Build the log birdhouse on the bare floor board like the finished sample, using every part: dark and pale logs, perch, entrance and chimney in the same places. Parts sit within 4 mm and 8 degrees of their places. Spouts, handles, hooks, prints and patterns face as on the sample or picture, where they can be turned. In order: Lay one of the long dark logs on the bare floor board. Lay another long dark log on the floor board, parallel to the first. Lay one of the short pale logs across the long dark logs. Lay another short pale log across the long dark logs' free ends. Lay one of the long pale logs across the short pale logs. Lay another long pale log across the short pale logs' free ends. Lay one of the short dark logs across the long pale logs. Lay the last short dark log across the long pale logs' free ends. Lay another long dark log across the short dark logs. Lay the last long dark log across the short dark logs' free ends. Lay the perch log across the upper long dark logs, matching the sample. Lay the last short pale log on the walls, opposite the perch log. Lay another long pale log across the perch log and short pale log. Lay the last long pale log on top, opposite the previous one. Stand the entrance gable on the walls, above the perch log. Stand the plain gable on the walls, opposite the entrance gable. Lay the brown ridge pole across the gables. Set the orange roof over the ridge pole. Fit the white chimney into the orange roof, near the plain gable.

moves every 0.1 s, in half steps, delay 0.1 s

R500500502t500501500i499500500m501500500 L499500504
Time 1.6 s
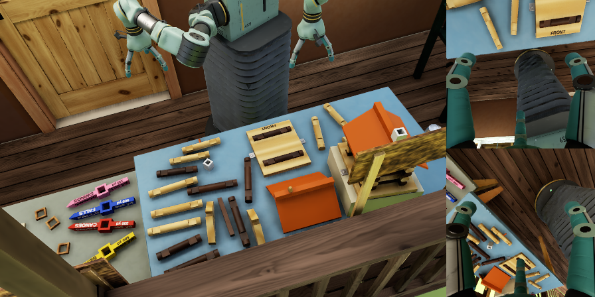C552 R405730532500600500579500561142t500418647i571541647m429541647e459686492 L557727523500600500421500439142t500582647i571459647m429459647e598679579

R508498497t500509500i492496500m508496500
R520494489t500512500i490494500m510494500
R545490468t500511500i491494500m509494500
R575484444t500508499i491495499m509495499
R598486425t500506500i491495500m509495500 L502502502
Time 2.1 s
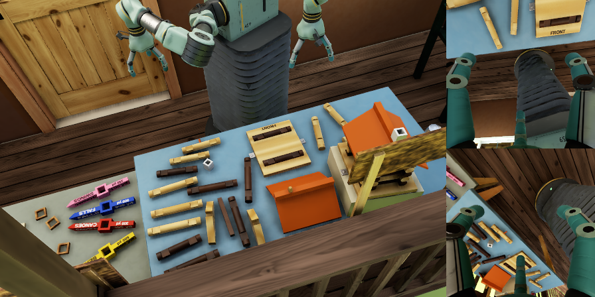C552 R411728528500600500579500561119t500432647i559534647m441534647e468687492 L557727523500600500421500439142t500582647i571459647m429459647e598679579

R611494417t500505500i491495500m509495500e647534518
R597506429t500506500i490494500m510494500e625542518
R570516450t500507500i490494500m510494500e585540515
R541518472t500508500i490494500m510494500e549528509
Rt500508500i490494500m510494500e524516504
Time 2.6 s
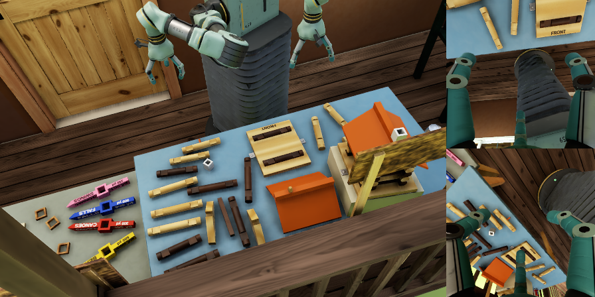C552 R428729514499600501579500561090t500442647i544525647m456525647e491694495 L557727523500600500421500439142t500582647i571459647m429459647e598679579

Rt500508500i490494500m510494500
Rt500508500i490494500m510494500
Rt500508500i489494500m511494500
Rt500511500i489494500m511494500
Rt500512500i495497500m505497500
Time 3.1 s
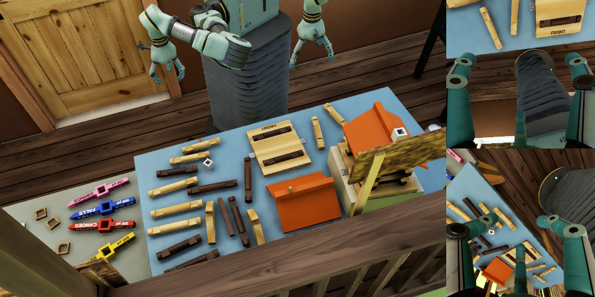C552 R429730513500600500579500561058t500455647i529517647m471517647e492695495 L557727523500600500421500439142t500582647i571459647m429459647e598679579

Rt500512500i496497500m504497500
R499500504t500512500
Rt500506498i489494496m511494496
Rt500503500i499500500m501500500
R499500504t500502500
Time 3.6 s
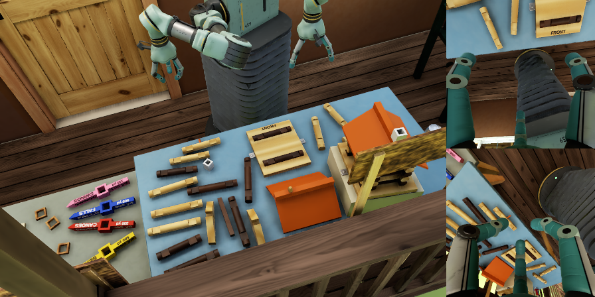C552 R429730514500600500579500562036t500470646i520512645m480512645e492694495 L557727523500600500421500439142t500582647i571459647m429459647e598679579

hold
hold
hold
B500498501
B499491504
B498482508
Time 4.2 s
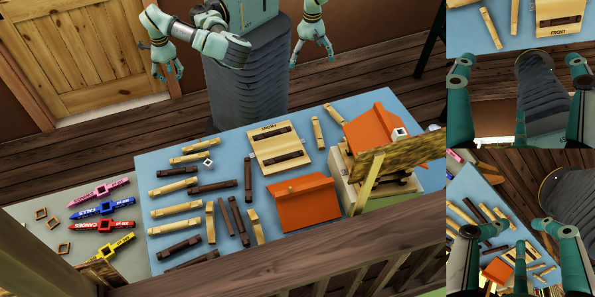C552 R429730513500600500579500562040t500471646i524514647m476514647e491694494 L557727523500600500421500438142t500582647i571459647m429459647e597679579

B497473513
B497464516
L496500499 B496456520
B496450523
B496446525
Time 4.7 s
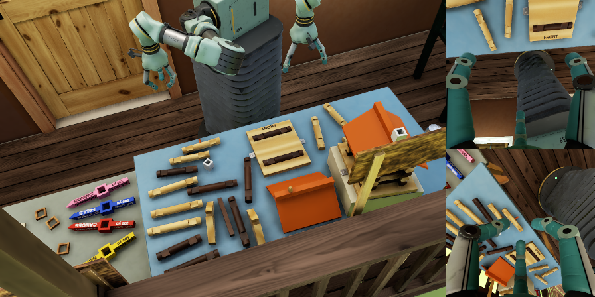C552 R420730500500600500575500566041t500471646i524514647m476514647e483694483 L548727517500600500425500434142t500582647i571459647m429459647e583679574

B496442527
B495438528
B495436529
B495436529
B495438529
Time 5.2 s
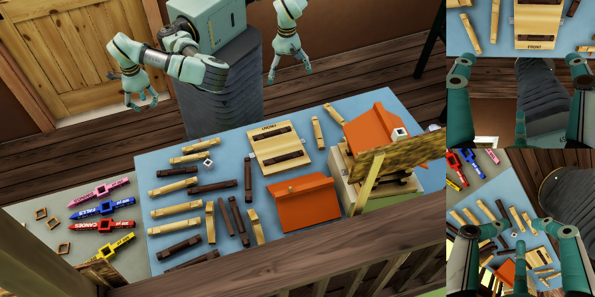C552 R406730474500600500568500573041t500471646i524514647m476514647e470694463 L531727504500600500432500427142t500582647i571459647m429459647e560679564

B495440528
B495444526
B496449524
B496455521
B497462517
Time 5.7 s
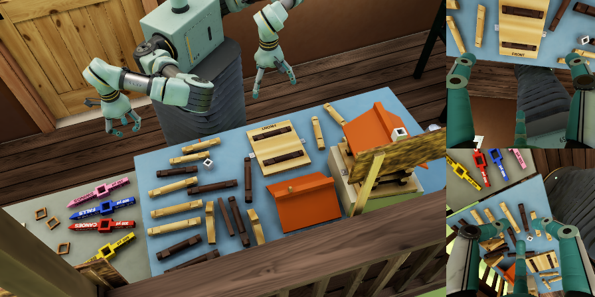C552 R396730448500600500560500580041t500471646i524514647m476514647e461694445 L517727490500600500439500420142t500582647i571459647m429459647e541679554

B497470513
B498478510
B498487506
hold
hold
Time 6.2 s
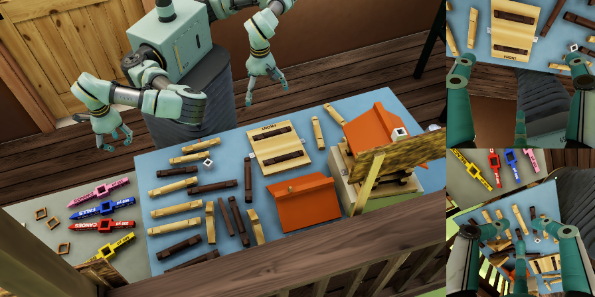C552 R392730438500600501557500582041t500471646i524514647m476514647e458694439 L512727484500600500443500418142t500582647i571459647m429459647e535679550

hold
hold
hold
hold
hold
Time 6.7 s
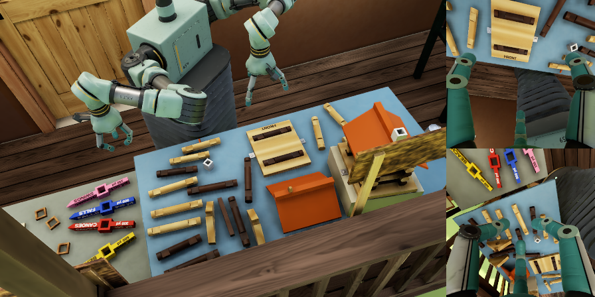C552 R392730438500600500557500582041t500471646i524514647m476514647e458694439 L512727485500600500443500418142t500582647i571459647m429459647e535679550

hold
Rt500498500i502501500m498501500 L510508507500502500500t500493500i494503500m506503500
L523518511500504500500t500488500i489506500m511506500
L549536519500508500500t500489500i490506500m510506500
L574554526498514499500t500491500i491506500m509506500
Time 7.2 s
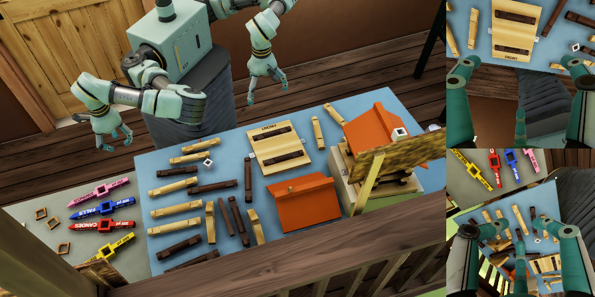C552 R392730438500600500557500582044t500470646i526515647m474515647e458694439 L515729486500600500441500419126t500571647i561464647m439464647e536681552

L599572534498518499500t500494500i491506500m510506500
L614584539500520500500t500495500i490506500m510506500
L622590542500522500500t500495500i490505500m510505500
L622592542500522500500t500493500i490505500m510505500
L622594542500524500500t500492500i490505500m510506500
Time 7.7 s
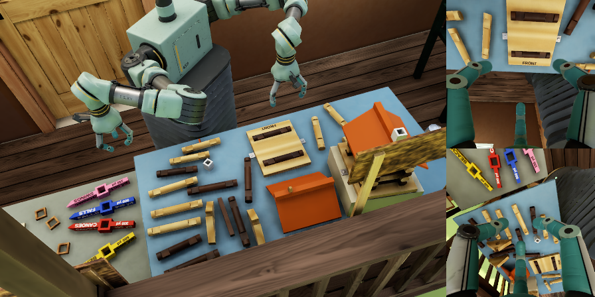C552 R392730438500600500557500582045t500470646i526515647m474515647e458694439 L538745493500600500430500428098t500562647i548472647m453472647e546691563

L623596543500522500500t500492500i490506500m510506500
L623596543501522498500t500492500i490506500m510506500
L622596542499522497500t500491500i490506500m510506500
L620598541499522497500t500491500i490506500m510506500
L620600541498522499500t500489500i495503500m505503500
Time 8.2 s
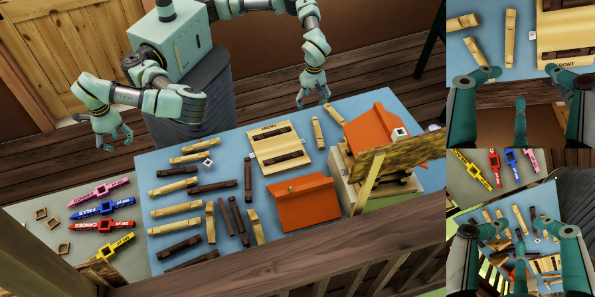C552 R392730438500600500557500582045t500470646i526515647m474515647e458694439 L563765501500600500420500441067t500548647i533481647m467481647e552703570

L618602541500522500500t500488500i496503500m504502500
L616602540500522500500t500488500
L604598536501520498500t500494498i490506497m510506497
L591590532499518497500t500497500i499500500m501501500
L566570525499514497500t500498500i501499500
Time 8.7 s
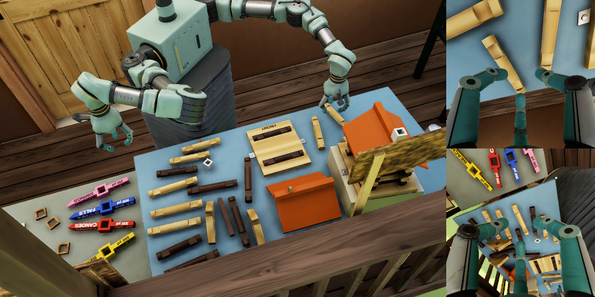C552 R392730438500600500557500582045t500470646i526515647m474515647e458694439 L586786509499600500412500453045t500535646i525486646m475486646e553716569

L541550515
L521528508
Lm499499500
L501504503
hold
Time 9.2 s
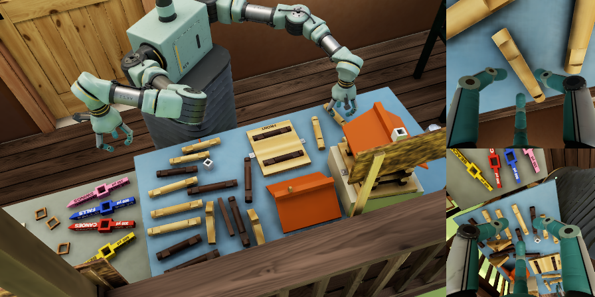C552 R392730438500600500557500582045t500470646i526515647m474515647e458694439 L592792510500600500410500456050t500533647i529484646m472484647e552720567

hold
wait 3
L496500503
hold
hold
hold
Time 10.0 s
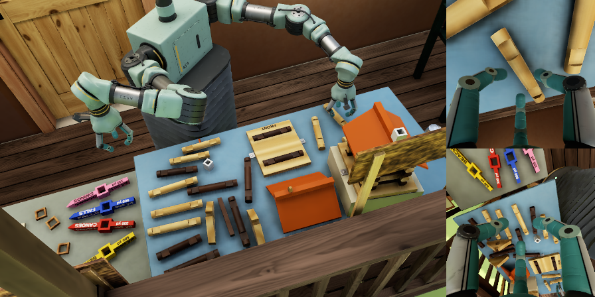C552 R392730438500600500557500582045t500470646i526515647m474515647e458694439 L592792511500600500410500456050t500533647i529484646m471483647e552720568

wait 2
R495500502503504504500
R490498502505506504500
R486496502509512509500
R481494502512516512500
R477492502515520516500
R472490502517524521500
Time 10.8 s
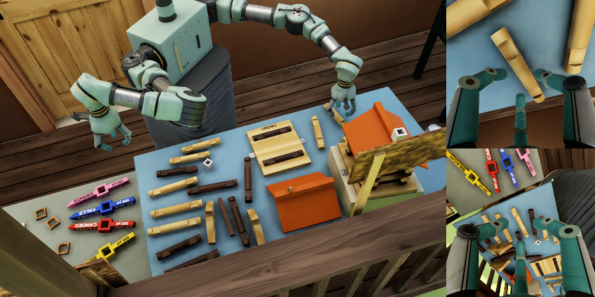C552 R390729439495600506563499578045t500470646i526515647m474515647e457698437 L592792511500600500410500456050t500533647i529484646m471483647e552720568

R470486503521528526500
R465482503523534531500
R463476503525540536500
R462472502526544543500
R462466500527548550500
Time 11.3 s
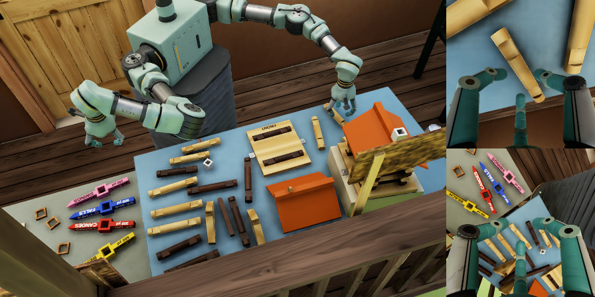C552 R383725439478594524579503561045t500470646i526515647m474515647e453709432 L592792511500600500410500456050t500533647i529484646m471483647e552720568

R465458499525550559500
R469452496524554567500
R473446492524556576500
R480440486521558585500
R489436481521558596500
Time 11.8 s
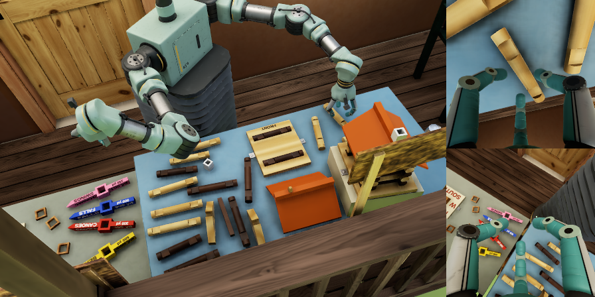C552 R376715439454572553589533532045t500470646i526515647m474515647e443727427 L592792511500600500410500456050t500533647i529484646m471483647e552720568

R499434473518556606500e433588488
R512432466516552616500
R525436457513546626500
R538442447513540635500e408582498
R552452438513534646500e402576502
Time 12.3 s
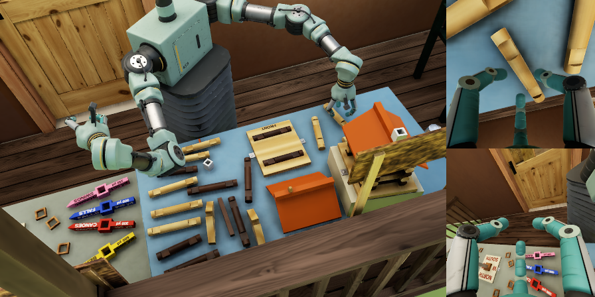C552 R377699433442520579545588511045t500469646i526515647m474515647e426745425 L592792511500600500410500456050t500533647i529484646m471483647e552720568

R566468427516524654500e399570507
R574486418518514662500e387560508
R583508409524504669500e382552515
R591534402531492677500e380540516
R601562395540482685500e381526517
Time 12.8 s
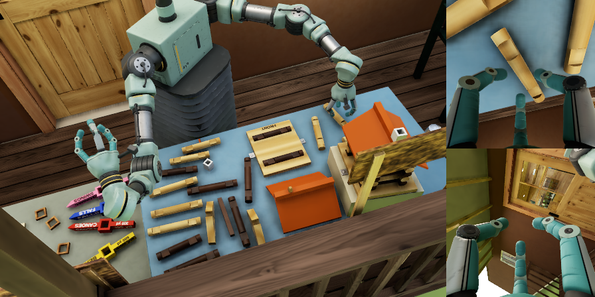C552 R393693416471454584441578522045t500469646i526515647m474515647e403758427 L592792511500600500410500456050t500533647i529484646m471483647e552720568

R621594394552474693500e387510515
R643618409555476688500e407492509
R660622434544486663500e441478498
R664610467522496626500e478472490
R663594493497502594500e509466482
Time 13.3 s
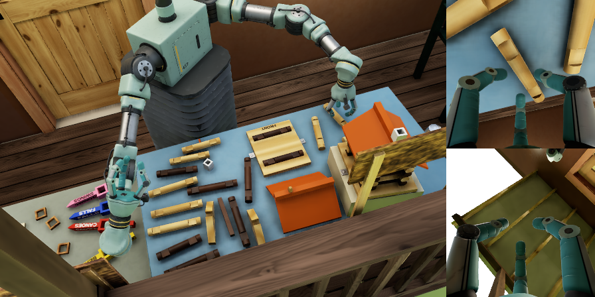C552 R422712396541434563410459516045t500469646i526515647m474515647e387757428 L592792510500600500410500456050t500533647i529484646m471483647e552720568

R659580511480504570500e526464479
R652572521466504557500e535460477
R638570526459504549500e537460478
R624574528453502547500e537458478
R610576526449500542500e535456481
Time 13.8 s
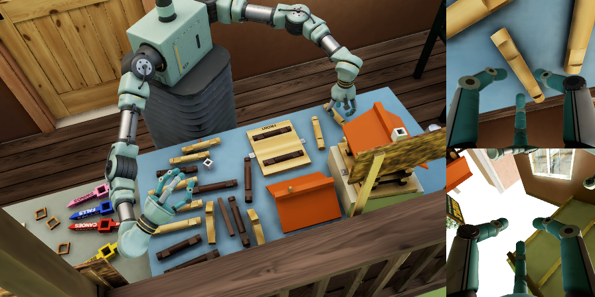C552 R454731398567471569440425527045t500469646i526515647m474515647e393749424 L592792510500600500410500456050t500533647i529484646m471483647e552720568

R594582521447500541500e533458482
R575584514445498540500e530456483
R559586506444498540500e525456485
R543586498444496538500e524456487
R528586491443494537500e521458488
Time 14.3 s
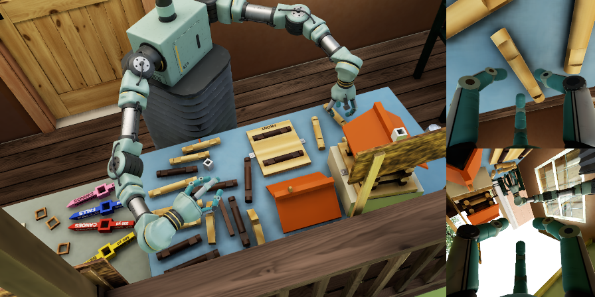C552 R472749401567518572462426555045t500469646i526515647m474515647e399741421 L592792510500600500410500456050t500533647i529484646m471483647e552720568

R515584483443494535500e517458488
R503578475444492533500e516458490
R491572467447490532500e517460493
R482566463447490532500e513460491
R474560457450488531500e511462496
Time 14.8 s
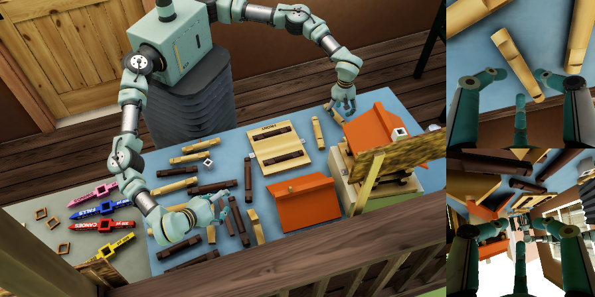C552 R474767396554559560474444579045t500469646i526515647m474515647e402732419 L592792511500600500410500456050t500533647i529484646m471483647e552720568

R467552453450488530500e507466494
R462546449453488529500e510464494
R459538447456488528500e506466496
R454532447458486527500e506466496
R452524446461486526500e505468498
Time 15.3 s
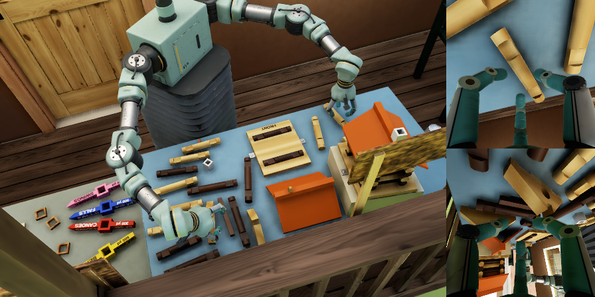C552 R466778385534585539475468592045t500469646i526515647m474515647e403725418 L592792511500600500410500456050t500533647i529484646m471483647e552720568

R452520448464486525500e505474498
R452514448466488524500e502476501
R453510451468488520500e496478500
R454506456471488519500e496476498
R457504460475490519500
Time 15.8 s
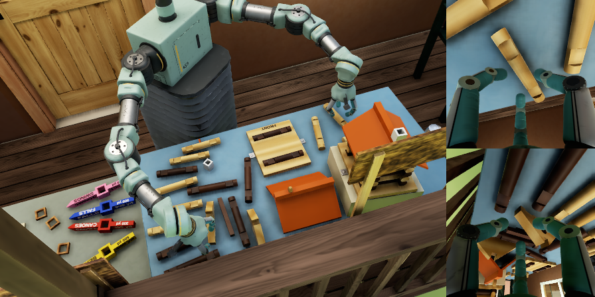C552 R456782373516597519470487595045t500469646i526515647m474515647e402720417 L592792511500600500410500456050t500533647i529484646m471483647e552720568

R462500464479490517500
R464498468482492516500
R469498472483492512500
R472498476486494511500e500486500 Le499504497
R476498480489494510500
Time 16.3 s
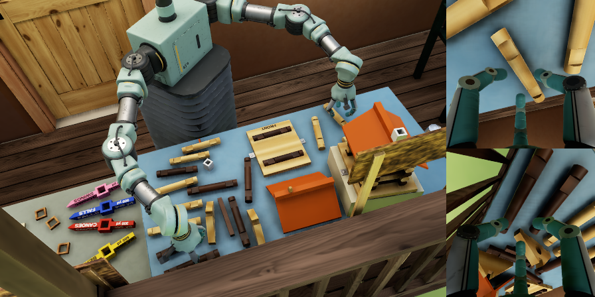C552 R448782366505600505465497594045t500469646i526515647m474515647e401717417 L592792510500600500410500456050t500533647i529484646m471483647e552720568

R483496485492496507500
R488496492493496506500
R493498497
hold
hold
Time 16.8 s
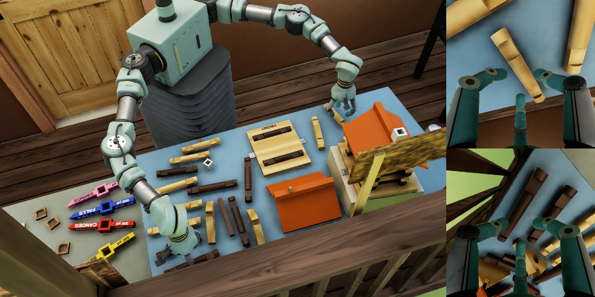C552 R445782363500600500463500593045t500469646i526515647m474515647e401716417 L592792511500600500410500456050t500533647i529484646m471483647e552721568

hold
R499520502t500498500i502501500m498501500
R498538504
R498554504t500498500
R498556504
R499540502
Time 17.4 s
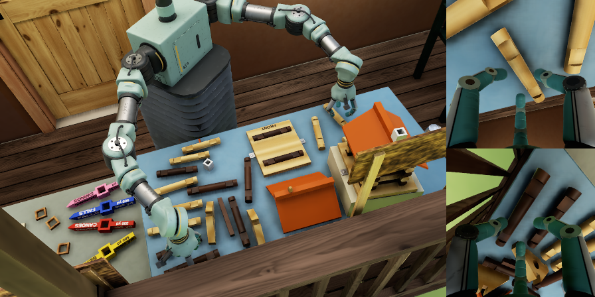C552 R445788362500600500463500593049t500467646i528516647m472516647e402719417 L592792511500600500410500456050t500533647i529484646m471483647e552721568

hold
hold
hold
hold
R499512502500502500500
R500526500
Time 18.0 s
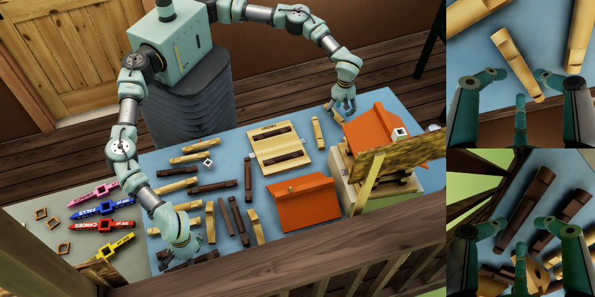C552 R445792362500600500463500593049t500467646i528516647m472516647e402721417 L592792511500600500410500456050t500533647i529484646m471483647e552721568

R500536500
R500538500
R502530501
R499522502
R499512502
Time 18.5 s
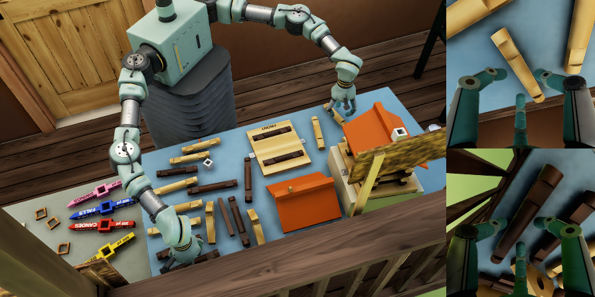C552 R445799362500600500463500593049t500467646i528516647m472516647e405724418 L592792510500600500410500456050t500533647i529484646m471483647e552721568

hold
hold
hold
Rt500504500i496497500m504497500
Rt500505500i495497500m505497500
Ri495497500m505497500
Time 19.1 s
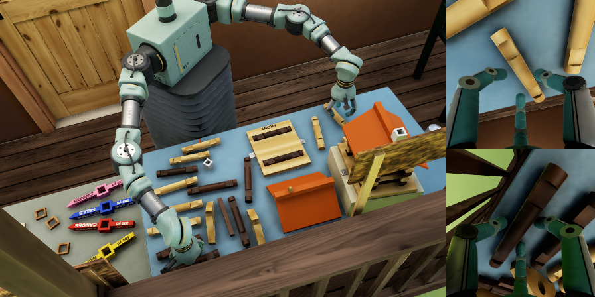C552 R445800362500600500463500593045t500469646i527515647m473515647e405725418 L592792511500600500410500456050t500533647i529484646m471483647e552721568

Rt500505500i495497500m505497500
Rt500505500i495497499m505497499
Rt500500501i495497500m505497500
Rt500499500i495497500m500500499
Ri495497500m499500500
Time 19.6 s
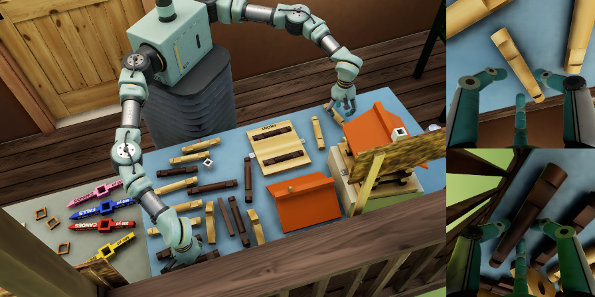C552 R445800362500600500463500593034t500472647i520512647m480512647e405725418 L592792511500600500410500456050t500533647i529484646m471483647e552721568

Rt500504499i498499499m502498499
Rt500508498i496497497m507496498
R499498502t500509497i496496497m508495497
R499486502m506495498
R502472505t500506498i498495499m502496499
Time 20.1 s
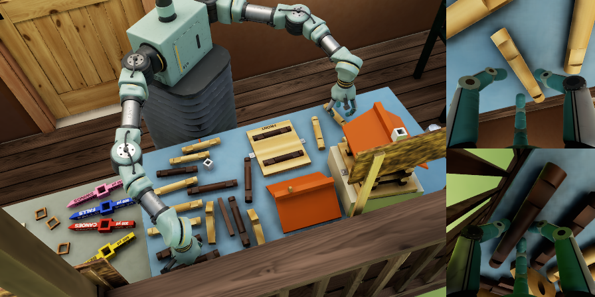C552 R445800362500600500463500593028t500473647i516511646m484511646e405725418 L592792510500600500410500456050t500533647i529484646m471483647e552721568

R510454520499494497500t500506498i498494498m500495499
R522440542499486497500
R540428570500476500500
R554422592500466500500
R563422610500460500500i500495499
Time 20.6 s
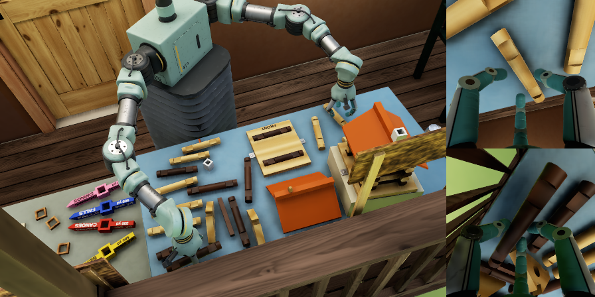C552 R449789369501600500455500590027t500473647i515511645m484511646e398718417 L592792510500600500410500456050t500533647i529484646m471483647e552721568

R568428619500456500500
R571448625500454500500
R576468629500452500500i496497498m503497498
R579486633500450500500
R580494635500450500500
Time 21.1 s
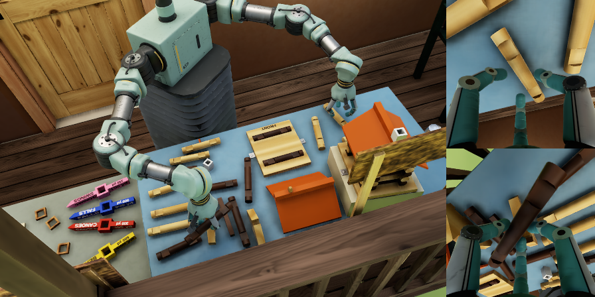C552 R464778393501600499430501571027t500473647i515511645m485511645e398713418 L592792511500600500410500456050t500533647i529484646m471483647e552721568

R581500638502448501500
R579506637502450501500i499496499m502496499e572494501
R580514635502450501500e584494505
R580520635500450500500
R580524635500450500500
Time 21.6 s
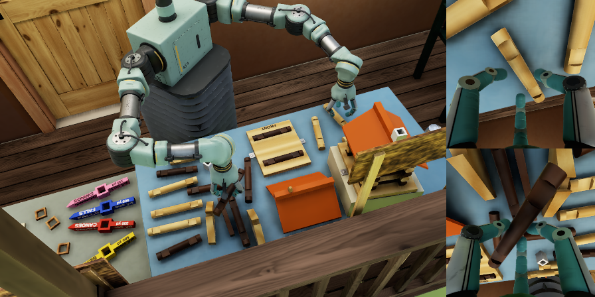C552 R481779421500600499409500541026t500473647i514511645m485511645e413712418 L592792511500600500410500456050t500533647i529484646m471483647e552721568

R580524634501450498500
R580524634501450498500
R578526634501448498500
R578526634500448500500i500495499m501496499
R577526632500450500500
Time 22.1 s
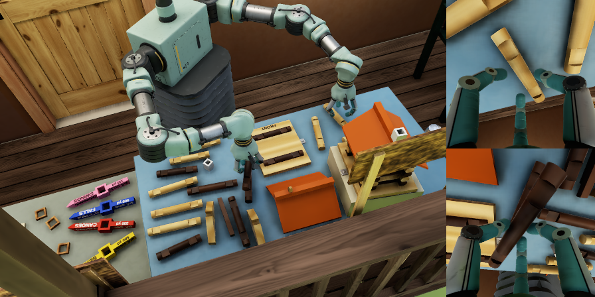C552 R498784448500600499400501506026t500473647i514511645m485511645e436714423 L592792511500600500410500456050t500533647i529484646m471483647e552721568

R572524623500454500500i498496499m502497499
R564522608501460498500
R546520580501470498500
R529518551501480498500
R514512527
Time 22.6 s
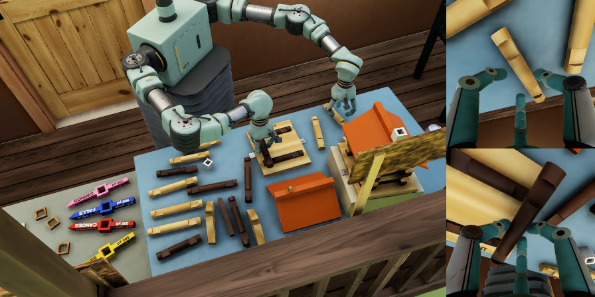C552 R511788470500600500403500477026t500473647i514511645m486511645e454716433 L592792511500600500410500456050t500533647i529484646m471483647e552721568

hold
hold
hold
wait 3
R496502498
hold
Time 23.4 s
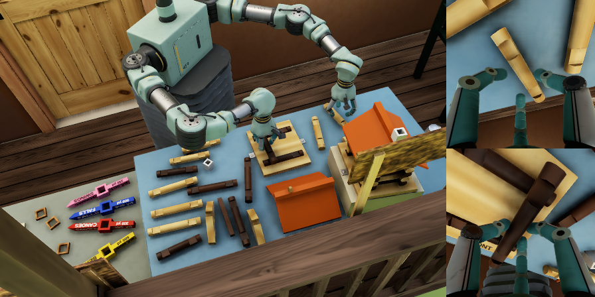C552 R512790472501600500403501474026t500473647i514511645m486511645e455717433 L592792511500600500410500456050t500533647i529484646m471483647e552721568

hold
hold
R497504501499502502500
R496510500m501496499
R495516502
R497520501
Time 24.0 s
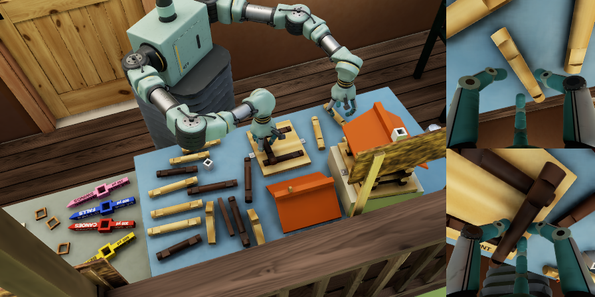C552 R512791472500600500403500475026t500473647i514511645m486511645e455718433 L592792511500600500410500456050t500533647i529484646m471483647e552721568

R497520501
R499520502
R497516501
R497514501
hold
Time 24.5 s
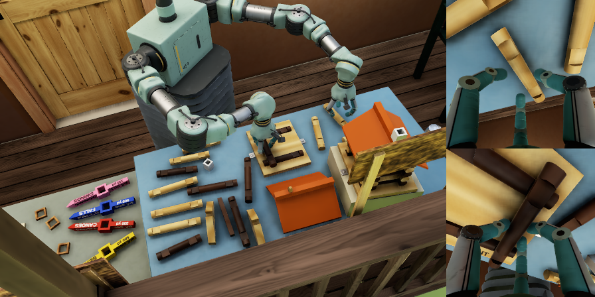C552 R512795472500600500403500475026t500473647i514511645m486511645e456720434 L592792511500600500410500456050t500533647i529484646m471483647e552721568

hold
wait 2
R499500502t500504499i499498499m500498499
Rt500499500i500499500m501500500
Rt500498500i501501500m499501500
Rt500497500i503501500m497501500
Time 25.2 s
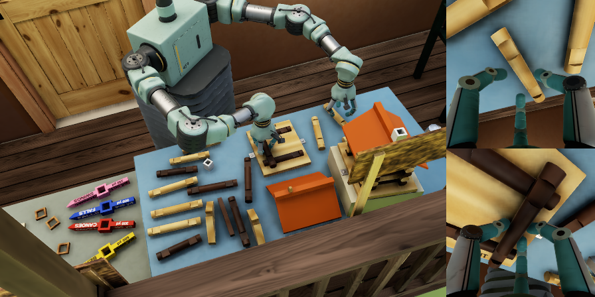C552 R512795472500600500403500475028t500471647i514511645m485512645e456721434 L592792511500600500410500456050t500533647i529484646m471483647e552721568

Rt500497500i504502500m496502500
Rt500493500i511505501m490505501
Rt500496499i511505501m490504501
Rt500499499m491503501
Ri505502501
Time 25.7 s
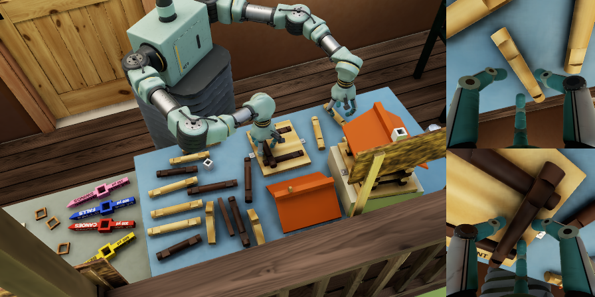C552 R512795472500600500403500475047t500465647i526516646m475516646e456721434 L592792511500600500410500456050t500533647i529484646m471483647e552721568

hold
Rt500501500i502500500m498500500
R497498501
R497490501
R497478501
R497464496
R493450488
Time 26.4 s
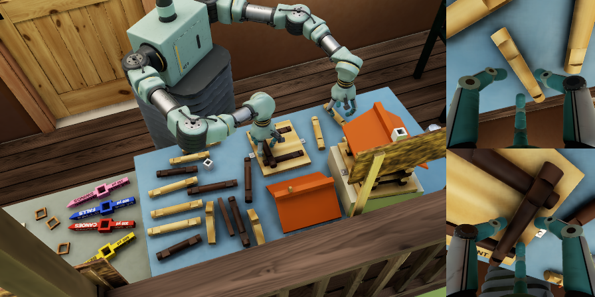C552 R512793472500600500403500475050t500467646i529517646m471516646e455719433 L592792511500600500410500456050t500533647i529484646m471483647e552721568

R483452465501500498500
R469468434502500496500
R456486402501500494500
R444498376502500492500
R439500363502500490500
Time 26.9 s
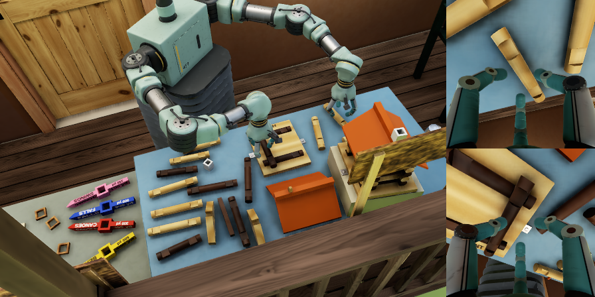C552 R507786461502600500403502475050t500467646i529517646m471516646e443714426 L592792511500600500410500456050t500533647i529484646m471483647e552721568

R435502356502500490500
R435502354502500490500
R435504354502500490500
R434508355502500490500
R434512355502498492500
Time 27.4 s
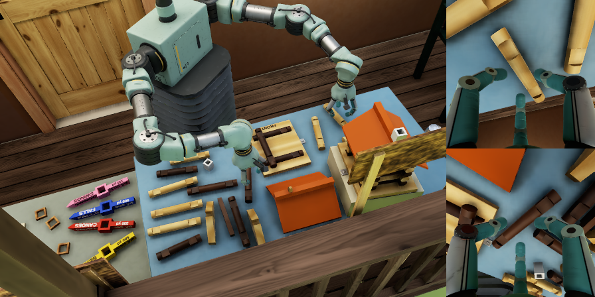C552 R494786431509600502404510475050t500467646i529517646m471516646e418715418 L592792511500600500410500456050t500533647i529484646m471483647e552721568

R437514362502498492500
R443516373502498492500
R453518398501500494500
R467522434500500496500
R481520465
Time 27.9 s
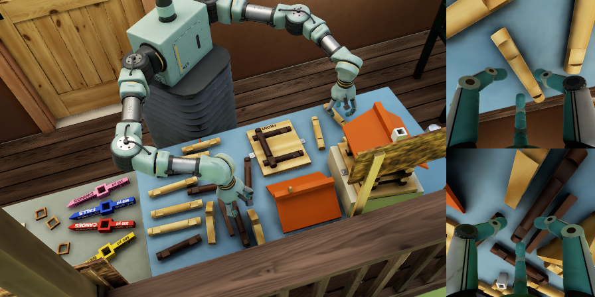C552 R483790405515599504405515475050t500467646i529517646m471516646e406718417 L592792511500600500410500456050t500533647i529484646m471483647e552721568

hold
R497506496
hold
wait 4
R502500505
hold
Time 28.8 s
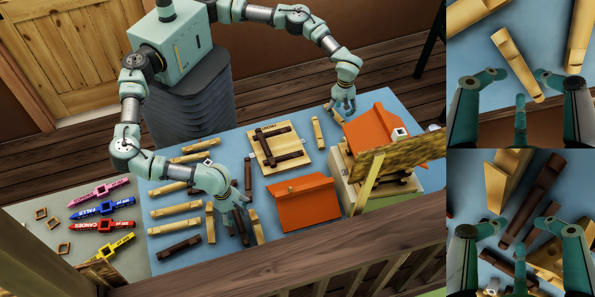C552 R481792401515599504405516475050t500467646i529517646m471516646e406719417 L592792511500600500410500456050t500533647i529484646m471483647e552721568

hold
hold
hold
R500506500t500501500i498499500m502499500
R503514499t500505499i494496499m506497499
R503524499t500501500i499499500m501500500
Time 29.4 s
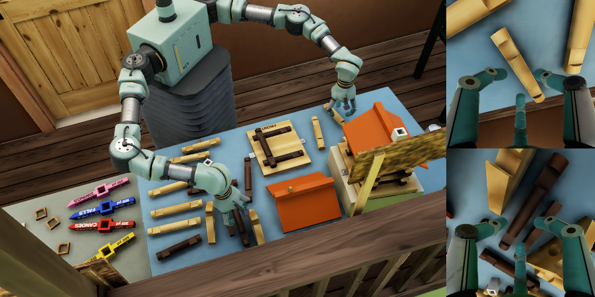C552 R482793402515599504405516474046t500468646i527516646m473515646e406719417 L592792511500600500410500456050t500533647i529484646m471483647e552721568

R503528499t500504499i495497499m505497499
R500530500t500499501i501501501m499501501
R499526502
R499520502
R499516502
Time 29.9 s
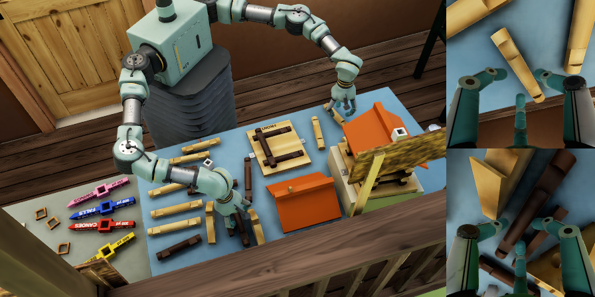C552 R482798401515599504405516474044t500469647i526515647m474515647e408722417 L592792511500600500410500456050t500533647i529484646m471483647e552721568

hold
hold
Ri501500500
hold
hold
Rt500505500i495498500m504498500
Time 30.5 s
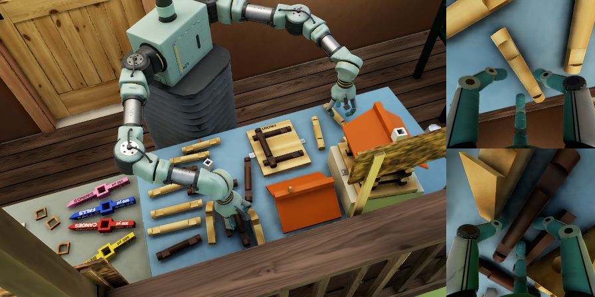C552 R482799401515599504405516474045t500469647i527515647m474515647e408723418 L592792511500600500410500456050t500533647i529484646m471483647e552721568

Rt500506500i495497500m504497500
Rt500506500i495497500m504497500
Rt500506500i495497500m505497500
Rt500500499i495497500m505497500
Rt500500499i494496499
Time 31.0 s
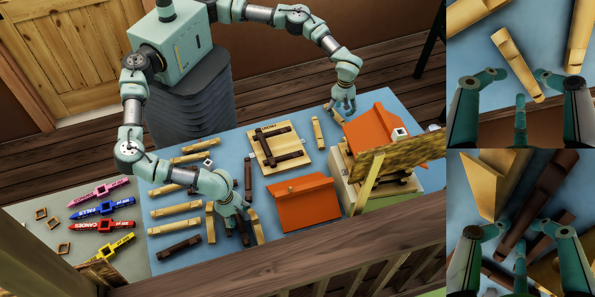C552 R482799401515599504405516474034t500474648i520513648m479513647e408723418 L592792511500600500410500456050t500533647i529484646m471483647e552721568

Ri494495499m505496499
Ri495496499m505496499
Ri495496500m505496500
Ri500499500
Rt500502499m505496499
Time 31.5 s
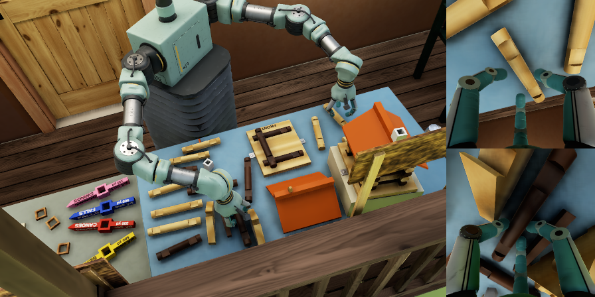C552 R482799401515599504405516474027t500471647i515510648m485510647e408723418 L592792511500600500410500456050t500533647i529484646m471483647e552721568

Rm506496499
Rm505495499
Rt500502499m505495499
Rm503496499
Rt500505498i495496497m504496497
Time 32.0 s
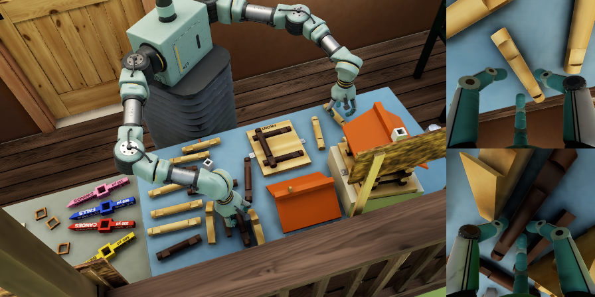C552 R482799401515599504405516474025t500470647i516510647m490508648e408723418 L592792511500600500410500456050t500533647i529484646m471483647e552721568

R499498502t500508498i492495496m506495496
R499488502i494496497m505495496
R497472501i497497499m503494498
R486454502i498497499m503495498
R478440505
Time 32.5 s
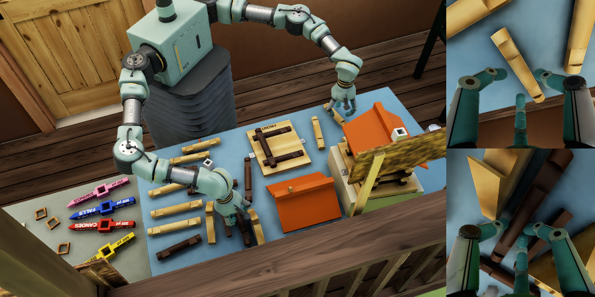C552 R482796401515599504405516475019t500471647i510508645m493508646e407721417 L592792511500600500410500456050t500533647i529484646m471483647e552721568

R484422519
R500412538t500503499i498498499m503497498
R516418554
R525434567t500502501i500500502m500500502
R538460589t500501502
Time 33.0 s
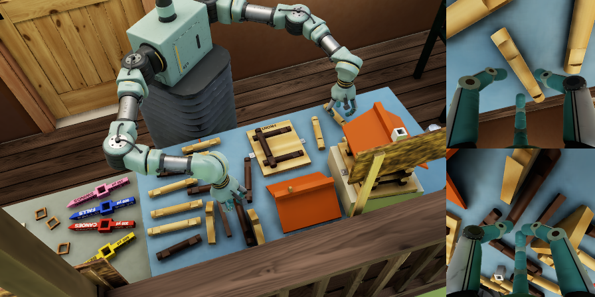C552 R482780409516599504405516475009t500479645i509505644m495503644e404714417 L592792511500600500410500456050t500533647i529484646m471483647e552721568

R550480608t500502501i499500502m500500502
R563498628t500504501i497499501m502499501e564492504
R559504614t500505500i496498500
R539504576t500505500i495498500
Rt500505500i495497500
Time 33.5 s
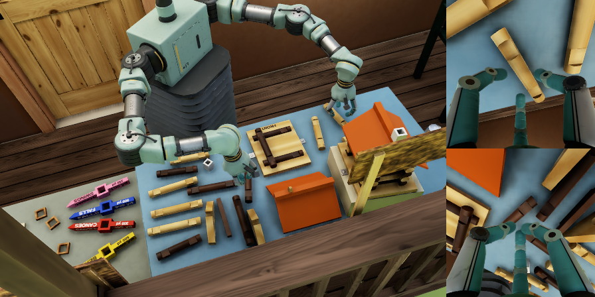C552 R493778430515599504405516474005t500484647i508504647m495502647e415712418 L592792511500600500410500456050t500533647i529484646m471483647e552721568

Rt500505500
Rt500505500i496498499
Rt500503500i501501498m499502499
R496502494501500498500t500493500i509506498m490507499
R492504480500500496500t500485500i517510499m483511499
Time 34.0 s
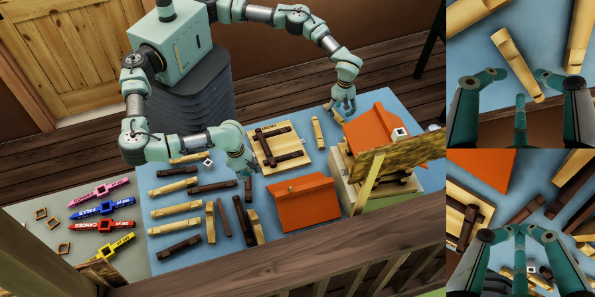C552 R494778431516599504405516474004t500488647i508504647m492504647e415712418 L592792511500600500410500456050t500533647i529484646m471483647e552721568

R483510456502502490500t500480500i519511500m481512500
R475516431504502482500t500486500
R467528402508502475500
R460538384507502470500i503502500
R459546381508502469500
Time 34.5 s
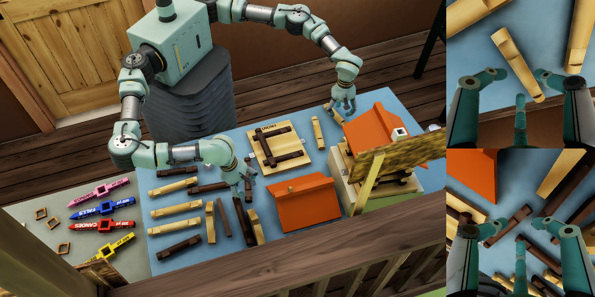C552 R489782416528596508407529476046t500469647i527515647m473516647e403717417 L592792511500600500410500456050t500533647i529484646m471483647e552721568

R461550391505502471500
R472546418504502478500
R482540449
R491528476501502494500
hold
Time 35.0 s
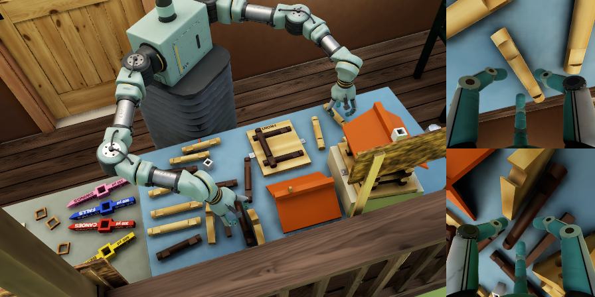C552 R484791400541591510412542478047t500468647i527516647m473516647e395724418 L592792511500600500410500456050t500533647i529484646m471483647e552721568

hold
hold
R498508513496500514500
R498516519493500528500
R499522526491500538500
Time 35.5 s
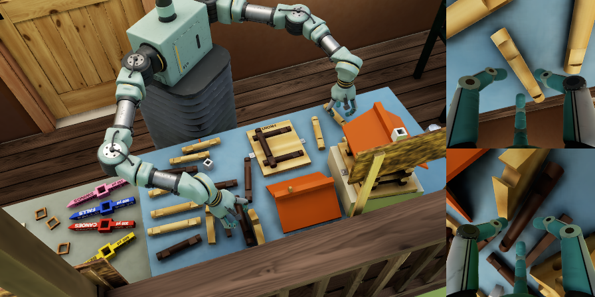C552 R484793401536593509410537478047t500468647i527516647m473516647e397724418 L592792510500600500410500456050t500533647i529484646m471483647e552721568

R498520523490500540500
R498518519488500539500
R498512513490500535500
R498506508493500530500
R494500504494500522500
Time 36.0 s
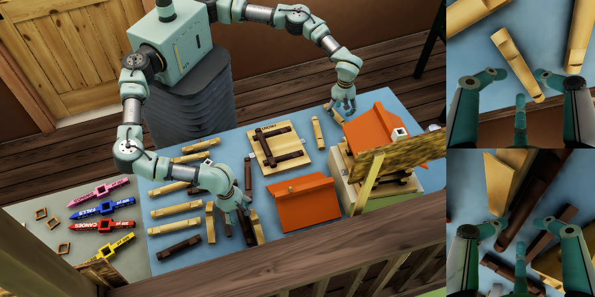C552 R483796404511599503403511477047t500468647i527516647m473516647e410721418 L592792511500600500410500456050t500533647i529484646m471483647e552721568

R489496499496500514500
R481496498498500510500
R478496496
R475496497499500506500
R476496495
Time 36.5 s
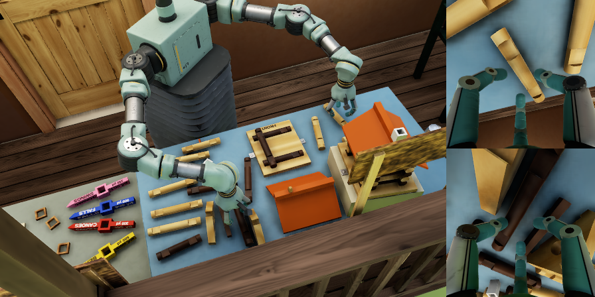C552 R480795403503600501403503476047t500468647i527516647m473516647e411719418 L592792511500600500410500456050t500533647i529484646m471483647e552721568

R478496496499500502500
R481496498
R487496498
R498492499502500496500
R508490497501500494500
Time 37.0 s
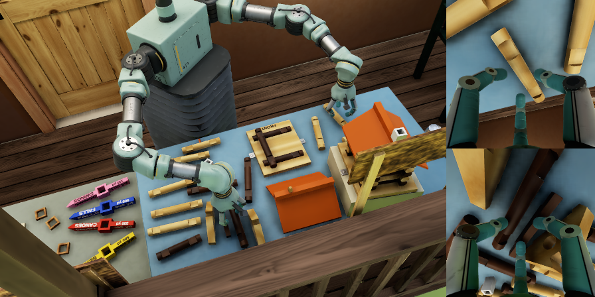C552 R477795402503600501403503476047t500468647i527516647m473516647e408718417 L592792511500600500410500456050t500533647i529484646m471483647e552721568

R519488493502500490500
R521488492502500487500
R519492493502500490500
hold
hold
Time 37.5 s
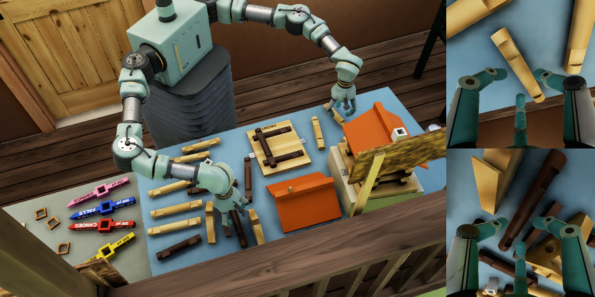C552 R480792401509600502403510477047t500468647i527516647m473516647e408719417 L592792511500600500410500456050t500533647i529484646m471483647e552721568

hold
hold
hold
R497492507500494500500t500499500i501501500m498501500
R491482514500484500500
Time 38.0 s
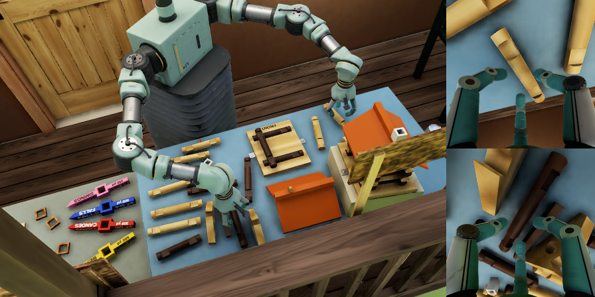C552 R480792401510600502403510476047t500468647i527516647m473516647e408718417 L592792511500600500410500456050t500533647i529484646m471483647e552721568

R483476527499462502500
R472474544496440503500t500499500
R463478560496420505500
R458484571496406505500
R454494573495398506500e475474501
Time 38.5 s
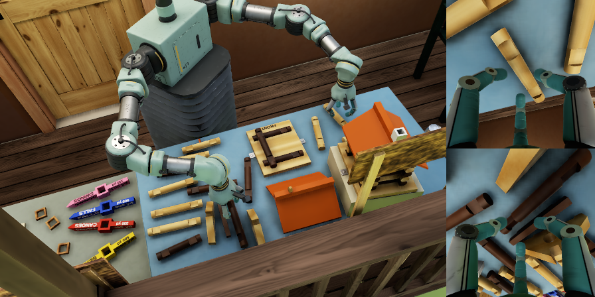C552 R475788410506600504422507438050t500467647i528516647m471517647e403715417 L592792511500600500410500456050t500533647i529484646m471483647e552721568

R453504575495396506500e475478501
R453510575496396505500
R453512575494396504500
R457514572495402502500
R459516567495412502500
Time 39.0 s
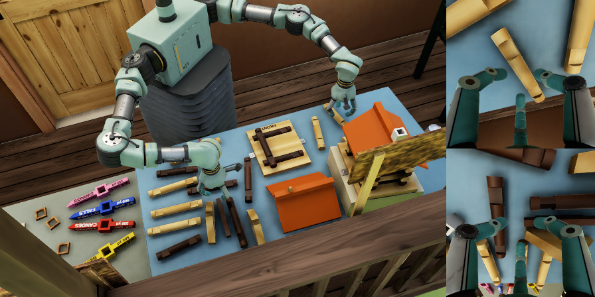C552 R465789425501600501484502401050t500467647i528516647m471517647e397712418 L592792511500600500410500456050t500533647i529484646m471483647e552721568

R470518550497434501500
R480518533497456501500
R490514517
R496508509500490500500
hold
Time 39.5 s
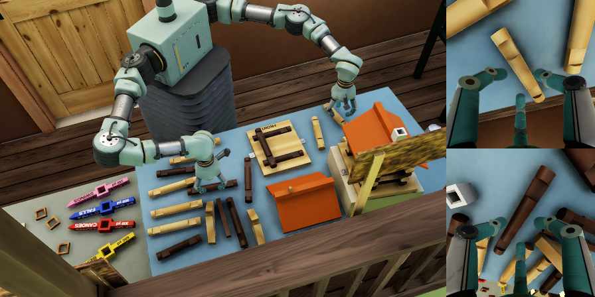C552 R461792431500600500516500401050t500467647i528516647m471517647e396712418 L592792511500600500410500456050t500533647i529484646m471483647e552721568

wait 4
R497500501
hold
R497502501
hold
hold
R500512500
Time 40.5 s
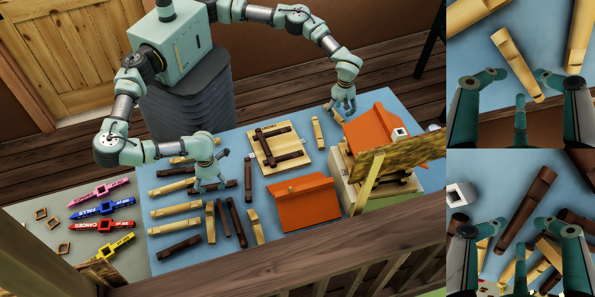C552 R461792431500600500516500401050t500467647i528516647m471517647e396712418 L592792511500600500410500456050t500533647i529484646m471483647e552721568

R502524501
R502534501
R502538501
R499530502
R499522502
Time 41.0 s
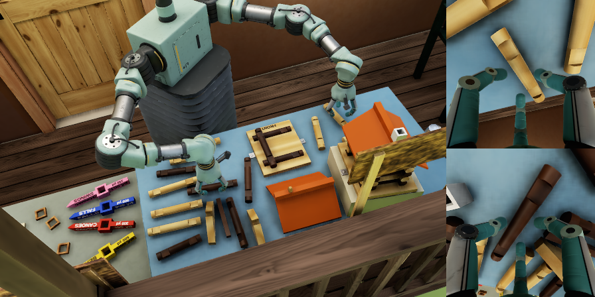C552 R462798431500600500516500401050t500467647i528516647m471517647e397715418 L592792511500600500410500456050t500533647i529484646m471483647e552721568

R499512502
hold
hold
hold
Rt500505500i496498500m504497500
Ri495497500m505497500
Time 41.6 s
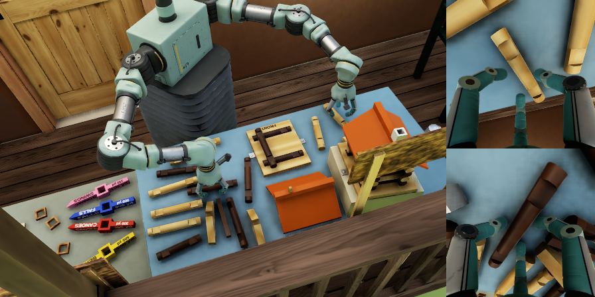C552 R462800431500600500516500401050t500467647i528516647m471517647e397716417 L592792511500600500410500456050t500533647i529484646m471483647e552721568

Rt500506500m505497500
Rt500506500i495497500m505497500
Rt500506500i495497500m505497500
Rt500501500i495497500m505497500
Ri495496499m500499499
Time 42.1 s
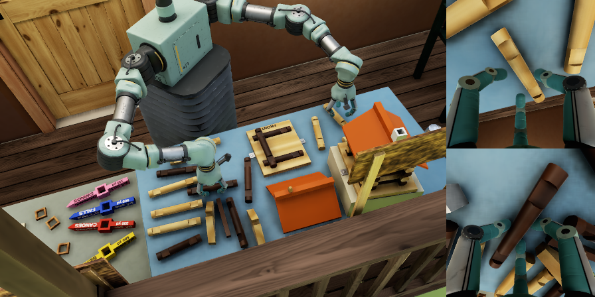C552 R462800431500600500516500401035t500474647i522513647m478513647e397716417 L592792511500600500410500456050t500533647i529484646m471483647e552721568

Ri495496499m499500499
Rt500501499i497497499
Rt500507498i497497498m506496498
R499498502t500509497i495496497m509494497
R499488502m508495498
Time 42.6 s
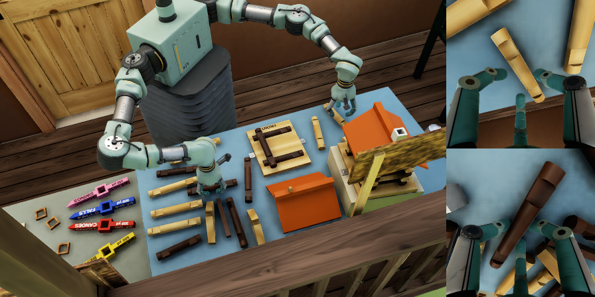C552 R462800431500600500516500401031t500473647i517511646m480512646e397716417 L592792511500600500410500456050t500533647i529484646m471483647e552721568

R501474503500502500500t500507498i497495498m503496499
R507454508500506500500m500496500
R520442514500512500500i499494499
R545446530499526502500
R573458548499542502500
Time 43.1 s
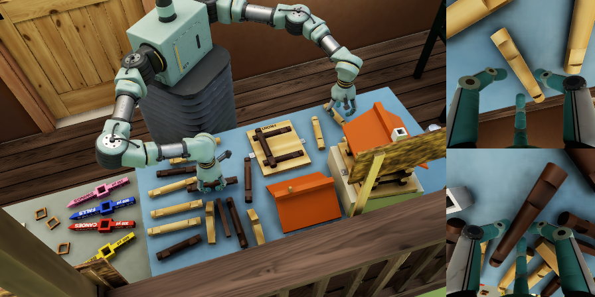C552 R463793432500600500512500401028t500474647i516511646m483512646e399712417 L592792511500600500410500456050t500533647i529484646m471483647e552721568

R600470565500556500500m500495499
R616478577500566500500
R626482584500572500500
R630484586500574500500i500494499
R630488586500576500500i497496498m503497498
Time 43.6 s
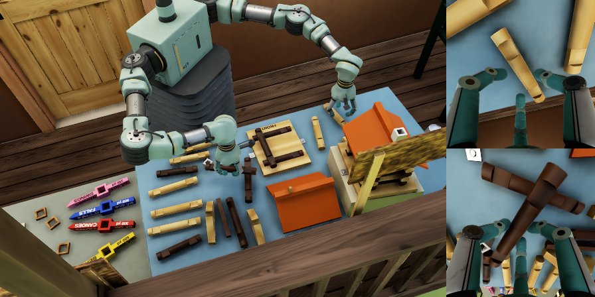C552 R485787446499600500470500405028t500473647i516511646m483511646e426712420 L592792511500600500410500456050t500533647i529484646m471483647e552721568

R631492587501576498500
R631496587499576497500
R631498587499576497500
R630502586499574497500
R628504585500574500500
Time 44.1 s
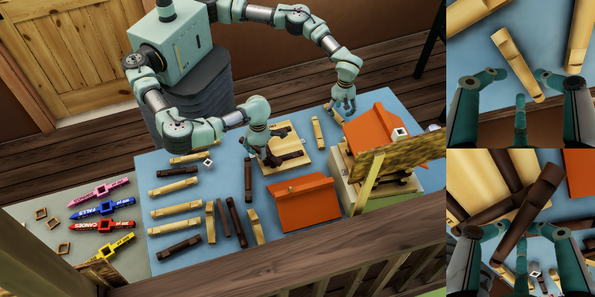C552 R513785463499600500425500433027t500473647i515511645m485511645e454716433 L592792511500600500410500456050t500533647i529484646m471483647e552721568

R618512578500568500500
R602518569501560498500m501495499
R573524550499544497500
R547522531499528497500
R522516515m502497499
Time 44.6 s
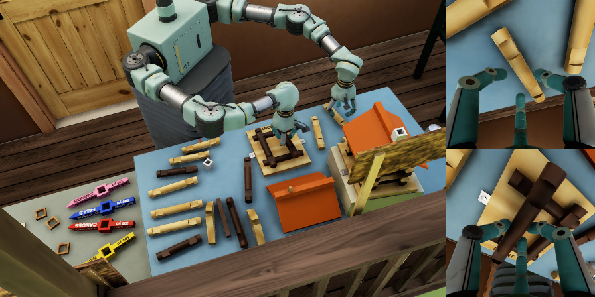C552 R534788477499600500404499471027t500473647i515511645m484511645e472721448 L592792511500600500410500456050t500533647i529484646m471483647e552721568

R508508506
hold
hold
hold
R496504500501502498500
R496510500
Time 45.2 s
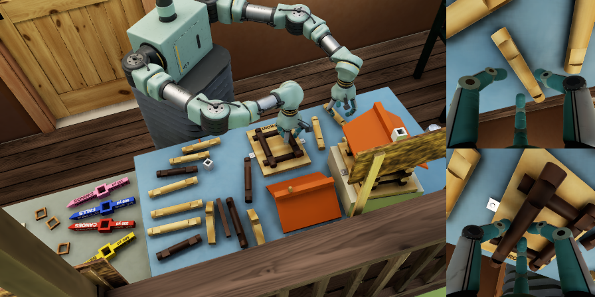C552 R536790479500600500403500474027t500473647i515511645m485512645e473722449 L592792511500600500410500456050t500533647i529484646m471483647e552721568

R496518500
R497524501502502501500
R497526501
R497522501
R497514501
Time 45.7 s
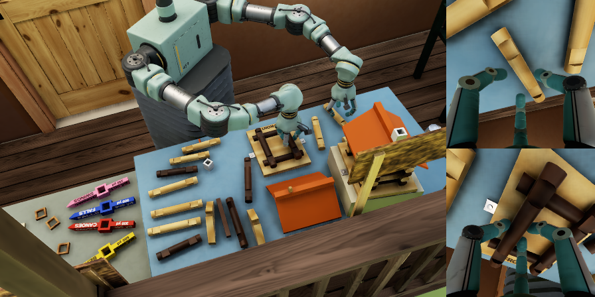C552 R536794479500600501403500476027t500473647i515511645m485512645e473725449 L592792511500600500410500456050t500533647i529484646m471483647e552721568

hold
hold
hold
L498512499
L499524497
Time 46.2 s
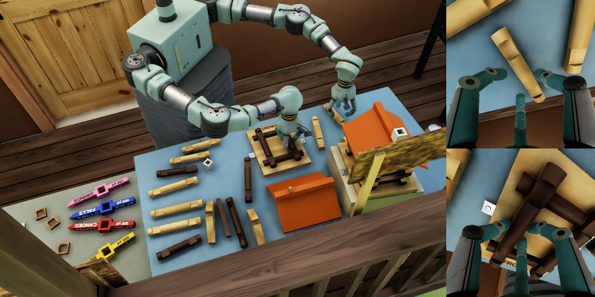C552 R536795479500600501403500476027t500473647i515511645m485512645e473725449 L592792511500600500410500456050t500533647i529484646m471483647e552721568

L499536497
L498538499
L498530499
L497522501
Rm502495499 L497512501
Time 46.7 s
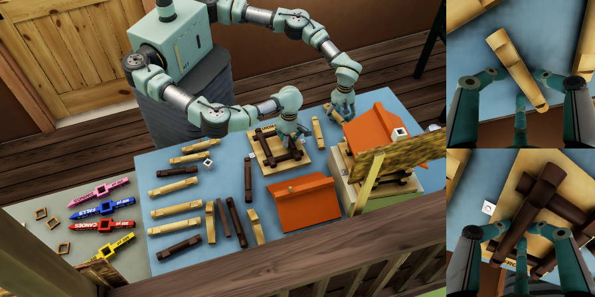C552 R536795479500600501403500476027t500473647i515511645m485512645e473725449 L592799510500600500410500456050t500533647i529484646m471483647e551725566

hold
hold
hold
Rt500505498i498497499m501497499 Lt500496500i497502500m504502500
Rt500502500i499499500m500499500 Lt500495500i496502500m505503500
Rt500499500i501500500m499500500 Lt500495500i496502500
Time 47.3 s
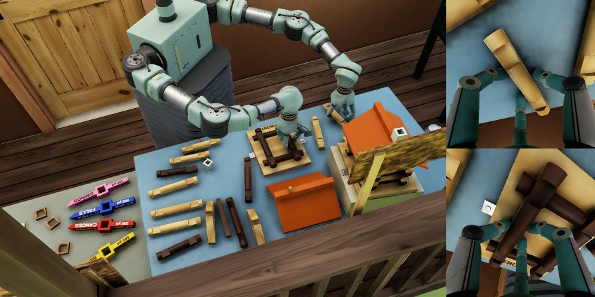C552 R536795479500600501403500476027t500473648i515511645m485511645e473725449 L592800510500600500410500456044t500530647i527485646m474485647e551725566

Rt500498500i502501500m498501500 Lt500495500i496502500m505503500
Rt500497500i504502500m497502500 Lt500495500i496502500m505503500
Rt500496500i504502500m496502500 Lt500495500i496502500m505503500
Rt500494499i510504501m490504501 Lt500501500i496503500m500501500
Rt500497499i510504501m490504501 Li496503500
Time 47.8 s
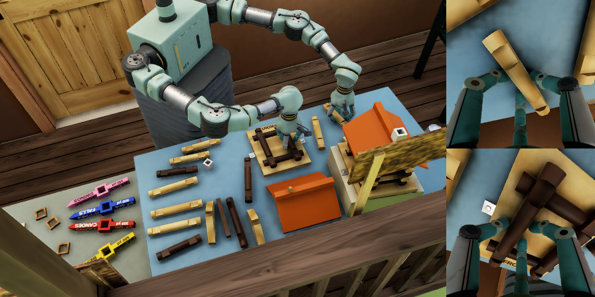C552 R536795479500600501403500476038t500467648i520514646m480514646e473725449 L592800510500600500410500456035t500526647i522486647m479487647e551725566

Li496504500
Ri505501500m496501500 Lt500499499i495504499
Rt500501500m498500500 Li495504499
Lt500495498i497502498m505503498
Lt500492498i496504498m508505497
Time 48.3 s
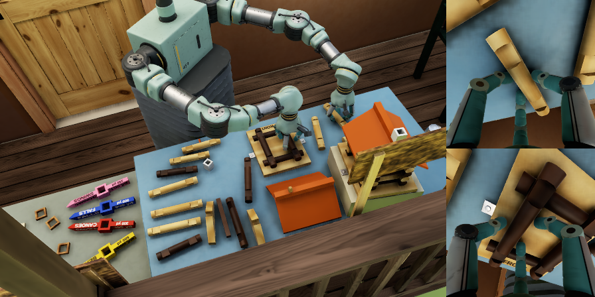C552 R536795479500600501403500476049t500467647i528516646m472516647e473725449 L592800510500600500410500456032t500528647i517489647m479488647e551725566

hold
L497498501m503504498
R497500501498500499500 L497486501t500494498i498505498m500503499
R497496501 L494472499500498500500
R497484501496500498500 L475456497500488500500
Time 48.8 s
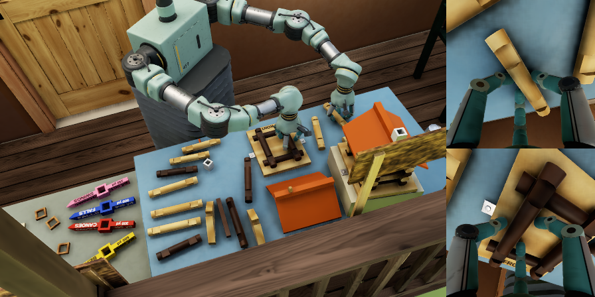C552 R536795479500600501403500476049t500467647i528516646m472516647e473725449 L592798510500600500410500456028t500527647i515489646m483489645e552724566

R496468500 L450450489500474500500
R487456494498504499500 L411452482500452500500i499505499m499504500
R475450483500510500500 L378456473500434500500
R446460461500522500500 L354464468500420500500
R416474438500534500500 L344468465500414500500i500506499
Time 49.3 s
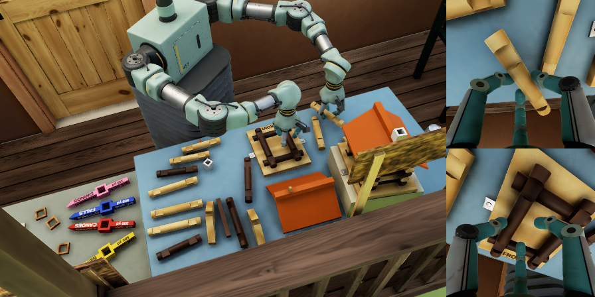C552 R533787476501600499402500480049t500467647i528516646m472516647e470720446 L574789506500600500430500429029t500527647i515489646m482489646e554717572

R391488417500546500500 L338476463500410500500
R376492408502552501500 L336480462499408502500
R369494402502556501500 L336486464499408502500i496503498m504503498e486520460
R366494401502556501500 L337492465499408502500e482530449
R366494401500556500500 L347498467500414500500e477532441
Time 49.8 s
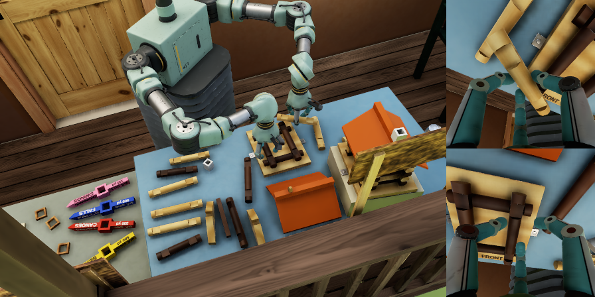C552 R509785458501600500401501516049t500467647i529516646m472516647e445719427 L541785498500600500486500401028t500527647i515489646m484489645e552719567

R366494401500556500500 L363502470500422500500e474536439
R366494401499558502500 L398508478500442500500e477534451
R367492401499558502500 L434510486499460502500e484524468
R367494403499558502500 L467512495e491514482
R367494403500556500500 Le496510494
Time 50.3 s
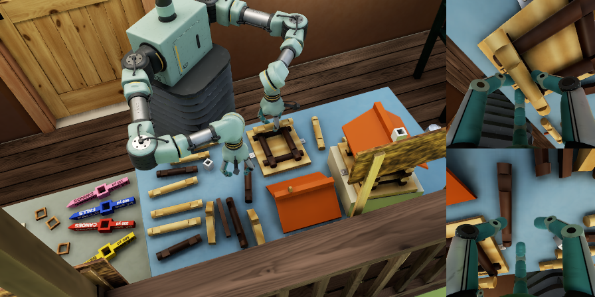C552 R481784437501600500416501554049t500467647i529516646m472516647e413719418 L521786494500600500525500403027t500527647i514489645m484489645e548725558

R367492401500556500500 L496502500
R367492401500556500500
R369498402500556500500
R370502405500556500500
R372518406499556502500
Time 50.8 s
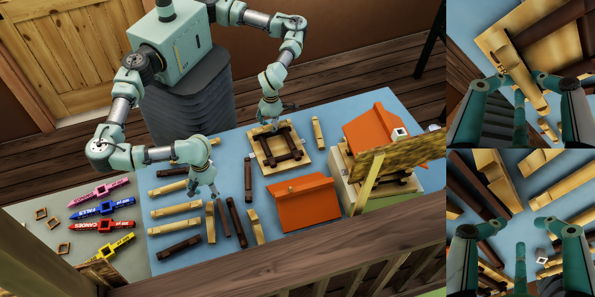C552 R454783416501600500444501583049t500467647i529516646m472516647e383719420 L521787493500600500526500403027t500527647i514489645m484489645e548725558

R374534407499554502500 Li499504499m501503499
R382544413499550502500
R395544423500544500500
R421538442500532500500
R448530464500522500500
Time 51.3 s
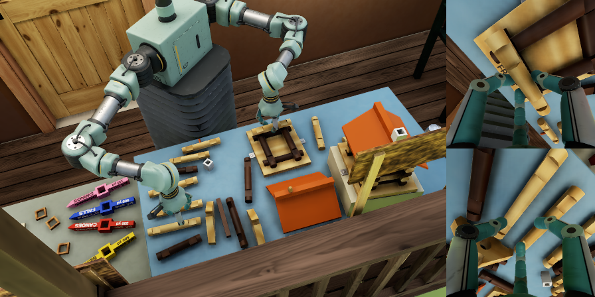C552 R431790398501600500475500597049t500467647i529516646m472516647e367720425 L521787493500600500526500403027t500527647i514489645m484489645e548725558

R475520483
hold
hold
R499500502
hold
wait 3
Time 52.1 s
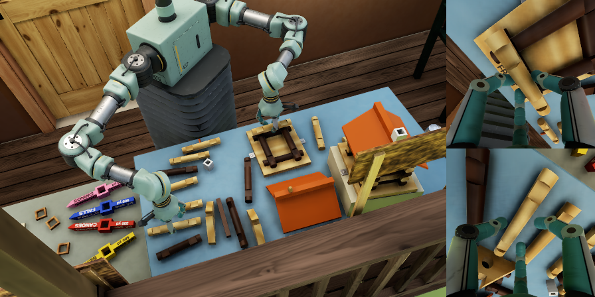C552 R428793396501600500480500598049t500467647i529516646m472516647e365720426 L521787493500600500526500403027t500527647i514489645m484489645e548725558

R500498504 L500502504
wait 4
L503504504
L504510506499498502500
L504518506
L502524505
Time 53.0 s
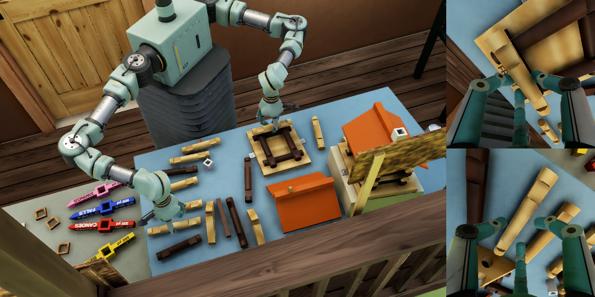C552 R428793396501600500480500598049t500467647i529516646m472516647e365720426 L521788494500600500526500404027t500527647i514489645m484489645e548726559

L501526503
L499522502
L499516502
hold
Li500505499m500504500
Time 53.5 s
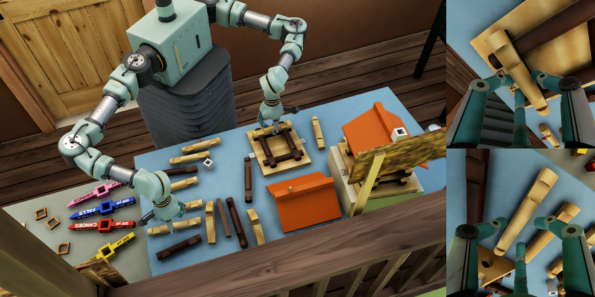C552 R428793396501600500480500598049t500467647i529516646m472516647e365720426 L522792494499600500527500404027t500527647i514489645m484489645e548729559

hold
hold
Lt500497499i500502499m500502499
Lt500499500i499500500m500500499
Lt500501500i501499500m499499500
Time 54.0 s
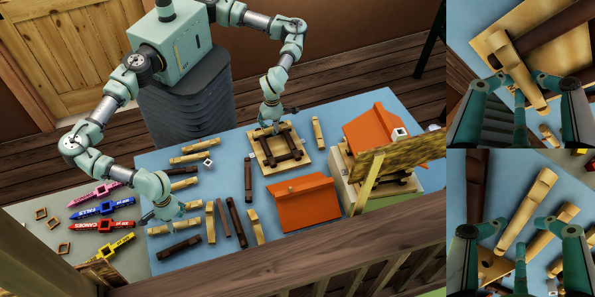C552 R428793396501600500480500598049t500467647i529516646m472516647e365720426 L522792494499600500527500404027t500528647i514489645m484489645e548729559

Lt500503500i503499500m497499500
Lt500504500i504498500m496498500
Lt500507500i511495501m491496501
Lt500504499i511495501m491496501
Lt500501499i509497501m492497501
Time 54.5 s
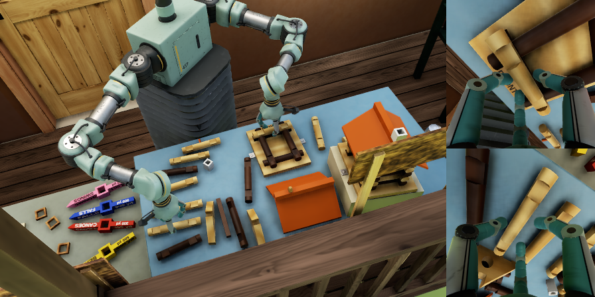C552 R428793396501600500480500598049t500467647i529516646m472516647e365720426 L522792494499600500527500404041t500534647i521485646m478486645e548729559

hold
Lt500499500i503500500
hold
L498498504501500498500
L498490504
L498478504
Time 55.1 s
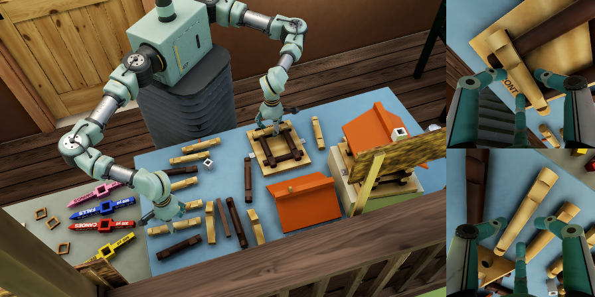C552 R428793396501600500480500598049t500467647i529516646m472516647e365720426 L521792494500600500527500404050t500533646i528484646m472484646e548729559

L504466502500498500500m499500500
L513452502500490500500
L530454501500476500500
L552468498500454500500
L575486496500436500500
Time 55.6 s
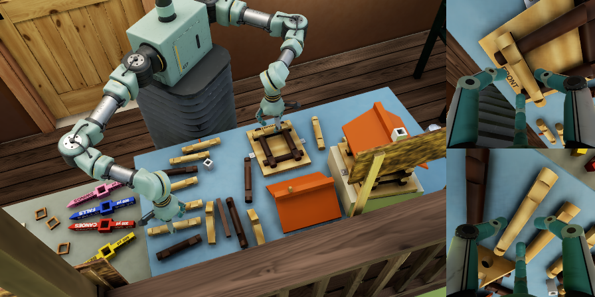C552 R428792396501600500480500598049t500467647i529516646m472516647e365720426 L524784494500600500534500406050t500533646i528484646m472484646e549723560

L596496495500420500500
L605502494500410500500
L609506494500406500500
L609516494499404497500
L610526492499406497500
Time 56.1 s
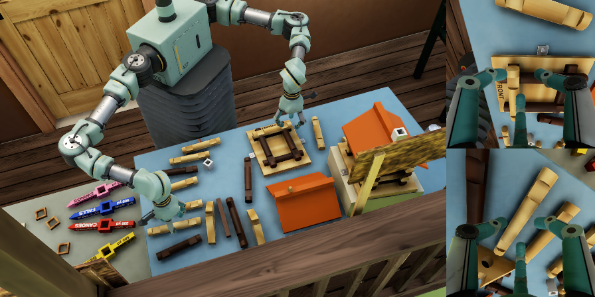C552 R428792396501600500480500598049t500467647i529516646m472516647e365720426 L544784492499600500581501441050t500533646i528484646m472484646e550725562

L605534494499410497500
L596536495500418500500
L574534498500434500500
L551530500500454500500
L529522500499474497500
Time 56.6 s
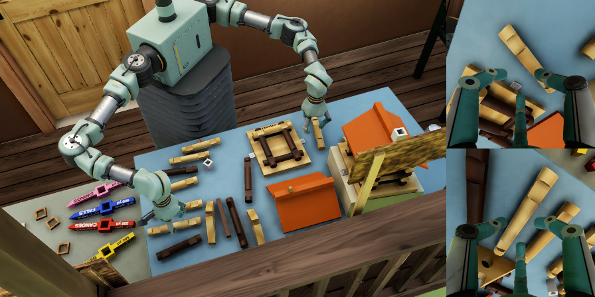C552 R428793396501600500480500598049t500467647i529516646m472516647e365720426 L564790491499600500600501495050t500533646i528484646m472484646e548730559

hold
hold
hold
hold
L499512502
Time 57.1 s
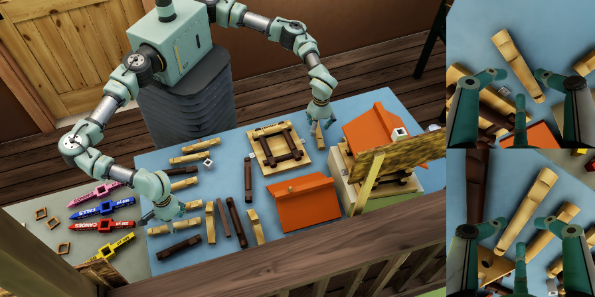C552 R428792396501600500480500598049t500467647i529516646m472516647e365720426 L566792490500600500600500503050t500533646i528484646m472484646e547731558

L499526502
L497536501
L499538502
L499532502
L498522504
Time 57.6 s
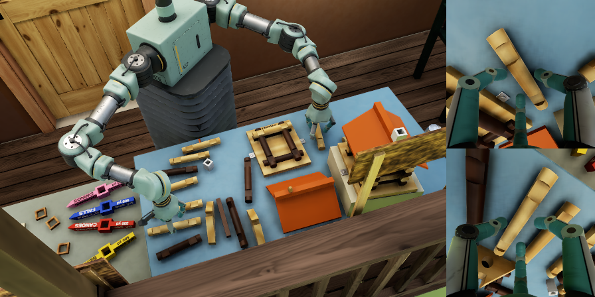C552 R428793396501600500480500598049t500467647i529516646m472516647e365720426 L566798490500600500600500503050t500533646i528484646m472484646e546734558

L499512502
hold
hold
hold
Lt500496500i497502500m503502500
Li496502500
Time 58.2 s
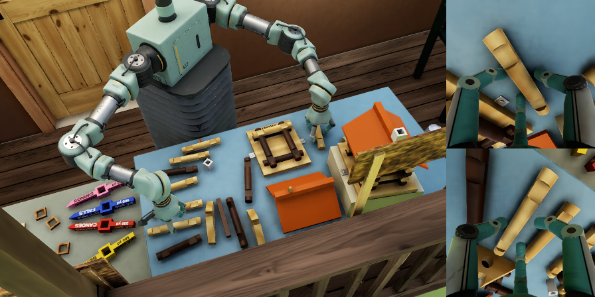C552 R428792396501600500480500598049t500467647i529516646m472516647e365720426 L566800490500600500600500503049t500532646i528484646m472484646e546735557

Lt500496500m503502500
Lt500496500i496502500m503502500
Lt500496500i496502500m503502500
Lt500496500i496502500m503502500
Lt500501500i496502500m503502500
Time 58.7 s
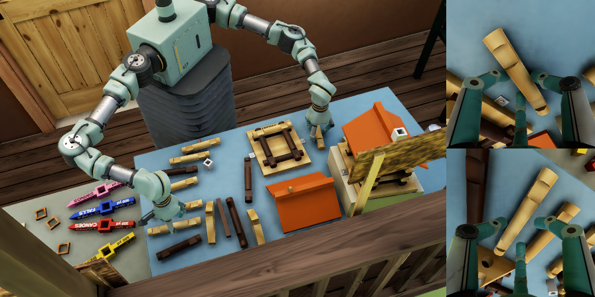C552 R428792396501600500480500598049t500467647i529516646m472516647e365720426 L566800490500600500600500503037t500527647i522486646m476487646e546735557

Lt500501500i496503500m499499500
Li496503500
Li496503500
Lt500496499i498502499m504502499
Lt500494498i496503497m508505498
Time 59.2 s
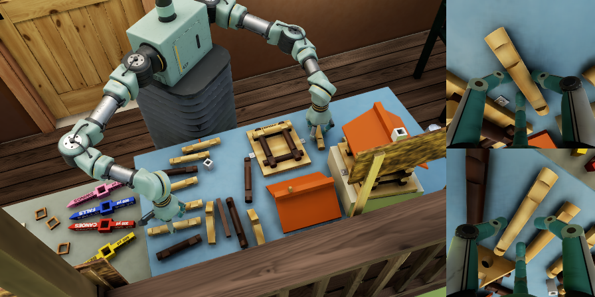C552 R428792396501600500480500598049t500467647i529516646m472516647e365720426 L566800490500600500600500503035t500528647i518489647m476486646e546735557

L498498504t500494498m507504498
L498486504t500494498i497504498e501500498
L496470500500502500500m501503499
L483452490500518500500i499504499m500503500
L464442474500538500500i499505499
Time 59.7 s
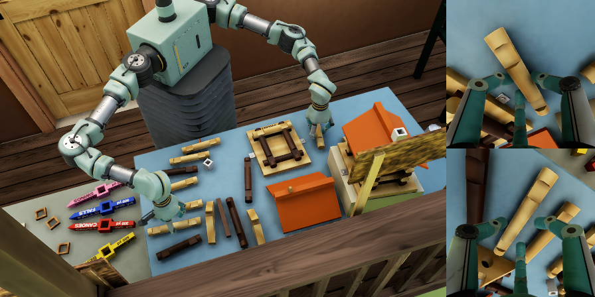C552 R428793396501600500480500598049t500467647i529516646m472516647e365720426 L565796490500600500600500501030t500527646i516489645m482488645e546734557

L439436456500562500500
L421440442500580500500
L410456433500594500500
L403474429500600500500i500505499m500504499
L402488427499602502500
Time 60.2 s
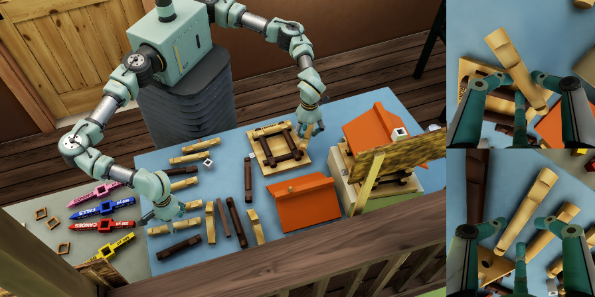C552 R428792396501600500480500598049t500467647i529516646m472516647e365720426 L550786478500600500586500448030t500527646i516489645m481488645e542725548

L402494427499602502500
L407498431499598502500
L416502438498588499500m499504500
L437508455498566499500
L458512471500544500500
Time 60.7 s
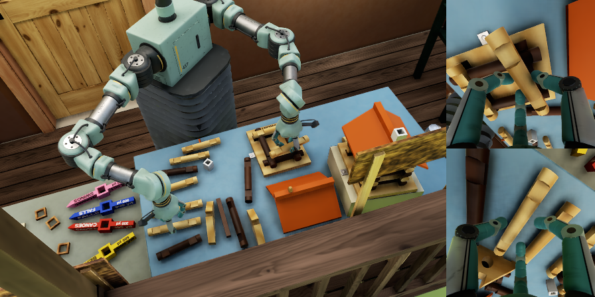C552 R428793396501600500480500598049t500467647i529516646m472516647e365720426 L532785464500600500536500407030t500527646i516490645m481489645e532722534

L479510488
L490506498500510500500
hold
hold
L501500503
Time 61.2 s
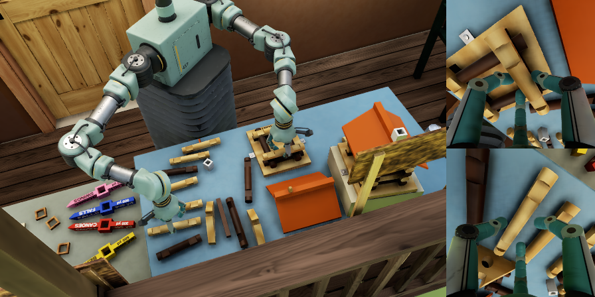C552 R428792396501600500480500598049t500467647i529516646m472516647e365720426 L529787462500600500526500404030t500527647i516490645m481489646e530723532

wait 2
R501512503 L500506504499498502500
R500524504499502502500 L501512507498498504500
R500534504 L501518507
R498534504 L500520504
R498528504 L499520502
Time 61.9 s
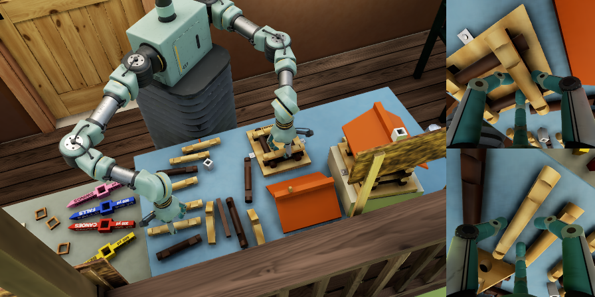C552 R428796396500600500480500598049t500467647i529516646m472516647e366721425 L530789462498600500527500404030t500527647i516490645m481489646e530724533

R498520504 L499518502
L499516502
R501504503 L500514504
hold
hold
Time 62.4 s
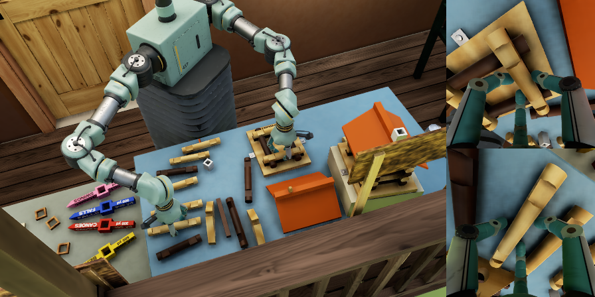C552 R428800396500600500481500598049t500467647i529516646m472516647e367722425 L530792462498600500527500404030t500527646i516490645m481489646e530727533

L499502502
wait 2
R499500502
Rt500506500i496498500m504497500 Lt500497499i500502500m499502500
Lt500499500i500500501m501500500
Rt500506500m504498500 Lt500502500i501499500m499499500
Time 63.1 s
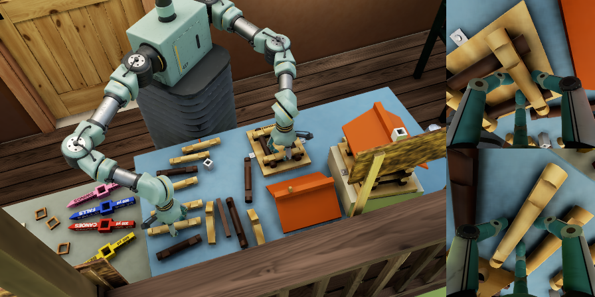C552 R428800396500600500481500598043t500471647i526515646m474515647e367722425 L530792462498600499527500404031t500528647i516489646m481488646e530727533

Rt500506500i496498500m504498500 Lt500503500i503499500m497499500
Rt500506500i496498500m504498500 Lt500504500i504499500m495498500
Rt500501499m500499500 Lt500506500i510496500m493497500
Ri496497500m499500500 Lt500503500i509496501m493497501
Lt500501500m495497501
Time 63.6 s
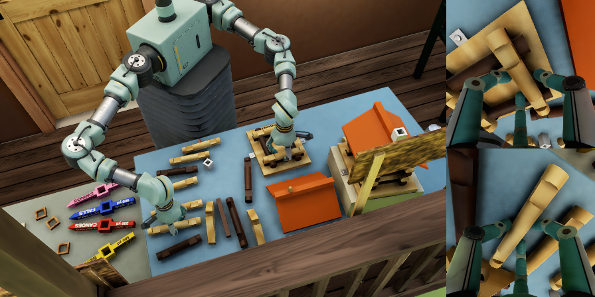C552 R428800396500600500481500598037t500474647i522514647m477514647e367722425 L530792462498600500527500404045t500534647i524486646m475485646e530727533

Ri496496500 Li504498501
Ri500498500m501499500
Rt500505499i496496498m506496498
Rt500506498i495496497m507495497 Lm499500500
R501494503t500506498
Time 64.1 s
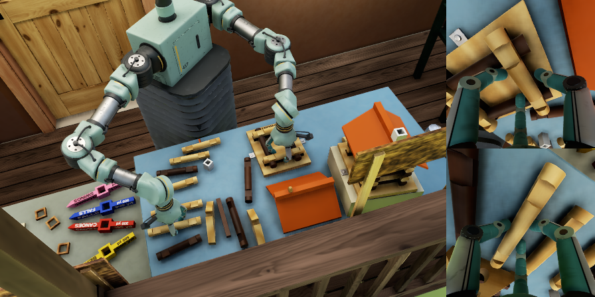C552 R428800396500600500481500598032t500474647i519512646m480513646e367722425 L530792462498600500527500404050t500533647i528484647m472484647e530727533

R501482503t500507498i496496498m503497499 L500498504499498497500
R502456505499498497500t500506498i498496499m501497500 L500490504
R506426510498496499500i499495499m500497500 L500478504
R511404514498494499500 L502464505501500498500
R516394518500490500500 L507450508e505472503
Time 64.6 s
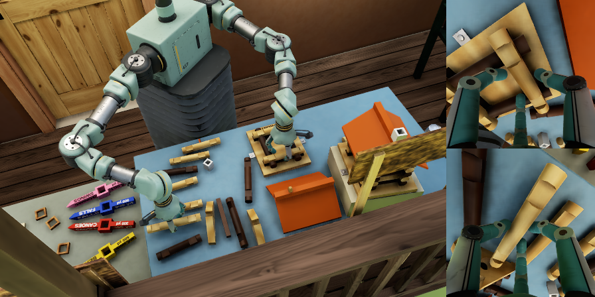C552 R429790397500600499479501598030t500474647i517512646m481513646e365720426 L530789462500600499528499404050t500533647i528484647m471484647e530725533

R526410528500484500500i499495499m500495499 L528452520e516476517
R542442542500476500500 L556464536
R564472561500464500500 L585480554
R586492581500452500500 L607488569
R601502595502442501500i497496498m503497498e582500468 L621490575
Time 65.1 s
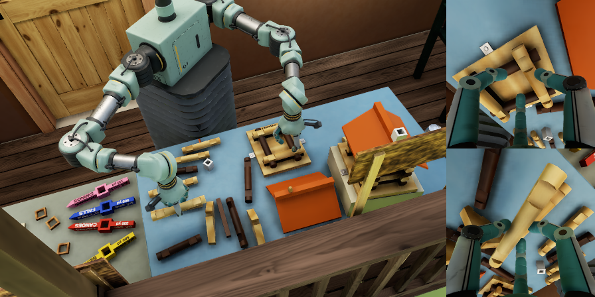C552 R439778406501600499460501592030t500474647i517512646m481512646e370718424 L542783470500600500528500404050t500533647i528484647m471484647e537721540

R610506603502438501500 L628492581
R614506605500436500500 L630496582
R615506608500436500500 L630500582
R615506608500436500500 L625506577
R615506608500436500500 L612510571
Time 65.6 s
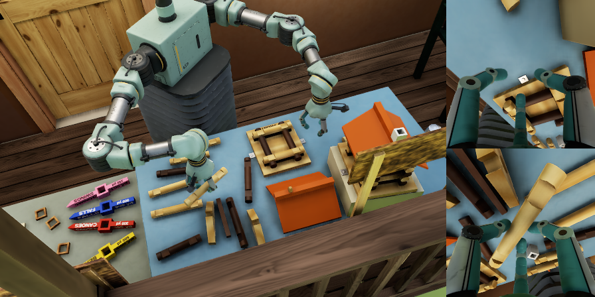C552 R462779427500600500424500565029t500474647i516512645m482512645e393718418 L568782485500600500528500404050t500533647i528484647m471484647e545719552

R615506608500434500500 L590516558
R615506608500434500500 L563518541
R613506607500434500500 L536518526
R613506607501436498500i498496499m501496500
R613506607501436498500
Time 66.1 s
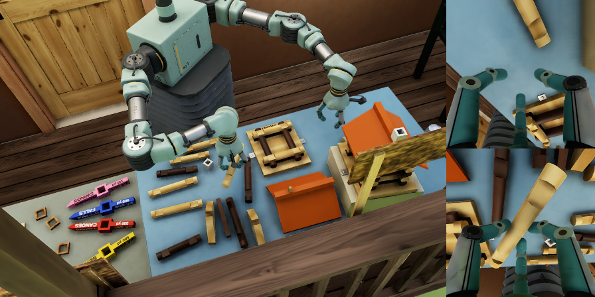C552 R486781449500600500403500524029t500474647i516512645m482512645e423719419 L581785494500600500528500404050t500533647i528484647m471484647e547721555

R615506608501436498500
R610506603500438500500
R601506595500442500500
R579508575498454499500
R555510553499468497500
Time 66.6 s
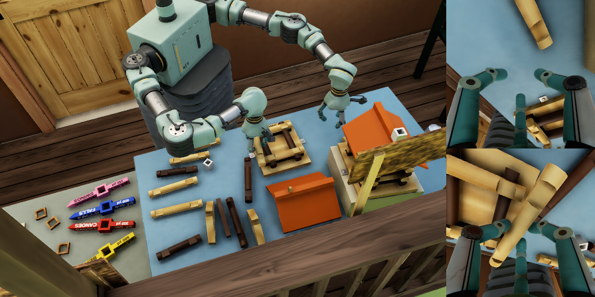C552 R508782469499600500402499481029t500474647i516512645m482512646e450718430 L582785494500600500528500404050t500533647i528484647m471484647e547721555

R530510530501482498500
hold
hold
hold
hold
hold
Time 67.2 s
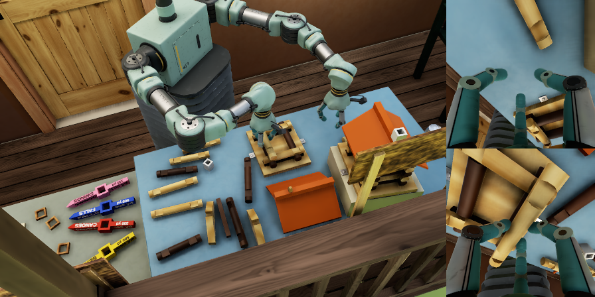C552 R512783473500600500404500474029t500474647i516512645m482512646e455719433 L582785494500600500528500404050t500533647i528484647m471484647e547721555

L497500501
R496502498i499496499
hold
L497500501
hold
L497500501
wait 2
R500504500500502500500m500495499
R501510498502502501500
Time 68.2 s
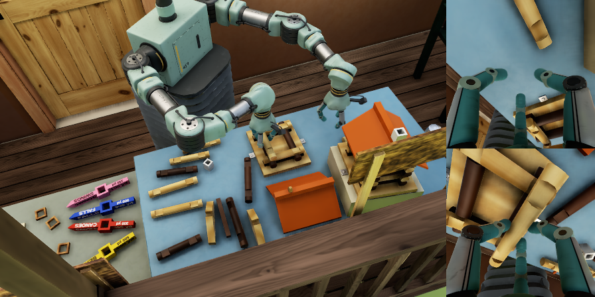C552 R512783472500600500403500474029t500474647i516512645m482512646e454719433 L582785493500600500528500404050t500533647i528484647m471484647e547721555

R503518499
R500524500
R499524502
R497522501i500495500
R499514502
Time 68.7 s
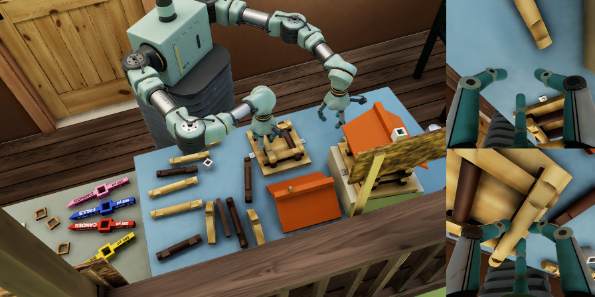C552 R512787472500600501403500475029t500474647i516512645m482511646e454722433 L582785493500600500528500404050t500533647i528484647m471484647e547721555

hold
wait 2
Rt500505498i500497499m500497499
Rt500502500i500499500m500499500
Rt500499500i501500500m499500500
Rt500498500i502501500m498501500
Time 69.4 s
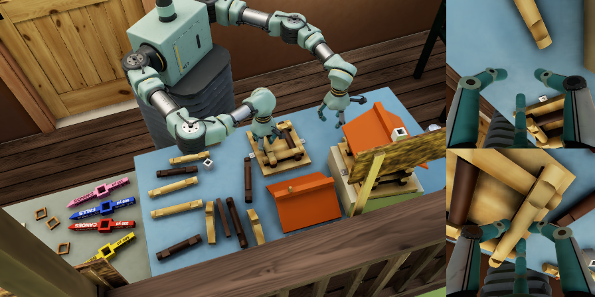C552 R512789472500600501403500475030t500473647i516512646m482512646e454722433 L582785493500600500528500404050t500533647i528484647m471484647e547721555

Rt500497500i504502500m497502500
Rt500496500i504502500m496502500
Rt500494500i509504501m493504501
Rt500497500i509503501m493503501
hold
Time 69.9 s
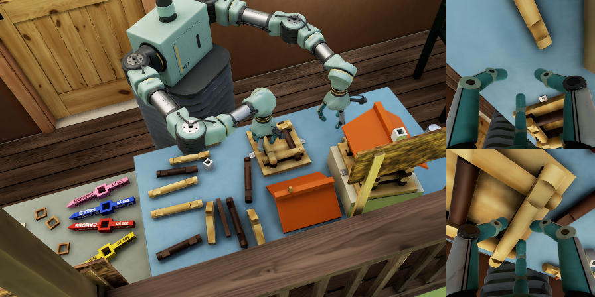C552 R512789472500600501403500475043t500467647i523515646m476515646e454722433 L582785493500600500528500404050t500533647i528484647m471484647e547721555

hold
hold
R497498501
R497496501498500499500
R496484500
R496470500498502499500m499500500
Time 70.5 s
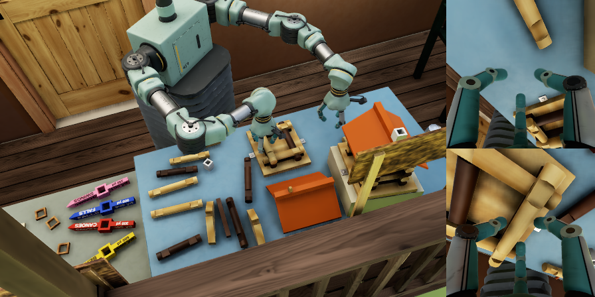C552 R512788472500600501403500475049t500466647i528516647m472516647e454722433 L582785493500600500528500404050t500533647i528484647m471484647e547721555

R486456496500506500500
R471450491500514500500
R437464479500530500500
R405482466500546500500
R374500453500560500500
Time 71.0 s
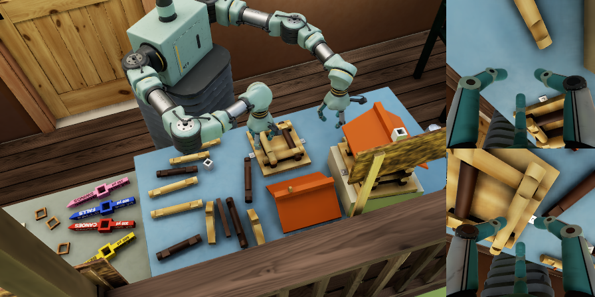C552 R506780470500600500401500485050t500466647i528516647m472516647e447717428 L582785494500600500528500404050t500533647i528484647m471484647e547721555

R357510447500570500500
R347516445500574500500
R344518446502576501500
R345518444502576501500
R343520443501576503500
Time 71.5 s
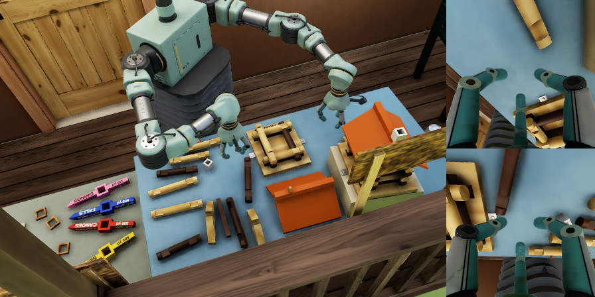C552 R477782459501600501406501534050t500466647i528516647m471516647e415722418 L582785493500600500528500404050t500533647i528484647m471484647e547721554

R345520444499576502500
R344522446499576502500
R344524446500576500500
R347526445500576500500
R356528449499570502500
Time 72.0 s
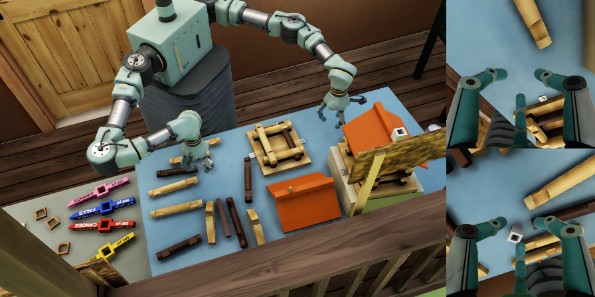C552 R445787447501600501437500578050t500466647i528516647m471516647e375723422 L581785493500600500528500404050t500533647i528484647m471484647e547721554

R371528454499564502500
R405526468499546502500
R439524480500530500500
R469516492
R486508496500506500500
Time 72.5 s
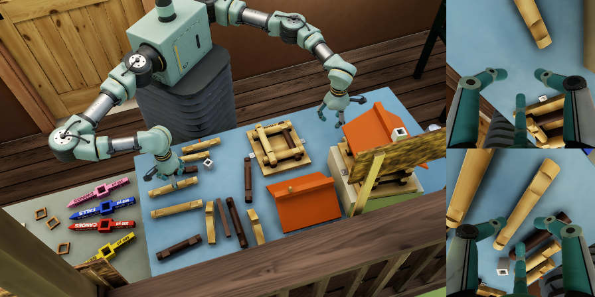C552 R424792439501600500470500595050t500466647i528516647m471516647e355718431 L581785493500600500528500404050t500533647i528484647m471484647e546721554

R496502500
hold
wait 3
R501502503
R503502504
hold
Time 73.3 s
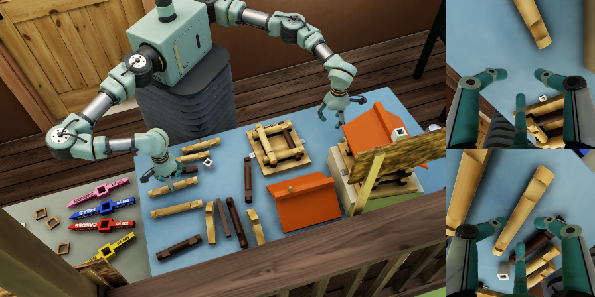C552 R423793438501600500471500596050t500466647i528516647m471516647e354718432 L581785493500600500528500404050t500533647i528484647m471484647e546721554

R501500503
hold
hold
R500512500499500502500
R499522497
R499532497499498502500
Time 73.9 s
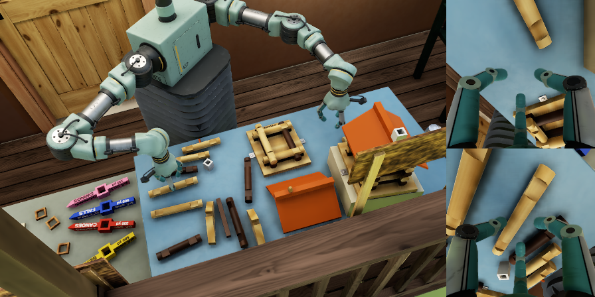C552 R423794438500600500471500596050t500466647i528516647m471516647e355719431 L581785493500600500528500404050t500533647i528484647m471484647e546721554

R501534498
R500528500
R499522502
hold
hold
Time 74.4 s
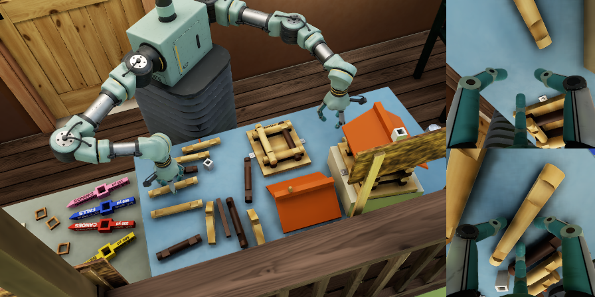C552 R423799438500600500470500595050t500466647i528516647m471516647e357720430 L581785493500600500528500404050t500533647i528484647m471484647e546721554

hold
hold
Rt500506499i495497500m504498500
hold
Rt500506500i495497500m504498500
Rt500505500i495497500m504498500
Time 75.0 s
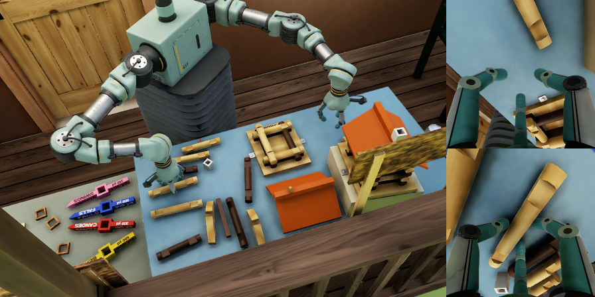C552 R423800438500600500470500595040t500472647i524514647m475514647e357720430 L581785493500600500528500404050t500533647i528484647m471484647e546721554

Rt500505500i495497500m504498500
Rt500501500i499499500m504498500
Rm504497500
Rm504497500
Rm505496500
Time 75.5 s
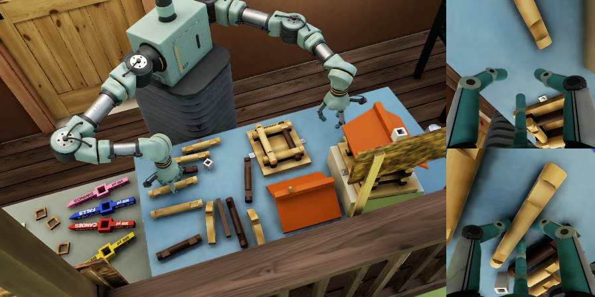C552 R423800438500600500470500595035t500473647i522513647m480513647e357720430 L581785493500600500528500404050t500533647i528484647m471484647e546721554

Rm505496499
Rt500502499i498499499m501498499
Rt500507498i494496498m504497498
Rt500508497i493495497m505496497
hold
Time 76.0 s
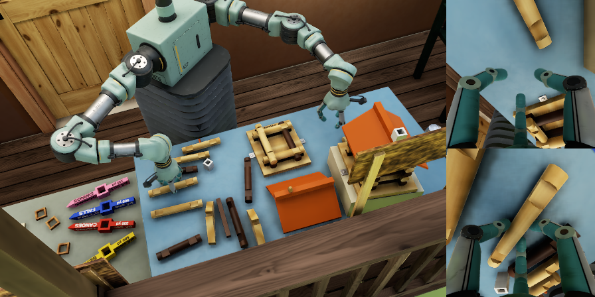C552 R423800438500600500470500595030t500474647i518512646m483512646e357720430 L581785493500600500528500404050t500533647i528484647m471484647e546721554

R499494502i498496499m504495498
R499480502t500506498m502494498
R511464505500496500500
R530450512500488500500
R560442524500478500500
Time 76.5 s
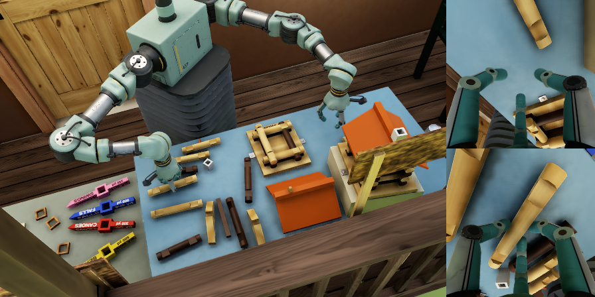C552 R425795438500600500468500595028t500473647i517512646m485511646e357719430 L581785493500600500528500404050t500533647i528484647m471484647e546721554

R589442536500466500500t500507498i500495499m500494499
R614450543500456500500e629518444
R632462549500448500500e657516444
R641470554498444499500e680506453
R646476556498442499500e683506465
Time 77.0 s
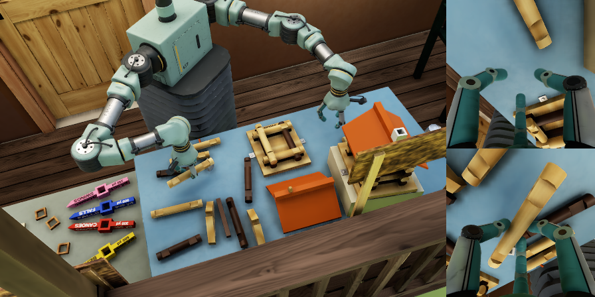C552 R447785446500600500441500581028t500473647i517511646m484510646e383723420 L581785493500600500528500404050t500533647i528484647m471484647e546721554

R648478557498442499500e688498481
R648478557500442500500
R648480557500442500500
R648478557500442500500
R648480557501442498500
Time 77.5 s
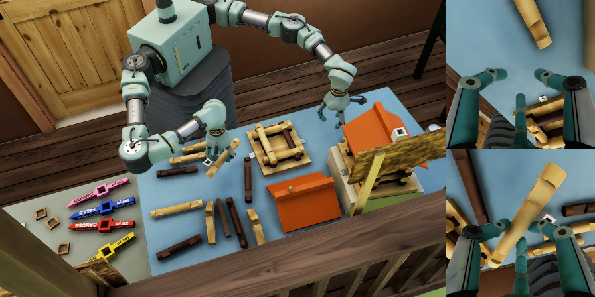C552 R478781457499600500413500550028t500473647i517511646m484510646e420721419 L582785493500600500528500404050t500533647i528484647m471484647e547721554

R648484557501442498500
R648488557501442498500
R648494557499442497500t500508497i501496499
R648498557499442497500
R648502557498442499500
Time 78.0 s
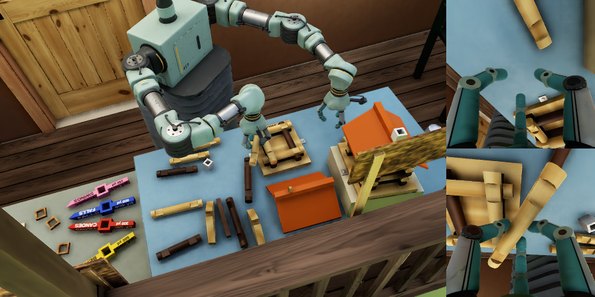C552 R509779469500600500401500511028t500473647i518511645m484510646e451717430 L582785493500600500528500404050t500533647i528484647m471484647e547721555

R641506554498444499500
R630514548499450497500
R604522538501460498500
R569524526501472498500
R537520515501484498500
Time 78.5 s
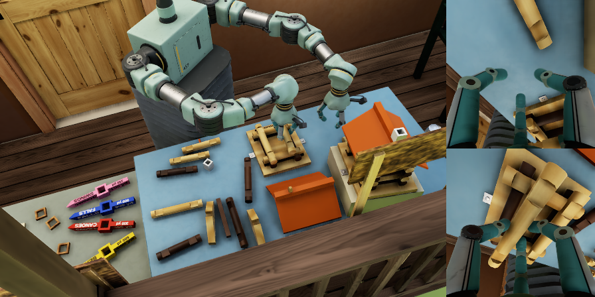C552 R534782478499600500403499477028t500473647i518511645m484510646e471716447 L582785494500600500528500404050t500533647i528484647m471484647e547721555

R514512507499492497500
hold
hold
hold
hold
hold
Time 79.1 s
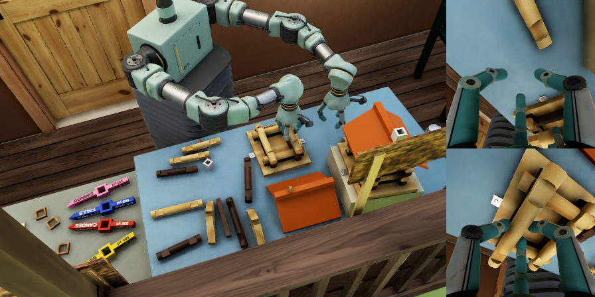C552 R536783479500600500403500474028t500473647i518511645m484510646e473717449 L582785494500600500528500404050t500533647i528484647m471484647e547721555

R498498499
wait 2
R496506500
R496512500
R496518500
R497518501
R497518501
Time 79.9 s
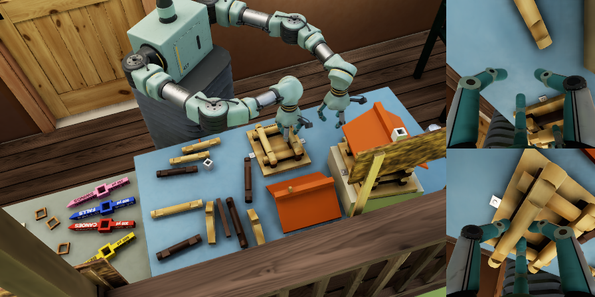C552 R536785478500600500403500474028t500473647i518511645m484510646e473719449 L582785493500600500528500404050t500533647i528484647m471484647e547721555

R497518501
R497516501
R497514501
hold
hold
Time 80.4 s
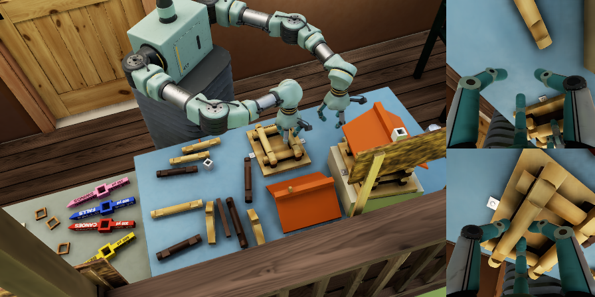C552 R536788478500600500403500474028t500473647i518511645m484510646e473721449 L582785493500600500528500404050t500533647i528484647m471484647e547721555

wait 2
Rt500504499i500498500m500497500
Rt500501500i499500500m500500501
Rt500499500i501501500m499501500
Rt500497500i503501500m497501500
Rt500496500i504502500m496502500
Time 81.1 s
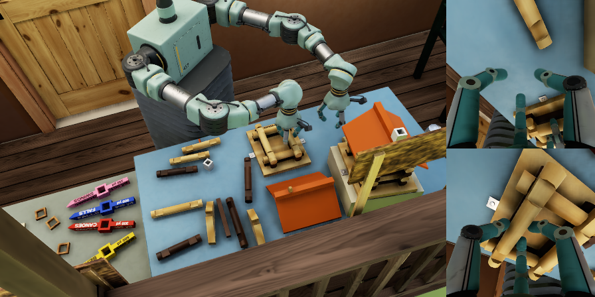C552 R536789479500600500403500474030t500471647i518512645m484511646e473721449 L582785494500600500528500404050t500533647i528484647m471484647e547721555

R500502500t500493499i508504500m489505500
Rt500496499i508504501
Rt500499499m492503500
Ri504502501
R497500501
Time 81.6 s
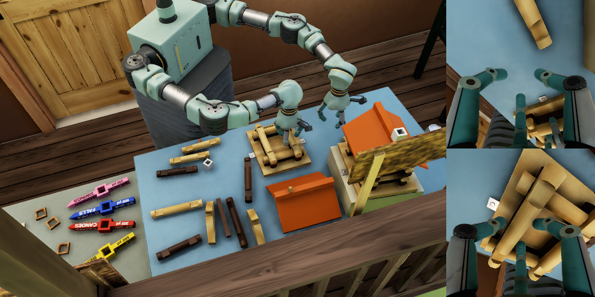C552 R536789478500600500403500474048t500466646i527516646m473516646e473721449 L582785494500600500528500404050t500533647i528484647m471484647e547721555

R497498501502500501500t500501500
hold
R497488501
R497478501
R495462497
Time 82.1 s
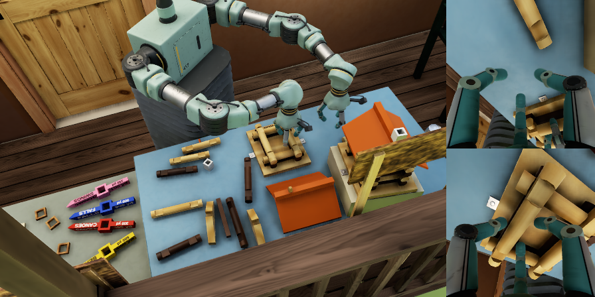C552 R536787478500600501403500474049t500467646i528517647m472516646e473720449 L582785493500600500528500404050t500533647i528484647m471484647e547721555

R487452490500504500500
R468456469500512500500
R443470444500522500500
R416486420500532500500
R396496402500540500500
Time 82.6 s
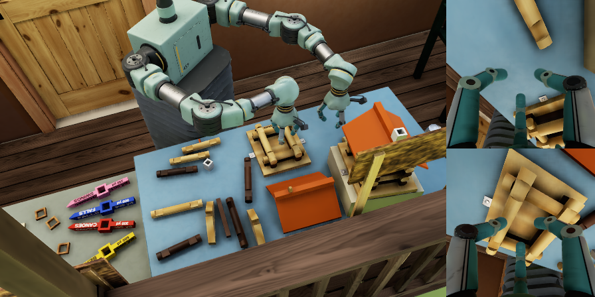C552 R528780471500600500401500484049t500467646i528517647m472516646e465715441 L582785494500600500528500404050t500533647i528484647m471484647e547721555

R387498393499544502500
R383498387499546502500
R383498387501546503500
R381500386502546501500
R381498388500546500500
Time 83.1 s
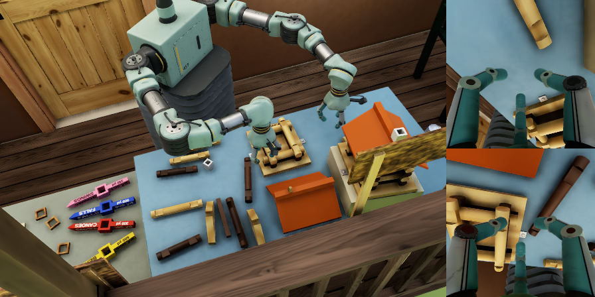C552 R505779448500600501401500516049t500467646i528517647m472516646e439715424 L582785493500600500528500404050t500533647i528484647m471484647e547721555

R381498388499546502500
R382498389499546502500
R383498387499546502500
R383498387499546502500
R383498387499546502500
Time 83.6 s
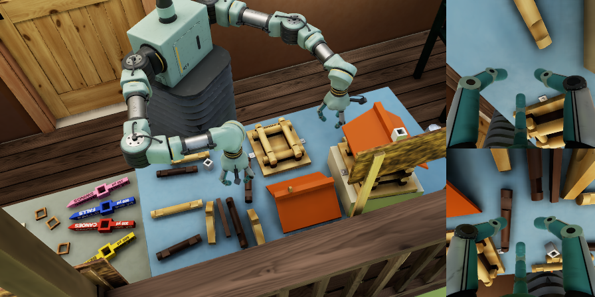C552 R481779424500600501412500547049t500467646i528517647m472516646e411715418 L582785493500600500528500404050t500533647i528484647m471484647e547721555

R382500389500546500500
R382500389500546500500
R382502389500546500500
R386508390499544502500
R391522395499544502500
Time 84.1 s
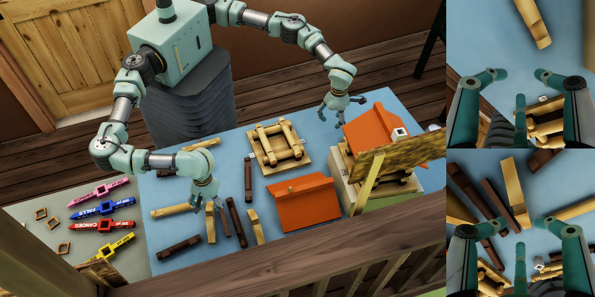C552 R457779401500600501432499573049t500467646i528517647m472516646e389716418 L581785493500600500528500404050t500533647i528484647m471484647e547721555

R392542397499542502500
R398554403497540501500
R403558410497538501500
R422550427497530501500
R445540452498522499500
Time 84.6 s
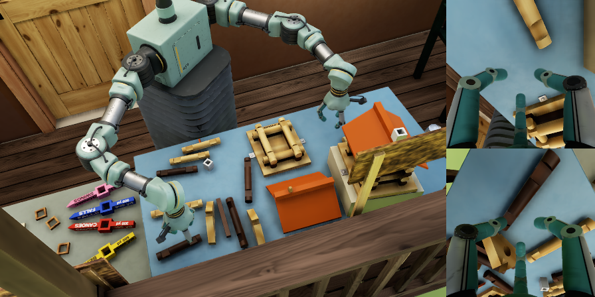C552 R437789381500600501455499589049t500467646i528517647m472516646e380720420 L581785493500600500528500404050t500533647i528484647m471484647e547721554

R468528474
R485516489
R495506497499502502500
hold
hold
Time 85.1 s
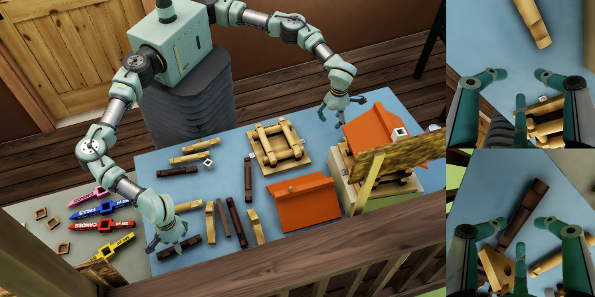C552 R433793377500600501460499592049t500467646i528517647m472516646e379721421 L581785493500600500528500404050t500533647i528484647m471484647e547721554

hold
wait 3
R502498505
hold
hold
hold
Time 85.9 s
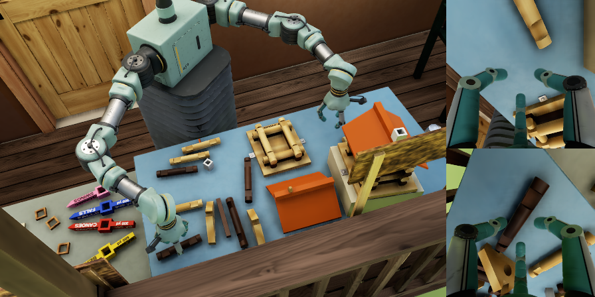C552 R433792377499600501460499592049t500467646i528517647m472516646e379721421 L581785493500600500528500404050t500533647i528484647m471484647e547721554

R499500502
hold
R499502502
R499512502499500497500
R499524502
R497532501
R499534502
R499528502
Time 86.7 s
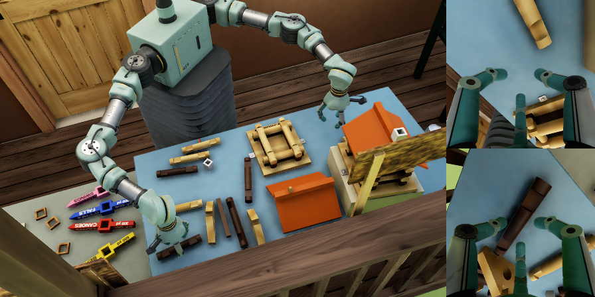C552 R433796377500600500460500592049t500467646i528517647m472516646e380723421 L581785493500600500528500404050t500533647i528484647m471484647e547721554

R501522503
hold
hold
hold
R499500502
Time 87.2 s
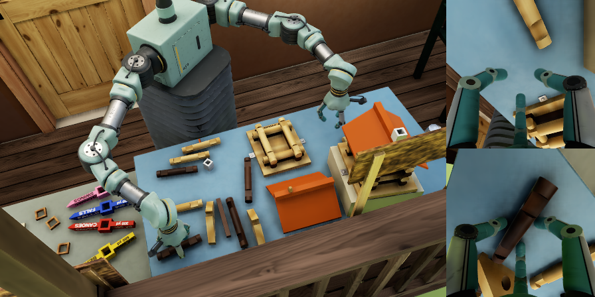C552 R433800377500600500460500592049t500467646i528517647m472516646e380724421 L581785493500600500528500404050t500533647i528484647m471484647e547721554

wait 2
Rt500504500i496497500m504498500
hold
Rt500504500i496497500m504498500
Rt500504500i496498500m504498500
Rt500504500i496498500m504498500
Rt500504500i496498500m504498500
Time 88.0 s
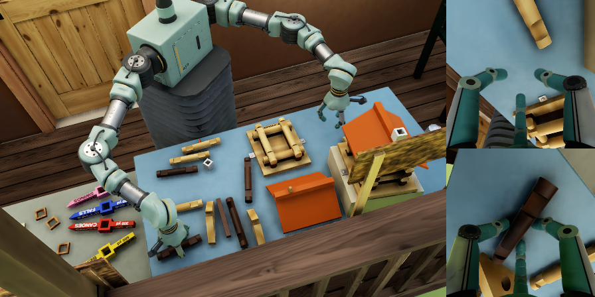C552 R433800377500600500460500592038t500472646i523513647m477514646e380724420 L581785493500600500528500404050t500533647i528484647m471484647e547721554

Rt500499500i496497500m504497500
Rt500499500i501500500m504497500
Ri501500500m504497500
Rm504497500
Rt500502499i497498499m502498499
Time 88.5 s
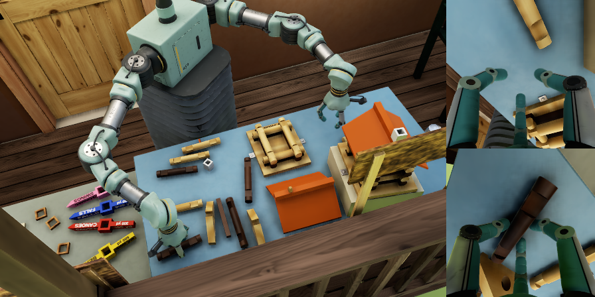C552 R433800377500600500460500592034t500472647i522513647m482511647e380724420 L581785493500600500528500404050t500533647i528484647m471484647e547721554

Rt500506498i492495497m505496497
R499492502
R499478502t500507498i496496498
R504450506i500497500m502496499
R511418514t500506498m501496499
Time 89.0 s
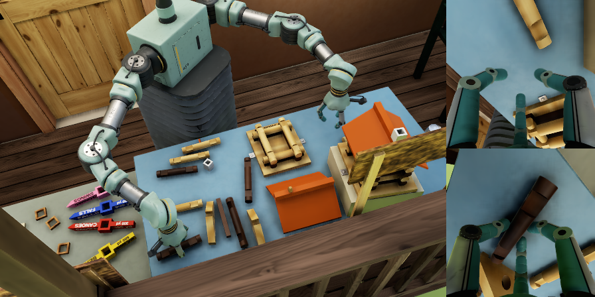C552 R433798377500600500460500592027t500473646i516511645m485511645e380723421 L581785493500600500528500404050t500533647i528484647m471484647e547721554

R522398524
R533394533
R550414548499502502500i500496499m500495499
R570446567499504502500
R592472586
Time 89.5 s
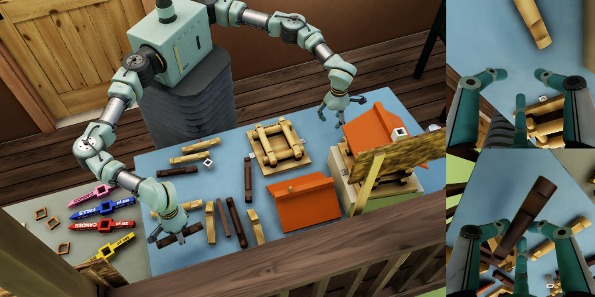C552 R439780383500600500460500592028t500473646i517511646m485510645e380718420 L581785493500600500528500404050t500533647i528484647m471484647e547721554

R608490598500504500500
R619496608500506500500e578498486
R622500611500506500500i501496500m500495499e590500488
R623500614500506500500e600498490
R623502614500506500500
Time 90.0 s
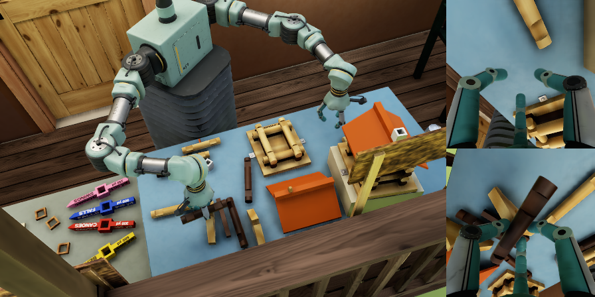C552 R462777403500600499464500593028t500472647i517510646m485510645e396717418 L581785493500600500528500404050t500533647i528484647m471484647e547721554

R623500614501506498500
R623502614501506498500
R623502614
R623504614500506500500
R623504614
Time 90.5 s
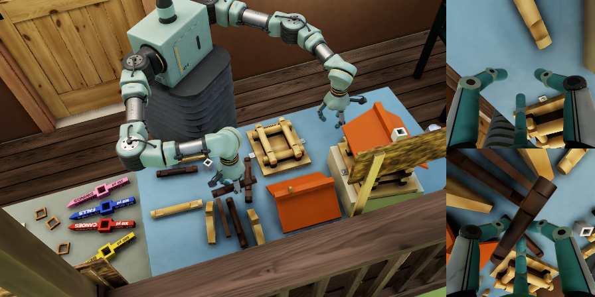C552 R488778426500600500467500595028t500472647i517510646m484510645e421719419 L581785493500600500528500404050t500533647i528484647m471484647e547721555

R623504614500506500500
R624502612501506498500
R624502612
R618504610499506497500
R608504603
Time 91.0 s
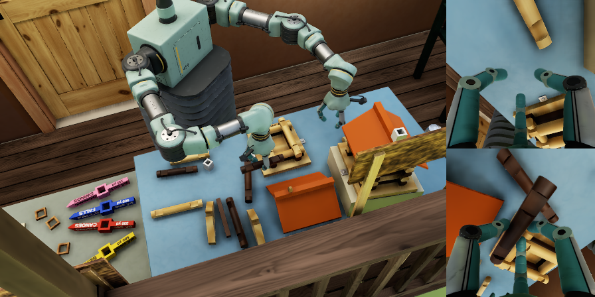C552 R514778449500600500471500596028t500472647i517510646m484510645e449720430 L582785493500600500528500404050t500533647i528484647m471484647e547721555

R588506584500504500500
R561508558
R535510534
hold
R504504506499500497500
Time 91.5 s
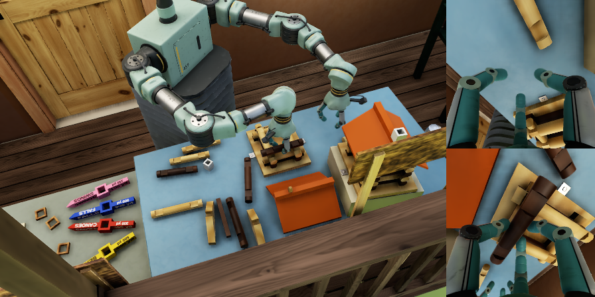C552 R529780462499600500473500596028t500472647i517510646m484510645e463721439 L582785493500600500528500404050t500533647i528484647m471484647e547721555

hold
hold
hold
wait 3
R496500498
hold
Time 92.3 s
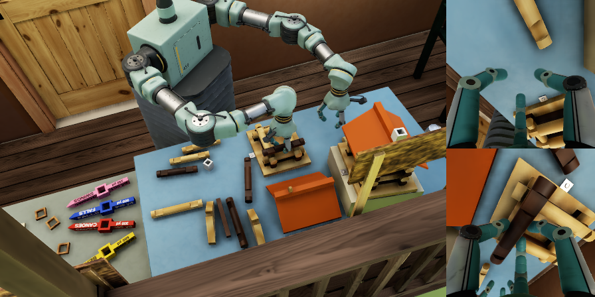C552 R529780463500600499473501596028t500472647i517510646m484510645e463721439 L582785493500600500528500404050t500533647i528484647m471484647e547721555

hold
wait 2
R501506503501500503500
R503512504500500504500
R503520504
R501524503
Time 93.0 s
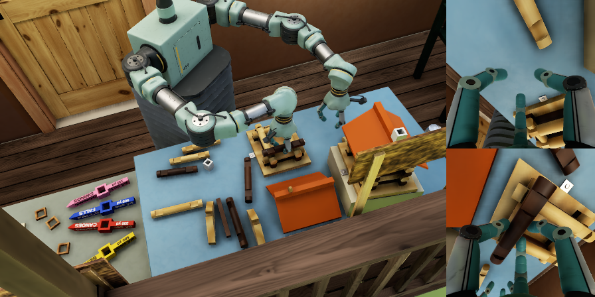C552 R529781462499600500473500596028t500472647i517510646m484510645e464722440 L582785493500600500528500404050t500533647i528484647m471484647e547721555

R501524503
R499522502
hold
hold
hold
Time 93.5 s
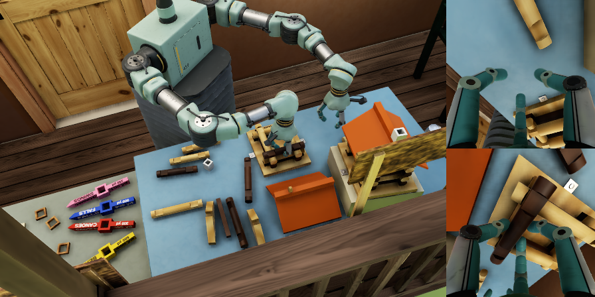C552 R530786463498600500473500596028t500472647i517510646m484510645e464724440 L582785493500600500528500404050t500533647i528484647m471484647e547721555

hold
Rt500503499i501498500m500498500
Rt500501500i499500500m501500500
Rt500499500i501501500m499501500
Rt500497500i503501500m497501500
Rt500496500i505502500m496502500
Rt500493499i510505500m489505500
Rt500496500m490505501
Rt500500499i507503501m492504501
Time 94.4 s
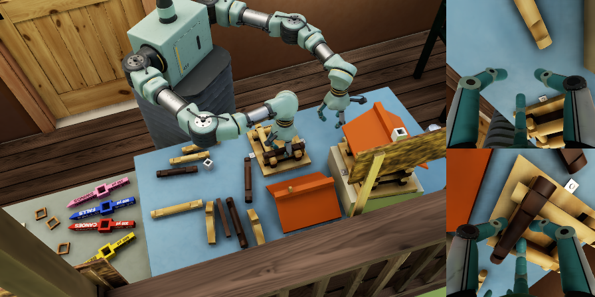C552 R530786463498600500473500596042t500466646i523514646m478514646e464724440 L582785493500600500528500404050t500533647i528484647m471484647e547721555

Rt500502500
Rm498501500
hold
R497498501501500498500m499500500
R497490501502500496500 L492496498500496500500
R498478499 L485492495500490500500
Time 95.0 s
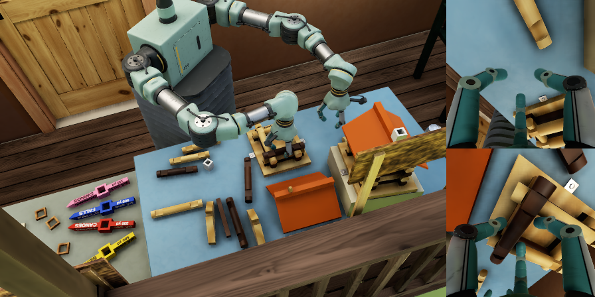C552 R530785463499600500473500596049t500467646i528516647m472517646e464724440 L581785493500600500528500404050t500533647i528484647m471484647e547721555

R494464499 L466482484500476500500
R485450499 L445470472500458500500
R459454498500498500500 L420460458500438500500
R427468496 L401454448500422500500
R390488494500496500500 L393458445500416500500
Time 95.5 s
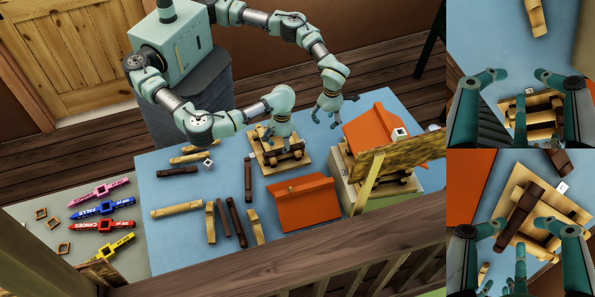C552 R525777462500600500473500596049t500467646i528516647m472516646e459720436 L570779487500600500557500418050t500533647i528484647m471484647e546718553

R364498493500494500500 L397470447500420500500
R349508492500492500500 L417484456500434500500
R342520491500492500500 L439498469500452500500
R342530491502492501500 L464506483500470500500
R342534491501492503500
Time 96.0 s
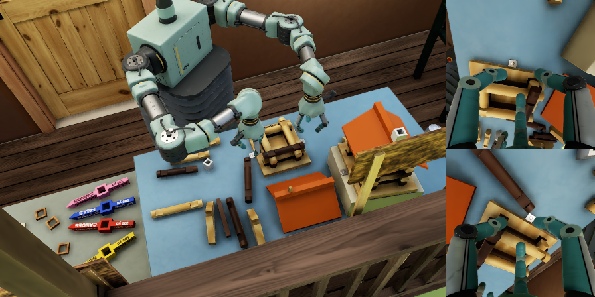C552 R495779460501600500468500595049t500467646i528516647m472516646e435722423 L554776478500600500586500449050t500533647i528484647m471484647e543717548

R349534492 L492504498
R361536494499494502500
R387534495
R421530498500496500500
R453522500
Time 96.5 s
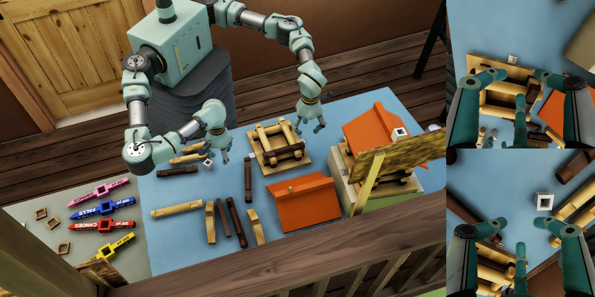C552 R469786458501600500465500594049t500467646i528516647m472516647e412726418 L553776478500600500587500451050t500533647i528484647m471484647e542718547

R477514502
hold
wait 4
R501500503
hold
hold
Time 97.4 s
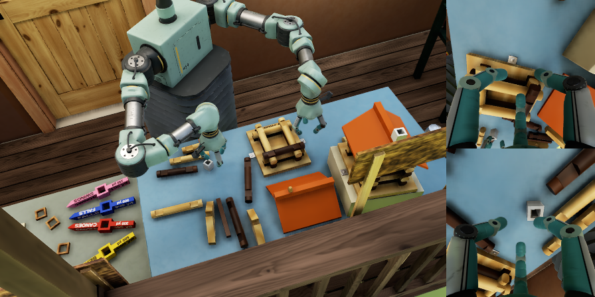C552 R466788458500600500464500593049t500467646i528516647m472516647e409727418 L553776478500600500587500451050t500533647i528484647m471484647e542718547

hold
B500500499
B500500490
B499501474
R499502502 B498502456
B498503443
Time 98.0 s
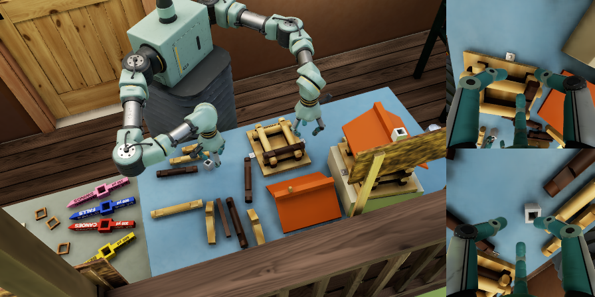C552 R461788457500600500469500595049t500467646i528516647m472516646e399727420 L549776472500600500585500447050t500533647i528484647m471484647e541718540

B498503437
B498502437
B499502443
B499502456
B499501473
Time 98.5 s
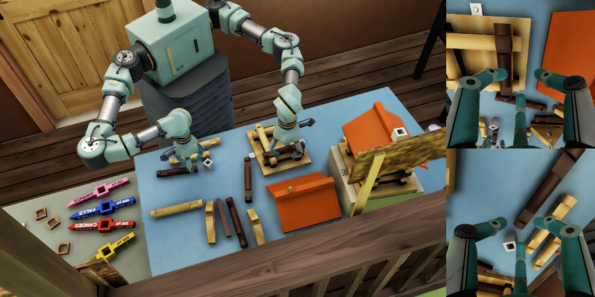C552 R438788453500600500490500600049t500467646i528516647m472516647e371727430 L527776449500600500571500430050t500533647i528484647m471484647e535718518

hold
hold
hold
R500500502
hold
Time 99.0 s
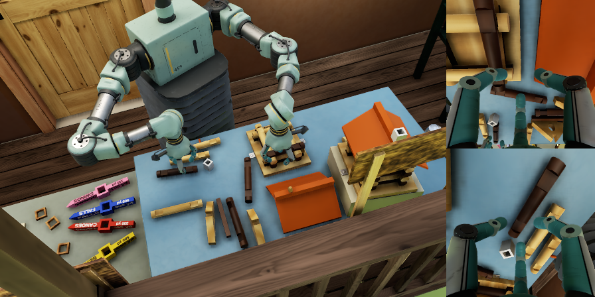C552 R435788453500600500493500600049t500467646i528516647m472516646e368727431 L524776446500600500569500428050t500533647i528484647m471484647e534718516

hold
R491502505 L511500508500496500500
R481506507500498500500 L524500516500488500500
R462512511 L548502529500476500500
R450518513500496500500 L570502545500464500500
R454522513 L599502559500452500500
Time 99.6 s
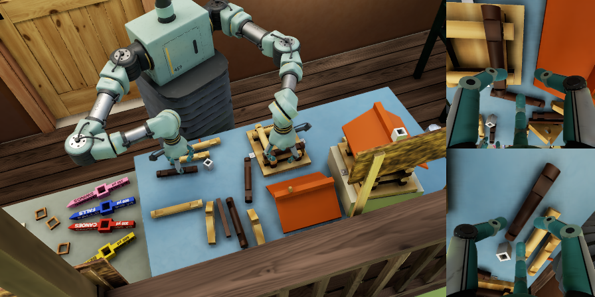C552 R430789454500600500492500600049t500467646i528516647m472516647e363727433 L530776450500600500577500436050t500533647i528484647m471484647e538718520

R466522509 L617502568500444500500
R483516506500498500500 L627502573500440500500
R493508503 L625506573500440500500
L613518567500446500500
L602534561500450500500
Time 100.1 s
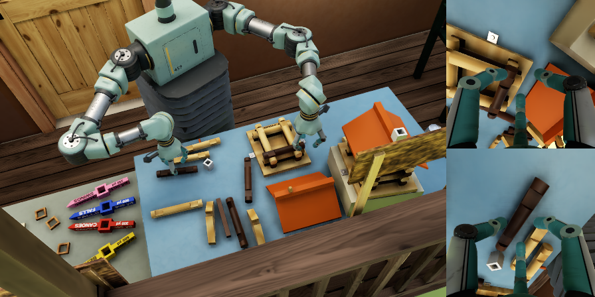C552 R426792456500600500491500600049t500467646i528516647m472516646e359728434 L555777463500600500596500471050t500533647i528484647m471484647e550719534

L589550553500456500500
L578558548500462500500
L560552535500472500500
L539542524500482498500
L520524513500490498500
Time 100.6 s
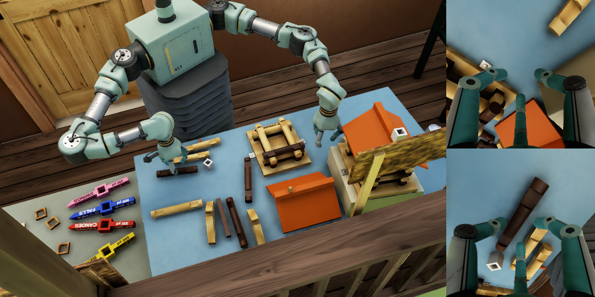C552 R426792456500600500491500600049t500467646i528516647m472516646e359728434 L570787472500600500600500496050t500533647i528484647m471484647e554726540

hold
hold
L500500502
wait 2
R500514500
R500526500
R500536500
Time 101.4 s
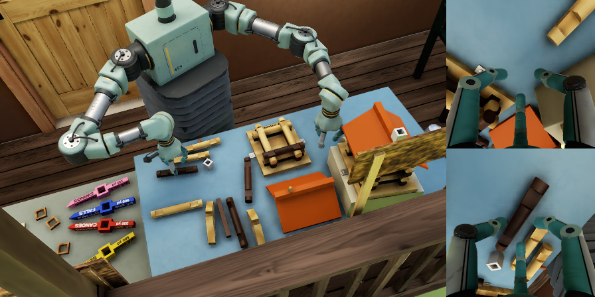C552 R426793455500600500491500600049t500467646i528516647m472516646e359729434 L571789473500600500600500498050t500533647i528484647m471484647e555726541

R500538502
R500532502498500502500
R498524502
hold
hold
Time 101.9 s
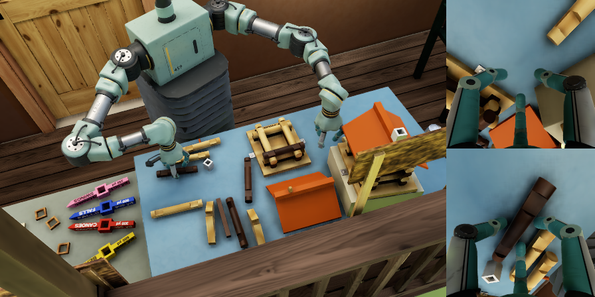C552 R426799455500600500491500600049t500467646i528516647m472516647e360732435 L571788473500600500600500498050t500533647i528484647m471484647e555726541

R500502502
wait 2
Rt500504500i495497500m504497500
hold
Rt500504500i495497500m504497500
Rt500504500i495497499m504498500
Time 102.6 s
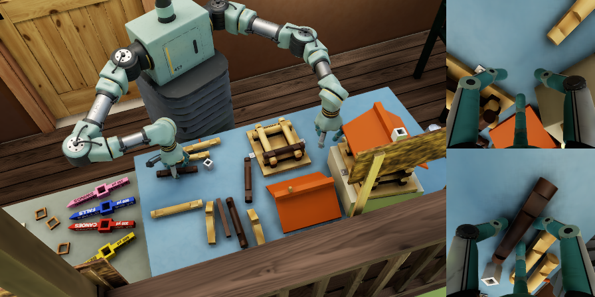C552 R426800455499600499491501600042t500470646i524514647m475514647e360732435 L571788473500600500600500498050t500533647i528484647m471484647e555726541

Rt500504500i495497499m504498500
Rt500504500i495497500m504498500
Rt500499500i501500500m504497500
Ri501500500m504497500
Rm505497500
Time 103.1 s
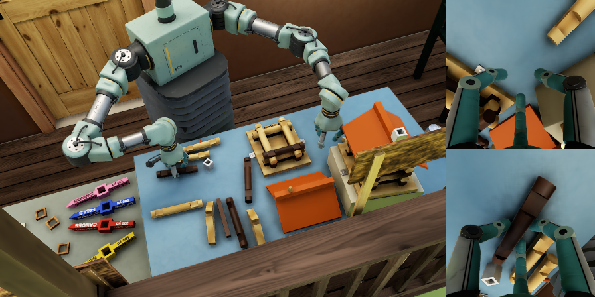C552 R426800455500600499491501600034t500472647i520512647m480512647e360732435 L571788473500600500600500498050t500533647i528484647m471484647e555726541

Rm505497500
Rt500501500i499499500m501499500
Rt500505499i495497498m504497498
Rt500507498i493496497m504496497
Rm505496497
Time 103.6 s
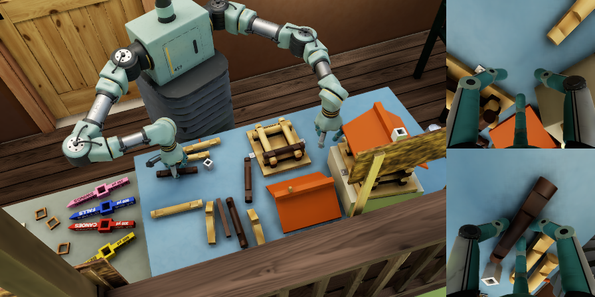C552 R426800455500600499491501600030t500472647i519511646m484510647e360732435 L571789473500600500600500498050t500533647i528484647m471484647e555726541

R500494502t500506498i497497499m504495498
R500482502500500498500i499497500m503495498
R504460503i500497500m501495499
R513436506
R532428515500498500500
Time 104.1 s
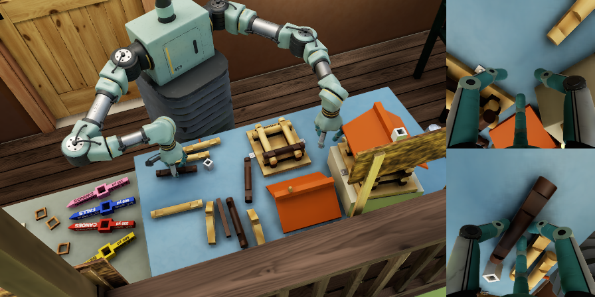C552 R426796455500600500491500600027t500472647i516511645m486510646e360730434 L571788473500600500600500498050t500533647i528484647m471484647e555726541

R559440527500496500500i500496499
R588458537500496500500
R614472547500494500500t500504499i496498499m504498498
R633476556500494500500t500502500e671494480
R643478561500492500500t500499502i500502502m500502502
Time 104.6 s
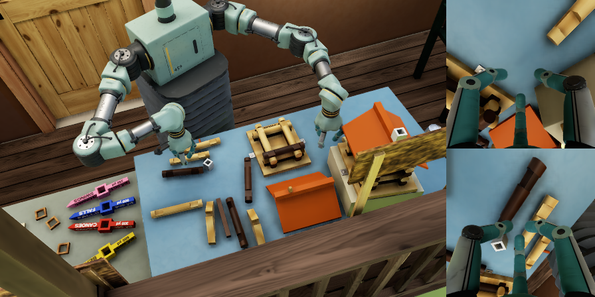C552 R442785461500600500488500599018t500478645i515507644m488506644e383728429 L571789473500600500600500498050t500533647i528484647m471484647e555726541

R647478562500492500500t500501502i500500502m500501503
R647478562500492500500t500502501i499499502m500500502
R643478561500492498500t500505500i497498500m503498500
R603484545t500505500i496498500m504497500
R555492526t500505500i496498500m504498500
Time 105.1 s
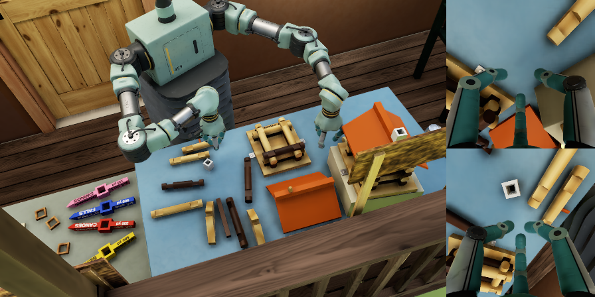C552 R472781473500600500483500598014t500481646i513507646m489506646e418725433 L571789473500600500600500498050t500533647i528484647m471484647e555726541

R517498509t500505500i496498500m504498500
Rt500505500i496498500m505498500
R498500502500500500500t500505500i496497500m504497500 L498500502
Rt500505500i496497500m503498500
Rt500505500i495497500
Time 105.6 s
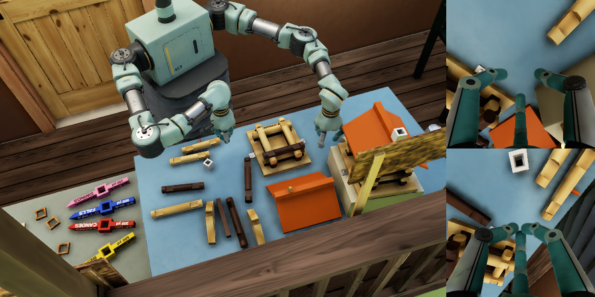C552 R476780475500600500482500598002t500489647i508504647m494503647e420725434 L571788473500600500600500498050t500533647i528484647m471484647e555726541

Rt500505500
Rt500502500i500501499m499501499
R493502495t500492499i508505498m491505498
R484502488t500488498i515509498m485509498
R464504470500502500500t500478499i520512499m479512499
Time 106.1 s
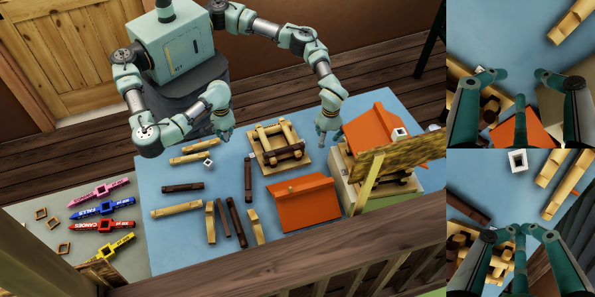C552 R476780475500600500482500598007t500488647i510506647m490505646e419725433 L571789473500600500600500498050t500533647i528484647m471484647e555726541

R444506451500504500500t500482500
R421510430500508500500m490506501
R405514415500508500500
R392518407500508500500
R389520405500508500500
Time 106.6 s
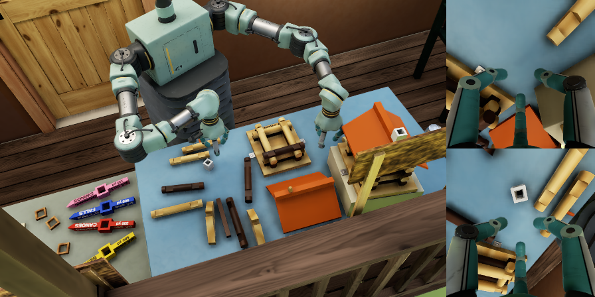C552 R462782463500600500486500599049t500467647i528516646m472516647e398725429 L571789473500600500600500498050t500533647i528484647m471484647e555726541

R389526403500508500500
R389530403500510500500
R398534410
R409536420500508500500
R432534442
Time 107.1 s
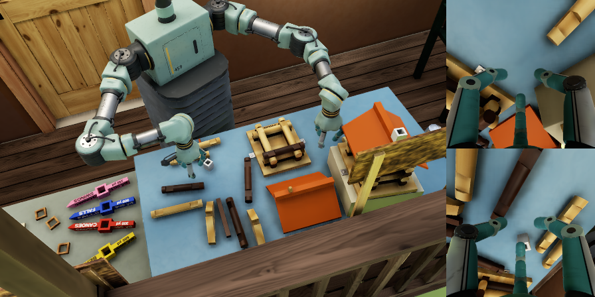C552 R440787443501600500492500600050t500467647i528516646m471516647e369726431 L571789473500600500600500498050t500533647i528484647m471484647e555726541

R455530463
R478522483498502502500
hold
hold
hold
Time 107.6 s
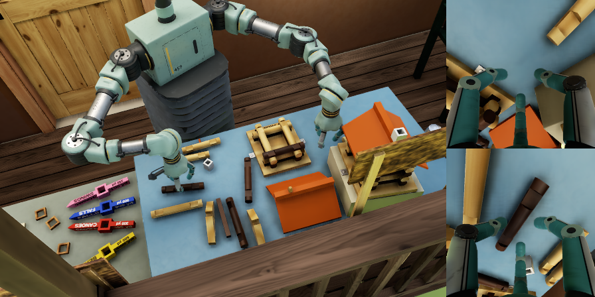C552 R433792436500600500494500600050t500467647i528516646m471516647e363727433 L571789473500600500600500498050t500533647i528484647m471484647e555726541

hold
R500512500
R500524500
R500534500
R500536502
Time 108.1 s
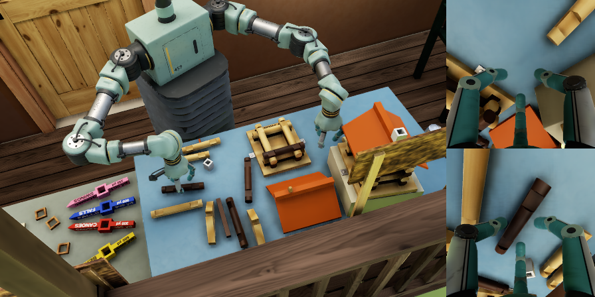C552 R433795436500600500494500600050t500467647i528516646m471516647e363729433 L571789473500600500600500498050t500533647i528484647m471484647e555726541

R500532502
R500522502
R500514502
hold
R500502502
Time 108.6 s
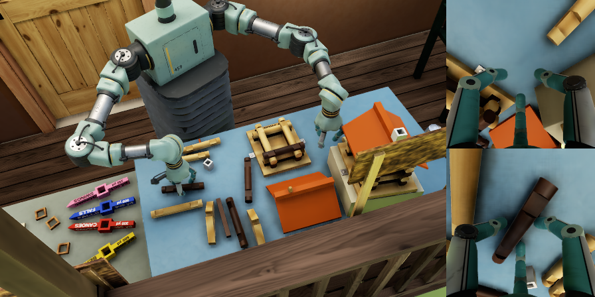C552 R433800436500600500494500600050t500467647i528516646m471516647e364731433 L571789473500600500600500498050t500533647i528484647m471484647e555726541

R500500502500500498500
hold
hold
hold
Rt500505500i496498500m505497500
hold
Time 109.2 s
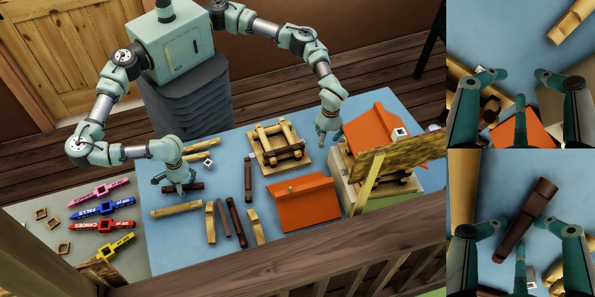C552 R433800436501600500494500600048t500468647i528516646m472516647e363731433 L571789473500600500600500498050t500533647i528484647m471484647e555726541

Rt500505500m505497500
Rt500505500i496498500m505497500
Rt500505500i497498500m505497500
Rt500500501i497498500m505497499
Rt500499499i496497500m500500499
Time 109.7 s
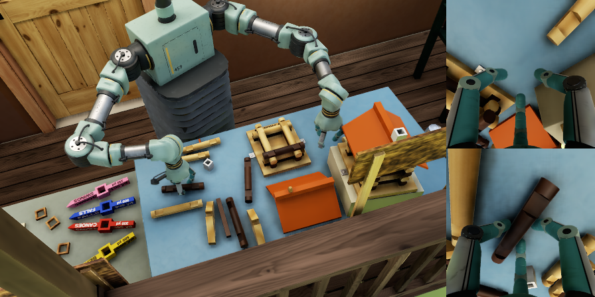C552 R433800436501600500494500600035t500474647i523514646m479513647e363731433 L571789473500600500600500498050t500533647i528484647m471484647e555726541

Rt500499499
Ri496497500
Ri496497500
Ri496497500
Rt500502500i498498499m502499500
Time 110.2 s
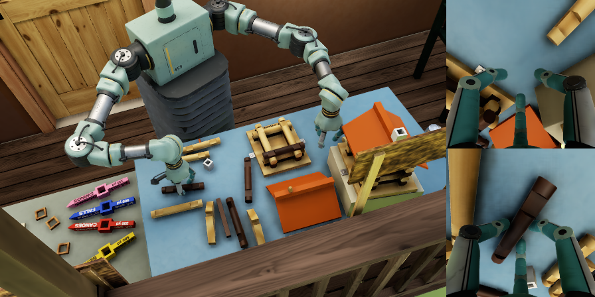C552 R433800436501600500494500600034t500472647i518511647m478513646e363731433 L571789473500600500600500498050t500533647i528484647m471484647e555726541

Rt500506498i495496497m506496498
hold
R500494502t500506498
R500482502t500506498i498496499m502497499
R507466507
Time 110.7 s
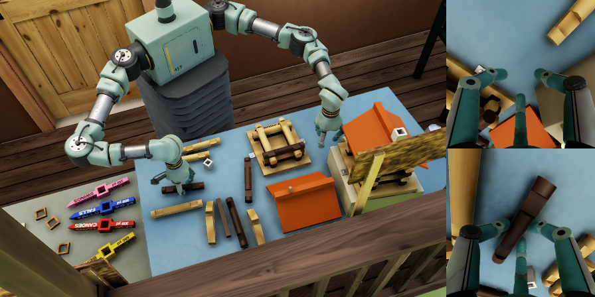C552 R433799436501600500494500600028t500473646i515511645m483512645e363731433 L571789473500600500600500498050t500533647i528484647m471484647e555726541

R522456517500498502500m500497500
R548452533
R579454552500494502500i499495499
R603460570500494500500
R620462580500492500500
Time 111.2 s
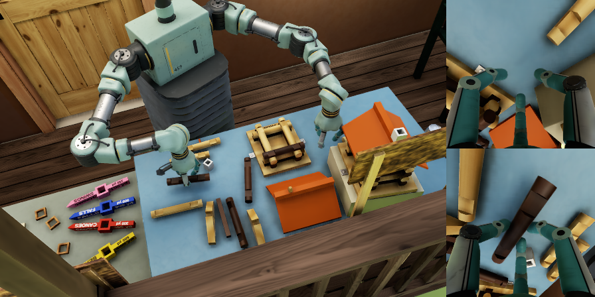C552 R444790443500600500492500600029t500473646i515510646m482511646e375728430 L571789473500600500600500498050t500533647i528484647m471484647e555726541

R625466585500492500500
R627466585500490500500
R627466585500492498500
R627466585500492498500i500495499m500496499
R627468585500492498500
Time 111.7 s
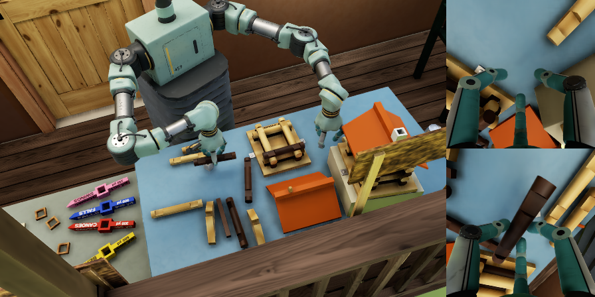C552 R470783460500600500486500599029t500473646i516510646m482511646e407726430 L571789473500600500600500498050t500533647i528484647m471484647e555726541

R627472587500492500500
R629480588500490500500
R629488588498490500500
R629496588498490498500
R629500588500492498500
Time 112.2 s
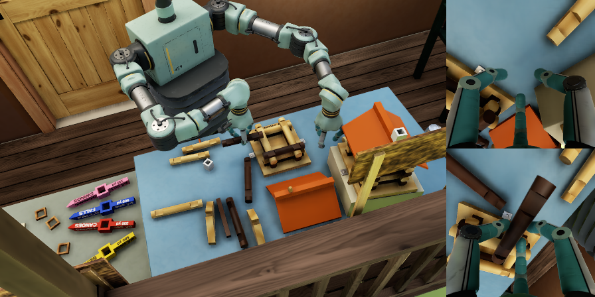C552 R497779478499600500479500598028t500473646i516510646m482511645e438723442 L571789473500600500600500498050t500533647i528484647m471484647e555726541

R623500583500492498500
R614500577500492498500
R590502562
R562506543500496498500
R533508523
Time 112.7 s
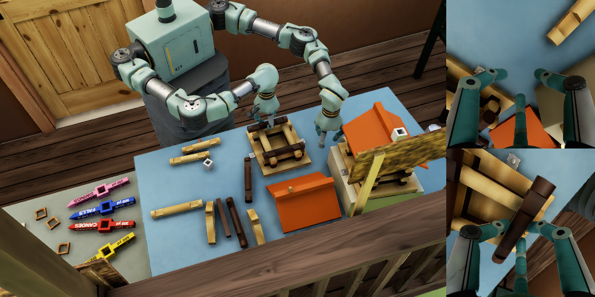C552 R519779492500600500475500597028t500473646i516510646m482511645e458722459 L571789473500600500600500498050t500533647i528484647m471484647e555726541

R513508510
hold
hold
R498500502
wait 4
R496500499
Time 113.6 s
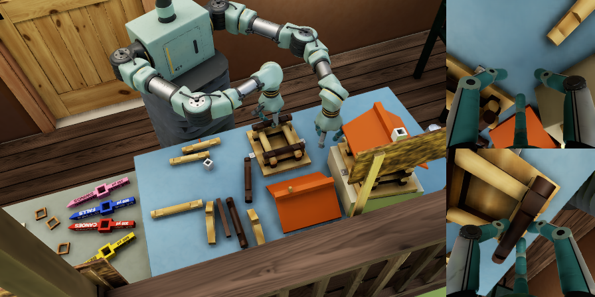C552 R521780493500600500474500597028t500473646i516510646m482511645e459722460 L571789473500600500600500498050t500533647i528484647m471484647e555726541

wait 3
R498504502500502500500m499496500
R497510504500506500500
R499518504
R498524502
R498526502
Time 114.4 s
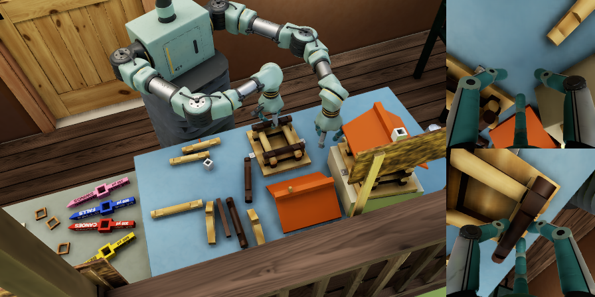C552 R521782494500600500477500597029t500472646i516510646m482511646e459724460 L571789473500600500600500498050t500533647i528484647m471484647e555726541

R498524500
hold
hold
R498502502
hold
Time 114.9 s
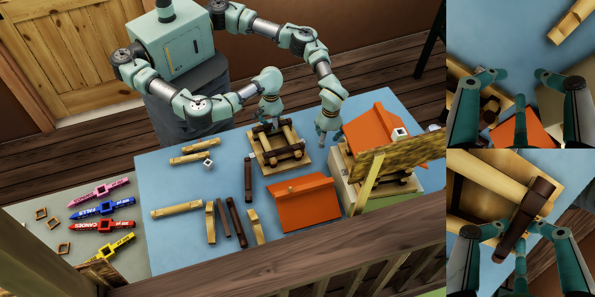C552 R521785494500600500477500597029t500472646i516510646m482511646e459726461 L571789473500600500600500498050t500533647i528484647m471484647e555726541

hold
Rt500503499i500498500m500498500
Rt500501500i499500500m500501500
Rt500499500i501501500m499501500
Rt500497500i503501500m497501500
Rt500496500i504502500m496501500
Rt500493500i511505500m492504500
Rt500496500m492504501
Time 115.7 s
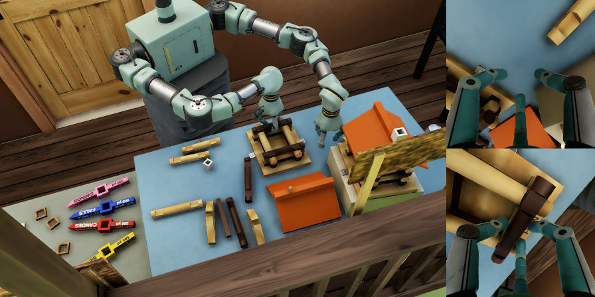C552 R521785494500600500477500597039t500467647i520513646m478513646e459726461 L571789473500600500600500498050t500533647i528484647m471484647e555726541

Rt500500499i508504501
Rt500502500
Ri502501500
Rm499501500
R498498500i501500500
R498490500
R498478500
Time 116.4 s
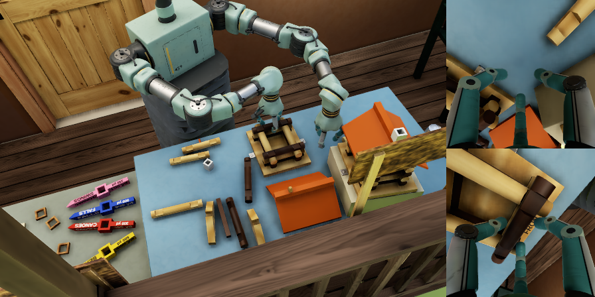C552 R521785494500600500477500597050t500467647i528517647m472517647e459726461 L571789473500600500600500498050t500533647i528484647m471484647e555726541

R495464495500498498500
R492452487498494498500
R481454465498482500500 L492496499
R467470435498466500500 L484488496
R454488402498452500500 L468474487
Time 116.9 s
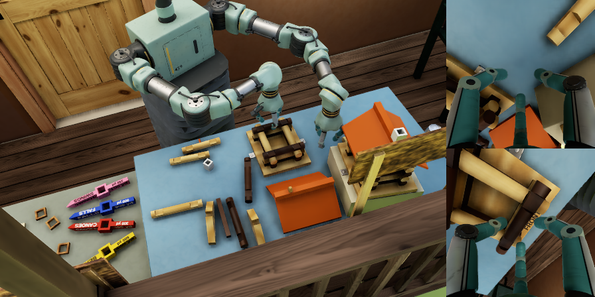C552 R520778490501600499471501596050t500467647i529517647m471517647e456719457 L571788473500600500600500498050t500533647i528484647m471484647e555726541

R443498378496440499500 L445456478
R437500363496432497500 L426444469
R434502359496428497500 L412442465
R432506357496428497500 L399452461
R434514357496428497500 L383472455
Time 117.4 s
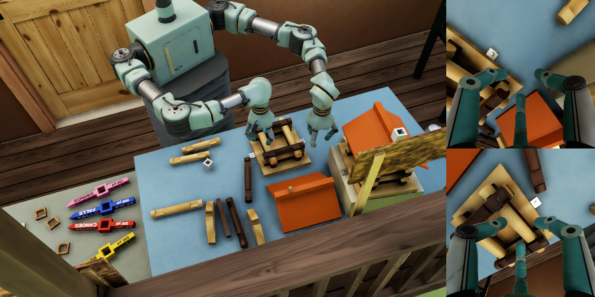C552 R508777465503600498433503574050t500467647i529517647m471517647e438715442 L559779467501600500600499498050t500533647i528484647m471484647e552721537

R434522357496428497500e408504452 L370488449
R436530357497428495500 L363498444
R434536359497428495500 L359500441
R436534359499428496500 L357498441
R436536359499428496500 L361500443
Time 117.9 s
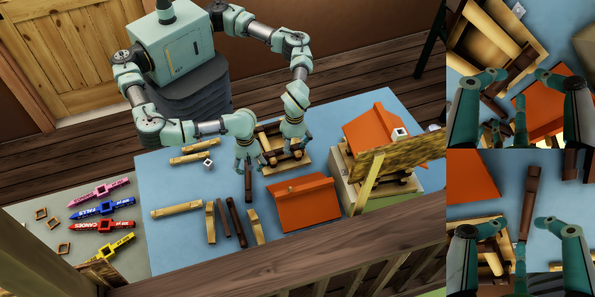C552 R495782435506600498405507532050t500467647i529517647m471517647e420716434 L532777456501600500600499498050t500533647i528484647m471484647e542721523

R436538359499428496500 L368506448
R439536366499430496500 L380522452
R443532377499436496500 L387546455
R454530402499448496500 L395566458
R469528435498466498500 L405572462
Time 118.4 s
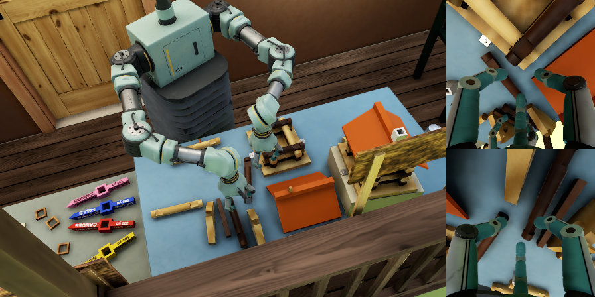C552 R483789407509600502402509485050t500467647i529517647m471517647e413720431 L506781445500600501600500498050t500533647i528484647m471484647e526725510

R483522465498480498500 L423564471
L448550480
L471534492
hold
hold
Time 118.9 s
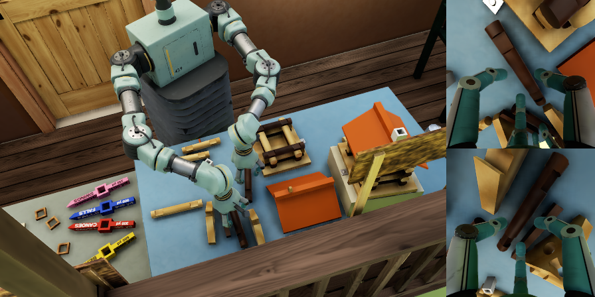C552 R480793401510599503404511473050t500467647i529517647m471517647e413722431 L493792440500600501600500498050t500533647i528484647m471484647e517732505

L500502502
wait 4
R501500504 L502500502
hold
hold
R501500504
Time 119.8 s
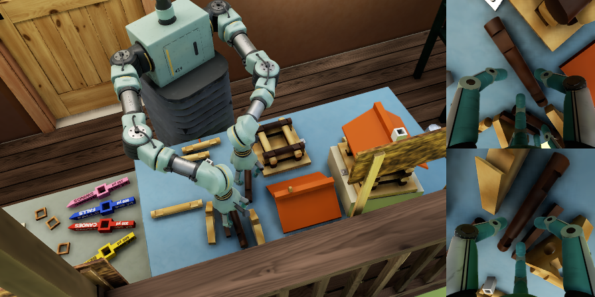C552 R480793401510599503404510473050t500467647i529517647m471517647e413722431 L493792439500600500600500498050t500533647i528484647m471484647e517732505

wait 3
L499512504
L501524504
L501536504
L501536504
L499532504
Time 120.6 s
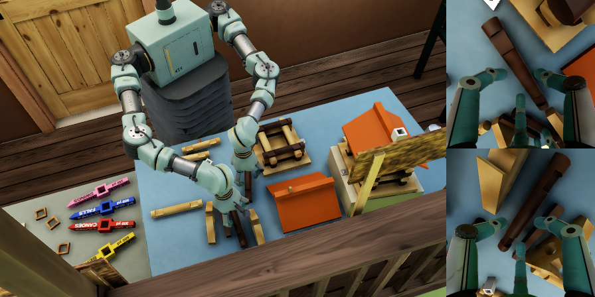C552 R480793401510599503404510473050t500467647i529517647m471517647e413722431 L494796440500600500600500498050t500533647i528484647m471484647e517735506

L497522504
hold
L500506502
L500502502
hold
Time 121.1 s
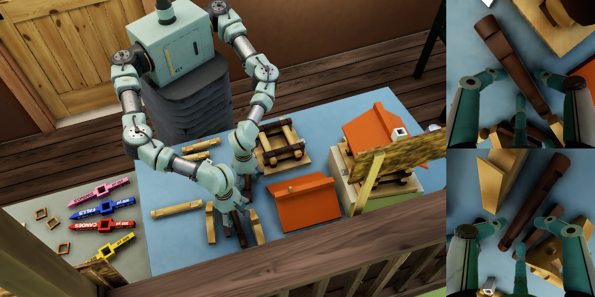C552 R480793401510599503404510473050t500467647i529517647m471517647e413722431 L493800440500600500600500498050t500533647i528484647m471484647e516736506

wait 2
Lt500495500i496502500m504502500
Li496503500
Lt500495500i495503500m504502500
Lt500495500i495503500m504503500
Lt500495500i495503500m504503500
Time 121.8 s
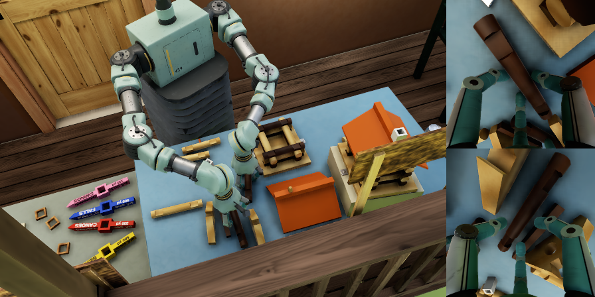C552 R480793401510599503404510473050t500467647i529517647m471517647e413722431 L493800440500600500600500498039t500527647i523487647m476486647e516736506

Lt500497500i495503500m504503500
Lt500500499i500500499m505503500
Lt500500499
Lm505503499
Lt500496499i497503499m503502498
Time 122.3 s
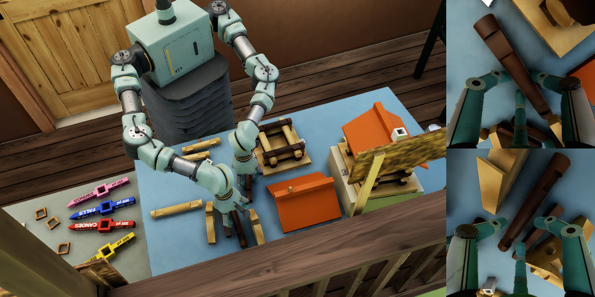C552 R480793401510599503404510473050t500467647i529517647m471517647e413722431 L493800440500600500600500498034t500528647i521487646m481488647e516736506

Lt500492498i492505498m505504497
Li493505498m503504498
L500498502i496504499
L500488502t500494498i499504499m502505499
L501470504i500504499
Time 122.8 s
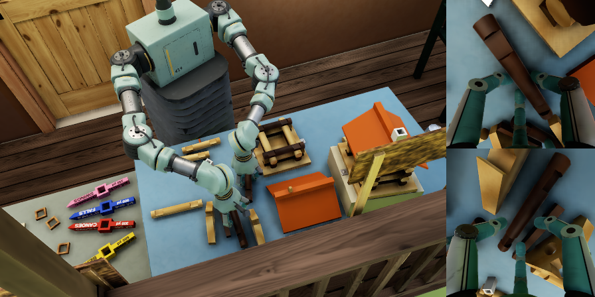C552 R480793401510599503404510473050t500467647i529517647m471517647e413722431 L493800440500600500600500498029t500526647i517488646m483488646e516736506

L512442514498498500500
L527418526498494500500
L541398538498492500500m500506499
L549392550500490500500
L560412559500488500500
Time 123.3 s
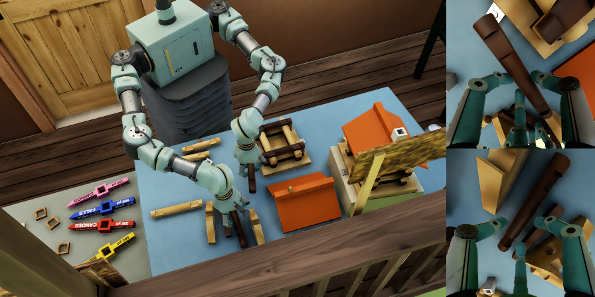C552 R480793401510599503404510473050t500467647i529517647m471517647e413722431 L499783445501600499600499502029t500527647i517488645m483489646e526726510

L569440569502486502500i501505500
L587472581502484502500
L601488596502482500500
R500500502 L612498605500478500500
L613500610500478500500
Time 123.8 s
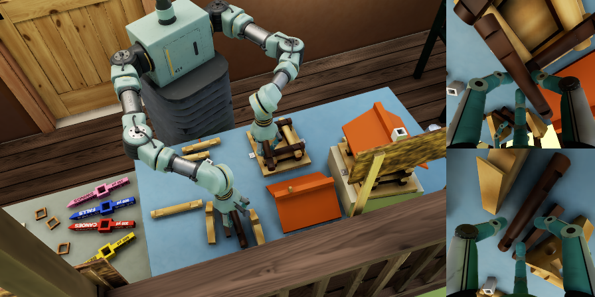C552 R480793401510599503404510473050t500467647i529517647m471517647e413722431 L517776461500600499599500514029t500527647i517489646m483489646e544722526

L606502602500478500500e577512606
L594502591502482500500
L569506567502486500500
L544508545
L521508523500496500500
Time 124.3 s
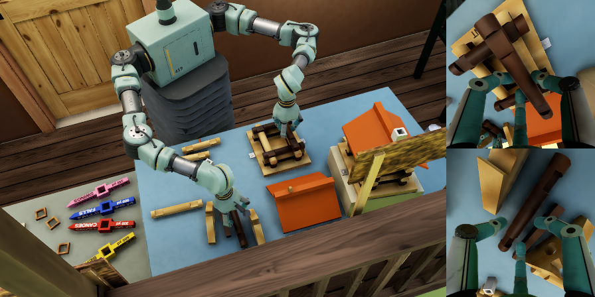C552 R481793401510599503404510473050t500467647i529517647m471517647e413722431 L535776478500600500597500526029t500527647i517489646m483490646e557724545

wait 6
L498500500
hold
hold
hold
L500506502
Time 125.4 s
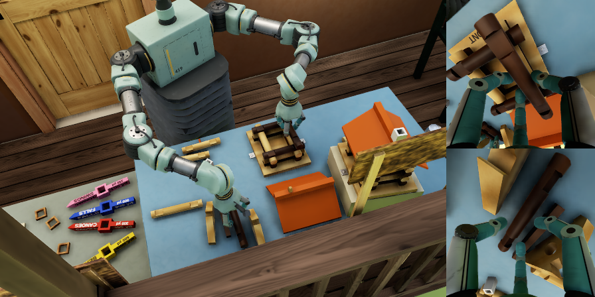C552 R481793401510599503404510473050t500467647i529517647m471517647e413722431 L536777479500600500596500526029t500527647i517489646m483490646e557724546

L500512500502502498500
L500520500
L498524500
L498524502
L498520502
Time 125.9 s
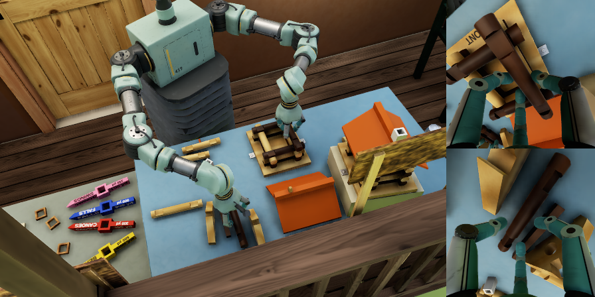C552 R481793401510599503404510473050t500467647i529517647m471517647e413722431 L536781479500600501597499526029t500527647i517489646m483490646e557726545

L500514502
hold
hold
hold
R497506506497502506500t500501500
R495514507497502510500
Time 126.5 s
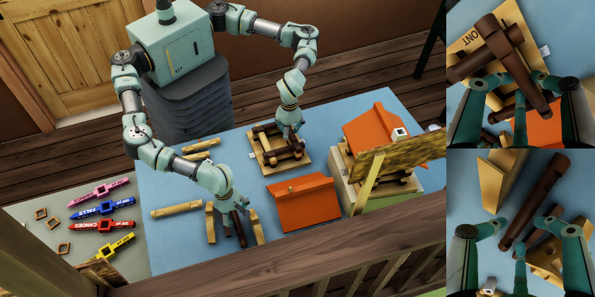C552 R480793401510599503404510473050t500467647i529517647m471517647e413722431 L536782479501600501597499526029t500527647i517489646m483489646e557727545

R495522507497502510500
R497526506
R497528506499500504500
R499524504
R498518502
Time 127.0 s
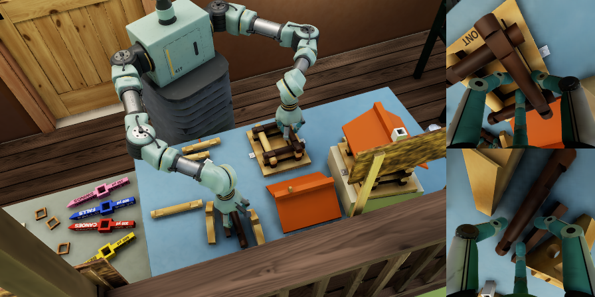C552 R480797402505600501404505474049t500468647i529517647m472517647e415724432 L536782479501600501597499526029t500527647i517489646m483489646e557727545

R498514502
hold
hold
R500502500
hold
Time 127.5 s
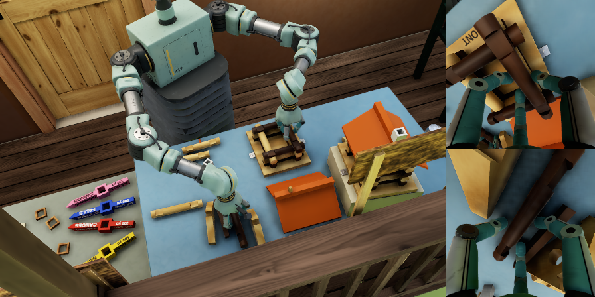C552 R480799402505600501404505473049t500468647i529517647m472517647e416725432 L536782479501600501597499526029t500527647i517489646m483489646e557727545

hold
hold
Rt500505500i496497500m505497500 Lt500496499i500502500m500502500
Lt500501500i499500500m501500500
Rt500505500i495497500 Lt500502500i501499500m499499500
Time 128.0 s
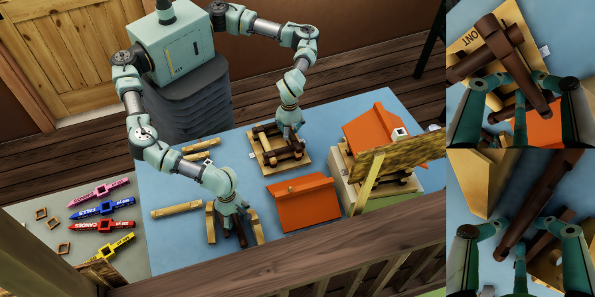C552 R480800402505600501404505473043t500472647i526515647m475515647e416725432 L536782479501600501597499526030t500528647i517489646m483489646e557727545

Rt500505500i495497500m505497500 Lt500503500i503499500m497499500
Rt500501500i495497500m505497500 Lt500503500i505498500m496498500
Ri500500499m505497500 Lt500506499i509496500m490495500
Rt500500499m505496499 Lt500503499i508496500
Rt500502499i499499499m501498499 Li507497501
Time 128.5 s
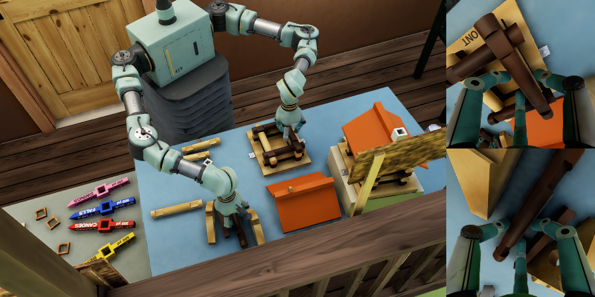C552 R480800402505600501404505473036t500472647i523514646m480513647e416725432 L536782479500600501597499526045t500534646i525485646m475485646e557727545

Rt500506498i494496499m504496498 Lt500499500m496499500
Rt500508498i491494498m506495497
Ri493495498 L498500502
Ri497496499 L498498502
R498498502i500496499m502495499 L498490502
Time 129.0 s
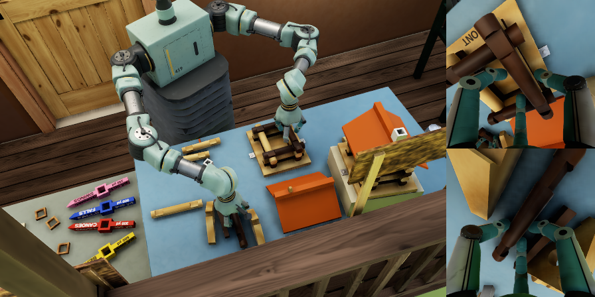C552 R480800402505600501404505473029t500473647i517512646m484512646e416725432 L536782479500600501597499526050t500533646i528484647m471484646e557727545

R498492502m501495499 L498478502
R497486506 L497464506500504500500
R499480510 L496450514500512500500
R495478520i500495499m500494499 L493452531500526500500
R493478535499500504500 L488468553500546500500
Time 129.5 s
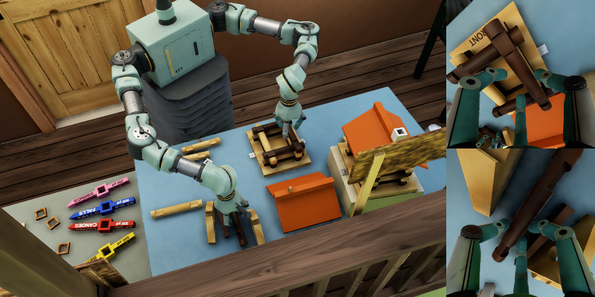C552 R480797403505600501404505473029t500473647i517512645m484511646e415723432 L535775480501600501598499520050t500533646i528484647m471484646e558722546

R490482557497500508500 L481486574500566502500
R488486579496500512500 L479496590500582502500
R488492595496500516500 L475500599500590502500
R491498604495500520500 L475500603500594500500
R494504608495500521500 L475502601500594500500
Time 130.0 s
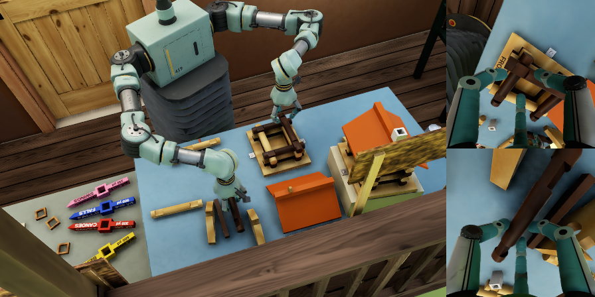C552 R477794418496600499404496473029t500472647i518511645m484511646e412719431 L531773498500600500594500465050t500533646i528484647m471484646e563719560

R499508607495500523500 L475502599500592500500
R500512597495500521500 L476512594500588500500
R502514583495500520500 L477532588502582502500
R501516565496500516500 L478556582502576500500
R500516544496500512500 L479572578502572500500
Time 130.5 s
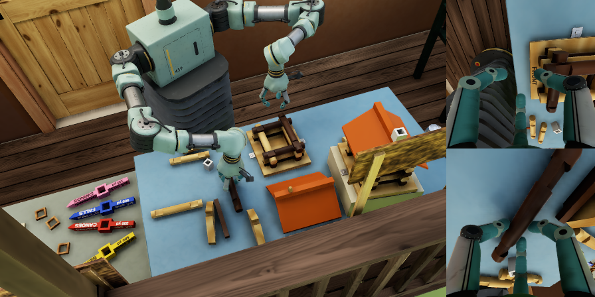C552 R477796437482598495405481474029t500472647i518511645m484511646e421717434 L527777516500600500556500417050t500533646i528484647m471484646e566718574

R498514528t500508497i501495499m499495499 L482572568500562500500
R498512514 L486558553500546500500
R499508506 L489538533500528502500
L494520515500514500500
hold
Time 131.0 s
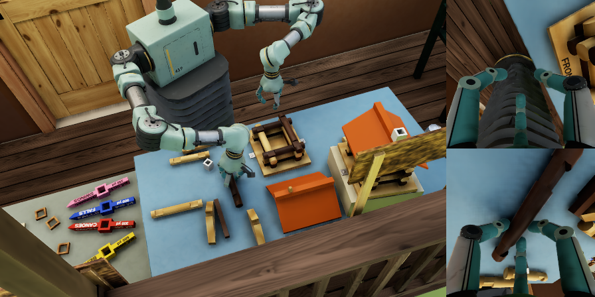C552 R477799440479598494406478474030t500472647i518511645m483511646e424718435 L524788526500600500528500404050t500533646i528484647m471484646e567723582

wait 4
R498500500
R496500499
hold
hold
L498500502
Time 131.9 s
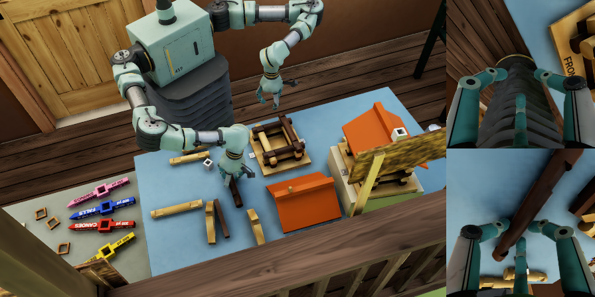C552 R477799440479598494406478474030t500472647i518511645m483511646e424718435 L524789526500600500527500404050t500533646i528484647m471484646e567723582

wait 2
R500498500501502496500t500504499i500498500m500497500
R502498498503504492500t500501500i499500500m501500500
R502498498503504490500t500499500i501501500m499501500
R502498498504502488500t500497500i503501500m497501500
R501500494504500486500t500496500i504501500m496502500
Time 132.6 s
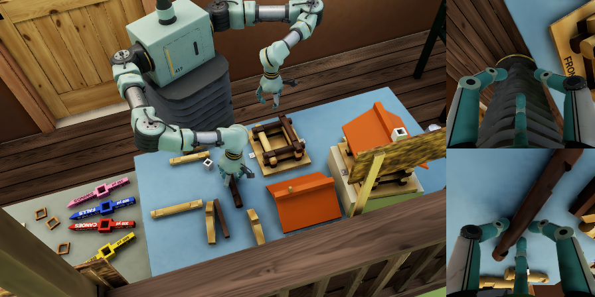C552 R478798440482598496405482475032t500471647i518512645m483512646e421719434 L524788527500600500527500404050t500533646i528484647m471484646e567723582

R502502486504500484500t500493499i509504500m490505500
R503504480504500484500t500495499i509505501m490505500
R505504479504500484500t500498499i508504501m491504500
R507502481
R510500485501500492500
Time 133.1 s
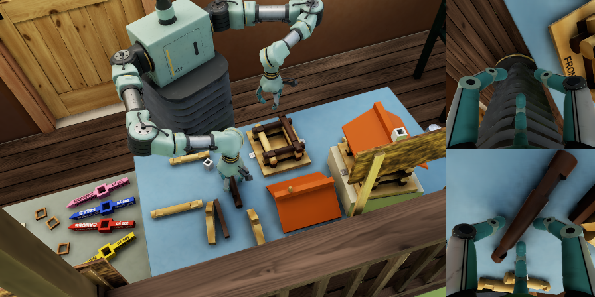C552 R479799436493600498403493475052t500464646i528517646m472517646e416721432 L524788526500600500527500404050t500533646i528484647m471484646e567723582

R509498491
R510498497
R508498501
hold
R500502502501500496500
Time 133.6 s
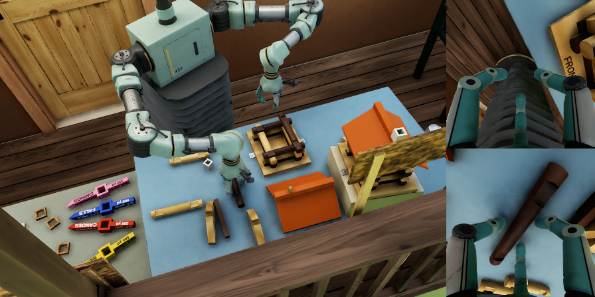C552 R481799435495600499403495475053t500465646i530517646m470518646e416721432 L524788527500600500527500404050t500533646i528484647m471484646e567723582

R496506499501500494500
R494508499501500492500
R494508499503500492500
R494506501
hold
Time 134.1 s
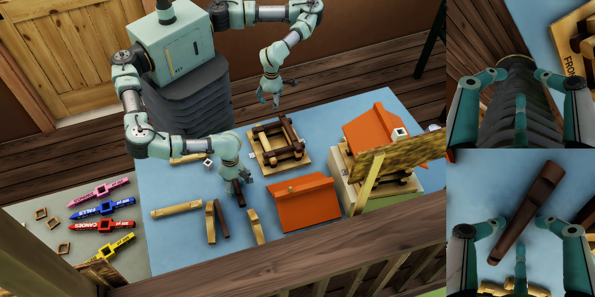C552 R481799435499600500403499475053t500465646i530517646m470518646e413723431 L524788526500600500527500404050t500533646i528484647m471484646e567723582

hold
hold
R504500501498502498500t500504500i497498500m503498500
R508500499498504498500i496498500
R510500501t500504500i496498500
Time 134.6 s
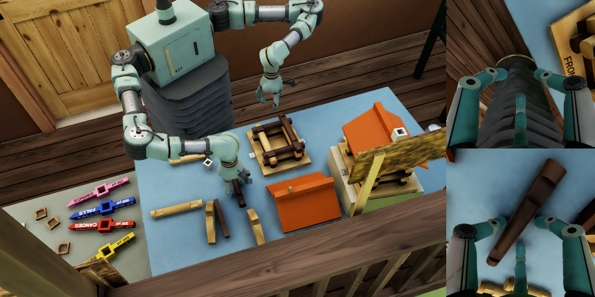C552 R481800435500600500403500476048t500468646i528516646m472516646e413723431 L524788527500600500527500404050t500533646i528484647m471484646e567723582

R506498501t500504500i496498500m503498500
R502488502500502500500t500504500i496498500m503498500
R499476504t500504500i496498500m503498500
R508456513t500504500i496498500m503498500
R520442529t500504500i496498500m503498500
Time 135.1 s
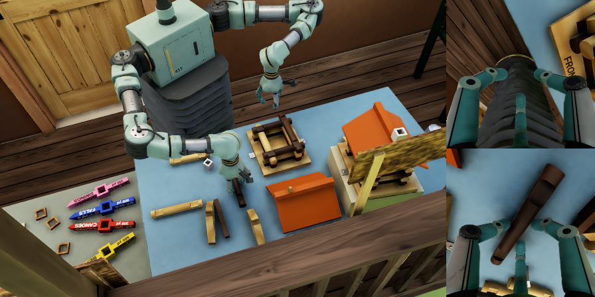C552 R482796435501600500403501477037t500473646i522513646m476514646e414721432 L524788526500600500527500404050t500533646i528484647m471484646e567723582

R543432555500498500500t500504500i496497500m503498500
R559426577t500504500i496497500m503498500
R571424595t500504500i496497500m503498500
R578426602500498500500t500504500i496498500m503498500
R580438605500496500500t500504500i496498500m503498500
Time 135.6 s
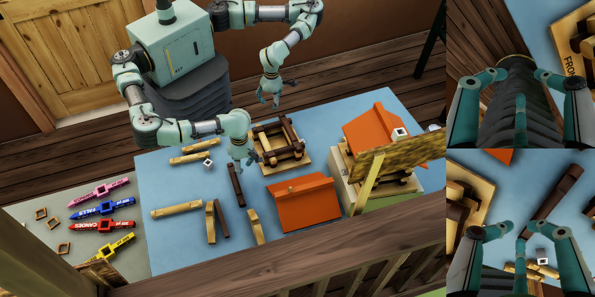C552 R494781450501600500403501476025t500480646i516509646m480511646e426712436 L524789527500600500527500404050t500533646i528484647m471484646e567723582

R581456607t500504500i496498500m503498500
R578474602t500504500i496498500m503498500
R571490593500498500500t500504500i496497500m503498500
R551502568t500504500i496497500m503498500
R532508545t500504500i496497500m503498500
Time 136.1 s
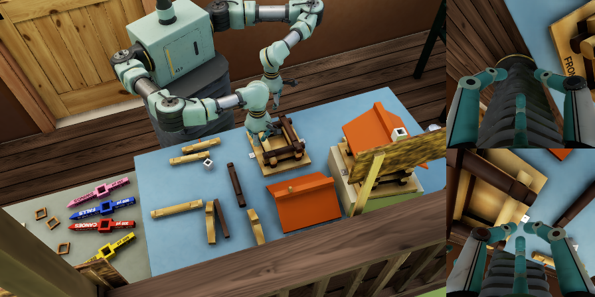C552 R510776470500600500403500474013t500486646i511506647m484508646e444709447 L524789527500600500527500404050t500533646i528484647m471484646e567723582

R515508522t500504500i496498500m504498500
Rt500504500i495498500
Rt500504500i495498500m504498500
Rt500504501i496498500m504498501
Rt500504500m504498500
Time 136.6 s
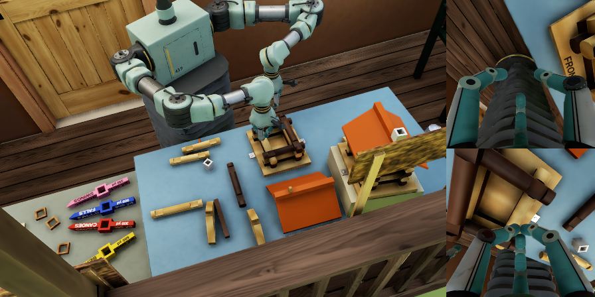C552 R512777472500600500403500474002t500491647i506504647m489506647e446710449 L524789527500600500527500404050t500533646i528484647m471484646e567723582

Rt500505500i498498499m504498500
R493502495t500491499i509504499m495503500
R484500484t500484500i516508499m487508500
R467500463t500475499i522512499m481511500
R448500438e441504459
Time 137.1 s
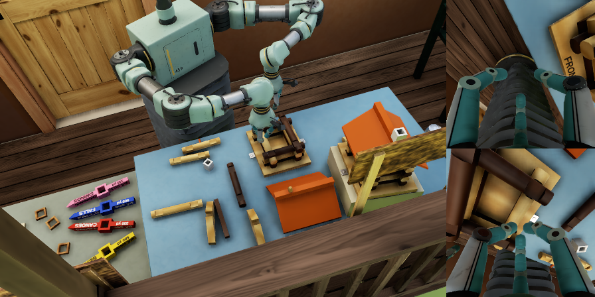C552 R510777470500600500403500474028t500477647i518511647m481511647e444710447 L524789527500600500527500404050t500533646i528484647m471484646e567723582

R430504415500502500500
R417510401
R412524394500502500500
R411546392500502500500
R414562395
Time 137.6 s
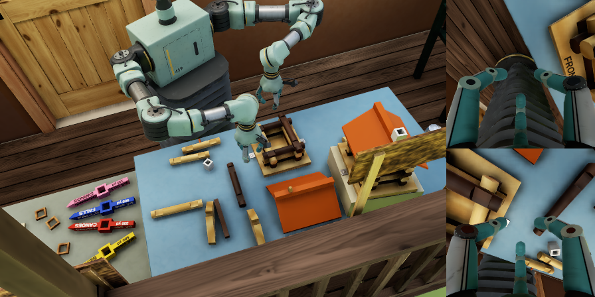C552 R495780450501600500403501475050t500467647i529517647m472516647e426712436 L524788527500600500527500404050t500533646i528484647m471484646e567723582

R419568403500502500500
R435562422
R454548445
R474532470
R488518486
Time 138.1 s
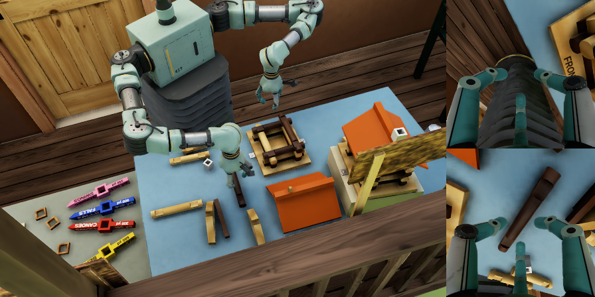C552 R482792435500600500403501476050t500467647i529517647m472516647e414718432 L524788526500600500527500404050t500533646i528484647m471484646e567723582

hold
R498502500
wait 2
R498512502500502500500
R497524504
R497536504
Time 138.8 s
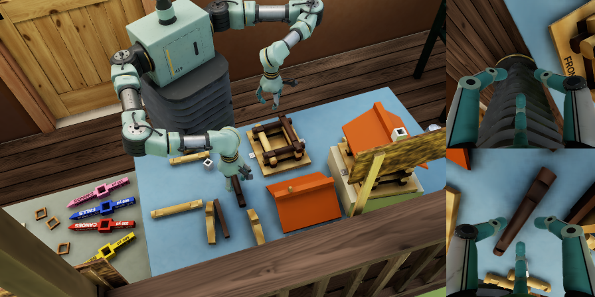C552 R482794435500600500403500477050t500467647i529517647m472516647e413719431 L524788527500600500527500404050t500533646i528484647m471484646e567723582

R500538502
R500530502
R500522502
hold
R498506502
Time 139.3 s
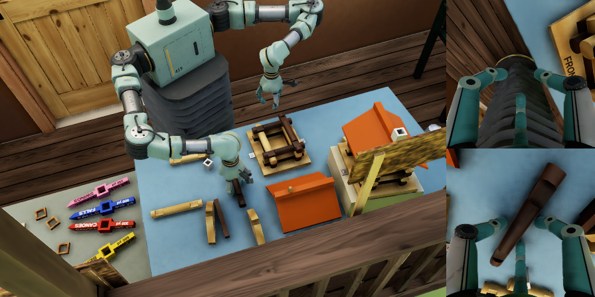C552 R482800435500600500403500477050t500467647i529517647m472516647e414723432 L524788527500600500527500404050t500533646i528484647m471484646e567723582

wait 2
Rt500505500i496497500m505497500
hold
Rt500505500i496497500m505497500
Rt500505500i496498500m505497500
Rt500505500i496498500m505497500
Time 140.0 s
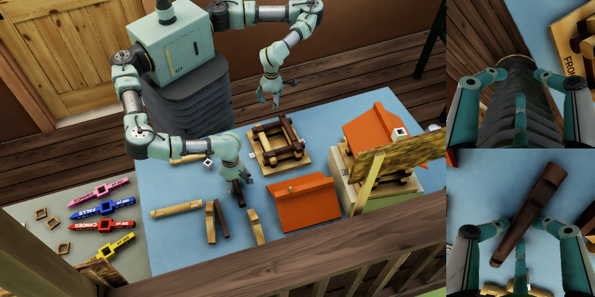C552 R482800435500600500403500477039t500472647i525514647m477513647e414723432 L524788527500600500527500404050t500533646i528484647m471484646e567723582

Rt500499500i496498500m505497500
Rt500499500i495497500m500500499
Rm499500499
Ri495497500
Ri495497500
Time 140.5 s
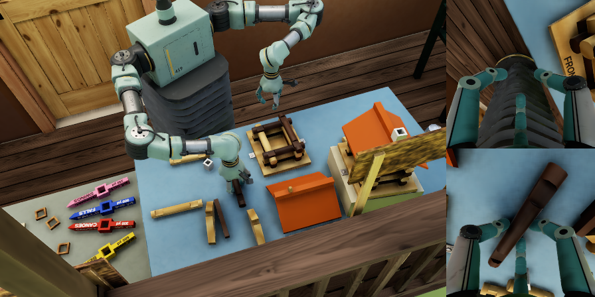C552 R482800435500600500403500477034t500472647i519512647m479512647e414723432 L524788527500600500527500404050t500533646i528484647m471484646e567723582

Rt500502499i499498499m501499500
Rt500506498i496496497m506496498
Rt500507498i496496497
hold
R500494500m502497499
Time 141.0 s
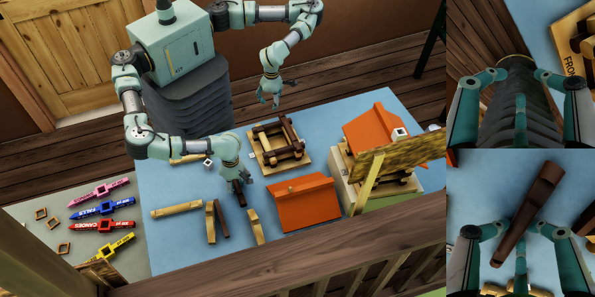C552 R482800435500600500403500477028t500473647i516511646m483511646e414723432 L524788527500600500527500404050t500533646i528484647m471484646e567723582

R498482502i498495498
R505464507
R513448520
R532436541i499495499m500496499
R551428566
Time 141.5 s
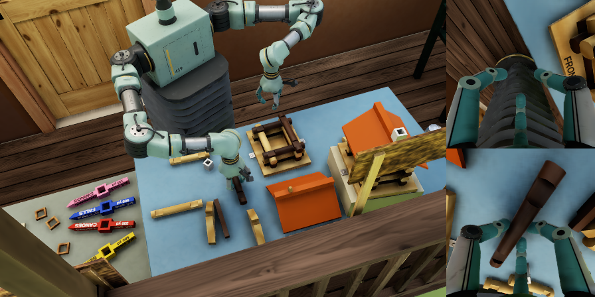C552 R483794436500600500403500477028t500473647i515510645m483511646e415719432 L524788526500600500527500404050t500533646i528484647m471484646e567723582

R566426586500498500500
R574424600
R580432605500496502500
R581446607i500495499
R580464605500496500500
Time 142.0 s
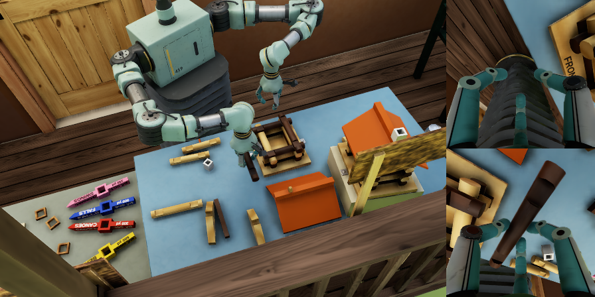C552 R498779454500600500403500476028t500472647i515510646m483511645e432710439 L524788527500600500527500404050t500533646i528484647m471484646e567723582

R577482598
R563494582m499496500
R542506557
R522510531
R508508513
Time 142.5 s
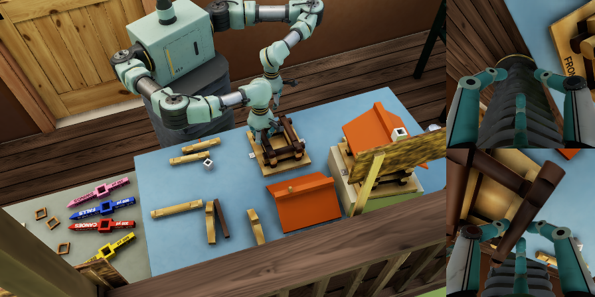C552 R511776471500600500403500474028t500472647i515510646m482511646e446709448 L524789527500600500527500404050t500533646i528484647m471484646e567723582

R501504504
hold
hold
R496506501
R496510501502502500500
R496516499
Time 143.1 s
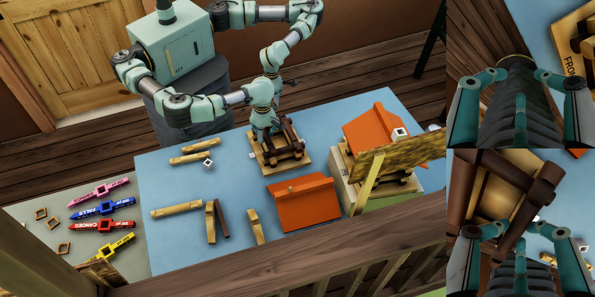C552 R512777472500600500403500474028t500472647i515510646m482510646e446710449 L524789527500600500527500404050t500533646i528484647m471484646e567723582

R496518499
R496520499
R498518500
R498516502
R498514502
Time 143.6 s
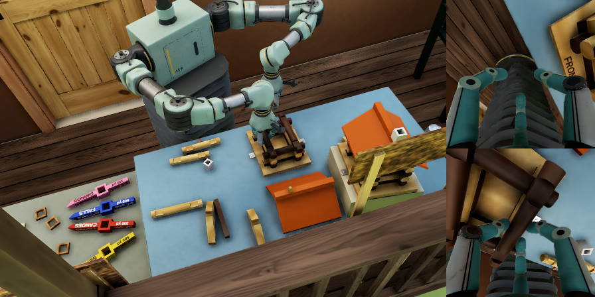C552 R512781472500600501403500475028t500472647i515510646m482510646e446713448 L524789527500600500527500404050t500533646i528484647m471484646e567723582

hold
hold
hold
Rt500505498i500497499m500497499 Li499501500
R498502500t500502500i500499500m500499500 Lt500497499i495503498m504502499
Rt500499500i501500500m499500500 Lt500499500i499500500m501500500
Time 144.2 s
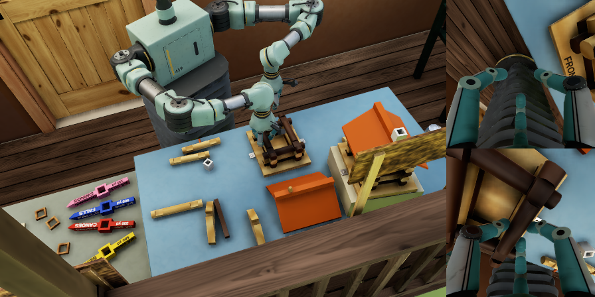C552 R512782472500600501403500475028t500472647i515510645m483511646e446714448 L524789527500600500527500404048t500532646i527485647m472484646e567723582

Rt500498500i502501500m498501500 Lt500497500i496502499m504502500
Rt500497500i504502500m496502500 Lt500500501i502499501m500500501
Rt500496500i504502500m495502500
Rt500494500i510505501m491505501
Rt500498500i510505501
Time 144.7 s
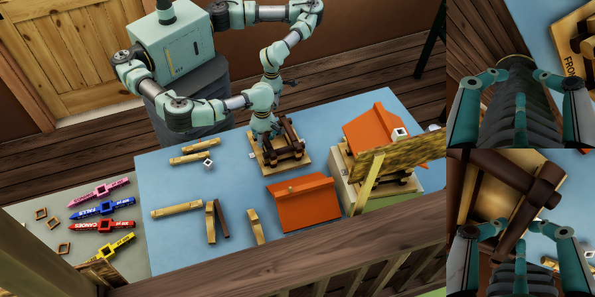C552 R512783472500600501403500475040t500466647i520513646m477513646e446714448 L524789527500600500527500404046t500531647i527485647m473485647e567723582

hold
Rt500502499
L496500499
R498498502i501500500m499500500 L489500494
R498494502 L473498488
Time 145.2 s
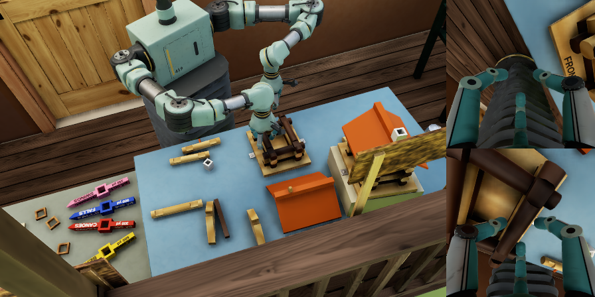C552 R512782472500600501403500475049t500467646i528517647m472516647e446714448 L524788526500600500527500404046t500531647i527484647m473485647e567723581

R498484502 L449498474
R498472500 L423496460
R491458495500494500500 L397496447
R475450488500486500500 L378494436
R447460474500468500500 L366496432
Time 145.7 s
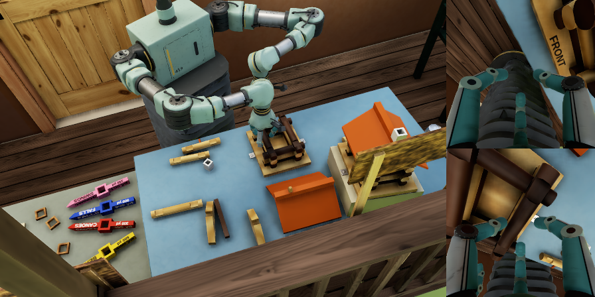C552 R511776472500600501404500473050t500467646i528517647m472516647e445709448 L509788518500600500527500404046t500531647i527484647m473485647e563725561

R417480460500450500500 L363498429
R389502443500432500500 L363500429
R370518433500422500500 L361500429
R363524429500414500500 L363502429
R359528429500412500500 L363504429
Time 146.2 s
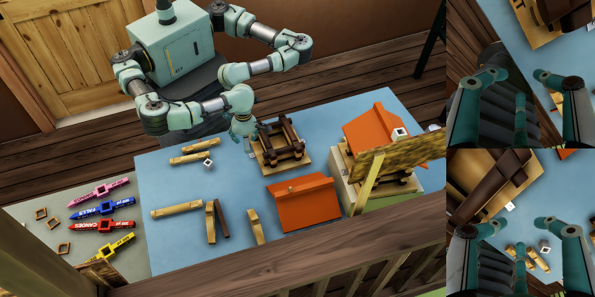C552 R490776460500600500426500433050t500467646i528517647m472516647e425705437 L481787503500600500527500404046t500531647i527484647m473485647e545729528

R359528429500412500500 L362508431
R359530429500412500500 L366512432
R361530429500412500500 L376516437
R362534431500412502500 L393518446
R372536437500418502500 L423520462
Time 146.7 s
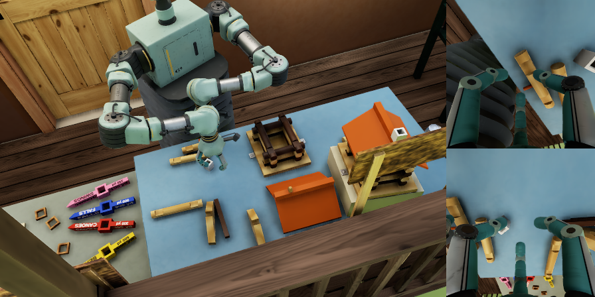C552 R461782445500600500479500402050t500467646i528517647m472516647e395705430 L454790489500600500527500404046t500531647i527484647m473485647e521732508

R389536445500428502500 L453520477
R417534460500446500500 L477514491
R447528474500464500500 L492508497
R471518488500480500500
hold
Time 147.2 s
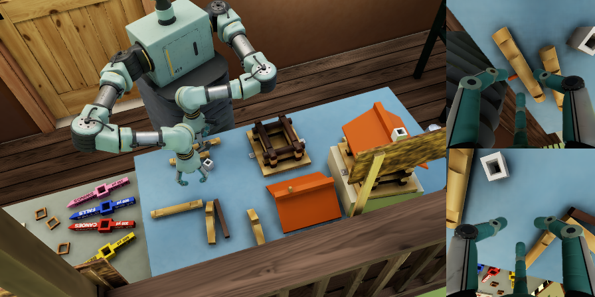C552 R444788436500600501517500401050t500467646i528517647m472516647e378707430 L448792486500600500527500404046t500531647i527484647m473485647e515733505

hold
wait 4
R502500502 L501500504
R504500503
hold
hold
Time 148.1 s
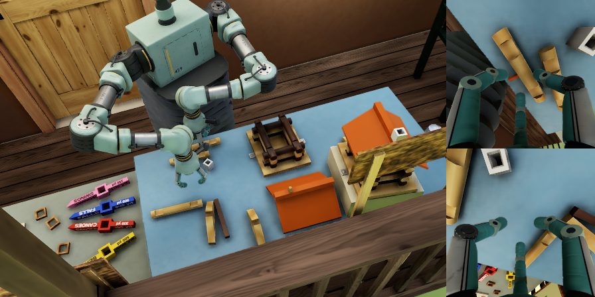C552 R444789436500600501518500402050t500467646i528517647m472516647e378707430 L448792486500600500527500404046t500531647i527484647m473485647e515733505

hold
R499500504
hold
L500504502
R500500502 L502512502
L502520502
L501528504
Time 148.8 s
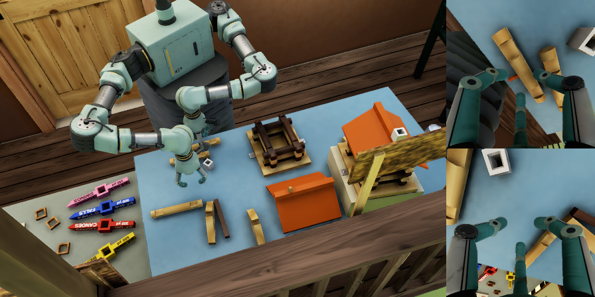C552 R444789436500600501518500402050t500467646i528517647m472516647e378707430 L448793486500600500527500404046t500531647i527484647m473485647e515734505

L499530504
L499530504
L500524502
L500520502
L502514502
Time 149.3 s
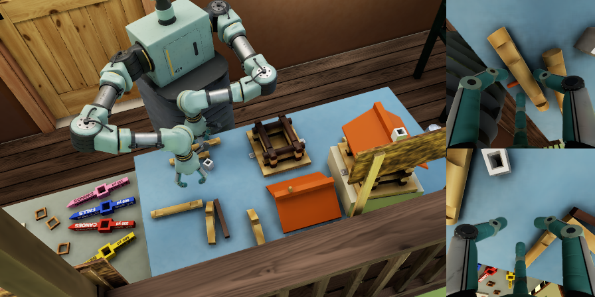C552 R444789436500600501518500402050t500467646i528517647m472516647e378707430 L448799486500600500527500404046t500531647i527484647m473485647e515738506

hold
hold
L500500502
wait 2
Lt500494500i495503500m505503500
hold
Lt500494500i495503500m505503500
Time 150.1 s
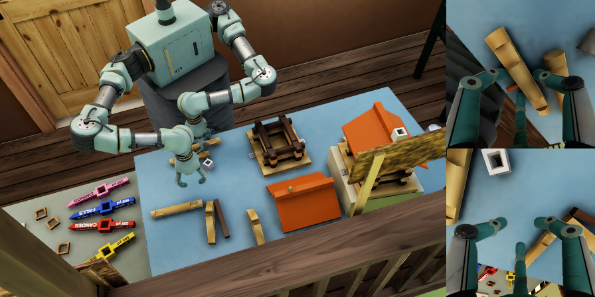C552 R444789436500600501518500402050t500467646i528517647m472516647e378707430 L448800486500600500527500404042t500529647i525485647m475486647e515738506

Li495503500m505503500
Lt500499500i495503500m500500499
Lt500500499i495504499
Li494504499
Lt500494498i497503498m504503499
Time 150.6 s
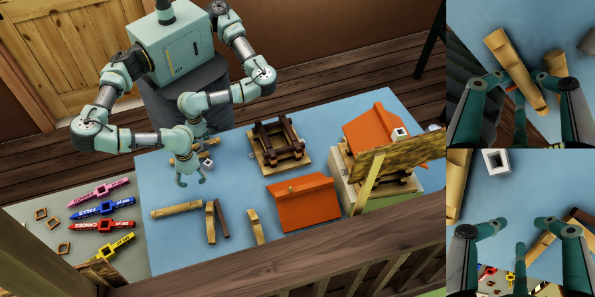C552 R444789436500600501518500402050t500467646i528517647m472516647e378707430 L448800486500600500527500404035t500527647i519488647m478487646e515738506

Lt500491497i495504497m508505498
Li497503498m507505498
L500494502t500493498i497504498m504504499
L500482502i498505498m501504499
L506462503m500504499
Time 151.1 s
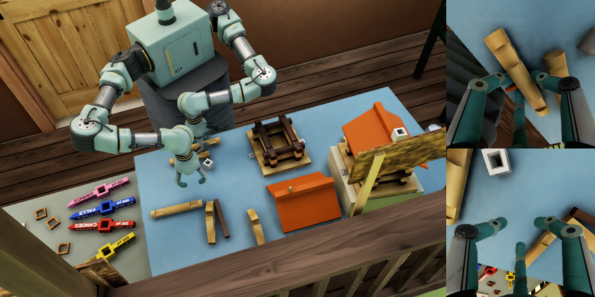C552 R444789436500600501518500402050t500467646i528517647m472516647e378707430 L448799486500600500527500404029t500526647i516488646m483488646e515738506

L518444505i499506499m500505499
L544430506
L577424509
L607424512i500506499
L625422514500502500500
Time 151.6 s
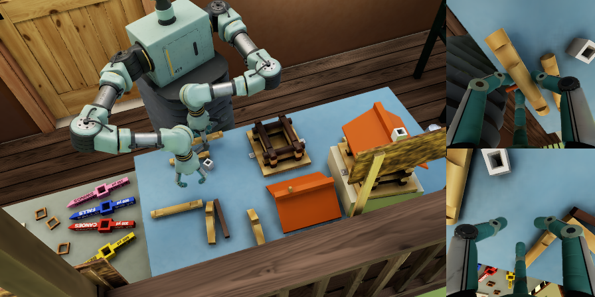C552 R444789436500600501518500402050t500467646i528517647m472516647e378707430 L456787487500600500527500404029t500527647i516489646m482488645e525727510

L631424517
L629430517
L631448517
L637470516
L647486517
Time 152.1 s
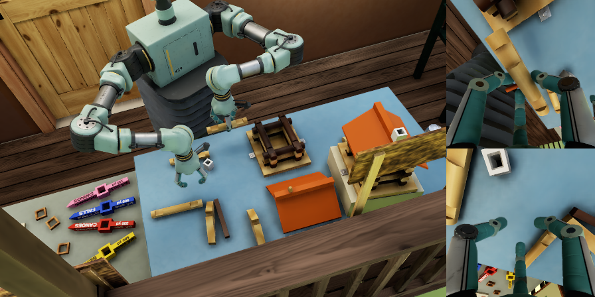C552 R444789436500600501518500402050t500467646i528517647m472516647e378707430 L483773489500600500526500404029t500527647i516489646m483489645e545716527

L653496516
L651498518t500492497i500505499m499505499
L639500516
L613504514
L577508509500502498500
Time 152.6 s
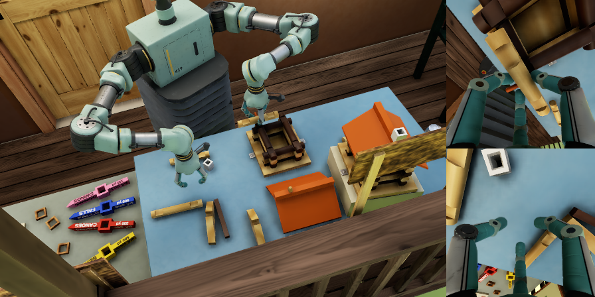C552 R444789436500600500518500402050t500467646i528517647m472516647e378707430 L513772492500600500526500404029t500527647i516489646m482489645e558713548

L544510506
hold
hold
hold
hold
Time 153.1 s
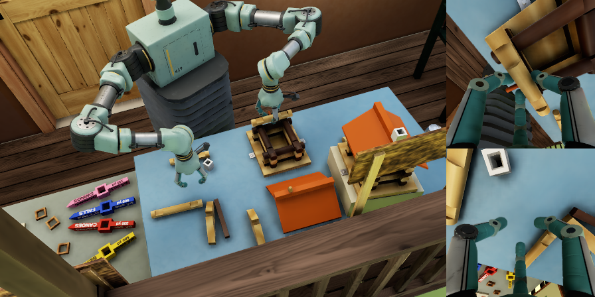C552 R444789436500600500518500402050t500467646i528517647m472516647e378707430 L521773493500600500526500403029t500527647i516489646m482489645e560713552

hold
hold
L498500500
hold
hold
L498500502
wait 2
L501506504500498500500
L503512507
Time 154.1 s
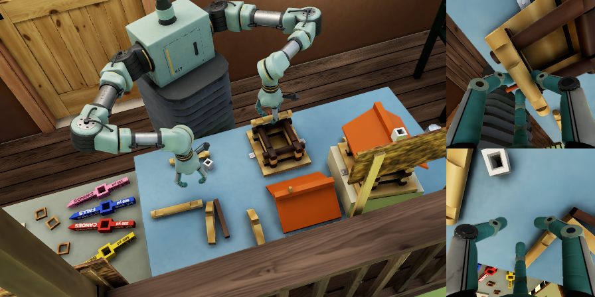C552 R444789436500600500518500402050t500467646i528517647m472516647e378707430 L521773493500600500526500403029t500527647i516489646m482489645e560713551

L503518507500496500500
L501520506500498500500
L499520504
L500520502
L500518502
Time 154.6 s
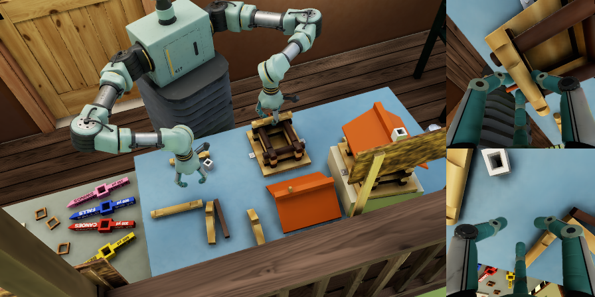C552 R444789436500600500518500402050t500467646i528517647m472516647e378707430 L521777494500600500527500404029t500527647i516489646m482489645e560716552

L500516502
hold
hold
L498502502
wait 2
Lt500496499i500502500m499502500
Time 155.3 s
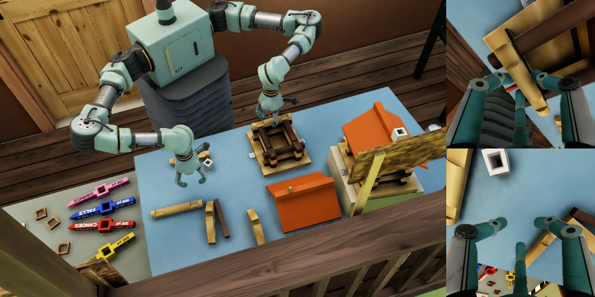C552 R444789436500600500518500402050t500467646i528517647m472516647e378707430 L521779494500600500527500404029t500527647i516489646m482489645e560717552

Lt500500501i500501500m500500501
L500502502t500502500i501499500m499499500
Lt500503500i503499500m497499500
Lt500503499i504498500m496498500
Lt500506499i510495500m492496500
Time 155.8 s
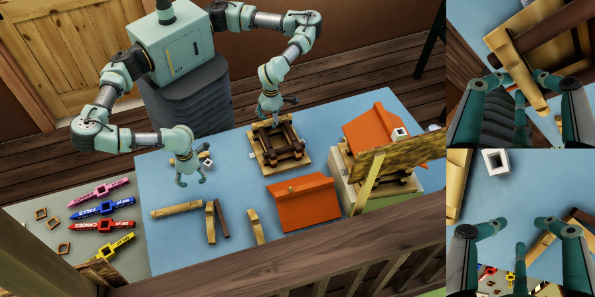C552 R444789436500600500518500402050t500467646i528517647m472516647e378707430 L521779494500600500527500404035t500530647i518488646m480487646e560717552

Lt500503499i509496500m493496500
Li508497501m494497501
hold
hold
R497500510 Lm499500500
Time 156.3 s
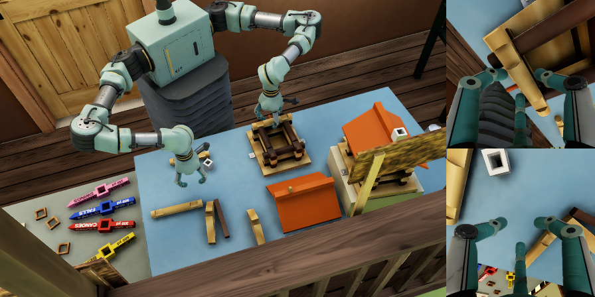C552 R444789436500600500518500402050t500467646i528517647m472516647e378707430 L521779494500600500527500404049t500533646i528484647m473483646e560717552

R494498525 L500498502m499500500
R488496557 L498488502
R482496594 L498476502
R476500624 L501462508
R472510639 L507450521
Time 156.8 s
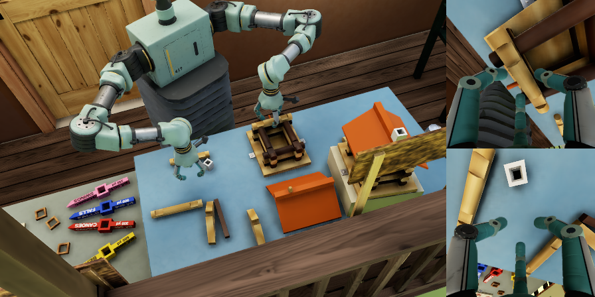C552 R442788449500600500518500402050t500467646i528517647m472516647e378707430 L521776494500600500527500404050t500533646i528484647m472484646e560715552

R474518626 L520452543
R480524592500498500500 L534464572
R490522555 L537482580
L532496571
R499508510 L519502547
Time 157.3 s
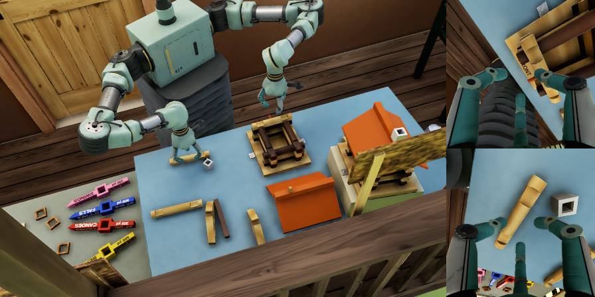C552 R438792467500600500519500402050t500467646i528517647m472516647e383711429 L527769506500600500527500404050t500533646i528484647m472484646e564711565

L510504526
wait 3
R498500502
hold
R498508502
R500520502500502500500
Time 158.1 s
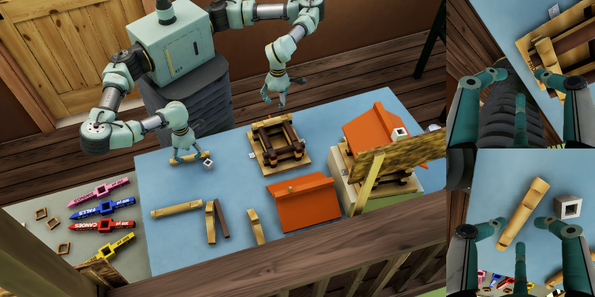C552 R438792467500600500519500402050t500467646i528517647m472516647e383711429 L528770509500600500527500404050t500533646i528484647m472484646e565711569

R500532502
R500538502
R500536502
R500528502
R500518502
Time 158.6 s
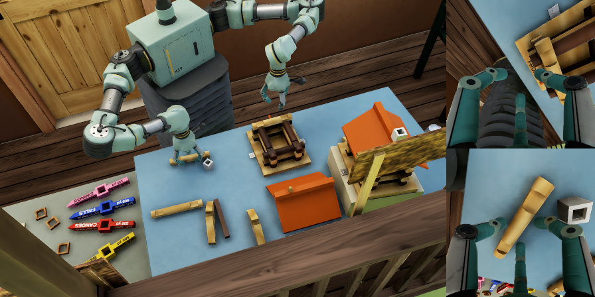C552 R438798467500600500518500402050t500467646i528517647m472516647e385716429 L528770509500600500527500404050t500533646i528484647m472484646e565711569

hold
hold
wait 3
R498500502
R496502501
hold
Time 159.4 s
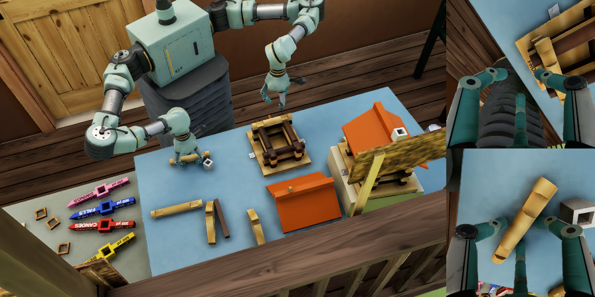C552 R438800467500600500518500402050t500467646i528517647m472516647e385717429 L528770509500600500527500404050t500533646i528484647m472484646e565711569

hold
hold
R500500502t500504500i496498500m504498500
Ri496497500
Rt500504500i496497500m504498500
Rt500504500i496497500m504498500
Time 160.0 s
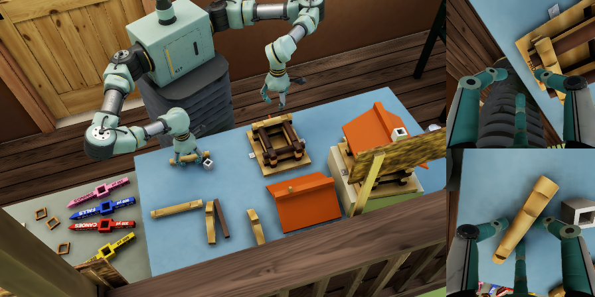C552 R438800467500600500518500402043t500471646i525515647m475515647e385717429 L528770509500600500527500404050t500533646i528484647m472484646e565711569

Rt500504500i496498500m504498500
Rt500504500i495498500m504497500
Rt500499500i498499500m504497500
Rt500499500i501500500m505497500
Rt500502499i499498499m501499499
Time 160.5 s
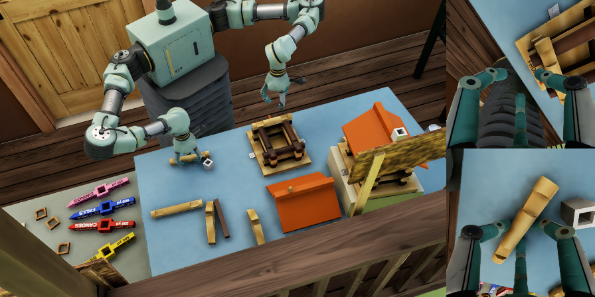C552 R438800467500600500518500402035t500472647i521513647m479512647e385717429 L528770509500600500527500404050t500533646i528484647m472484646e565711569

Rt500507498i494496498m503497498
R498498502t500508498i493495498m503497498
R498488502
R502472500t500506498i498496498m503496498
R514448500i499496499
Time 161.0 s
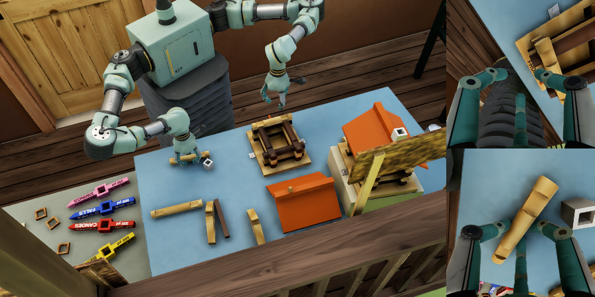C552 R438799467500600500518500402030t500474647i517512646m482512646e384716429 L528770509500600500527500404050t500533646i528484647m472484646e565711569

R533432499i500496499
R565430495500498500500i497496498m503497498
R598438492
R629446491500496500500
R645448489500496500500
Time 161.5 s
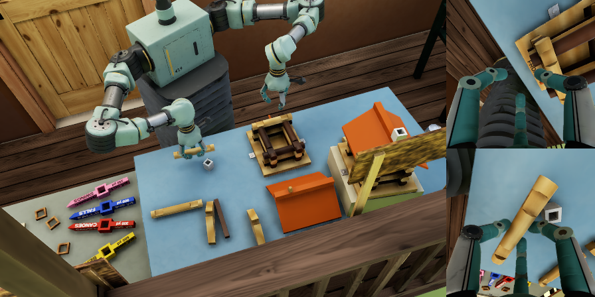C552 R449786466500600500518500402028t500474647i516512645m483512645e396707430 L528770509500600500527500404050t500533646i528484647m472484646e565711569

R651448490500496500500
R651446490500496500500
R653448488498496500500i499497499m501496499
R653452488498496500500
R655468488498496498500
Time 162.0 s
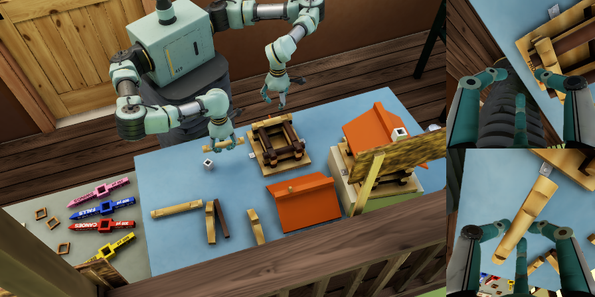C552 R481776463499600500521500402028t500474647i516512645m484512645e421700437 L528770509500600500527500404050t500533646i528484647m472484646e565711569

R657482489500496498500
R660494487500496498500
R660500487500494498500
R647502487
R631502487498496498500
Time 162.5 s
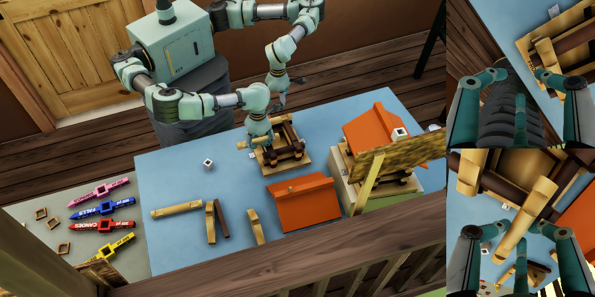C552 R514772460499600501525501403028t500474647i516512645m484512645e448702452 L529770509500600500527500404050t500533646i528484647m472484646e565711569

R596506490i499496499m500495500
R564510493
R531510496i498497499m502497499
hold
hold
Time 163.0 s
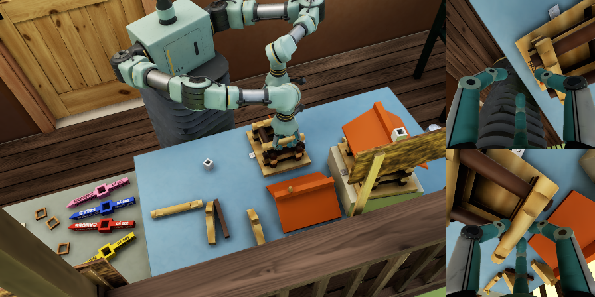C552 R530774459499600500526501403028t500474647i516512645m483511645e461707464 L529770509500600500527500404050t500533646i528484647m472484646e565711569

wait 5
R496498499
hold
hold
R498500500
hold
hold
R496506501
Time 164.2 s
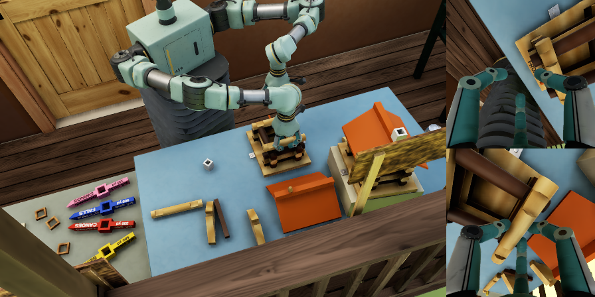C552 R531774459500600500526500403028t500474647i516512645m484512645e461707464 L529770509500600500527500404050t500533646i528484647m472484646e565711569

R496512501500500498500
R496518499
R498520500
R498520502i499496499m501496499
R498520502
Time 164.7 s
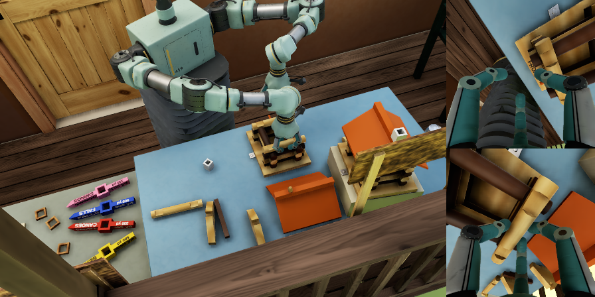C552 R531777458500600500526500403028t500474647i516512645m484512645e461709463 L529770509500600500527500404050t500533646i528484647m472484646e565711569

R498516502
R498514502
hold
hold
hold
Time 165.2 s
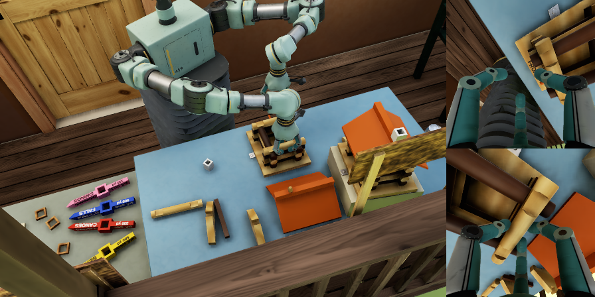C552 R531779459500600500526500403028t500474646i516512645m484512645e461711463 L529770509500600500527500404050t500533646i528484647m472484646e565711569

Rt500504498i499497499m501498499
R496502499t500501500i500499500m500499500
Rt500499500i501500500m499500500
Rt500498500i502501500m498501500
Rt500497500i503502500m496502500
Rt500496500i504502500m496502500
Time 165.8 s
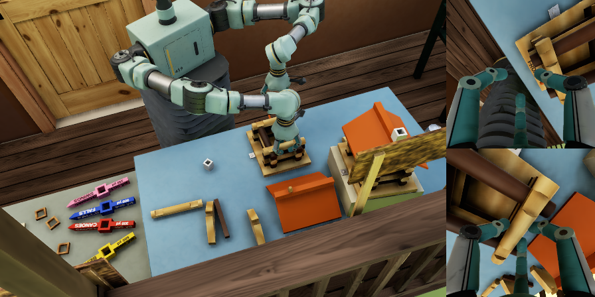C552 R530780458500600500526500403032t500471647i518513645m482513645e461711463 L529770509500600500527500404050t500533646i528484647m472484646e565711569

R498500502t500495500i509504501m491504501
Rt500497500i509503501m492503501
Ri507502501m493502501
Ri504501501
hold
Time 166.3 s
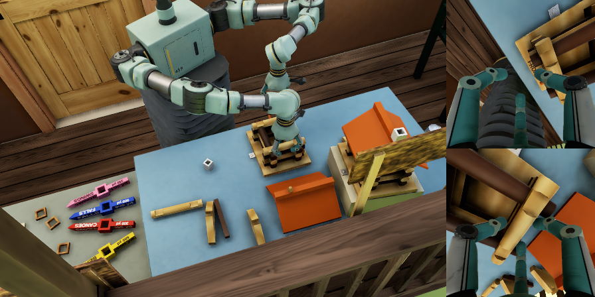C552 R531780459500600500526500403049t500467647i528516646m472516646e461711463 L529770509500600500527500404050t500533646i528484647m472484646e565711569

R498498500
R498494498 L498500498
R498482498500500502500 L509500491
R496470499 L523500479500498500500
R486456498500506500500 L551500455
R471450492500514500500 L577500432498496500500
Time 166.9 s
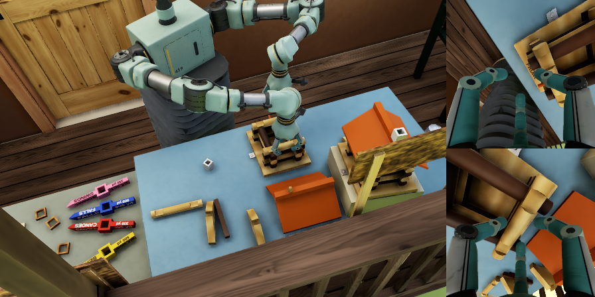C552 R530775458500600500525500403049t500467647i528516647m472516646e461708463 L532770506500600500528500404050t500533646i528484647m472484646e565711568

R441462477500534500500 L599502415498494500500
R408478464500552500500 L608504409498494500500
R375492454500570500500 L597518417500494500500
R356498447500582500500 L576538434
R346506445500588500500 L555570453
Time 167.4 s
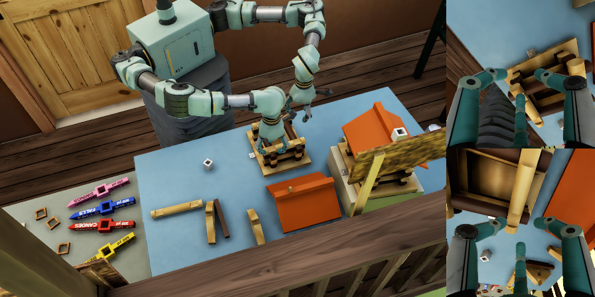C552 R512770451500600500489500401049t500467647i528516647m472516646e443701448 L552772489499600500531501405050t500533646i528484647m472484646e562711558

R344514445500590500500 L539592467498498498500
R344520445500590500500 L526590477
R344522445500590500500 L516570486
R344522445502592500500 L507540493
R344522445502592500500 L502520498
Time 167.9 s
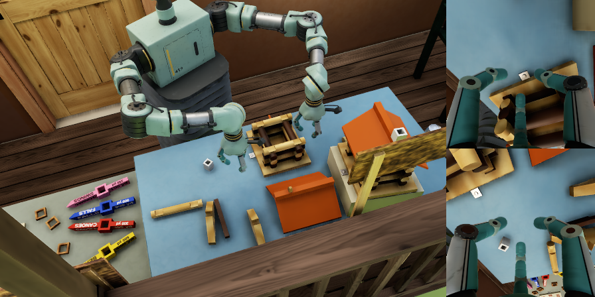C552 R480774439501600500432500427049t500467647i528516647m472516646e411702433 L558788484499600500532500405050t500533646i528484647m472484646e561720554

R344522445502590502500
R346522445500590502500
R346522445500590502500
R347520443500590502500
R346522445500590500500
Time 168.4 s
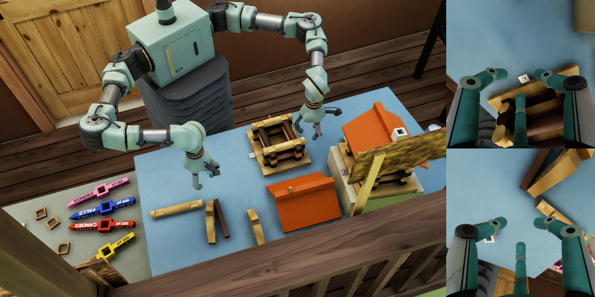C552 R449778427500600500401500483049t500467647i528516647m472516646e380706430 L558788484500600500532500405050t500533646i528484647m472484646e561721554

R346522445500590500500
R346522445500590500500
R346522445500590502500
R347522443500590502500
R347522443500588502500
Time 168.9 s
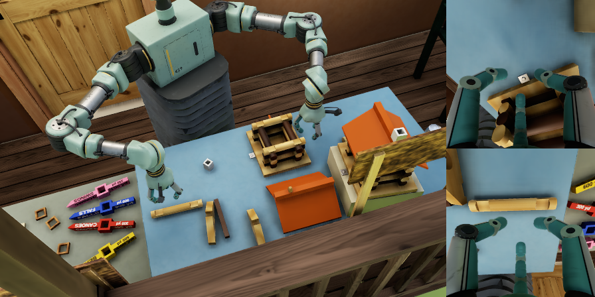C552 R417783415500600500411500546049t500467647i528516647m472516646e351713437 L558788484500600500532500405050t500533646i528484647m472484646e561721554

R347524443500588502500
R348526446500588502500
R360528449500582502500
R373528455498574500500
R404524468498556500500
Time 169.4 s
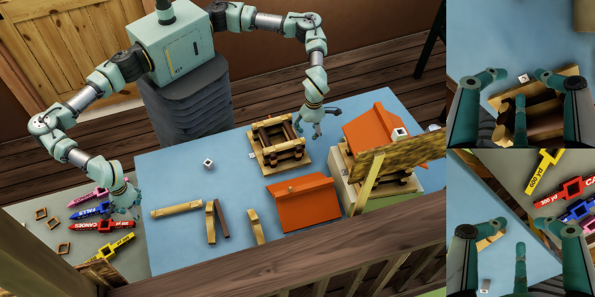C552 R387788404500600501453499588049t500467647i528516647m472516646e334718448 L558788484500600500532500405050t500533646i528484647m472484646e561721554

R434520478498538500500
R465514489500520502500
hold
hold
hold
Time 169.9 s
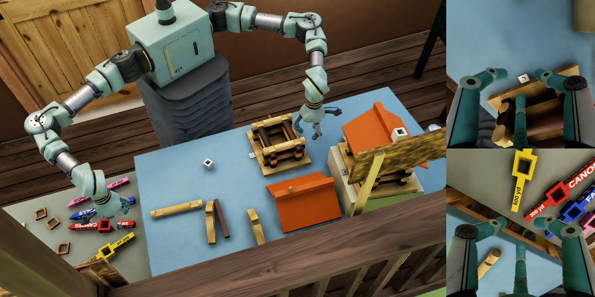C552 R379791400500600500469500595049t500467647i528516647m472516646e331720450 L558788484500600500532500405050t500533646i528484647m472484646e561721554

hold
hold
R502498502
R503498505
L502500502
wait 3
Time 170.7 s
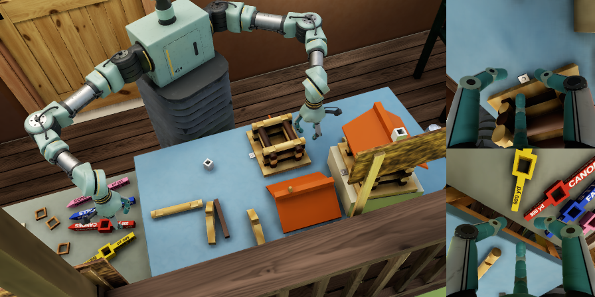C552 R379790401500600500469500595049t500467647i528516647m472516646e331720450 L558788484500600500532500405050t500533646i528484647m472484646e561721554

B500501500
B503507500
B508518500
B513531500
L507506505 B518542501
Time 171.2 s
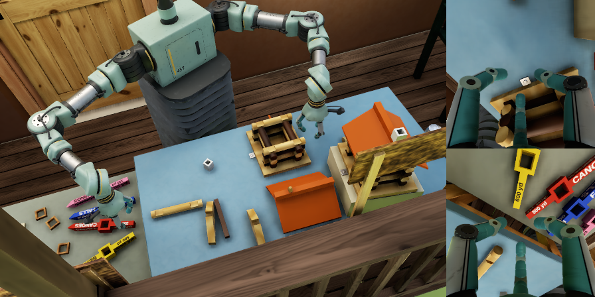C552 R386791402500600501469500595049t500467647i528516647m472516646e338720452 L565788485500600500532500405050t500533646i528484647m472484646e568721556

B521551501
B523556501
R500500502 B524558500
B524556500
B522552500
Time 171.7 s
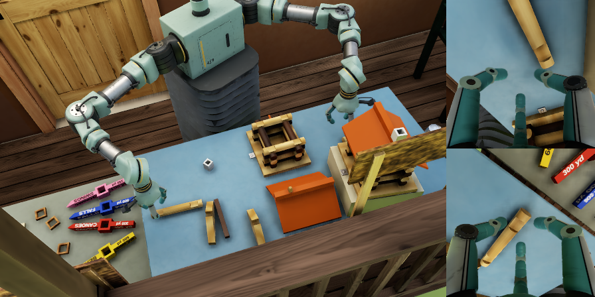C552 R417790411499600500469500595049t500467647i528516647m472516646e369720460 L596788494500600500532500405050t500533646i528484647m472484646e599721564

B519545501
B515535501
B510523500
B504511500
hold
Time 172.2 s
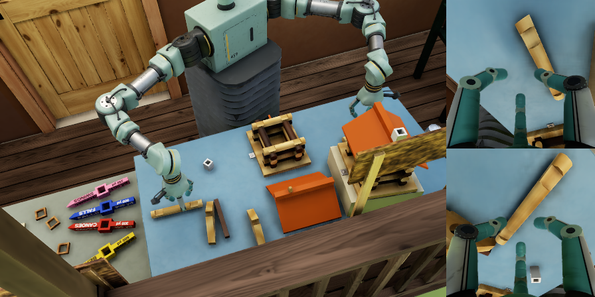C552 R435790416499600500469500595049t500467647i528516647m472516646e386720465 L614789499499600500532500405050t500533646i528484647m472484646e616721569

hold
hold
hold
hold
hold
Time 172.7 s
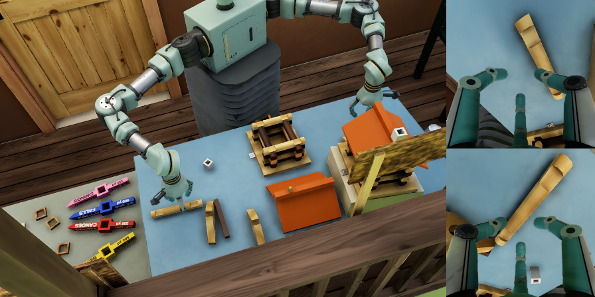C552 R435790415500600500469500595049t500467647i528516647m472516646e386720464 L613788499500600500533500405050t500533646i528484647m472484646e616721569

hold
R484502500500508500500e495488503 L497502491
R472502496500514498500 L497504477
R464508495498518498500 L497510455
R466514495498516500500 L496516443500498498500
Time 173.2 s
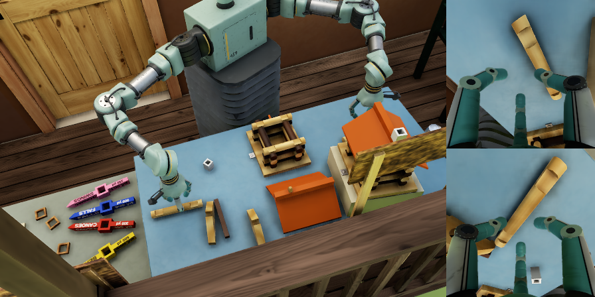C552 R431791415500600500474500597049t500467647i528516647m472516646e385718466 L613789496500600500533500405050t500533646i528484647m472484646e614721566

R476512498 L496520447
R488506500500506500500 L497520463
L499516482
L499508494
hold
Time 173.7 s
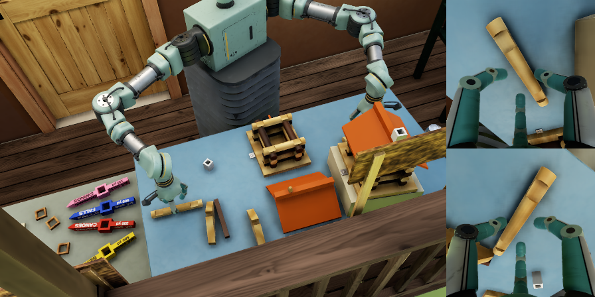C552 R428792414500600500479500598049t500467647i528516647m472516646e383719467 L612792488500600500533500406050t500533646i528484647m472484646e610723558

hold
hold
R502512500e507490493
R502524500
R502534500
R500538502
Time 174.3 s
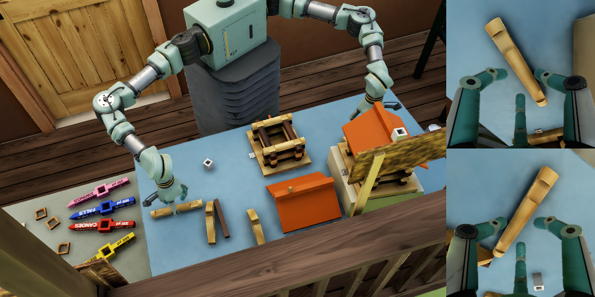C552 R429795414500600500479500598049t500467647i528516647m472516646e384718466 L612792488501600500533500406050t500533646i528484647m472484646e610722558

R500530502
R500522502
hold
hold
hold
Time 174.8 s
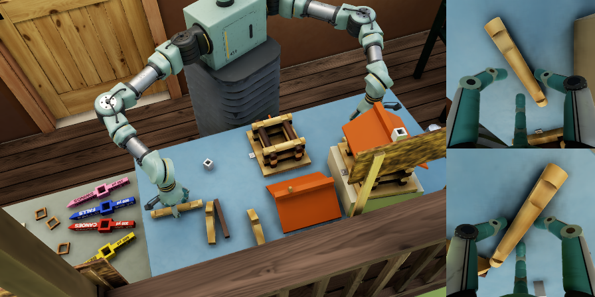C552 R429800414500600500479500598049t500467647i528516647m472516646e385719465 L612792488501600500533500406050t500533646i528484647m472484646e610722558

hold
Rt500505500i496498500m503498500
Ri496497500
Rt500505500i496497500m503498500
Rt500505500i496497500m503498500
Rt500505500i496497500m503498501
R500500502t500505500i495497500m503498501
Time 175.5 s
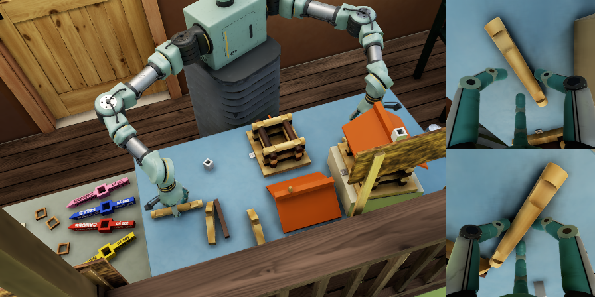C552 R429800414500600500479500598038t500473647i523513647m476514646e385719465 L612792488501600500533500406050t500533646i528484647m472484646e610722558

Rt500500499i500500499m504497500
Rt500499499i501500499m505496499
Rm505496499
Rm505496500
Rt500503499i498499500m502498499
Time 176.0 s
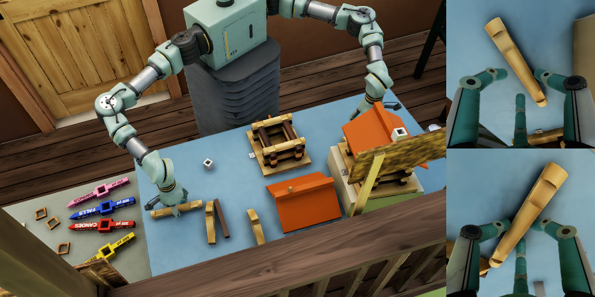C552 R429800414500600500479500598035t500472647i522513646m481512647e385719465 L612792488501600500533500406050t500533646i528484647m472484646e610722558

Rt500507498i494496498m504497497
R500498502
R500488502500500502500m503497498
R502472502i498497499m502496499
R509450507498498502500i500497499m501495499
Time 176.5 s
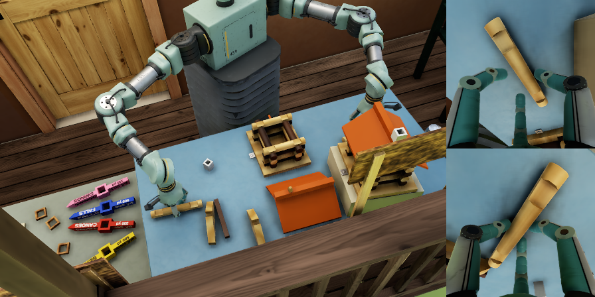C552 R428799414500600500479500598029t500474646i518512645m484511645e385719465 L612792488501600500533500406050t500533646i528484647m472484646e610722558

R520434515500492500500
R544436529500480500500
R570448545500468500500
R598460561500458500500
R617462572500450500500
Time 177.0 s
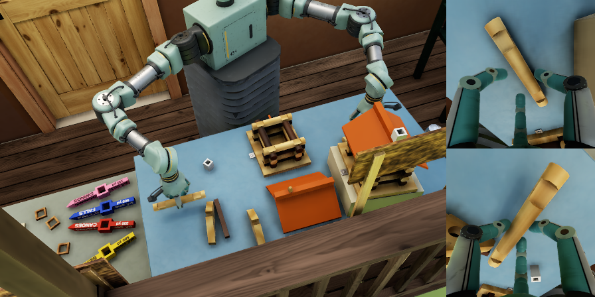C552 R436788419500600500468500595030t500473646i519512645m484511645e386717465 L612792488501600500533500406050t500533646i528484647m472484646e610722558

R628464580500446500500i500496500m500495499
R631464582500444500500e568476454
R631464582500442500500
R629464582502442500500
R629464582502442500500
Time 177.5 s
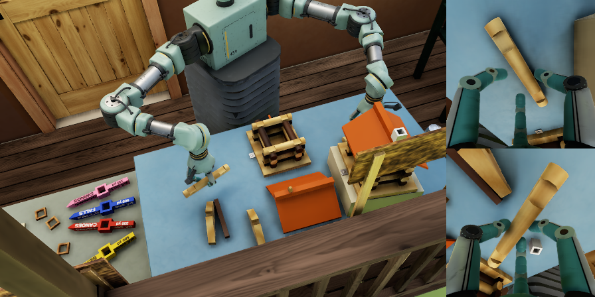C552 R463780434499600499434500575030t500473647i519512645m483511645e399712456 L612792488501600500533500406050t500533646i528484647m472484646e610722558

R629464582502444500500
R629464582500444500500i501496500
R630464580500444500500e627462460
R631466582500444498500
R631470582500442498500
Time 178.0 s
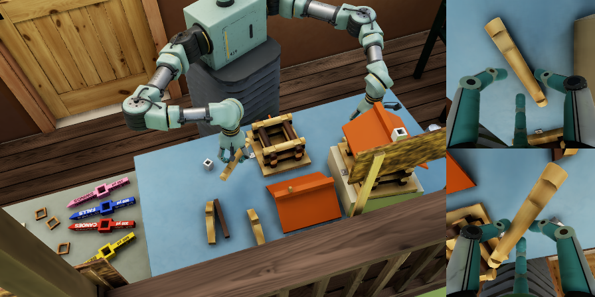C552 R490773451499600499410499543030t500473647i519511646m483511645e424705446 L612792488501600500533500406050t500533646i528484647m472484646e610722558

R631480582502442500500
R633490583502442500500
R633498583502442500500
R631500582500442498500
R622500579500446498500
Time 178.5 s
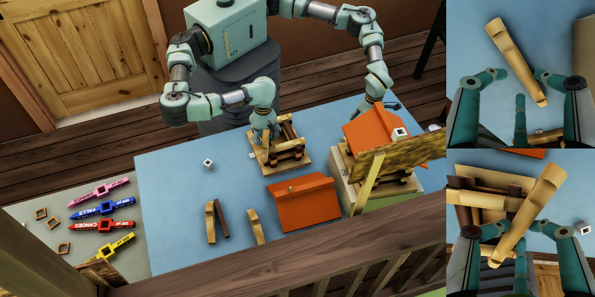C552 R517770467499600500400499503030t500473647i519511646m483511645e455701445 L613792488501600500533500406050t500533646i528484647m472484646e610722558

R609502569500454498500
R579506552500466500500
R550510534500478498500
R524510518500488498500
hold
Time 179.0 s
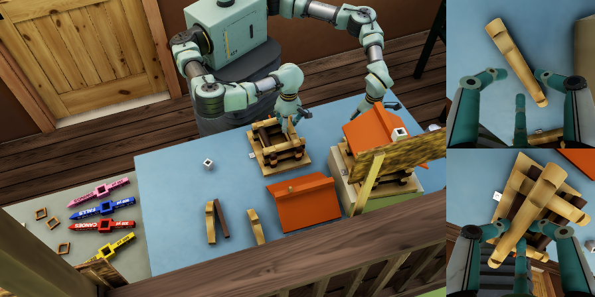C552 R536770479499600500403499475030t500473647i519511646m483511645e474701449 L613792488501600500533500406050t500533646i528484647m472484646e610722558

hold
hold
R498500500
hold
R496502499 L500508502
R496506499498498498500 L500518502500500502500
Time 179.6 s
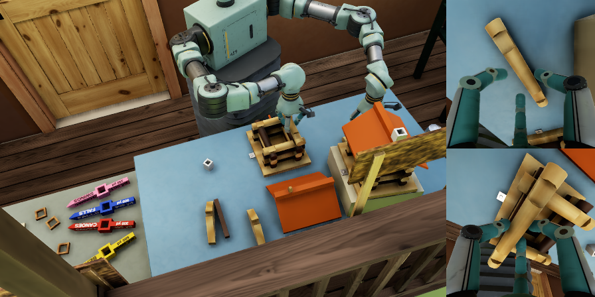C552 R536771479500600500403500474030t500473647i519511646m483511645e474702449 L613792488501600500533500406050t500533646i528484647m472484646e610722558

R494514499 L500530502
R496520501 L498536500
R496524501 L498536500
R498522502 L498528500
R498516502 L498518502
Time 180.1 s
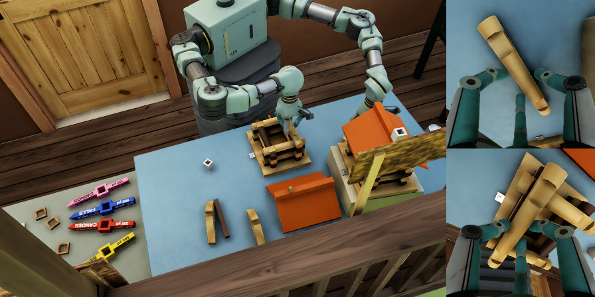C552 R536775479501600499404500473030t500473647i519511646m483511645e474704449 L613799488500600500533500406050t500533646i528484647m472484646e610726557

hold
R500504502
hold
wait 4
R496502499
hold
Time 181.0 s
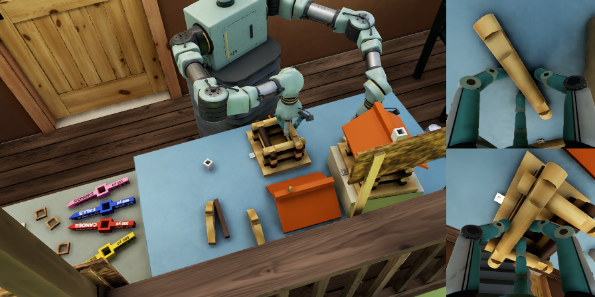C552 R536776479501600499404500473030t500473647i519511646m483511645e474705449 L613800488500600500533500406050t500533646i528484647m472484646e610727557

hold
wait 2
R498502502t500503499i500498500m500498500 Lt500495500i495503500m504502500
Rt500501500i500500501m500500501
Rt500499500i501501500m499501500 Li495503499m504503500
Rt500497500i503501500m497501500 Lt500495500i495503499m504503500
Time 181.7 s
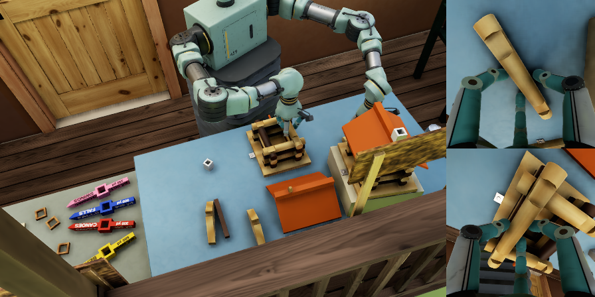C552 R536776479501600499404501473031t500472647i519512646m483511646e473705449 L613800488500600500533500406042t500529646i524486647m475485646e610727557

Rt500496500i504502500m496502500 Li495503500m504503500
Rt500494499i507504500m491504500 Lt500495500m504502500
Rt500497499i507504500m491504500 Lt500501500i501500500m504503500
Rt500499500m493503501 Lm505503500
hold
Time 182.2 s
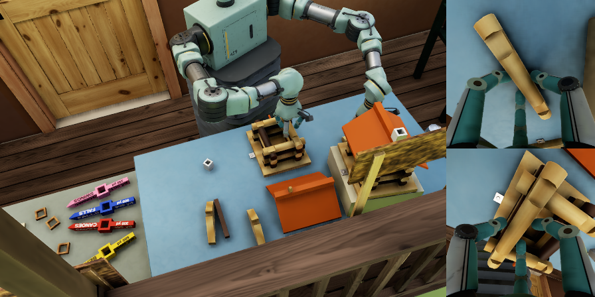C552 R536776479501600499404500473047t500466646i526516646m475515646e473705449 L613800488500600500533500406035t500527647i521487647m479487647e610727557

Lm505504500
Rm499501500 Lt500495498i495503498m503503498
Lt500492498i492504498m504504497
L500494502i493504498m503503497
R498498502502500500500m499500500 L498482502i497504499
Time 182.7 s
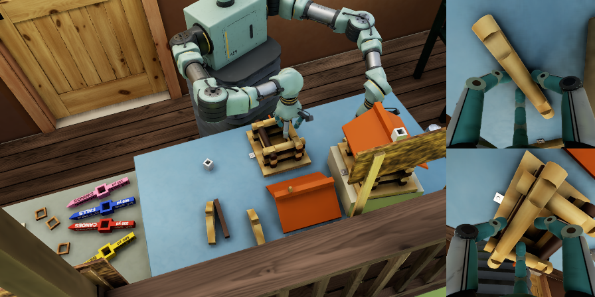C552 R536776479501600499404500473050t500467647i528517646m472517647e473705449 L613800488500600500533500406029t500527647i518488646m484489646e610727557

R498490502 L488466500500504498500t500494498i500504499m502504498
R498478500 L470450496500514498500m501505499
R494464497 L441440491500528498500
R489450492 L409430486500544500500
R473452476500502500500 L383426484500554500500
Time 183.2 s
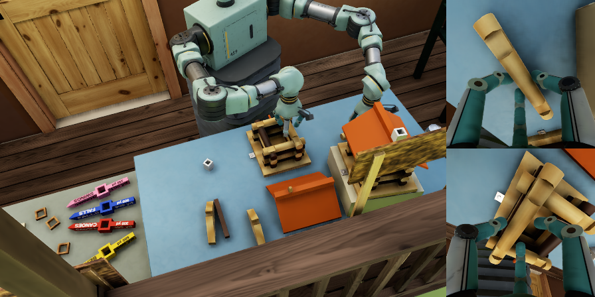C552 R535772478500600500404500473050t500467647i528517646m471516647e472702449 L607792487501600500524500403028t500527647i517489645m485489646e610720556

R452468454500504502500 L369424482500562500500i501504500m500505499
R430488429500506502500 L363422482500564500500
R411504408500508500500 L364422480502566500500
R398510396500508500500 L366422480502564500500
R393514391500508500500 L367424482502564500500
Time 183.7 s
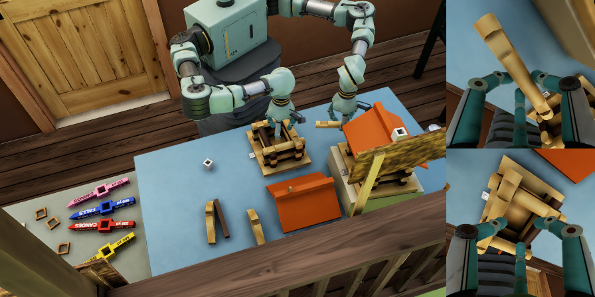C552 R524767466500600500403500477050t500467647i528516646m471516647e454699445 L581776483501600500480500402029t500527647i518489646m484490646e603709547

R391514391500508500500 L367438482500564500500
R391514391500508500500 L365462482500566502500
R391516391500508500500 L359484481500568502500
R393516391498510502500 L351496480500572502500
R393516391498510502500 L348500477500574500500
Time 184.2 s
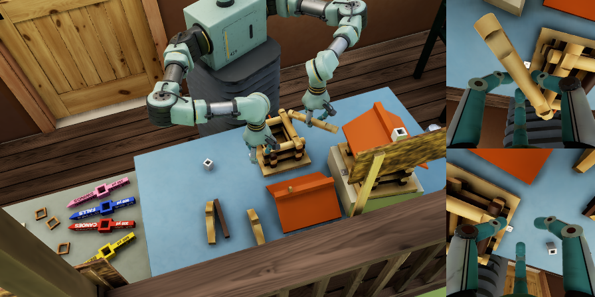C552 R501770443500600501402501482050t500467647i528517646m471516647e430702446 L553766479500600500438500422029t500527647i518489646m484490646e591702535

R393516391498510502500 L346502477500574500500
R391516391500508500500 L351508480500572500500
R391518391500508500500 L365518482500566500500e406514439
R393520391500508500500 L393524486500552502500
R395522391498510502500 L429526491500536502500
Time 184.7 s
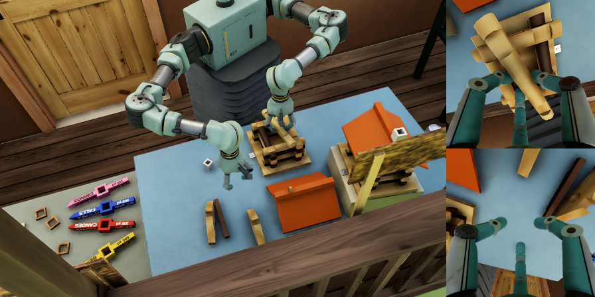C552 R479774419500600501401501489050t500467647i528517646m471516647e415705449 L522768474501600500408501462029t500527647i518489646m484490646e571702521

R400522398498508502500 L460520496
R409520407498508502500
R426520428
R451522452498504500500
R473520476
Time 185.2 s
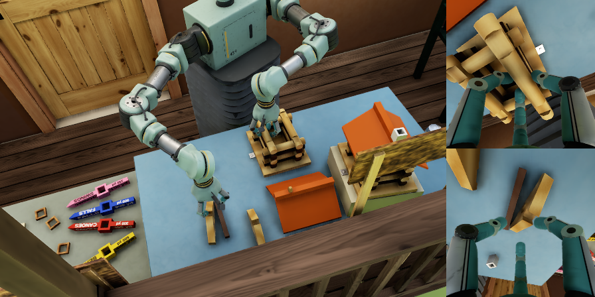C552 R460778400500600500400500494050t500467647i528517646m471516647e412709450 L515771472500600500404500473029t500527647i518489646m484490646e567704519

hold
R498506500
L499500504500502500500
hold
hold
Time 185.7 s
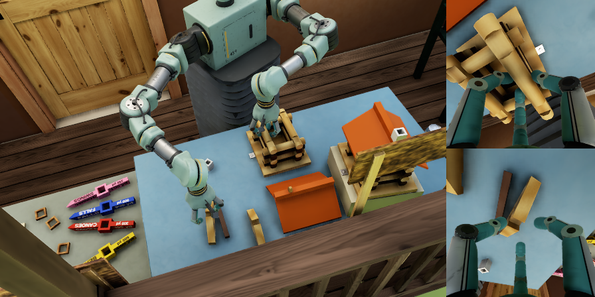C552 R458781398500600500400500495050t500467647i528517646m471516647e412710450 L515771473500600500404500473029t500527647i518489646m484490646e567704519

hold
hold
R502498502
R503496505
hold
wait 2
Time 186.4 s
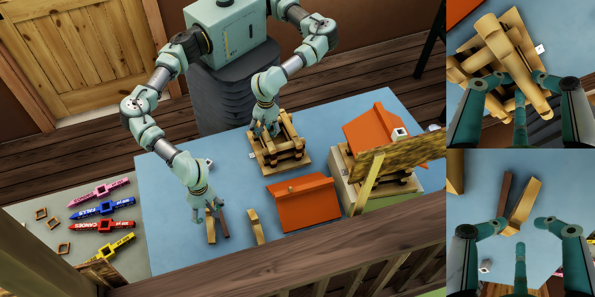C552 R458780398500600500400500495050t500467647i528517646m471516647e412709449 L515771473500600500403500474029t500527647i518489646m484490646e567704519

hold
R502516500t500501500m501500500 L501502504498500500500
R502530500 L503504507
R502544500 L505508507496500499500
R502544500 L505510507
R502538502 L505514507
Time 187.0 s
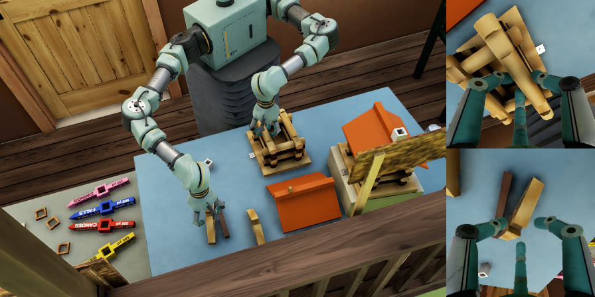C552 R459786397500600500400500494049t500468647i528517646m472516647e413712449 L516772473501600499403500474029t500527647i518489646m484490646e568704519

R500526502500500500500 L503520507
R500514502 L501522504
R500506502 L500520502
L500514502
hold
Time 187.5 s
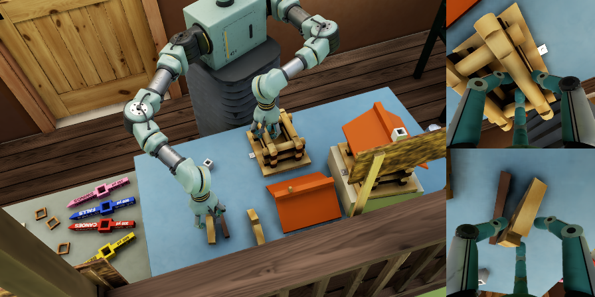C552 R459790397500600500400500494049t500468647i528517646m472516647e414714449 L516776473501600498403500474029t500527647i518489646m484490646e569707519

hold
hold
Rt500505500i497498500m504497500 Lt500497499i501502500m500502500
Lt500499500i499500500m500500501
Rt500505500i497498500m504497500 Lt500501500i501499500m499499500
Rt500505500i497498500m504498500 Lt500503500i503499500m497499500
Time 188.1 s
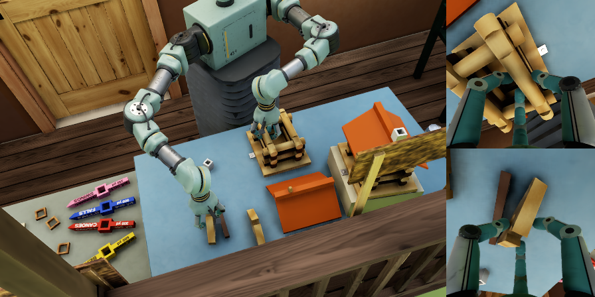C552 R459790397500600500400500494041t500472647i526515646m476514647e414714449 L516776473501600498403500474030t500528647i518488646m484489646e569707519

Rt500505500i497498500m504498500 Lt500504500i504498500m496498500
Rt500505500i497498500m504498500 Lt500507499i509496500m489495500
Rt500500499i496498501m500499500 Lt500504499
Rm499500500 Lt500501500i506497501m492497501
Ri496497500
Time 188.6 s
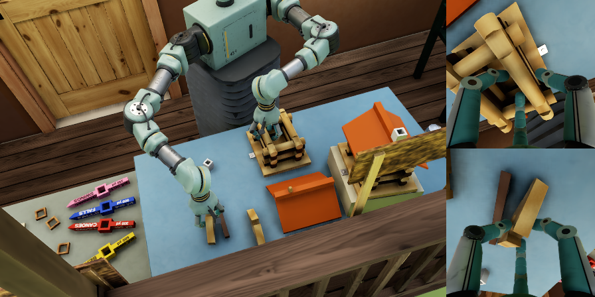C552 R459790397500600500400500494034t500475647i522513647m478513647e413714449 L516776473501600498403500474048t500535646i526484646m474484646e569707519

Ri495496500 Li502499500
Rt500499500i495496499 Lt500499500i501500500m499500500
Rt500502499i497498498m504497498 Li501500500
Rt500507498i495496497m508495497
Ri497497498
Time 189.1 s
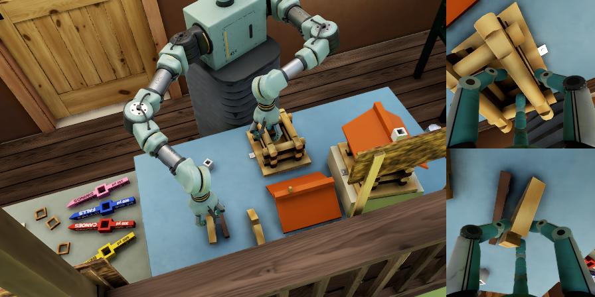C552 R459790397500600500400500495029t500474646i516510646m481512646e413714449 L516776473501600498403500474050t500533647i528484646m472484647e569707519

R502492502m504497499 L502500502500502500500
R502480502i498496498m500497499 L502498502502502500500
R505462507500498500500 L502490502
R510446516500492500500i499495498m499496499 L499478504
R523436538500482500500 L505462505
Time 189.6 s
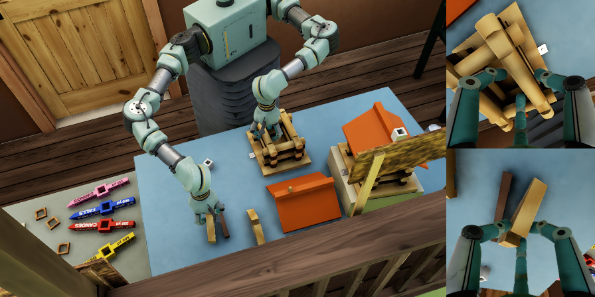C552 R460785398500600500400500493027t500475646i515510645m483511645e413711449 L516775473500600499403500475050t500533647i528484646m472484647e569706519

R541438565500466500500 L515450506
R561442592500452500500i500495500m500496500e493462507 L543452510
R572444610500440502500 L578466518
R579442619500436502500 L614480525
R583442624500434500500 L639488531500500502500
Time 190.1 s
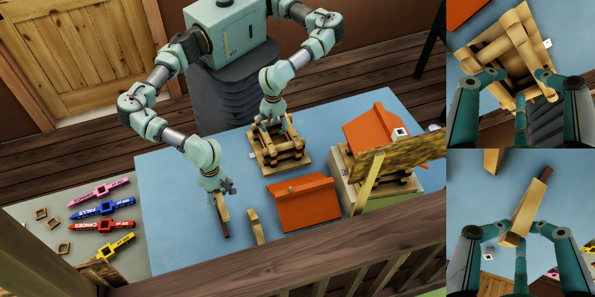C552 R471773415500600500408499461027t500474646i516510646m483511645e411704450 L527766475501600499403500475050t500533647i528484646m472484647e577700524

R582440626502434500500i500495499m499496500 L653492533
R582442626502432500500 L656494536
R581442623502432500500 L658496536
R581442623502434500500 L659500534
R583448624500434500500 L653506533
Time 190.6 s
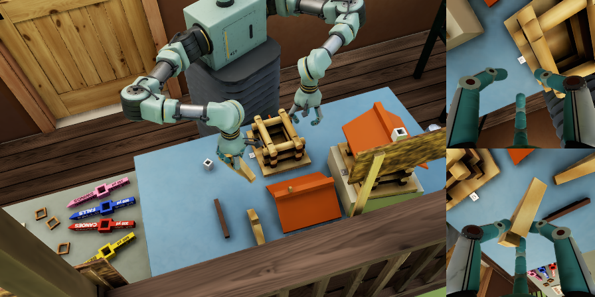C552 R488761440499600500436499423027t500474647i516510646m482511646e419696449 L558765482500600499403499475050t500533647i528484646m472484647e596698541

R582462626502432500500 L641512531
R584478628502432500500 L616516525
R584490630502430498500 L582520518
R586496630502428498500e618474497 L549518511
R585500632502428498500e629474505 Le509514507
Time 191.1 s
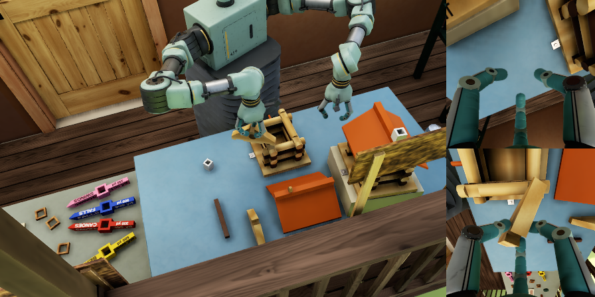C552 R506756466499600500480500402027t500474647i516510646m482510646e439689448 L581768486499600499403499475050t500533647i528484646m472484647e605700552

R582500628500432500500
R577500619500438500500
R561504594500450500500 L500500502
R543508565502464498500
R523508538502478498500
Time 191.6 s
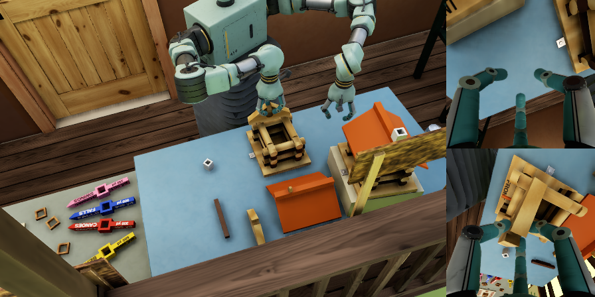C552 R521756488499600499522500402027t500474647i516510646m482510646e463685451 L582769487500600499403499475050t500533647i528484646m472484647e606701552

R509506518
hold
hold
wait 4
R496502499
hold
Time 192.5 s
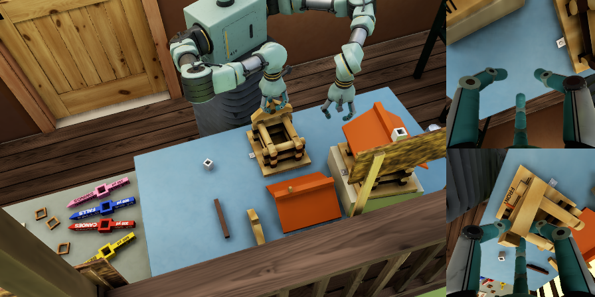C552 R522757490500600500526500404027t500474647i516510646m482511646e465686451 L582769487500600499403499475050t500533647i528484646m472484647e606701553

hold
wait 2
R502504502500502502500
R504510501501504506500
R504516501
R502518502
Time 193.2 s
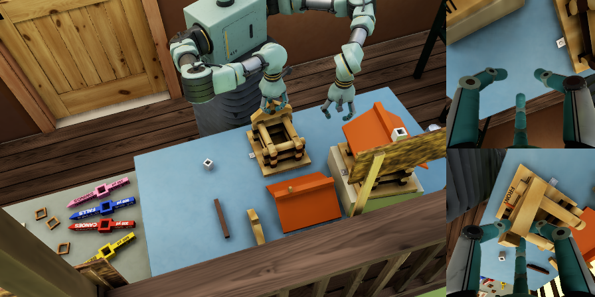C552 R522758490498600501525501403027t500474647i516510646m482511646e466687451 L582769487500600499403500475050t500533647i528484646m472484647e606701552

R500520502500502500500
R498520502
R498518502
R498514502
hold
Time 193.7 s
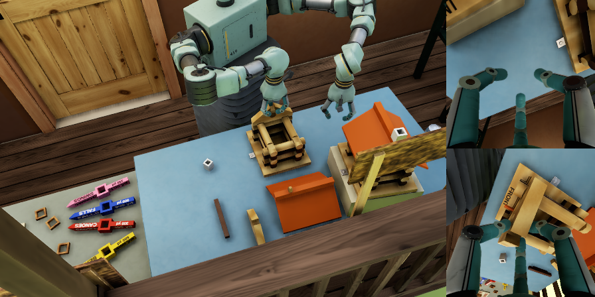C552 R522762490498600501524501403027t500474647i516510646m482511646e467689451 L582769486500600499403499475050t500533647i528484646m472484647e606701552

R500504502
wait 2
Rt500503499i500498500m500498500
Rt500501500i500500501m501500500
Rt500499500i501501500m499501500
Rt500497500i503501500m497501500
Rt500496500i504502500m495502500
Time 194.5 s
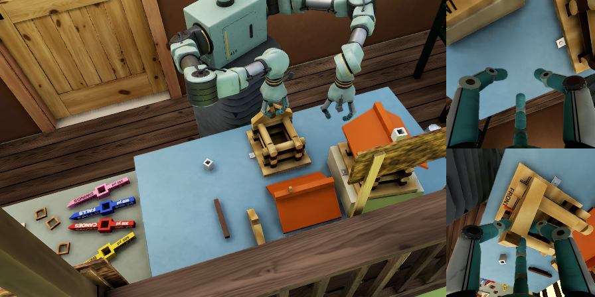C552 R522762490498600501524501403030t500472647i517511646m482512646e468689450 L582769487500600499403499475050t500533647i528484646m472484647e606701553

Rt500493500i510505500m491504500
Rt500496499i509505500
Rt500499499i507503500
Rt500501500i504501500
hold
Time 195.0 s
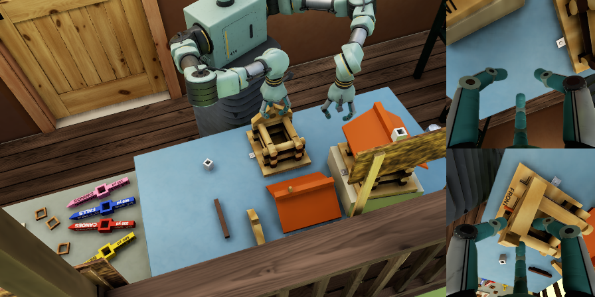C552 R522762490498600501524501403047t500468646i527516646m473516646e468689450 L582769486500600499403499475050t500533647i528484646m472484647e606701552

hold
R498498500501500496500
R498490500
R498476500
R498458498500502498500
R497438491500504500500
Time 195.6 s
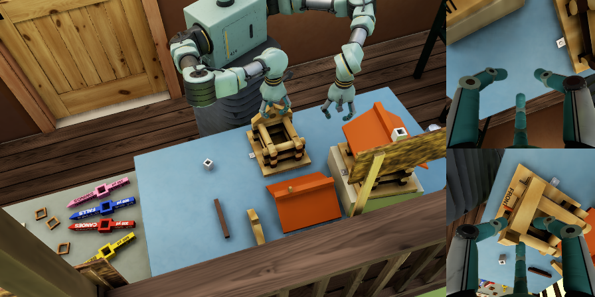C552 R522760489499600501524501403047t500468647i528516646m473516646e466688450 L582769486500600499403499475050t500533647i528484646m472484647e606701552

R493440469500514500500
R483458435500530500500
R475490399500546500500
R467516370500558500500
R463534353498564500500
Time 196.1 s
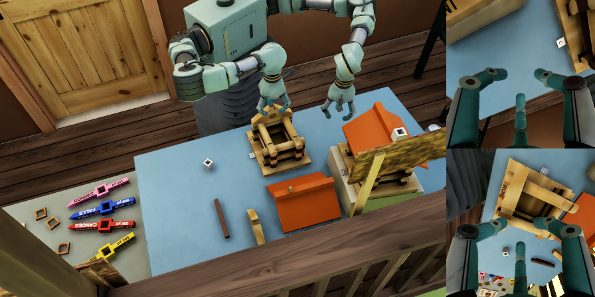C552 R520752478500600502506502400047t500468647i528516646m473516646e454685449 L582769487500600499403499475050t500533647i528484646m472484647e606701553

R460544346498568500500
R461546344498570500500
R461548344498570502500
R463548345498570502500
R463548345498570502500
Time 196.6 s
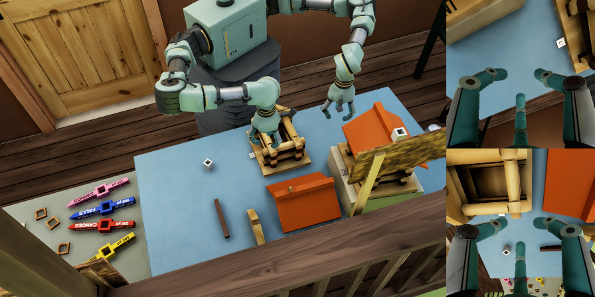C552 R512760446500600502459501409047t500468647i528516646m473516646e442694446 L582769486500600499403500475050t500533647i528484646m472484647e606701553

R461548344498570500500
R461548344496570499500
R461548344496570499500
R463550345498570502500
R465548355498566502500
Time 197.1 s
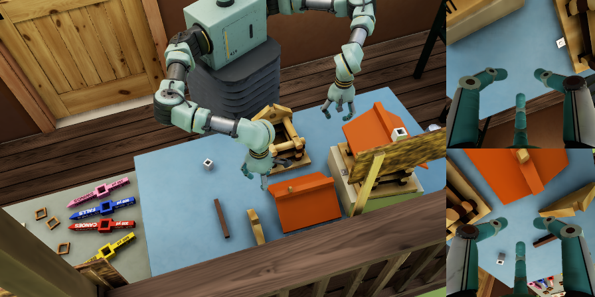C552 R505770413500600501420501440047t500468647i528516646m473516646e443702444 L582769486500600499403500475050t500533647i528484646m472484647e606701553

R471542372498558502500
R476538393498548500500
R483534425498534500500
R491530454498522500500
R497520479
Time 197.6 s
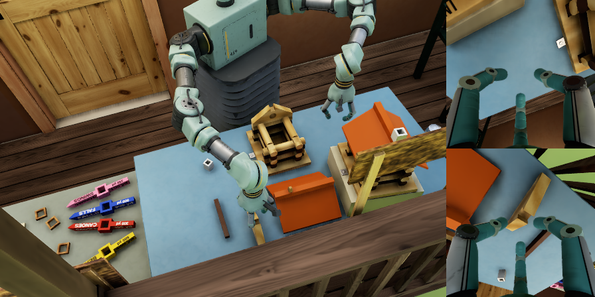C552 R499779389500600501404500473047t500468647i528516646m473516646e457712444 L582769486500600499403500475050t500533647i528484646m472484647e606701553

hold
hold
hold
hold
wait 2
R501498504
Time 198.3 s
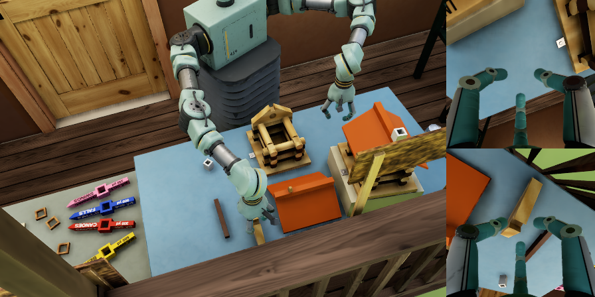C552 R499781387500600500403500476047t500468647i528516646m473516646e458713444 L582769486500600499403500475050t500533647i528484646m472484647e606701553

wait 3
R499502504
R497514504498500500500
R495528503
R496540501
R498544502
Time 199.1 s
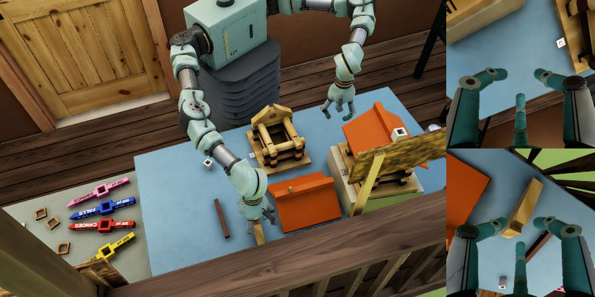C552 R499783388500600500403500476047t500468647i528516646m473516646e457714444 L582769486500600499403500475050t500533647i528484646m472484647e606701553

R498538502
R499528504
hold
R499506504
hold
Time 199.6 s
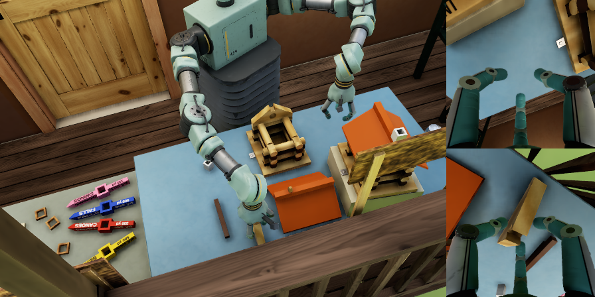C552 R498789388500600500403500476047t500468647i528516646m473516646e458718444 L582769486500600499403500475050t500533647i528484646m472484647e606701553

hold
Rt500505500i496498500m503498500
hold
Rt500505500i496498500m503498501
Rt500505500i496498500m503498500
Rt500505500i496498500m504498500
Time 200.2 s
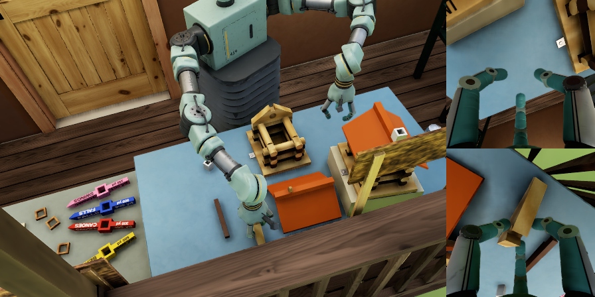C552 R498789388500600500403500476038t500474647i523513646m476514647e458718444 L582769486500600499403500475050t500533647i528484646m472484647e606701553

Rt500505500i496498500m504498500
Rt500500499i499499500m504498500
Rt500499499i501500500m504497500
Rm504497500
Rm504497500
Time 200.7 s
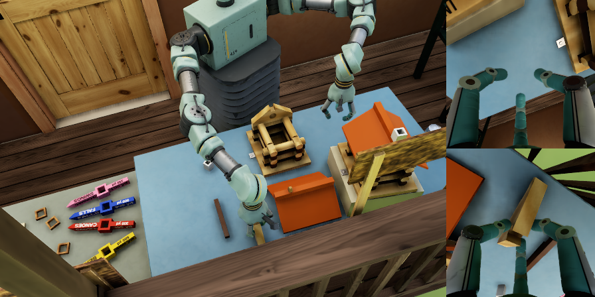C552 R498789388500600500403500476033t500474647i522513647m481512647e458718444 L582769486500600499403500475050t500533647i528484646m472484647e606701553

Rt500504499i496497499m503498499
Rt500507498i492495497m505496497
R500492502
R500478502t500507498i495496498
R504454513500492498500i499496499m502495498
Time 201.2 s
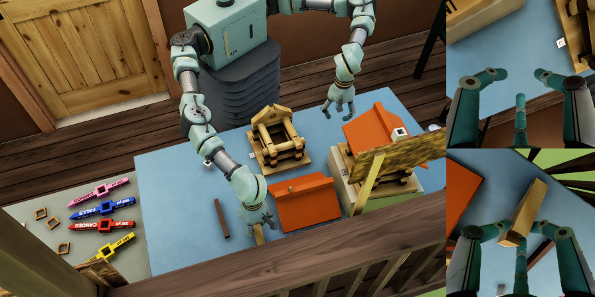C552 R498788387500600500403500476026t500475646i516511645m485511646e458717444 L582769486500600499403500475050t500533647i528484646m472484647e606701553

R513426534500478500500i500496500
R521402560500464500500m501495499
R531384579500452500500
R538380595500442500500
R541384603500436500500i500496499m500494499
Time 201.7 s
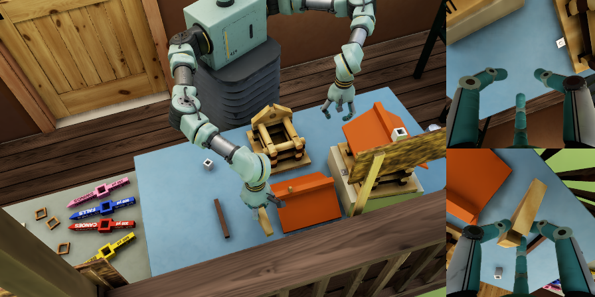C552 R503769398500600499412500453026t500475647i517511646m485511646e450703444 L582769486500600499403500475050t500533647i528484646m472484647e606701553

R546402612500430500500
R549426621500424500500
R555454634502416500500i501496500
R561476645502410500500
R566492652502404500500
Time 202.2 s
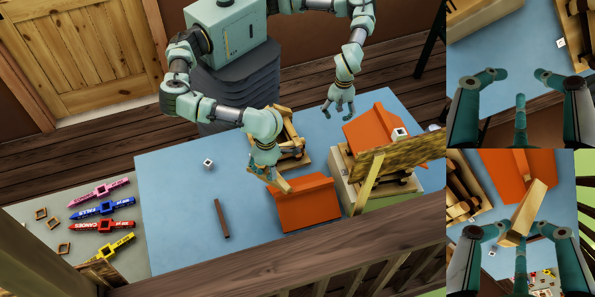C552 R514755423500600499450500413027t500475647i517511646m484510646e448691447 L582769486500600499403500475050t500533647i528484646m472484647e606701553

R566500655500402500500
R564504651500404500500
R560504642500412500500
R549506617502428500500
R534510582502448500500
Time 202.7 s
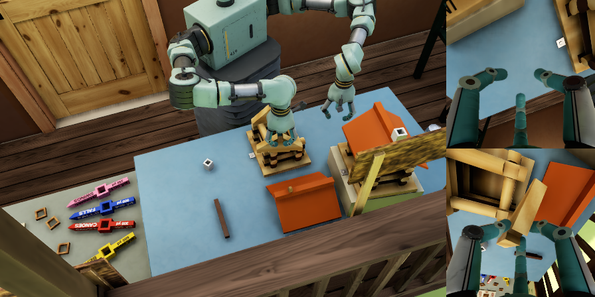C552 R527755453500600499513499401027t500474647i517511646m484510646e457688449 L582769487500600499403500475050t500533647i528484646m472484647e606701552

R519510547502470498500
R507508523
hold
R499500504500498500500
R500500502
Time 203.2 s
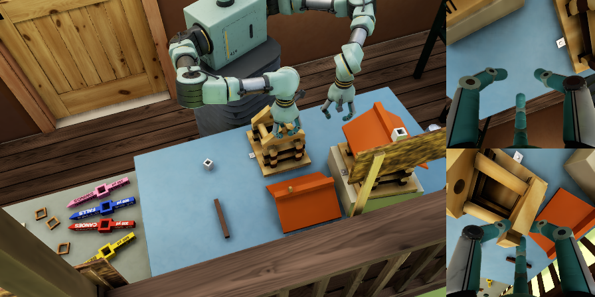C552 R530757459501600500526500404027t500474647i517511646m484510646e460689449 L582769486500600499403500475050t500533647i528484646m472484647e606701552

hold
hold
hold
R498500500
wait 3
R500506500503498496500
R502512498505498495500
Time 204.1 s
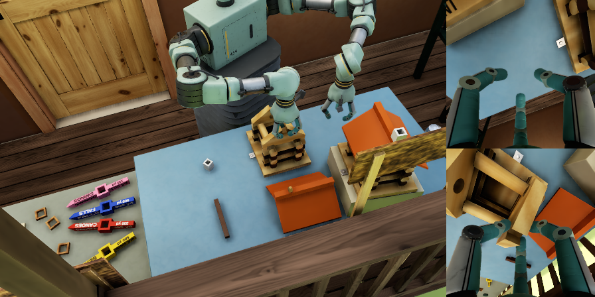C552 R530757459501600500527500404027t500474647i517511646m484510646e460689449 L582769486500600499403499475050t500533647i528484646m472484647e606701553

R502518498
R502520498
R500520500502500498500
R500518502
R500516502
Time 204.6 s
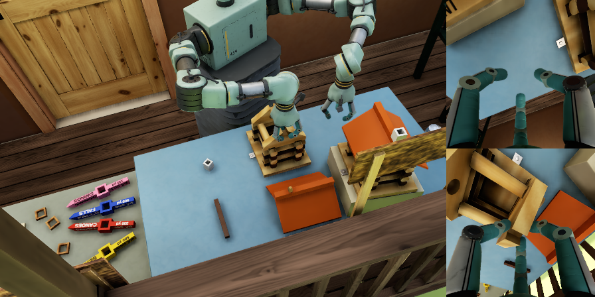C552 R530760458503600503527502404027t500474647i517511646m484510646e460692448 L582769486500600499403499475050t500533647i528484646m472484647e606701553

R500514502
hold
hold
hold
Rt500504499i501498500m500498500
Rt500499500i500499500m500499500
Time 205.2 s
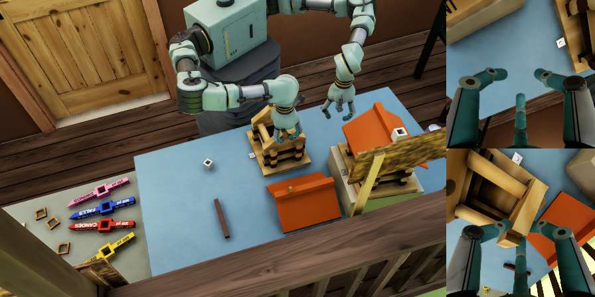C552 R531762458503600503527502404028t500473647i517511646m484510646e460693448 L582769486500600499403499475050t500533647i528484646m472484647e606701553

Rt500498500i501501500m499501500
Rt500497500i503501500m497501500
Rt500497500i504502500m496502500
Rt500493499i509505500m490505500
Rt500496500m491505501
Rt500498500i507503501m492504501
Rt500501500
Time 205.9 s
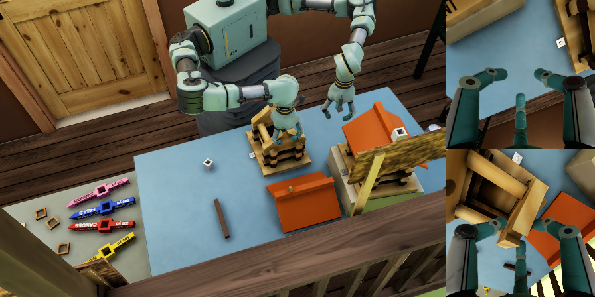C552 R531763458503600503527502404046t500467647i526516646m474516646e460693448 L582769486500600499403500475050t500533647i528484646m472484647e606701553

hold
R498500502500500502500i501500500
R500498502497500506500
R500488500497500508500
R500476500
R496458497499502504500
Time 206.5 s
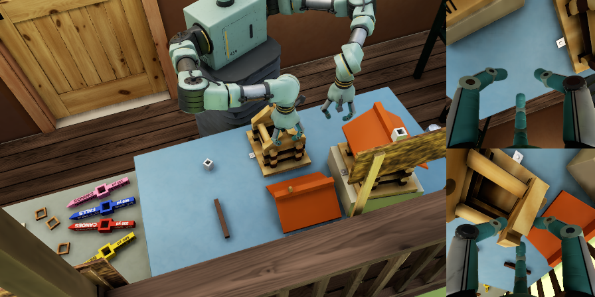C552 R530762458500600502527502404048t500468647i528516647m472516647e462691448 L582769486500600499403500475050t500533647i528484646m472484647e606701553

R491442495500506502500
R475446480500516500500
R453468461500532500500
R431504437498550500500
R409538418498566500500
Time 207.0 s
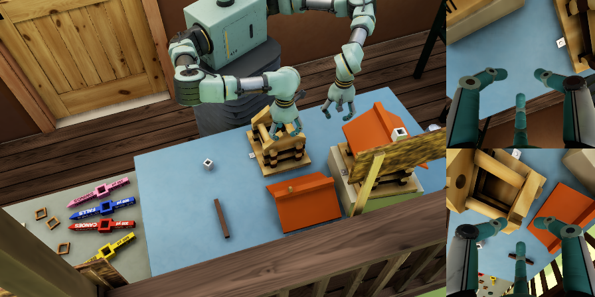C552 R526753454500600502517502401048t500468647i528516647m472516647e455687449 L582769487500600499403499475050t500533647i528484646m472484647e606701553

R397562408498574500500
R391574403500578500500
R390578401500580502500
R390578401498580502500
R388576400498580502500
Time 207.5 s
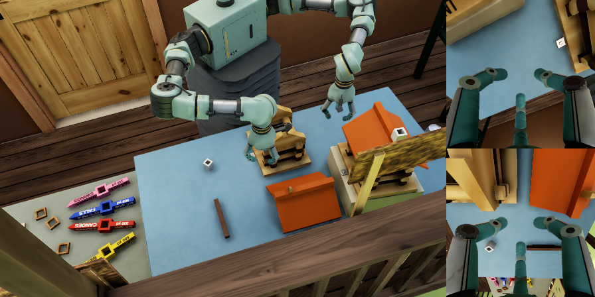C552 R505765434500600502464502407048t500468647i528516647m472516647e435698446 L582769486500600499403499475050t500533647i528484646m472484647e606701553

R388576400498580502500
R388576400498580500500
R390578401498580502500
R393578403498578502500
R402574412498572502500
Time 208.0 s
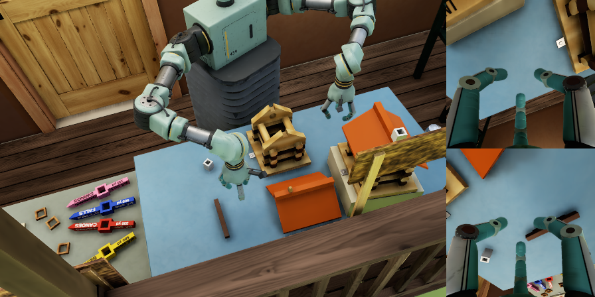C552 R482781413500600501419501441048t500468647i528516647m472516647e422709446 L582769486500600499403500475050t500533647i528484646m472484647e606701553

R420566429498558502500
R445552451498540500500
R468534473498524500500
hold
R494506497
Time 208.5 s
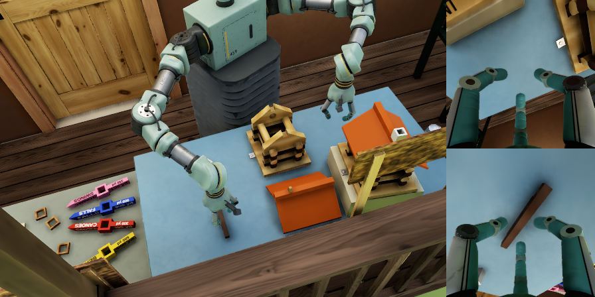C552 R469793401500600500404500472048t500468647i528516647m472516647e419715447 L582769486500600499403500475050t500533647i528484646m472484647e606701553

hold
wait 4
R501498504
hold
hold
hold
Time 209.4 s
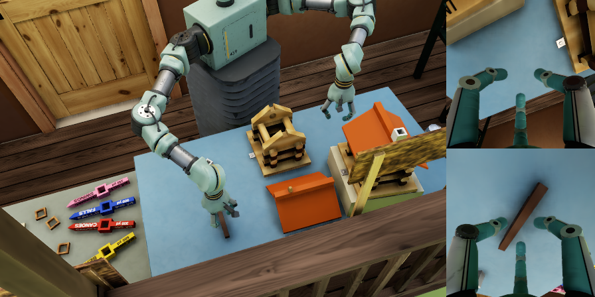C552 R469793401500600500404500473048t500468647i528516647m472516647e419715447 L582769486500600499403500475050t500533647i528484646m472484647e606701552

R500510502t500504500i496498500m504498500
R500522502t500505500m504497500
R500532502t500505500i495497500m504497500
R500532502t500504499i495497499m504497499
R500526502t500501500i498499500m501499500
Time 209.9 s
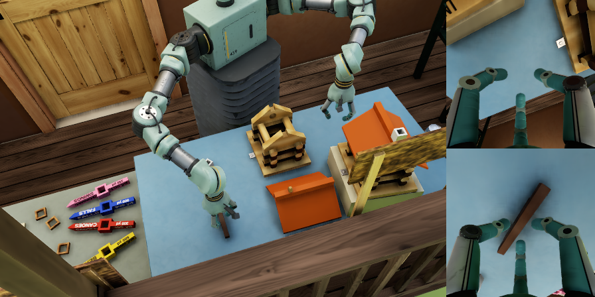C552 R469797401500600500404500473037t500473646i523513647m477513647e420717446 L582769486500600499403500475050t500533647i528484646m472484647e606701552

R500520502
hold
hold
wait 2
Rt500505500i496497500m504498500
hold
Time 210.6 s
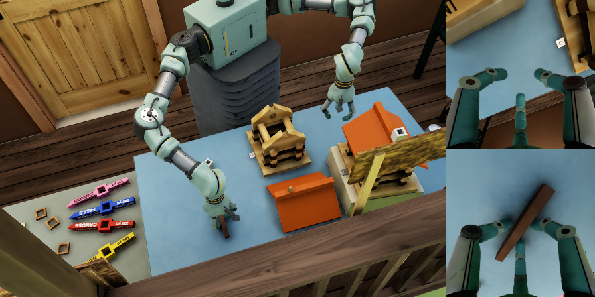C552 R469800400500600500404500473037t500473647i522513647m477513647e420718446 L582769486500600499403500475050t500533647i528484646m472484647e606701553

Rt500505500i495497500m505498500
Rt500505500i495498500m505498500
Rt500505500i495498500m504497500
Rt500505500i495497500m504497500
Rt500500499i500499500m505497500
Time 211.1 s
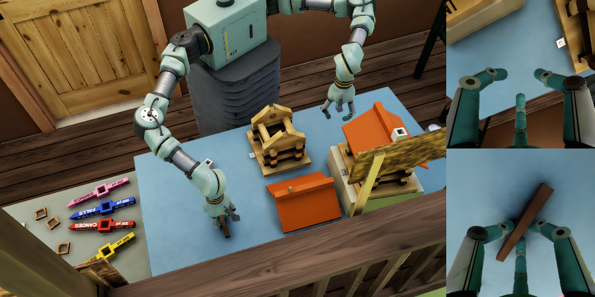C552 R469800400500600500404500473022t500481647i516510647m483510647e420718446 L582769486500600499403500475050t500533647i528484646m472484647e606701553

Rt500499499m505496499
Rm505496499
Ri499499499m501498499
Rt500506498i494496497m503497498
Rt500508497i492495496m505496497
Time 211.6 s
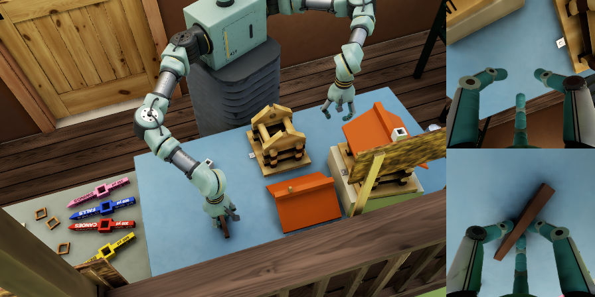C552 R469800400500600500404500473020t500479647i515509647m488508647e420718446 L582769486500600499403500475050t500533647i528484646m472484647e606701552

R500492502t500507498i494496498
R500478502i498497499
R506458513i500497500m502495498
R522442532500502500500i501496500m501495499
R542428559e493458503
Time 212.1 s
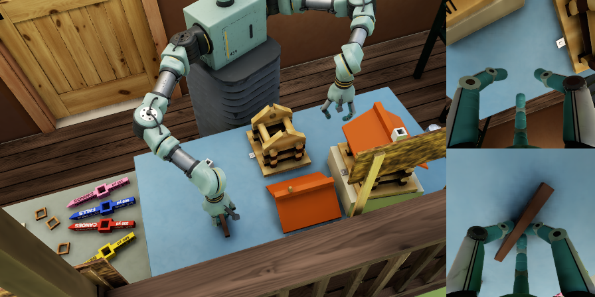C552 R469796401500600500404500473014t500480647i511508645m491508645e419716447 L582769486500600499403500475050t500533647i528484646m472484647e606701552

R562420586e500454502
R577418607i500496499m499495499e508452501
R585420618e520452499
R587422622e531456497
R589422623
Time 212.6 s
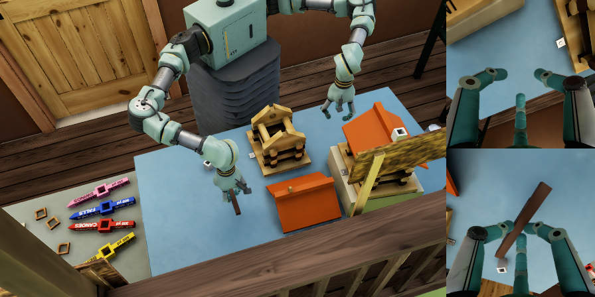C552 R483780420500600500404500473015t500479647i512508646m490507646e420706447 L582769486500600499403500475050t500533647i528484646m472484647e606701552

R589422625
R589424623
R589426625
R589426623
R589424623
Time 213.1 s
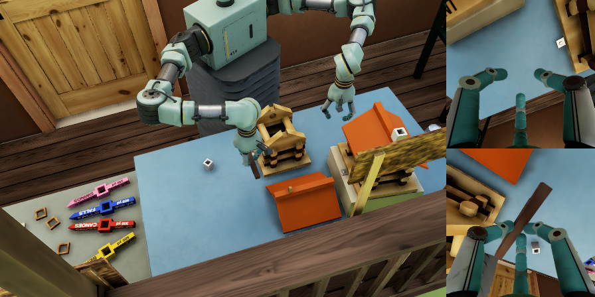C552 R502764445500600500404500473015t500479647i512508646m490507646e434697446 L582769486500600499403500475050t500533647i528484646m472484647e606701552

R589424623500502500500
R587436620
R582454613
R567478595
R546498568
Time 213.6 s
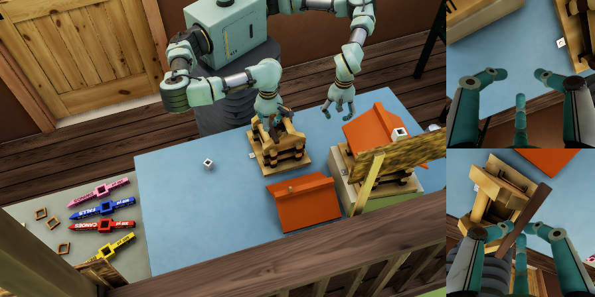C552 R520751469500600499403500474015t500479647i512508646m490507646e455689448 L582769487500600499403500475050t500533647i528484646m472484647e606701552

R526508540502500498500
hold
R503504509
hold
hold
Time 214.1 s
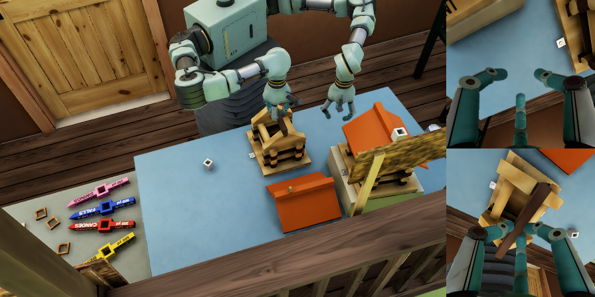C552 R525751476500600500403500474015t500479647i512508646m490507646e460690449 L582769486500600499403500475050t500533647i528484646m472484647e606701552

hold
hold
hold
R498502500
R496502499
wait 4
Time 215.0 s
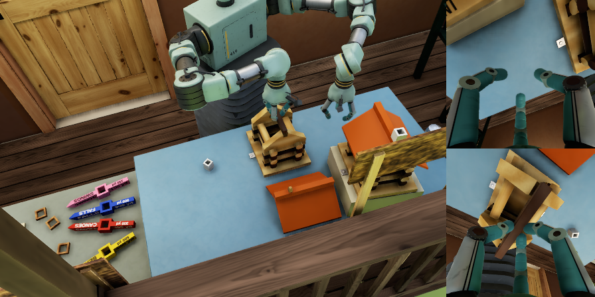C552 R524752475500600500403500474015t500479647i512508646m490507646e459690448 L582769486500600499403499475050t500533647i528484646m472484647e606701553

R499506504496498499500
R499512504494496499500
R499518506494496499500
R499522504
R500524502
R498522502
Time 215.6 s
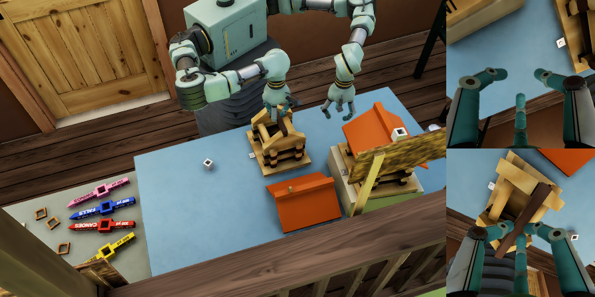C552 R524754476501600498404500473015t500479647i512508646m490507646e460691448 L582769487500600499403499475050t500533647i528484646m472484647e606701553

R498518502
R498516502
hold
hold
hold
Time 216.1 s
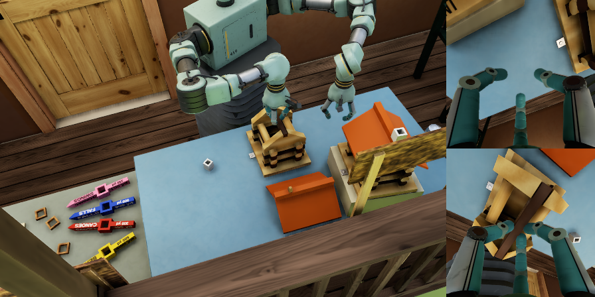C552 R524758476501600497404500473015t500479647i511507646m490507646e461693448 L582769486500600499403499475050t500533647i528484646m472484647e606701552

Rt500505498m499497500
Rt500502499i500499500m500499500
Rt500499500i501500500m499500500
Rt500498500i502501500m498501500
Rt500497500i504502500m496502500
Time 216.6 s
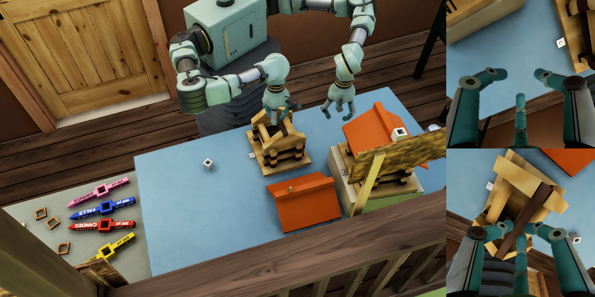C552 R524758476501600498404500473017t500478647i512508646m490508646e460693448 L582769486500600499403499475050t500533647i528484646m472484647e606701552

Rt500496500i505502500m496502500
Rt500491500i511506501m487506501
Rt500495500i510505501
Rt500497499
Ri504502500m495502500
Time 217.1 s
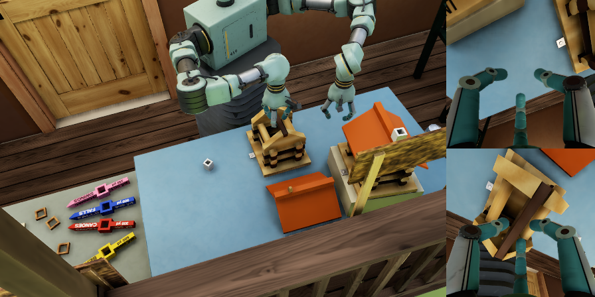C552 R524758476501600498404500473040t500470647i523514647m477514647e461693448 L582769486500600499403499475050t500533647i528484646m472484647e606701552

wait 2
Ri501500500
R500498502502500500500
R498494502506500501500
R498482502
R498472498504502501500
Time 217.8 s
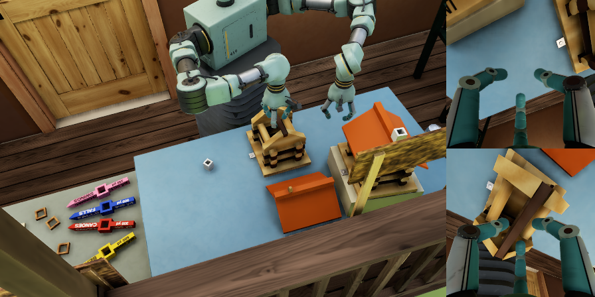C552 R524757476500600499404500472043t500470646i525515647m475514646e460693448 L582769486500600499403499475050t500533647i528484646m472484647e606701553

R505466481500516500500
R512470459500532500500
R523480427500558500500
R529490399500580500500
R536498380500594500500
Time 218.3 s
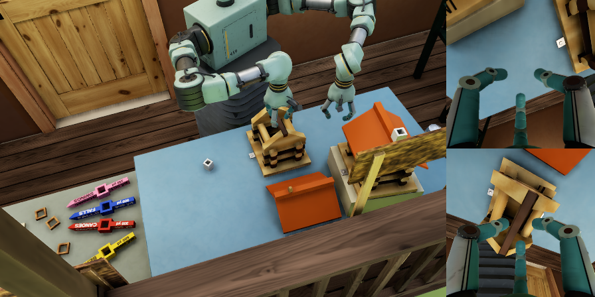C552 R527751468500600500400500493043t500470646i525515647m475514646e459691448 L582769487500600499403500475050t500533647i528484646m472484647e606701553

R537502372500600500500
R537516372500600500500
R537534374498600500500
R537554374498600500500
R537566372498600500500
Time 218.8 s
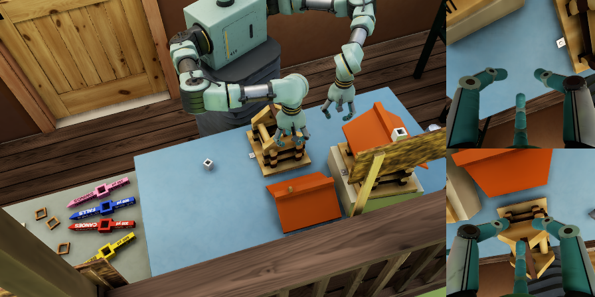C552 R535754442500600501420500560043t500470646i525515647m475514646e466696448 L582769486500600499403500475050t500533647i528484646m472484647e606701553

R537570376498596500500
R533566388498588500500
R525554417498568500500
R516542446498546500500
R508526473
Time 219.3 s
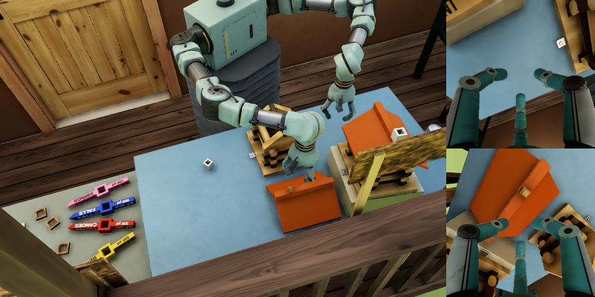C552 R541767419500600501469499595043t500470646i525515647m475514646e479707451 L582769486500600499403500475050t500533647i528484646m472484647e606701553

R504512488498510500500
hold
hold
hold
hold
hold
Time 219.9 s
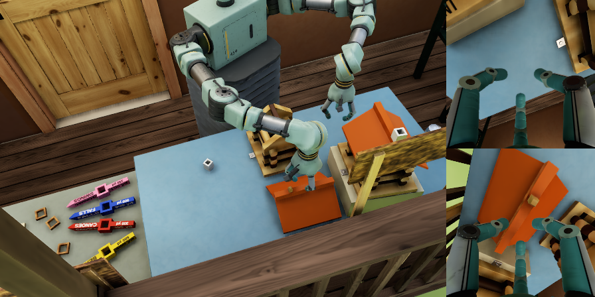C552 R542769416500600500476500597043t500470646i525515647m475514646e481708451 L582769486500600499403499475050t500533647i528484646m472484647e606701553

hold
R499498504
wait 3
R498516502
R498534502
R496548501
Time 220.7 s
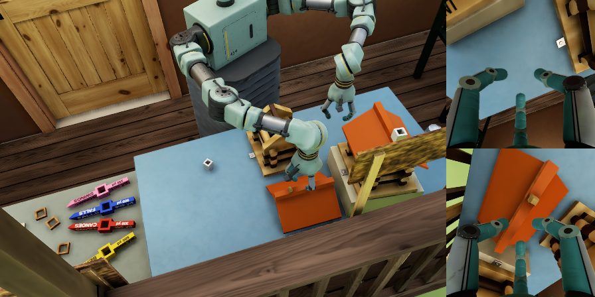C552 R542771416500600500476500597043t500470646i525515647m475514646e481709451 L582769487500600499403499475050t500533647i528484646m472484647e606701553

R498550502
R498542502
R500530502
hold
hold
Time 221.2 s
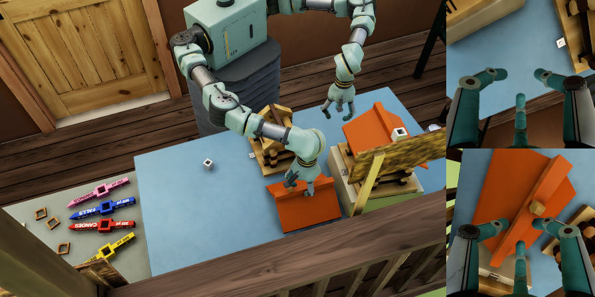C552 R542779416500600500476500597043t500470646i525515647m475514646e481714451 L582769486500600499403499475050t500533647i528484646m472484647e606701553

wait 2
Rt500505500i496498500m504498500
hold
Ri496498500m504498500
Rt500505500i496498500m504498500
Ri496498500m504498500
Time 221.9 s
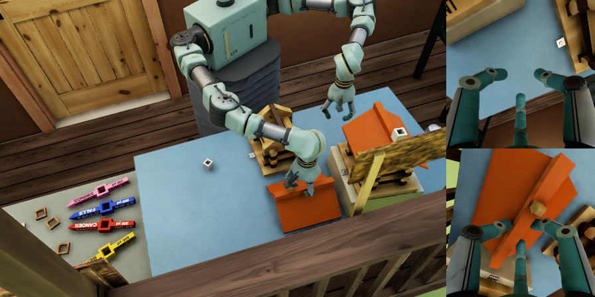C552 R542779416500600500476500597034t500475646i522513647m478512646e481714451 L582769486500600499403499475050t500533647i528484646m472484647e606701553

Rt500504500i496497500m504498500
Rt500499500i496497500m504497500
Rt500499500i500499500m504497500
Ri501500500m504497500
Rm505497500
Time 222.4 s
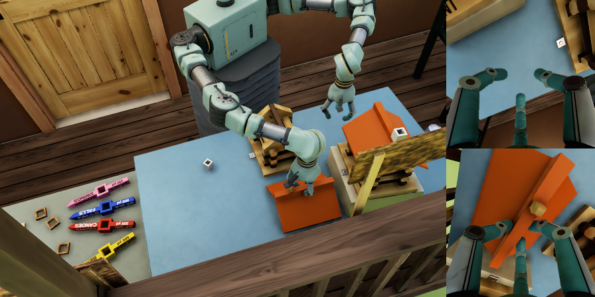C552 R542779416500600500476500597027t500476647i518511647m484510647e481714451 L582769487500600499403499475050t500533647i528484646m472484647e606701553

Rm503498500
Rt500506498i493496497m505496497
Rt500511496i487493494m509493494
Rt500514494i484491492m513490491
R498494502i490492495m510490493
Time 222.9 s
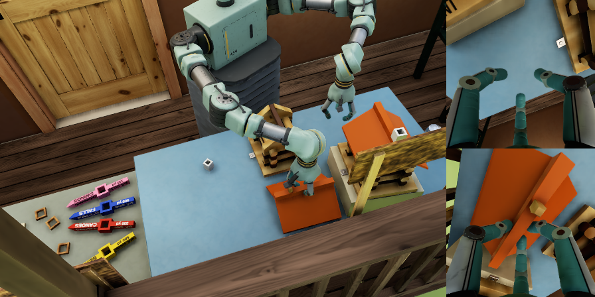C552 R542779416500600500476500597018t500477647i512509644m490509645e481714451 L582769486500600499403499475050t500533647i528484646m472484647e606701553

R497480504t500514494i496492497m506490495
R497454506500498500500t500513495i500492499m503490497
R497422510500494500500m503489497
R496388516500490500500i494493496m507492495
R493362519498486500500
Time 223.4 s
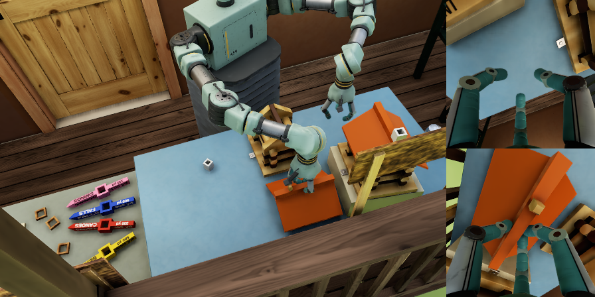C552 R542771417500600500474500597013t500477647i508507644m493507644e480707451 L582769486500600499403499475050t500533647i528484646m472484647e606701553

R489350531500480500500
R485350544500470502500
R482356556500460502500
R481366562500456500500
R478392565500452500500
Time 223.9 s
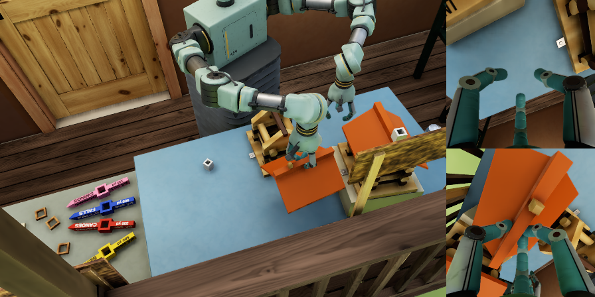C552 R540742424500600500456500590013t500477647i507508643m494508643e475688453 L582769486500600499403499475050t500533647i528484646m472484647e606701553

R477428569500448500500
R473462585500438502500
R468484602500424500500
R462498616500414500500
R462504622502408500500t500514494i495493496m505491496
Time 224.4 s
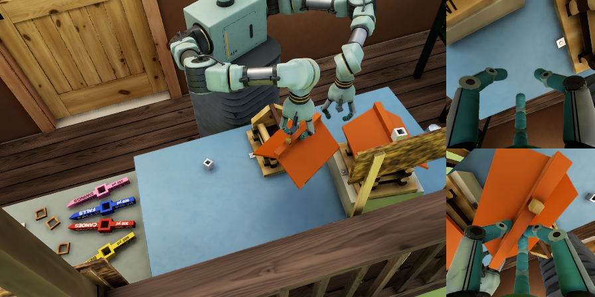C552 R535730440500600499422501563013t500477647i507508643m494508643e465680454 L582769486500600499403499475050t500533647i528484646m472484647e606701553

R461522624502408502500
R461544624502406502500
R462562620502408500500
R463570612502414500500
R470562593502430500500
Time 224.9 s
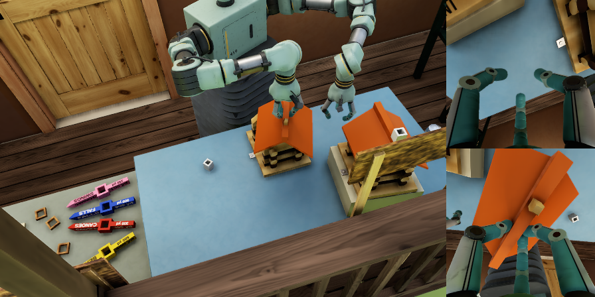C552 R527737465500600499400500502013t500477647i507508643m494508644e459682451 L582769487500600499403499475050t500533647i528484646m472484647e606701553

R478550565500452500500
R488534539500474500500
hold
hold
hold
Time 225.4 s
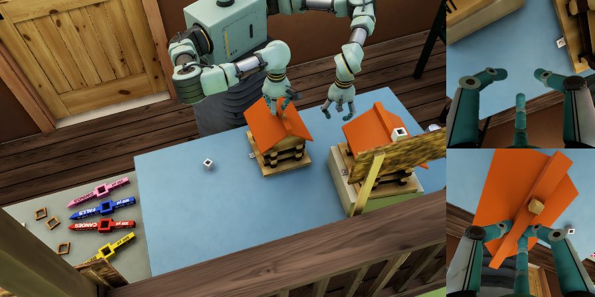C552 R524746476500600499403500474013t500477647i507508643m494508644e459685450 L582769486500600499403499475050t500533647i528484646m472484647e606701552

hold
R498504502501500494500
R496510501501502490500
R496518499501502490500
R496522499
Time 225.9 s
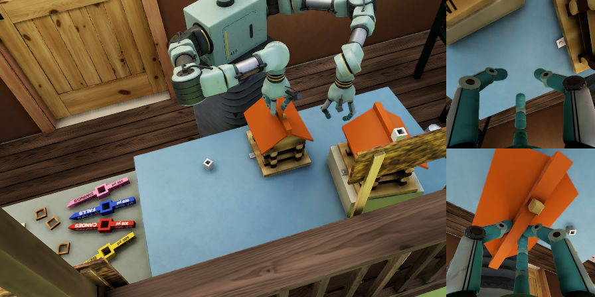C552 R524747476503600500403503474013t500477647i507508643m494508644e457687449 L582769486500600499403499475050t500533647i528484646m472484647e606701552

R498522502i496493496m504490495
R500520502
R500512502
hold
hold
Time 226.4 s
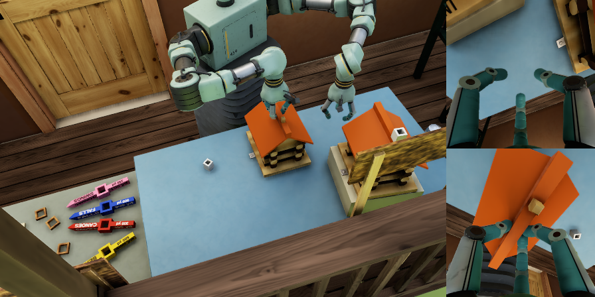C552 R524751476504600500403504475013t500477647i507507643m494507643e457690448 L582769486500600499403499475050t500533647i528484646m472484647e606701553

hold
R498502502t500511496i497495498m504494497
Rt500504499i499498499m501497499
Rt500499500i501500500m499500500
Rt500498500i502501500m498501500
Rt500497499i503502500m497501500
Rt500496499i504502500m496502500
Rt500490499i514507502m483508502
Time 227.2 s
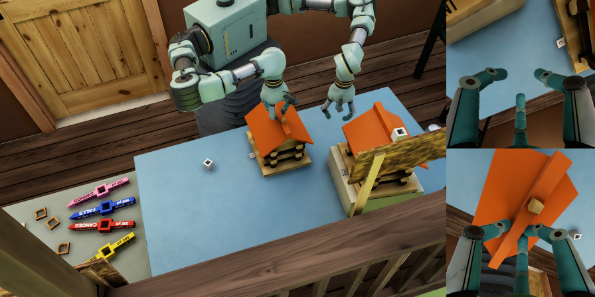C552 R524751476505600500403504475019t500473647i510509643m492509644e457690448 L582769486500600499403500475050t500533647i528484646m472484647e606701552

Rt500494500i515506503m483507503
R500500502t500498500i513505503m486505502
Rt500502500m493502501
Ri504501501m496501501
R500498502
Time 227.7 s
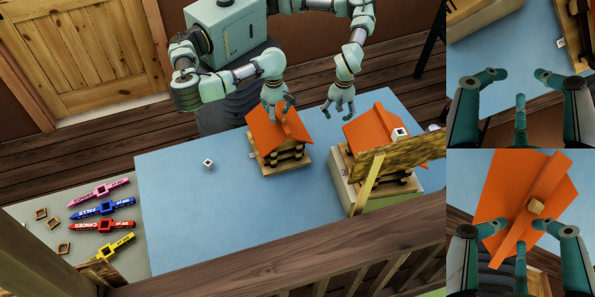C552 R524751476504600500403504475046t500468647i526516646m474516646e457690448 L582769486500600499403499475050t500533647i528484646m472484647e606701552

R498494502502500500500
R498484502m499500500
R498474502
R492462501500498500500
R480456497500494500500
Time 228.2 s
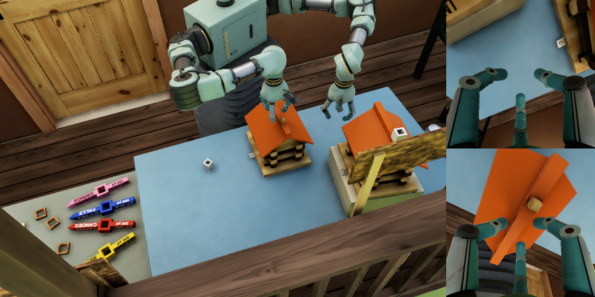C552 R523747476504600501403504475047t500468647i527516647m473516647e456688449 L582769486500600499403499475050t500533647i528484646m472484647e606701552

R453468491500486500500
R426488483500480502500
R404520478500474502500
R397548474500472502500
R391572474500468502500
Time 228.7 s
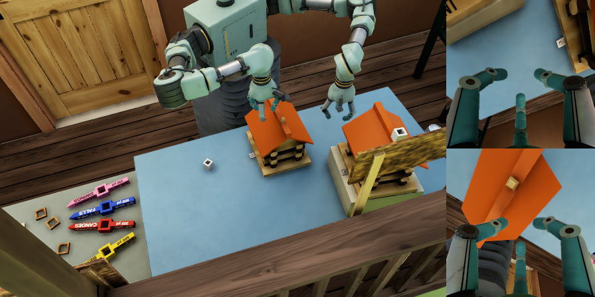C552 R509746472504600501408504462047t500468647i527516647m473516647e441688448 L582769486500600499403499475050t500533647i528484646m472484647e606701553

R387586473500468502500
R383594472500466502500
R383598472498466502500
R381598472498466502500
R383598472498466502500
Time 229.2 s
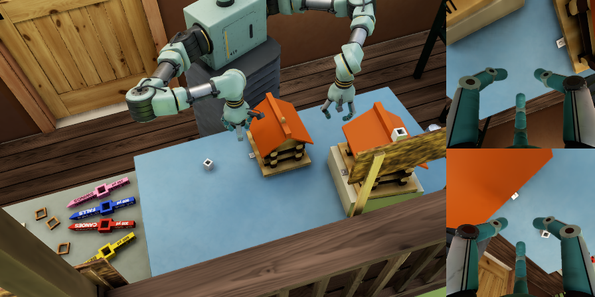C552 R486765466502600501419503441047t500468647i527516647m473516647e416701449 L582769486500600499403499475050t500533647i528484646m472484647e606701553

R383598474497468504500
R384598475497468504500
R392592476498470502500
R406582480498474502500
R431564486498480502500
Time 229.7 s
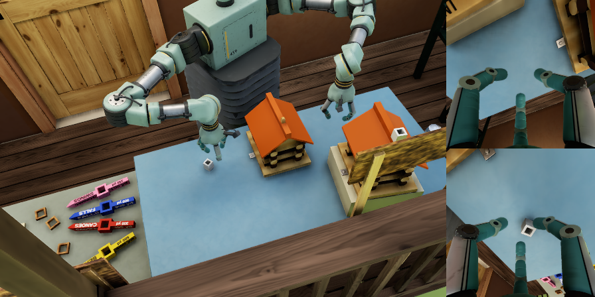C552 R463784460501600501434501425047t500468647i527516647m473516647e393713459 L582769486500600499403500475050t500533647i528484646m472484647e606701552

R459546492
R480526497
R494512501500498500500
R498504502
hold
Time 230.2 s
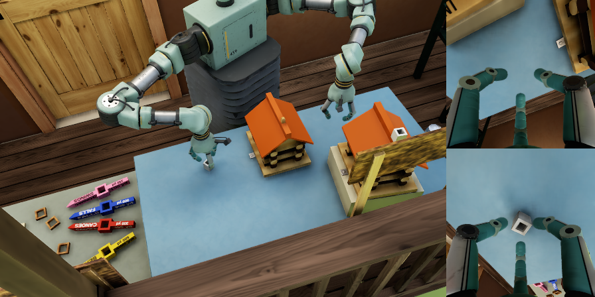C552 R457790459500600500438501421047t500468647i527516647m473516647e389715462 L582769486500600499403500475050t500533647i528484646m472484647e606701552

hold
R500512502
R502524502
R502536502
R500538500
R500532502
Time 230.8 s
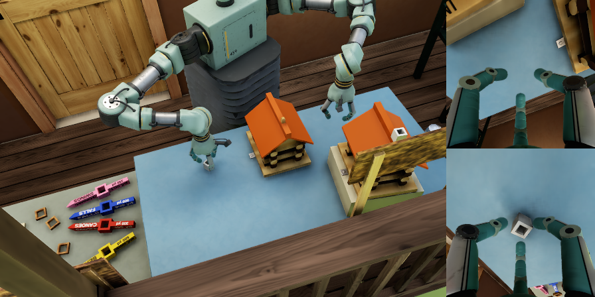C552 R458794459500600500438501421047t500468647i527516647m473516647e390717461 L582769486500600499403500475050t500533647i528484646m472484647e606701552

R500522502
hold
hold
R500502502
hold
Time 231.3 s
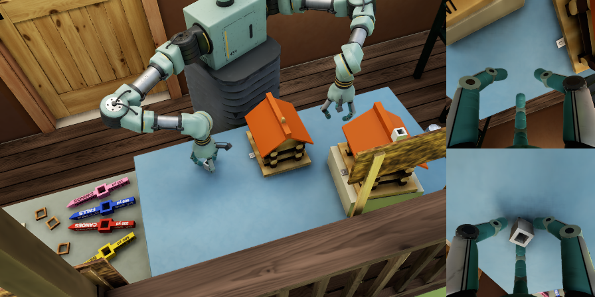C552 R458798458500600500438501421047t500468647i527516647m473516647e391717461 L582769486500600499403500475050t500533647i528484646m472484647e606701552

hold
Rt500505500i496497500m505497500
hold
Rt500505500i496497500
Rt500505500i495498500m505497500
Rt500505500i495498500m505497500
Rt500505500i495498500m505497500
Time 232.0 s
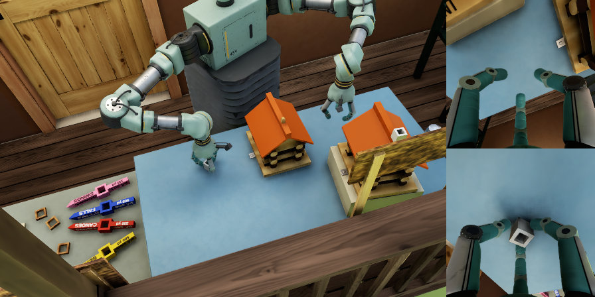C552 R458798459500600500438501421034t500475647i522512647m478513647e391717461 L582769486500600499403500475050t500533647i528484646m472484647e606701552

Rt500505500i499500500m501500500
Rt500505500
Rt500505500i500500499
Rt500501499i495497498m505497498
Rt500503498i491495497m509495497
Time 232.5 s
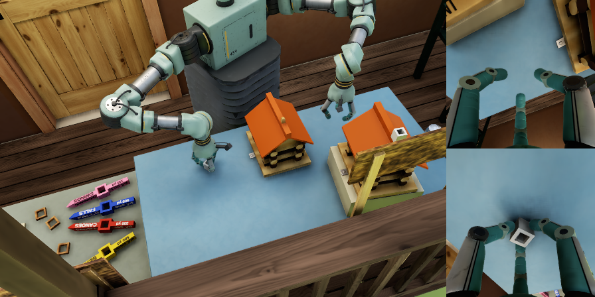C552 R458798459500600500438501421028t500482647i521512647m479512647e391717461 L582769486500600499403500475050t500533647i528484646m472484647e606701552

Rt500503498i491495497m509495496
R500494502t500504498i492497497
R500480502m508497497
R510460503498502502500
R528438504498506502500
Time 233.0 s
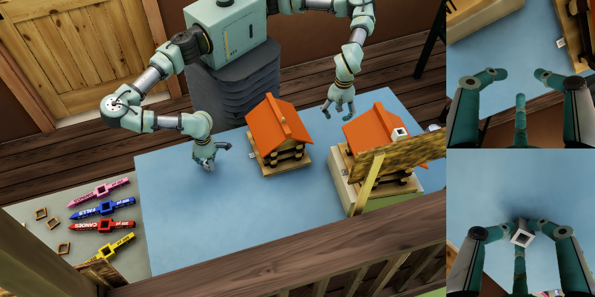C552 R458796459500600500438501421025t500483645i520510647m480510647e390717461 L582769486500600499403500475050t500533647i528484646m472484647e606701552

R554418506498512500500m508498497e549458471
R582404508500520500500e571448456
R602396509500526500500
R612394511500530500500
R615394513500530500500
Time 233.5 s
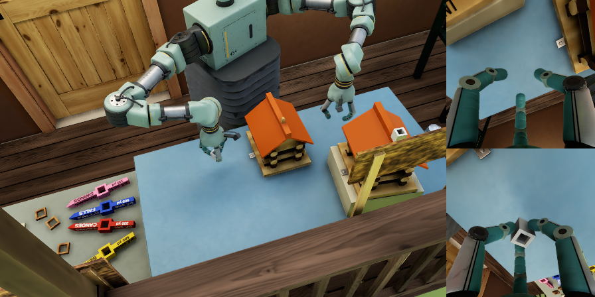C552 R471778459500600500430500429025t500483645i520510647m480510647e405707453 L582769486500600499403500475050t500533647i528484646m472484647e606701552

R617394514500530500500
R617394514500530500500t500502499i492497497
R617394514500530500500
R617396514500530500500
R617396514500530500500
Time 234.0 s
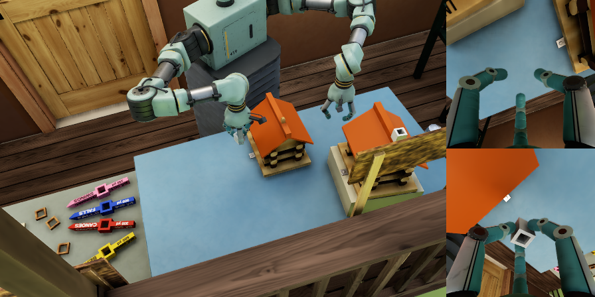C552 R496756461500600499416499446025t500483645i520510647m480510647e430694447 L582769486500600499403500475050t500533647i528484646m472484647e606701552

R615398513500530500500
R611400513500528500500
R607416512500528498500
R601444511498526498500
R586474509498522498500
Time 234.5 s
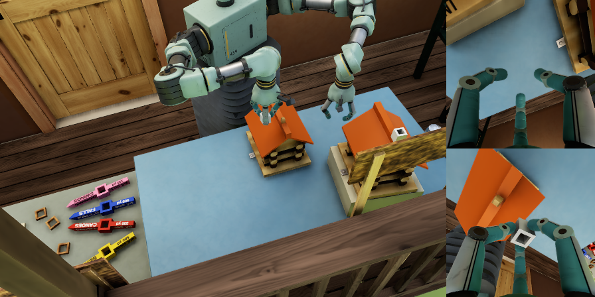C552 R519736464499600500406499465025t500483645i520510647m480510647e453682451 L582769486500600499403500475050t500533647i528484646m472484647e606701552

R562498507498516500500
R538508504500510500500
hold
hold
R500502502i491497496
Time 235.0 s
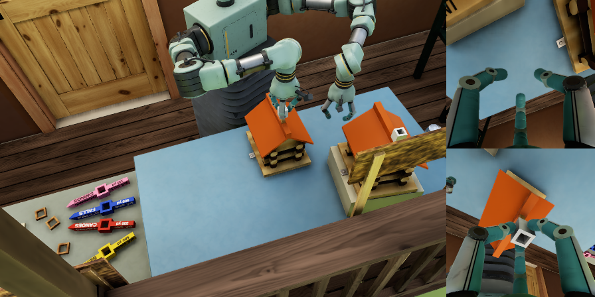C552 R530735464499600500404499474025t500483645i520510647m480510647e461681452 L582769486500600499403500475050t500533647i528484646m472484647e606701552

hold
hold
R500510502498500502500
R500518502497502504500
R500526502
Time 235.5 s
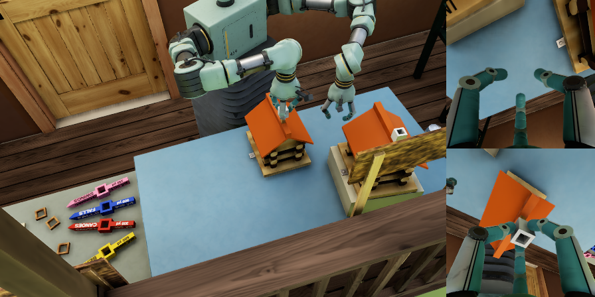C552 R530736464499600499404499474025t500483645i520510646m480510647e462682452 L582769486500600499403500475050t500533647i528484646m472484647e606701553

R500530502t500502500m509498497
R500530502
R498530502
R498526502t500502499
R498522502
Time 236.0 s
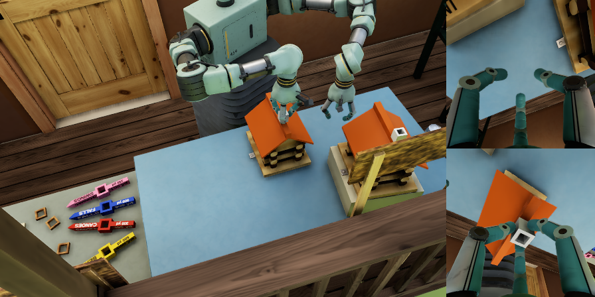C552 R530742464498600499403498474025t500483646i520509646m480510647e462685451 L582769486500600499403499475050t500533647i528484646m472484647e606701553

hold
R500506502
hold
Ri491498497
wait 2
Rt500501500i496499499m504499499
Rt500499500i500499500m501500500
Rt500498500i501501500m499501500
Rt500497500i502502500m498502500
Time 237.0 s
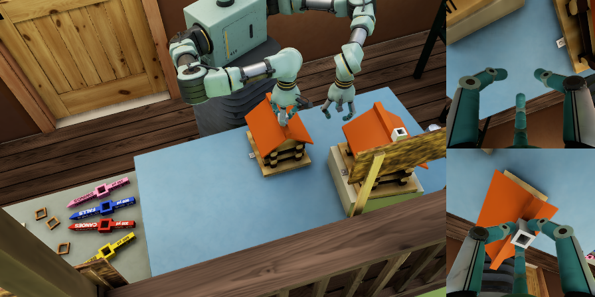C552 R530744464498600499403498474026t500482646i521509646m480510647e463686450 L582769487500600499403499475050t500533647i528484646m472484647e606701553

Rt500496500i503503500m497502500
Rt500490500i507505500m493505500
Rt500483501i513509500m487508500
Rt500478501i517511500m484511500
Ri512508500
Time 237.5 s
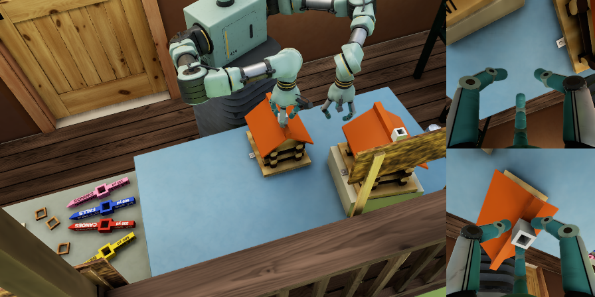C552 R530744464498600499403498474051t500468647i530516647m470516647e463686450 L582769486500600499403499475050t500533647i528484646m472484647e606701553

hold
Ri502502500
hold
R496500501t500499500
R490498499502500502500
R488490498
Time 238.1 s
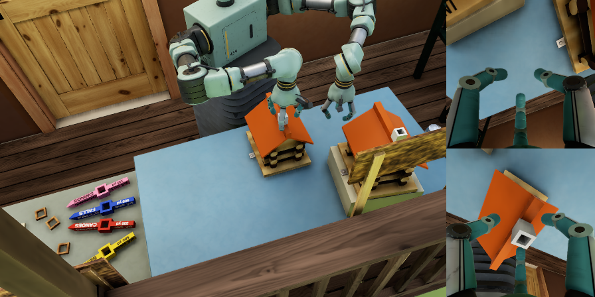C552 R530744464498600499403498474074t500455647i539522646m461523647e462686450 L582769486500600499403499475050t500533647i528484646m472484647e606701553

R490480499
R490464497
R486448488
R468438469500500498500
R447436446
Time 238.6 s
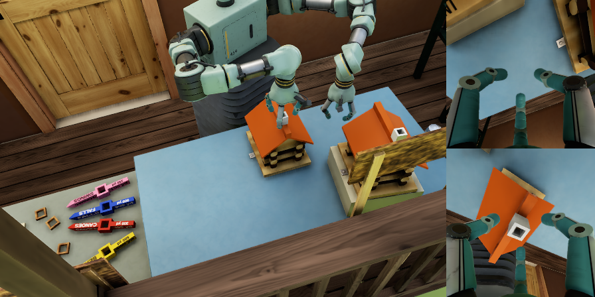C552 R527738463497600499403497474075t500455647i539522646m461523647e459681452 L582769487500600499403499475050t500533647i528484646m472484647e606701553

R424442424
R410450410500500498500
R407460407500500498500
R412472412500500498500
R428486427500500498500
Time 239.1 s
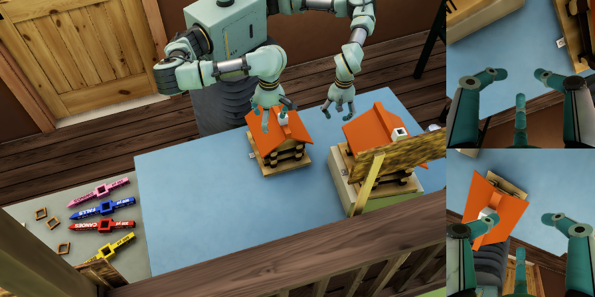C552 R512727446499600500403499474075t500455647i539522646m461523647e442677452 L582769486500600499403499475050t500533647i528484646m472484647e606701553

R449500450
R470508471
R486508488
hold
hold
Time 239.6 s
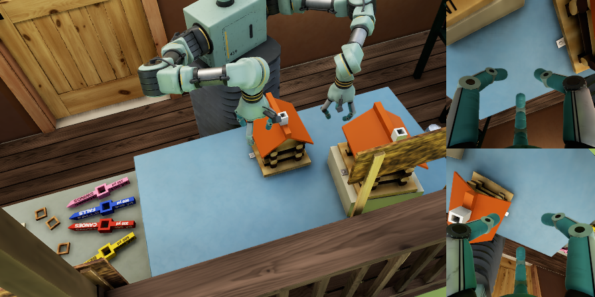C552 R503727437500600500403500474075t500455647i539522646m461523647e436678452 L582769486500600499403500475050t500533647i528484646m472484647e606701553

hold
hold
hold
hold
hold
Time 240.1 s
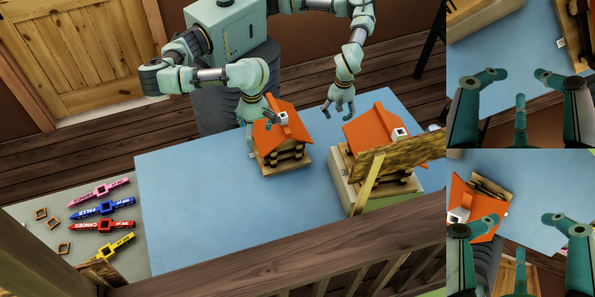C552 R503727437499600500403500474075t500455647i539522646m461523647e436678452 L582769486500600499403500475050t500533647i528484646m472484647e606701552

hold
hold
hold
hold
hold
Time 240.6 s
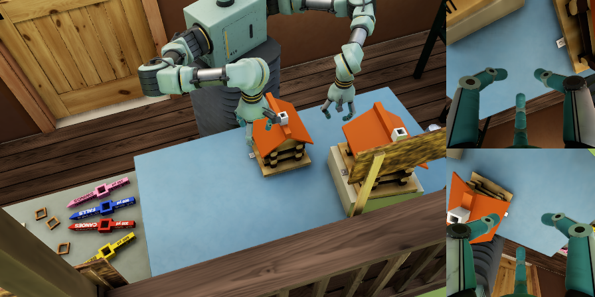C552 R503727437499600500403500474075t500455647i539522646m461523647e436678452 L582769486500600499403500475050t500533647i528484646m472484647e606701552

done
